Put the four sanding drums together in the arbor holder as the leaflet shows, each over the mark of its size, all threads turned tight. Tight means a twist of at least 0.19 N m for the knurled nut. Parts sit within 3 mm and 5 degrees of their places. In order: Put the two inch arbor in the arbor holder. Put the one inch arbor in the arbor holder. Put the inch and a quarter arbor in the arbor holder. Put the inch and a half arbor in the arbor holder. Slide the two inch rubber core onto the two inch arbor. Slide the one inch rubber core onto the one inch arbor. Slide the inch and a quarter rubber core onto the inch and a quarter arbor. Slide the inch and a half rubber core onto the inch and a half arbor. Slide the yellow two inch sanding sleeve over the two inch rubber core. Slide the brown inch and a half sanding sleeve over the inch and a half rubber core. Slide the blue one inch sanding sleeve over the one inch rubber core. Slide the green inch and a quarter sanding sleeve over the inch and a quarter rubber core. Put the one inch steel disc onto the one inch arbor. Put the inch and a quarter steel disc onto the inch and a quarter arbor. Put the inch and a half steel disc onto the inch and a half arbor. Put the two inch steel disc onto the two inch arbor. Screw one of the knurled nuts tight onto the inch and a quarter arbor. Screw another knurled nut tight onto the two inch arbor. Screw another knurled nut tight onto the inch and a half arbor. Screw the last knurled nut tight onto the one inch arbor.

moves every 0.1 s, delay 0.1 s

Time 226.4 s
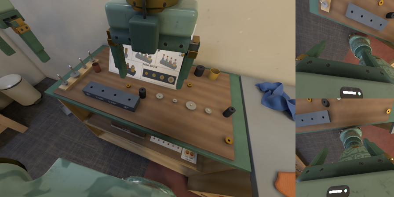C553 R502541295500600501597500475110e572493279 L418544319500600501597500474110e383486256 E515553

hold
E491503
E469510
E447518
E438521
E452517
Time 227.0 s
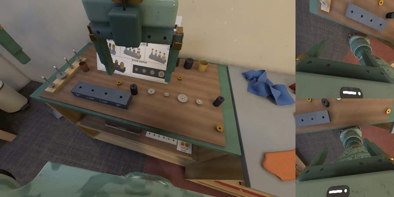C556 R494541295500600501599500488110e565493288 L407543308500600501599500488110e381485240 E508555

hold
hold
hold
hold
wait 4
R500501500e500498500 L500501500e497496501
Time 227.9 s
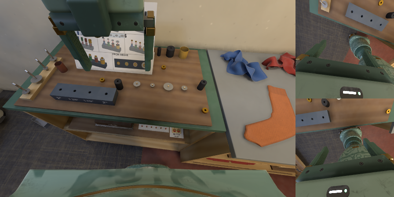C558 R486540294500600501600500501110e557492297 L398542296500600501600500501110e381485225 E500558

Re501495500 Le495493502
R500500499e501493500 Le494491502
Re501493500 L500499499e495492502
R500499500e501493499 L501499499e496493501
R501499500 L501499499e497495500
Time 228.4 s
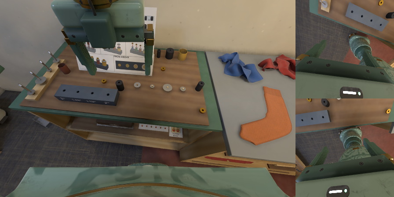C558 R486545296500600500600500501110e558494299 L398547298500600500600500501110e379486228 E500558

hold
hold
hold
L500499500
R500499499
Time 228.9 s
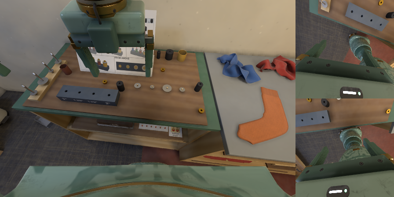C558 R486548298500600500600500501110e558496300 L398550299500600500600500501110e378488230 E500558

L498502502500500500460
L494507509500501500460
L488514517500501500460
L482521525500501500460
L478526530500502500463
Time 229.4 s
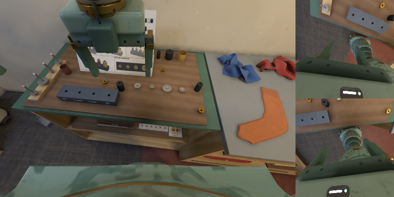C558 R486548298500600501600500501110e558496300 L394554304500600500600500500051e377490234 E500558

L477528532501502500500
L476529533501502500500
L476529533501502500500
L476529534501502500500
L476528534501502501500
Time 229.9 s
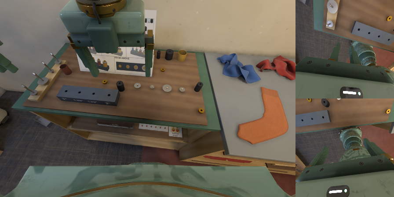C558 R486548298500600501600500501110e558496300 L381570321501600499600499496028e374498250 E500558

L476528534501502501500
L476529534501502500500
L476529533502502500500
L477528532502502501500
L480526527501502501500
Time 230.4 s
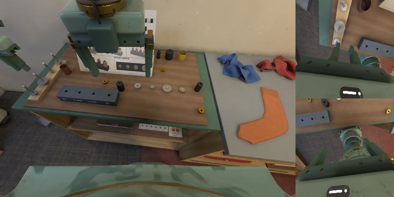C558 R486548298500600501600500501110e558496300 L368585338501600499600499492028e378508269 E500558

L487522519
L494516511
L498508505
hold
hold
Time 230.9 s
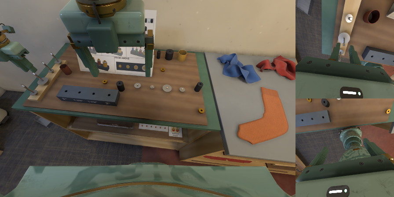C558 R486548298500600501600500501110e558496300 L363594346500600499600500491028e383517280 E500558

hold
hold
L500498499
hold
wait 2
L499506500501501500500
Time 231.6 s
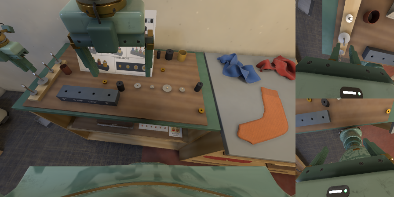C558 R486548298500600500600500501110e558496300 L363594346500600500600500491028e382517279 E500558

L499513500
L499520500
L500522500
L500521500
L500517500
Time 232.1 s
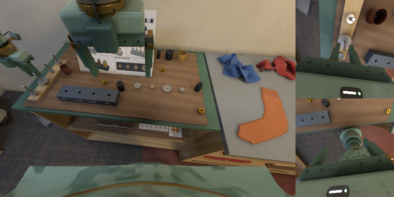C558 R486548298500600500600500501110e558496300 L363603346500600500600500490028e382521281 E500558

L500510499
hold
hold
hold
L500499500500500500471
hold
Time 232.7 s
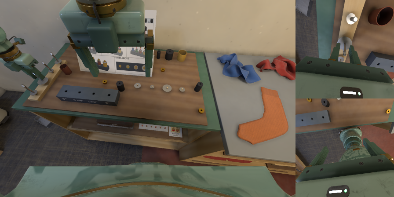C558 R486548298500600501600500501110e558496300 L363606346500600500600500490028e383523282 E500558

hold
hold
hold
hold
L500488499
L503476499
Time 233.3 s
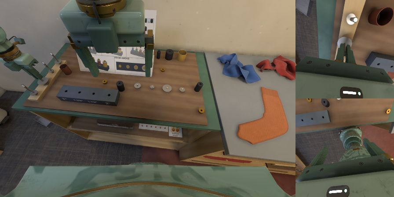C558 R486548298500600500600500501110e558496300 L363606346500600500599500490007e383523282 E500558

L515470496
L530472491
L543480488
L551490486
L555495485
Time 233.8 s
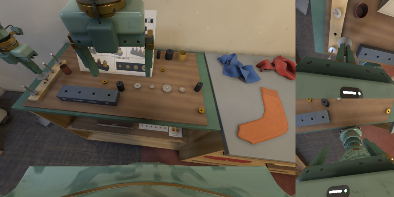C558 R486548298500600500600500501110e558496300 L376594343499600501600501490007e381512276 E500558

L555496485
L556496484
L556497484e508489503
L555497485e508493505
L555497485e509495507
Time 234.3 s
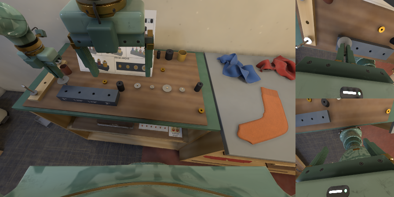C558 R486548298500600500600500501110e558496300 L405592335499600501600501490007e385503275 E500558

L555496485e510498510
L555496485e509503512
L555496485e513503515
L555497485e516503517
L554497485e519504519
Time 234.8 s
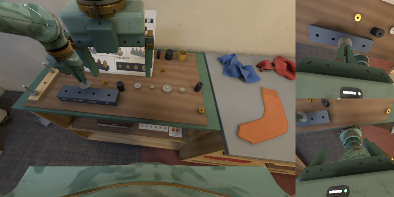C558 R486548298500600500600500501110e558496300 L434591329499600501600501490007e390501280 E500558

L551499486e519505519
L539504489e515509517
L526508493499500499500e510512514
L512506497e505509508
L504502498e500504502
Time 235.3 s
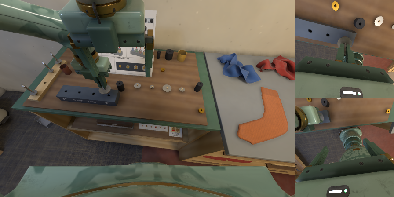C558 R486548298500600501600500501110e558496300 L454592324500600500600500490007e399504289 E500558

hold
hold
L500503501
L500508501
L500509501
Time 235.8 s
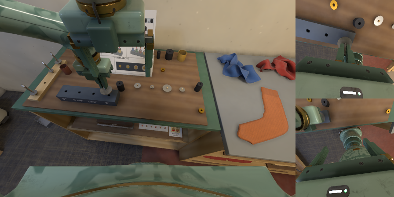C558 R486548298500600501600500501110e558496300 L455594324500600500600500490007e399506290 E500558

L501507500
L501506499
L500508499
L500511499
L500513500
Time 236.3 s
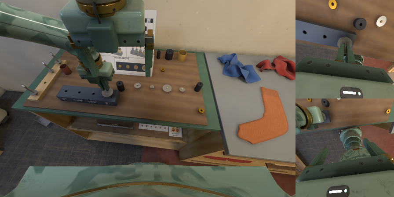C558 R486548298500600501600500501110e558496300 L455598324500600500600500490007e400508292 E500558

L500511500
L500508499
L500504499
hold
hold
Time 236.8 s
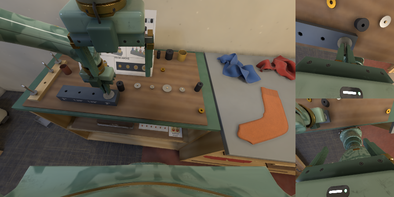C558 R486548298500600501600500501110e558496300 L455603324500600500600500490007e400510293 E500558

L500501500500500500515
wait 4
L500499499
hold
hold
R512503500500502500500 L500487500e499495497
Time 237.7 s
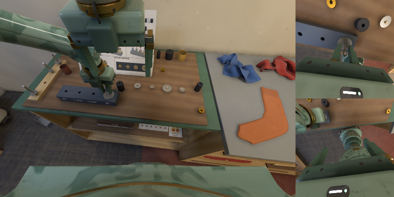C558 R486548298500600500600500501110e558496300 L455603324500600500600500490022e400511293 E500558

R525506502500504500500 L500474500e495488492
R539509503500507500500 L501463499e496481489
R547511503500509500500 L501458499e497477487
R552513504500509500500 L501465500e499482490
R554514504500509499500 L500478500e500490494
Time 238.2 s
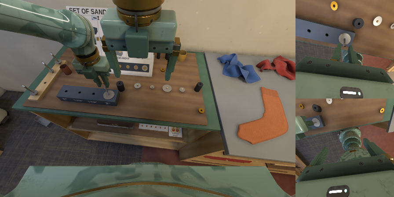C558 R500552299500600501600501492110e573499301 L455589324500600501600500490022e399504289 E500558

R554514505499510499500 L500490500e501496498
R554513504499510499500
R554512504500509499500
R554513504500509499500
R554513505500510499500
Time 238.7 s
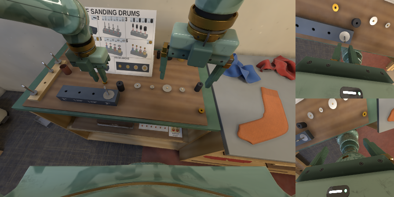C558 R528559302499600500597501475110e600505294 L455583324500600500600500490022e398501287 E500558

R554513505500510499500
R554513504500510499500
R555513504500510499500
R555513504500509499500
R554513504500509499500
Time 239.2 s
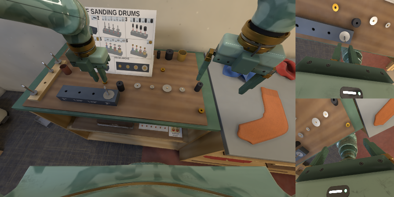C558 R556566305499600500591501459110e623514277 L455583324500600500600500490022e398501287 E500558

R552513504500509499500
R549513504500509498500
R537515503500507498500
R523515502500504499500
R511509501500502499500
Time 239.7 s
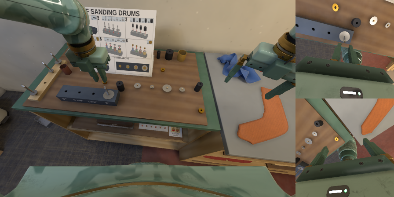C558 R581574307499600500584500445110e635524259 L455583324500600500600500490022e398501287 E500558

R504503500
hold
hold
B501501500
B504506502
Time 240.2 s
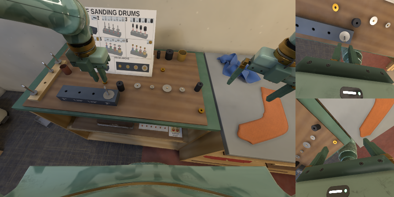C558 R584576308500600500583500444110e636525257 L455583324500600500600500490022e398501287 E500558

B508513503
B512519505
L498500501500500500500 B515525506
B518530508
B521534509
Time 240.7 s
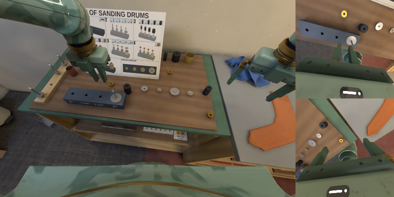C558 R584576308500600500583500444110e637525256 L455583324500600500600500490022e400501286 E500558

B524538510
B525541510
B526543511
B526543511
B526542511
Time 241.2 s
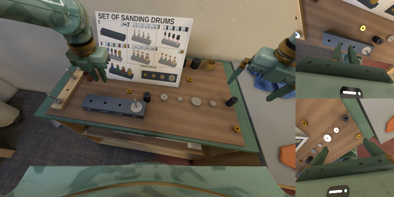C558 R584576308500600500583500444110e638525255 L455583324500600500600500490022e401501286 E500558

B525540510
B523537509
B521534508
B518529508
B514523506
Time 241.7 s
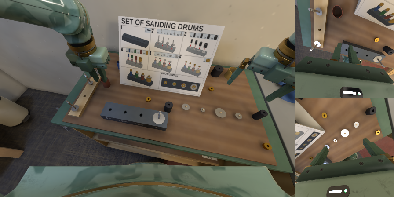C558 R584576308500600500583500444110e637525256 L455583324500600500600500490022e401501286 E500558

B510517504
B506510503
L501499498
hold
hold
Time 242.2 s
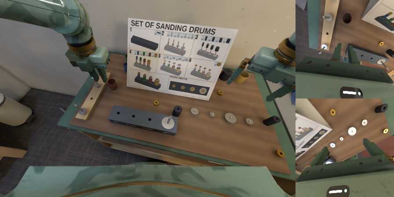C558 R584576308500600500583500444110e636525257 L455583324500600500600500490022e399501287 E500558

hold
hold
hold
hold
L493502506500501500506
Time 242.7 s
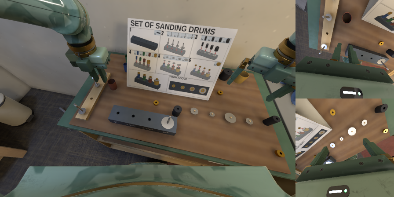C558 R584576308500600500583500444110e635525257 L455583324500600500600500490022e399501287 E500558

L484505514500503500500
L476509522500504500500
L471510527500505500500
L469512528500505500500
L470512527500505500500
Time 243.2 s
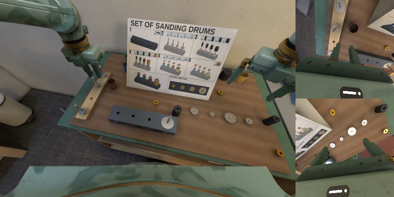C558 R584576308500600500583500444110e636525257 L444587334500600500599500484028e395505287 E500558

L478514520e494518503
L487513512501502500500
L494508505
hold
L500500499
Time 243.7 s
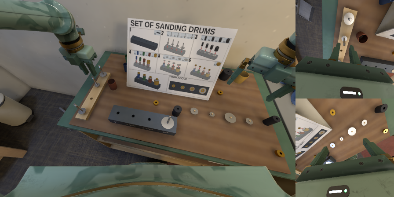C558 R584576308500600500583500444110e636525257 L435593341500600500598500479028e393513288 E500558

hold
L500501499
L500506499
L500514499
L500520499
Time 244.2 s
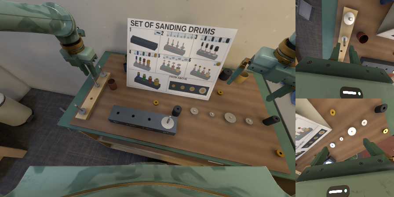C558 R584576308500600500583500444110e636525257 L435595341500600500598500479028e392513288 E500558

L500523499
L500522500
L500519500
L499511499
hold
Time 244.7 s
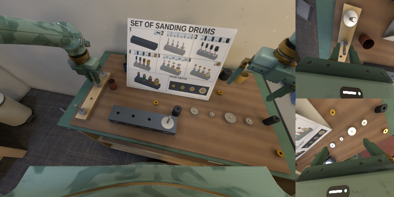C558 R584576308500600500583500444110e636525257 L435606341500600500598500479028e394518291 E500558

L500500499
hold
hold
hold
L500499500500500501472
hold
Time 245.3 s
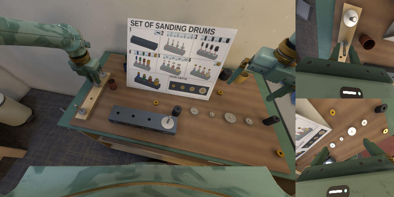C558 R584576308500600500583500444110e636525257 L435607341500600500598500479028e394519291 E500558

L500499499500500500500
hold
hold
hold
L500490500
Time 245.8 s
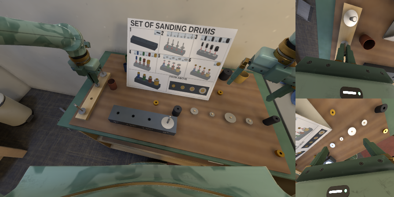C558 R584576308500600500583500444110e636525257 L435606341500600500598500479007e394519291 E500558

L501480498
L508474488e495487493
L516475477
L523480469
L529486464
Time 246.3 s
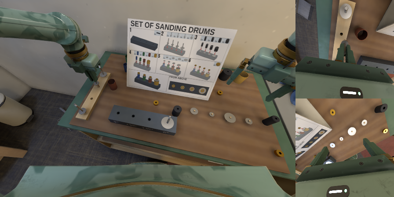C558 R584576308500600500583500444110e636525257 L439598336500600501598500479007e392514288 E500558

L532490462
L533493462e512487503
L533495461499500500500e515488505
L532496462e517490507
L531497463e516493508
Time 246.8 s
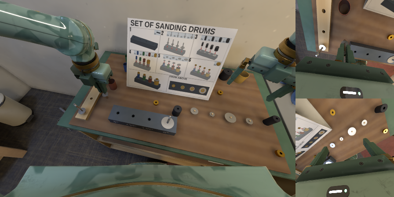C558 R584576308500600500583500444110e636525257 L457592315499600500598501480007e397505288 E500558

L528499465e512507511
L521504473e506518512
L514506483e502523511
L507505491e500514506
Le499506502
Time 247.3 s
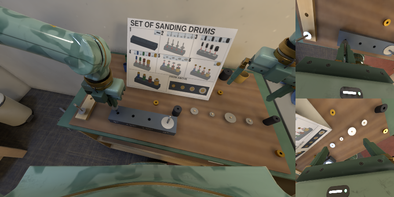C558 R584576308500600500583500444110e636525257 L469593302500600500598500479007e403509294 E500558

hold
hold
hold
hold
L500500500
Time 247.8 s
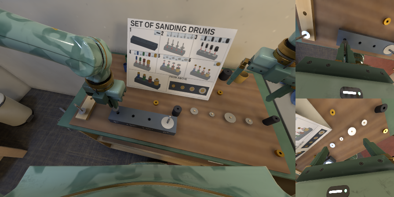C558 R584576308500600500583500444110e635525257 L469594301500600500598500480007e403511295 E500558

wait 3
L500503499
L500506499
L500506499e500509503
L500506499
L500507500
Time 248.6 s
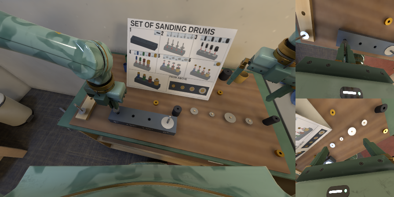C558 R584576308500600500583500444110e635525257 L469596301500600500598500479007e403512295 E500558

L500508500
L500511500e499511503
L500513500e500516504
L500512500e499513503
L500508500e501510502
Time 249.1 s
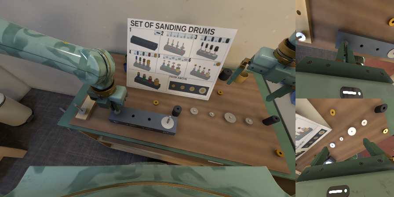C558 R584576308500600500583500444110e635525257 L469601301500600500598500480007e403518297 E500558

L500504500
hold
hold
L500502500500500500515
hold
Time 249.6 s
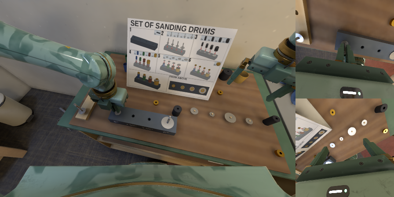C558 R584576308500600500583500444110e635525257 L469603301500600500598500479007e402520297 E500558

hold
hold
hold
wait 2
L497494492500500500506
L491489484
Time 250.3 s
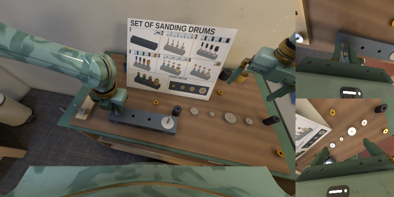C558 R584576308500600500583500444110e635525257 L469603301500600500598500480023e403520297 E500558

L478488481e481486484
L466489483e470485474
L458488491e462484465
L454486500e459487458
L452487507
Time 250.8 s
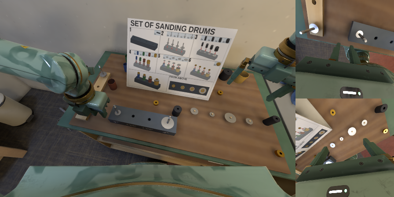C558 R584576308500600500583500444110e636525257 L454597294500600500598500479028e390513286 E500558

L453487512
L457488517
L462491521
L472499518e490511486
L482506513
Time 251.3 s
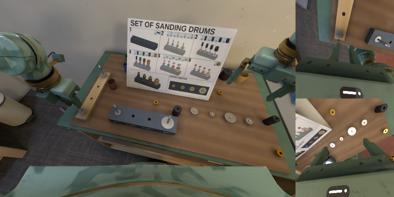C558 R584576308500600500583500444110e636525257 L431591302501600500598499480028e374515265 E500558

L491506507
hold
L500500500
hold
L500501500
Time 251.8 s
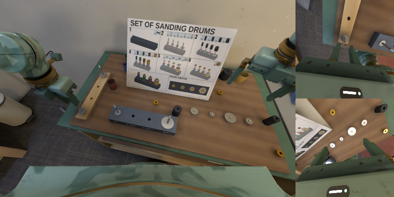C558 R584576308500600500583500444110e635525257 L428593304500600500598500479028e372517264 E500558

L499507500
L499514500
L499520500
L500523500e502503507
L500522500e505498509
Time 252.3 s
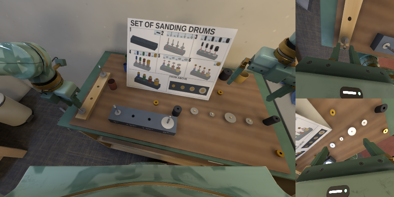C558 R584576308500600500583500444110e636525257 L428600304499600499598501479028e372519265 E500558

L500518499e505496508
L500510499e502498504
Le502498502
hold
hold
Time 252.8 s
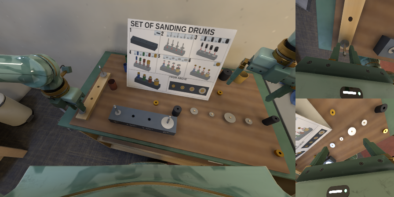C558 R584576308500600500583500444110e636525258 L428607304499600500598501479028e375518269 E500558

L500499500501500499472
hold
L500500500500500500500
L500500500
hold
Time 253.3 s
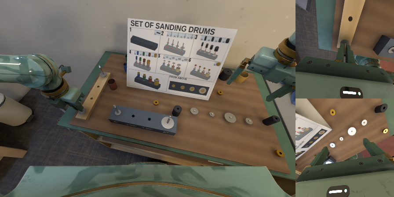C558 R584576308500600500583500444110e636525257 L428607304500600500598500479007e374518269 E500558

hold
hold
Le497504498
Le494512496
Re500500500 Le494518495
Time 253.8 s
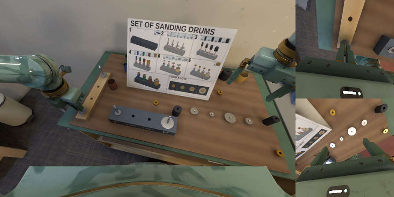C558 R584576308500600500583500444110e635525257 L428607304500600500598500479007e374519268 E500558

Le495520495
Le495518495
hold
Le497507497
hold
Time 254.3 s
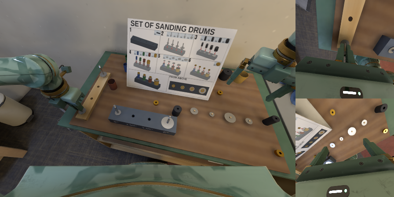C558 R584576308500600500583500444110e636525257 L428607304500600500598500479007e372527266 E500558

hold
hold
L500498500
L500490500
L500480500e500485497
L500470499
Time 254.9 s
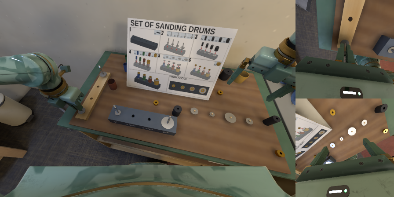C558 R584576308500600500583500444110e636525257 L428605304500600500598500479007e371527265 E500558

L500465499e501476493
L500470499
L501477500
L500487500
hold
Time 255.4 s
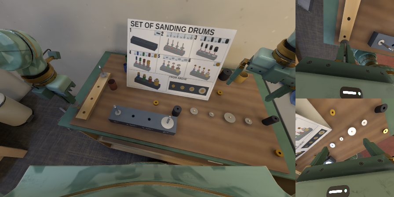C558 R584577308500600500583500444110e635525257 L428591304500600500598500479007e371519262 E500558

hold
hold
L500490500
L500479500
L500470499
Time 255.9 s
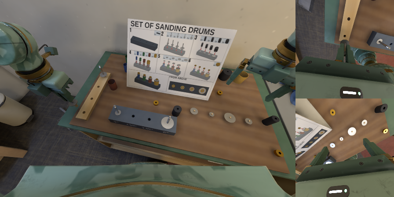C558 R584577308500600500583500444110e635525257 L428587304500600500598500479007e371518262 E500558

L500467499
L500470500
L500478500e501494497
L500488500
hold
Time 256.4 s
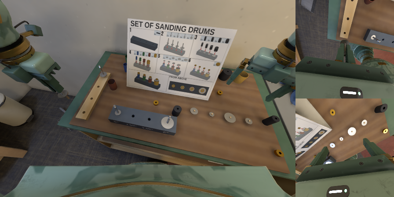C558 R584576308500600500583500444110e635524257 L428573304500600500598500479007e372511259 E500558

hold
hold
hold
B498495494
B494486485
B489476475
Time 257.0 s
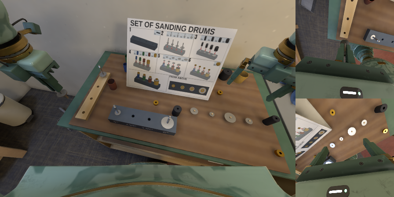C558 R584576308501600500583499444110e636525257 L428572304500600500598500480007e373511258 E500558

B485468467
B483463461
B482462459
B482464461
B484468466
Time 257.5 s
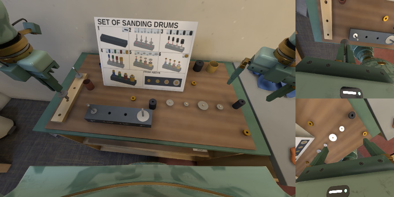C558 R584576308500600500583500444110e635525257 L428572304500600500598500479007e372511259 E500558

B488474474
B493484484
hold
hold
hold
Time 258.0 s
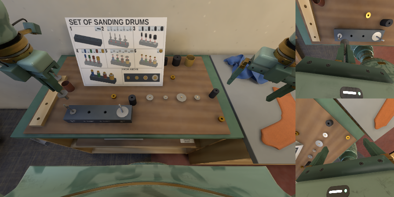C558 R584576308500600500583500444110e635525257 L428572304500600500598500480007e371511259 E500558

hold
hold
hold
hold
hold
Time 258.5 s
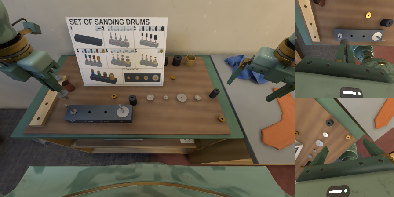C558 R584576308500600500583500444110e635525257 L428572304500600500598500480007e371511259 E500558

L505507498500498500500
L509515497500495500500
L513524496500492500500
L517530495500490500500
L518533494500490499500e509507520
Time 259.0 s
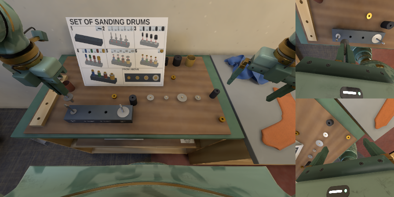C558 R584576308500600500583500444110e636525257 L431578303500600500599500486007e373511262 E500558

L516532495500491499500e508508519
L511526496500493499500e506510515
L506518497e505507510
L503509498e500504503
L501503499501500500500
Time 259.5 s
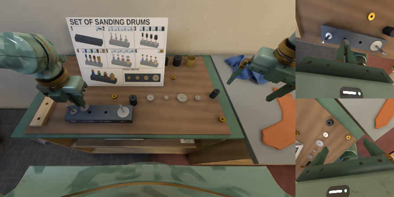C558 R584576308500600500583500444110e635525257 L438592302500600499600500499007e377514271 E500558

L500499500
hold
hold
L500501500
L500502501
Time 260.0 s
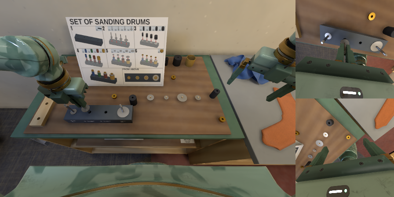C558 R584576308500600500583500444110e635525257 L438594302500600500600500500007e377514271 E500558

L500503501
L500505500
L500507499
L500508499e502500503
L499513500e505497505
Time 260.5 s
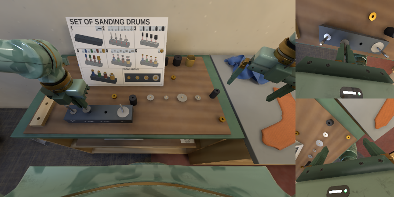C558 R584576308500600500583500444110e635525257 L438596302500600500600500500007e377515272 E500558

L499519500e506497507
L499521500e506501508
L499513500499499500500e506500507
hold
hold
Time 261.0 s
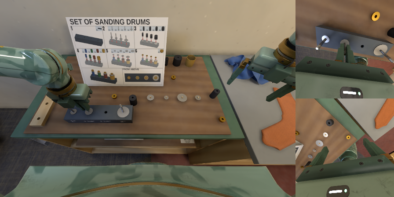C558 R584576308500600500583500444110e636525257 L438601302500600500600500499007e380513275 E500558

hold
L499504500500500500515
hold
hold
hold
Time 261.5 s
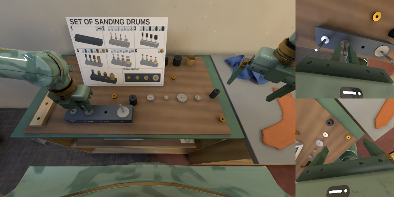C558 R584576308500600500583500444110e636525257 L438603302500600500600500500022e380514275 E500558

hold
hold
hold
L500495510500500500506
L498491521
L486492531
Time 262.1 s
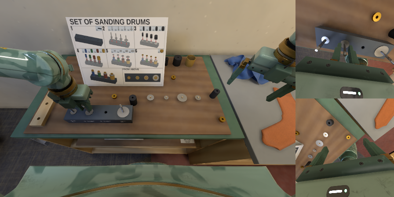C558 R584576308500600500583500444110e636525257 L438603302500600500600500500022e380513275 E500558

L472495537
L462496538e490510491
L459495536
L457495535
L457495534
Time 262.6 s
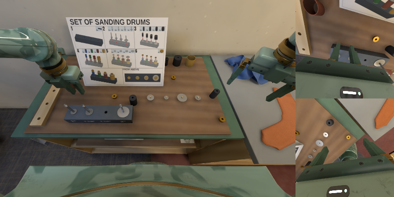C558 R584576308500600500583500444110e636525257 L423599321500600500600500500028e378515273 E500558

L456494534
L456494533
L455492533
L456491533
L457489532
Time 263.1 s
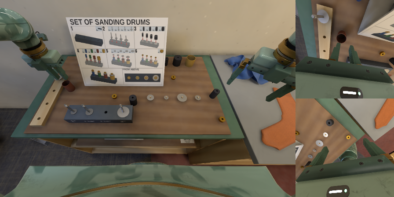C558 R584576308500600500583500444110e636525257 L400596339501600500600499500028e378517274 E500558

L459490529
L468496522
L478502515
L489503508
hold
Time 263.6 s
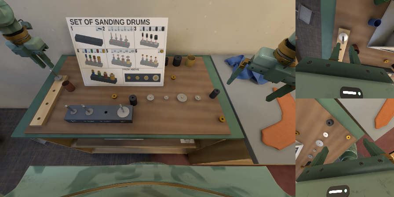C558 R584576308500600500583500444110e636525257 L381593352500600499600500500028e383520282 E500558

hold
L500500499500499500500
L500500499
hold
hold
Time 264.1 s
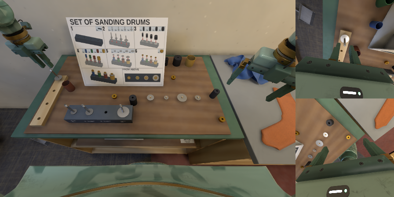C558 R584576308500600500583500444110e635525257 L380593352500600500600500500028e384521282 E500558

hold
hold
L501499499
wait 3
L499507499
L499515499
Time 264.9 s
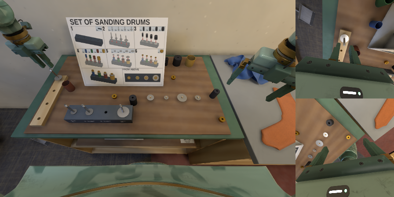C558 R584576308500600500583500444110e635525257 L380593352500600500600500500028e384521282 E500558

L499521499
L500523499
L501522499
L500519499
L500511500
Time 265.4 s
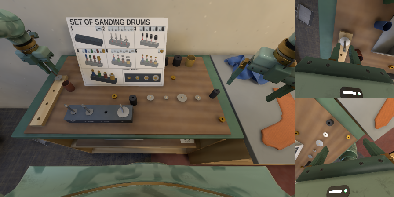C558 R584576308500600500583500444110e636525257 L380604352500600499600500500028e384525284 E500558

L500503500
hold
hold
L500499500501500500472
hold
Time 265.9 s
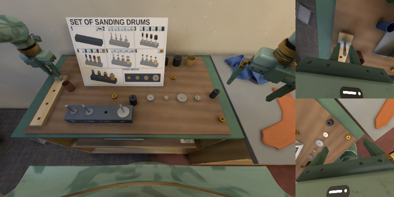C558 R584576308500600500583500444110e635525257 L380607352500600500600500500028e384527284 E500558

hold
hold
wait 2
L500488499
L502476498
L509465494
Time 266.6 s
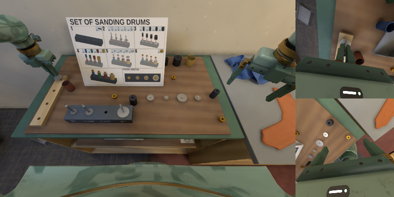C558 R584576308500600500583500444110e636525257 L380606352500600500600500500007e384526283 E500558

L517462487
L530472478
L540486471499500500500
L545496468
L546499467
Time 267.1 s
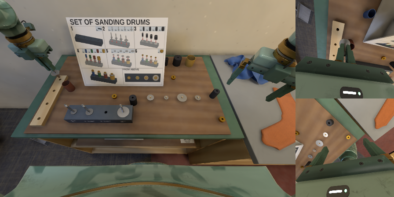C558 R584576308500600500583500444110e636525257 L390591346500600501600500500007e380515275 E500558

L546500467
L546499467
L546499467
L546500468e506489502
L546500467e510491507
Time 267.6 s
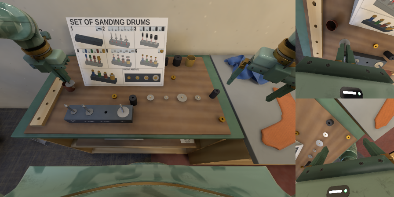C558 R584576308500600500583500444110e635525257 L416591328500600501600500500007e380508271 E500558

L547500467e513489510
L546500467e518486513
L546500468e522486516
L545500468e526487518
L542501470e522496519
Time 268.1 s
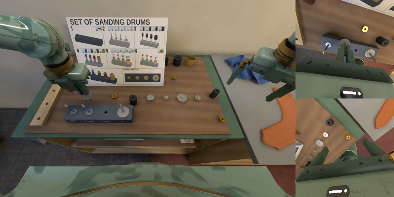C558 R584576308500600500583500444110e635525257 L438591313499600501600501500007e387501277 E500558

L532505477e517504518
L521510484e512511516
L510508492e505509509
Le501505503
L501499499
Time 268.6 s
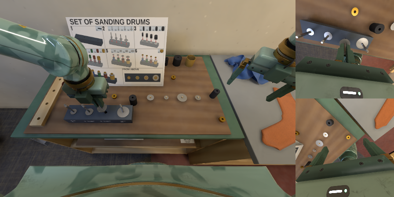C558 R584576308500600500583500444110e635525257 L455593302500600501600500500007e395502285 E500558

hold
L500500500
L500503501
L500505500
L500506499
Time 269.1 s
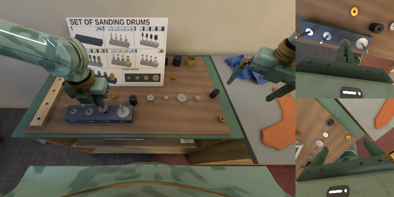C558 R584576308500600500583500444110e635525257 L456594302500600500600500500007e395502286 E500558

L500506499
L500507500
L500508500
L500511499
L500513499
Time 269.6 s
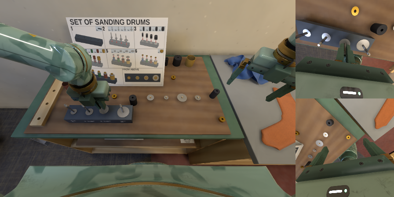C558 R584576308500600500583500444110e635525257 L456598302500600500600500500007e396505287 E500558

L500511500
L500508500e499508503
L500504499
hold
hold
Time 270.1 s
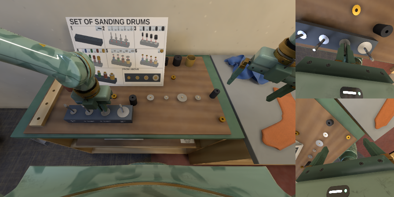C558 R584576308500600500583500444110e635525257 L456603302500600500600500500007e397508289 E500558

hold
L500500500500500500515
hold
hold
L500500499
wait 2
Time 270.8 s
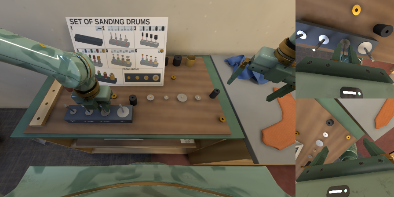C558 R584576308500600500583500444110e635525257 L456603302500600501600500500022e397508290 E500558

hold
L500487500
L500474500
L500461500e495476483
L500455499e495478481
L500460499e491485483
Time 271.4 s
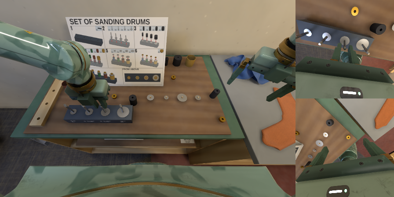C558 R584576308500600500583500444110e635525257 L456596302500600501600500500022e395501285 E500558

L500471500e493496490
L500485500e496500496
L500495500
hold
hold
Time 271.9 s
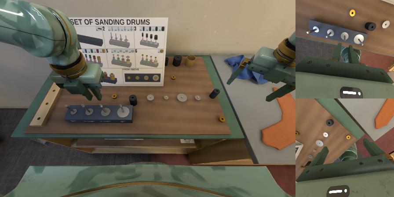C558 R584576308500600500583500444110e636525257 L456581302500600501600500500022e392498280 E500558

hold
L497499501500500501500
L493497503501499502500
L487496505502497502500
L481494507502496503500e493494488
L476492508503495504500e493490484
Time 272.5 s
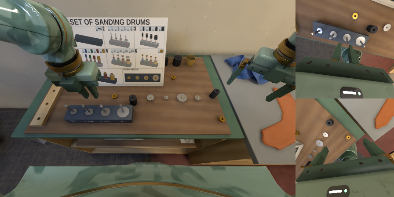C558 R584576308500600500583500444110e635525257 L452580304498600502600502503022e391497278 E500558

L472490509504494505500e491490481
L467488509504493505500e489491478
L463486508504492505500e487491474
L459485507504491504500e486492470
L457485504504491504500e486494468
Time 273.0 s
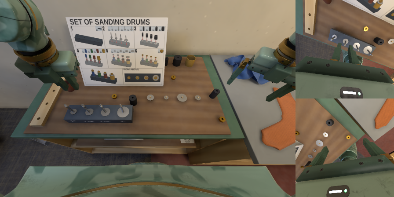C558 R584576308500600500583500444110e635525257 L437575308490599507599509514022e386493267 E500558

L456485501503490504500e485497467
L455485498503489503500e485500465
L455487495503489502500e484504463
L458489492502490500500e484508463
L461493489501491499500e485513465
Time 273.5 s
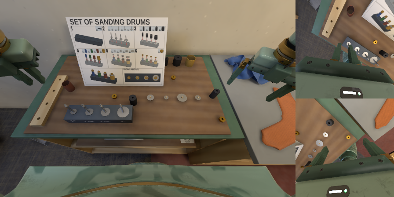C558 R584576308500600500583500444110e636525257 L411567307484598511593511534022e377493249 E500558

L465497488500492498500e485517468
L470501487500494496500e486522471
L475504487499495495500e486525474
L482508488499497494500e488528480
L488511490499500493500e489531484
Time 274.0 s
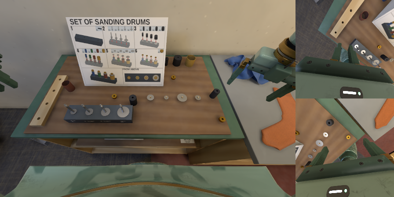C558 R584576308500600500583500444110e636525257 L396567301491599510589503545022e369504232 E500558

L494513493498503493500e490533491
L500514496498505493500e491535497
L505514499498506494500e493534504
L509513502498508495500e495531510
L511512505498510495500e496528513
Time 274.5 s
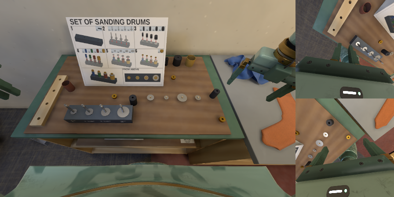C558 R584576308500600500583500444110e636525257 L395574298505600508592492538022e364521227 E500558

L513510507498512496500e497523516
L515507508499513498500e498518519
L515505508499513499500
L515503509499513500500
L513501510500513501500e502510523
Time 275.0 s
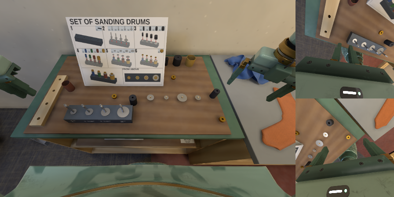C558 R584576308500600500583500444110e635525257 L402578302511599503598488517022e363533236 E500558

L511500509500512503500e503504521
L510498508500511504500e503499520
L509497508500510503500e503495518
L507496507500509503500e503495515
L505496506500508504500e502495512
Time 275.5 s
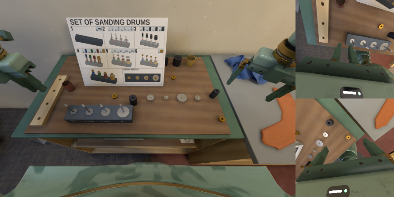C558 R584576308500600500583500444110e635525258 L407578307507600501600493497022e364535247 E500558

L504497505500507504500e503496512
L503496504500506503500e503496510
L502497503500504502500e503496508
L501498502500503502500
L500499501
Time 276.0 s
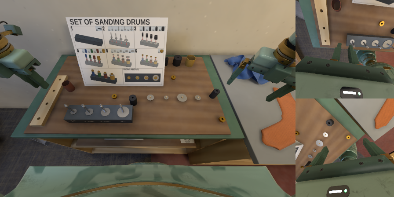C558 R584576308500600500583500444110e635525257 L409576310501600500599499485022e366533253 E500558

L500499500
hold
hold
B501503504
B506514515
B512529530
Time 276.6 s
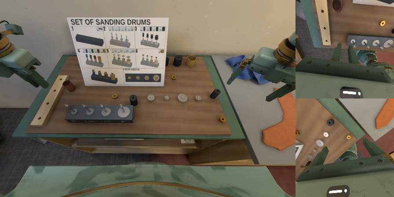C558 R584576308500600500583500444110e635525257 L409576310500600500599500484022e366532253 E500558

B516542543
B518549550
B518548550
B515541543
B511530531
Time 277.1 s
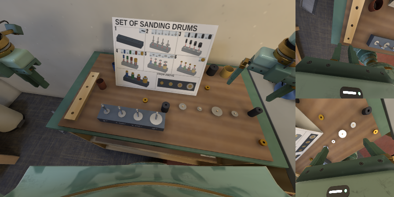C558 R584576308500600500583500444110e639525254 L409576310500600500599499484022e370532255 E500558

B506515515
hold
hold
hold
hold
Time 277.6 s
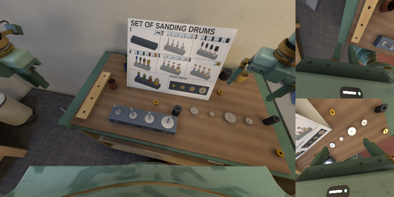C558 R584576308500600500583500444110e635525258 L409576310500600500599500484022e365532253 E500558

hold
hold
hold
hold
hold
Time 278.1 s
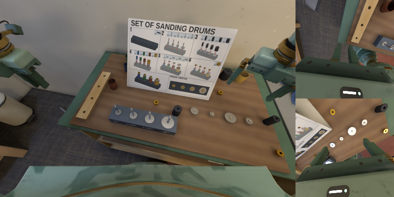C558 R584576308500600500583500444110e635525257 L409576310500600500599500484022e366532253 E500558

R501489501500501500460
R504480505500502500460
R511482517500506500469
R519492530500511500500
R526506536500515500500
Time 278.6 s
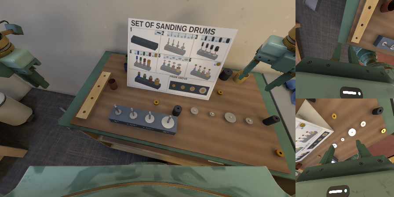C558 R587570313500600500579500439068e635523259 L409576310500600500599500484022e366532254 E500558

R528518536500516500500
R528524535501517499500
R527526535501518499500
R526527534501518499500
R527527533501518499500
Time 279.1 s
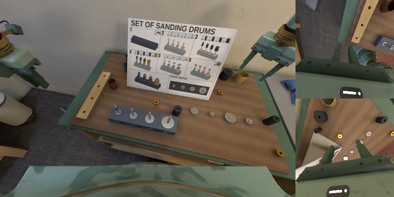C558 R600579330500600499559500420068e632524266 L409576310500600500599500484022e366532253 E500558

R527527533501518499500
R526527533501518500500
R524527533501517500500
R521526532501517499500
R515523531501518499500
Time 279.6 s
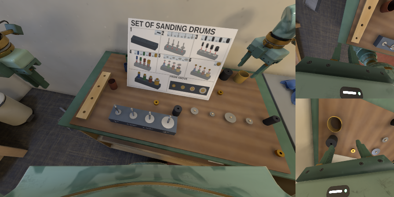C558 R614594350499600499528499404068e625529278 L409576310500600500599500484022e366532253 E500558

R506520529501518499500
R488512524501516499500
R473507517501513499500
R473507510501509499500
R482511505501505499500
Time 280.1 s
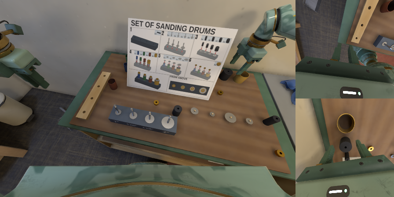C558 R611601362500600499502499400068e614535291 L409576310500600500599500484022e366532253 E500558

R491508502501502500500
hold
R500500499
hold
R500501499
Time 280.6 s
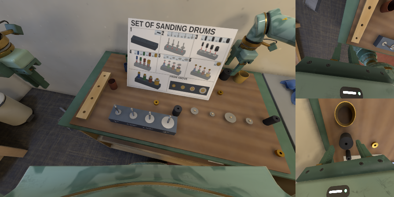C558 R606604363500600500497500400068e612536292 L409576310500600500599500484022e366532253 E500558

R500508497
R500516496
R500521496
R500521498
R500514499
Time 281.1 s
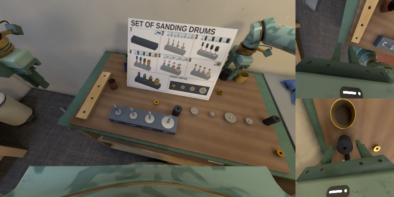C558 R606611362500600500497500400068e612539292 L409576310500600500599500484022e366532253 E500558

hold
hold
hold
R500499500
hold
hold
R500499500
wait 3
R500499500500500500475
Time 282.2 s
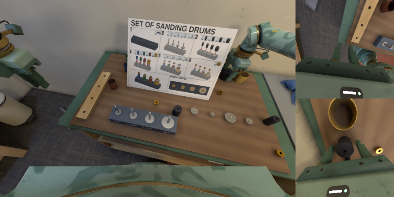C558 R606614362500600500497500400068e612541292 L409576310500600500599500484022e366532253 E500558

hold
hold
hold
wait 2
R504494492
R510489482
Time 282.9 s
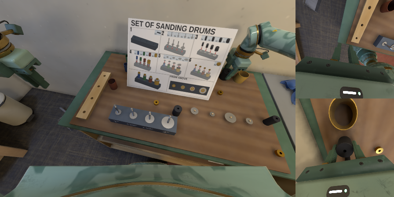C558 R606614362500600500497500400045e612541292 L409576310500600500599500484022e366532253 E500558

R517489469
R518492458500498500500
R509487453499493500500
R496481454499489500500
R479474463499485500500
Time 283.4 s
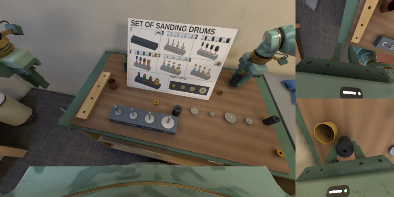C558 R613609346500600500501500400045e626536277 L409576310500600500599500484022e366532253 E500558

R467471473499483501500
R459469481499482501500e502484495
R457469485499481500500e498486503
R455469487499481500500e495486508
R455470488499482501500
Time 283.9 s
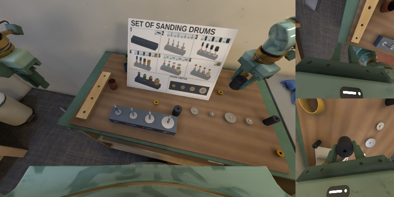C558 R597594331500600501531501405045e631530269 L409576310500600500599500484022e366532253 E500558

R455468488499482501500
R455469487499481500500
R454471485499481500500
R453475483500481501500
R453479481500481501500
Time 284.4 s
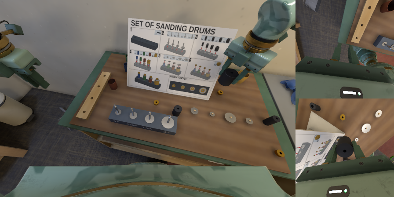C558 R573579324501600500561500421045e626522275 L409576310500600500599500484022e366532253 E500558

R452484478499481501500
R452490474499482500500
R452495472500482500500
R453499470500482501500
R454503469499483501500
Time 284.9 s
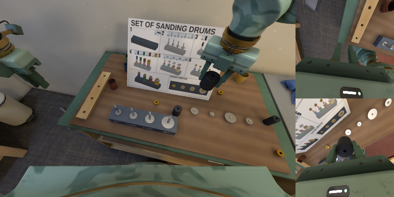C558 R549572312501600501584499445045e616516286 L409576310500600500599500484022e366532253 E500558

R455506468499484501500
R455508468499484501500
R459512470499485501500
R465517474500487501500
R478521483500492501500
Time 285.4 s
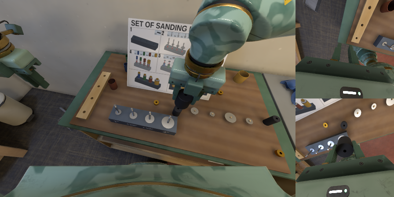C558 R527576295501600500596499472045e598516299 L409576310500600500599500484022e366532253 E500558

R490521492499496501500
R497513497
R499505499
hold
hold
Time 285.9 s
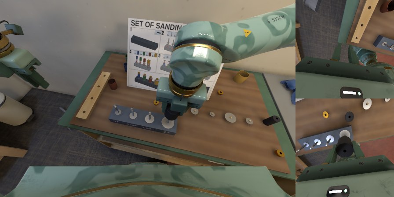C558 R521584291500600500598500479045e591521304 L409576310500600500599500484022e366532253 E500558

R500505499
R500509498
R500509498
R500507500
R501508500
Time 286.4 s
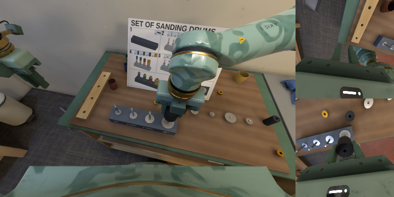C558 R521587291500600500598500479045e591523304 L409576310500600500599500484022e366532253 E500558

R501511499
R500517499
R500522499
R500525500
R500524500
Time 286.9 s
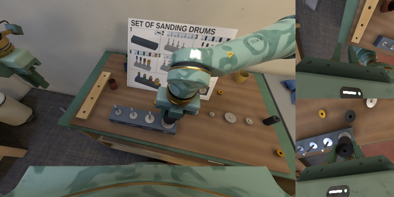C558 R521594291500600499598500479045e591527305 L409576310500600500599500484022e366532253 E500558

R500518499
R500511499
R500505499
hold
hold
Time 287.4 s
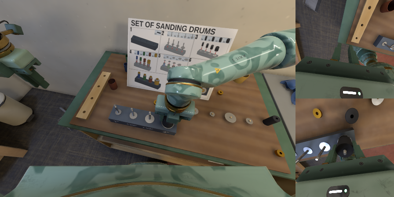C558 R521603291500600500598500479045e590532306 L409576310500600500599500484022e366532253 E500558

R500500500500500500516
hold
hold
R500500499
hold
hold
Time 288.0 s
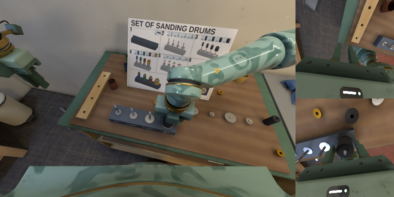C558 R521603291500600500598500479061e590533306 L409576310500600500599500484022e366532253 E500558

hold
R500487500
R501474500
R505461500500502500500
R512455500499505500500
R528461501498510501500
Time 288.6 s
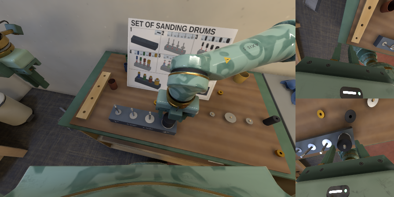C558 R522593291500600500598500478061e592526304 L409576310500600500599500484022e366532253 E500558

R542472501497515501500
R550478501496518501500
R551481502496519501500
R550484505496519501500
R548488509496519501500
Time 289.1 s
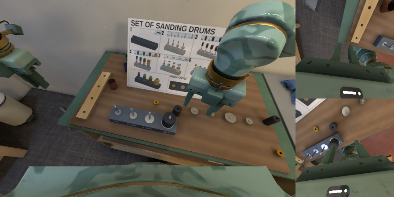C558 R542578292497600496589501454061e616520287 L409576310500600500599500484022e366532253 E500558

R545492514497519501500
R543496519497519501500
R540499525497519501500
R538503530497519502500
R535508535498519502500
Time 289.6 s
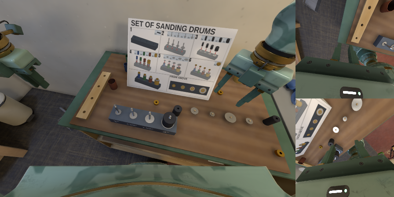C558 R565574301490599492568501427061e631524267 L409576310500600500599500484022e366532253 E500558

R534511539498519502500
R533513541498519502500
R532513542498519502500
R532513542499520502500
R532513542500520503500
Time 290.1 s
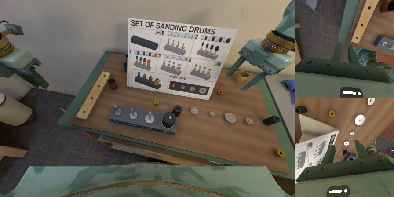C558 R582579321482598492540499408061e632528266 L409576310500600500599500484022e366532253 E500558

R532514543500519503500
R532514543500519503500e490502519
R531513543500519502500
R532512543501519502500
R532514543501519503500
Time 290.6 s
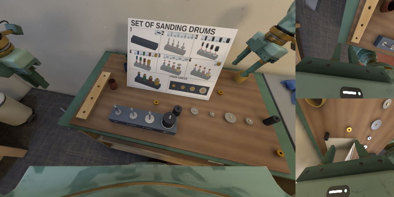C558 R596585342474597497510499400061e627529275 L409576310500600500599500484022e366532253 E500558

R531514543502519503500
R525515542502519502500
R515516538502519502500
R493518524501516502500
R471518510501511501500
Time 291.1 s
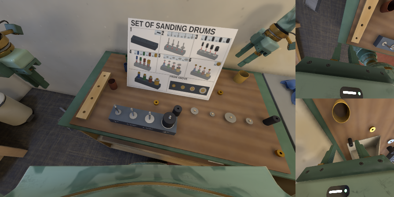C558 R610592366468594508473499404061e614535291 L409576310500600500599500484022e366532253 E500558

R458516497501506500500
R456514490
R465514489
R477514492
R489510496
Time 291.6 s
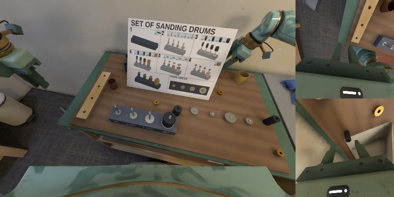C558 R592600366468594512463500407061e617539288 L409576310500600500599500484022e366532253 E500558

hold
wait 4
R500500499
hold
hold
hold
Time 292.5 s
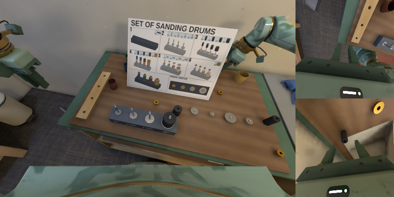C558 R589603365468594512463499407061e617540287 L409576310500600500599500484022e366532253 E500558

R500505498501500500481
R499511498
R499517498
R500519499
R500518499
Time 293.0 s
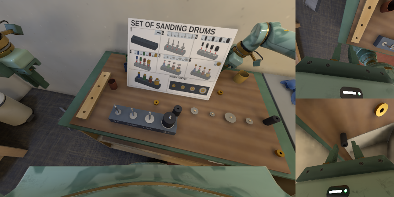C558 R588608364468594513463500407042e617542287 L409576310500600500599500484022e366532253 E500558

R500514499
R500508500
hold
hold
hold
hold
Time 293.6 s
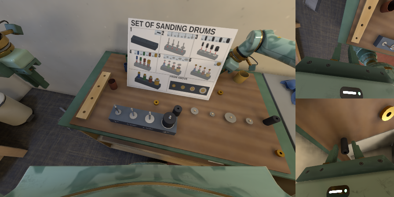C558 R589613364468594513463500407042e616545287 L409576310500600500599500484022e366532253 E500558

R500499499500500500475
hold
hold
hold
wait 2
R505490496
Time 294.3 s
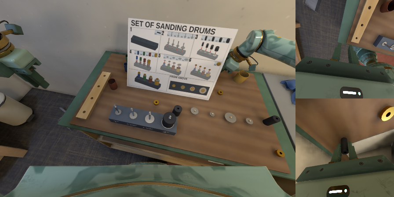C558 R589613364468594513463500407020e617545287 L409576310500600500599500484022e366532253 E500558

R512480492
R523471486
R531468480
R534466475
R530465472499498500500
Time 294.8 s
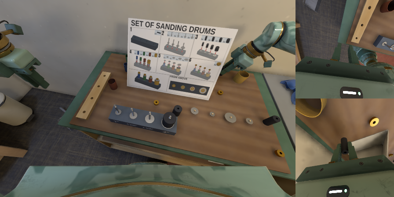C558 R595604360468594513463501407020e623540280 L409576310500600500599500484022e366532253 E500558

R514466467499493500500
R496468463499488500500
R475477465499485500500
R459485470499484500500
R450492474499484500500
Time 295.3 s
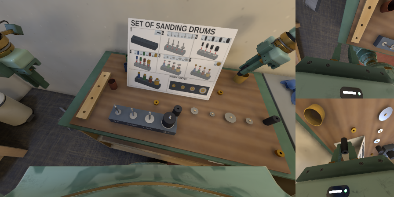C558 R601587342467594509476501403020e632534266 L409576310500600500599500484022e366532253 E500558

R448494476500484501500e498495504
R448496477500484501500
R448496477499484501500
R448496477499484501500
R447495477500484501500
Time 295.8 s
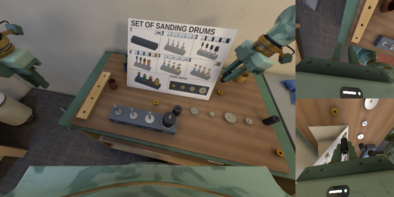C558 R575584329466594499505500400020e631532269 L409576310500600500599500484022e366532254 E500558

R448495477500484501500
R448495477500484501500
R448496478500484501500
R449496478500485500500e478495529
R449496478500485500500e472494532
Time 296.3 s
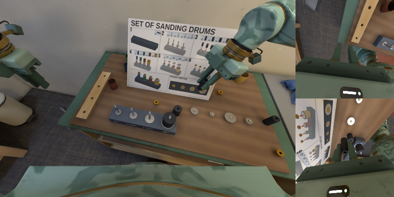C558 R548582317468594489533500406020e624531280 L409576310500600500599500484022e366532253 E500558

R448496479500485501500
R446497482499486501500
R446498484499487501500
R446498487500488501500
R446499489501489501500
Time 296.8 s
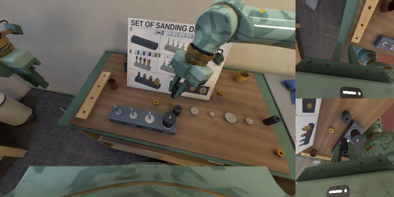C558 R520581306473594480556499417020e605529298 L409576310500600500599500484022e366532253 E500558

R446500492500490501500
R445501494500490501500
R444501496500491501500
R445501496501491501500
R446502496501491501500
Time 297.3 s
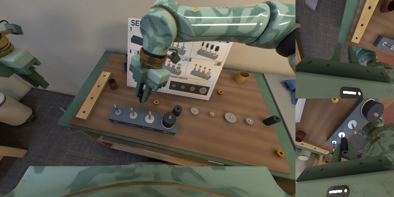C558 R492581302477594475571499430020e577529309 L409576310500600500599500484022e366532253 E500558

R450503497501492501500
R462506498500495501500
R475509499500497501500
R488507500
R496502500
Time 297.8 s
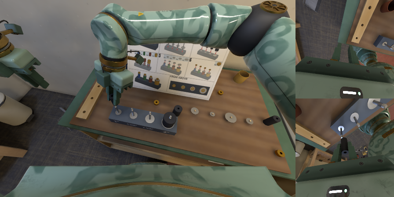C558 R470584300480594473579499439020e553530310 L409576310500600500599500484022e366532253 E500558

hold
hold
R501503500
R501507501
R500507501
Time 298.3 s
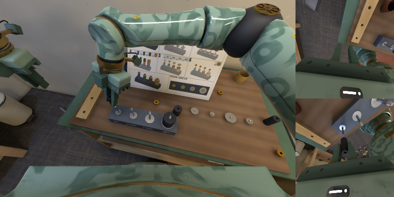C558 R469585300480594473579500439020e552531310 L409576310500600500599500484022e366532253 E500558

R500506500
R500508499
R500511499
R500517500
R501523500
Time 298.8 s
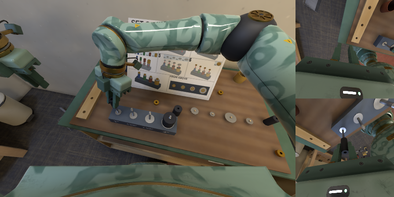C558 R469590300480594473579500439020e552534310 L409576310500600500599500484022e366532253 E500558

R500525499
R500524499
R500518499
R500511499
R501505500
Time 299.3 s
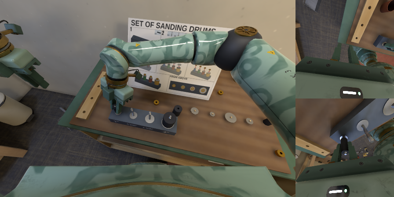C558 R469601300480594473579500439021e551541310 L409576310500600500599500484022e366532253 E500558

R501502500
hold
hold
R500502500500499500515
hold
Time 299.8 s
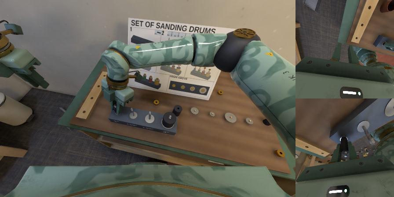C558 R469603300479594473580500439023e552541310 L409576310500600500599500484022e366532253 E500558

hold
hold
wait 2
R501487500501500500512
R502473500
R506460499
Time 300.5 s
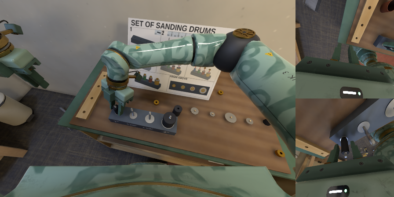C558 R469603300479594473580500440036e552540310 L409576310500600500599500484022e366532253 E500558

R511452499500501499500
R520450499
R528453499501500499500
R539463499502500498500
R547474498502500498500
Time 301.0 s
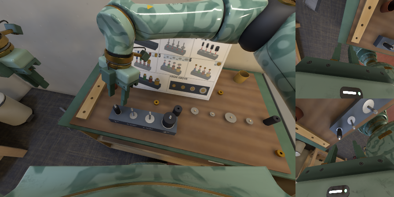C558 R477578300480595475579501439048e560526310 L409576310500600500599500484022e366532253 E500558

R553486498502501498500
R556495498502501497500
R557504498502501497500
R556509497502500497500
R556512497502500497500
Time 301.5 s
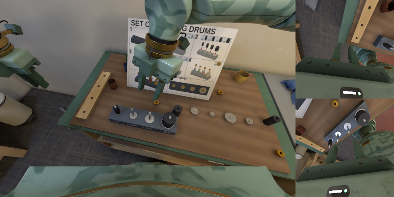C558 R504571300482596480578501438048e586520306 L409576310500600500599500484022e366532253 E500558

R557513497502501497500
R556513498502501497500
R556513498502501497500
R556513497502501496500
R557513497502500496500
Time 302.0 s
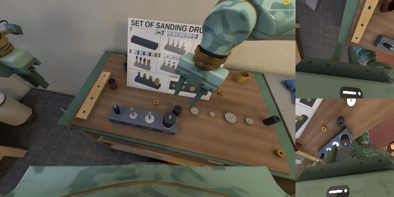C558 R533578299486598484577501437048e611522292 L409576310500600500599500484022e366532253 E500558

R557513497502500497500
R557513498502501497500
R556513497503501497500
R556513497503501496500
R556513497502501496500
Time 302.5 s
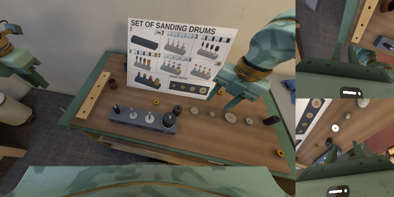C558 R559584298489599488577501436048e631527269 L409576310500600500599500484022e366532253 E500558

R557513497502501497500
R557513497502500497500
R557513497502500496500
R557514497502501496500
R557514497502501496500
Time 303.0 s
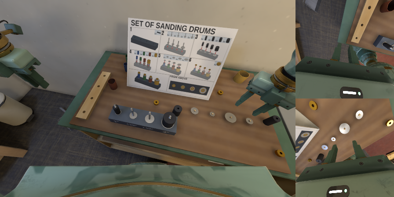C558 R591591298493600494576501435048e639534244 L409576310500600500599500484022e366532253 E500558

R557513496502501497500
R557513496502501497500
R555513497502501496500
R551514497502501496500e499507483 Le501500500
R539515497502500497500
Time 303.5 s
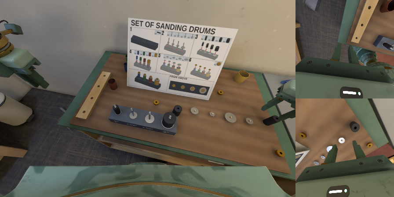C558 R620598297497600498575501433048e640538228 L409576310500600500599500484022e366532253 E500558

R526515498
R513511498
hold
R501500500
hold
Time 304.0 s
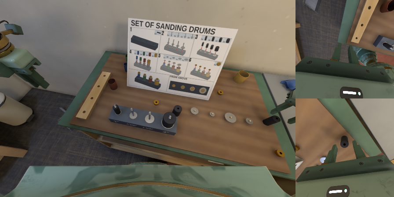C558 R632604297500600500575500433048e640539225 L409576310500600500599500484022e366533253 E500558

R500500500
R498505499
R497511498
R498516498
R499519499
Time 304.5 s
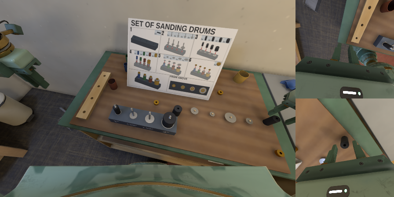C558 R631607296500600500575500433048e640539226 L409576310500600500599500484022e366533253 E500558

R500518499
R500514499
R500508500
hold
hold
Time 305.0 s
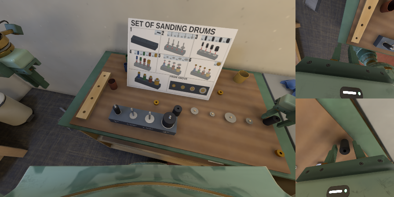C558 R631614296500600500575500433048e640539227 L409576310500600500599500484022e366533253 E500558

R500499499
R500499499500500500475
hold
hold
hold
hold
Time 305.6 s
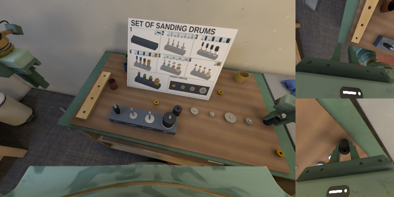C558 R631614296500600500575500433027e640539227 L409576310500600500599500484022e366533253 E500558

hold
R498489500
R492478500
R477475501500498500500
R462479501500496500500
R452484502500495500500
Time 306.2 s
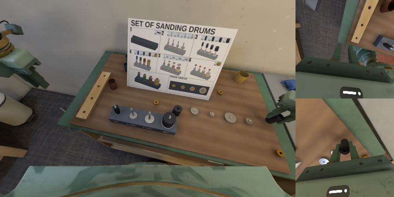C558 R627607296500600500575500434026e640539226 L409576310500600500599500484022e366533253 E500558

R448488501500495500500
R447489501500494501500
R447490501500494501500
R446490502500494501500
R446490502500495501500e497490541
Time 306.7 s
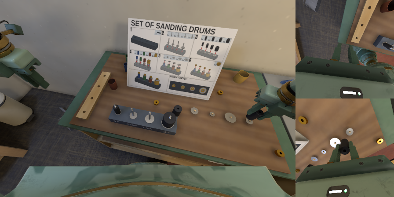C558 R603601296501600501581500441026e640536237 L409576310500600500599500484022e366533253 E500558

R446489502500495501500e492486547
R447489501500494501500e488484549
R447489501500494501500
R446489502500494501500
R446489502500495501500
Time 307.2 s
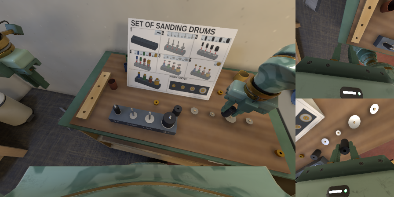C558 R573595297501600501587499450026e634530262 L409576310500600500599500484022e366533253 E500558

R445489501500495501500
R446490501500494502500
R446490501500494502500
R446489501500495501500
R445489501500495501500
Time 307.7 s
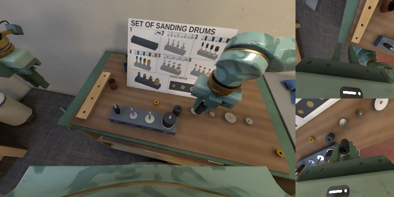C558 R548590297501600501591500458026e616524289 L409576310500600500599500484022e366533253 E500558

R446489501500494501500
R446489501500494501500
R446489501500495501500
R446489501500495501500
R446489501500494501500
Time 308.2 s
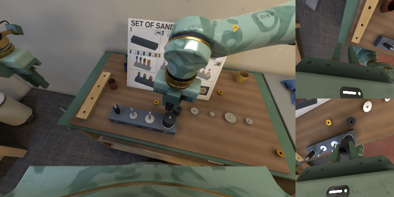C558 R517584297501600500595499468026e587521305 L409576310500600500599500484022e366533253 E500558

R446490501500494501500
R448494501500495501500
R453499501500495501500
R468508501
R484515501
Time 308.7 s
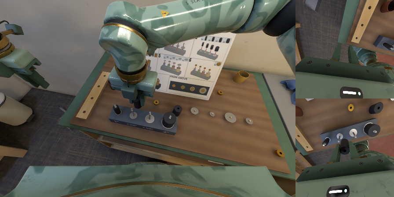C558 R490580297501600500597499478026e561518309 L409576310500600500599500484022e366533253 E500558

R495512500501499501500
R499505500
hold
hold
R500502500
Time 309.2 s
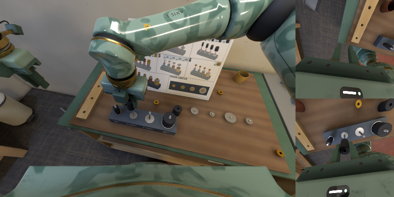C558 R486585298500600501598500479026e556521309 L409576310500600500599500484022e366533253 E500558

R500505499
R500507499
R500506499
R500508500
R500511500
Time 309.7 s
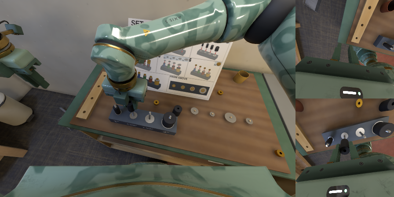C558 R486587297500600501598500479026e556522310 L409576310500600500599500484022e366533253 E500558

R500517499
R500522499
R500525499
R501524500
R500518500
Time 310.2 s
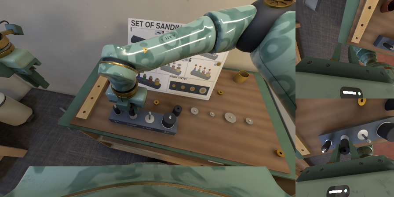C558 R486597297500600501598500479027e555528310 L409576310500600500599500484022e366533253 E500558

R500512499
hold
hold
R500501499
hold
R500501499499500500515
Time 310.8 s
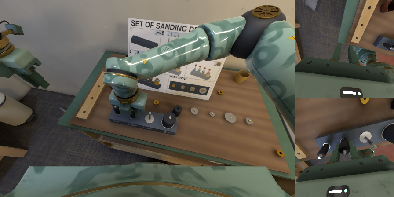C558 R486603298500600501598500479027e555532310 L409576310500600500599500484022e366533253 E500558

hold
hold
hold
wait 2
R500488500501500500512
R501475501
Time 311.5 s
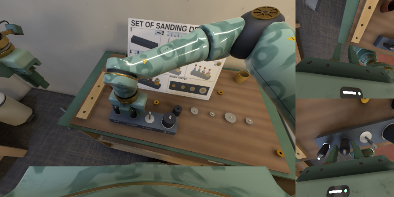C558 R486603297500600500598500479042e555532310 L409576310500600500599500484022e366533253 E500558

R506463504
R513461508
R527477513499500500500
R541497516
R549512515e549509497
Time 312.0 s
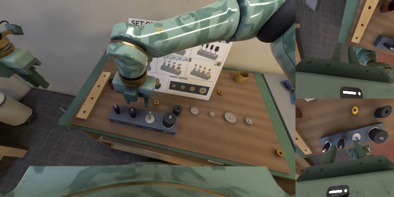C558 R494588302500600500598500479054e562522310 L409576310500600500599500484022e366533253 E500558

R550518511e548512494
R549521508
R549520506
R549518502
R546515499
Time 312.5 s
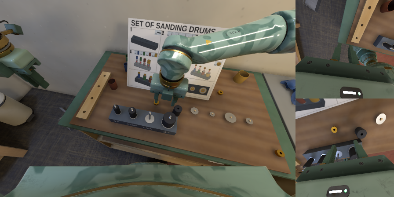C558 R520598307499600500598501479054e588526306 L409576310500600500599500484022e366533253 E500558

R535513497
R523512497
R511508498
hold
hold
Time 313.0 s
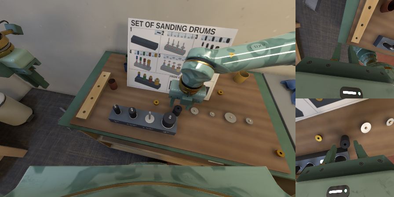C558 R533604307500600500598500479054e602529299 L409576310500600500599500484022e366533253 E500558

hold
R500505498
R500511497
R500516497
R500518499
R499518499
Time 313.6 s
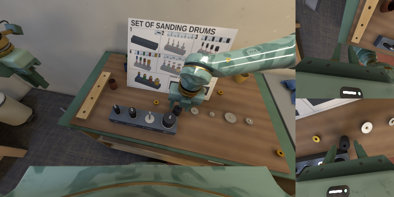C558 R533607306500600500598500479054e602531300 L409576310500600500599500484022e366533253 E500558

R500515499
R500508499
R500502500
hold
hold
R500500499500500500475
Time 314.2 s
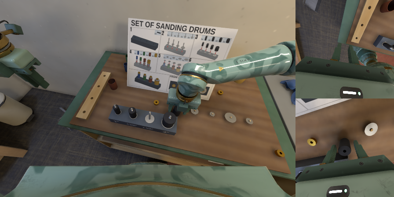C558 R533614306500600500598500479054e601535300 L409576310500600500599500484022e366533253 E500558

hold
hold
hold
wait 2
R500487500
R499474500
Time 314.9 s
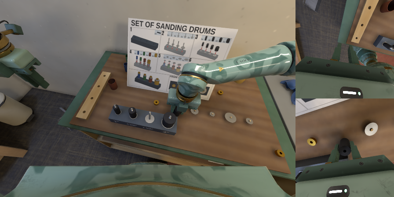C558 R533614306500600500598500479032e601535300 L409576310500600500599500484022e366533253 E500558

R497460499
R493452497
R486449495
R478452492
R467463488
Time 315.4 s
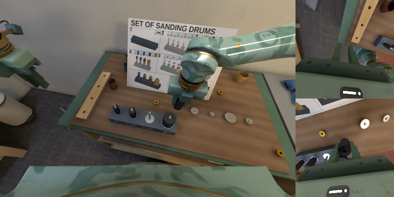C558 R530594305500600500598500479032e600523300 L409576310500600500599500484022e366533253 E500558

R458476484
R452488482
R453496482
R464504486
R477508490
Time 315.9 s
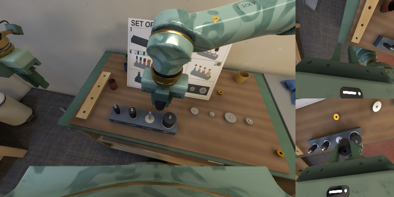C558 R509582297501600500598499479032e579517307 L409576310500600500599500484022e366533253 E500558

R489507495
hold
hold
hold
R500503500
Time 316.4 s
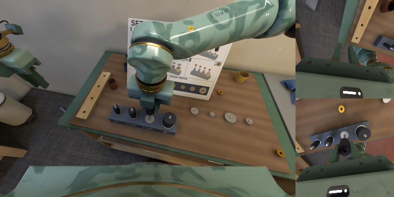C558 R503585294500600500598500479032e572519308 L409576310500600500599500484022e366533253 E500558

R499506500
R499507500
R500506499
R501507499
R501511499
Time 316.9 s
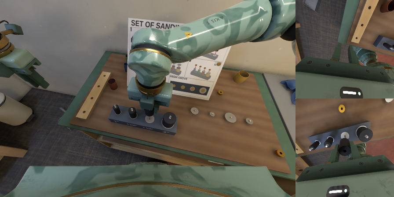C558 R503588294500600500598500479032e572520309 L409576310500600500599500484022e366533253 E500558

R500517500
R500522500
R500524499
R500524499
R500519499
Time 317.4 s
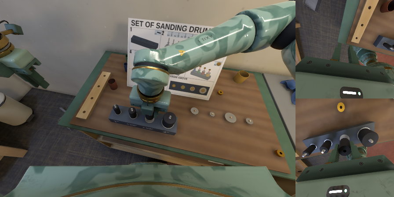C558 R503597294500600500598500479033e571526310 L409576310500600500599500484022e366533253 E500558

R500512499
R500505499
hold
hold
R500501499500500501515
hold
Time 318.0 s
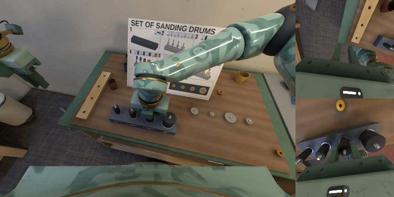C558 R503603294500600500598500479033e570530310 L409576310500600500599500484022e366533253 E500558

R500500499500500500500
R500499500
hold
hold
R500494500
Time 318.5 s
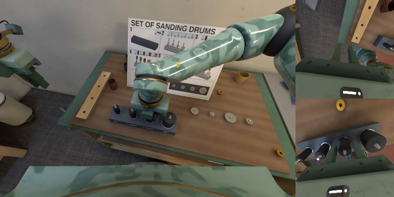C558 R503603294500600500598500479048e571530310 L409576310500600500599500484022e366533253 E500558

R500490500
R500493499
hold
hold
hold
R501487500500500500523
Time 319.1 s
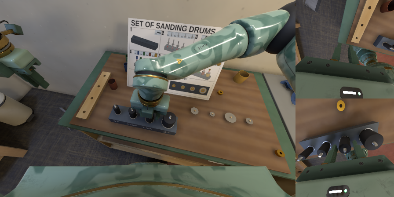C558 R503601294500600500598500479048e571528310 L409576310500600500599500484022e366533253 E500558

R504474501
R516469504e520482494
R532473508e537486490
R545483511
R552492512
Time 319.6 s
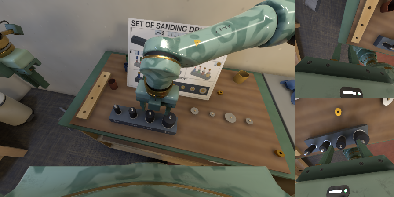C558 R510590296500600500598500479071e580522308 L409576310500600500599500484022e366533253 E500558

R555497513
R556498513
R556498513
R556498513
R555499514500502499500
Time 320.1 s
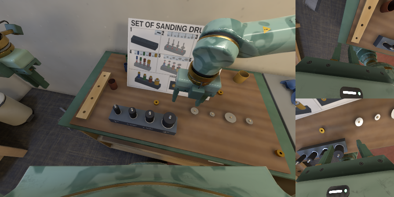C558 R537587303499600500598501479071e608520294 L409576310500600500599500484022e366533253 E500558

R555500515500503498500
R555501518500505498500
R554502520500508499500
R553505522500512499500
R551507524500515499500
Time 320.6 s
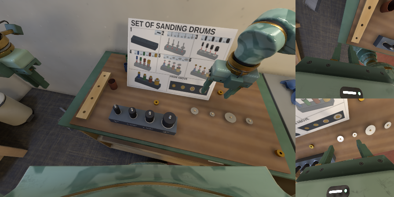C558 R565587312499600500596501472071e627522275 L409576310500600500599500484022e366533253 E500558

R550509527500517499500
R548511529500519499500
R546512531501519498500
R545512533501518498500
R545511535500517499500
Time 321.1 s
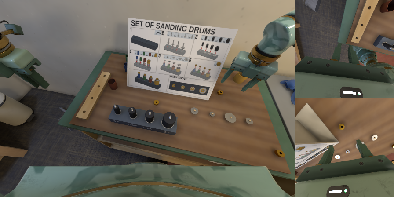C558 R588591325499600500585501447071e631526268 L409576310500600500599500484022e366533253 E500558

R544512536500517499500
R542512536501517499500
R542512537501517499500
R541512536501516499500
R538512533501515499500
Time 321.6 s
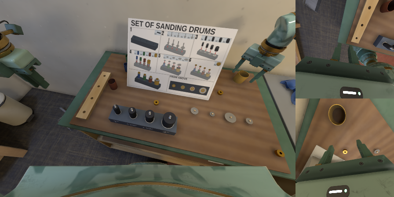C558 R612598346499600499562500422071e626529277 L409576310500600500599500484022e366533253 E500558

R529513526501511498500
R519513517501507498500
R510508509501504499500
hold
hold
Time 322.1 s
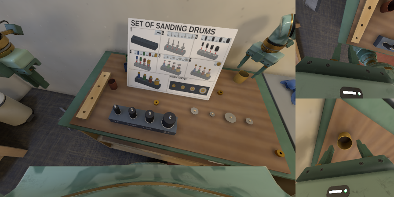C558 R625604358499600500547500412071e617534288 L409576310500600500599500484022e366533253 E500558

hold
hold
hold
R500505499
R499511498
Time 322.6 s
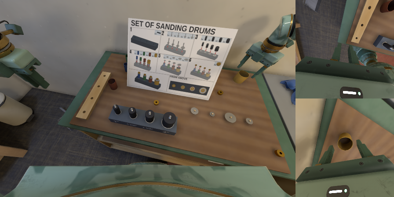C558 R625604359500600500547500412071e617534288 L409576310500600500599500484022e366533253 E500558

R499516498
R500518499
R500516500
R500514499
R500508499
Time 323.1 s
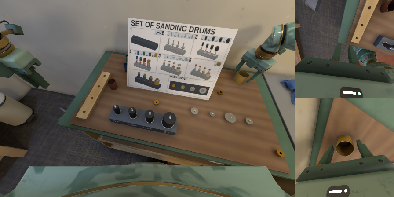C558 R625612358500600500547500412071e616538289 L409576310500600500599500484022e366533253 E500558

hold
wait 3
R500499500500500500475
hold
hold
hold
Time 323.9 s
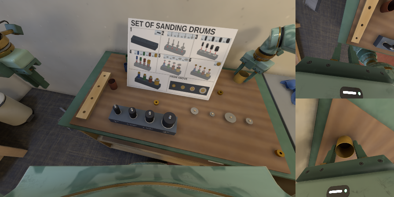C558 R625614358500600500547500412050e616539289 L409576310500600500599500484022e366533253 E500558

hold
hold
R500487499
R498473498
R494459496500499500500
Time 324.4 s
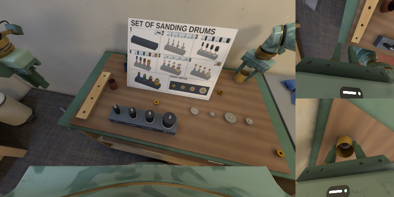C558 R625612358500600500547500412049e616538288 L409576310500600500599500484022e366533253 E500558

R488452493500497500500e510471489
R481451488500495500500e511468486
R473455483499493500500e511472482
R465464477499492500500e512481481
R458474474499491500500
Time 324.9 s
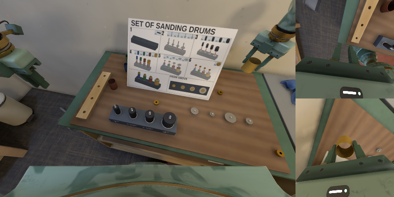C558 R617589353500600501553500415049e622524281 L409576310500600500599500484022e366533253 E500558

R454483471499489501500
R452489470499488501500
R452494469499488501500
R452495470499489501500
R451496470499489501500
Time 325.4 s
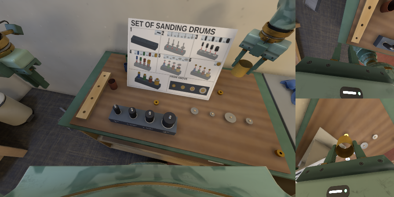C558 R592580336501600501570500428049e627520274 L409576310500600500599500484022e366533253 E500558

R451496469499488501500
R451496469500488501500
R451496469500489501500
R450496469499489501500
R450496469499488500500
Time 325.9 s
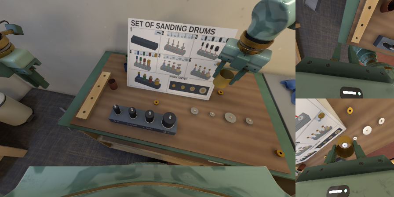C558 R567578320500600501583500444049e625518276 L409576310500600500599500484022e366533253 E500558

R450496469499488500500e480489522
R450496469499488501500
R451496469499488501500
R451497469499488501500
R451497469499489502500
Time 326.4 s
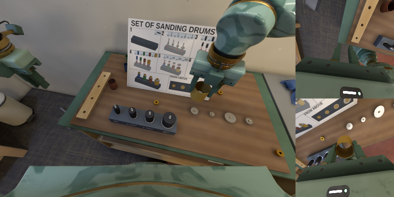C558 R542576304501600501593499463049e613513288 L409576310500600500599500484022e366533253 E500558

R452501470499489502500
R460513474500490501500
R470525480500493501500
R483529488499496501500
R493526495
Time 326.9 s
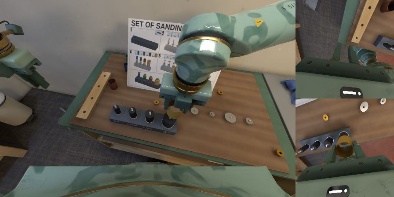C558 R522583291501600501598499478049e593514301 L409576310500600500599500484022e366533253 E500558

R498516498
hold
hold
hold
R500502500
R499504499
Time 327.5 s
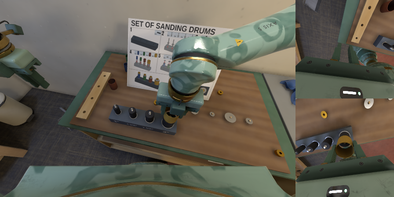C558 R521588291500600500598500479049e591518304 L409576310500600500599500484022e366533253 E500558

R499504499
R500503499
R501503500
R500503500
R500505499
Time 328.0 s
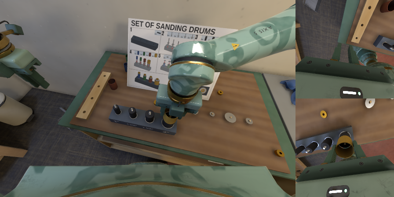C558 R521590291500600500598500479049e590520304 L409576310500600500599500484022e366533253 E500558

R500508499
R500515499
R500521500
R500523500
R500522500
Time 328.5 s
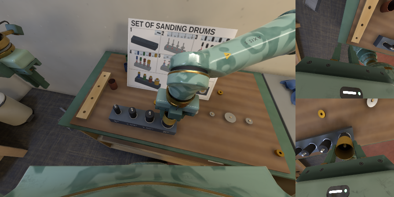C558 R521596291500600500598500479049e589523305 L409576310500600500599500484022e366533253 E500558

R500518500
R500512500
R500507500
hold
hold
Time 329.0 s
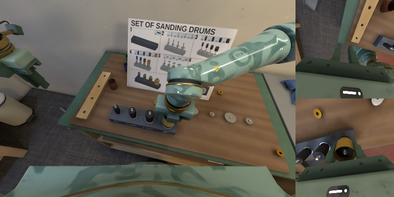C558 R521603291500600500598500479049e588528306 L409576310500600500599500484022e366533253 E500558

hold
R500509499
R500516499
R500513500
R500504500
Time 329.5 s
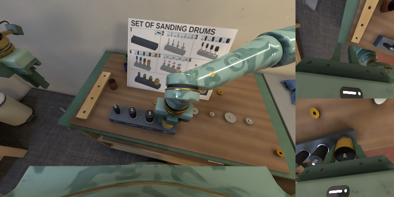C558 R521607291500600500598500479050e588530306 L409576310500600500599500484022e366533253 E500558

hold
hold
R500500500500500500515
hold
hold
hold
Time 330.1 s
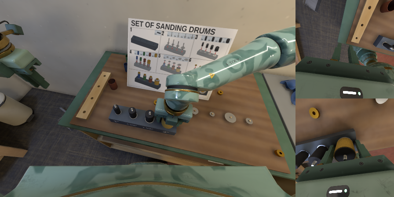C558 R521608291500600500598500479065e588531306 L409576310500600500599500484022e366533253 E500558

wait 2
R501489499 L508504505500500500536
R501476500 L517509512
R503464501 L527514519500501500500
R507456502500501500500 L533518524
R512452503500502500500 L537520526500501500500
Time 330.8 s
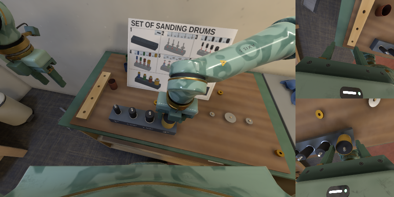C558 R522597291500600500598500479065e590525305 L418581316500600499599500483058e369533261 E500558

R517453504500503500500 L538520526501501500500
R524456506500504500500 L539520526501502500500
R531461508499506499500 L539521527
R539469510499507499500 L539521527
R544477511500508500500 L538521527501501499500
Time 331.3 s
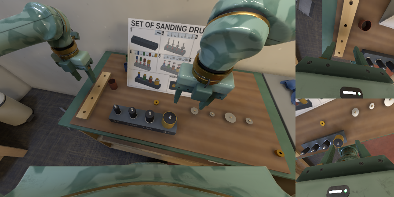C558 R534574294500600500596500472065e604511294 L437592331500600499598500481058e382538282 E500558

R548486512500508500500 L537520526
R550493512500509499500 L534520524501501500500
R551498513499509499500 L524519517
R551500513500509499500 L514517510501501500500
R551501512500509499500 L506510504
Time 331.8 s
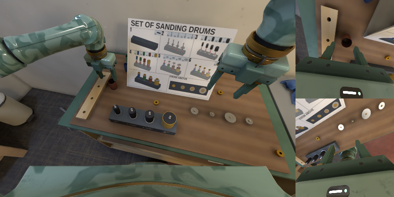C558 R559569301499600500591501458065e624513275 L453603343500600499598500480058e398545295 E500558

R550502512500509498500
R548507512500509498500
R542512510500508499500
R528517506500505499500
R514519503 L500499500
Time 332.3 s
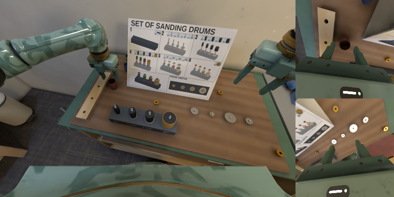C558 R582572308499600500583501445065e634521259 L454604344500600500598500479058e400547296 E500558

R505513501
hold
hold
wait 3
L499500500
hold
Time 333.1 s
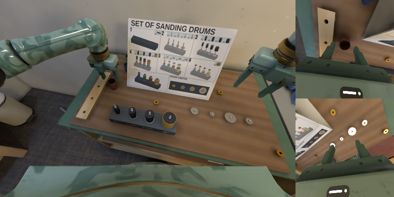C558 R584576308500600500583500444065e635524257 L454604344500600500598500479058e400547296 E500558

hold
hold
L500505498
L500511497501500500500
L500516498
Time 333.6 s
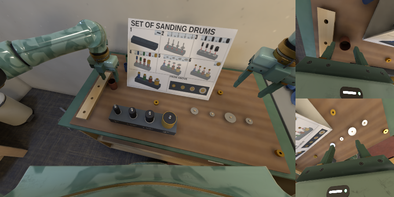C558 R584576308500600500583500444065e635524257 L454606343500600500598500479058e400547296 E500558

L500518499
L501518499
L500515499
L500508500
hold
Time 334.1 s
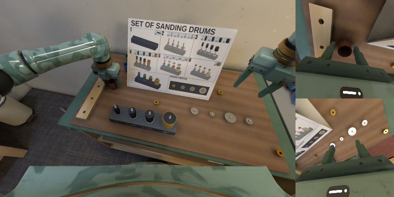C558 R584576308500600500583500444065e635524257 L454615343500600500598500479058e400552295 E500558

hold
hold
L499499499500500500475
hold
L500500500
hold
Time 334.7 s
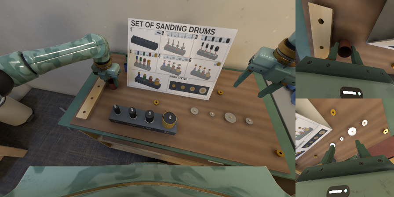C558 R584576308500600500583500444065e635524257 L454615343500600500598500479037e400553295 E500558

hold
hold
L501487498
L504474495
L512465487
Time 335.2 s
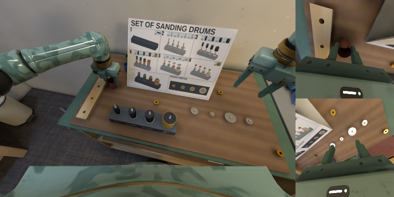C558 R584576308500600500583500444065e635524257 L454613343500600500598500479036e400552295 E500558

L522465477
L530471468
L535479462
L537483460
L538484460
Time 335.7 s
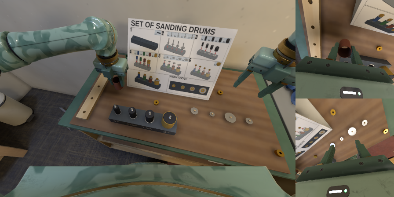C558 R584576308500600500583500444065e635524257 L467598331500600501598500479036e402542298 E500558

L538484460
L538484459
L538483459
L538483460e536484511
L537485461
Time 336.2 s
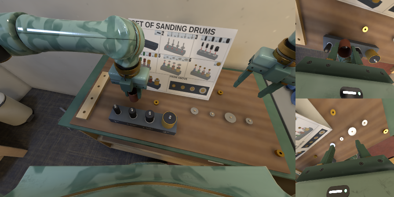C558 R584576308500600500583500444065e635524257 L487589310500600501598500479036e415532305 E500558

L535489463
L524500474
L513511485
L505511494
hold
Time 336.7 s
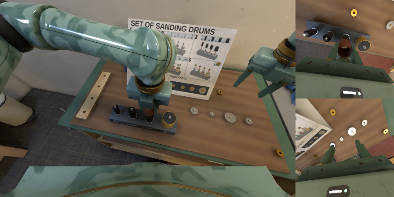C558 R584576308500600500583500444065e635524257 L502587295500600501598500479036e431527308 E500558

hold
hold
L500503499
L500507499
L500507499
L500504500
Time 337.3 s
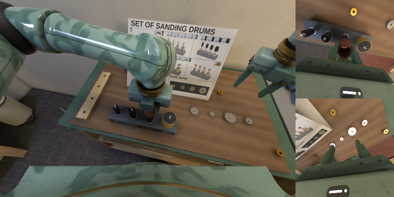C558 R584576308500600500583500444065e635524257 L502590295500600500598500479036e431529308 E500558

L500502500
L500503500
L500505499
L500508499
L500515499e500515501
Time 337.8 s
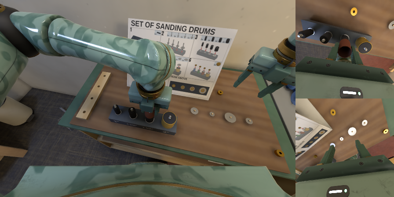C558 R584576308500600500583500444065e635524257 L502592295500600500598500479036e432531308 E500558

L500522499e500521501
L500522500e500520500
L500520500
L500516499
L500511499
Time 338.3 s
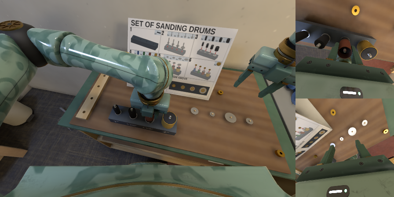C558 R584576308500600500583500444065e635524257 L502601295500600500598500479036e432539308 E500558

hold
hold
L500500500
hold
L500500500500500500516
hold
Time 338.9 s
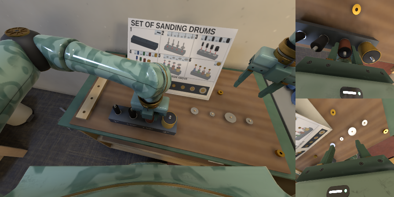C558 R584576308500600500583500444065e635524257 L503604295500600500598500479036e432541308 E500558

hold
hold
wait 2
R511498496 L499487499
R523496493 L499474499
R534494489 L500462499
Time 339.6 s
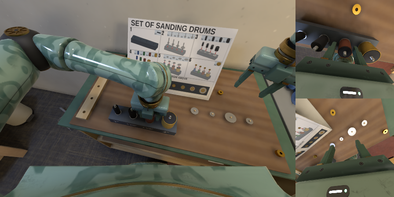C558 R586576307500600500583500444065e636524255 L503602294500600500598500479052e432539308 E500558

R539495487500501500500 L501457499e499468499
R533501489 L500464500e500474498
R523506492 L500477500e499484499
R511505496 L499490500
R503502499
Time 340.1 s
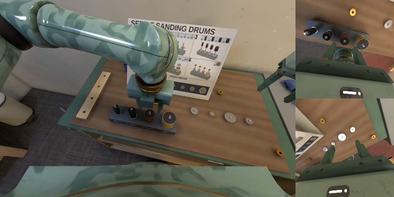C558 R602576303499600500583501444065e639532242 L502584295500600501598500479052e431526308 E500558

R500500500 L500499500
hold
B500501499
B500507493
B500517481
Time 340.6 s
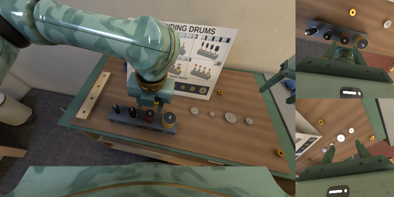C558 R603576303500600500583500443065e640533241 L502583295500600500598500479052e431525308 E500558

B499529467
B499540456
B500550446
B501556439
B501558435
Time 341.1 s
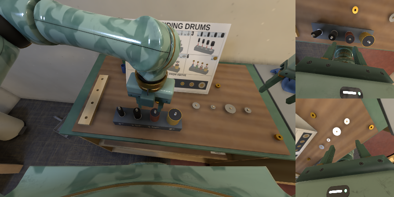C558 R603576303500600500582500443065e639533241 L502583295500600500598500479052e431525308 E500558

B501559434
B501556438
B501550445
B500541455
B499531466
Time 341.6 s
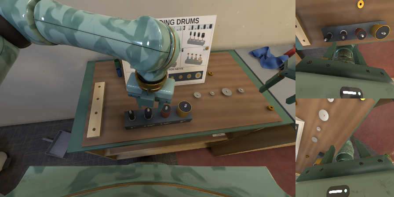C558 R603576303500600500582500443065e640533241 L503583295500600500598500479052e432525308 E500558

B499519479
hold
hold
hold
hold
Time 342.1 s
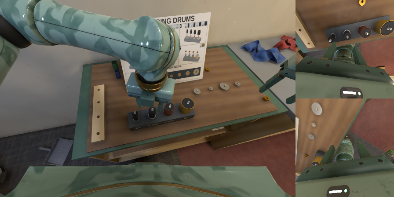C558 R603576303500600500582500443065e640533241 L503583294500600500598500479052e431525308 E500558

hold
hold
hold
L496494506501503500493
L490490514502506500500
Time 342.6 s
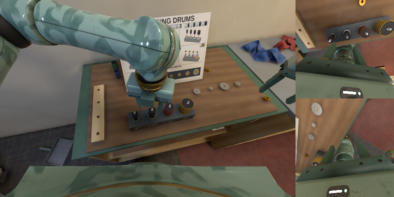C558 R603576303500600500582500443065e640533241 L503583294500600500598500479052e431525308 E500558

L483494524502511499500
L478501532503515498500
L474506537504516498500
L473507539505517498500e470526493
L472508539504517498500e471528491
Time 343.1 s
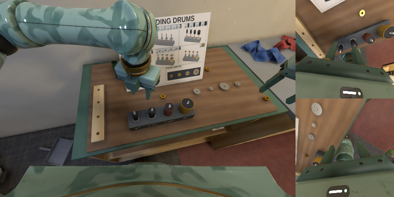C558 R603576303500600500582500443065e640533241 L493582308503600505591499459045e419529306 E500558

L471508539504517498500e472527489
L470509539504517498500
L469509538504517497500
L468509538504517497500
L468510538504517497500
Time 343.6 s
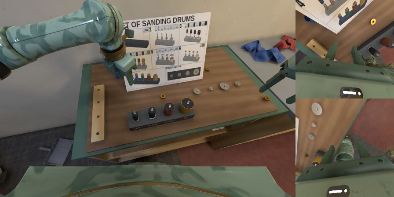C558 R603576303500600500582500443065e640533241 L477586328510599509574499433045e405543299 E500558

L469510538504517497500
L471510536504517496500
L475511534503517496500
L479511532503517496500
L486511529503517496500
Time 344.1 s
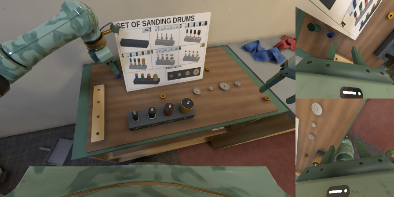C558 R603576303500600500582500443065e640533241 L461592348519598510549499413045e398553294 E500558

L493512525503517496500
L501513520502517496500
L506514515502516496500
L508515510502512497500
L506514506501508498500
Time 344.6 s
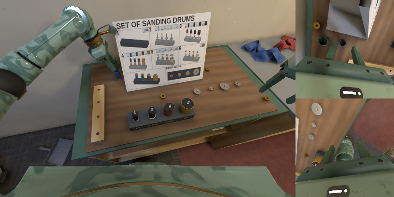C558 R603576303500600500582500443065e640533241 L457599360529596505520499402045e404558296 E500558

L504508503
L502502501
hold
hold
hold
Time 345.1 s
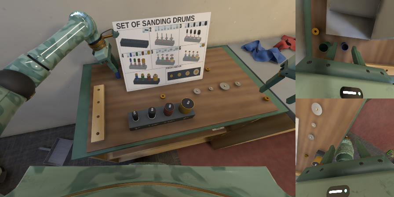C558 R603576303500600500582500443065e640533241 L459603361530595504513500401045e407560296 E500558

L500505499
L501511498
L501517498
L501519499
L500519499
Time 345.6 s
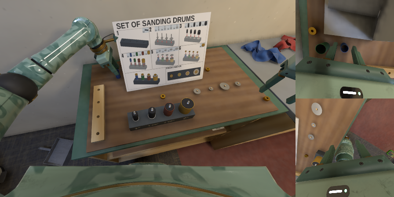C558 R603576303500600500582500443065e640533241 L459609361530595504513500401045e408563296 E500558

L500515499
L499509500
hold
hold
L500499499
L500499499500500500476
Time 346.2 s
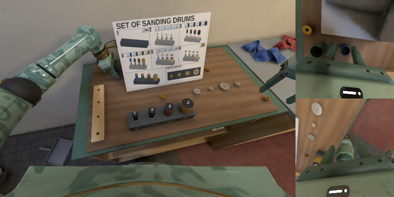C558 R603576303500600500582500443065e640533241 L459614361530595504513500401045e409566295 E500558

hold
hold
hold
hold
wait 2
Le495489502
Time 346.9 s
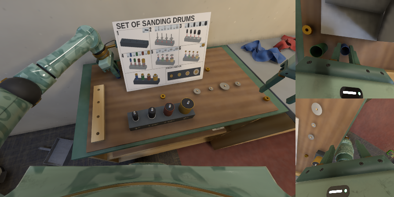C558 R603576303500600500582500443065e640533241 L459614361530595504513500401024e409566295 E500558

Le491480504
Le491476505
L500500499e493477505
Le495476505
Le496477505
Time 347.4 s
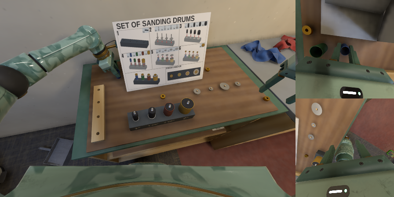C558 R603576303500600500582500443065e640533241 L459614361530595504513500401024e405557297 E500558

Le498477505
Le500477505
hold
hold
hold
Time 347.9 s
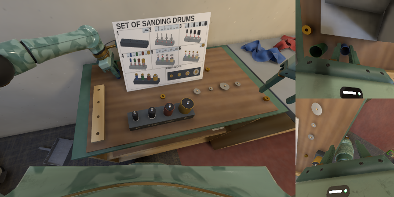C558 R603576303500600500582500443065e640533241 L459614361531595504513500401024e404546299 E500558

L499492493e493492497
L498484484e484486493
L497480471500498500500e475484487
L498481460500497500500e470485482
L502479454499495500500
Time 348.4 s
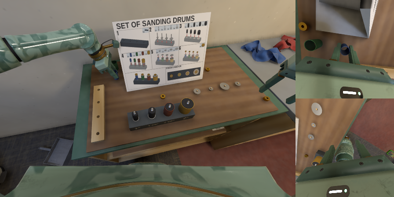C558 R603576303500600500582500443065e640533241 L458608352530595506515501401024e398542296 E500558

L507479453499494500500
L513478455499492500500
L518478456499490500500
L522477458499488500500
L525477460499487500500
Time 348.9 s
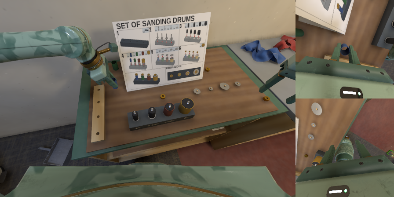C558 R603576303500600500582500443065e640533241 L464598331529595510527501404024e387533288 E500558

L526478461499488500500
L527480462499489500500
L528482461499490499500
L528485460500493499500
L528489460500496500500
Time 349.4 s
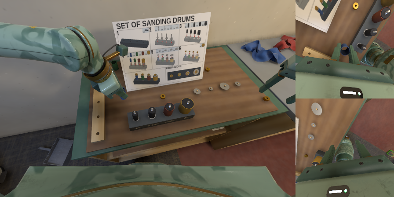C558 R603576303500600500582500443065e640533241 L479587309527595515549500413024e392523291 E500558

L526495463
L518504474
L509511486
L503509494
hold
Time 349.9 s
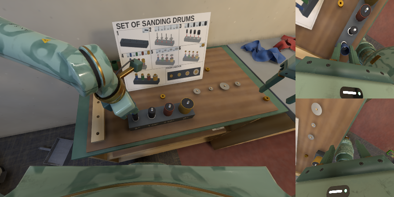C558 R603576303500600500582500443065e640533241 L489588296526595516551500414024e405518298 E500558

hold
hold
L501503500
L501505499
L501504499
L501502499
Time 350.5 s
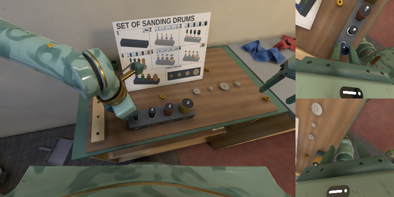C558 R603576303500600500582500443065e640533241 L490589295527595516550500414024e406520299 E500558

L500502500
L500504500
L500506500
L500508499
L500513499
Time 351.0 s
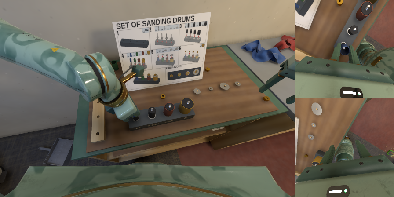C558 R603576303500600500582500443065e640533241 L490591295527595516550500414024e406521300 E500558

L500518499
L500520500
L500519500
L499515499
L499510499
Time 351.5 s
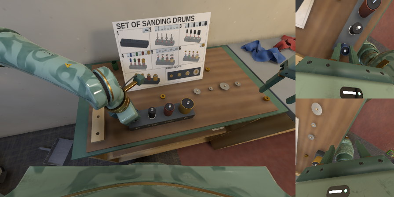C558 R603576303500600500582500443065e640533241 L490600295526595516550500414024e407529301 E500558

L500505499
hold
hold
hold
L500501500499500500515
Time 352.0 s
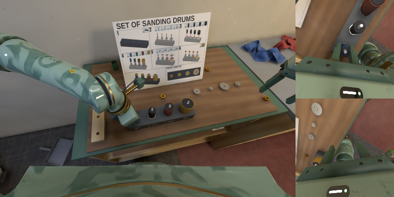C558 R603576303500600500582500443065e640533241 L490603295526595516551501414024e407531301 E500558

hold
hold
hold
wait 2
L500487500501500500512
L499474501
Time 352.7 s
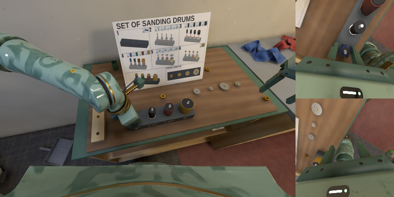C558 R603576303500600500582500443065e640533241 L490603295526595515551500414039e407531301 E500558

L493464506
L486461514
L476469526499501500500
L469480535
L466488540
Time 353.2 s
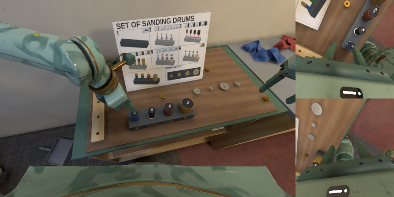C558 R603576303500600500582500443065e640533241 L482586304527595515550500413051e398519295 E500558

L466493542
L468499543500501501500
L469504545
L471508546
L472512545501500500500
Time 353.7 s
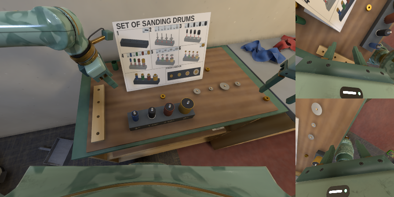C558 R603576303500600500582500443065e640533241 L466584324527595514549499413051e386523286 E500558

L473514545
L474515546e505510506
L476516546e510508510
L479517547501501501500
L484517549500502501500
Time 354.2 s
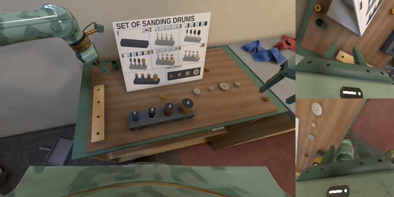C558 R603576303500600500582500443065e640533241 L451592348527595514548499413051e387530288 E500558

L491516550500503502500
L504515549500505502500
L515514544501506503500
L518514532501506503500
L514512521501504502500
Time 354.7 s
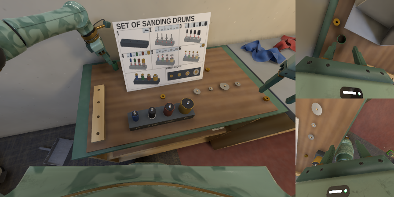C558 R603576303500600500582500443065e640533241 L450601374525596510540499409051e406538301 E500558

L507507510
L503503503
hold
hold
hold
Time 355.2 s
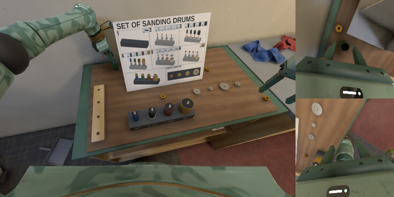C558 R603576303500600500582500443065e640533241 L452604378524596510538500408051e416541305 E500558

hold
L500505499
L501511498
L501517498
L500519499
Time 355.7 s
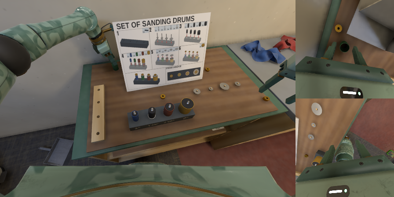C558 R603576303500600500582500443065e640533241 L452607378524597510538500408051e416542305 E500558

L500518500
L500515499
L500508500
hold
hold
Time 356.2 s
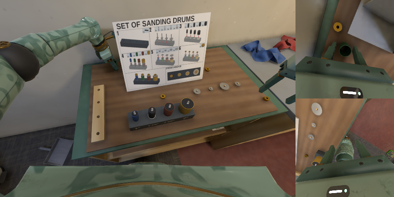C558 R603576303500600500582500443065e640533241 L452614378524596510538500408051e418547305 E500558

hold
L500500499500500500476
hold
hold
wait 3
L498490493
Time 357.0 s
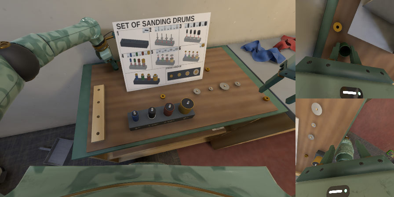C558 R603576303500600500582500443065e640533241 L452614378524597510538500408030e418547305 E500558

L496481484e474483495
L493476471
L493476459499499500500
L496476452499498500500
L502476450499496500500
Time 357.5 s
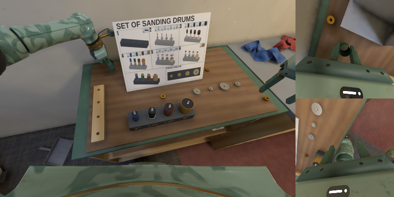C558 R603576303500600500582500443065e640533241 L451607370524597511539501408030e403539299 E500558

L511478451498493500500
L518480453498490500500
L526482456499488500500e493479493
L531484459499486500500e503478500
L536486461499485500500
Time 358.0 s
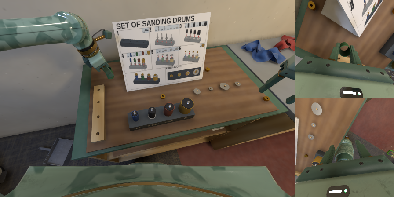C558 R603576303500600500582500443065e640533241 L458595343522597514552501415030e390529290 E500558

L538487463499484500500
L539487464499484500500
L538488464499484500500
L538488464500485500500
L538488464500485500500
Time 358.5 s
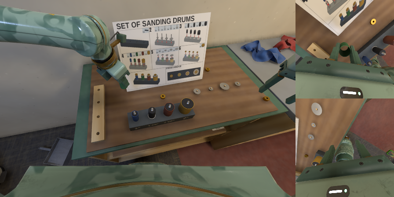C558 R603576303500600500582500443065e640533241 L478588324517597519574501433030e401517295 E500558

L538489464499486500500
L538492464499488499500
L538496465500491499500
L535501467500495500500
L524509478
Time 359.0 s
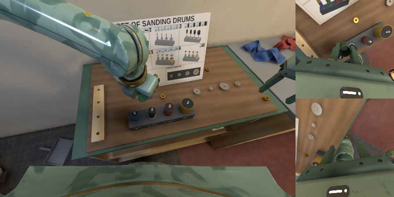C558 R603576303500600500582500443065e640533241 L498584306512597523588501452030e425504301 E500558

L513515489
L504512496
L500504498500500499500
hold
L500499500
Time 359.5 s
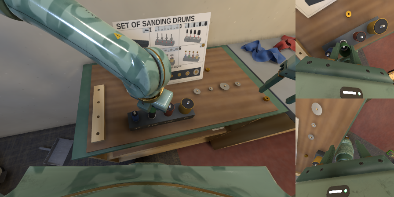C558 R603576303500600500582500443065e640533241 L506588299512597523588500453030e436504303 E500558

hold
L500503500
L500505500
L500506500
L499506499
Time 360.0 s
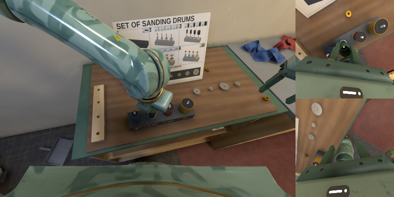C558 R603576303500600500582500443065e640533241 L506589300512597523589500453030e436505303 E500558

L499507499
L500508499
L500513500
L500518500
L500520499
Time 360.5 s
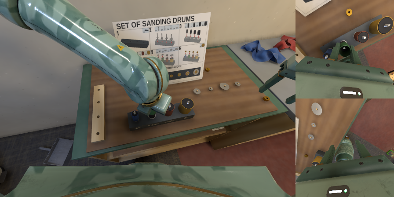C558 R603576303500600500582500443065e640533241 L505594300512597523589500453030e437508304 E500558

L500520499
L500516500
L500511499
hold
hold
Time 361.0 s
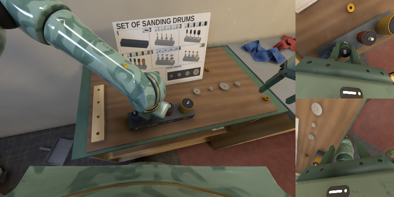C558 R603576303500600500582500443065e640533241 L506603300512597523589500453030e439515306 E500558

L500500500
hold
L500500500500500500516
hold
hold
hold
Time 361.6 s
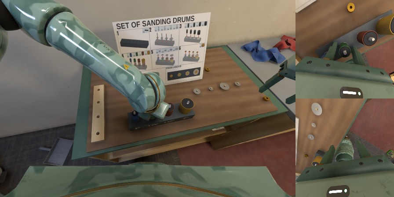C558 R603576303500600500582500443065e640533241 L506603300512597523588500453046e439515307 E500558

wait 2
R495507508500497500473 L499489499
R490515518500494500500 L496477500
R485523528500490500500 L488467502499499500500
R481529534500488500500 L479463502498497501500
R479532537500487500500 L467467503497496502500
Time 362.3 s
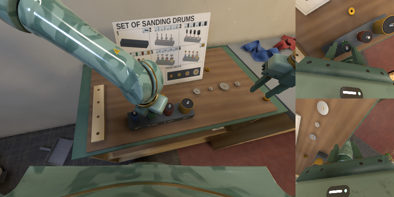C558 R598584311500600500588500452038e638529249 L502593300512597522589500454046e435509304 E500558

R479533538501486500500 L458475505496495502500
R479533539501486500500 L452484505496495502500
R478533539501486501500 L449489505496494502500
R479533537501487501500 L448491505495494502500
R481532534501488500500 L448492505495494503500
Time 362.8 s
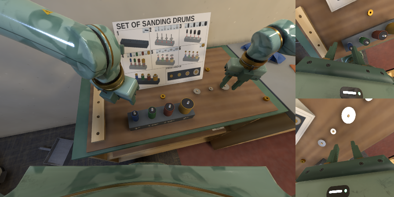C558 R587601331500600499597500475038e629527273 L479582302508598517593499463046e411501295 E500558

R486527525501491500500 L449491505495494503500
R492522515502494500500 L449491505495494503500
R497512507 L448491505496494502500
R499504502501499500500 L448491505496494502500
L448492505495494502500
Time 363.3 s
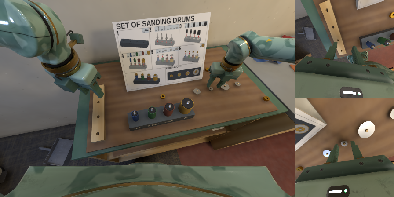C558 R582612341500600500599500487038e620532285 L452578305504599509596499473046e386505278 E500558

L449492506495494503500
L451492506495495503500
L454494505496495502500
L464500503497496502500
L477506502498497502500
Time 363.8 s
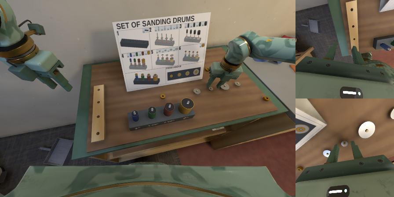C558 R582612341500600500599500487038e620532285 L427574307501600502598499482046e372512261 E500558

L488506501
hold
hold
hold
R499505499
R499510498
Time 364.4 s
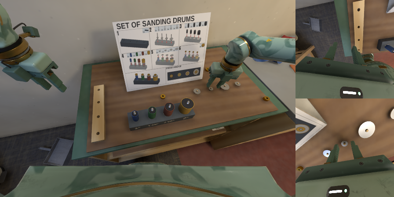C558 R582612341500600500599500487038e620532285 L423576307500600500599500484046e370515258 E500558

R499512497
R500511498
R500507499
hold
hold
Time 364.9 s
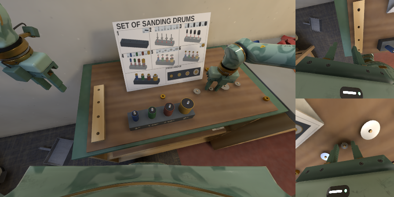C558 R582617340500600500599500487038e619535285 L423576307500600500599500484046e370515258 E500558

hold
hold
R500500500500500500478
hold
hold
hold
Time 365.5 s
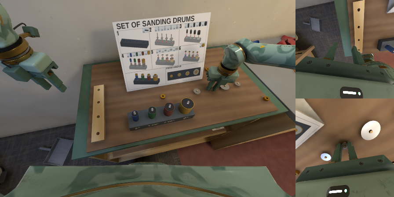C558 R582618340500600500599500487020e619535286 L423576307500600500599500484046e370515258 E500558

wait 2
R500487500
R498473499e503484496
R490461495500499500500e503477495
R480457490500498500500
R467464485500497500500
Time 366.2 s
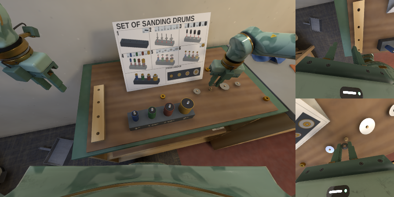C558 R579605339500600501599500488020e620529284 L423576307500600500599500484046e370515258 E500558

R457476480499495500500
R451485477499494501500
R449491476499495501500
R448494475500495501500
R448495475500494500500
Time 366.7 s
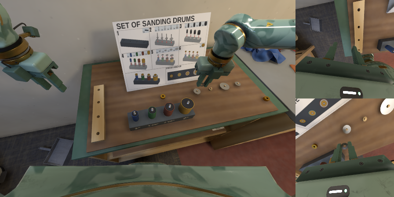C558 R559596329500600500600500495020e615523288 L423576307500600500599500484046e370515258 E500558

R448494475500494501500
R448494475499495501500
R448494475500495501500
R448494475500494501500
R448494475500494501500
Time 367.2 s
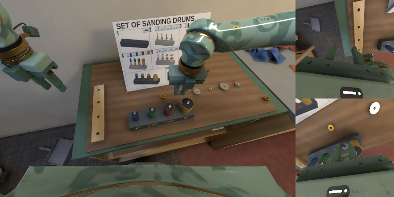C558 R529593314500600501600500506020e600521300 L423576307500600500599500484046e370515258 E500558

R448494476500495501500
R448494476499495501500
R448494475499494501500
R449495475500494501500
R452496477500495501500
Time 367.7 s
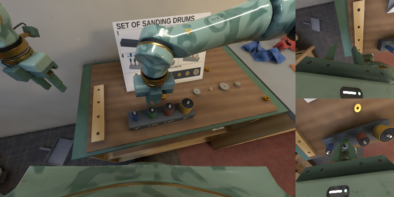C558 R502590301500600500599500517020e575520308 L423576307500600500599500484046e370515258 E500558

R463501483500496501500
R475507488
R488506494500499501500
hold
hold
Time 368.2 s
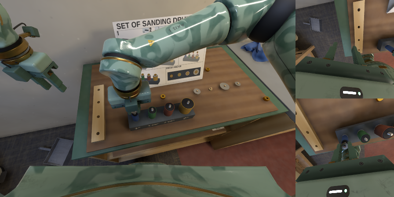C558 R489591294500600500598500521020e557522309 L423576307500600500599500484046e370515258 E500558

hold
R501502499
R502504499
R502504499
R501503499
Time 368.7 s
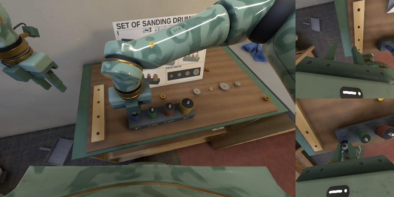C558 R489592294500600500598500521020e558522310 L423576307500600500599500484046e370515258 E500558

R500503499
R500503499
R500504500
R500505500
R500504500
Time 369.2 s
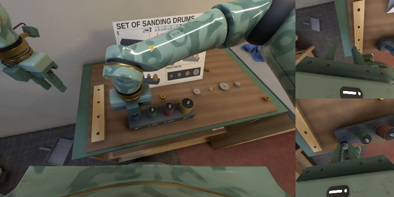C558 R489594294500600500598500521020e558523310 L423576307500600500599500484046e370515258 E500558

R500503499
hold
hold
R500501500500500500516
hold
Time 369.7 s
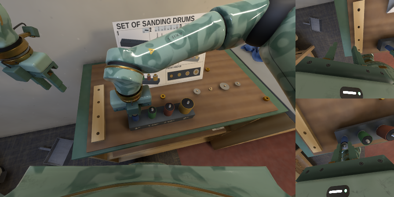C558 R489595294500600500598500521020e557524310 L423576307500600500599500484046e370515258 E500558

hold
hold
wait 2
R502488500500500500508
R505476501500501500500
R515469505500503500500
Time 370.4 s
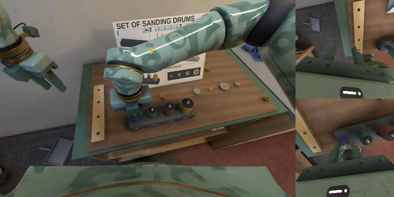C558 R489594294500600500598500521041e558523310 L423576307500600500599500484046e370515258 E500558

R526469510500506500500
R538481516500509500500
R546496519500510499500
R549507519500511499500
R549510519500511499500
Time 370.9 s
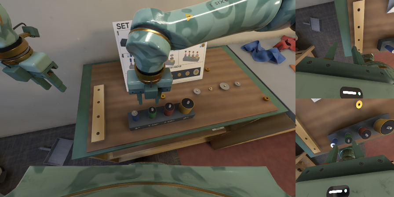C558 R502583300499600500599501511044e575516307 L423576307500600500599500484046e370515258 E500558

R549511519500511499500e546509486
R549511519500511499500e546509483
R549511519500511499500e542509481
R549511520500511499500e539508479
R549511519500511499500e535508478
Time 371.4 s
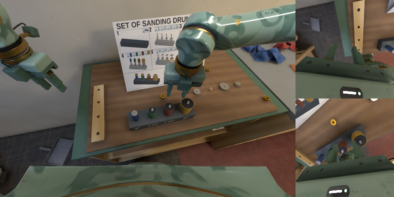C558 R529588311499600500599501490044e600520299 L423576307500600500599500484046e370515258 E500558

R549511519500511499500e532506477
R549511519500511499500
R549511519500511499500
R549511519500511499500
R548511520500511500500
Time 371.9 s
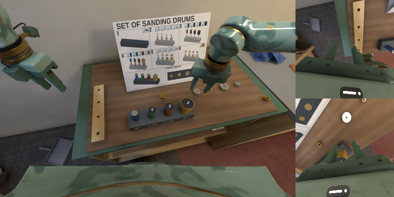C558 R552594321500600500596500472044e616524288 L423576307500600500599500484046e370515258 E500558

R548511520501511500500
R548511519501511499500
R549510519500511499500
R548510519500511499500
R548511519500511499500
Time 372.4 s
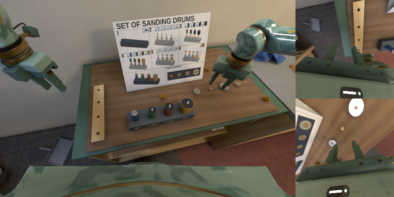C558 R578600332499600500588501453044e625528279 L423576307500600500599500484046e370515258 E500558

R548511518501511499500
R548510519501511499500
R548510519501511499500
R546511519500511499500
R542511517500510500500
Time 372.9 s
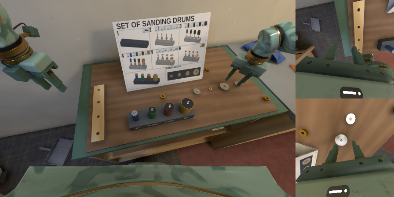C558 R603605342500600500577500436044e626532277 L423576307500600500599500484046e370515258 E500558

R531512513501507500500
R519513508501504499500
R508509504
hold
hold
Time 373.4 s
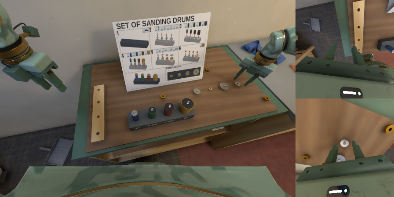C558 R620612349500600500568500426044e623536281 L423576307500600500599500484046e370515258 E500558

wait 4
R499499500
hold
hold
hold
R500505499
R499510498
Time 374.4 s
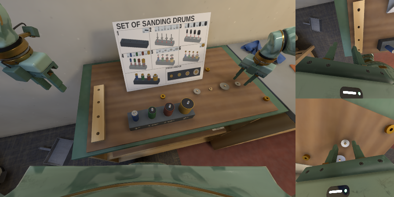C558 R620612350500600500568500426044e623536281 L423576307500600500599500484046e370515258 E500558

R499512498
R499511499
R500507499
hold
hold
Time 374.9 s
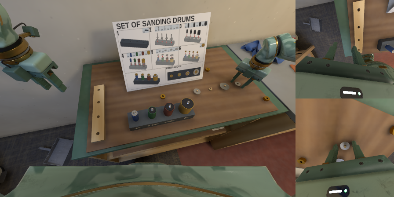C558 R619617349500600500568500426044e623538281 L423576307500600500599500484046e370515258 E500558

hold
hold
R500500500500501500478
hold
hold
hold
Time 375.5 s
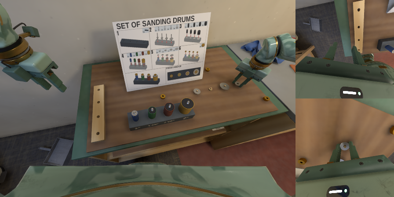C558 R620617349500600500567500426026e623538281 L423576307500600500599500484046e370515258 E500558

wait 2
R499487499500499500500
R496475498
R482471492500495500500
R467474486500491500500
R457480481500489500500
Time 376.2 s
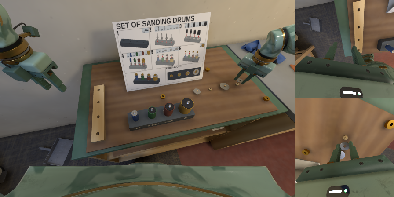C558 R614608347501600501571500430026e625534279 L423576307500600500599500484046e370515258 E500558

R452486479499488501500e503489495
R450490479499487501500
R449490479499487501500
R449490478499487501500
R449489478499487501500
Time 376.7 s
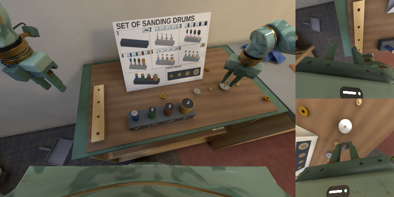C558 R590601336500600501585500447026e627529276 L423576307500600500599500484046e370515258 E500558

R448489478500487501500
R449490479500487501500
R449490478499486500500
R448489478499486500500
R448489478499487501500
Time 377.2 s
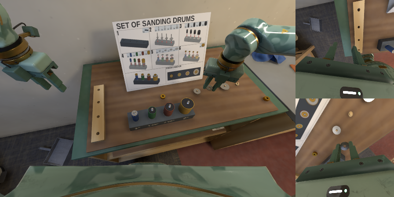C558 R563596324501600500595499469026e621526282 L423576307500600500599500484046e370515258 E500558

R449490478500487501500
R449490478500487501500e472490524
R449490478500487501500
R449489479499487501500
R449490478499487501500
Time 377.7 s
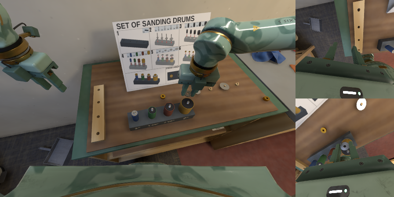C558 R537591312501600501600499492026e607521295 L423576307500600500599500484046e370515258 E500558

R449489478500487501500
R449490478500487501500
R450493479499487501500
R454499481499489501500
R469509486500492501500
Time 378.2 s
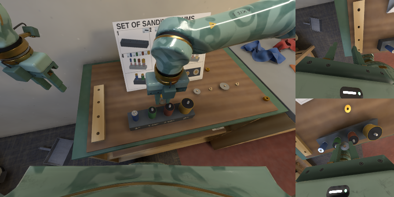C558 R511587301501600500599499516026e584518306 L423576307500600500599500484046e370515258 E500558

R484516493500496501500
R495512497
hold
hold
R500500500
R500500500
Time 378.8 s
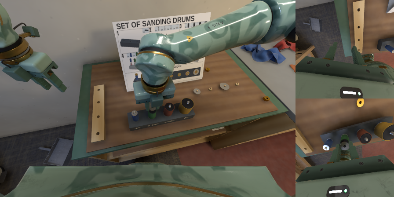C558 R505591298500600500598500521026e575521308 L423576307500600500599500484046e370515258 E500558

hold
R500501499
R500503499
R501504499
R501503499
R500502499
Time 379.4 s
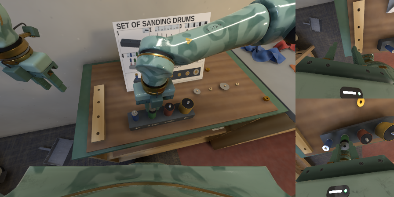C558 R505593298500600500598500521026e575522309 L423576307500600500599500484046e370515258 E500558

R500503500
R500504500
R500504500
R500504499
R500504499
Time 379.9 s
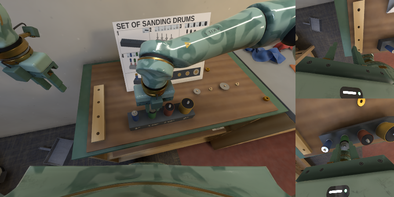C558 R505594298500600500598500521026e575523309 L423576307500600500599500484046e370515258 E500558

hold
R500501500
hold
hold
R500501500500500500517
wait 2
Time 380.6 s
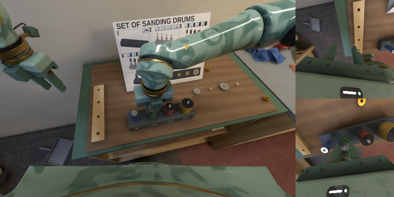C558 R505595298500600500598500521026e574523309 L423576307500600500599500484046e370515258 E500558

hold
hold
hold
R500492499
R500483499
R500475500
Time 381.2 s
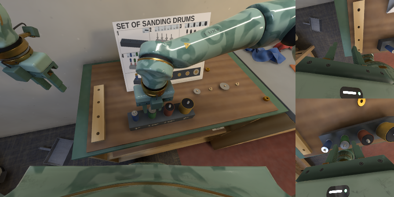C558 R505594298500600500598500521043e574523309 L423576307500600500599500484046e370515258 E500558

R501473500
R501479500
R500488499
hold
hold
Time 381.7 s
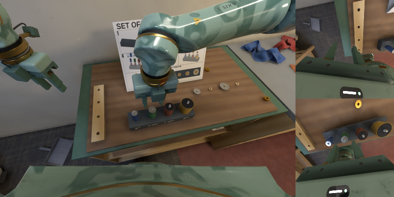C558 R505584298500600500598500521043e576516307 L423576307500600500599500484046e370515258 E500558

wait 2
R500499500
B502492506
B504478517
B507463528
B510452537
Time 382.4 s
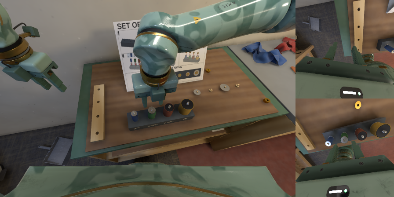C558 R505584298500600500598500521043e577516307 L423576307500600500599500484046e372515258 E500558

B512446542
B513445543
B512448540
B509456534
B506468525
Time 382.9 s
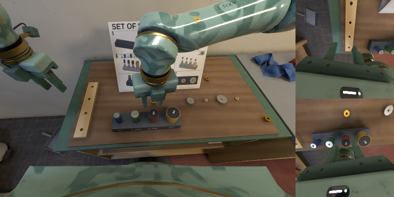C558 R505584298500600500598500521043e575516307 L423576307500600500599500484046e370515258 E500558

B503484512
hold
hold
hold
hold
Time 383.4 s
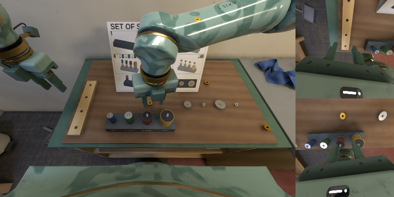C558 R505584298500600500598500521043e576516307 L423576307500600500599500484046e371515258 E500558

hold
hold
R509505503500501500508
R520512508500503500500
R532518513500504500500
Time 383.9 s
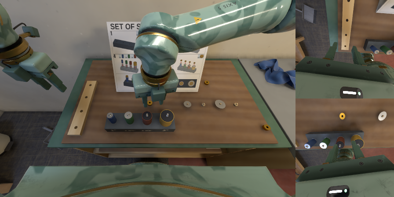C558 R505584298500600500598500521043e577516307 L423576307500600500599500484046e370515258 E500558

R539522517500505500500
R542524518500506500500
R543525518501506499500
R544526518501506499500
R543525518500506500500
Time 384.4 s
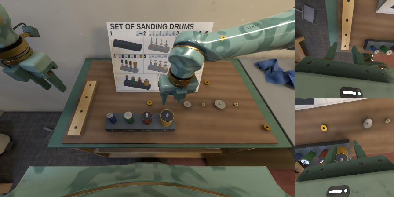C558 R526596308500600500599500511051e595523302 L423576307500600500599500484046e370515258 E500558

R542525518500506500500
R539524516501505499500
R528522511501504499500
R517519507
R507511503
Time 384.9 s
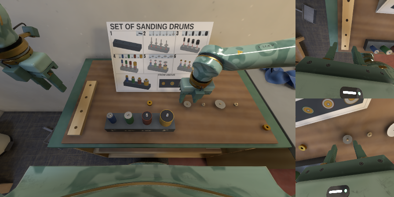C558 R546609316500600500600500501051e610529294 L423576307500600500599500484046e370515258 E500558

hold
R500499500
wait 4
R500499500
hold
hold
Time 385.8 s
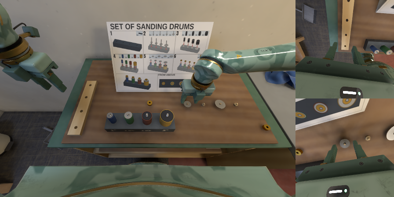C558 R548612318500600500600500501051e610531294 L423576307500600500599500484046e370515258 E500558

hold
R500505498500501500500
R500511497
R500514497
R500513498
hold
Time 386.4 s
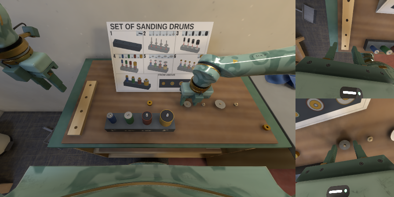C558 R548617317500600500600500500051e610533294 L423576307500600500599500484046e370515258 E500558

R500502500
hold
R500500499
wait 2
R500499500500500500477
hold
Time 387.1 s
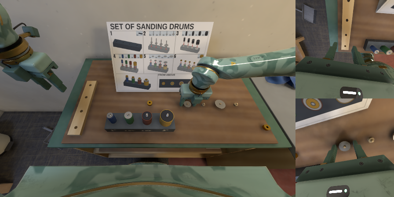C558 R548618317500600500600500500051e610534294 L423576307500600500599500484046e370515258 E500558

hold
R500500499
hold
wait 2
R500487500
R497473499
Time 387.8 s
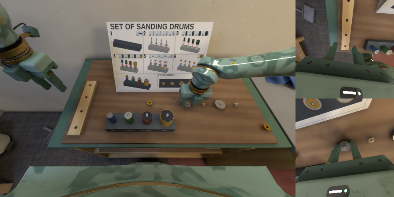C558 R548617317500600500600500500034e610534294 L423576307500600500599500484046e370515258 E500558

R488463494
R477460488
R465465483
R457473479499500500500
R453479476
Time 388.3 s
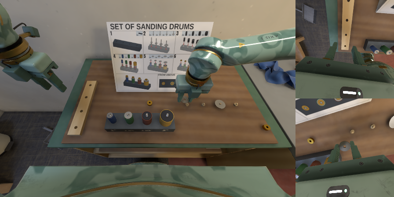C558 R536599311500600500600500500034e606525297 L423576307500600500599500484046e370515258 E500558

R451480476
R452480475
R452481476
R452484476
R456489478
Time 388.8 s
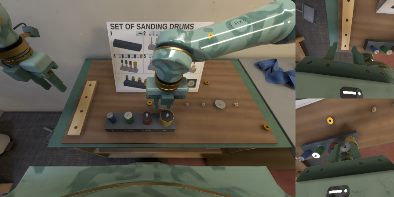C558 R512589298501600500600499500034e584520306 L423576307500600500599500484046e370515258 E500558

R469502484
R484513491
R495512497
R499505500
hold
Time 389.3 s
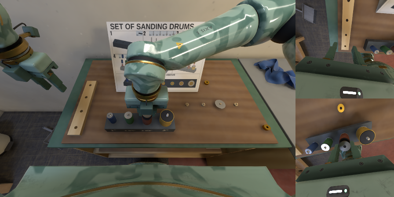C558 R500591292500600500600500500034e568522309 L423576307500600500599500484046e370515258 E500558

hold
R500501499
R500504499
R500505499
R500505500
R501505500
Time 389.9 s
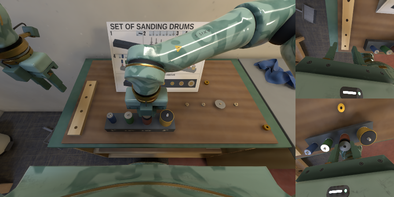C558 R500593292500600500600500500034e568523310 L423576307500600500599500484046e370515258 E500558

R501505499
R500504499
R500503500
R500502500
hold
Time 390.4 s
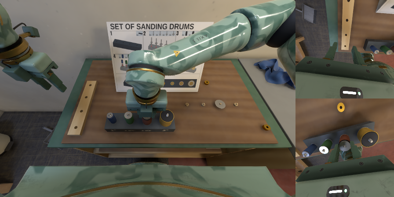C558 R500595292500600500600500500034e568524310 L423576307500600500599500484046e370515258 E500558

hold
R500500499500500500515
hold
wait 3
R501500500
hold
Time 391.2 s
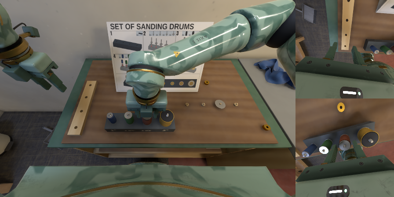C558 R500596292500600500600500500049e568525310 L423576307500600500599500484046e370515258 E500558

hold
hold
hold
R502488500500500500515
R507478501
R521478506500502500500
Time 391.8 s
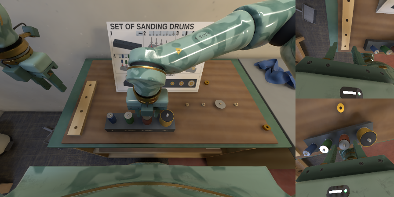C558 R501594292500600500600500500050e569523309 L423576307500600500599500484046e370515258 E500558

R537487511500505500500
R546499513500506500500
R550509513500505500500
R550513513500505499500
R550514513500506499500
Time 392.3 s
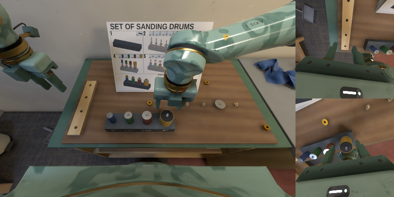C558 R519590298499600500600501493064e590520304 L423576307500600500599500484046e370515258 E500558

R551514514500506499500
R551515514500506499500
R551514514500506499500
R551514514500506499500
R551514514500506499500
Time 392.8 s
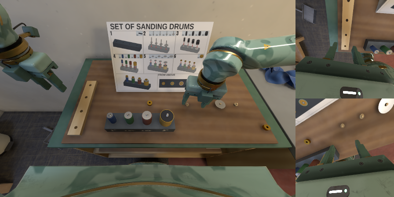C558 R548598306499600500598501481064e613524290 L423576307500600500599500484046e370515258 E500558

R551514513500506499500
R552514514501506499500
R551514514501505499500
R549515513500505499500
R545515512500505499500
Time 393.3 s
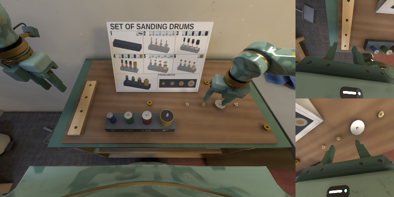C558 R572605314499600500596501472064e628528274 L423576307500600500599500484046e370515258 E500558

R534515509500504499500
R521515506500503499500
R510510502
hold
hold
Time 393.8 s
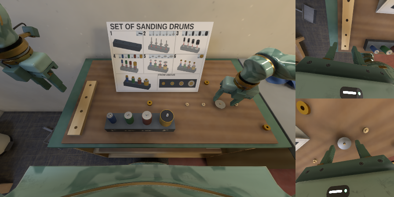C558 R587612318500600499594500466064e632532268 L423576307500600500599500484046e370515258 E500558

hold
R498505499
R497510498
R498513498
R499512499
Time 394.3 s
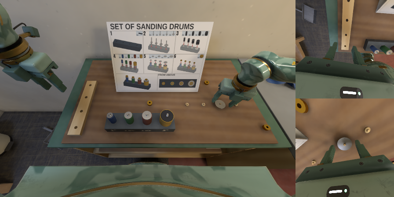C558 R586614318500600499594500466064e631533268 L423576307500600500599500484046e370515258 E500558

R500508499
hold
hold
hold
R500499500501500500476
hold
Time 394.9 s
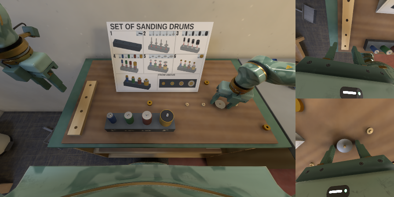C558 R586618317500600500594500466064e631534269 L423576307500600500599500484046e370515258 E500558

R500499500500500500500
hold
hold
R500500499
hold
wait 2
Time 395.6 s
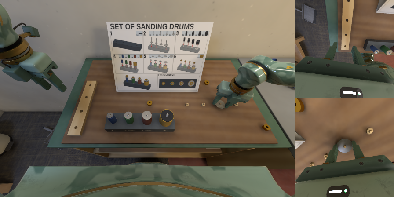C558 R586618317500600500594500466044e631534269 L423576307500600500599500484046e370515258 E500558

R498489499
R494479498500499500500
R480475493500497500500
R466476488500495500500
R458479486500494500500
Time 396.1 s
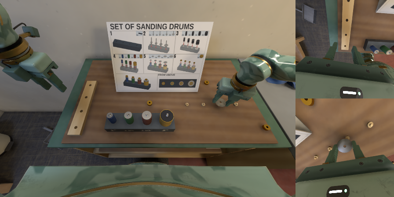C558 R580610315500600500595500469044e631532269 L423576307500600500599500484046e370515258 E500558

R455481485500493501500
R455481485500493501500
R455481484499493501500
R454481484499493500500
R454482483500493500500e473486530
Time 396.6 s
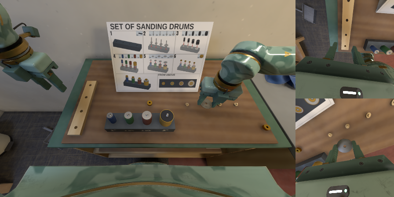C558 R557600307500600500598500481044e624527280 L423576307500600500599500484046e370515258 E500558

R453482483500493501500
R454481484500494501500
R454481484500494501500
R454482484499493501500
R455486484499493501500
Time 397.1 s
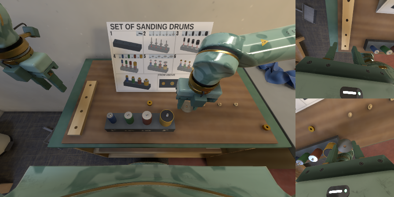C558 R534590298501600501600499493044e606521296 L423576307500600500599500484046e370515258 E500558

R459492486500494501500
R472504490500496501500
R486513495
R496512498
hold
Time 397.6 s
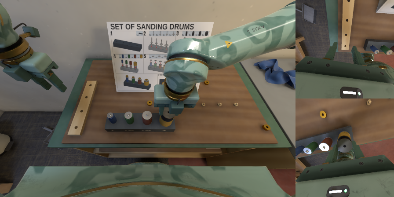C558 R519591292500600500600500500044e589520305 L423576307500600500599500484046e370515258 E500558

hold
hold
R500502500
R500504500
R499505499
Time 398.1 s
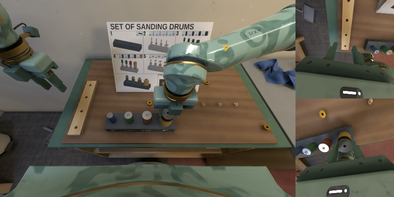C558 R519592293500600500600500500044e588521305 L423576307500600500599500484046e370515258 E500558

R500505499
R500505499
R500505500
R500504500
R500503500
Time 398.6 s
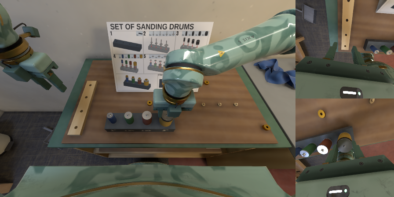C558 R519595293500600500600500500044e588523305 L423576307500600500599500484046e370515258 E500558

hold
hold
R500500499500499500518
hold
R500501499500500500500
hold
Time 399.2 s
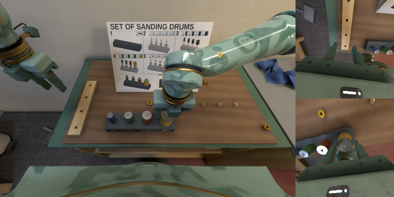C558 R519595292500600500600500501061e587524306 L423576307500600500599500484046e370515258 E500558

hold
hold
R498490503
R495482509
R487487521
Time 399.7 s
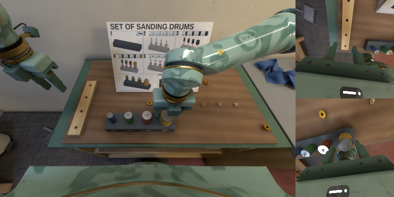C558 R518593293500600500600500501062e587523305 L423576307500600500599500484046e370515258 E500558

R480499533
R477509539
R477515538
R480522532
R484527526
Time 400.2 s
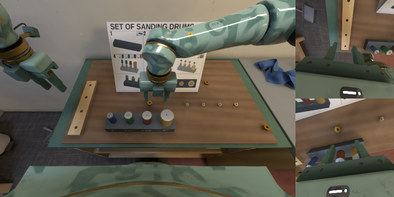C558 R509594309500600499600500500062e578523308 L423576307500600500599500484046e370515258 E500558

R489530518
R493531512
R497528506
R499522502
R500513500
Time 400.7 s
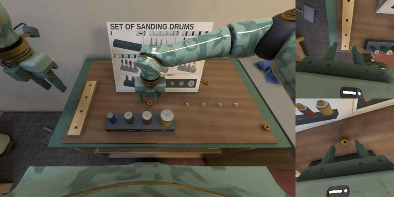C558 R503611318500600500600500500062e571532310 L423576307500600500599500484046e370515258 E500558

hold
hold
hold
hold
R500505499500500500483
R500511498
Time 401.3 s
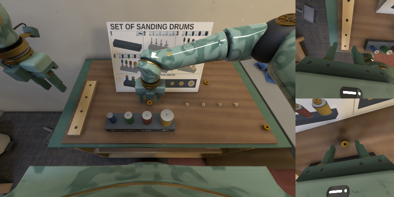C558 R503613318500600500600500500062e570535310 L423576307500600500599500484046e370515258 E500558

R500514498
R500512499
R501507499
hold
R500500500
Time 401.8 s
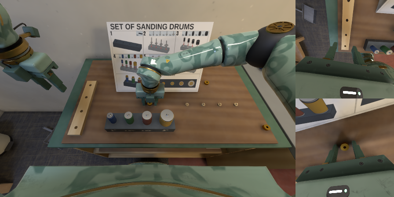C558 R503618318500600500600500500045e570538310 L423576307500600500599500484046e370515258 E500558

hold
R500499500500500500470
hold
hold
R500500499
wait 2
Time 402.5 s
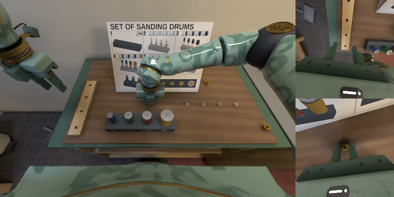C558 R503619318500600500600500500024e570538310 L423576307500600500599500484046e370515258 E500558

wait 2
R498490498
R495479494
R489471486
R483468478
R479465474
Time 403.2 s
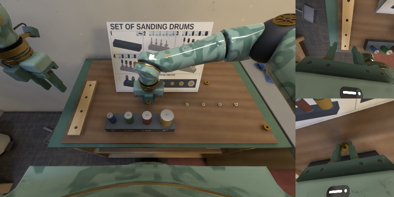C558 R500611315500600500600500500024e569534310 L423576307500600500599500484046e370515258 E500558

R478465472
R478465471e481484499
R478465471e480484498
R478469472e480487498
R479475474e478487497
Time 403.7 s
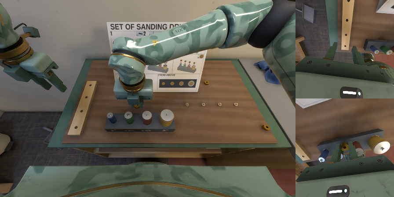C558 R491595302500600500600500500023e559524310 L423576307500600500599500484046e370515258 E500558

R485492481e485497499
R493507490
R498510496
R500504499500500501500
hold
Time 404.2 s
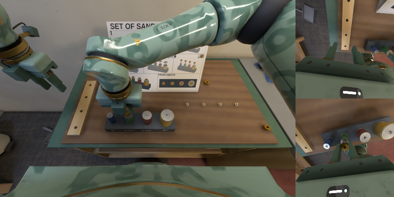C558 R483589292500600500600500500023e552522309 L423576307500600500599500484046e370515258 E500558

hold
R500502500
R500504500
R500505500
R500505499
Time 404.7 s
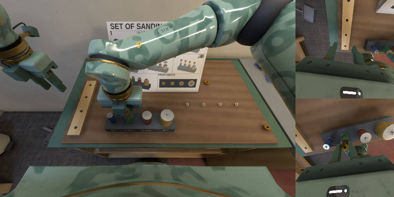C558 R483591292500600500600500500023e552523309 L423576307500600500599500484046e370515258 E500558

R500505499
R500504500
R500502500
hold
R500501499
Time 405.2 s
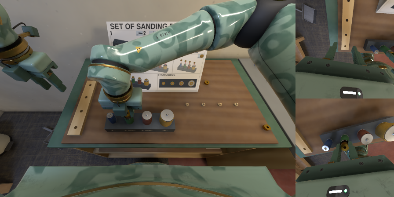C558 R483593292500600500600500501023e552525309 L423576307500600500599500484046e370515258 E500558

hold
R500501499500503500500
R500501499500521500500
R500501499500541500500
R500501499500551500500
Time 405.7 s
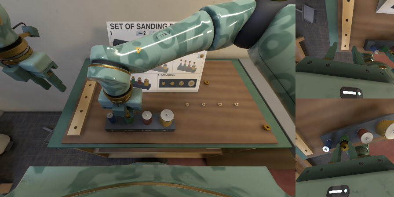C558 R483593292500600500599500488022e552525309 L423576307500600500599500484046e370515258 E500558

R501501499500553500500
R501501499499553500500e502517501
R501501499499553500500
R500501499499553499500
R500501499499553499500
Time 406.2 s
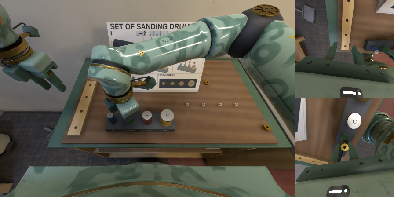C558 R483593292500600500549501413022e553532310 L423576307500600500599500484046e370515258 E500558

R501501498499553499500e501518500
R501501498500554500500
R501501498500553500500
R500501498499553500500
R500501498499553499500e499520498
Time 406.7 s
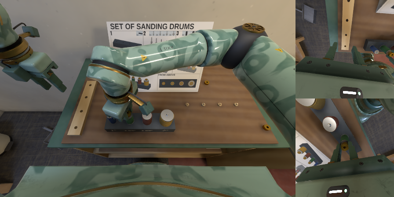C558 R483593292500600501457501410022e553540310 L423576307500600500599500484046e370515258 E500558

R500501498499553499500
R500501498499553500500
R500501498499553500500
R500501498499554500500e499513497
R500501498499553500500e500507499
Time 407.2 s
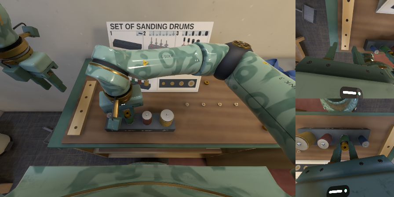C558 R483593292500600500401500484022e552549309 L423576307500600500599500484046e370515258 E500558

R500501498499553500500e500504499
R500501498499553500500e500503499
R500501498499553500500e500502499
R500501498499553500500e500501500
R500501498499553499500
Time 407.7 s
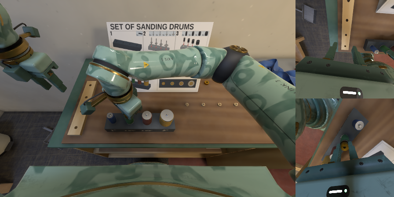C558 R483593292500600501431499572022e552550308 L423576307500600500599500484046e370515258 E500558

R500501498499553499500
R500501498499553500500
R500501498499550500500
R500501498499532500500
hold
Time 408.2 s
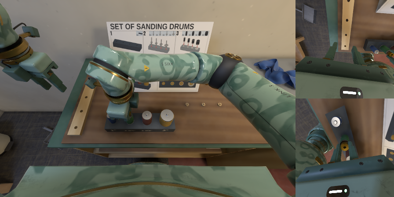C558 R483593292500600501518499598022e551556307 L423576307500600500599500484046e370515258 E500558

R500501498499502500500
hold
R500501498499500500510
hold
hold
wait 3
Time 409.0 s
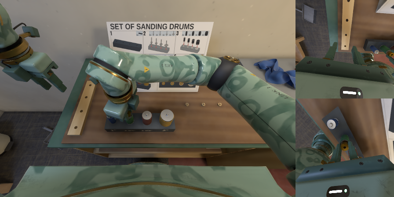C558 R483593292500600501528499596022e551557307 L423576307500600500599500484046e370515258 E500558

R500501499500497500500
R500500500500478500500
R500499500500458500500
R500499500500449500500
R501499500500447500500
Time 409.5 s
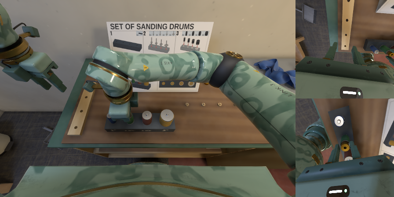C558 R483594292500600500488500599032e552554307 L423576307500600500599500484046e370515258 E500558

R501499500500447501500
R500499499500446501500
R500499499500446500500
R500499500500447500500
R500499500500447500500
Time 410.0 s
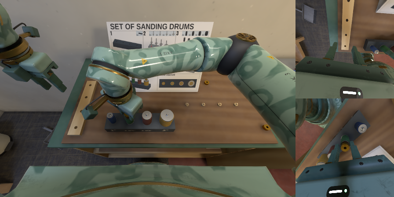C558 R483593292500600500411500545032e553544310 L423576307500600500599500484046e370515258 E500558

R500499500500447501500
R500499500500447501500e501487501
R501499500500447500500
R501500499500447500500
R500499499500446500500
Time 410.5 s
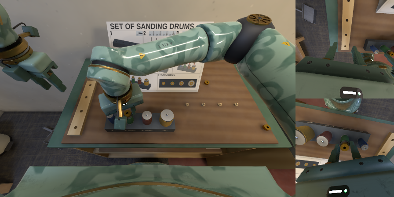C558 R483593292500600500413500451032e553535310 L423576307500600500599500484046e370515258 E500558

R500499499500447500500
R500499500500447501500
R500500500499446501500
R500499500500446500500e499491499
R500499500500447500500
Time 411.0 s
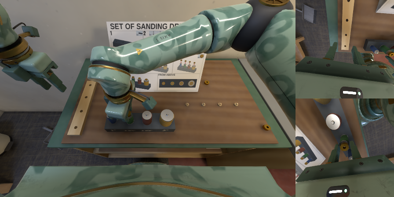C558 R483593292500600500492500400032e552527310 L423576307500600500599500484046e370515258 E500558

R500499499500447500500
R500500499500447500500
R500499500500446501500
R501499500500447501500
R501499500500447500500
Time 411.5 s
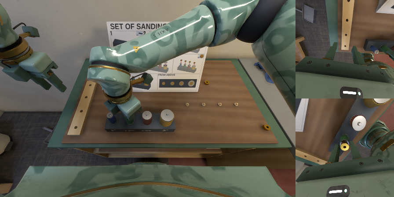C558 R483593292500600500579500438032e551521309 L423576307500600500599500484046e370515258 E500558

R500499500500447500500
R500500499500446500500
R500500499500446500500
R500499500500447500500
R500499500500447500500e499497499
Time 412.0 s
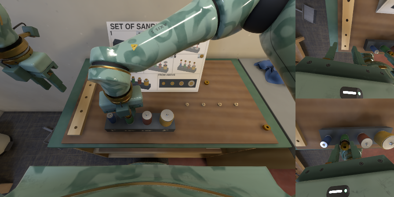C558 R483593292500600500595500531032e550516307 L423576307500600500599500484046e370515258 E500558

R500499500500450500500
R500500499500468500500
hold
R500499499500498500500
hold
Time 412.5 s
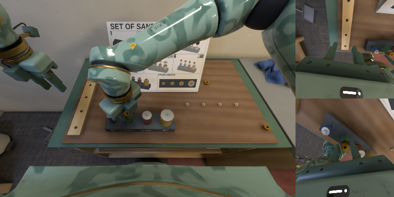C558 R483593292500600500563500578032e549514307 L423576307500600500599500484046e370515258 E500558

hold
R500500500500501500482
hold
hold
hold
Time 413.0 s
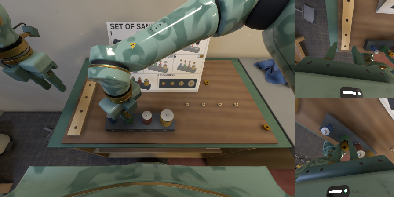C558 R483593292500600500563500577024e549514307 L423576307500600500599500484046e370515258 E500558

R500500499500503500500
R500500499500522500500
R500500499500542500500
R500500499500552500500
R500500499500553500500
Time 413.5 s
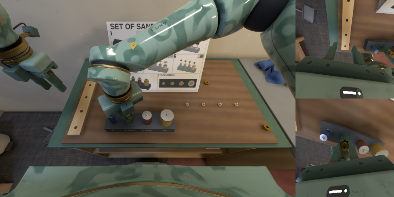C558 R483593292500600500589500546024e549515307 L423576307500600500599500484046e370515258 E500558

R500500499500554500500
R501500499499554500500
R500500499499554500500
R500500499500554500500
R500500499500554500500
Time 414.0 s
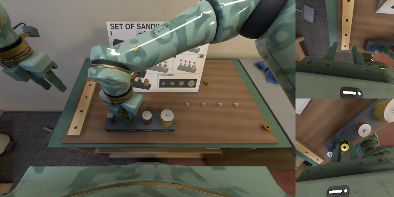C558 R483593292500600500587500451024e550519308 L423576307500600500599500484046e370515258 E500558

R500500499499554500500e504514503
R500500499499554500500
R500500499500553499500
R500500499500553499500
R500500499499554500500
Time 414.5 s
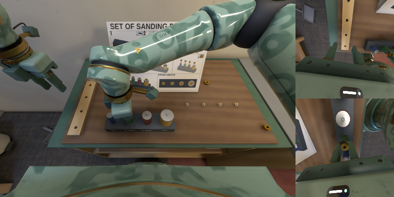C558 R483593292500600501508501400024e551525309 L423576307500600500599500484046e370515258 E500558

R500500499499554500500
R500500499499554500500
R500500499500554500500e502518501
R500500499500554500500
R500500499500554500500
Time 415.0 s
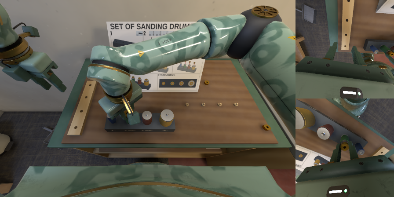C558 R483593292500600500427500431024e552532310 L423576307500600500599500484046e370515258 E500558

R500500499499554500500
R500500499499554500500
R500500499499554499500
R500500499500554499500
R500500499500554499500
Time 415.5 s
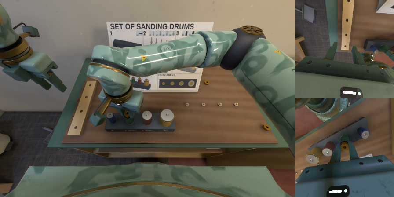C558 R483593292500600500406500533024e553540310 L423576307500600500599500484046e370515258 E500558

R500500499500554500500
R501500499500553500500e499521497
R500500499499553500500
R500500499499554500500
R500500498499554499500
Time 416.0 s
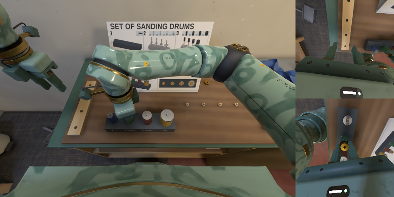C558 R483593292499600500475500597024e553549309 L423576307500600500599500484046e370515258 E500558

R501500498499550499500
R501500498499532500500
hold
hold
hold
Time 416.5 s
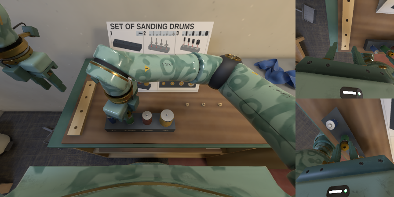C558 R483593292500600501533500594024e552555307 L423576307500600500599500484046e370515258 E500558

R500500498499499500510
R500500498499499500508
R500500499
hold
R500500500500488500500
R500500500501467500500
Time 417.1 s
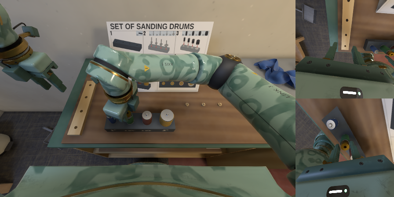C558 R483593292500600500532500595032e552556307 L423576307500600500599500484046e370515258 E500558

R500499500500452500500
R501499499500447500500
R500499500500447501500
R500499500500447501500
R500500500500447500500e501486502
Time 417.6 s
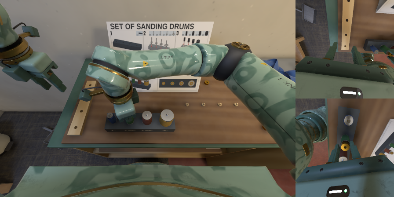C558 R483593292500600500455500589032e552547309 L423576307500600500599500484046e370515258 E500558

R501500499500447500500
R500499499500446501500
R500499500500446501500
R500499500500447500500
R500500500500447500500
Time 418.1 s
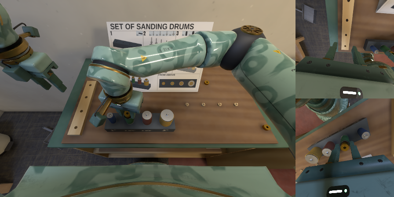C558 R483593292500600500401500512032e553539310 L423576307500600500599500484046e370515258 E500558

R500499499500446501500
R501499499500447501500
R501499500500447500500e501488500
R500499500500447500500
R500500500500447500500
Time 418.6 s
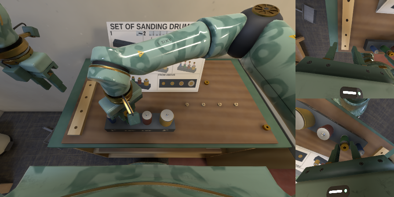C558 R483593292500600500435500424032e552531310 L423576307500600500599500484046e370515258 E500558

R500500499500446501500
R500499499500446501500
R500499500500447501500
R500500500500447500500
R500500500500447500500
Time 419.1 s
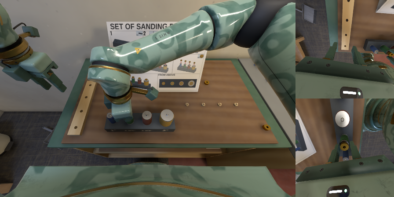C558 R483593292500600500518500402032e551524309 L423576307500600500599500484046e370515258 E500558

R500499499500447500500
R500499499500447500500e500494499
R500499500500446500500
R501500500500446500500
R500500500500446500500
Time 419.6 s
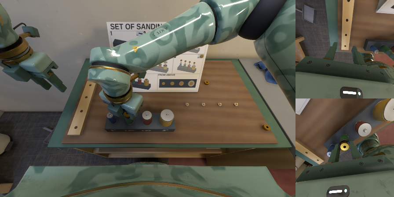C558 R483593292500600500591500459032e550519308 L423576307500600500599500484046e370515258 E500558

R500499499500447500500
R500499500500447500500
R500500499500447500500
R500500500500458500500
R500499499500479500500
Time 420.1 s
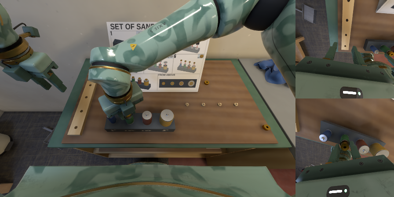C558 R483593292500600500579500562032e549514307 L423576307500600500599500484046e370515258 E500558

hold
hold
hold
R500500500500500500483
hold
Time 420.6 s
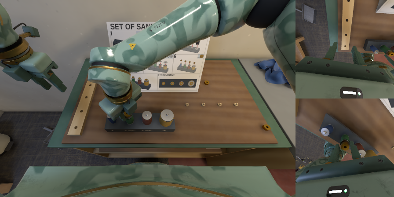C558 R483593292500600500566500575032e549513307 L423576307500600500599500484046e370515258 E500558

hold
hold
R501500499500512500500
R501500499500533500500
R500500499500548500500
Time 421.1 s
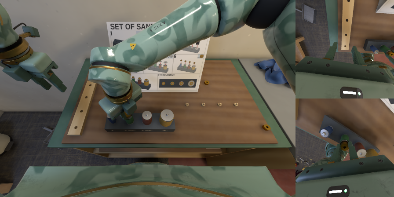C558 R483593292500600500570500571023e549514307 L423576307500600500599500484046e370515258 E500558

R500500499499553500500
R500500499499553500500e503511503
R500500499499553499500
R500500499499554499500
R501500499500553500500
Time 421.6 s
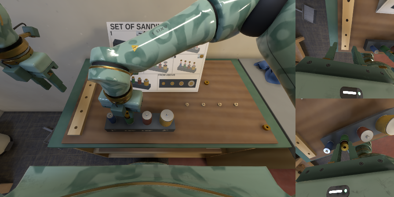C558 R483593292500600500597500476023e550518308 L423576307500600500599500484046e370515258 E500558

R501500499500553500500
R500500499499554500500
R500500499499554499500
R500500499499553499500e500514502
R500500499500553500500
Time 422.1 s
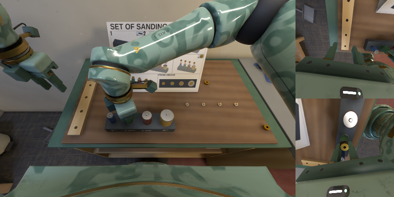C558 R483594292500600500534500406023e551522309 L423576307500600500599500484046e370515258 E500558

R500500499500553500500
R500500499499553500500
R500500499499553500500
R500500499500554500500
R500500499500554500500
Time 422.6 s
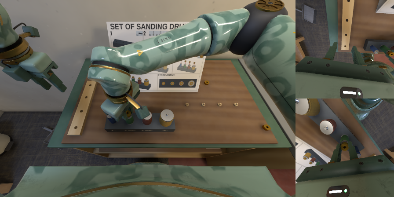C558 R483594292500600500441500419023e552529310 L423576307500600500599500484046e370515258 E500558

R500500499499553500500e502518501
R500500499499553500500
R500500499499553500500
R500500499500554500500
R500500499500553499500
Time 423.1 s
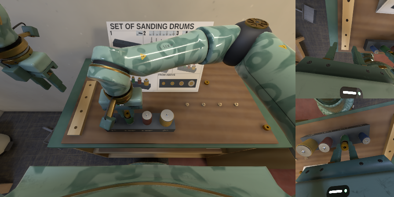C558 R483593292500600500400500504023e553537310 L423576307500600500599500484046e370515258 E500558

R500500499499553500500
R500500499499553500500
R500500498499553500500e499521497
R500500498499554499500
R500500499499554500500
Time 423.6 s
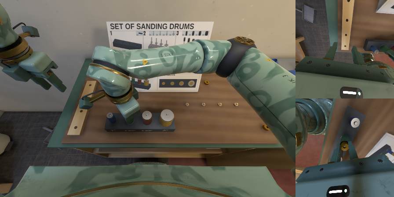C558 R483593292500600500439499579023e553546309 L423576307500600500599500484046e370515258 E500558

R500500499499553500500
R500500498499553500500
R500500498499541500500
R500500498499520500500
R500500498499506500500
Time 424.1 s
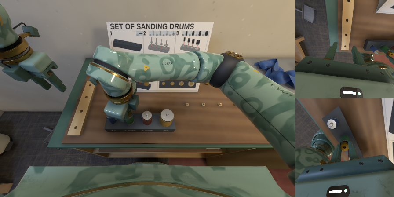C558 R483593292500600501529500596023e552554307 L423576307500600500599500484046e370515258 E500558

hold
hold
R500500498499499500510
hold
hold
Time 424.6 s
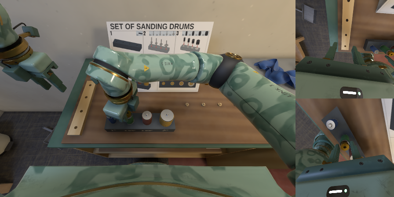C558 R483594292500600500532500595032e552555307 L423576307500600500599500484046e370515258 E500558

R500500500500499500500
R501500500500488500500
R501499500500467500500
R500499500500452500500
R500499500500447501500
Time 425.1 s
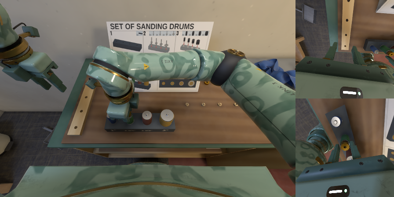C558 R483594292500600500501500600033e552553308 L423576307500600500599500484046e370515258 E500558

R500500499500446501500e502486503
R501499499500446501500
R500499500500447500500
R500499500500447500500
R500499500500447501500
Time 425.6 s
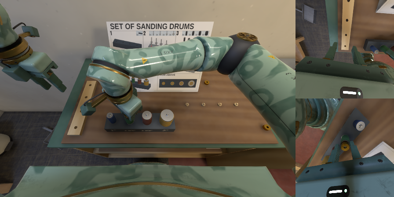C558 R483594292500600500417500556033e553543310 L423576307500600500599500484046e370515258 E500558

R500500499500446501500
R500500500500446501500
R500499500500447501500
R501499500500447500500e500487500
R501499499500447500500
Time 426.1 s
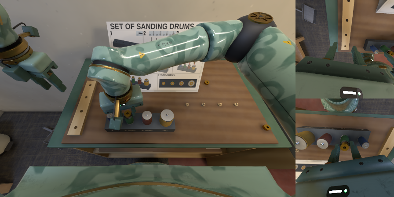C558 R483594292500600500407500462033e553534310 L423576307500600500599500484046e370515258 E500558

R500499500500447501500
R500499500500446501500
R500500499500446501500
R500500499500447500500
R500499500500447500500
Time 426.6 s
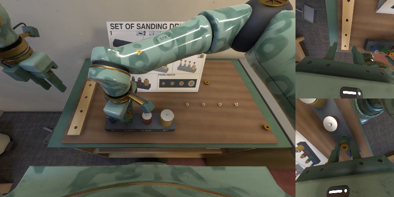C558 R483594292500600500471500404033e552527310 L423576307500600500599500484046e370515258 E500558

R500499500500446501500
R500499500500446501500
R500500499500447500500e500493499
R500500499500447500500
R500500500500446500500
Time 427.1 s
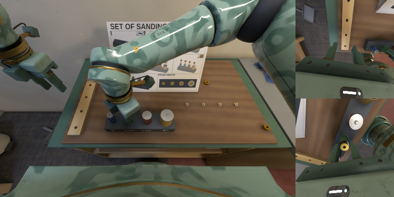C558 R483594292500600500570500429033e551521309 L423576307500600500599500484046e370515258 E500558

R500499500500447501500
R500499500500447501500
R501499500500446500500
R500499500500447500500
R500500499500447500500
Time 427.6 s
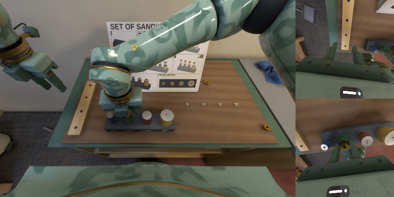C558 R483594292500600500598500519033e550516308 L423576307500600500599500484046e370515258 E500558

R500500499500446500500
R500500499500458500500
R500499500500479500500
hold
hold
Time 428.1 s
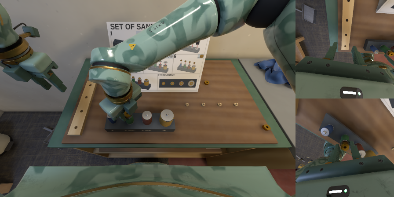C558 R483594292500600500565500576033e549513307 L423576307500600500599500484046e370515258 E500558

hold
hold
hold
R501500499
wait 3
R500500499500500500482
hold
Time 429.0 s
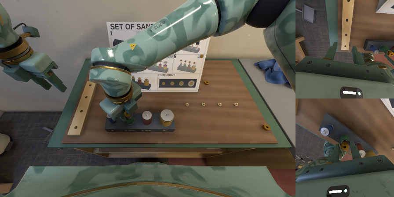C558 R483594292500600500565500576033e549513307 L423576307500600500599500484046e370515258 E500558

hold
hold
R500500500500511500500
R500500500500532500500
R500500500500548500500e503510503
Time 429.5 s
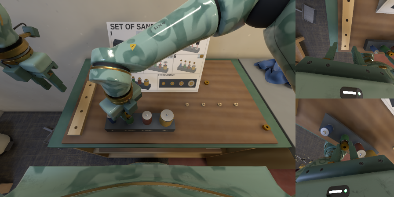C558 R483594292500600500569500572024e549514307 L423576307500600500599500484046e370515258 E500558

R500500499500553499500
R501500499500554499500
R501500499500554500500
R501500499500554500500
R501500499500554499500
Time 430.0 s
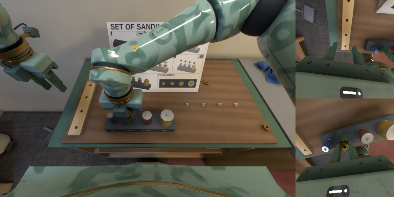C558 R483594292500600500599500487024e550518308 L423576307500600500599500484046e370515258 E500558

R501500499500553499500
R501500499499553499500
R501500499499554500500
R501500499499554500500
R501500499500553499500e501513502
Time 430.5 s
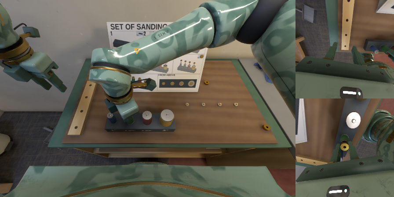C558 R483594292500600500553500415024e551522309 L423576307500600500599500484046e370515258 E500558

R501500498499553499500
R501500498499553499500
R501500498499554500500
R501500498499554500500
R501500498499553500500
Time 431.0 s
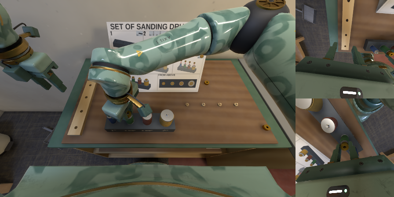C558 R483594292500600500450500413024e552529310 L423576307500600500599500484046e370515258 E500558

R501500498499553499500
R501500498499553499500e500518500
R501500498500553500500
R501500498500554500500
R500500498499554500500
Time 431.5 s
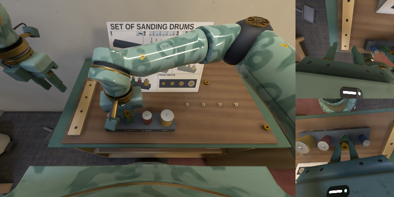C558 R483594292500600500400500492024e553537310 L423576307500600500599500484046e370515258 E500558

R500500498499554499500
R500500498499553499500
R500500498499554500500
R501500498499554500500
R501500498499553499500
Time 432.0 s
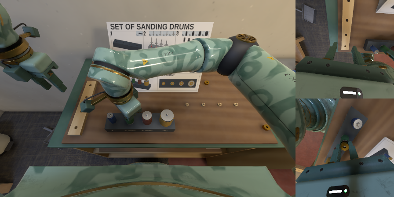C558 R483594292500600500431500573024e553545309 L423576307500600500599500484046e370515258 E500558

R500500498499553499500e496520496
R500500498499553499500
R500500498499542500500
R500500498499521500500
hold
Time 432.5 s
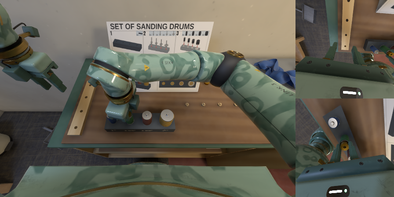C558 R483594292500600500520500598024e552554307 L423576307500600500599500484046e370515258 E500558

R500500498499500500500
hold
R500500498500500500510
R500500498500500500508
hold
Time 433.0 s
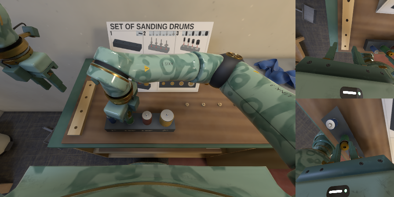C558 R483594292500600501531500595034e552554307 L423576307500600500599500484046e370515258 E500558

R500499500499499500500
R500499500499488500500
R500500500500467500500
R500500500500452500500
R500499499500447501500
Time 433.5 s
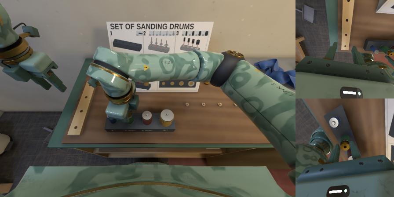C558 R483594292500600500510500600032e552552308 L423576307500600500599500484046e370515258 E500558

R501499500500446501500
R501499500500447501500
R500499500500447500500e500485502
R500499499500447500500
R500500499500446501500
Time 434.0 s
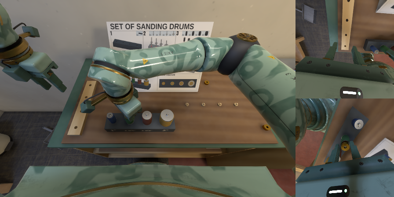C558 R483594292500600500423500564032e553543310 L423576307500600500599500484046e370515258 E500558

R500500500500446501500
R500499500500447501500
R500499500500447500500
R500499499500447500500
R500500499500447501500
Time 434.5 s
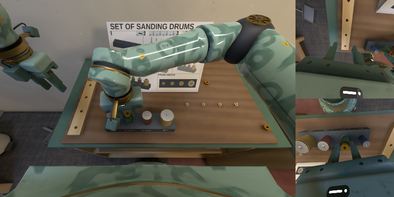C558 R483594292500600500404500471032e553534310 L423576307500600500599500484046e370515258 E500558

R500499500500447501500
R501499500500447501500e499489499
R500499500500446500500
R501500500500446500500
R500499500500447501500
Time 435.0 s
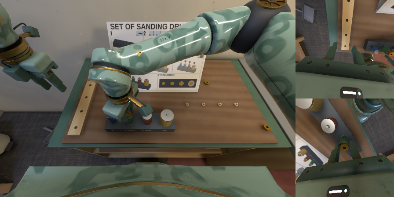C558 R483594292501600500471500404032e552527310 L423576307500600500599500484046e370515258 E500558

R500500499500447501500
R500499499500447501500
R500500499500446500500
R500499500500447500500
R500499500500447500500e499495499
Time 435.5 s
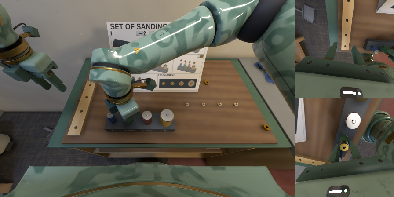C558 R483594292500600500555500416032e551520309 L423576307500600500599500484046e370515258 E500558

R500499500500447500500
R500500500500446500500
R500500500500446501500
R500499499500446501500
R501499499500447500500
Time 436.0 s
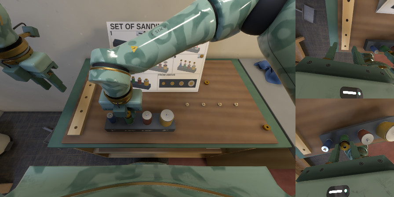C558 R483594292500600500600500510032e550517308 L423576307500600500599500484046e370515258 E500558

R500500500500447500500
R500500500500458500500
R500500500500479500500
R500499499
hold
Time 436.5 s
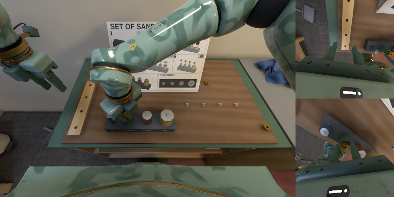C558 R483594292500600500565500576032e549513307 L423576307500600500599500484046e370515258 E500558

hold
R500500500500500500483
hold
hold
R500500499
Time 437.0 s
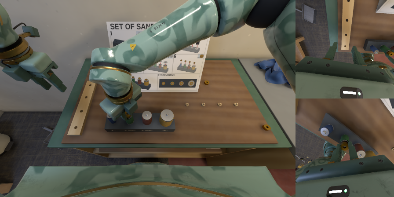C558 R483594292500600500565500576023e549513307 L423576307500600500599500484046e370515258 E500558

R500501499500505500500
R500502499500512500500
R500503499500525500500
R500503499500540500500
R501503499500550500500
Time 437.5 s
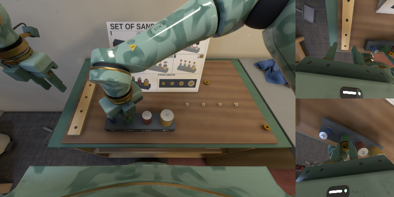C558 R483594292500600500582500557023e549514307 L423576307500600500599500484046e370515258 E500558

R501504499500553500500
R501504499499553500500
R501504499499553499500e501513503
R501504499499553499500e501514503
R501504499500553500500e502514503
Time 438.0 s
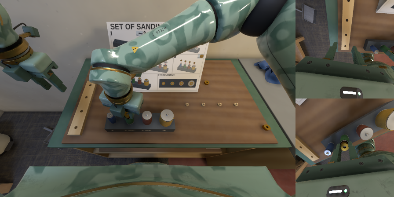C558 R483594292500600501594500466023e550518308 L423576307500600500599500484046e370515258 E500558

R501504499500554500500
R501504499499554500500
R501504499499554500500
R501504499499553500500
R501504499499553500500
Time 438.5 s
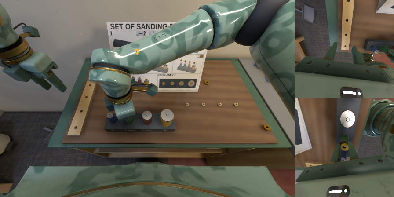C558 R483594292500600501534501406023e551523309 L423576307500600500599500484046e370515258 E500558

R501504498499554499500
R501504498499554499500
R501504498499554500500
R501504498499554500500e502520501
R501503498499554499500e502520501
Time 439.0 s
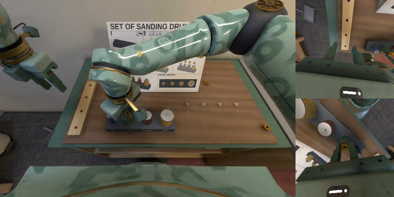C558 R483594292500600500435500424024e552529310 L423576307500600500599500484046e370515258 E500558

R501503498499555499500
R501502498500555500500
R501502498500555500500
R501502498499554500500
R501503498499554500500
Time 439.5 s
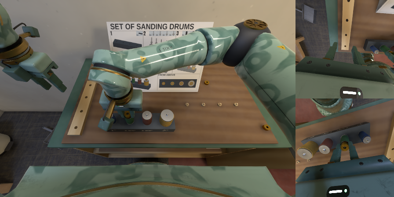C558 R483595292500600501401500510024e553537310 L423576307500600500599500484046e370515258 E500558

R501503498499554500500
R500503498499542499500
R500503498499522500500
hold
hold
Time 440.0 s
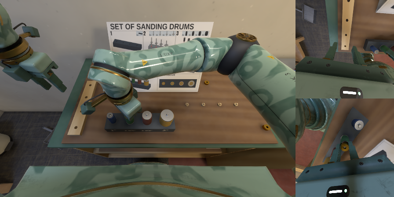C558 R483595292500600500428499569024e553544310 L423576307500600500599500484046e370515258 E500558

R501501498499502500509
R501500498499506500500
R501500498500521499500
R502500499500538499509e499515498
R502500499499546499500
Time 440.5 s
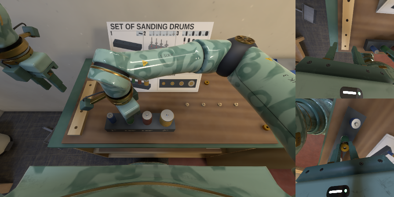C558 R483595292500600500438500579024e553545309 L423576307500600500599500484046e370515258 E500558

R502500499499545500500
R501500499500529499500
R501500498500509499500
R500500498500490500500
R501500499500479500500
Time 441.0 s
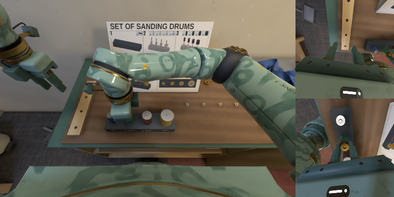C558 R483594292500600500489500599025e552551308 L423576307500600500599500484046e370515258 E500558

R501500499500483500500
hold
hold
R500500499499500500513
hold
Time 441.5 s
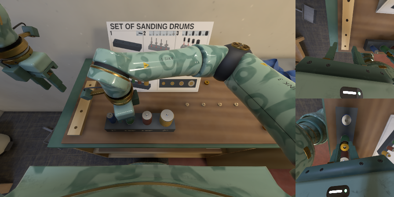C558 R483594292500600501471499596025e553549309 L423576307500600500599500484046e370515258 E500558

hold
hold
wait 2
R500500500500496500500
R500499500500478500500
R500499500501458500500
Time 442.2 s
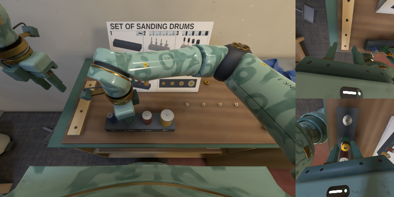C558 R483594292500600500469500595038e553549309 L423576307500600500599500484046e370515258 E500558

R501498499500448501500
R501498499500446501500
R500499500500446500500
R500499500500446500500e499485501
R500498500500446501500
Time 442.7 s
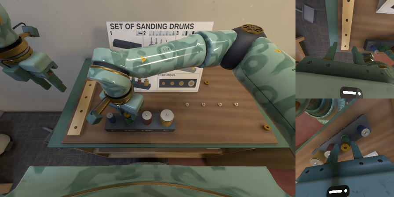C558 R483594292500600500404500526038e553539310 L423576307500600500599500484046e370515258 E500558

R500498500500446501500
R500499499500445500500
R500498499500445500500
R500498500500446501500
R500498500500446501500
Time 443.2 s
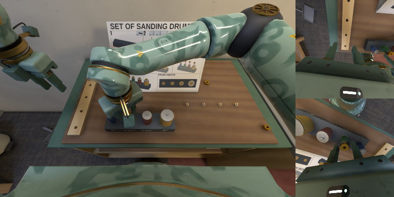C558 R483593292501600500426500433038e552531310 L423576307500600500599500484046e370515258 E500558

R501499500500446501500
R500499500500446500500e500490499
R500498500500446500500
R500498499500446500500
R500498499500445500500
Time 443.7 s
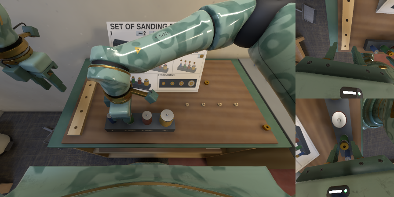C558 R483593292500600500515500401038e551524309 L423576307500600500599500484046e370515258 E500558

R500499499500445501500
R500499500500446501500
R501498500500450500500
R500498500500468500500
R500499500500488500500
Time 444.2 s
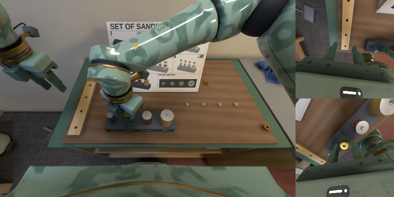C558 R483592292500600500589500455038e550518308 L423576307500600500599500484046e370515258 E500558

hold
hold
R503488500500501500506
R509478502
R526481507500500500500
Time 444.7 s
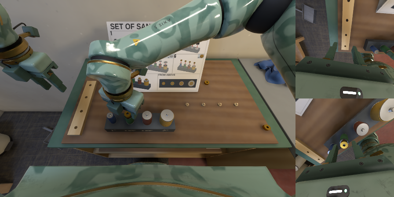C558 R484591292500600500591500458044e551516308 L423576307500600500599500484046e370515258 E500558

R542491511
R552500514
R554505515
R555507515
R555507515
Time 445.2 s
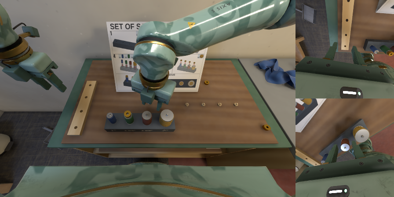C558 R507587299499600500591501458044e573512307 L423576307500600500599500484046e370515258 E500558

R555507515
R555507515
R555508515
R555509515
R555511515500501499500
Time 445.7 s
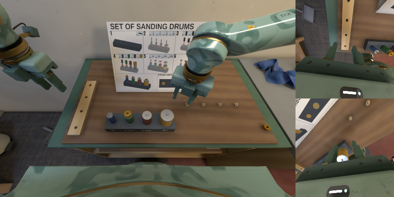C558 R535591307499600500591501458044e601514297 L423576307500600500599500484046e370515258 E500558

R554514515
R553517516500502498500
R552520516500503498500
R551523515500503499500
R551525513500503499500
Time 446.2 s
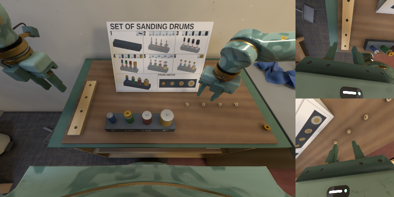C558 R563599316499600500589500455044e620519283 L423576307500600500599500484046e370515258 E500558

R552523506500503499500e522522473
R553519498501503499500e523521467
R553514488e524520458
R552509480500502499500
R550505472
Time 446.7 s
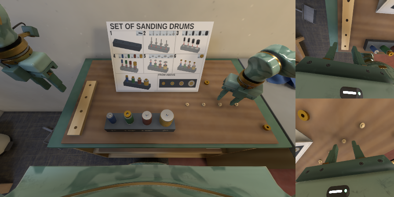C558 R587609317499600500588501452044e632529266 L423576307500600500599500484046e370515258 E500558

R548502468
R546500466
R546499465
R545500465
R542501467
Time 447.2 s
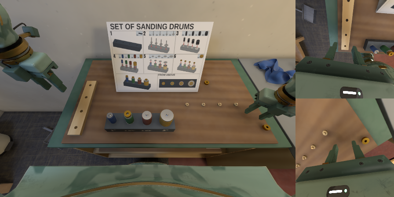C558 R614610300499600500587501451044e640538237 L423576307500600500599500484046e370515258 E500558

R533504474
R522507483
R511506492
hold
hold
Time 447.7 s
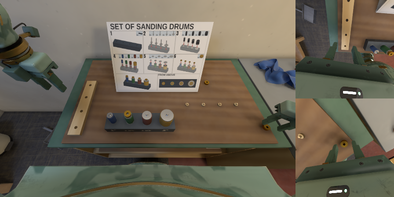C558 R627613290500600500587500451044e639542221 L423576307500600500599500484046e370515258 E500558

hold
hold
R498505499e501496503
R497512499e502492505
R498515499
R499513499
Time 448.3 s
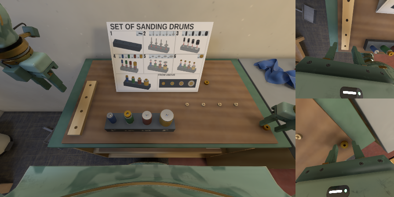C558 R626615290500600500587500451044e639540222 L423576307500600500599500484046e370515258 E500558

R500508499
hold
hold
hold
R500499500500500500471
hold
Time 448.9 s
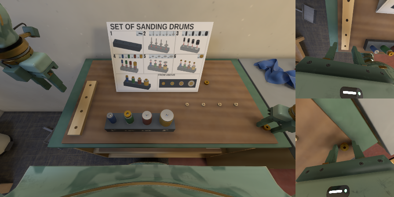C558 R626619290500600500587500451044e640540223 L423576307500600500599500484046e370515258 E500558

hold
R500500499
hold
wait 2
R496489500
R489479500
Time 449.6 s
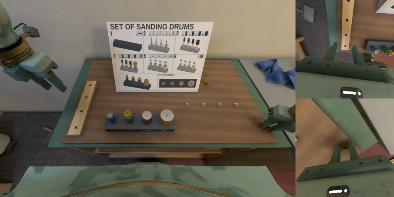C558 R626619290500600500587500451024e640540223 L423576307500600500599500484046e370515258 E500558

R472478498
R456484497
R448489498e501500516
R445492499e502500524
R444493501
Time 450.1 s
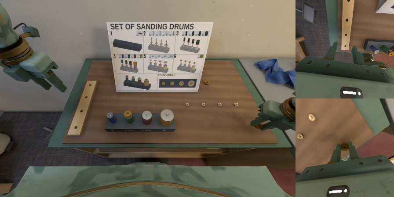C558 R607610289501600500587499450024e640539225 L423576307500600500599500484046e370515258 E500558

R444493504
R445493507
R445492511501499501500
R446491516
R446490518500499501500e476487568
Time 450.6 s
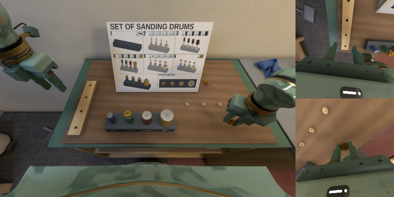C558 R578606292501600500587499451024e638535251 L423576307500600500599500484046e370515258 E500558

R446488518500497502500e471487563
R447486516500495502500
R447482511500492501500
R448479505500489501500
R449475498500486501500
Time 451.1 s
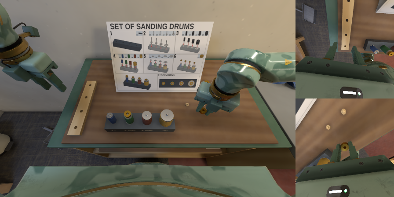C558 R551598299501600500591499459024e622529282 L423576307500600500599500484046e370515258 E500558

R450473494500483501500
R452472490500481501500
R454474488500481501500
R458483488500483501500
R465496490499485501500
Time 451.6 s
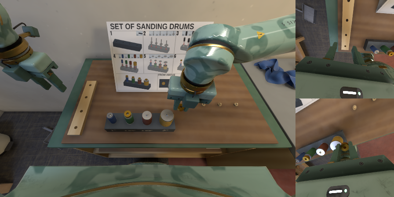C558 R527585294500600501599500490024e600520299 L423576307500600500599500484046e370515258 E500558

R479510494499491501500
R492518498
R498513499
R500504499
hold
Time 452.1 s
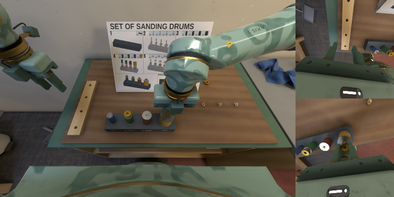C558 R519590292500600500600500500024e589522305 L423576307500600500599500484046e370515258 E500558

R500500500
hold
hold
R500502499
R500504499
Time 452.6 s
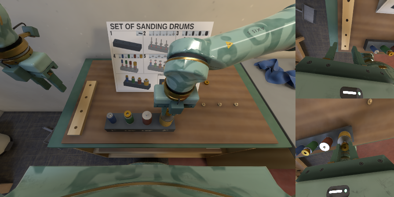C558 R519590292500600500600500500024e589522305 L423576307500600500599500484046e370515258 E500558

R500505500
R500505500
R500505500
R500505499
hold
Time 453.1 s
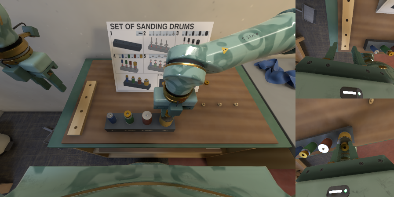C558 R519593292500600500600500500024e589524305 L423576307500600500599500484046e370515258 E500558

R500502499
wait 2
R500502499500521500500
R500502499500543500500
R500502499500553500500
R500502499500554500500
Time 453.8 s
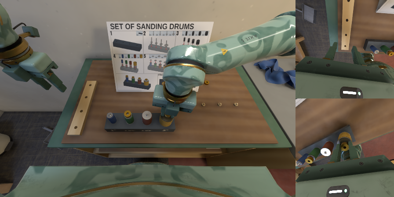C558 R519593292500600500598500480024e589526305 L423576307500600500599500484046e370515258 E500558

R500502499500554499500
R500502499500554500500
R500502499500554500500
R500502499500554500500
R500502499499554500500
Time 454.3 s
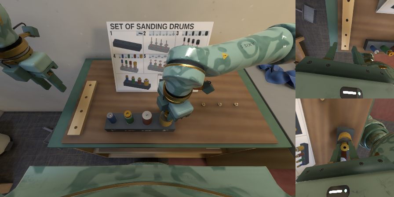C558 R519593292500600501530500404024e590533306 L423576307500600500599500484046e370515258 E500558

R500502499499554500500
R500502499500554500500e499523498
R500502499500553500500
R499502499500554500500
R500502499499554499500
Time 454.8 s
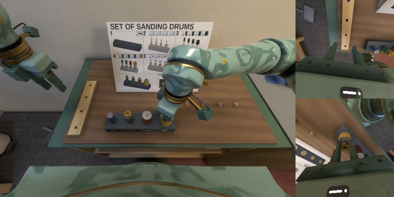C558 R519593293500600500438500422024e590543305 L423576307500600500599500484046e370515258 E500558

R500502499499554500500
R500502499500554500500
R500502499500554500500
R500502499499554499500e497514498
R500502499499554499500e498506499
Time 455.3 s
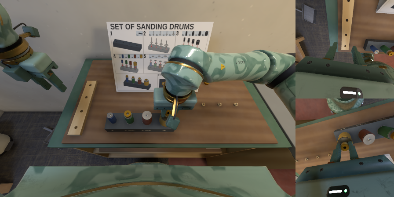C558 R519593293500600500400500508024e589552304 L423576307500600500599500484046e370515258 E500558

R500502499500554500500e500501500
R500502499500554500500e500503499
R500502499499554500500e499503499
R500502499499554499500e499502500
R500502499500554499500
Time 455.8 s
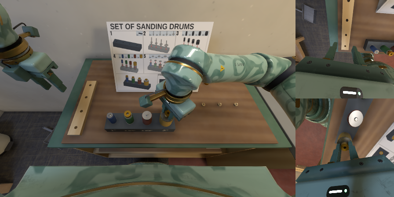C558 R519593293500600500451499587024e589554303 L423576307500600500599500484046e370515258 E500558

R500502499500554500500
R500502499499551500500
R500502498499532500500
R500502498499513500500
hold
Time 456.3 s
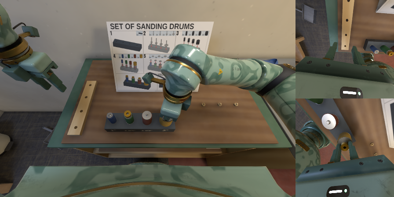C558 R519593293500600501533500594024e587559302 L423576307500600500599500484046e370515258 E500558

hold
R500502498500500500510
R500502498500500500508
hold
hold
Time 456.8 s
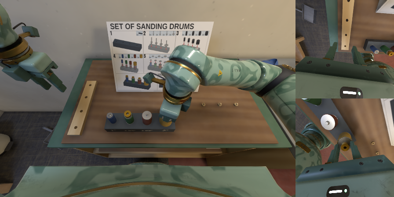C558 R519594292500600501535499593032e587559302 L423576307500600500599500484046e370515258 E500558

R500499500499496500500
R500499500500478500500
R500499500500458500500
R500499500500449501500
R500499500500447501500
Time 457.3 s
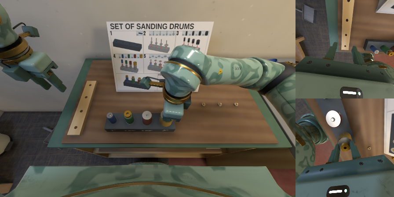C558 R519594292500600500505500600032e588556303 L423576307500600500599500484046e370515258 E500558

R500500500500446500500
R500500499500446500500
R500499499500447501500
R501499500500447501500
R501499500500447500500
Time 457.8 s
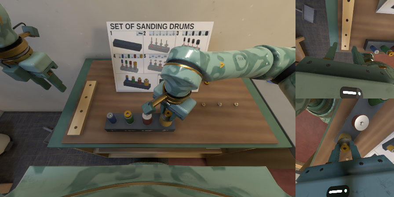C558 R519594292500600500420500560032e589546305 L423576307500600500599500484046e370515258 E500558

R500499500500447500500
R499499500500447501500
R500499500500446501500
R501499499500446501500
R500499499500447500500
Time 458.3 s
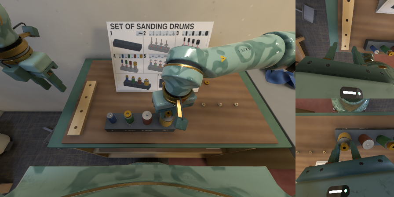C558 R519594292500600500403500477032e590536306 L423576307500600500599500484046e370515258 E500558

R500499500500447500500
R500499500500447501500
R500499500500447501500
R500500500500447500500
R500500500500446500500
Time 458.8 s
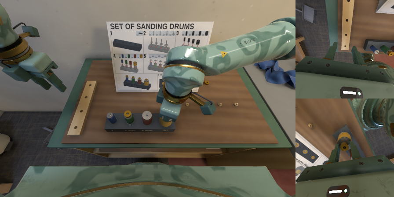C558 R519593292500600500466500406032e589528306 L423576307500600500599500484046e370515258 E500558

R500499499500446501500
R500499499500447501500
R501499499500447500500
R500499500500447500500
R500499500500447500500
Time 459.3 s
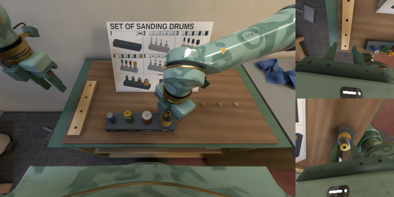C558 R519593292500600500567500426032e587520305 L423576307500600500599500484046e370515258 E500558

R500499500500447500500
R500499500500446500500
R500500500500446500500
R500500500500447500500
R500499499500447500500
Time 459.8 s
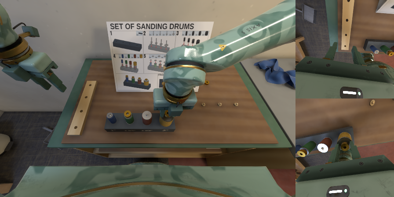C558 R519593292500600500599500515032e585514304 L423576307500600500599500484046e370515258 E500558

R500499499500450500500
R500499499500468500500
R500499500
hold
hold
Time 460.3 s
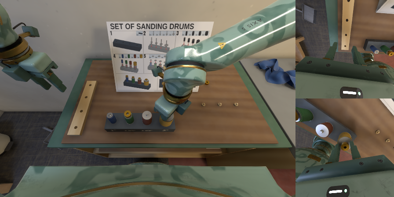C558 R519593292500600500568500573032e584510303 L423576307500600500599500484046e370515258 E500558

R500500500500500500483
hold
R500500499
hold
R500500499500512500500
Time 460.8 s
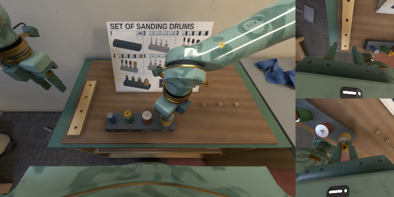C558 R519593292500600500568500573023e584510303 L423576307500600500599500484046e370515258 E500558

R500500499500533500500
R500500499500548500500
R500500499499553500500
R500500499499553500500
R500500499500553500500
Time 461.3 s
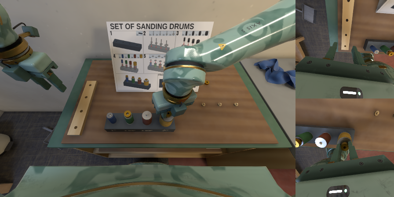C558 R519593292500600501595499531023e585513304 L423576307500600500599500484046e370515258 E500558

R500500499500554500500
R500500499500553500500
R500500499500553500500
R500500499500553500500
R500500499500554500500
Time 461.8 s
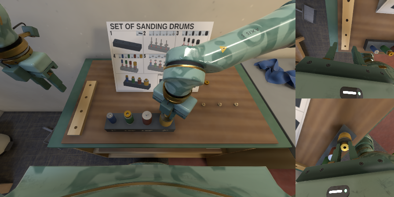C558 R519593292500600500579500439023e587519305 L423576307500600500599500484046e370515258 E500558

R500500499500553500500
R500500499500553500500
R500500499499553500500
R499500499499554500500
R499500499500554500500
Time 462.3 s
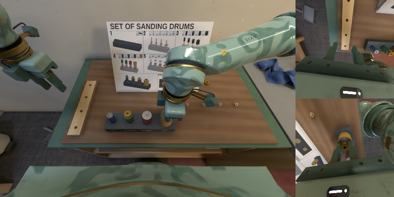C558 R519593292500600500484500401023e589526305 L423576307500600500599500484046e370515258 E500558

R499500499500553500500
R500500499500553500500
R500500499500553500500
R500500499499553500500
R499500499499553500500
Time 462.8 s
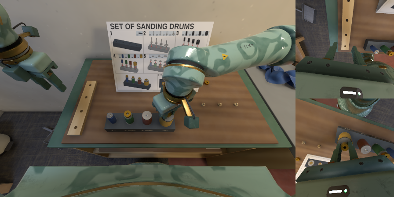C558 R519593292500600500409500459023e590535306 L423576307500600500599500484046e370515258 E500558

R499500499500553500500e500521499
R500500499500553500500
R500500499500554500500
R500500499500554500500
R500500499499553499500
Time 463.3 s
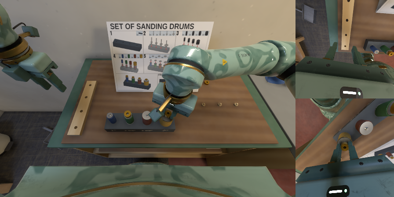C558 R519593292500600500415499553022e590545305 L423576307500600500599500484046e370515258 E500558

R500500499499553499500
R500500499500553500500
R500500499500553500500
R500500499499553500500
R500500499499542500500
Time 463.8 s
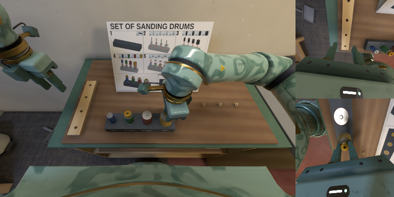C558 R519593292500600501497499600022e589554303 L423576307500600500599500484046e370515258 E500558

R500500498499521500500
hold
R500500498499500500500
hold
R500500498499499500510
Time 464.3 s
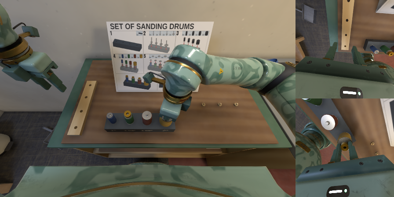C558 R519593292500600501535500594022e588557303 L423576307500600500599500484046e370515258 E500558

hold
hold
R500500499500500500500
R500500500500488500500
R500500500500467500500
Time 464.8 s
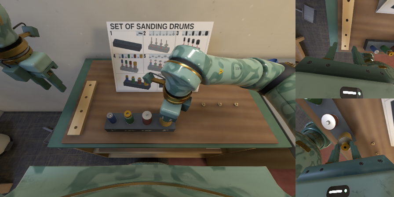C558 R519593292500600500533500594032e588557303 L423576307500600500599500484046e370515258 E500558

R500499500500452500500
R500499500500447501500
R500499500500447501500
R501499500500447500500
R500499500500446500500
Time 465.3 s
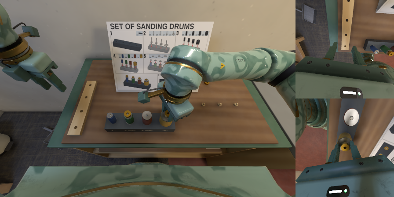C558 R519593292500600500448500586032e589549304 L423576307500600500599500484046e370515258 E500558

R500500500500446501500
R500500499500447501500
R501499499500447501500
R500499499500446500500
R500499500500447500500
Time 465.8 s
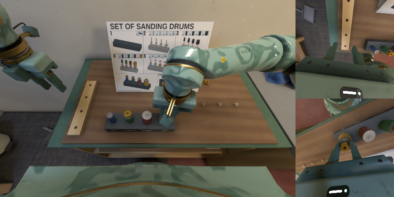C558 R519593292500600500400500504032e590540305 L423576307500600500599500484046e370515258 E500558

R500499500500447501500
R500499500500446501500
R500500499500446501500
R500500500500447500500
R500499500500447500500
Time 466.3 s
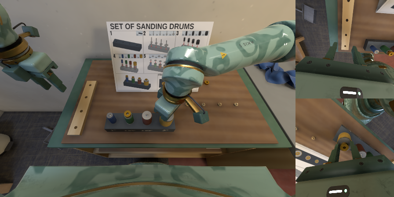C558 R519594292500600500441500419032e589531306 L423576307500600500599500484046e370515258 E500558

R500499500500447501500
R501499499500447501500
R501499499500447500500
R500499500500446500500
R499500500500446500500
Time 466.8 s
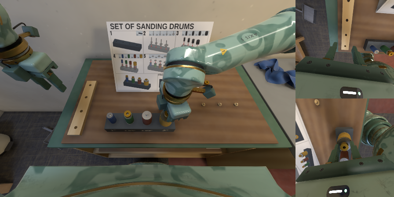C558 R519593292500600500525500403032e588523305 L423576307500600500599500484046e370515258 E500558

R500500500500447500500
R500499500500447501500
R500499500500447501500
R500499500500446500500
R501500499500446500500
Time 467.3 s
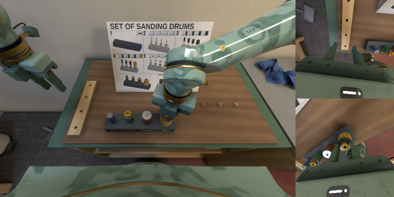C558 R519593292500600500597500476032e586516304 L423576307500600500599500484046e370515258 E500558

R500500499500447500500
R500500499500447500500
R500499500500446500500
R500499500500459500500
R500499500500480500500
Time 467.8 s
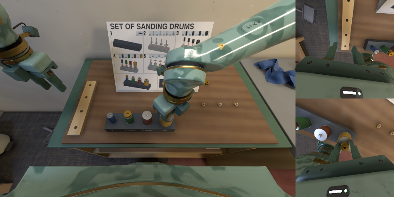C558 R519593292500600500575500567032e584510303 L423576307500600500599500484046e370515258 E500558

hold
hold
R500500500500500500482
hold
hold
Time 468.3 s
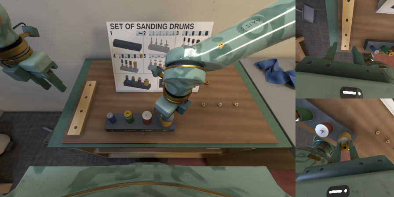C558 R519593292500600500567500574025e584509303 L423576307500600500599500484046e370515258 E500558

hold
R500500499500504500500
R500500499500522500500
R500500499500541500500
R500500499500551500500
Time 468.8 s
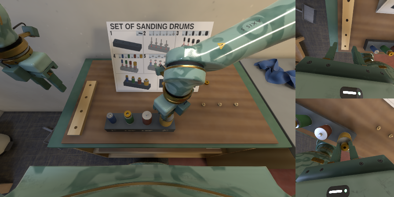C558 R519593292500600500582500558024e584510303 L423576307500600500599500484046e370515258 E500558

R500500499500553499500
R500500499500554499500
R500500499500554500500
R500500499500554500500
R500500499500553500500
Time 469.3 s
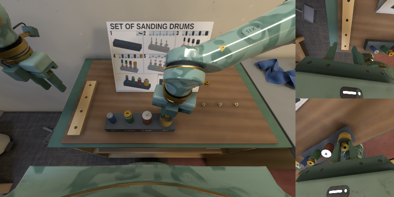C558 R519593292500600500594500465024e586515304 L423576307500600500599500484046e370515258 E500558

R500500499500553500500
R500500499500553500500
R500500499500554500500
R499500499499554500500
R499500499499554500500
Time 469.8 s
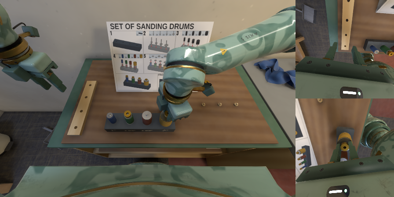C558 R519593292500600500523500403024e588522305 L423576307500600500599500484046e370515258 E500558

R499500499500553500500
R499500499500553500500
R500500499500553500500e503520500
R500500499500553500500
R499500499500554500500
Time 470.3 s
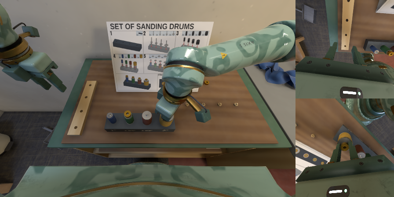C558 R519594292500600500432500426024e589531306 L423576307500600500599500484046e370515258 E500558

R499500499499554500500
R499500499499553500500
R500500499500553500500
R500500499500553500500
R500500499500553500500
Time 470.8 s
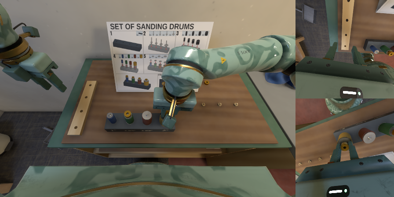C558 R519594292500600500401500516024e590540305 L423576307500600500599500484046e370515258 E500558

R500500499500554500500
R500500499500554500500
R500500499499553500500
R500500499499553500500
R500500499499553499500
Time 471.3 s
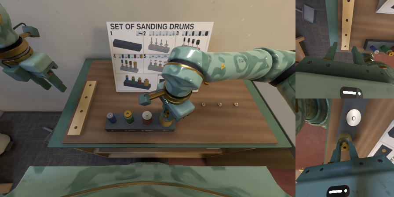C558 R519594292500600500458500591024e590549304 L423576307500600500599500484046e370515258 E500558

R500500499500554499500
R500500499500550500500
R500500498499532500500
hold
hold
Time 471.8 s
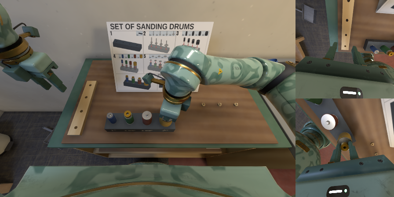C558 R519594293500600500534500594024e588557303 L423576307500600500599500484046e370515258 E500558

hold
R500500498500499500510
R500500498500499500508
hold
hold
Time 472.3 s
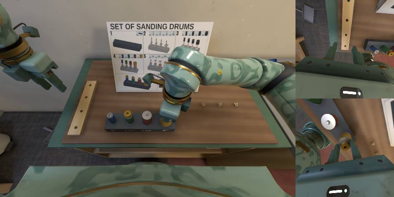C558 R519594292500600501534499594032e588557303 L423576307500600500599500484046e370515258 E500558

R500500500499488501500
R500500500500468501500
R500499500500452500500
R500499500500447500500
R500499500500447500500
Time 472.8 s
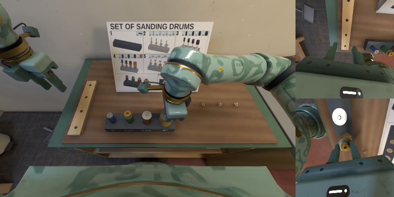C558 R519594292500600500494500600032e588553304 L423576307500600500599500484046e370515258 E500558

R501499500500447501500
R501499500500447501500
R500499499500446501500
R500499499500446500500
R500500500500447500500
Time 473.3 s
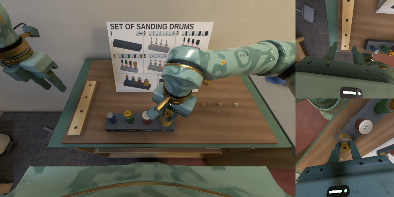C558 R519594292500600500409500541032e590543305 L423576307500600500599500484046e370515258 E500558

R500500500500447501500
R500499499500447501500
R500499499500446500500
R500499500500446500500
R500499500500447501500
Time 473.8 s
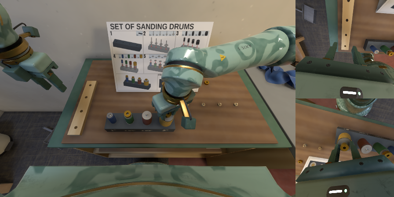C558 R519594292500600500410500456032e589534306 L423576307500600500599500484046e370515258 E500558

R501500500500447501500
R501500500500447500500
R500499500500447500500
R499499500500446501500
R500499499500446501500
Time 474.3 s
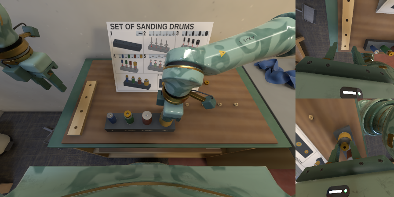C558 R519594292500600500496500400032e588526306 L423576307500600500599500484046e370515258 E500558

R501499499500447500500
R500499500500447500500
R500500500500446500500
R500500500500447500500
R500499499500446500500
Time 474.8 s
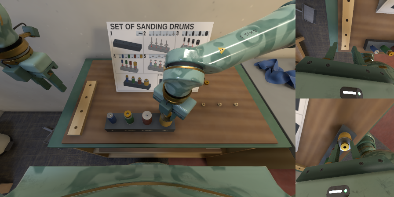C558 R519594292500600500581500442032e587519305 L423576307500600500599500484046e370515258 E500558

R500499499500447500500
R500500499500447500500
R500500500500447500500
R500499500500446500500
R500499500500447500500
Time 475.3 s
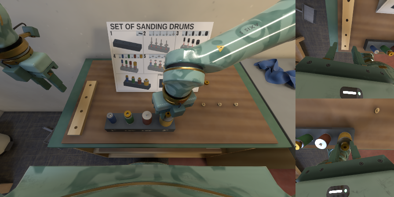C558 R519594292500600500594500535032e584512304 L423576307500600500599500484046e370515258 E500558

R500500499499458500500
R500500500500479500500
R501499500500494500500
hold
hold
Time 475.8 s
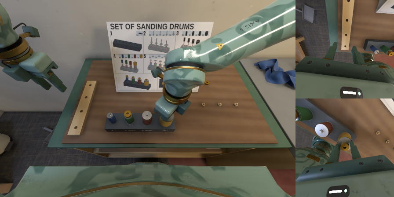C558 R519594292500600500567500575032e584509303 L423576307500600500599500484046e370515258 E500558

hold
R500500500500501500483
hold
R500500499500500500500
hold
R500500499500511500500
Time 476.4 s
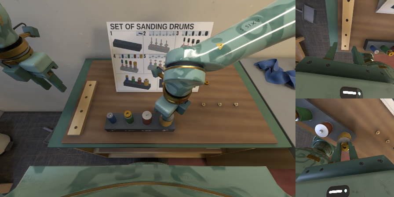C558 R519594292500600500567500574023e584509303 L423576307500600500599500484046e370515258 E500558

R500500499500532500500
R500500499500548500500
R500500499500553500500
R500500499500554500500
R500500499500554500500
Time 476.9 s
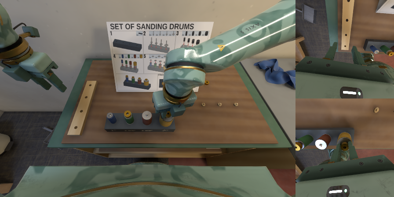C558 R519594292500600500599500514023e585512304 L423576307500600500599500484046e370515258 E500558

R500500499500554500500
R500500499500554500500
R500500499499554500500
R500500499499553500500
R500500499499553500500
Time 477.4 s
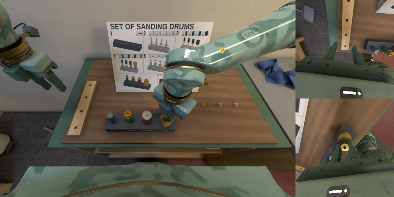C558 R519594292500600500566500425023e587519305 L423576307500600500599500484046e370515258 E500558

R500500499500554500500
R500500499500553499500
R500500499499553499500
R500500499499554500500
R500500499500554500500
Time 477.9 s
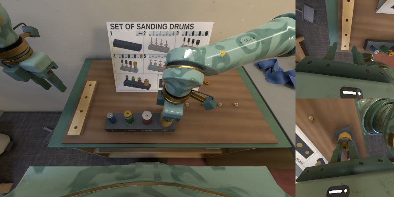C558 R519594292500600500474500403023e588526305 L423576307500600500599500484046e370515258 E500558

R500500499500553500500
R500500499500553500500
R500500499500553500500
R500500499499553500500
R500500499499554500500
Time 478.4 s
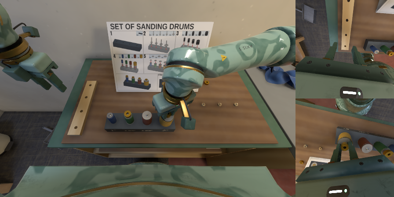C558 R519594292500600500406500467022e590534306 L423576307500600500599500484046e370515258 E500558

R500500499500554500500
R500500499500554500500
R500500499499554500500e499522498
R500500499499554500500
R500500499500553499500
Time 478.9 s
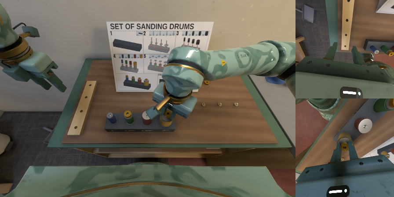C558 R519594292500600500415500553023e590543305 L423576307500600500599500484046e370515258 E500558

R500500499500553499500
R500500499499553500500
R500500499499554500500
R500500498499553500500
R500500498500541500500
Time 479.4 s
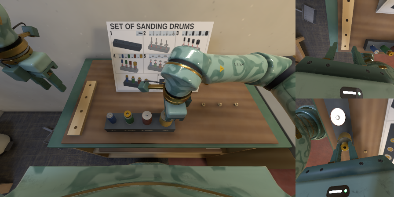C558 R519594292500600500507500600023e589553303 L423576307500600500599500484046e370515258 E500558

R500500498499521500500
hold
hold
R500500498499499500510
hold
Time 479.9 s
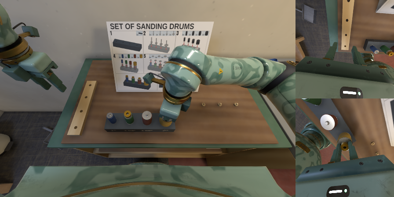C558 R519594292500600500535500594022e588557303 L423576307500600500599500484046e370515258 E500558

hold
hold
R500500500500496500500
R500500500500478500500
R500499500500458501500
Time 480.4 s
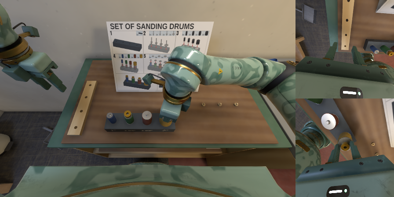C558 R519594292500600500529500596032e588557303 L423576307500600500599500484046e370515258 E500558

R500499500500448501500
R500499500501447501500
R500500500501447500500
R500500500500447500500
R500499500500447500500
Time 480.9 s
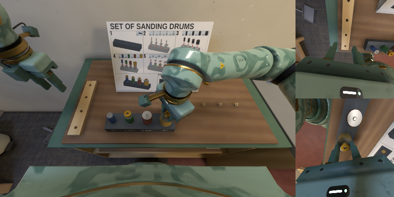C558 R519594292500600500440500580032e589548304 L423576307500600500599500484046e370515258 E500558

R500499500500447501500
R500499499500446501500
R501499499500446500500
R500499500500447500500
R500499500500447501500
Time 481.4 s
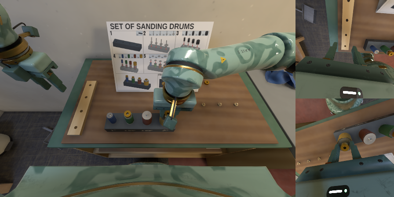C558 R519594292500600500400500494032e590538305 L423576307500600500599500484046e370515258 E500558

R500500500500447501500
R500500499500446500500
R500499499500447500500
R500499500500447500500
R501499500500447501500
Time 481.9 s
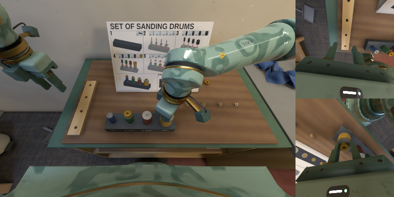C558 R519594292500600500449500414032e589529306 L423576307500600500599500484046e370515258 E500558

R500499500500447501500
R500500499500447500500
R500500500500447500500
R500499500500447500500
R500499500500446500500
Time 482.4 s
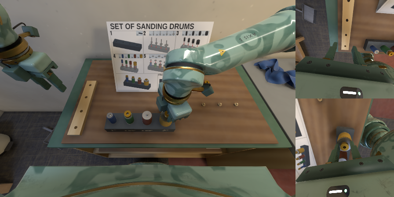C558 R519594292500600500543500410032e587522305 L423576307500600500599500484046e370515258 E500558

R500499500500446500500
R500500500500447500500
R500500499500447500500
R500499499499447500500
R500499500499446500500
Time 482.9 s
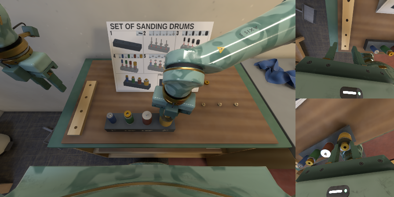C558 R519594292500600500599500486032e585515304 L423576307500600500599500484046e370515258 E500558

R500499500500446500500
R501500500500446500500
R501500499500450500500
R500499500500469500500
R500499499500488500500
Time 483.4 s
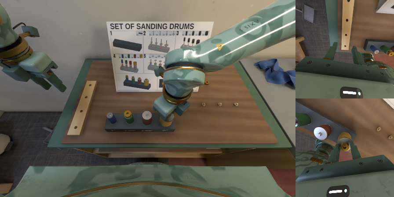C558 R519594292500600500570500571032e583509303 L423576307500600500599500484046e370515258 E500558

hold
hold
R500500500500501500482
hold
hold
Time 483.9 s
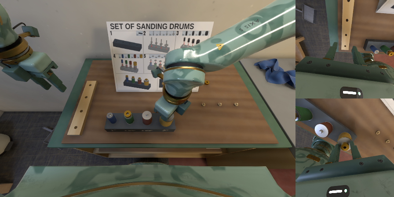C558 R519594292500600500567500574024e583509303 L423576307500600500599500484046e370515258 E500558

hold
R500500499500501500500
R500501499500508500500
R500502499500518500500
R500503499500533500500
R500503499500545500500
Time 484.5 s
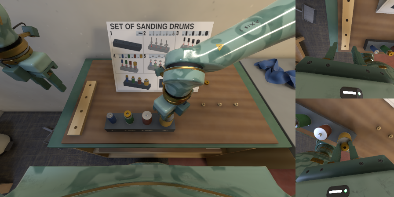C558 R519594292500600500580500561024e583510303 L423576307500600500599500484046e370515258 E500558

R500503499500552500500
R500503499500553500500
R500504499500553500500
R500504499500553500500
R500504499500552500500
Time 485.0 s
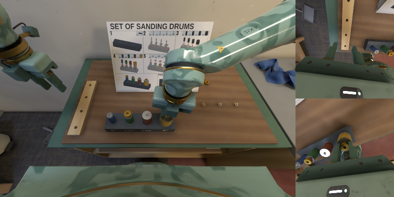C558 R519594292500600500598500481024e585515304 L423576307500600500599500484046e370515258 E500558

R500504499500553500500
R500504499500553500500
R500504499499553500500
R500504499499553500500
R500504499500553500500
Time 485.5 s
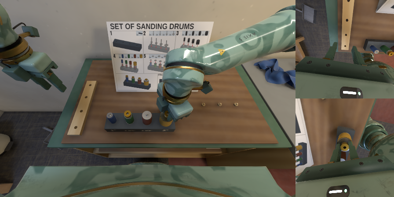C558 R519594292500600500533500405024e587522305 L423576307500600500599500484046e370515258 E500558

R500504499500553500500
R500503499500553500500
R500503499500553500500
R500503499500554500500
R500503499499554500500
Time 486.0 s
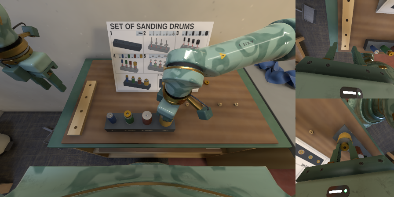C558 R519594292500600500442500419024e589529306 L423576307500600500599500484046e370515258 E500558

R500503499499553500500
R500503498499553500500
R500503498499553500500
R500503498499554500500
R500503498499554500500
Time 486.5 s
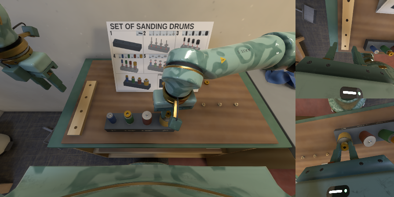C558 R519594293500600500400500500023e590537305 L423576307500600500599500484046e370515258 E500558

R500503498499554500500
R499503498499551500500
R499503498499534500500
hold
hold
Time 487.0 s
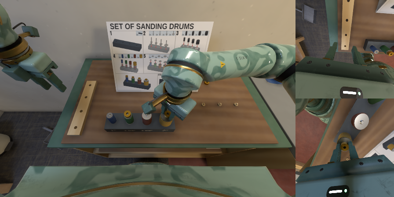C558 R519594293500600500429500570024e590545305 L423576307500600500599500484046e370515258 E500558

hold
hold
hold
R499501498500500500509
R499500498500504500500
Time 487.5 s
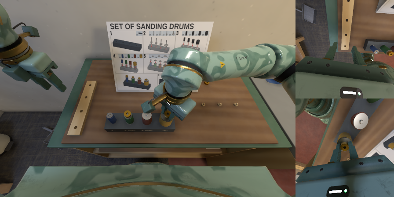C558 R519594293500600500429500571024e590546305 L423576307500600500599500484046e370515258 E500558

R500500498499521500509e499511498
R500500499499538500500
R500500499500546500500
R500500499500544499500
R501500499500528499500
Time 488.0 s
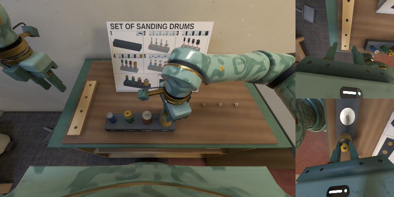C558 R519594292499600500468500595025e589551304 L423576307500600500599500484046e370515258 E500558

R501500499499508500509
R501500499500489500500
R501500499500479500500
R500500499500483500500
hold
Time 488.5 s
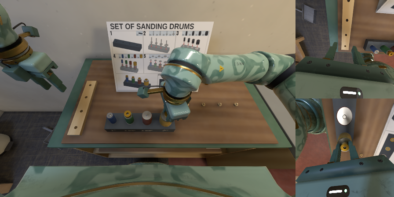C558 R519594292500600500477500597025e589552304 L423576307500600500599500484046e370515258 E500558

hold
R500500499500500500513
hold
hold
hold
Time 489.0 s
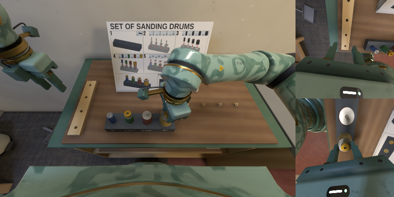C558 R519594292500600500471500596038e589551304 L423576307500600500599500484046e370515258 E500558

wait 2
R500500500500496500500
R500499500500478500500
R500499500500458500500
R500499500500448501500
R500498499500445501500
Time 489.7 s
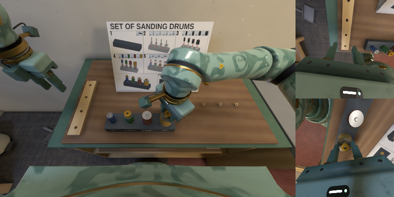C558 R519594292500600500436500576038e589548304 L423576307500600500599500484046e370515258 E500558

R500498499500445500500
R500498500500446500500
R500498500500446500500
R501498500500446501500
R500499499500446501500
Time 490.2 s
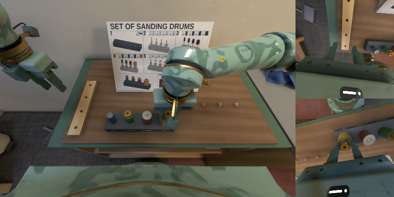C558 R519594292500600500401500487038e589538306 L423576307500600500599500484046e370515258 E500558

R500499500500446501500
R500498500500445500500
R500498500500446500500
R500498499500446500500
R500499499500446500500
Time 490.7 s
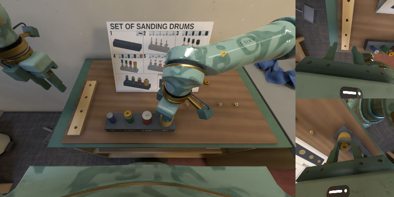C558 R519593292500600500448500414038e589529306 L423576307500600500599500484046e370515258 E500558

R500499500500446501500
R500498500500445501500
R501498500500445500500
R500499500500446500500
R500498500500446500500
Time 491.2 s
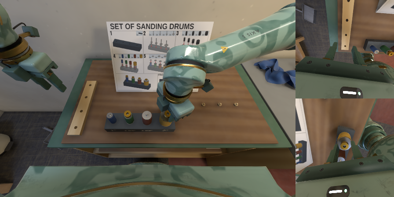C558 R519593292500600500553500415038e588520305 L423576307500600500599500484046e370515258 E500558

R500498499500450500500
R500499499500468500500
hold
hold
R500500500500500500500
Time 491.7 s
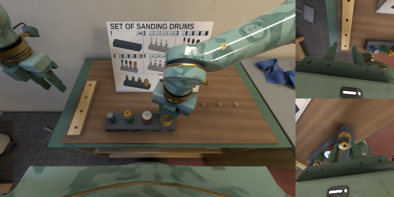C558 R519592292500600500591500458038e586516304 L423576307500600500599500484046e370515258 E500558

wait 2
R507493505500502500506
R514488512500504500500
R525491522500506500500
R534498529500508500500
R539502533500510500500
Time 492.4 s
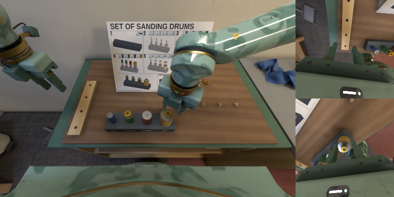C558 R524589297500600500589500454044e593514301 L423576307500600500599500484046e370515258 E500558

R540504535500510499500
R540505534500510499500
R541507532500510499500
R543509531501510499500
R543511530501510499500
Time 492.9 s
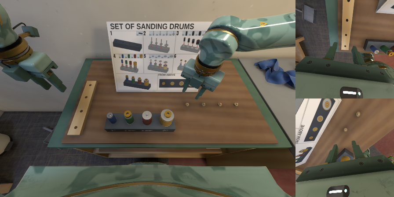C558 R545591315500600499579500439044e610517292 L423576307500600500599500484046e370515258 E500558

R542513528501510499500
R543515527500510499500
R543516526500510500500
R543517525501509500500
R542518527501509499500
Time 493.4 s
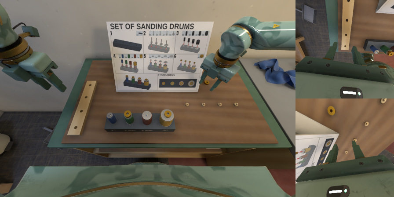C558 R567598331500600499567500425044e618522285 L423576307500600500599500484046e370515258 E500558

R537519529500509499500
R523519533500507499500
R509518535501505499500
R498517528
R493515517
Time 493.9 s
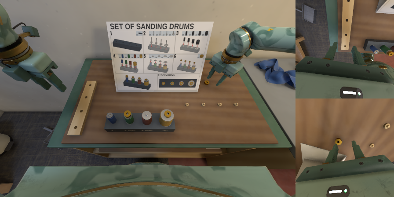C558 R582607345500600499556499417044e615528289 L423576307500600500599500484046e370515258 E500558

R494510507501500500500
hold
hold
hold
hold
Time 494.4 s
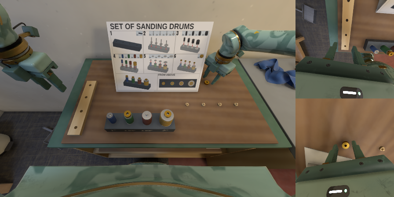C558 R580613352500600500555500417044e612531293 L423576307500600500599500484046e370515258 E500558

hold
R498504497
R496509495
R497512496
R499513498
R500508499
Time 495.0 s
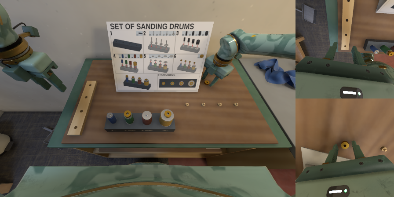C558 R579616351500600500555500417044e612533293 L423576307500600500599500484046e370515258 E500558

hold
hold
R500500500500500500471
R500500500
hold
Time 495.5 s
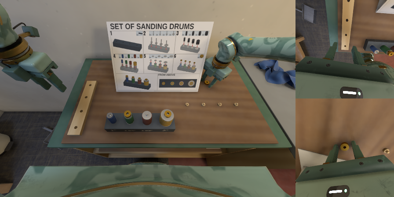C558 R579618351500600500555500417027e611534293 L423576307500600500599500484046e370515258 E500558

hold
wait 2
R504489495
R508479489
R508471479500497500500
R502470469500493500500
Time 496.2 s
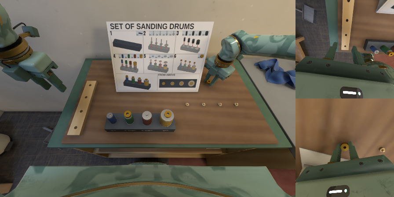C558 R581614348500600500555500417024e614532290 L423576307500600500599500484046e370515258 E500558

R484473466500487500500
R466479467499483500500
R456483470499482500500
R452485472499481500500
R452486473499481501500
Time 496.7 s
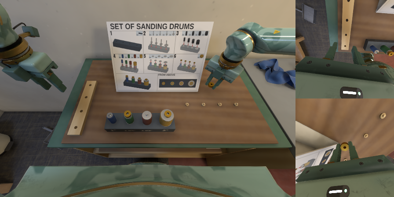C558 R570602332500600501573500432024e620524284 L423576307500600500599500484046e370515258 E500558

R451486472499481501500e481488516
R451486473499481501500e477487518
R451486473500481500500
R451486473500481501500
R451486472499481501500
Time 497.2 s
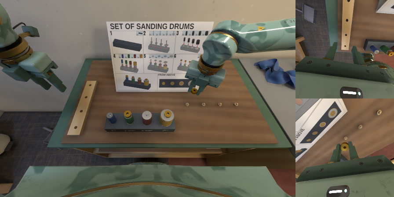C558 R545594318501600501592500460024e609518292 L423576307500600500599500484046e370515258 E500558

R452487473499482501500
R452487473500483501500
R451488473500484501500
R450489473500486500500
R451493474499491500500
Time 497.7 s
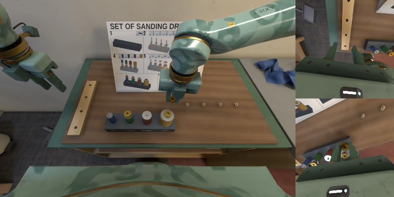C558 R521588303500600501600500492024e589513302 L423576307500600500599500484046e370515258 E500558

R454498476499496501500
R466506482
R479512489500499501500
R490509495
R497503498500500501500
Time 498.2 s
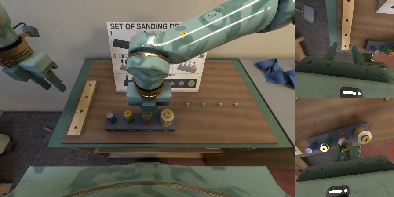C558 R501589293501600500600499501024e568514308 L423576307500600500599500484046e370515258 E500558

hold
hold
R500502500
R500504500
R500505499
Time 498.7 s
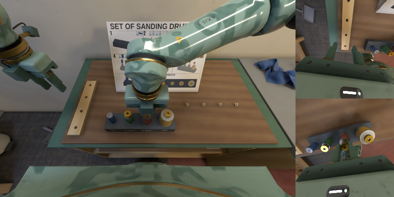C558 R500590292500600500600500501024e568515308 L423576307500600500599500484046e370515258 E500558

R500505499
R500505500
R500504500
hold
hold
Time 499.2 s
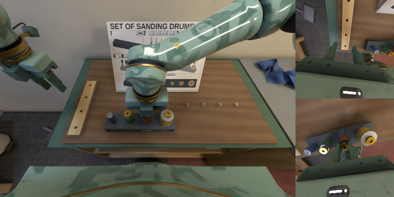C558 R500593292500600500600500501024e567516308 L423576307500600500599500484046e370515258 E500558

R500501499500523500500
R500502499500546500500
R500502499500556500500
R500502500500557500500
R500501500500557500500
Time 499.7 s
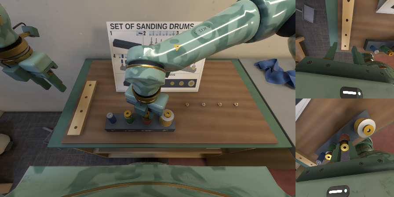C558 R500593292500600500587500450024e567519309 L423576307500600500599500484046e370515258 E500558

R500501500500557500500
R500501499500557500500
R500502499500557500500
R500502499500557500500
R501502499500557500500
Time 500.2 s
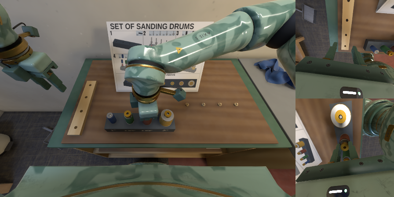C558 R500593292500600500513500401024e569526310 L423576307500600500599500484046e370515258 E500558

R500502500500557500500
R500502500499557500500
R500502499499557500500e501522500
R500502499500557499500
R500502499500557499500
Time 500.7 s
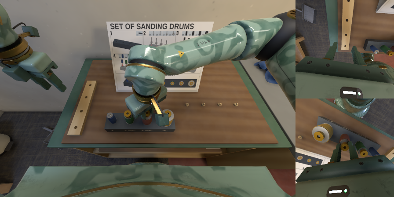C558 R500593292500600500415500447024e570534310 L423576307500600500599500484046e370515258 E500558

R500502499500557500500
R501501499500557500500
R501501499499557500500
R500501499499557499500
R500501499499556499500e498523496
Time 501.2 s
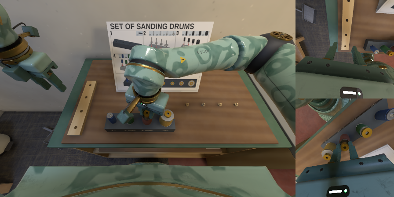C558 R500593292500600500411500546024e570544310 L423576307500600500599500484046e370515258 E500558

R500501499500556499500
R501501499500557500500
R501501499500557500500
R500502499499553500500
R500502499499534499500
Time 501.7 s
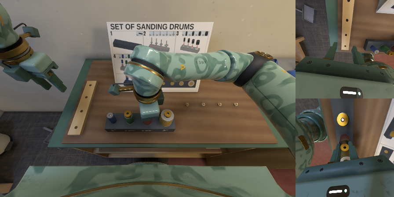C558 R500593292499600501493499600024e569555308 L423576307500600500599500484046e370515258 E500558

R500501499499513500500
hold
R500501499500500500500
R500501499500500499510
R500501499500500500509
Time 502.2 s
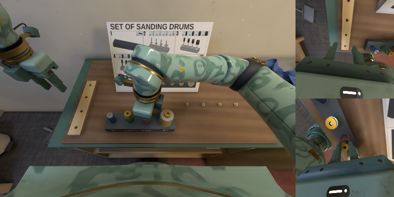C558 R500593292499600500523500597024e569558307 L423576307500600500599500484046e370515258 E500558

hold
hold
R501500499500496500500
R500500500500478500500
R500499500500458500500
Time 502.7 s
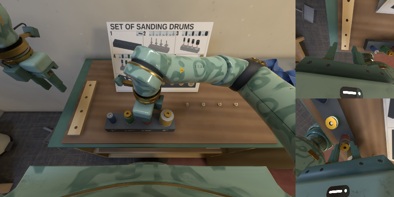C558 R500594292500600500521500598033e569558307 L423576307500600500599500484046e370515258 E500558

R500499500500448500500
R500499500500447500500
R501499499500447500500
R501499499500447501500e501485502
R500500500500447501500
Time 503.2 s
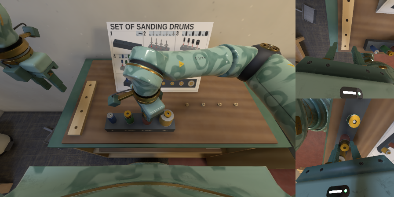C558 R500594292500600500438500579033e570548309 L423576307500600500599500484046e370515258 E500558

R500500500500446501500
R500499500500447500500
R500499499500447500500
R500499500500447501500
R500499500500446501500
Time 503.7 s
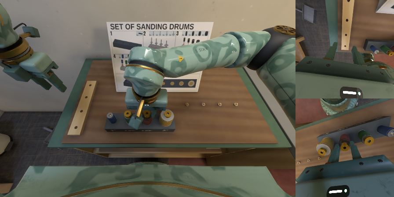C558 R500594292500600500400500493033e570539310 L423576307500600500599500484046e370515258 E500558

R501499500500447500500
R500499499500447500500
R500499500500447501500e498488499
R500499500500447501500
R500500500500446500500
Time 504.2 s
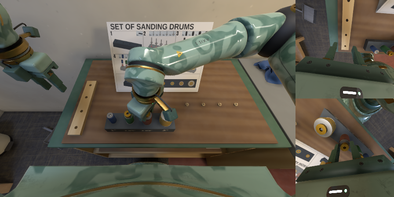C558 R500594292500600500450500413033e569530310 L423576307500600500599500484046e370515258 E500558

R500500500500446500500
R500499499500447500500
R500499499500447501500
R500499500500447501500
R500499500500447500500
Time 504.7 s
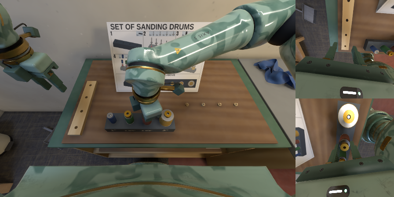C558 R500594292500600500545500411033e568523310 L423576307500600500599500484046e370515258 E500558

R501499500500446500500
R500499499500446500500
R500500499500447500500e498494499
R500500500500447500500
R500499500500447500500
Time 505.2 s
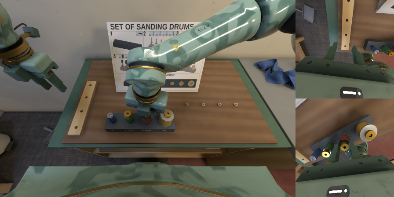C558 R500594292500600500598500479033e567517308 L423576307500600500599500484046e370515258 E500558

R500499500500447500500
R500500499500447500500
R500499499500450500500
R501499500500468500500
hold
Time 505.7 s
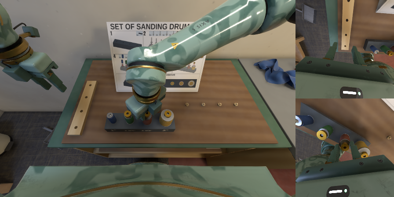C558 R500593292500600500567500574033e565512307 L423576307500600500599500484046e370515258 E500558

hold
hold
R500500500500500500482
hold
R500500499
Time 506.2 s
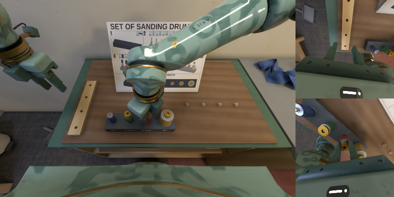C558 R500593292500600500558500581024e565511307 L423576307500600500599500484046e370515258 E500558

hold
R500500499500512500500
R500500500500533500500
R500500500500549500500
R500500500500554500500
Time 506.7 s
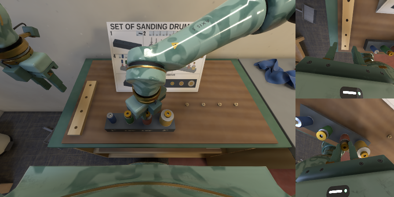C558 R500593292500600500575500567023e566512307 L423576307500600500599500484046e370515258 E500558

R500500500500554500500
R500500499500554500500
R500500499500554500500
R500500499500554500500
R500500500500554500500
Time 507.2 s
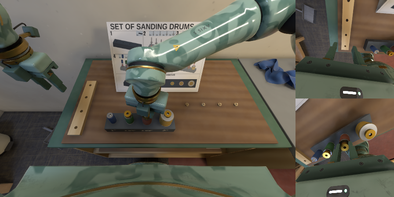C558 R500593292500600500594500465023e567517308 L423576307500600500599500484046e370515258 E500558

R500500500500554500500
R500500499500554500500
R500500499500555500500e503516502
R500500499500554500500
R500500499500554500500
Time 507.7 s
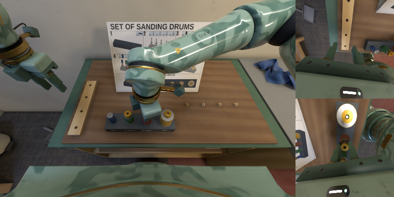C558 R500594292500600501531500405023e568523310 L423576307500600500599500484046e370515258 E500558

R500500499499554500500
R500500499499554500500
R500500499500554500500
R500500499500554500500
R500500499500554500500
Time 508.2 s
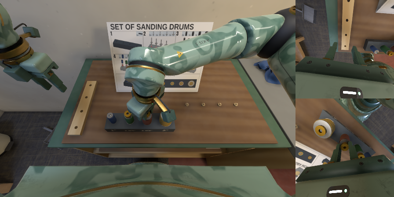C558 R500594292500600500430500429023e570531310 L423576307500600500599500484046e370515258 E500558

R500500499500554500500
R500500499500554500500
R500500499499554499500
R500500499499554499500e500521499
R500500499500555500500
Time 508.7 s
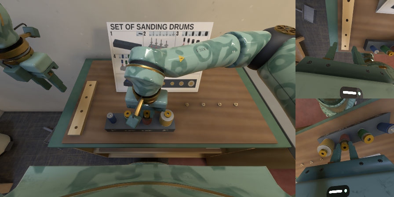C558 R500594292500600500402500520023e570540310 L423576307500600500599500484046e370515258 E500558

R500500499500554500500
R500500499500554499500
R500500499500554499500
R500500499500554500500
R500500499499554500500
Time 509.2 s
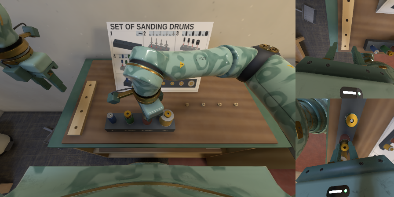C558 R500594292500600500463500593023e570550309 L423576307500600500599500484046e370515258 E500558

R501500499499554500500
R500500499500542499500
R500500499500521500500
hold
hold
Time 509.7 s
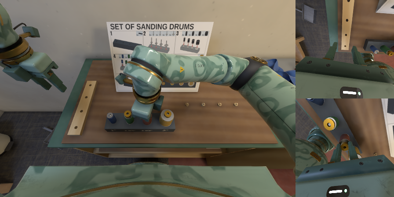C558 R500594292500600500531500595023e569557307 L423576307500600500599500484046e370515258 E500558

hold
R500500499500500500510
hold
hold
hold
R500499500500488500500
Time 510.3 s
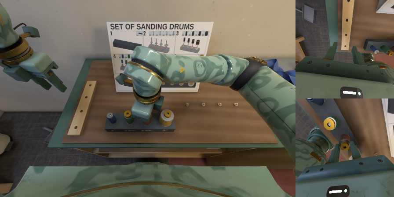C558 R500594292500600500531500595033e569557307 L423576307500600500599500484046e370515258 E500558

R500499500500467500500
R500500500500452500500e502487504
R500500500500447500500
R501499500500447500500
R501499499500447501500
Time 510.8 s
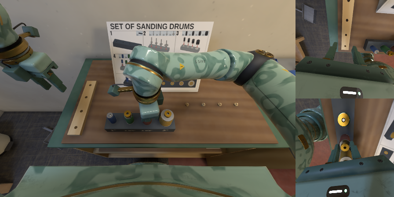C558 R500594292500600500471500596033e569552308 L423576307500600500599500484046e370515258 E500558

R500499499500447501500
R500499500500447500500
R500499500500447500500
R500500499500446501500
R500500499500446501500
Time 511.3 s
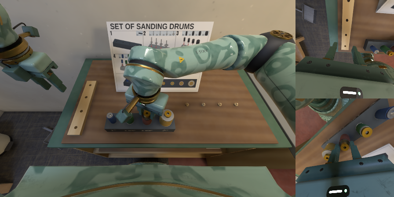C558 R500593292500600500408500539033e570541310 L423576307500600500599500484046e370515258 E500558

R500499500500447500500
R500499500500447500500
R500499500500446501500e501487500
R501499500500447501500
R501499500500447500500
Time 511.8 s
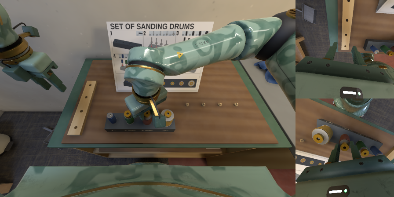C558 R500593292500600500423500436033e570532310 L423576307500600500599500484046e370515258 E500558

R500500500500447500500
R500500499500447500500
R500499499500447501500
R500499500500447501500
R500499500500447500500
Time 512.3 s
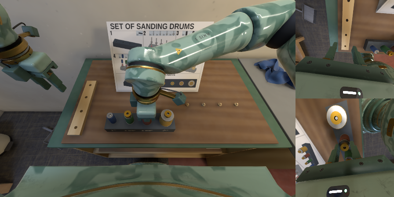C558 R500593292500600500510500400033e569524310 L423576307500600500599500484046e370515258 E500558

R500500500500447500500
R500500499500446500500
R500499499500446500500
R500499500500447500500
R500499500500447500500
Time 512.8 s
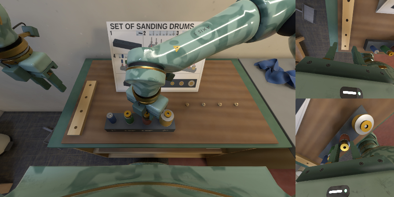C558 R500593292500600500588500453033e567517309 L423576307500600500599500484046e370515258 E500558

R500500500500447500500
R500500500500446500500e499496499
R500499499500447500500
R500499499500447500500
R500500499500458500500
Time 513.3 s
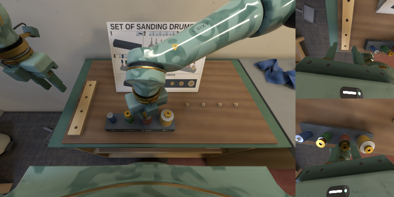C558 R500594292500600501588500547033e566514308 L423576307500600500599500484046e370515258 E500558

R500500500500479500500
hold
hold
R501499500500500500482
hold
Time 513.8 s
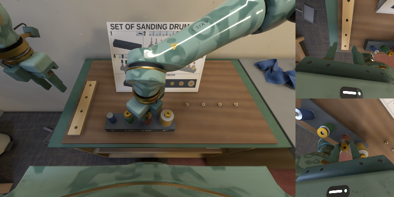C558 R500594292500600500564500577033e565512307 L423576307500600500599500484046e370515258 E500558

hold
hold
R500500499500504500500
R500500499500522500500
R500500500500542500500
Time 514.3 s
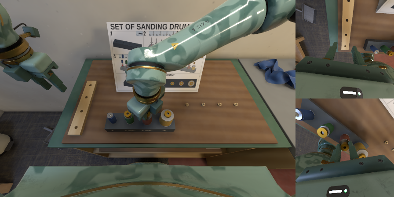C558 R500594292500600500566500575024e565512307 L423576307500600500599500484046e370515258 E500558

R500500500500552500500
R500500500500553500500
R500500499500553500500
R500500499500553500500
R500500499500554500500
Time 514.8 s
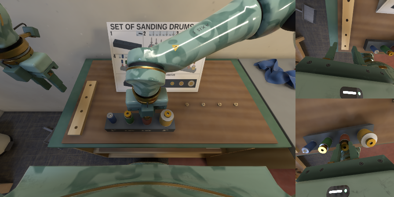C558 R500594292500600501600500498024e566516308 L423576307500600500599500484046e370515258 E500558

R500500500500553500500
R500500500500553500500
R500500499500554500500
R500500499500554500500
R500500499500554500500
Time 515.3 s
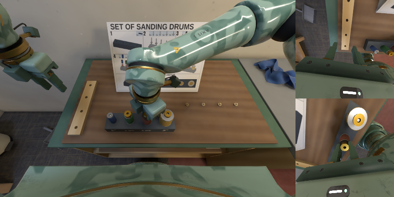C558 R500594292500600500554500416024e568522309 L423576307500600500599500484046e370515258 E500558

R500500499500553500500
R500500499500553500500
R500500499500553500500
R500500499500554500500
R500500499499554500500
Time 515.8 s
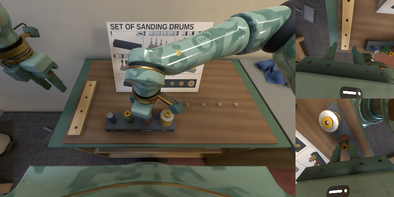C558 R500594292500600500460501408024e569528310 L423576307500600500599500484046e370515258 E500558

R500500499499553500500
R500500499500553500500
R500500499500554500500e502520500
R500500499500553500500
R500500499499553500500
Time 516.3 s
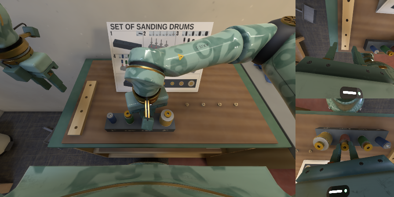C558 R500594292500600500402500482024e570537310 L423576307500600500599500484046e370515258 E500558

R500500499499553500500
R500500499500553500500
R500500499500553499500
R500500499500553499500
R500500499499553500500
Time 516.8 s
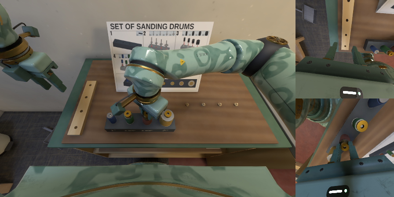C558 R500594292500600500424500565024e570546309 L423576307500600500599500484046e370515258 E500558

R500500499499553500500
R501500499499554500500
R500500499500550500500e497520495
R500500499500532500500
hold
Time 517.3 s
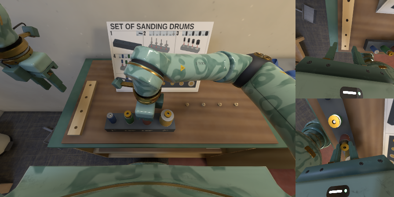C558 R500594292500600501519499598024e569556307 L423576307500600500599500484046e370515258 E500558

hold
R500500499499500500500
hold
R501500499500500500510
R501500499500500500508
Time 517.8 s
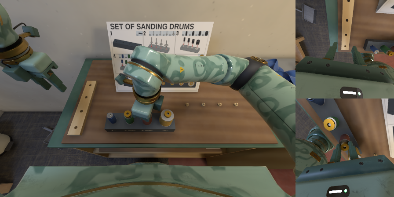C558 R500594292500600500529500596024e569557307 L423576307500600500599500484046e370515258 E500558

hold
hold
R500499500499496500500
R500499500500478500500
R500500499500458500500
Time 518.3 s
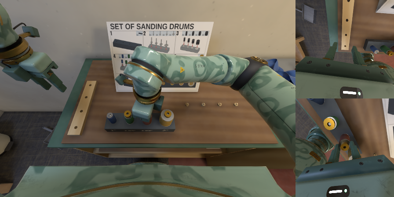C558 R500594292500600500527500596032e569557307 L423576307500600500599500484046e370515258 E500558

R500500499500448500500
R500499500500447501500
R500499500500447501500
R500499500500447501500
R500499500500446500500
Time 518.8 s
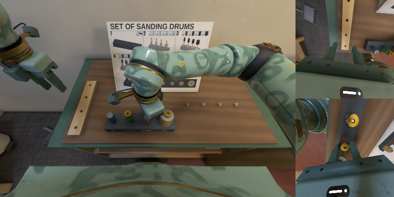C558 R500594292500600500444500583032e570548309 L423576307500600500599500484046e370515258 E500558

R500499500500446500500
R500500499500447501500
R500500499500447501500e501487501
R501499500500447501500
R500499500500447500500
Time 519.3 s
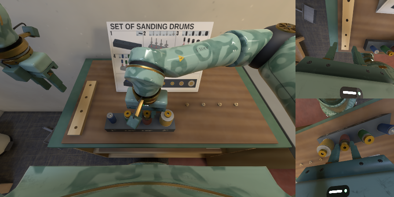C558 R500594292500600500400500498032e570538310 L423576307500600500599500484046e370515258 E500558

R500499499500447500500
R500499499500446501500
R500499500500447501500
R501500500500447500500
R500500500500447500500
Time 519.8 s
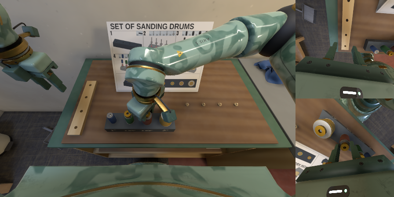C558 R500594292500600500438500422032e569529310 L423576307500600500599500484046e370515258 E500558

R500499500500447501500
R500499500500447501500
R500499499500447500500
R500500499500446500500
R500500500500446500500
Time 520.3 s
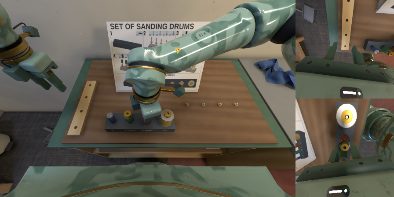C558 R500594292500600500539500408032e568521309 L423576307500600500599500484046e370515258 E500558

R500499500500447500500
R500499500500447500500e500493499
R500499499500446501500
R500500499500447501500
R501500500500447500500
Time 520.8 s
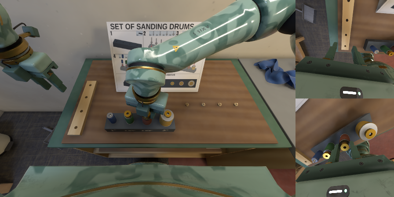C558 R500594292500600500596500472032e567517308 L423576307500600500599500484046e370515258 E500558

R500500500500447499500
R500499500500446500500
R500499499500450500500
R500499499500468500500
hold
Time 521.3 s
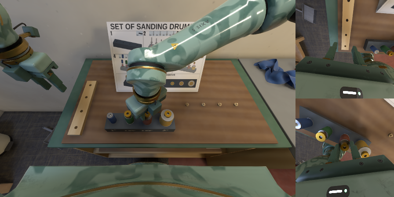C558 R500594292500600500571500570032e565511307 L423576307500600500599500484046e370515258 E500558

hold
R501500500
R501500500500500500483
hold
hold
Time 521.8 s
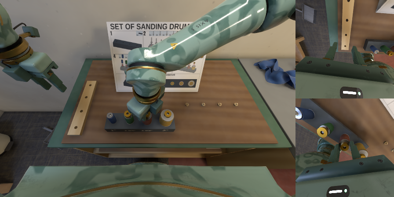C558 R500594292500600500563500578032e565511307 L423576307500600500599500484046e370515258 E500558

hold
hold
hold
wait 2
R500500499500504500500
R500500499500522500500
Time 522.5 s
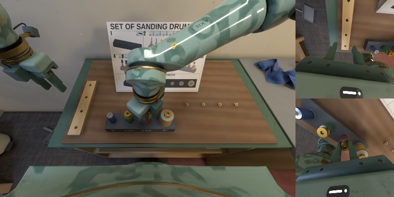C558 R500594292500600500563500577023e565511307 L423576307500600500599500484046e370515258 E500558

R500500500500541500500
R500500500500551500500
R500500500500553500500
R500500500500554500500
R500500499500554500500
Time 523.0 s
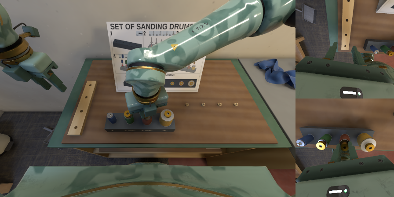C558 R500594292500600500598500519023e566514308 L423576307500600500599500484046e370515258 E500558

R500500499500554500500
R500500499500553500500
R500500499500553500500
R500500500500553500500
R500500500500553500500
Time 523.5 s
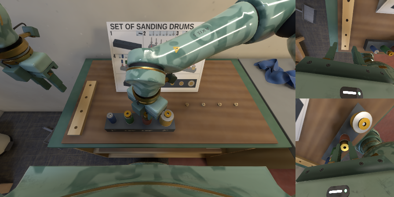C558 R500594292500600500570500429023e567519309 L423576307500600500599500484046e370515258 E500558

R500500499500554500500
R500500499500554500500e503517502
R500500499500553500500
R500500499499553500500
R500500499499554500500
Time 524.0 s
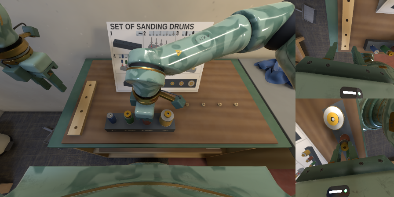C558 R500594292500600501480501402023e569527310 L423576307500600500599500484046e370515258 E500558

R500500499499554500500
R500500499500553500500
R500500499500553500500
R500500499499553500500
R500500499499554500500
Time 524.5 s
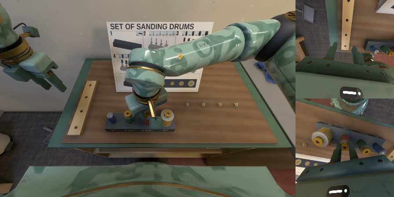C558 R500594292500600500411500454023e570535310 L423576307500600500599500484046e370515258 E500558

R500500499500554500500
R500500499500553499500
R500500499499553499500
R500500499499553500500e500522497
R501500499500554500500
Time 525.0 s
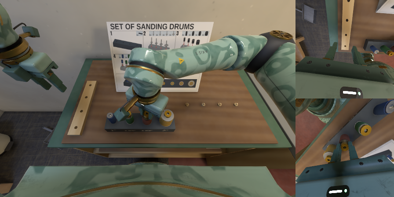C558 R500594292500600500417500556023e570543310 L423576307500600500599500484046e370515258 E500558

R500500499500554500500
R500500499499553500500
R500500499499553500500
R500500499499550500500
R500500499499532500500
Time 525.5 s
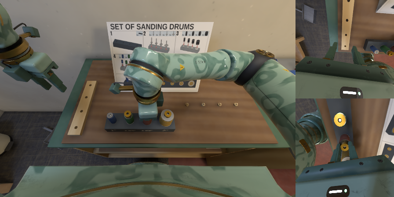C558 R500594292500600500491500600023e569554308 L423576307500600500599500484046e370515258 E500558

hold
hold
R500500499500500500500
hold
hold
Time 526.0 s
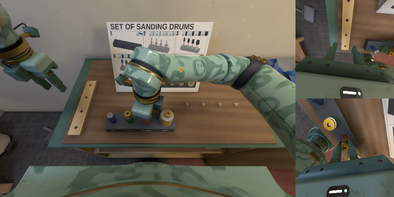C558 R500594292500600500529500596023e569556307 L423576307500600500599500484046e370515258 E500558

R501500499499500500510
hold
hold
hold
R500499500500496500500
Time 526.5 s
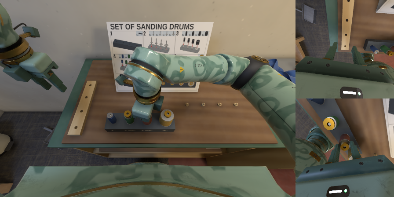C558 R500594292500600500529500596033e569556307 L423576307500600500599500484046e370515258 E500558

R500499500500478500500
R500500500500458501500
R500500499500449501500
R500499499501447501500
R500499500501446500500
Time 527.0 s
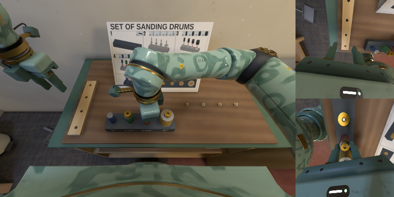C558 R500595292500600500470500595033e570551308 L423576307500600500599500484046e370515258 E500558

R500499500500446500500e501484503
R500499500500447500500
R500499500500447501500
R500499500500447501500
R500500499500446500500
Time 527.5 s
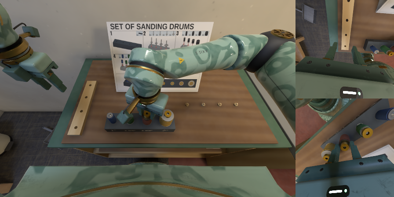C558 R500594292500600500404500528033e570542310 L423576307500600500599500484046e370515258 E500558

R500500499500447500500
R500499500500447500500
R501499500500447501500
R501499500500447501500
R500499499500446500500
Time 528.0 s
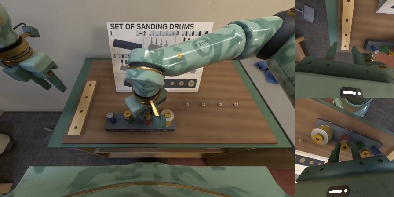C558 R500594292500600500424500436033e570532310 L423576307500600500599500484046e370515258 E500558

R499499499500446500500
R500500500500447500500
R501500500500447500500
R500499500500446501500e500492499
R500499499499447501500
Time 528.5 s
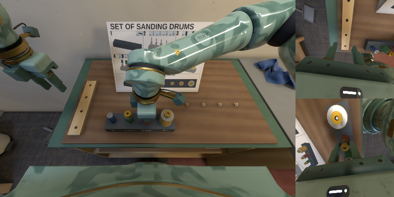C558 R500594292500600501512501401033e568524310 L423576307500600500599500484046e370515258 E500558

R500499500500447500500
R500499500500446500500
R500500499500447500500
R500500500500447500500
R500500500500447500500
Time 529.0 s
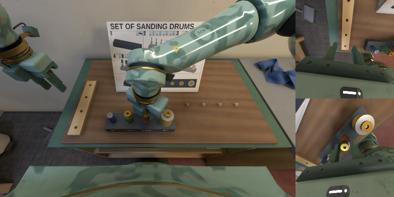C558 R500594292500600500584500446033e567518309 L423576307500600500599500484046e370515258 E500558

R500499500500447500500
R500499499500446500500
R500499499500446500500
R500500500500447500500
R500500500500450500500
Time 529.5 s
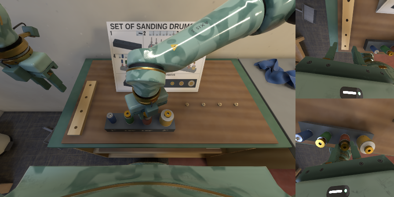C558 R500594292500600500588500548033e565512307 L423576307500600500599500484046e370515258 E500558

R500499500500468500500
hold
R501500499
hold
R500500499500500500482
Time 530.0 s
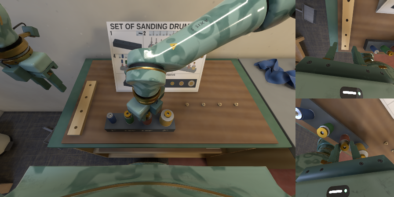C558 R500594292500600500563500577033e565510307 L423576307500600500599500484046e370515258 E500558

hold
R500499500
hold
R500500500500502500500
R500501500500508500500
R500502500500518500500
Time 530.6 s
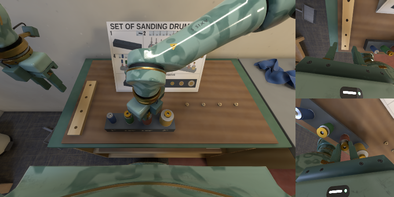C558 R500594292500600500564500577024e565510307 L423576307500600500599500484046e370515258 E500558

R500502500500533500500
R500503500500546500500
R500503500500552500500
R500503500500553500500
R500503500500553500500
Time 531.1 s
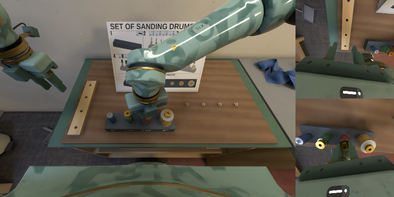C558 R500594292500600500597500524024e565513308 L423576307500600500599500484046e370515258 E500558

R500503500500554500500
R500503500500554500500
R500503500500554500500e503516503
R500503500500553500500
R500503500500554500500
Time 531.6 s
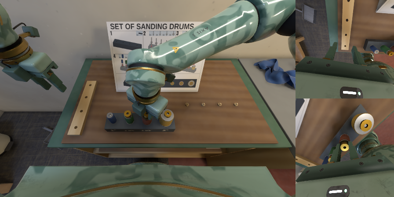C558 R500594292500600501581500442024e567519309 L423576307500600500599500484046e370515258 E500558

R500503499499554500500
R500503499499553500500
R500503499500554500500
R500503499500554500500
R500503499500554500500
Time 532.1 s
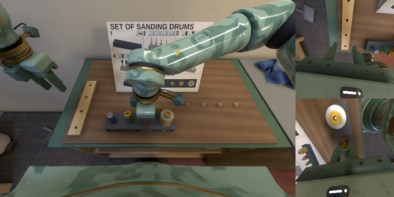C558 R500595292500600500488500401024e568526310 L423576307500600500599500484046e370515258 E500558

R501503499499554500500
R502503499499554500500
R501503498499554499500e501521500
R501503498499554499500
R501503498499554500500
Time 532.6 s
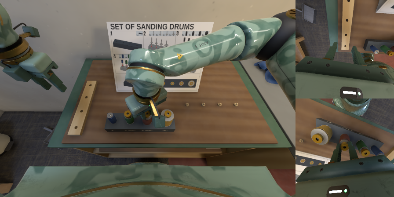C558 R500595293500600500411500454023e570534310 L423576307500600500599500484046e370515258 E500558

R501503498499555500500
R500503498499555500500
R500503498499555500500
R500503498499550500500
R500503498499532500500
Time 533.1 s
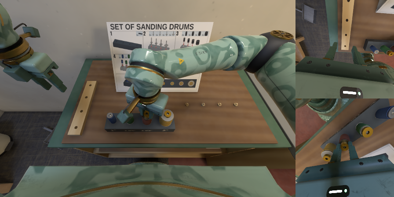C558 R500595293500600500408500539023e570543310 L423576307500600500599500484046e370515258 E500558

hold
hold
hold
R500501498500502500509
R500500498500506500500
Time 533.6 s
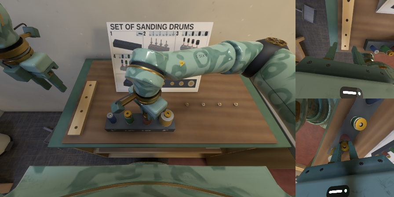C558 R500595293500600500429500570023e570546309 L423576307500600500599500484046e370515258 E500558

R499500499499521500500
R499500499499537500509
R500500499499546499509
R500500499500545499509
R500500499500529500500
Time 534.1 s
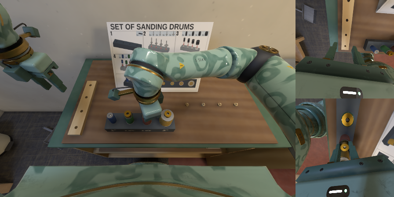C558 R500595292500600500476500597025e570550309 L423576307500600500599500484046e370515258 E500558

R500500499500508500500
R501500499500489500500
R501500499500479500500e501496501
R500500499500484500500
R500500499500493500500
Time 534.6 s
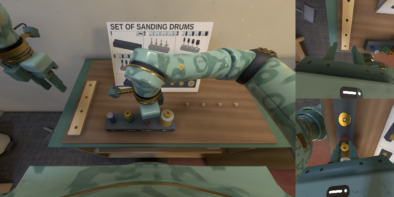C558 R500595292500600500474500597024e570552308 L423576307500600500599500484046e370515258 E500558

hold
hold
R500500500499500500514
hold
R500500499500500500500
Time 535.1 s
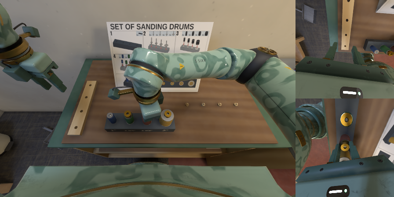C558 R500595292500600500471500596038e570551308 L423576307500600500599500484046e370515258 E500558

hold
hold
hold
R500499500500488500500
R500499500500467500500
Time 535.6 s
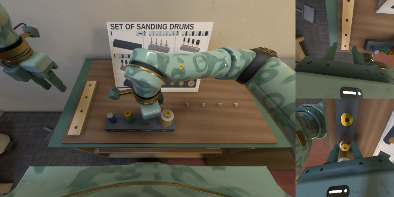C558 R500595292500600500469500595038e570551308 L423576307500600500599500484046e370515258 E500558

R500499500500452501500
R501498500500447501500
R501498500500445500500
R500498500500446500500
R499499500500446501500
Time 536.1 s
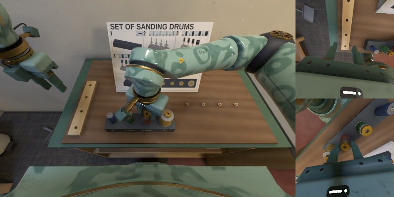C558 R500594292501600500407501536038e570542310 L423576307500600500599500484046e370515258 E500558

R500499499500446501500
R501498499500445501500
R500498499500446500500e500486501
R500498500500446500500
R500499500500446501500
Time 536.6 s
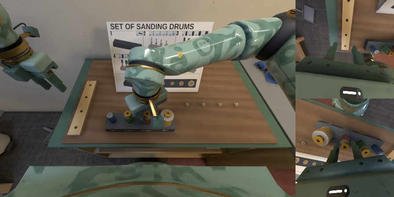C558 R500593292500600500419500441038e570533310 L423576307500600500599500484046e370515258 E500558

R500499500500446501500
R500498500500446500500
R500498500500446500500
R500498500500446501500
R500499499500446501500
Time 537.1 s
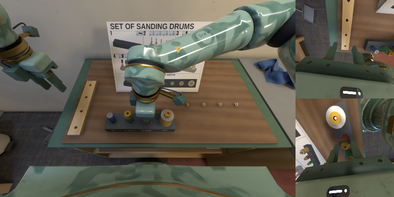C558 R500593292500600500505500400038e569524310 L423576307500600500599500484046e370515258 E500558

R500499499500446500500
R500498499500445500500
R500498500500446500500
R501499500500458500500
R500499500500479500500
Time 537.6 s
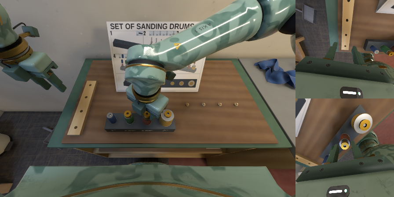C558 R500592292500600500586500449038e567517308 L423576307500600500599500484046e370515258 E500558

hold
hold
hold
R507492501 L502501510502502499497
R516485503500501500500 L505505521504503499497
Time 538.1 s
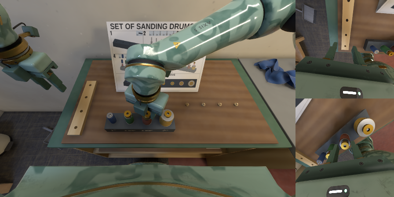C558 R500592292500600500591500458038e567516308 L423576308500600501599500483046e370515258 E500558

R530485506500502500500 L508514533505505499500
R541488508500502500500 L510522541507507498500
R547489510500503500500 L510526547509508497500
R549490510500503500500 L510526548511508497500
R549490510500503499500 L510526548511509497500
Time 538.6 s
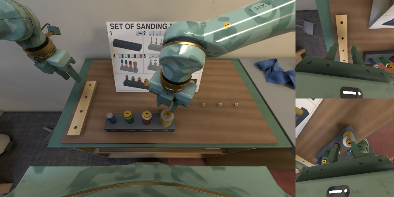C558 R519585296499600501589501455038e585511303 L427586328504599511596500473043e375517269 E500558

R550490510500503499500 L511525549511509496500e513515523
R550490510499503499500 L511524550511510495500e514515522
R550490509499503499500 L511524550512510495500
R550489509500503499500 L512523550512510495500
R550490510500504499500 L513523549511509494500
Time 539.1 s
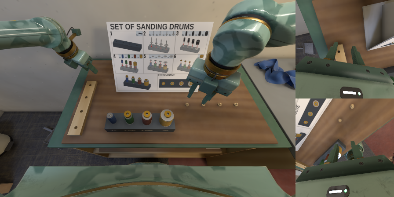C558 R545580302499600500587501450038e611510288 L432599354514595528590500456043e382525282 E500558

R551490510500504499500 L517521550511510494500
R551490510500503499500 L521519549512510493500
R549491509500503499500 L528514546512511492500
R545493509500503498500 L534509543512511492500
R534499507 L540504538511510493500e534522519
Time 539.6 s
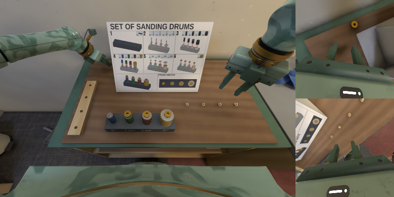C558 R570575308499600500584501445038e629514268 L443609379531586540580499440043e394540293 E500558

R522505505500501499500 L541501532510509493500e535519517
R511505502500501499500 L534503523507507494500
R504501500 L522505514505504496500
L511504507503502498500
hold
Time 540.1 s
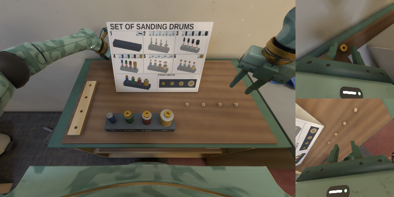C558 R578576309500600500583500444038e632517262 L460611392545577545571500430043e410550301 E500558

L501500500501500499500
hold
hold
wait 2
L500498500
hold
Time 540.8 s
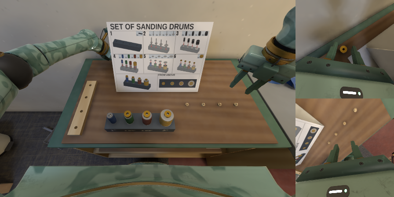C558 R578576309500600500583500444038e632517262 L460612392545576546571500430043e411551301 E500558

L501499500
hold
hold
hold
L499505499
L498511498
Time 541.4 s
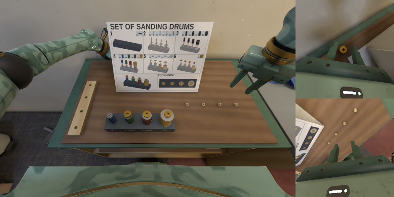C558 R578576309500600500583500444038e632517262 L460611392545576546571500430043e411551301 E500558

L498514498
L499513499500500501500
L500508499
L500502500
hold
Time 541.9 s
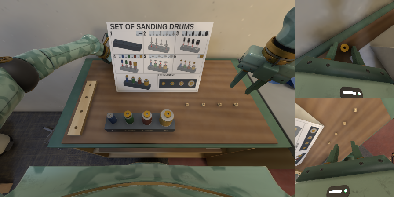C558 R578576309500600500583500444038e632517262 L460617392545577545571500430043e413554301 E500558

hold
L500499499500500500472
hold
hold
hold
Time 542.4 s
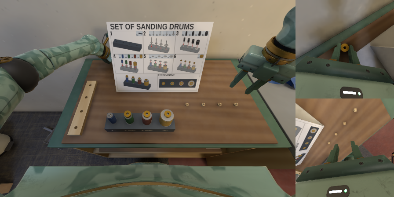C558 R578576309500600500583500444038e632517262 L460617392545577545571500430023e413554301 E500558

hold
hold
L492494499500497500500
L483489496500494500500
L471487487500491500500
L464489476500490500500e456477481
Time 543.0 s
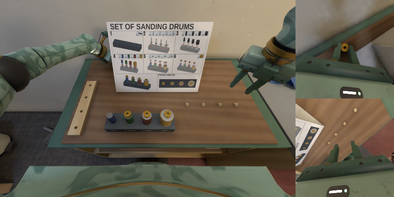C558 R578576309500600500583500444038e632517262 L455615391542577548575500434022e409552300 E500558

L464489467500490499500e453473476
L470490459499490499500e456474472
L480494453499489500500e462481471
L491497450499488500500
L501501448499487500500
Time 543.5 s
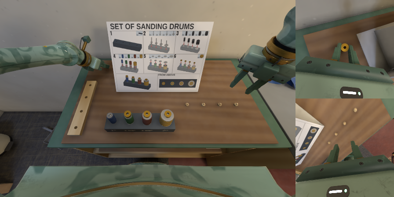C558 R578576309500600500583500444038e632517262 L440610371532577556587500450022e387540287 E500558

L506503449500487500500
L509504452500488500500
L510506456500488500500
L508508467500491500500
L505510479500494500500
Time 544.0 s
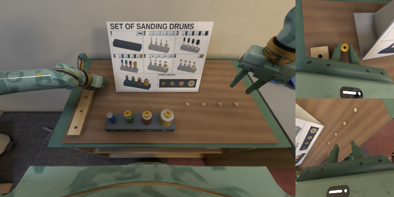C558 R578576309500600500583500444038e632517262 L444612346519577561596500471022e377544275 E500558

R500500500 L502507489
L501503496
hold
hold
hold
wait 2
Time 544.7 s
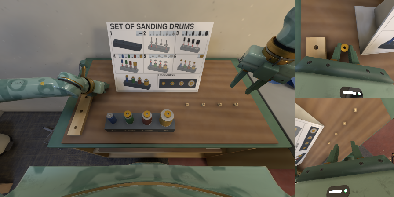C558 R578576309500600500583500444038e632517262 L445615342516577562597500474022e377547274 E500558

L500500499
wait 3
L500502500
L500505500
L500506500
L500505499
L500504499500500500500
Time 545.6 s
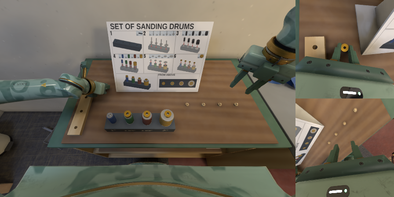C558 R578576309500600500583500444038e632517262 L445617342517576562597500474022e377548275 E500558

hold
hold
L500503499
L500502499
L500501499
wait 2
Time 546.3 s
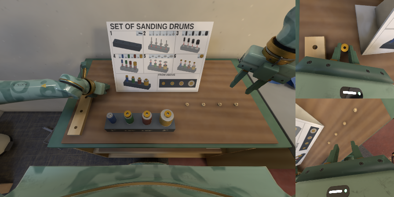C558 R578576309500600500583500444038e632517262 L445616342516576562597500474022e377548274 E500558

L500501499500500500522
hold
hold
hold
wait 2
L500493500497502501500
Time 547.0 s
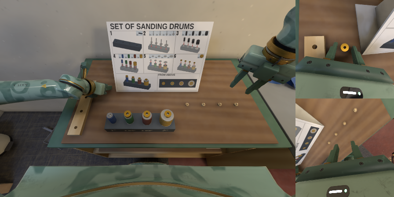C558 R578576309500600500583500444038e632517262 L445617342516576562597500474044e377548274 E500558

L501487499495505502500
L501489499491508503500e502480507
L501495499488511504500
L501498500487512505500
L502498499487512506500
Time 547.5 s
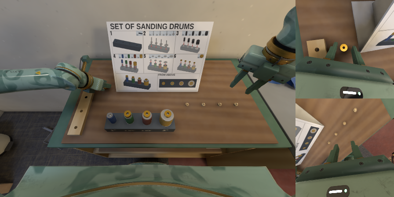C558 R578576309500600500583500444038e632517262 L445613342519583553594500466044e378541277 E500558

L501497498488512507500
L501497498488512507500
L500498498488512508500
L500497499488513508500
L499497499488513509500
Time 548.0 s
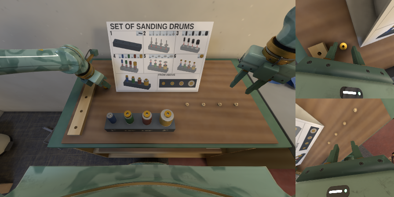C558 R578576309500600500583500444038e632517262 L446612341517595526583500444044e384535284 E500558

L499496499489512509500
L499496499490512510500
L499498500491511509500
L499504500493508507500
L499508499495506505500
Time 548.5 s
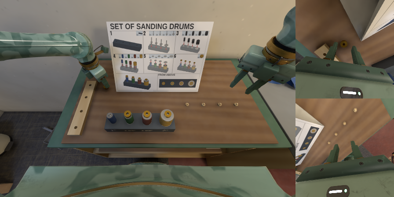C558 R578576309500600500583500444038e632517262 L445611341505600505568500427044e393531292 E500558

L500506499498503503500
L500502500
hold
hold
L499505500
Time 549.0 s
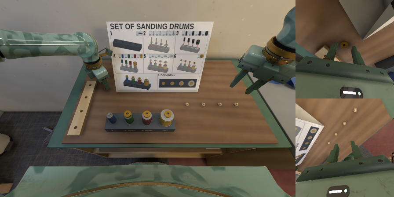C558 R578576309500600500583500444038e632517262 L445613341500600500564500424044e396532295 E500558

L499511500
L499514500
L499513500
L500508500
hold
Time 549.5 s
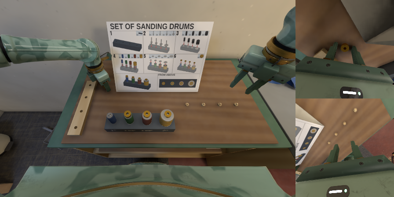C558 R578576309500600500583500444038e632517262 L445618341500600500565500424044e397535295 E500558

hold
hold
L500499500500500500470
hold
hold
hold
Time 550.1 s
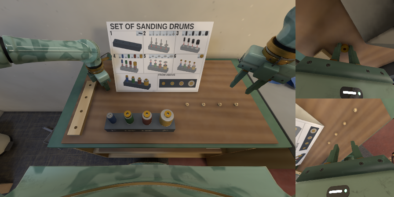C558 R578576309500600500583500444038e632517262 L445619342500600500565500424023e397536295 E500558

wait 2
L500488498
L501475495500498500500e496482497
L506465485500494500500
L511463474500490501500
L515468463499485501500
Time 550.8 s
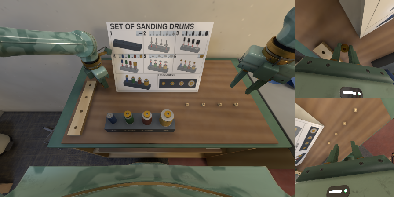C558 R578576309500600500583500444038e632517262 L447608337500600501569500427023e395529294 E500558

L517475456499482500500
L518480453499481500500
L519481452499481500500
L519482452499481500500
L519482452499481500500
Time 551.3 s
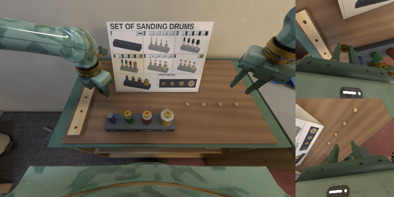C558 R578576309500600500583500444038e632517262 L456596315500600501588501453023e393517290 E500558

L519482453499482500500
L517484456499483500500
L514493466499486500500
L509501477499490500500
L505503488
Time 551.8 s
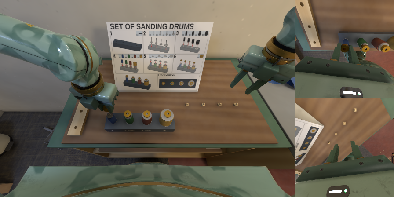C558 R578576309500600500583500444038e632517262 L465590294500600501598501481023e399505290 E500558

hold
L500500498
hold
hold
L500501500
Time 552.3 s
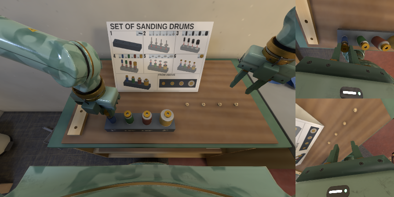C558 R578576309500600500583500444038e632517262 L466590292500600500599500483023e401505291 E500558

L500503499
L499503499
L499502499
L500502499
L500503499
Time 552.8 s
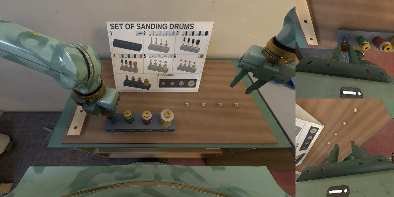C558 R578576309500600500583500444038e632517262 L466592292500600500599500483023e401505291 E500558

L500504500
L500505500
hold
hold
L500501499500522500500
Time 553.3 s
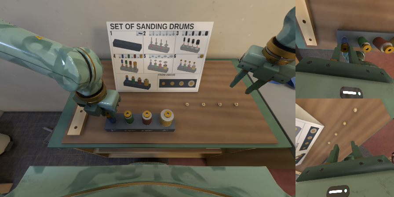C558 R578576309500600500583500444038e632517262 L466593292500600500599500483023e401507292 E500558

L500501499499544500500
L500501499499554500500
L500501500500555499500
L500501499500555499500
L500501499500555500500
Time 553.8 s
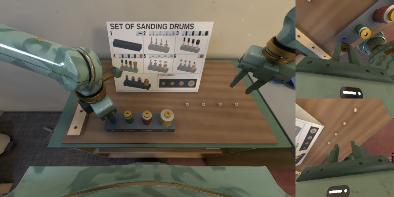C558 R578576309500600500583500444038e632517262 L466594292500600500556500417022e399512293 E500558

L500501499500555500500
L500501499500555500500
L500501499500555499500
L500501499499555500500
L500501499500555500500
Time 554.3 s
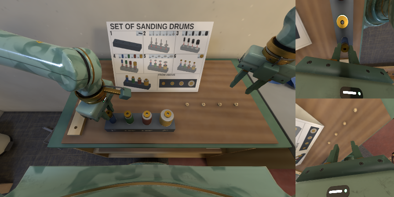C558 R578576309500600500583500444038e632517262 L466594292500600500461500408022e396519293 E500558

L500501499500555500500
L500501499500555499500
L500501499500555499500
L500501499500556500500
L500501499500555500500
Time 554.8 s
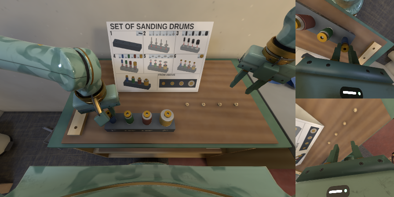C558 R578576309500600500583500444038e632517262 L466594292500600500401500483022e394526293 E500558

L500501499499555500500
L500500499499555500500
L500500499500555499500
L500501499500554499500
L500501499500554500500
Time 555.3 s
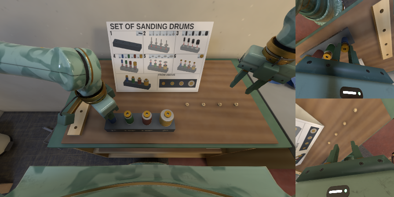C558 R578576309500600500583500444038e632517262 L466594292500600500433500574022e394534293 E500558

L500501499500555500500
L500501499499555500500
L500500499499554500500
L500500499500554500500
L500500499500551499500
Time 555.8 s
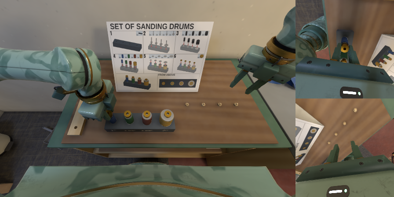C558 R578576309500600500583500444038e632517262 L466594292500600500516500599022e394541293 E500558

L500500499499533500500
hold
hold
hold
L500500499500500500510
hold
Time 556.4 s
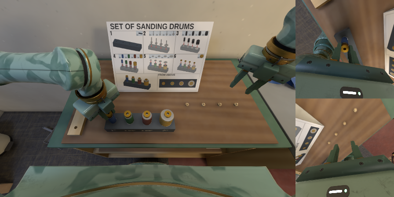C558 R578576309500600500583500444038e632517262 L466594292500600500560500580022e394545292 E500558

hold
hold
hold
L500500500
L500500500500488500500
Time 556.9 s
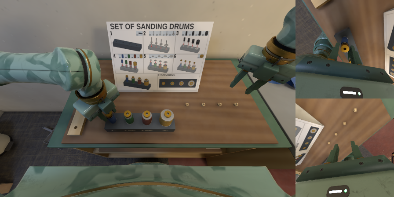C558 R578576309500600500583500444038e632517262 L466594292500600500560500580032e394545292 E500558

L500500500500467500500
L500499500500452500500
L500499500500447500500
L500499499500447500500
L500500499500447500500
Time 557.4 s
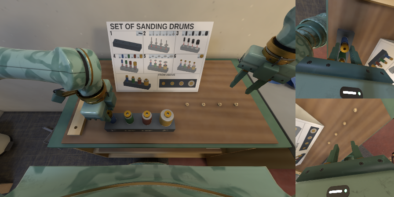C558 R578576309500600500583500444038e632517262 L466594292500600500505500600032e394540293 E500558

L500500499500446500500
L500499499500446500500
L500499500500447500500
L500499500500447500500
L500499500500447500500
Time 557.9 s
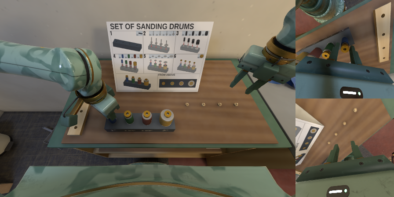C558 R578576309500600500583500444038e632517262 L466594292500600500414500551032e394532293 E500558

L500499499500447500500
L500500499500447500500
L500500499500446501500
L500499500500446501500e503490501
L500499500500447500500
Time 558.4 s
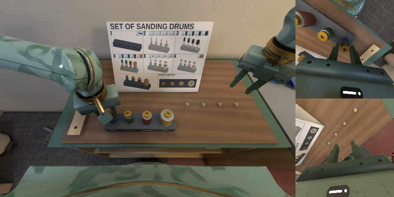C558 R578576309500600500583500444038e632517262 L466594292500600500406500466032e395525293 E500558

L500500499500446500500
L499500499500447500500
L500499500500447500500
L500499500500447500500
L500499500499447500500
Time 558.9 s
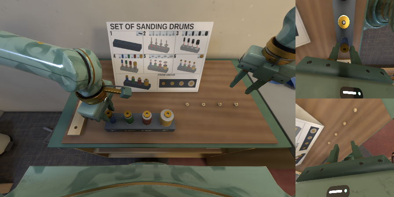C558 R578576309500600500583500444038e632517262 L466594292500600501486501401032e396519293 E500558

L500499499499447500500
L500500499500446501500
L500500499500446501500
L500499500500446500500
L500499500500447500500
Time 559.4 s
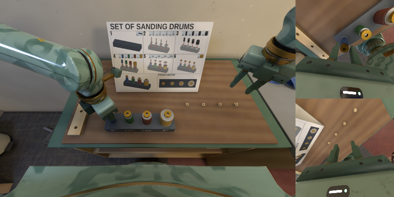C558 R578576309500600500583500444038e632517262 L466594292500600500567500426032e399511293 E500558

L499499499500447500500
L500499499500447500500
L500500499500447500500
L500500500500447500500
L500499500500458500500
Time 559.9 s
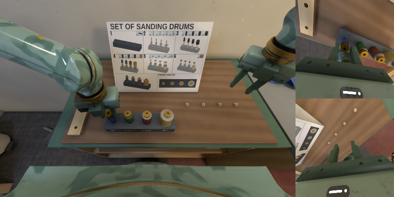C558 R578576310500600500583500444038e632517262 L466594292500600500597500524032e403503292 E500558

L500499500500479500500
hold
hold
L500500499500500500482
hold
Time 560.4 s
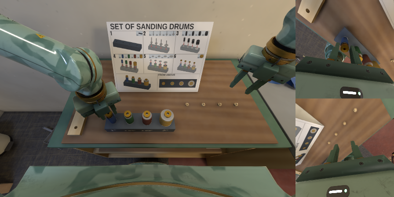C558 R578576309500600500583500444038e632517262 L466594292500600500586500551030e405500291 E500558

hold
hold
L500500499500504500500
L500500499500522500500
L500500499500542500500
L500500500500552500500
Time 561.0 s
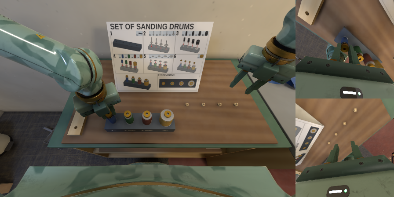C558 R578576309500600500583500444038e632517262 L466594292500600500589500546024e404501291 E500558

L500500500500554500500e490518503
L500500500500554500500
L500500499500554500500
L500500499500553499500
L500500499499553499500
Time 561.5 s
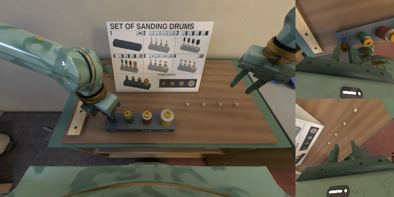C558 R578576309500600500583500444038e632517262 L466594292500600500584501446024e400509292 E500558

L500500499500554500500
L501500499500554500500
L501500499500553500500
L500500499499553499500
L500500499499554499500
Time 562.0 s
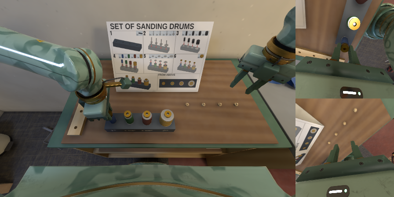C558 R578576309500600500583500444038e632517262 L466594292499600500503500400024e397516293 E500558

L500500499500554499500
L500500499500554500500
L501500499500554500500
L501500499500553500500
L500500499500553499500
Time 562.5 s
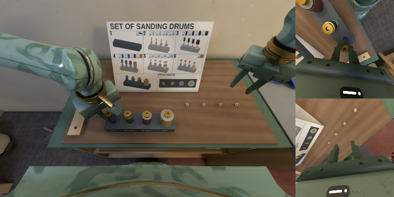C558 R578576309500600500583500444038e632517262 L466594292500600500418500443024e395523293 E500558

L500500499500554499500
L500500499500554500500
L500500499500554500500
L500500499500553499500
L500500499500553499500
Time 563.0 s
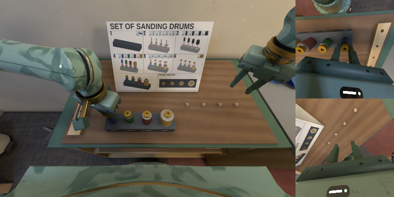C558 R578576309500600500583500444038e632517262 L466594292500600500407500537024e394531293 E500558

L500500499500554500500
L500500499499554500500
L500500499499554500500
L500500499500553499500
L500500499500553499500
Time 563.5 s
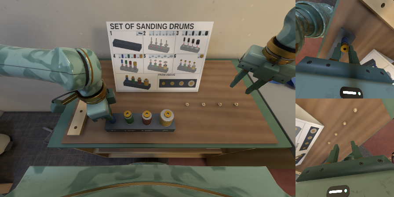C558 R578576309500600500583500444038e632517262 L466594292500600500479500598024e394538293 E500558

L500500499500553500500
L500500500500550500500
L500500500499532500500
hold
L500499499500502500500
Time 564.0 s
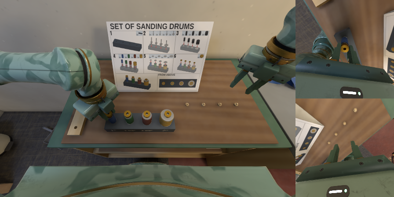C558 R578576309500600500583500444038e632517262 L466594292500600500560500580024e394544292 E500558

hold
L500499499500500500510
L500499500500500500508
L500500500500496500500
L500500500500478500500
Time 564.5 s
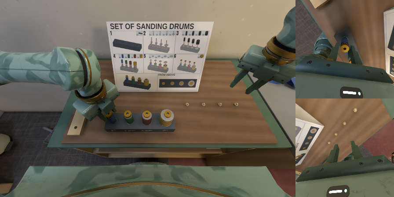C558 R578576309500600500583500444038e632517262 L466594292500600500562500579034e394544292 E500558

L500500499500458500500e499492500
L500499499500449500500
L500499499500447500500
L500500500500447500500
L500500500500446500500
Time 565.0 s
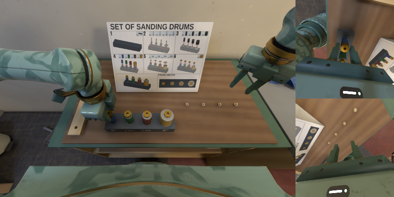C558 R578576310500600500583500444038e632517262 L466594292500600500496500600032e393540293 E500558

L500499499500447500500
L500499499500447500500
L500499500500447500500
L500500500500446500500
L500500499499446500500
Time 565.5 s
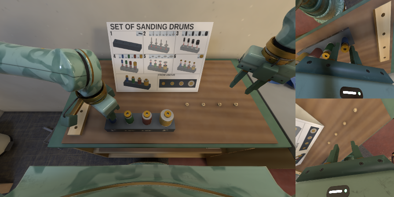C558 R578576310500600500583500444038e632517262 L466594292500600500415500553032e394532293 E500558

L500499499499447500500
L500499500500447501500
L500499500500447501500
L500500499500447500500
L499500499500446500500
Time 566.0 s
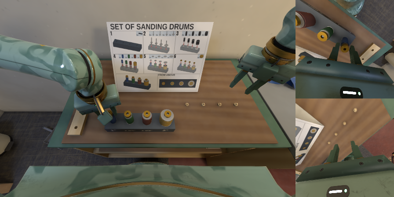C558 R578576310500600500583500444038e632517262 L466594292500600500409500459032e395525293 E500558

L499499499500447501500
L500499500500447501500
L501499500500446500500
L500500500500446500500
L499500499500447500500
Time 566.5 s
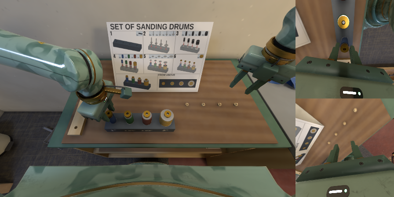C558 R578576310500600500583500444038e632517262 L466594292500600500484500401032e397518293 E500558

L500499499500447500500
L500499499500447500500
L500499500500447500500
L500500500500446500500
L500500500500446500500e506490499
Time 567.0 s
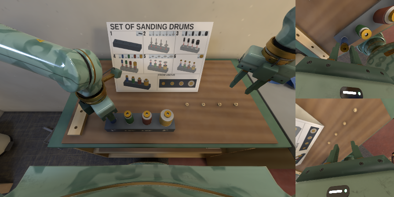C558 R578576310500600500583500444038e632517262 L466594292500600500573500432032e399510292 E500558

L500499499499447500500
L500499499499447500500
L500500500500447501500
L500500500500451501500
L500499499500468500500
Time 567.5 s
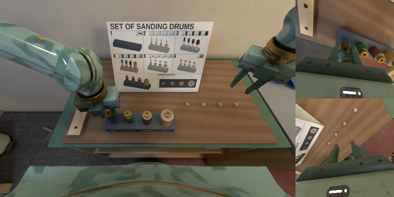C558 R578576309500600500583500444038e632517262 L466594292500600500599500514032e403503292 E500558

hold
L499500499500498500500
L500500500
hold
L500499500500501500483
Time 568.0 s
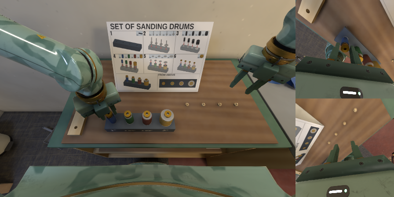C558 R578576309500600500583500444038e632517262 L466594292500600500587500550032e405501291 E500558

hold
hold
hold
L500500499501503500500
L500500499501522500500
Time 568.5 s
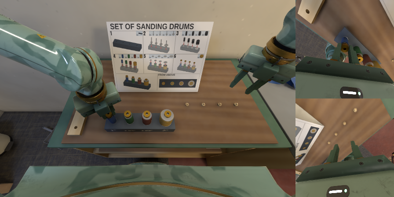C558 R578576309500600500583500444038e632517262 L466594292500600500587500549022e404501291 E500558

L500500499500542500500
L500500500499552499500
L500500500500553499500
L500500499500553499500
L500500499500553500500
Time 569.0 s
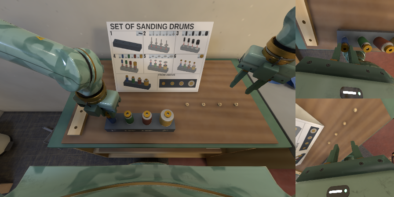C558 R578576309500600500583500444038e632517262 L466594292500600500596500472022e401506292 E500558

L500500499500554500500
L500500499500554499500
L500500499499554499500
L501500499499553500500
L501500499500553500500
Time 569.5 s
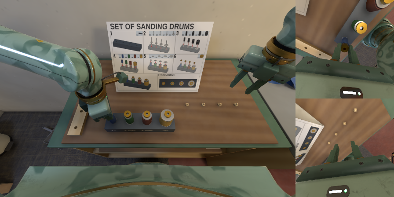C558 R578576309500600500583500444038e632517262 L466594292500600500539500408022e398513293 E500558

L500500499500553500500
L500500499499554499500
L500500499499554499500
L500500499500553500500
L501500499500553500500
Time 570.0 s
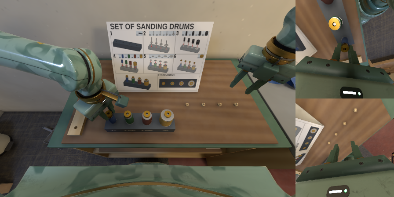C558 R578576309500600500583500444038e632517262 L466594292500600500445500416022e396521293 E500558

L500500499500553500500
L500500499500554499500
L500500499500554499500
L500500499500553500500
L500500499500553500500e498517500
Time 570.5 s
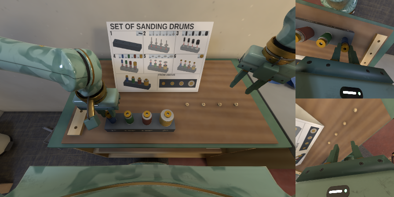C558 R578576309500600500583500444038e632517262 L466594292500600500400500509022e394528293 E500558

L500500499500553499500
L500500499499554499500
L500500499500554500500
L500500499500553500500
L500500499499553500500
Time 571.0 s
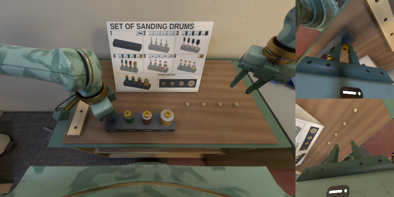C558 R578576309500600500583500444038e632517262 L466594292500600501452499588022e394535293 E500558

L500500499499553499500
L500500499500554499500
L500500499500554500500
L500500500500550500500
L500500500499531500500e501513498
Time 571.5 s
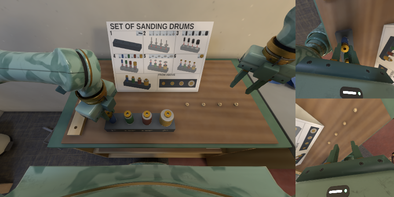C558 R578576309500600500583500444038e632517262 L466594292500600500538500593022e394543292 E500558

L500500500500511500500
L500500499500502500500
hold
hold
L500500500500500500510
hold
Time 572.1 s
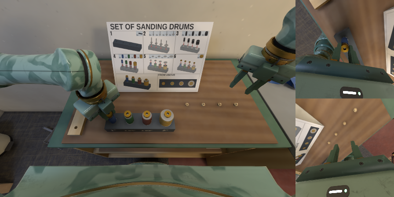C558 R578576310500600500583500444038e632517262 L466594292500600500562500578022e394546292 E500558

hold
hold
L500499499500496500500
L500499499500478500500
L500500499500458500500
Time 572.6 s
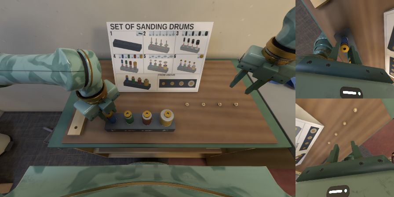C558 R578576310500600500583500444038e632517262 L466594292500600500557500582032e394546292 E500558

L500500500500449500500
L500499500500447500500
L500499500500446500500
L500499499500446500500
L500500499500447500500
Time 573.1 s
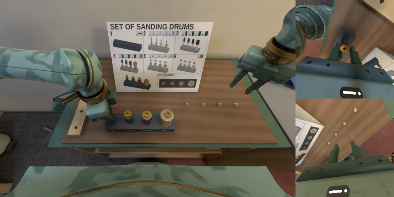C558 R578576310500600500583500444038e632517262 L466595292500600500468500595032e394539293 E500558

L500500499500447500500
L500499500500447500500
L500499500500446500500
L500499499500446500500
L500499499500447501500
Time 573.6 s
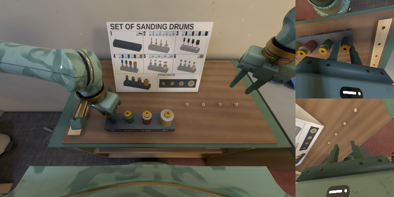C558 R578576310500600500583500444038e632517262 L466595292500600500403500526032e394532293 E500558

L500500500500447501500
L500500500500447500500
L499499499500447500500
L499499499500446500500
L500499500500446500500
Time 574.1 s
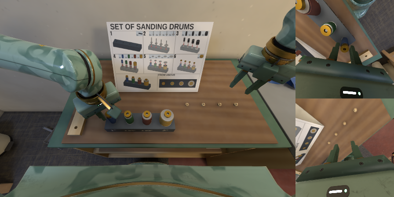C558 R578576310500600500583500444038e632517262 L466594292500600500425500434032e395524293 E500558

L500500500500447500500
L500500500500447500500
L500500499499447500500
L500499499499447500500
L500499499500446501500
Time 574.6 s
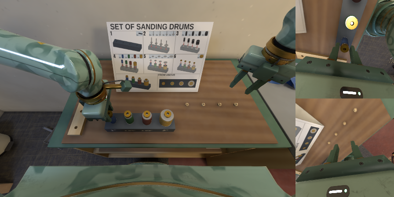C558 R578576310500600500583500444038e632517262 L466595292500600500513500401032e397517293 E500558

L500499499500447501500
L500500500500447500500e504490499
L500500500500447500500
L500499500500447500500
L500499499500446500500
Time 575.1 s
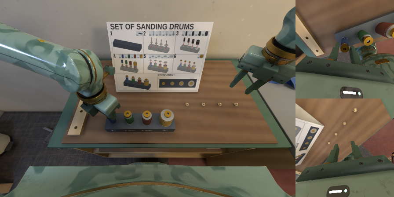C558 R578576310500600500583500444038e632517262 L466595292500600500589500455032e400511293 E500558

L500499499500446500500
L500500499500447500500
L500500500500450500500
L500500500500468500500
hold
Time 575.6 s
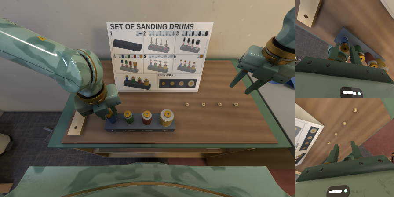C558 R578576310500600500583500444038e632517262 L466595292500600500589500545032e404503292 E500558

hold
L499499499500500500500
hold
hold
L500500500500500500482
hold
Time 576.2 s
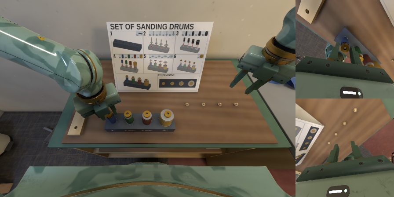C558 R578576310500600500583500444038e632517262 L466594292500600500587500549032e404502291 E500558

hold
hold
L500499500500504500500
L500499500500522500500
L500500500500542500500
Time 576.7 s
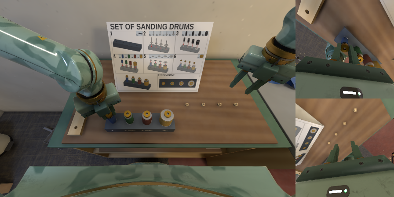C558 R578576310500600500583500444038e632517262 L466595292500600500588500547024e404502292 E500558

L500500499500552499500
L500500499500553499500
L500500500500553499500e492519502
L500500500500554500500
L500500500500554499500
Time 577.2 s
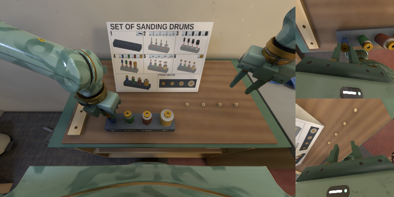C558 R578577310500600500583500444038e632517262 L466595292500600500593500463024e400509293 E500558

L500500499500554499500
L501500499500554500500
L501500499500554500500
L501500499500553499500
L500500499499553499500
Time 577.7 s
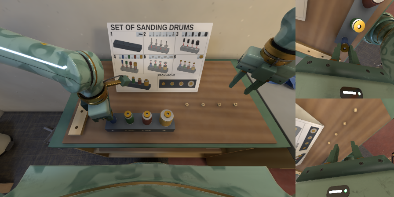C558 R578577310500600500583500444038e632517262 L466595293499600500529501404024e398517294 E500558

L500500499499554500500
L501500499500554500500
L501500499500553500500
L500500499500553499500
L500500499500554499500
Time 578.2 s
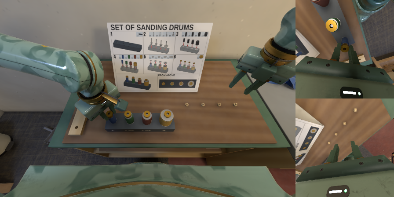C558 R578577310500600500583500444038e632517262 L466596293499600500429500429024e396524294 E500558

L500500499500554500500e497517501
L500500499500553500500
L500500499500553500500
L500500499500554499500
L500500499500554499500
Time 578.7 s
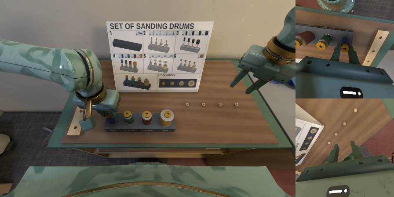C558 R578576309500600500583500444038e632517262 L466594292500600500402500520024e394530293 E500558

L500500499500554500500
L500500499500553500500
L500500499499554500500
L500500499499554500500
L500500499500553499500
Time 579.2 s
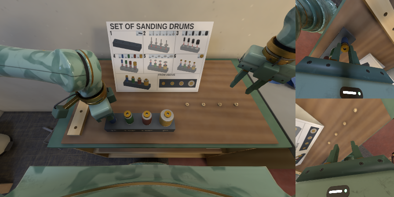C558 R578576309500600500583500444038e632517262 L466594292500600500462500593024e394538293 E500558

L500500499500553499500
L500500500499554500500
L500500500499550500500e502519498
L500500500500532500500
hold
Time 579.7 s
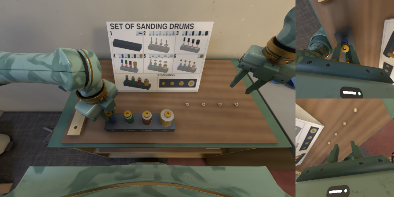C558 R578576309500600500583500444038e632517262 L466595292500600500555500584024e394546292 E500558

hold
hold
L500500500500500500510
L500500500500500500508
hold
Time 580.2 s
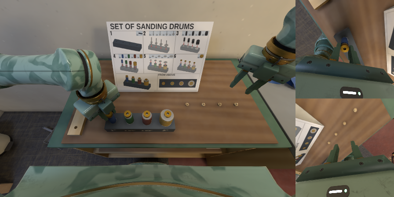C558 R578576309500600500583500444038e632517262 L466595292500600500563500578034e394547292 E500558

L500499499
L500499499500488500500
L500499499500468500500
L500500499500452500500
L500500500500447500500
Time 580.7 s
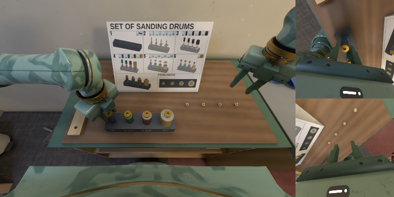C558 R578576309500600500583500444038e632517262 L466595292500600500546500589032e394545292 E500558

L500499500500446500500
L500499500500446500500e501489501
L500499499500447500500
L499500499500447500500
L499499499500446501500
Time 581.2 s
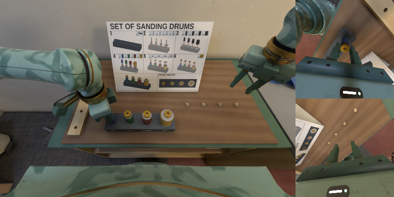C558 R578576309500600500583500444038e632517262 L466595292500600500452500588032e393539293 E500558

L500499500500446501500
L501500500500447500500
L500500500500447500500
L499499499500447500500
L500499499500446501500
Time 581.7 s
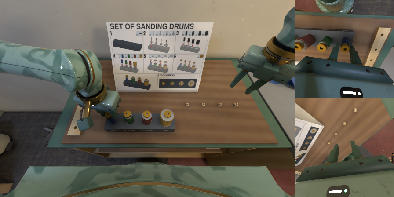C558 R578576309500600500583500444038e632517262 L466595292500600500400500508032e394531293 E500558

L500500499500446501500
L500500500500447500500
L500499500500447500500
L500499499500447500500
L500499499500447500500
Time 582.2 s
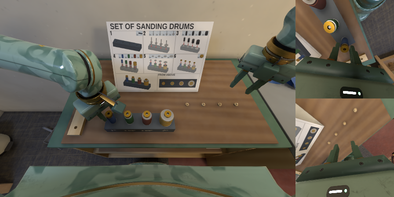C558 R578576309500600500583500444038e632517262 L466595292500600500438500422032e395524293 E500558

L500500500500447500500
L500500500500446501500
L500499500500446501500e503488500
L500499499500446500500
L500500499500446500500
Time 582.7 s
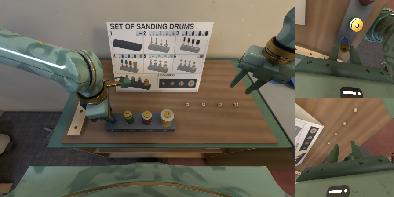C558 R578576309500600500583500444038e632517262 L466595292500600500521500402032e397517293 E500558

L500500499500447500500
L500499500500447500500
L500499499500446500500
L500499499500446500500
L500500500500447500500
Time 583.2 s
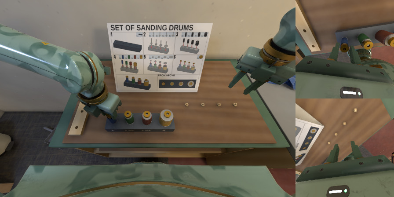C558 R578578310500600500583500444038e632517263 L466596293500600500593500463032e400511293 E500558

L500500500500447500500
L500499500500458500500
L500499499500479500500
hold
hold
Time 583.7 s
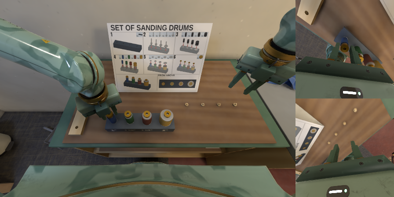C558 R578578310500600500583500444038e632517263 L466596293500600500588500548032e403505293 E500558

hold
L500500500500500500483
hold
hold
hold
L499500500500505500500
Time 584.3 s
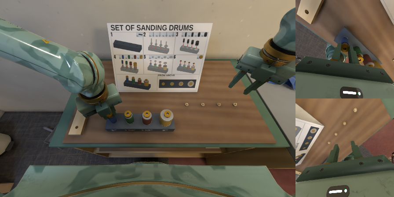C558 R578578310500600500583500444038e632518263 L466596293500600500588500548022e403505293 E500558

L499501500500513500500
L500502500500526500500
L500503500500541500500
L500503500500551499500
L500503500500555499500
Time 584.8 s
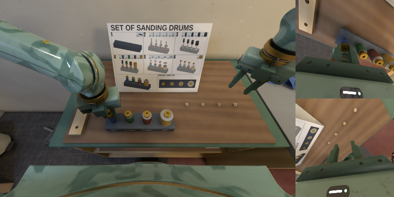C558 R578578310500600500583500444038e632518263 L466596293500600500599500513022e402508293 E500558

L500503500500556500500
L500503500500556500500
L500503500500556499500
L500503500500556499500
L501503500500555500500
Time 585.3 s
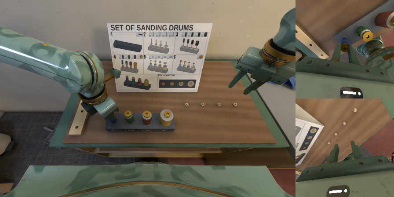C558 R578578310500600500583500444038e632518263 L466596293500600500564500423022e398515294 E500558

L501503499500556500500
L501503499500556500500
L501503499500556499500
L501503499499555499500
L501503499499556500500
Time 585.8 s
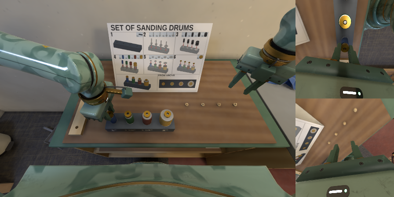C558 R578578310500600500583500444038e632518263 L466596293500600500470500405022e396521294 E500558

L501503499500556500500
L500503499500556499500
L501503498500557499500
L501503498500557500500
L500503499500557500500
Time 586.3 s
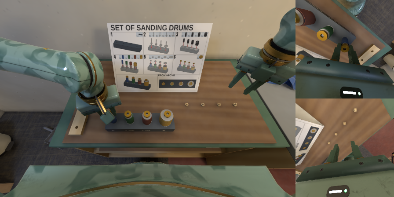C558 R578578310500600500583500444038e632518263 L466597293500600500403500474023e395528294 E500558

L500502499500556499500
L500502499500556499500
L500502499500556500500
L500502499500545500500
L500502499499523500500
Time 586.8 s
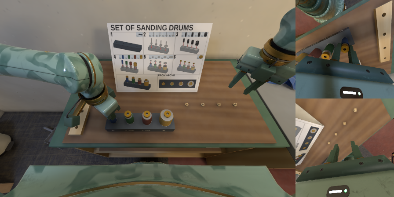C558 R578578310500600500583500444038e632517263 L466597293500600500427500568023e394535293 E500558

hold
hold
L500501499500501500509
L500500499500505500500
L500500499500521500500e499510499
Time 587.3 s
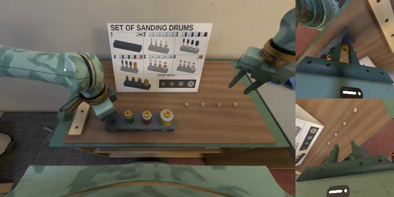C558 R578578310500600500583500444038e632518263 L466597293500600500443500582023e394536293 E500558

L500500499500537500500
L500500499500545500509
L500500500500544500500
L500500499500528500509
L500499499500509500509
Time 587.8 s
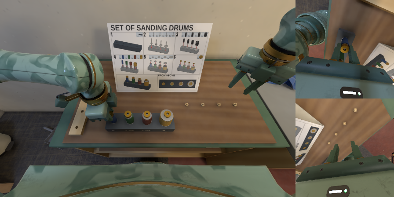C558 R578578310500600500583500444038e632518263 L466597293500600500500500600024e394542293 E500558

L500499499500490500500
L500499499500479500500
L500499499500483500500
hold
L500500500
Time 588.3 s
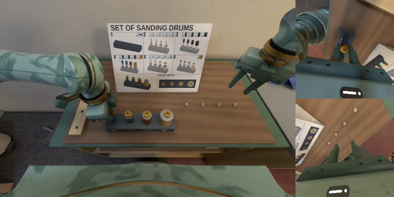C558 R578578310500600500583500444038e632517263 L466597293500600500491500600025e394541293 E500558

hold
L500499500500500500513
hold
hold
hold
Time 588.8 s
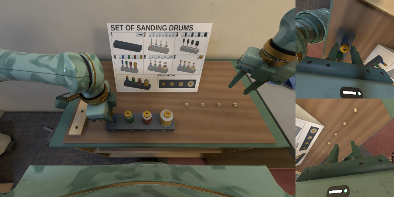C558 R578578310500600500583500444038e632518263 L466597293500600500488500599038e394541293 E500558

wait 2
L490495501500496500500
L479490503500491500500
L467484504500486500500
L460481506500483500500
L456479507500481500500
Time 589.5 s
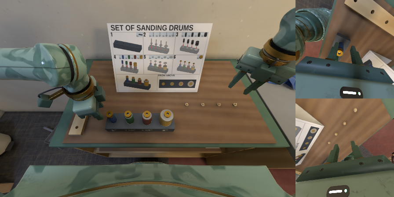C558 R578578310500600500583500444038e632518263 L456592294500600500473500596038e386537286 E500558

L456478507500481500500
L456478507500480501500
L455478507500480501500
L456479507499481501500
L458481506499482501500
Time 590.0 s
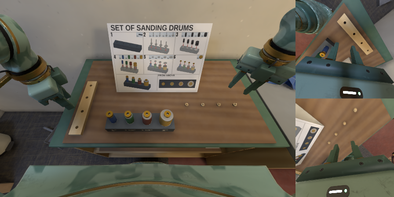C558 R578578310500600500583500444038e632518263 L432580298501600500441500581038e370531264 E500558

L467490505500486501500
L477499504500490501500
L489502502
L496501500500498500500
hold
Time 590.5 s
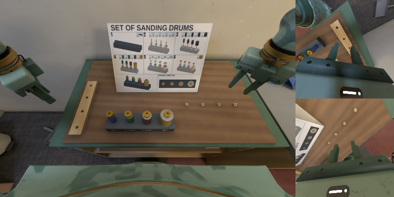C558 R578578310500600500583500444038e632518263 L420577299500600500427500569038e366531252 E500558

hold
hold
hold
hold
hold
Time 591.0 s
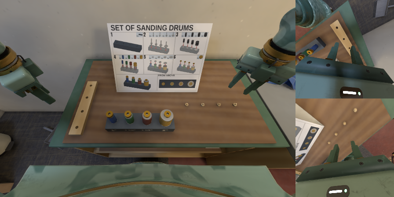C558 R578578310500600500583500444038e632518263 L419577299500600500427500568038e366531251 E500558

hold
hold
hold
hold
hold
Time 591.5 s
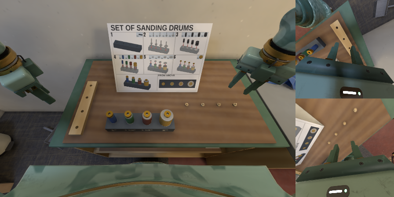C558 R578578310500600500583500444038e632518263 L419577299500600500427500568038e366531252 E500558

done
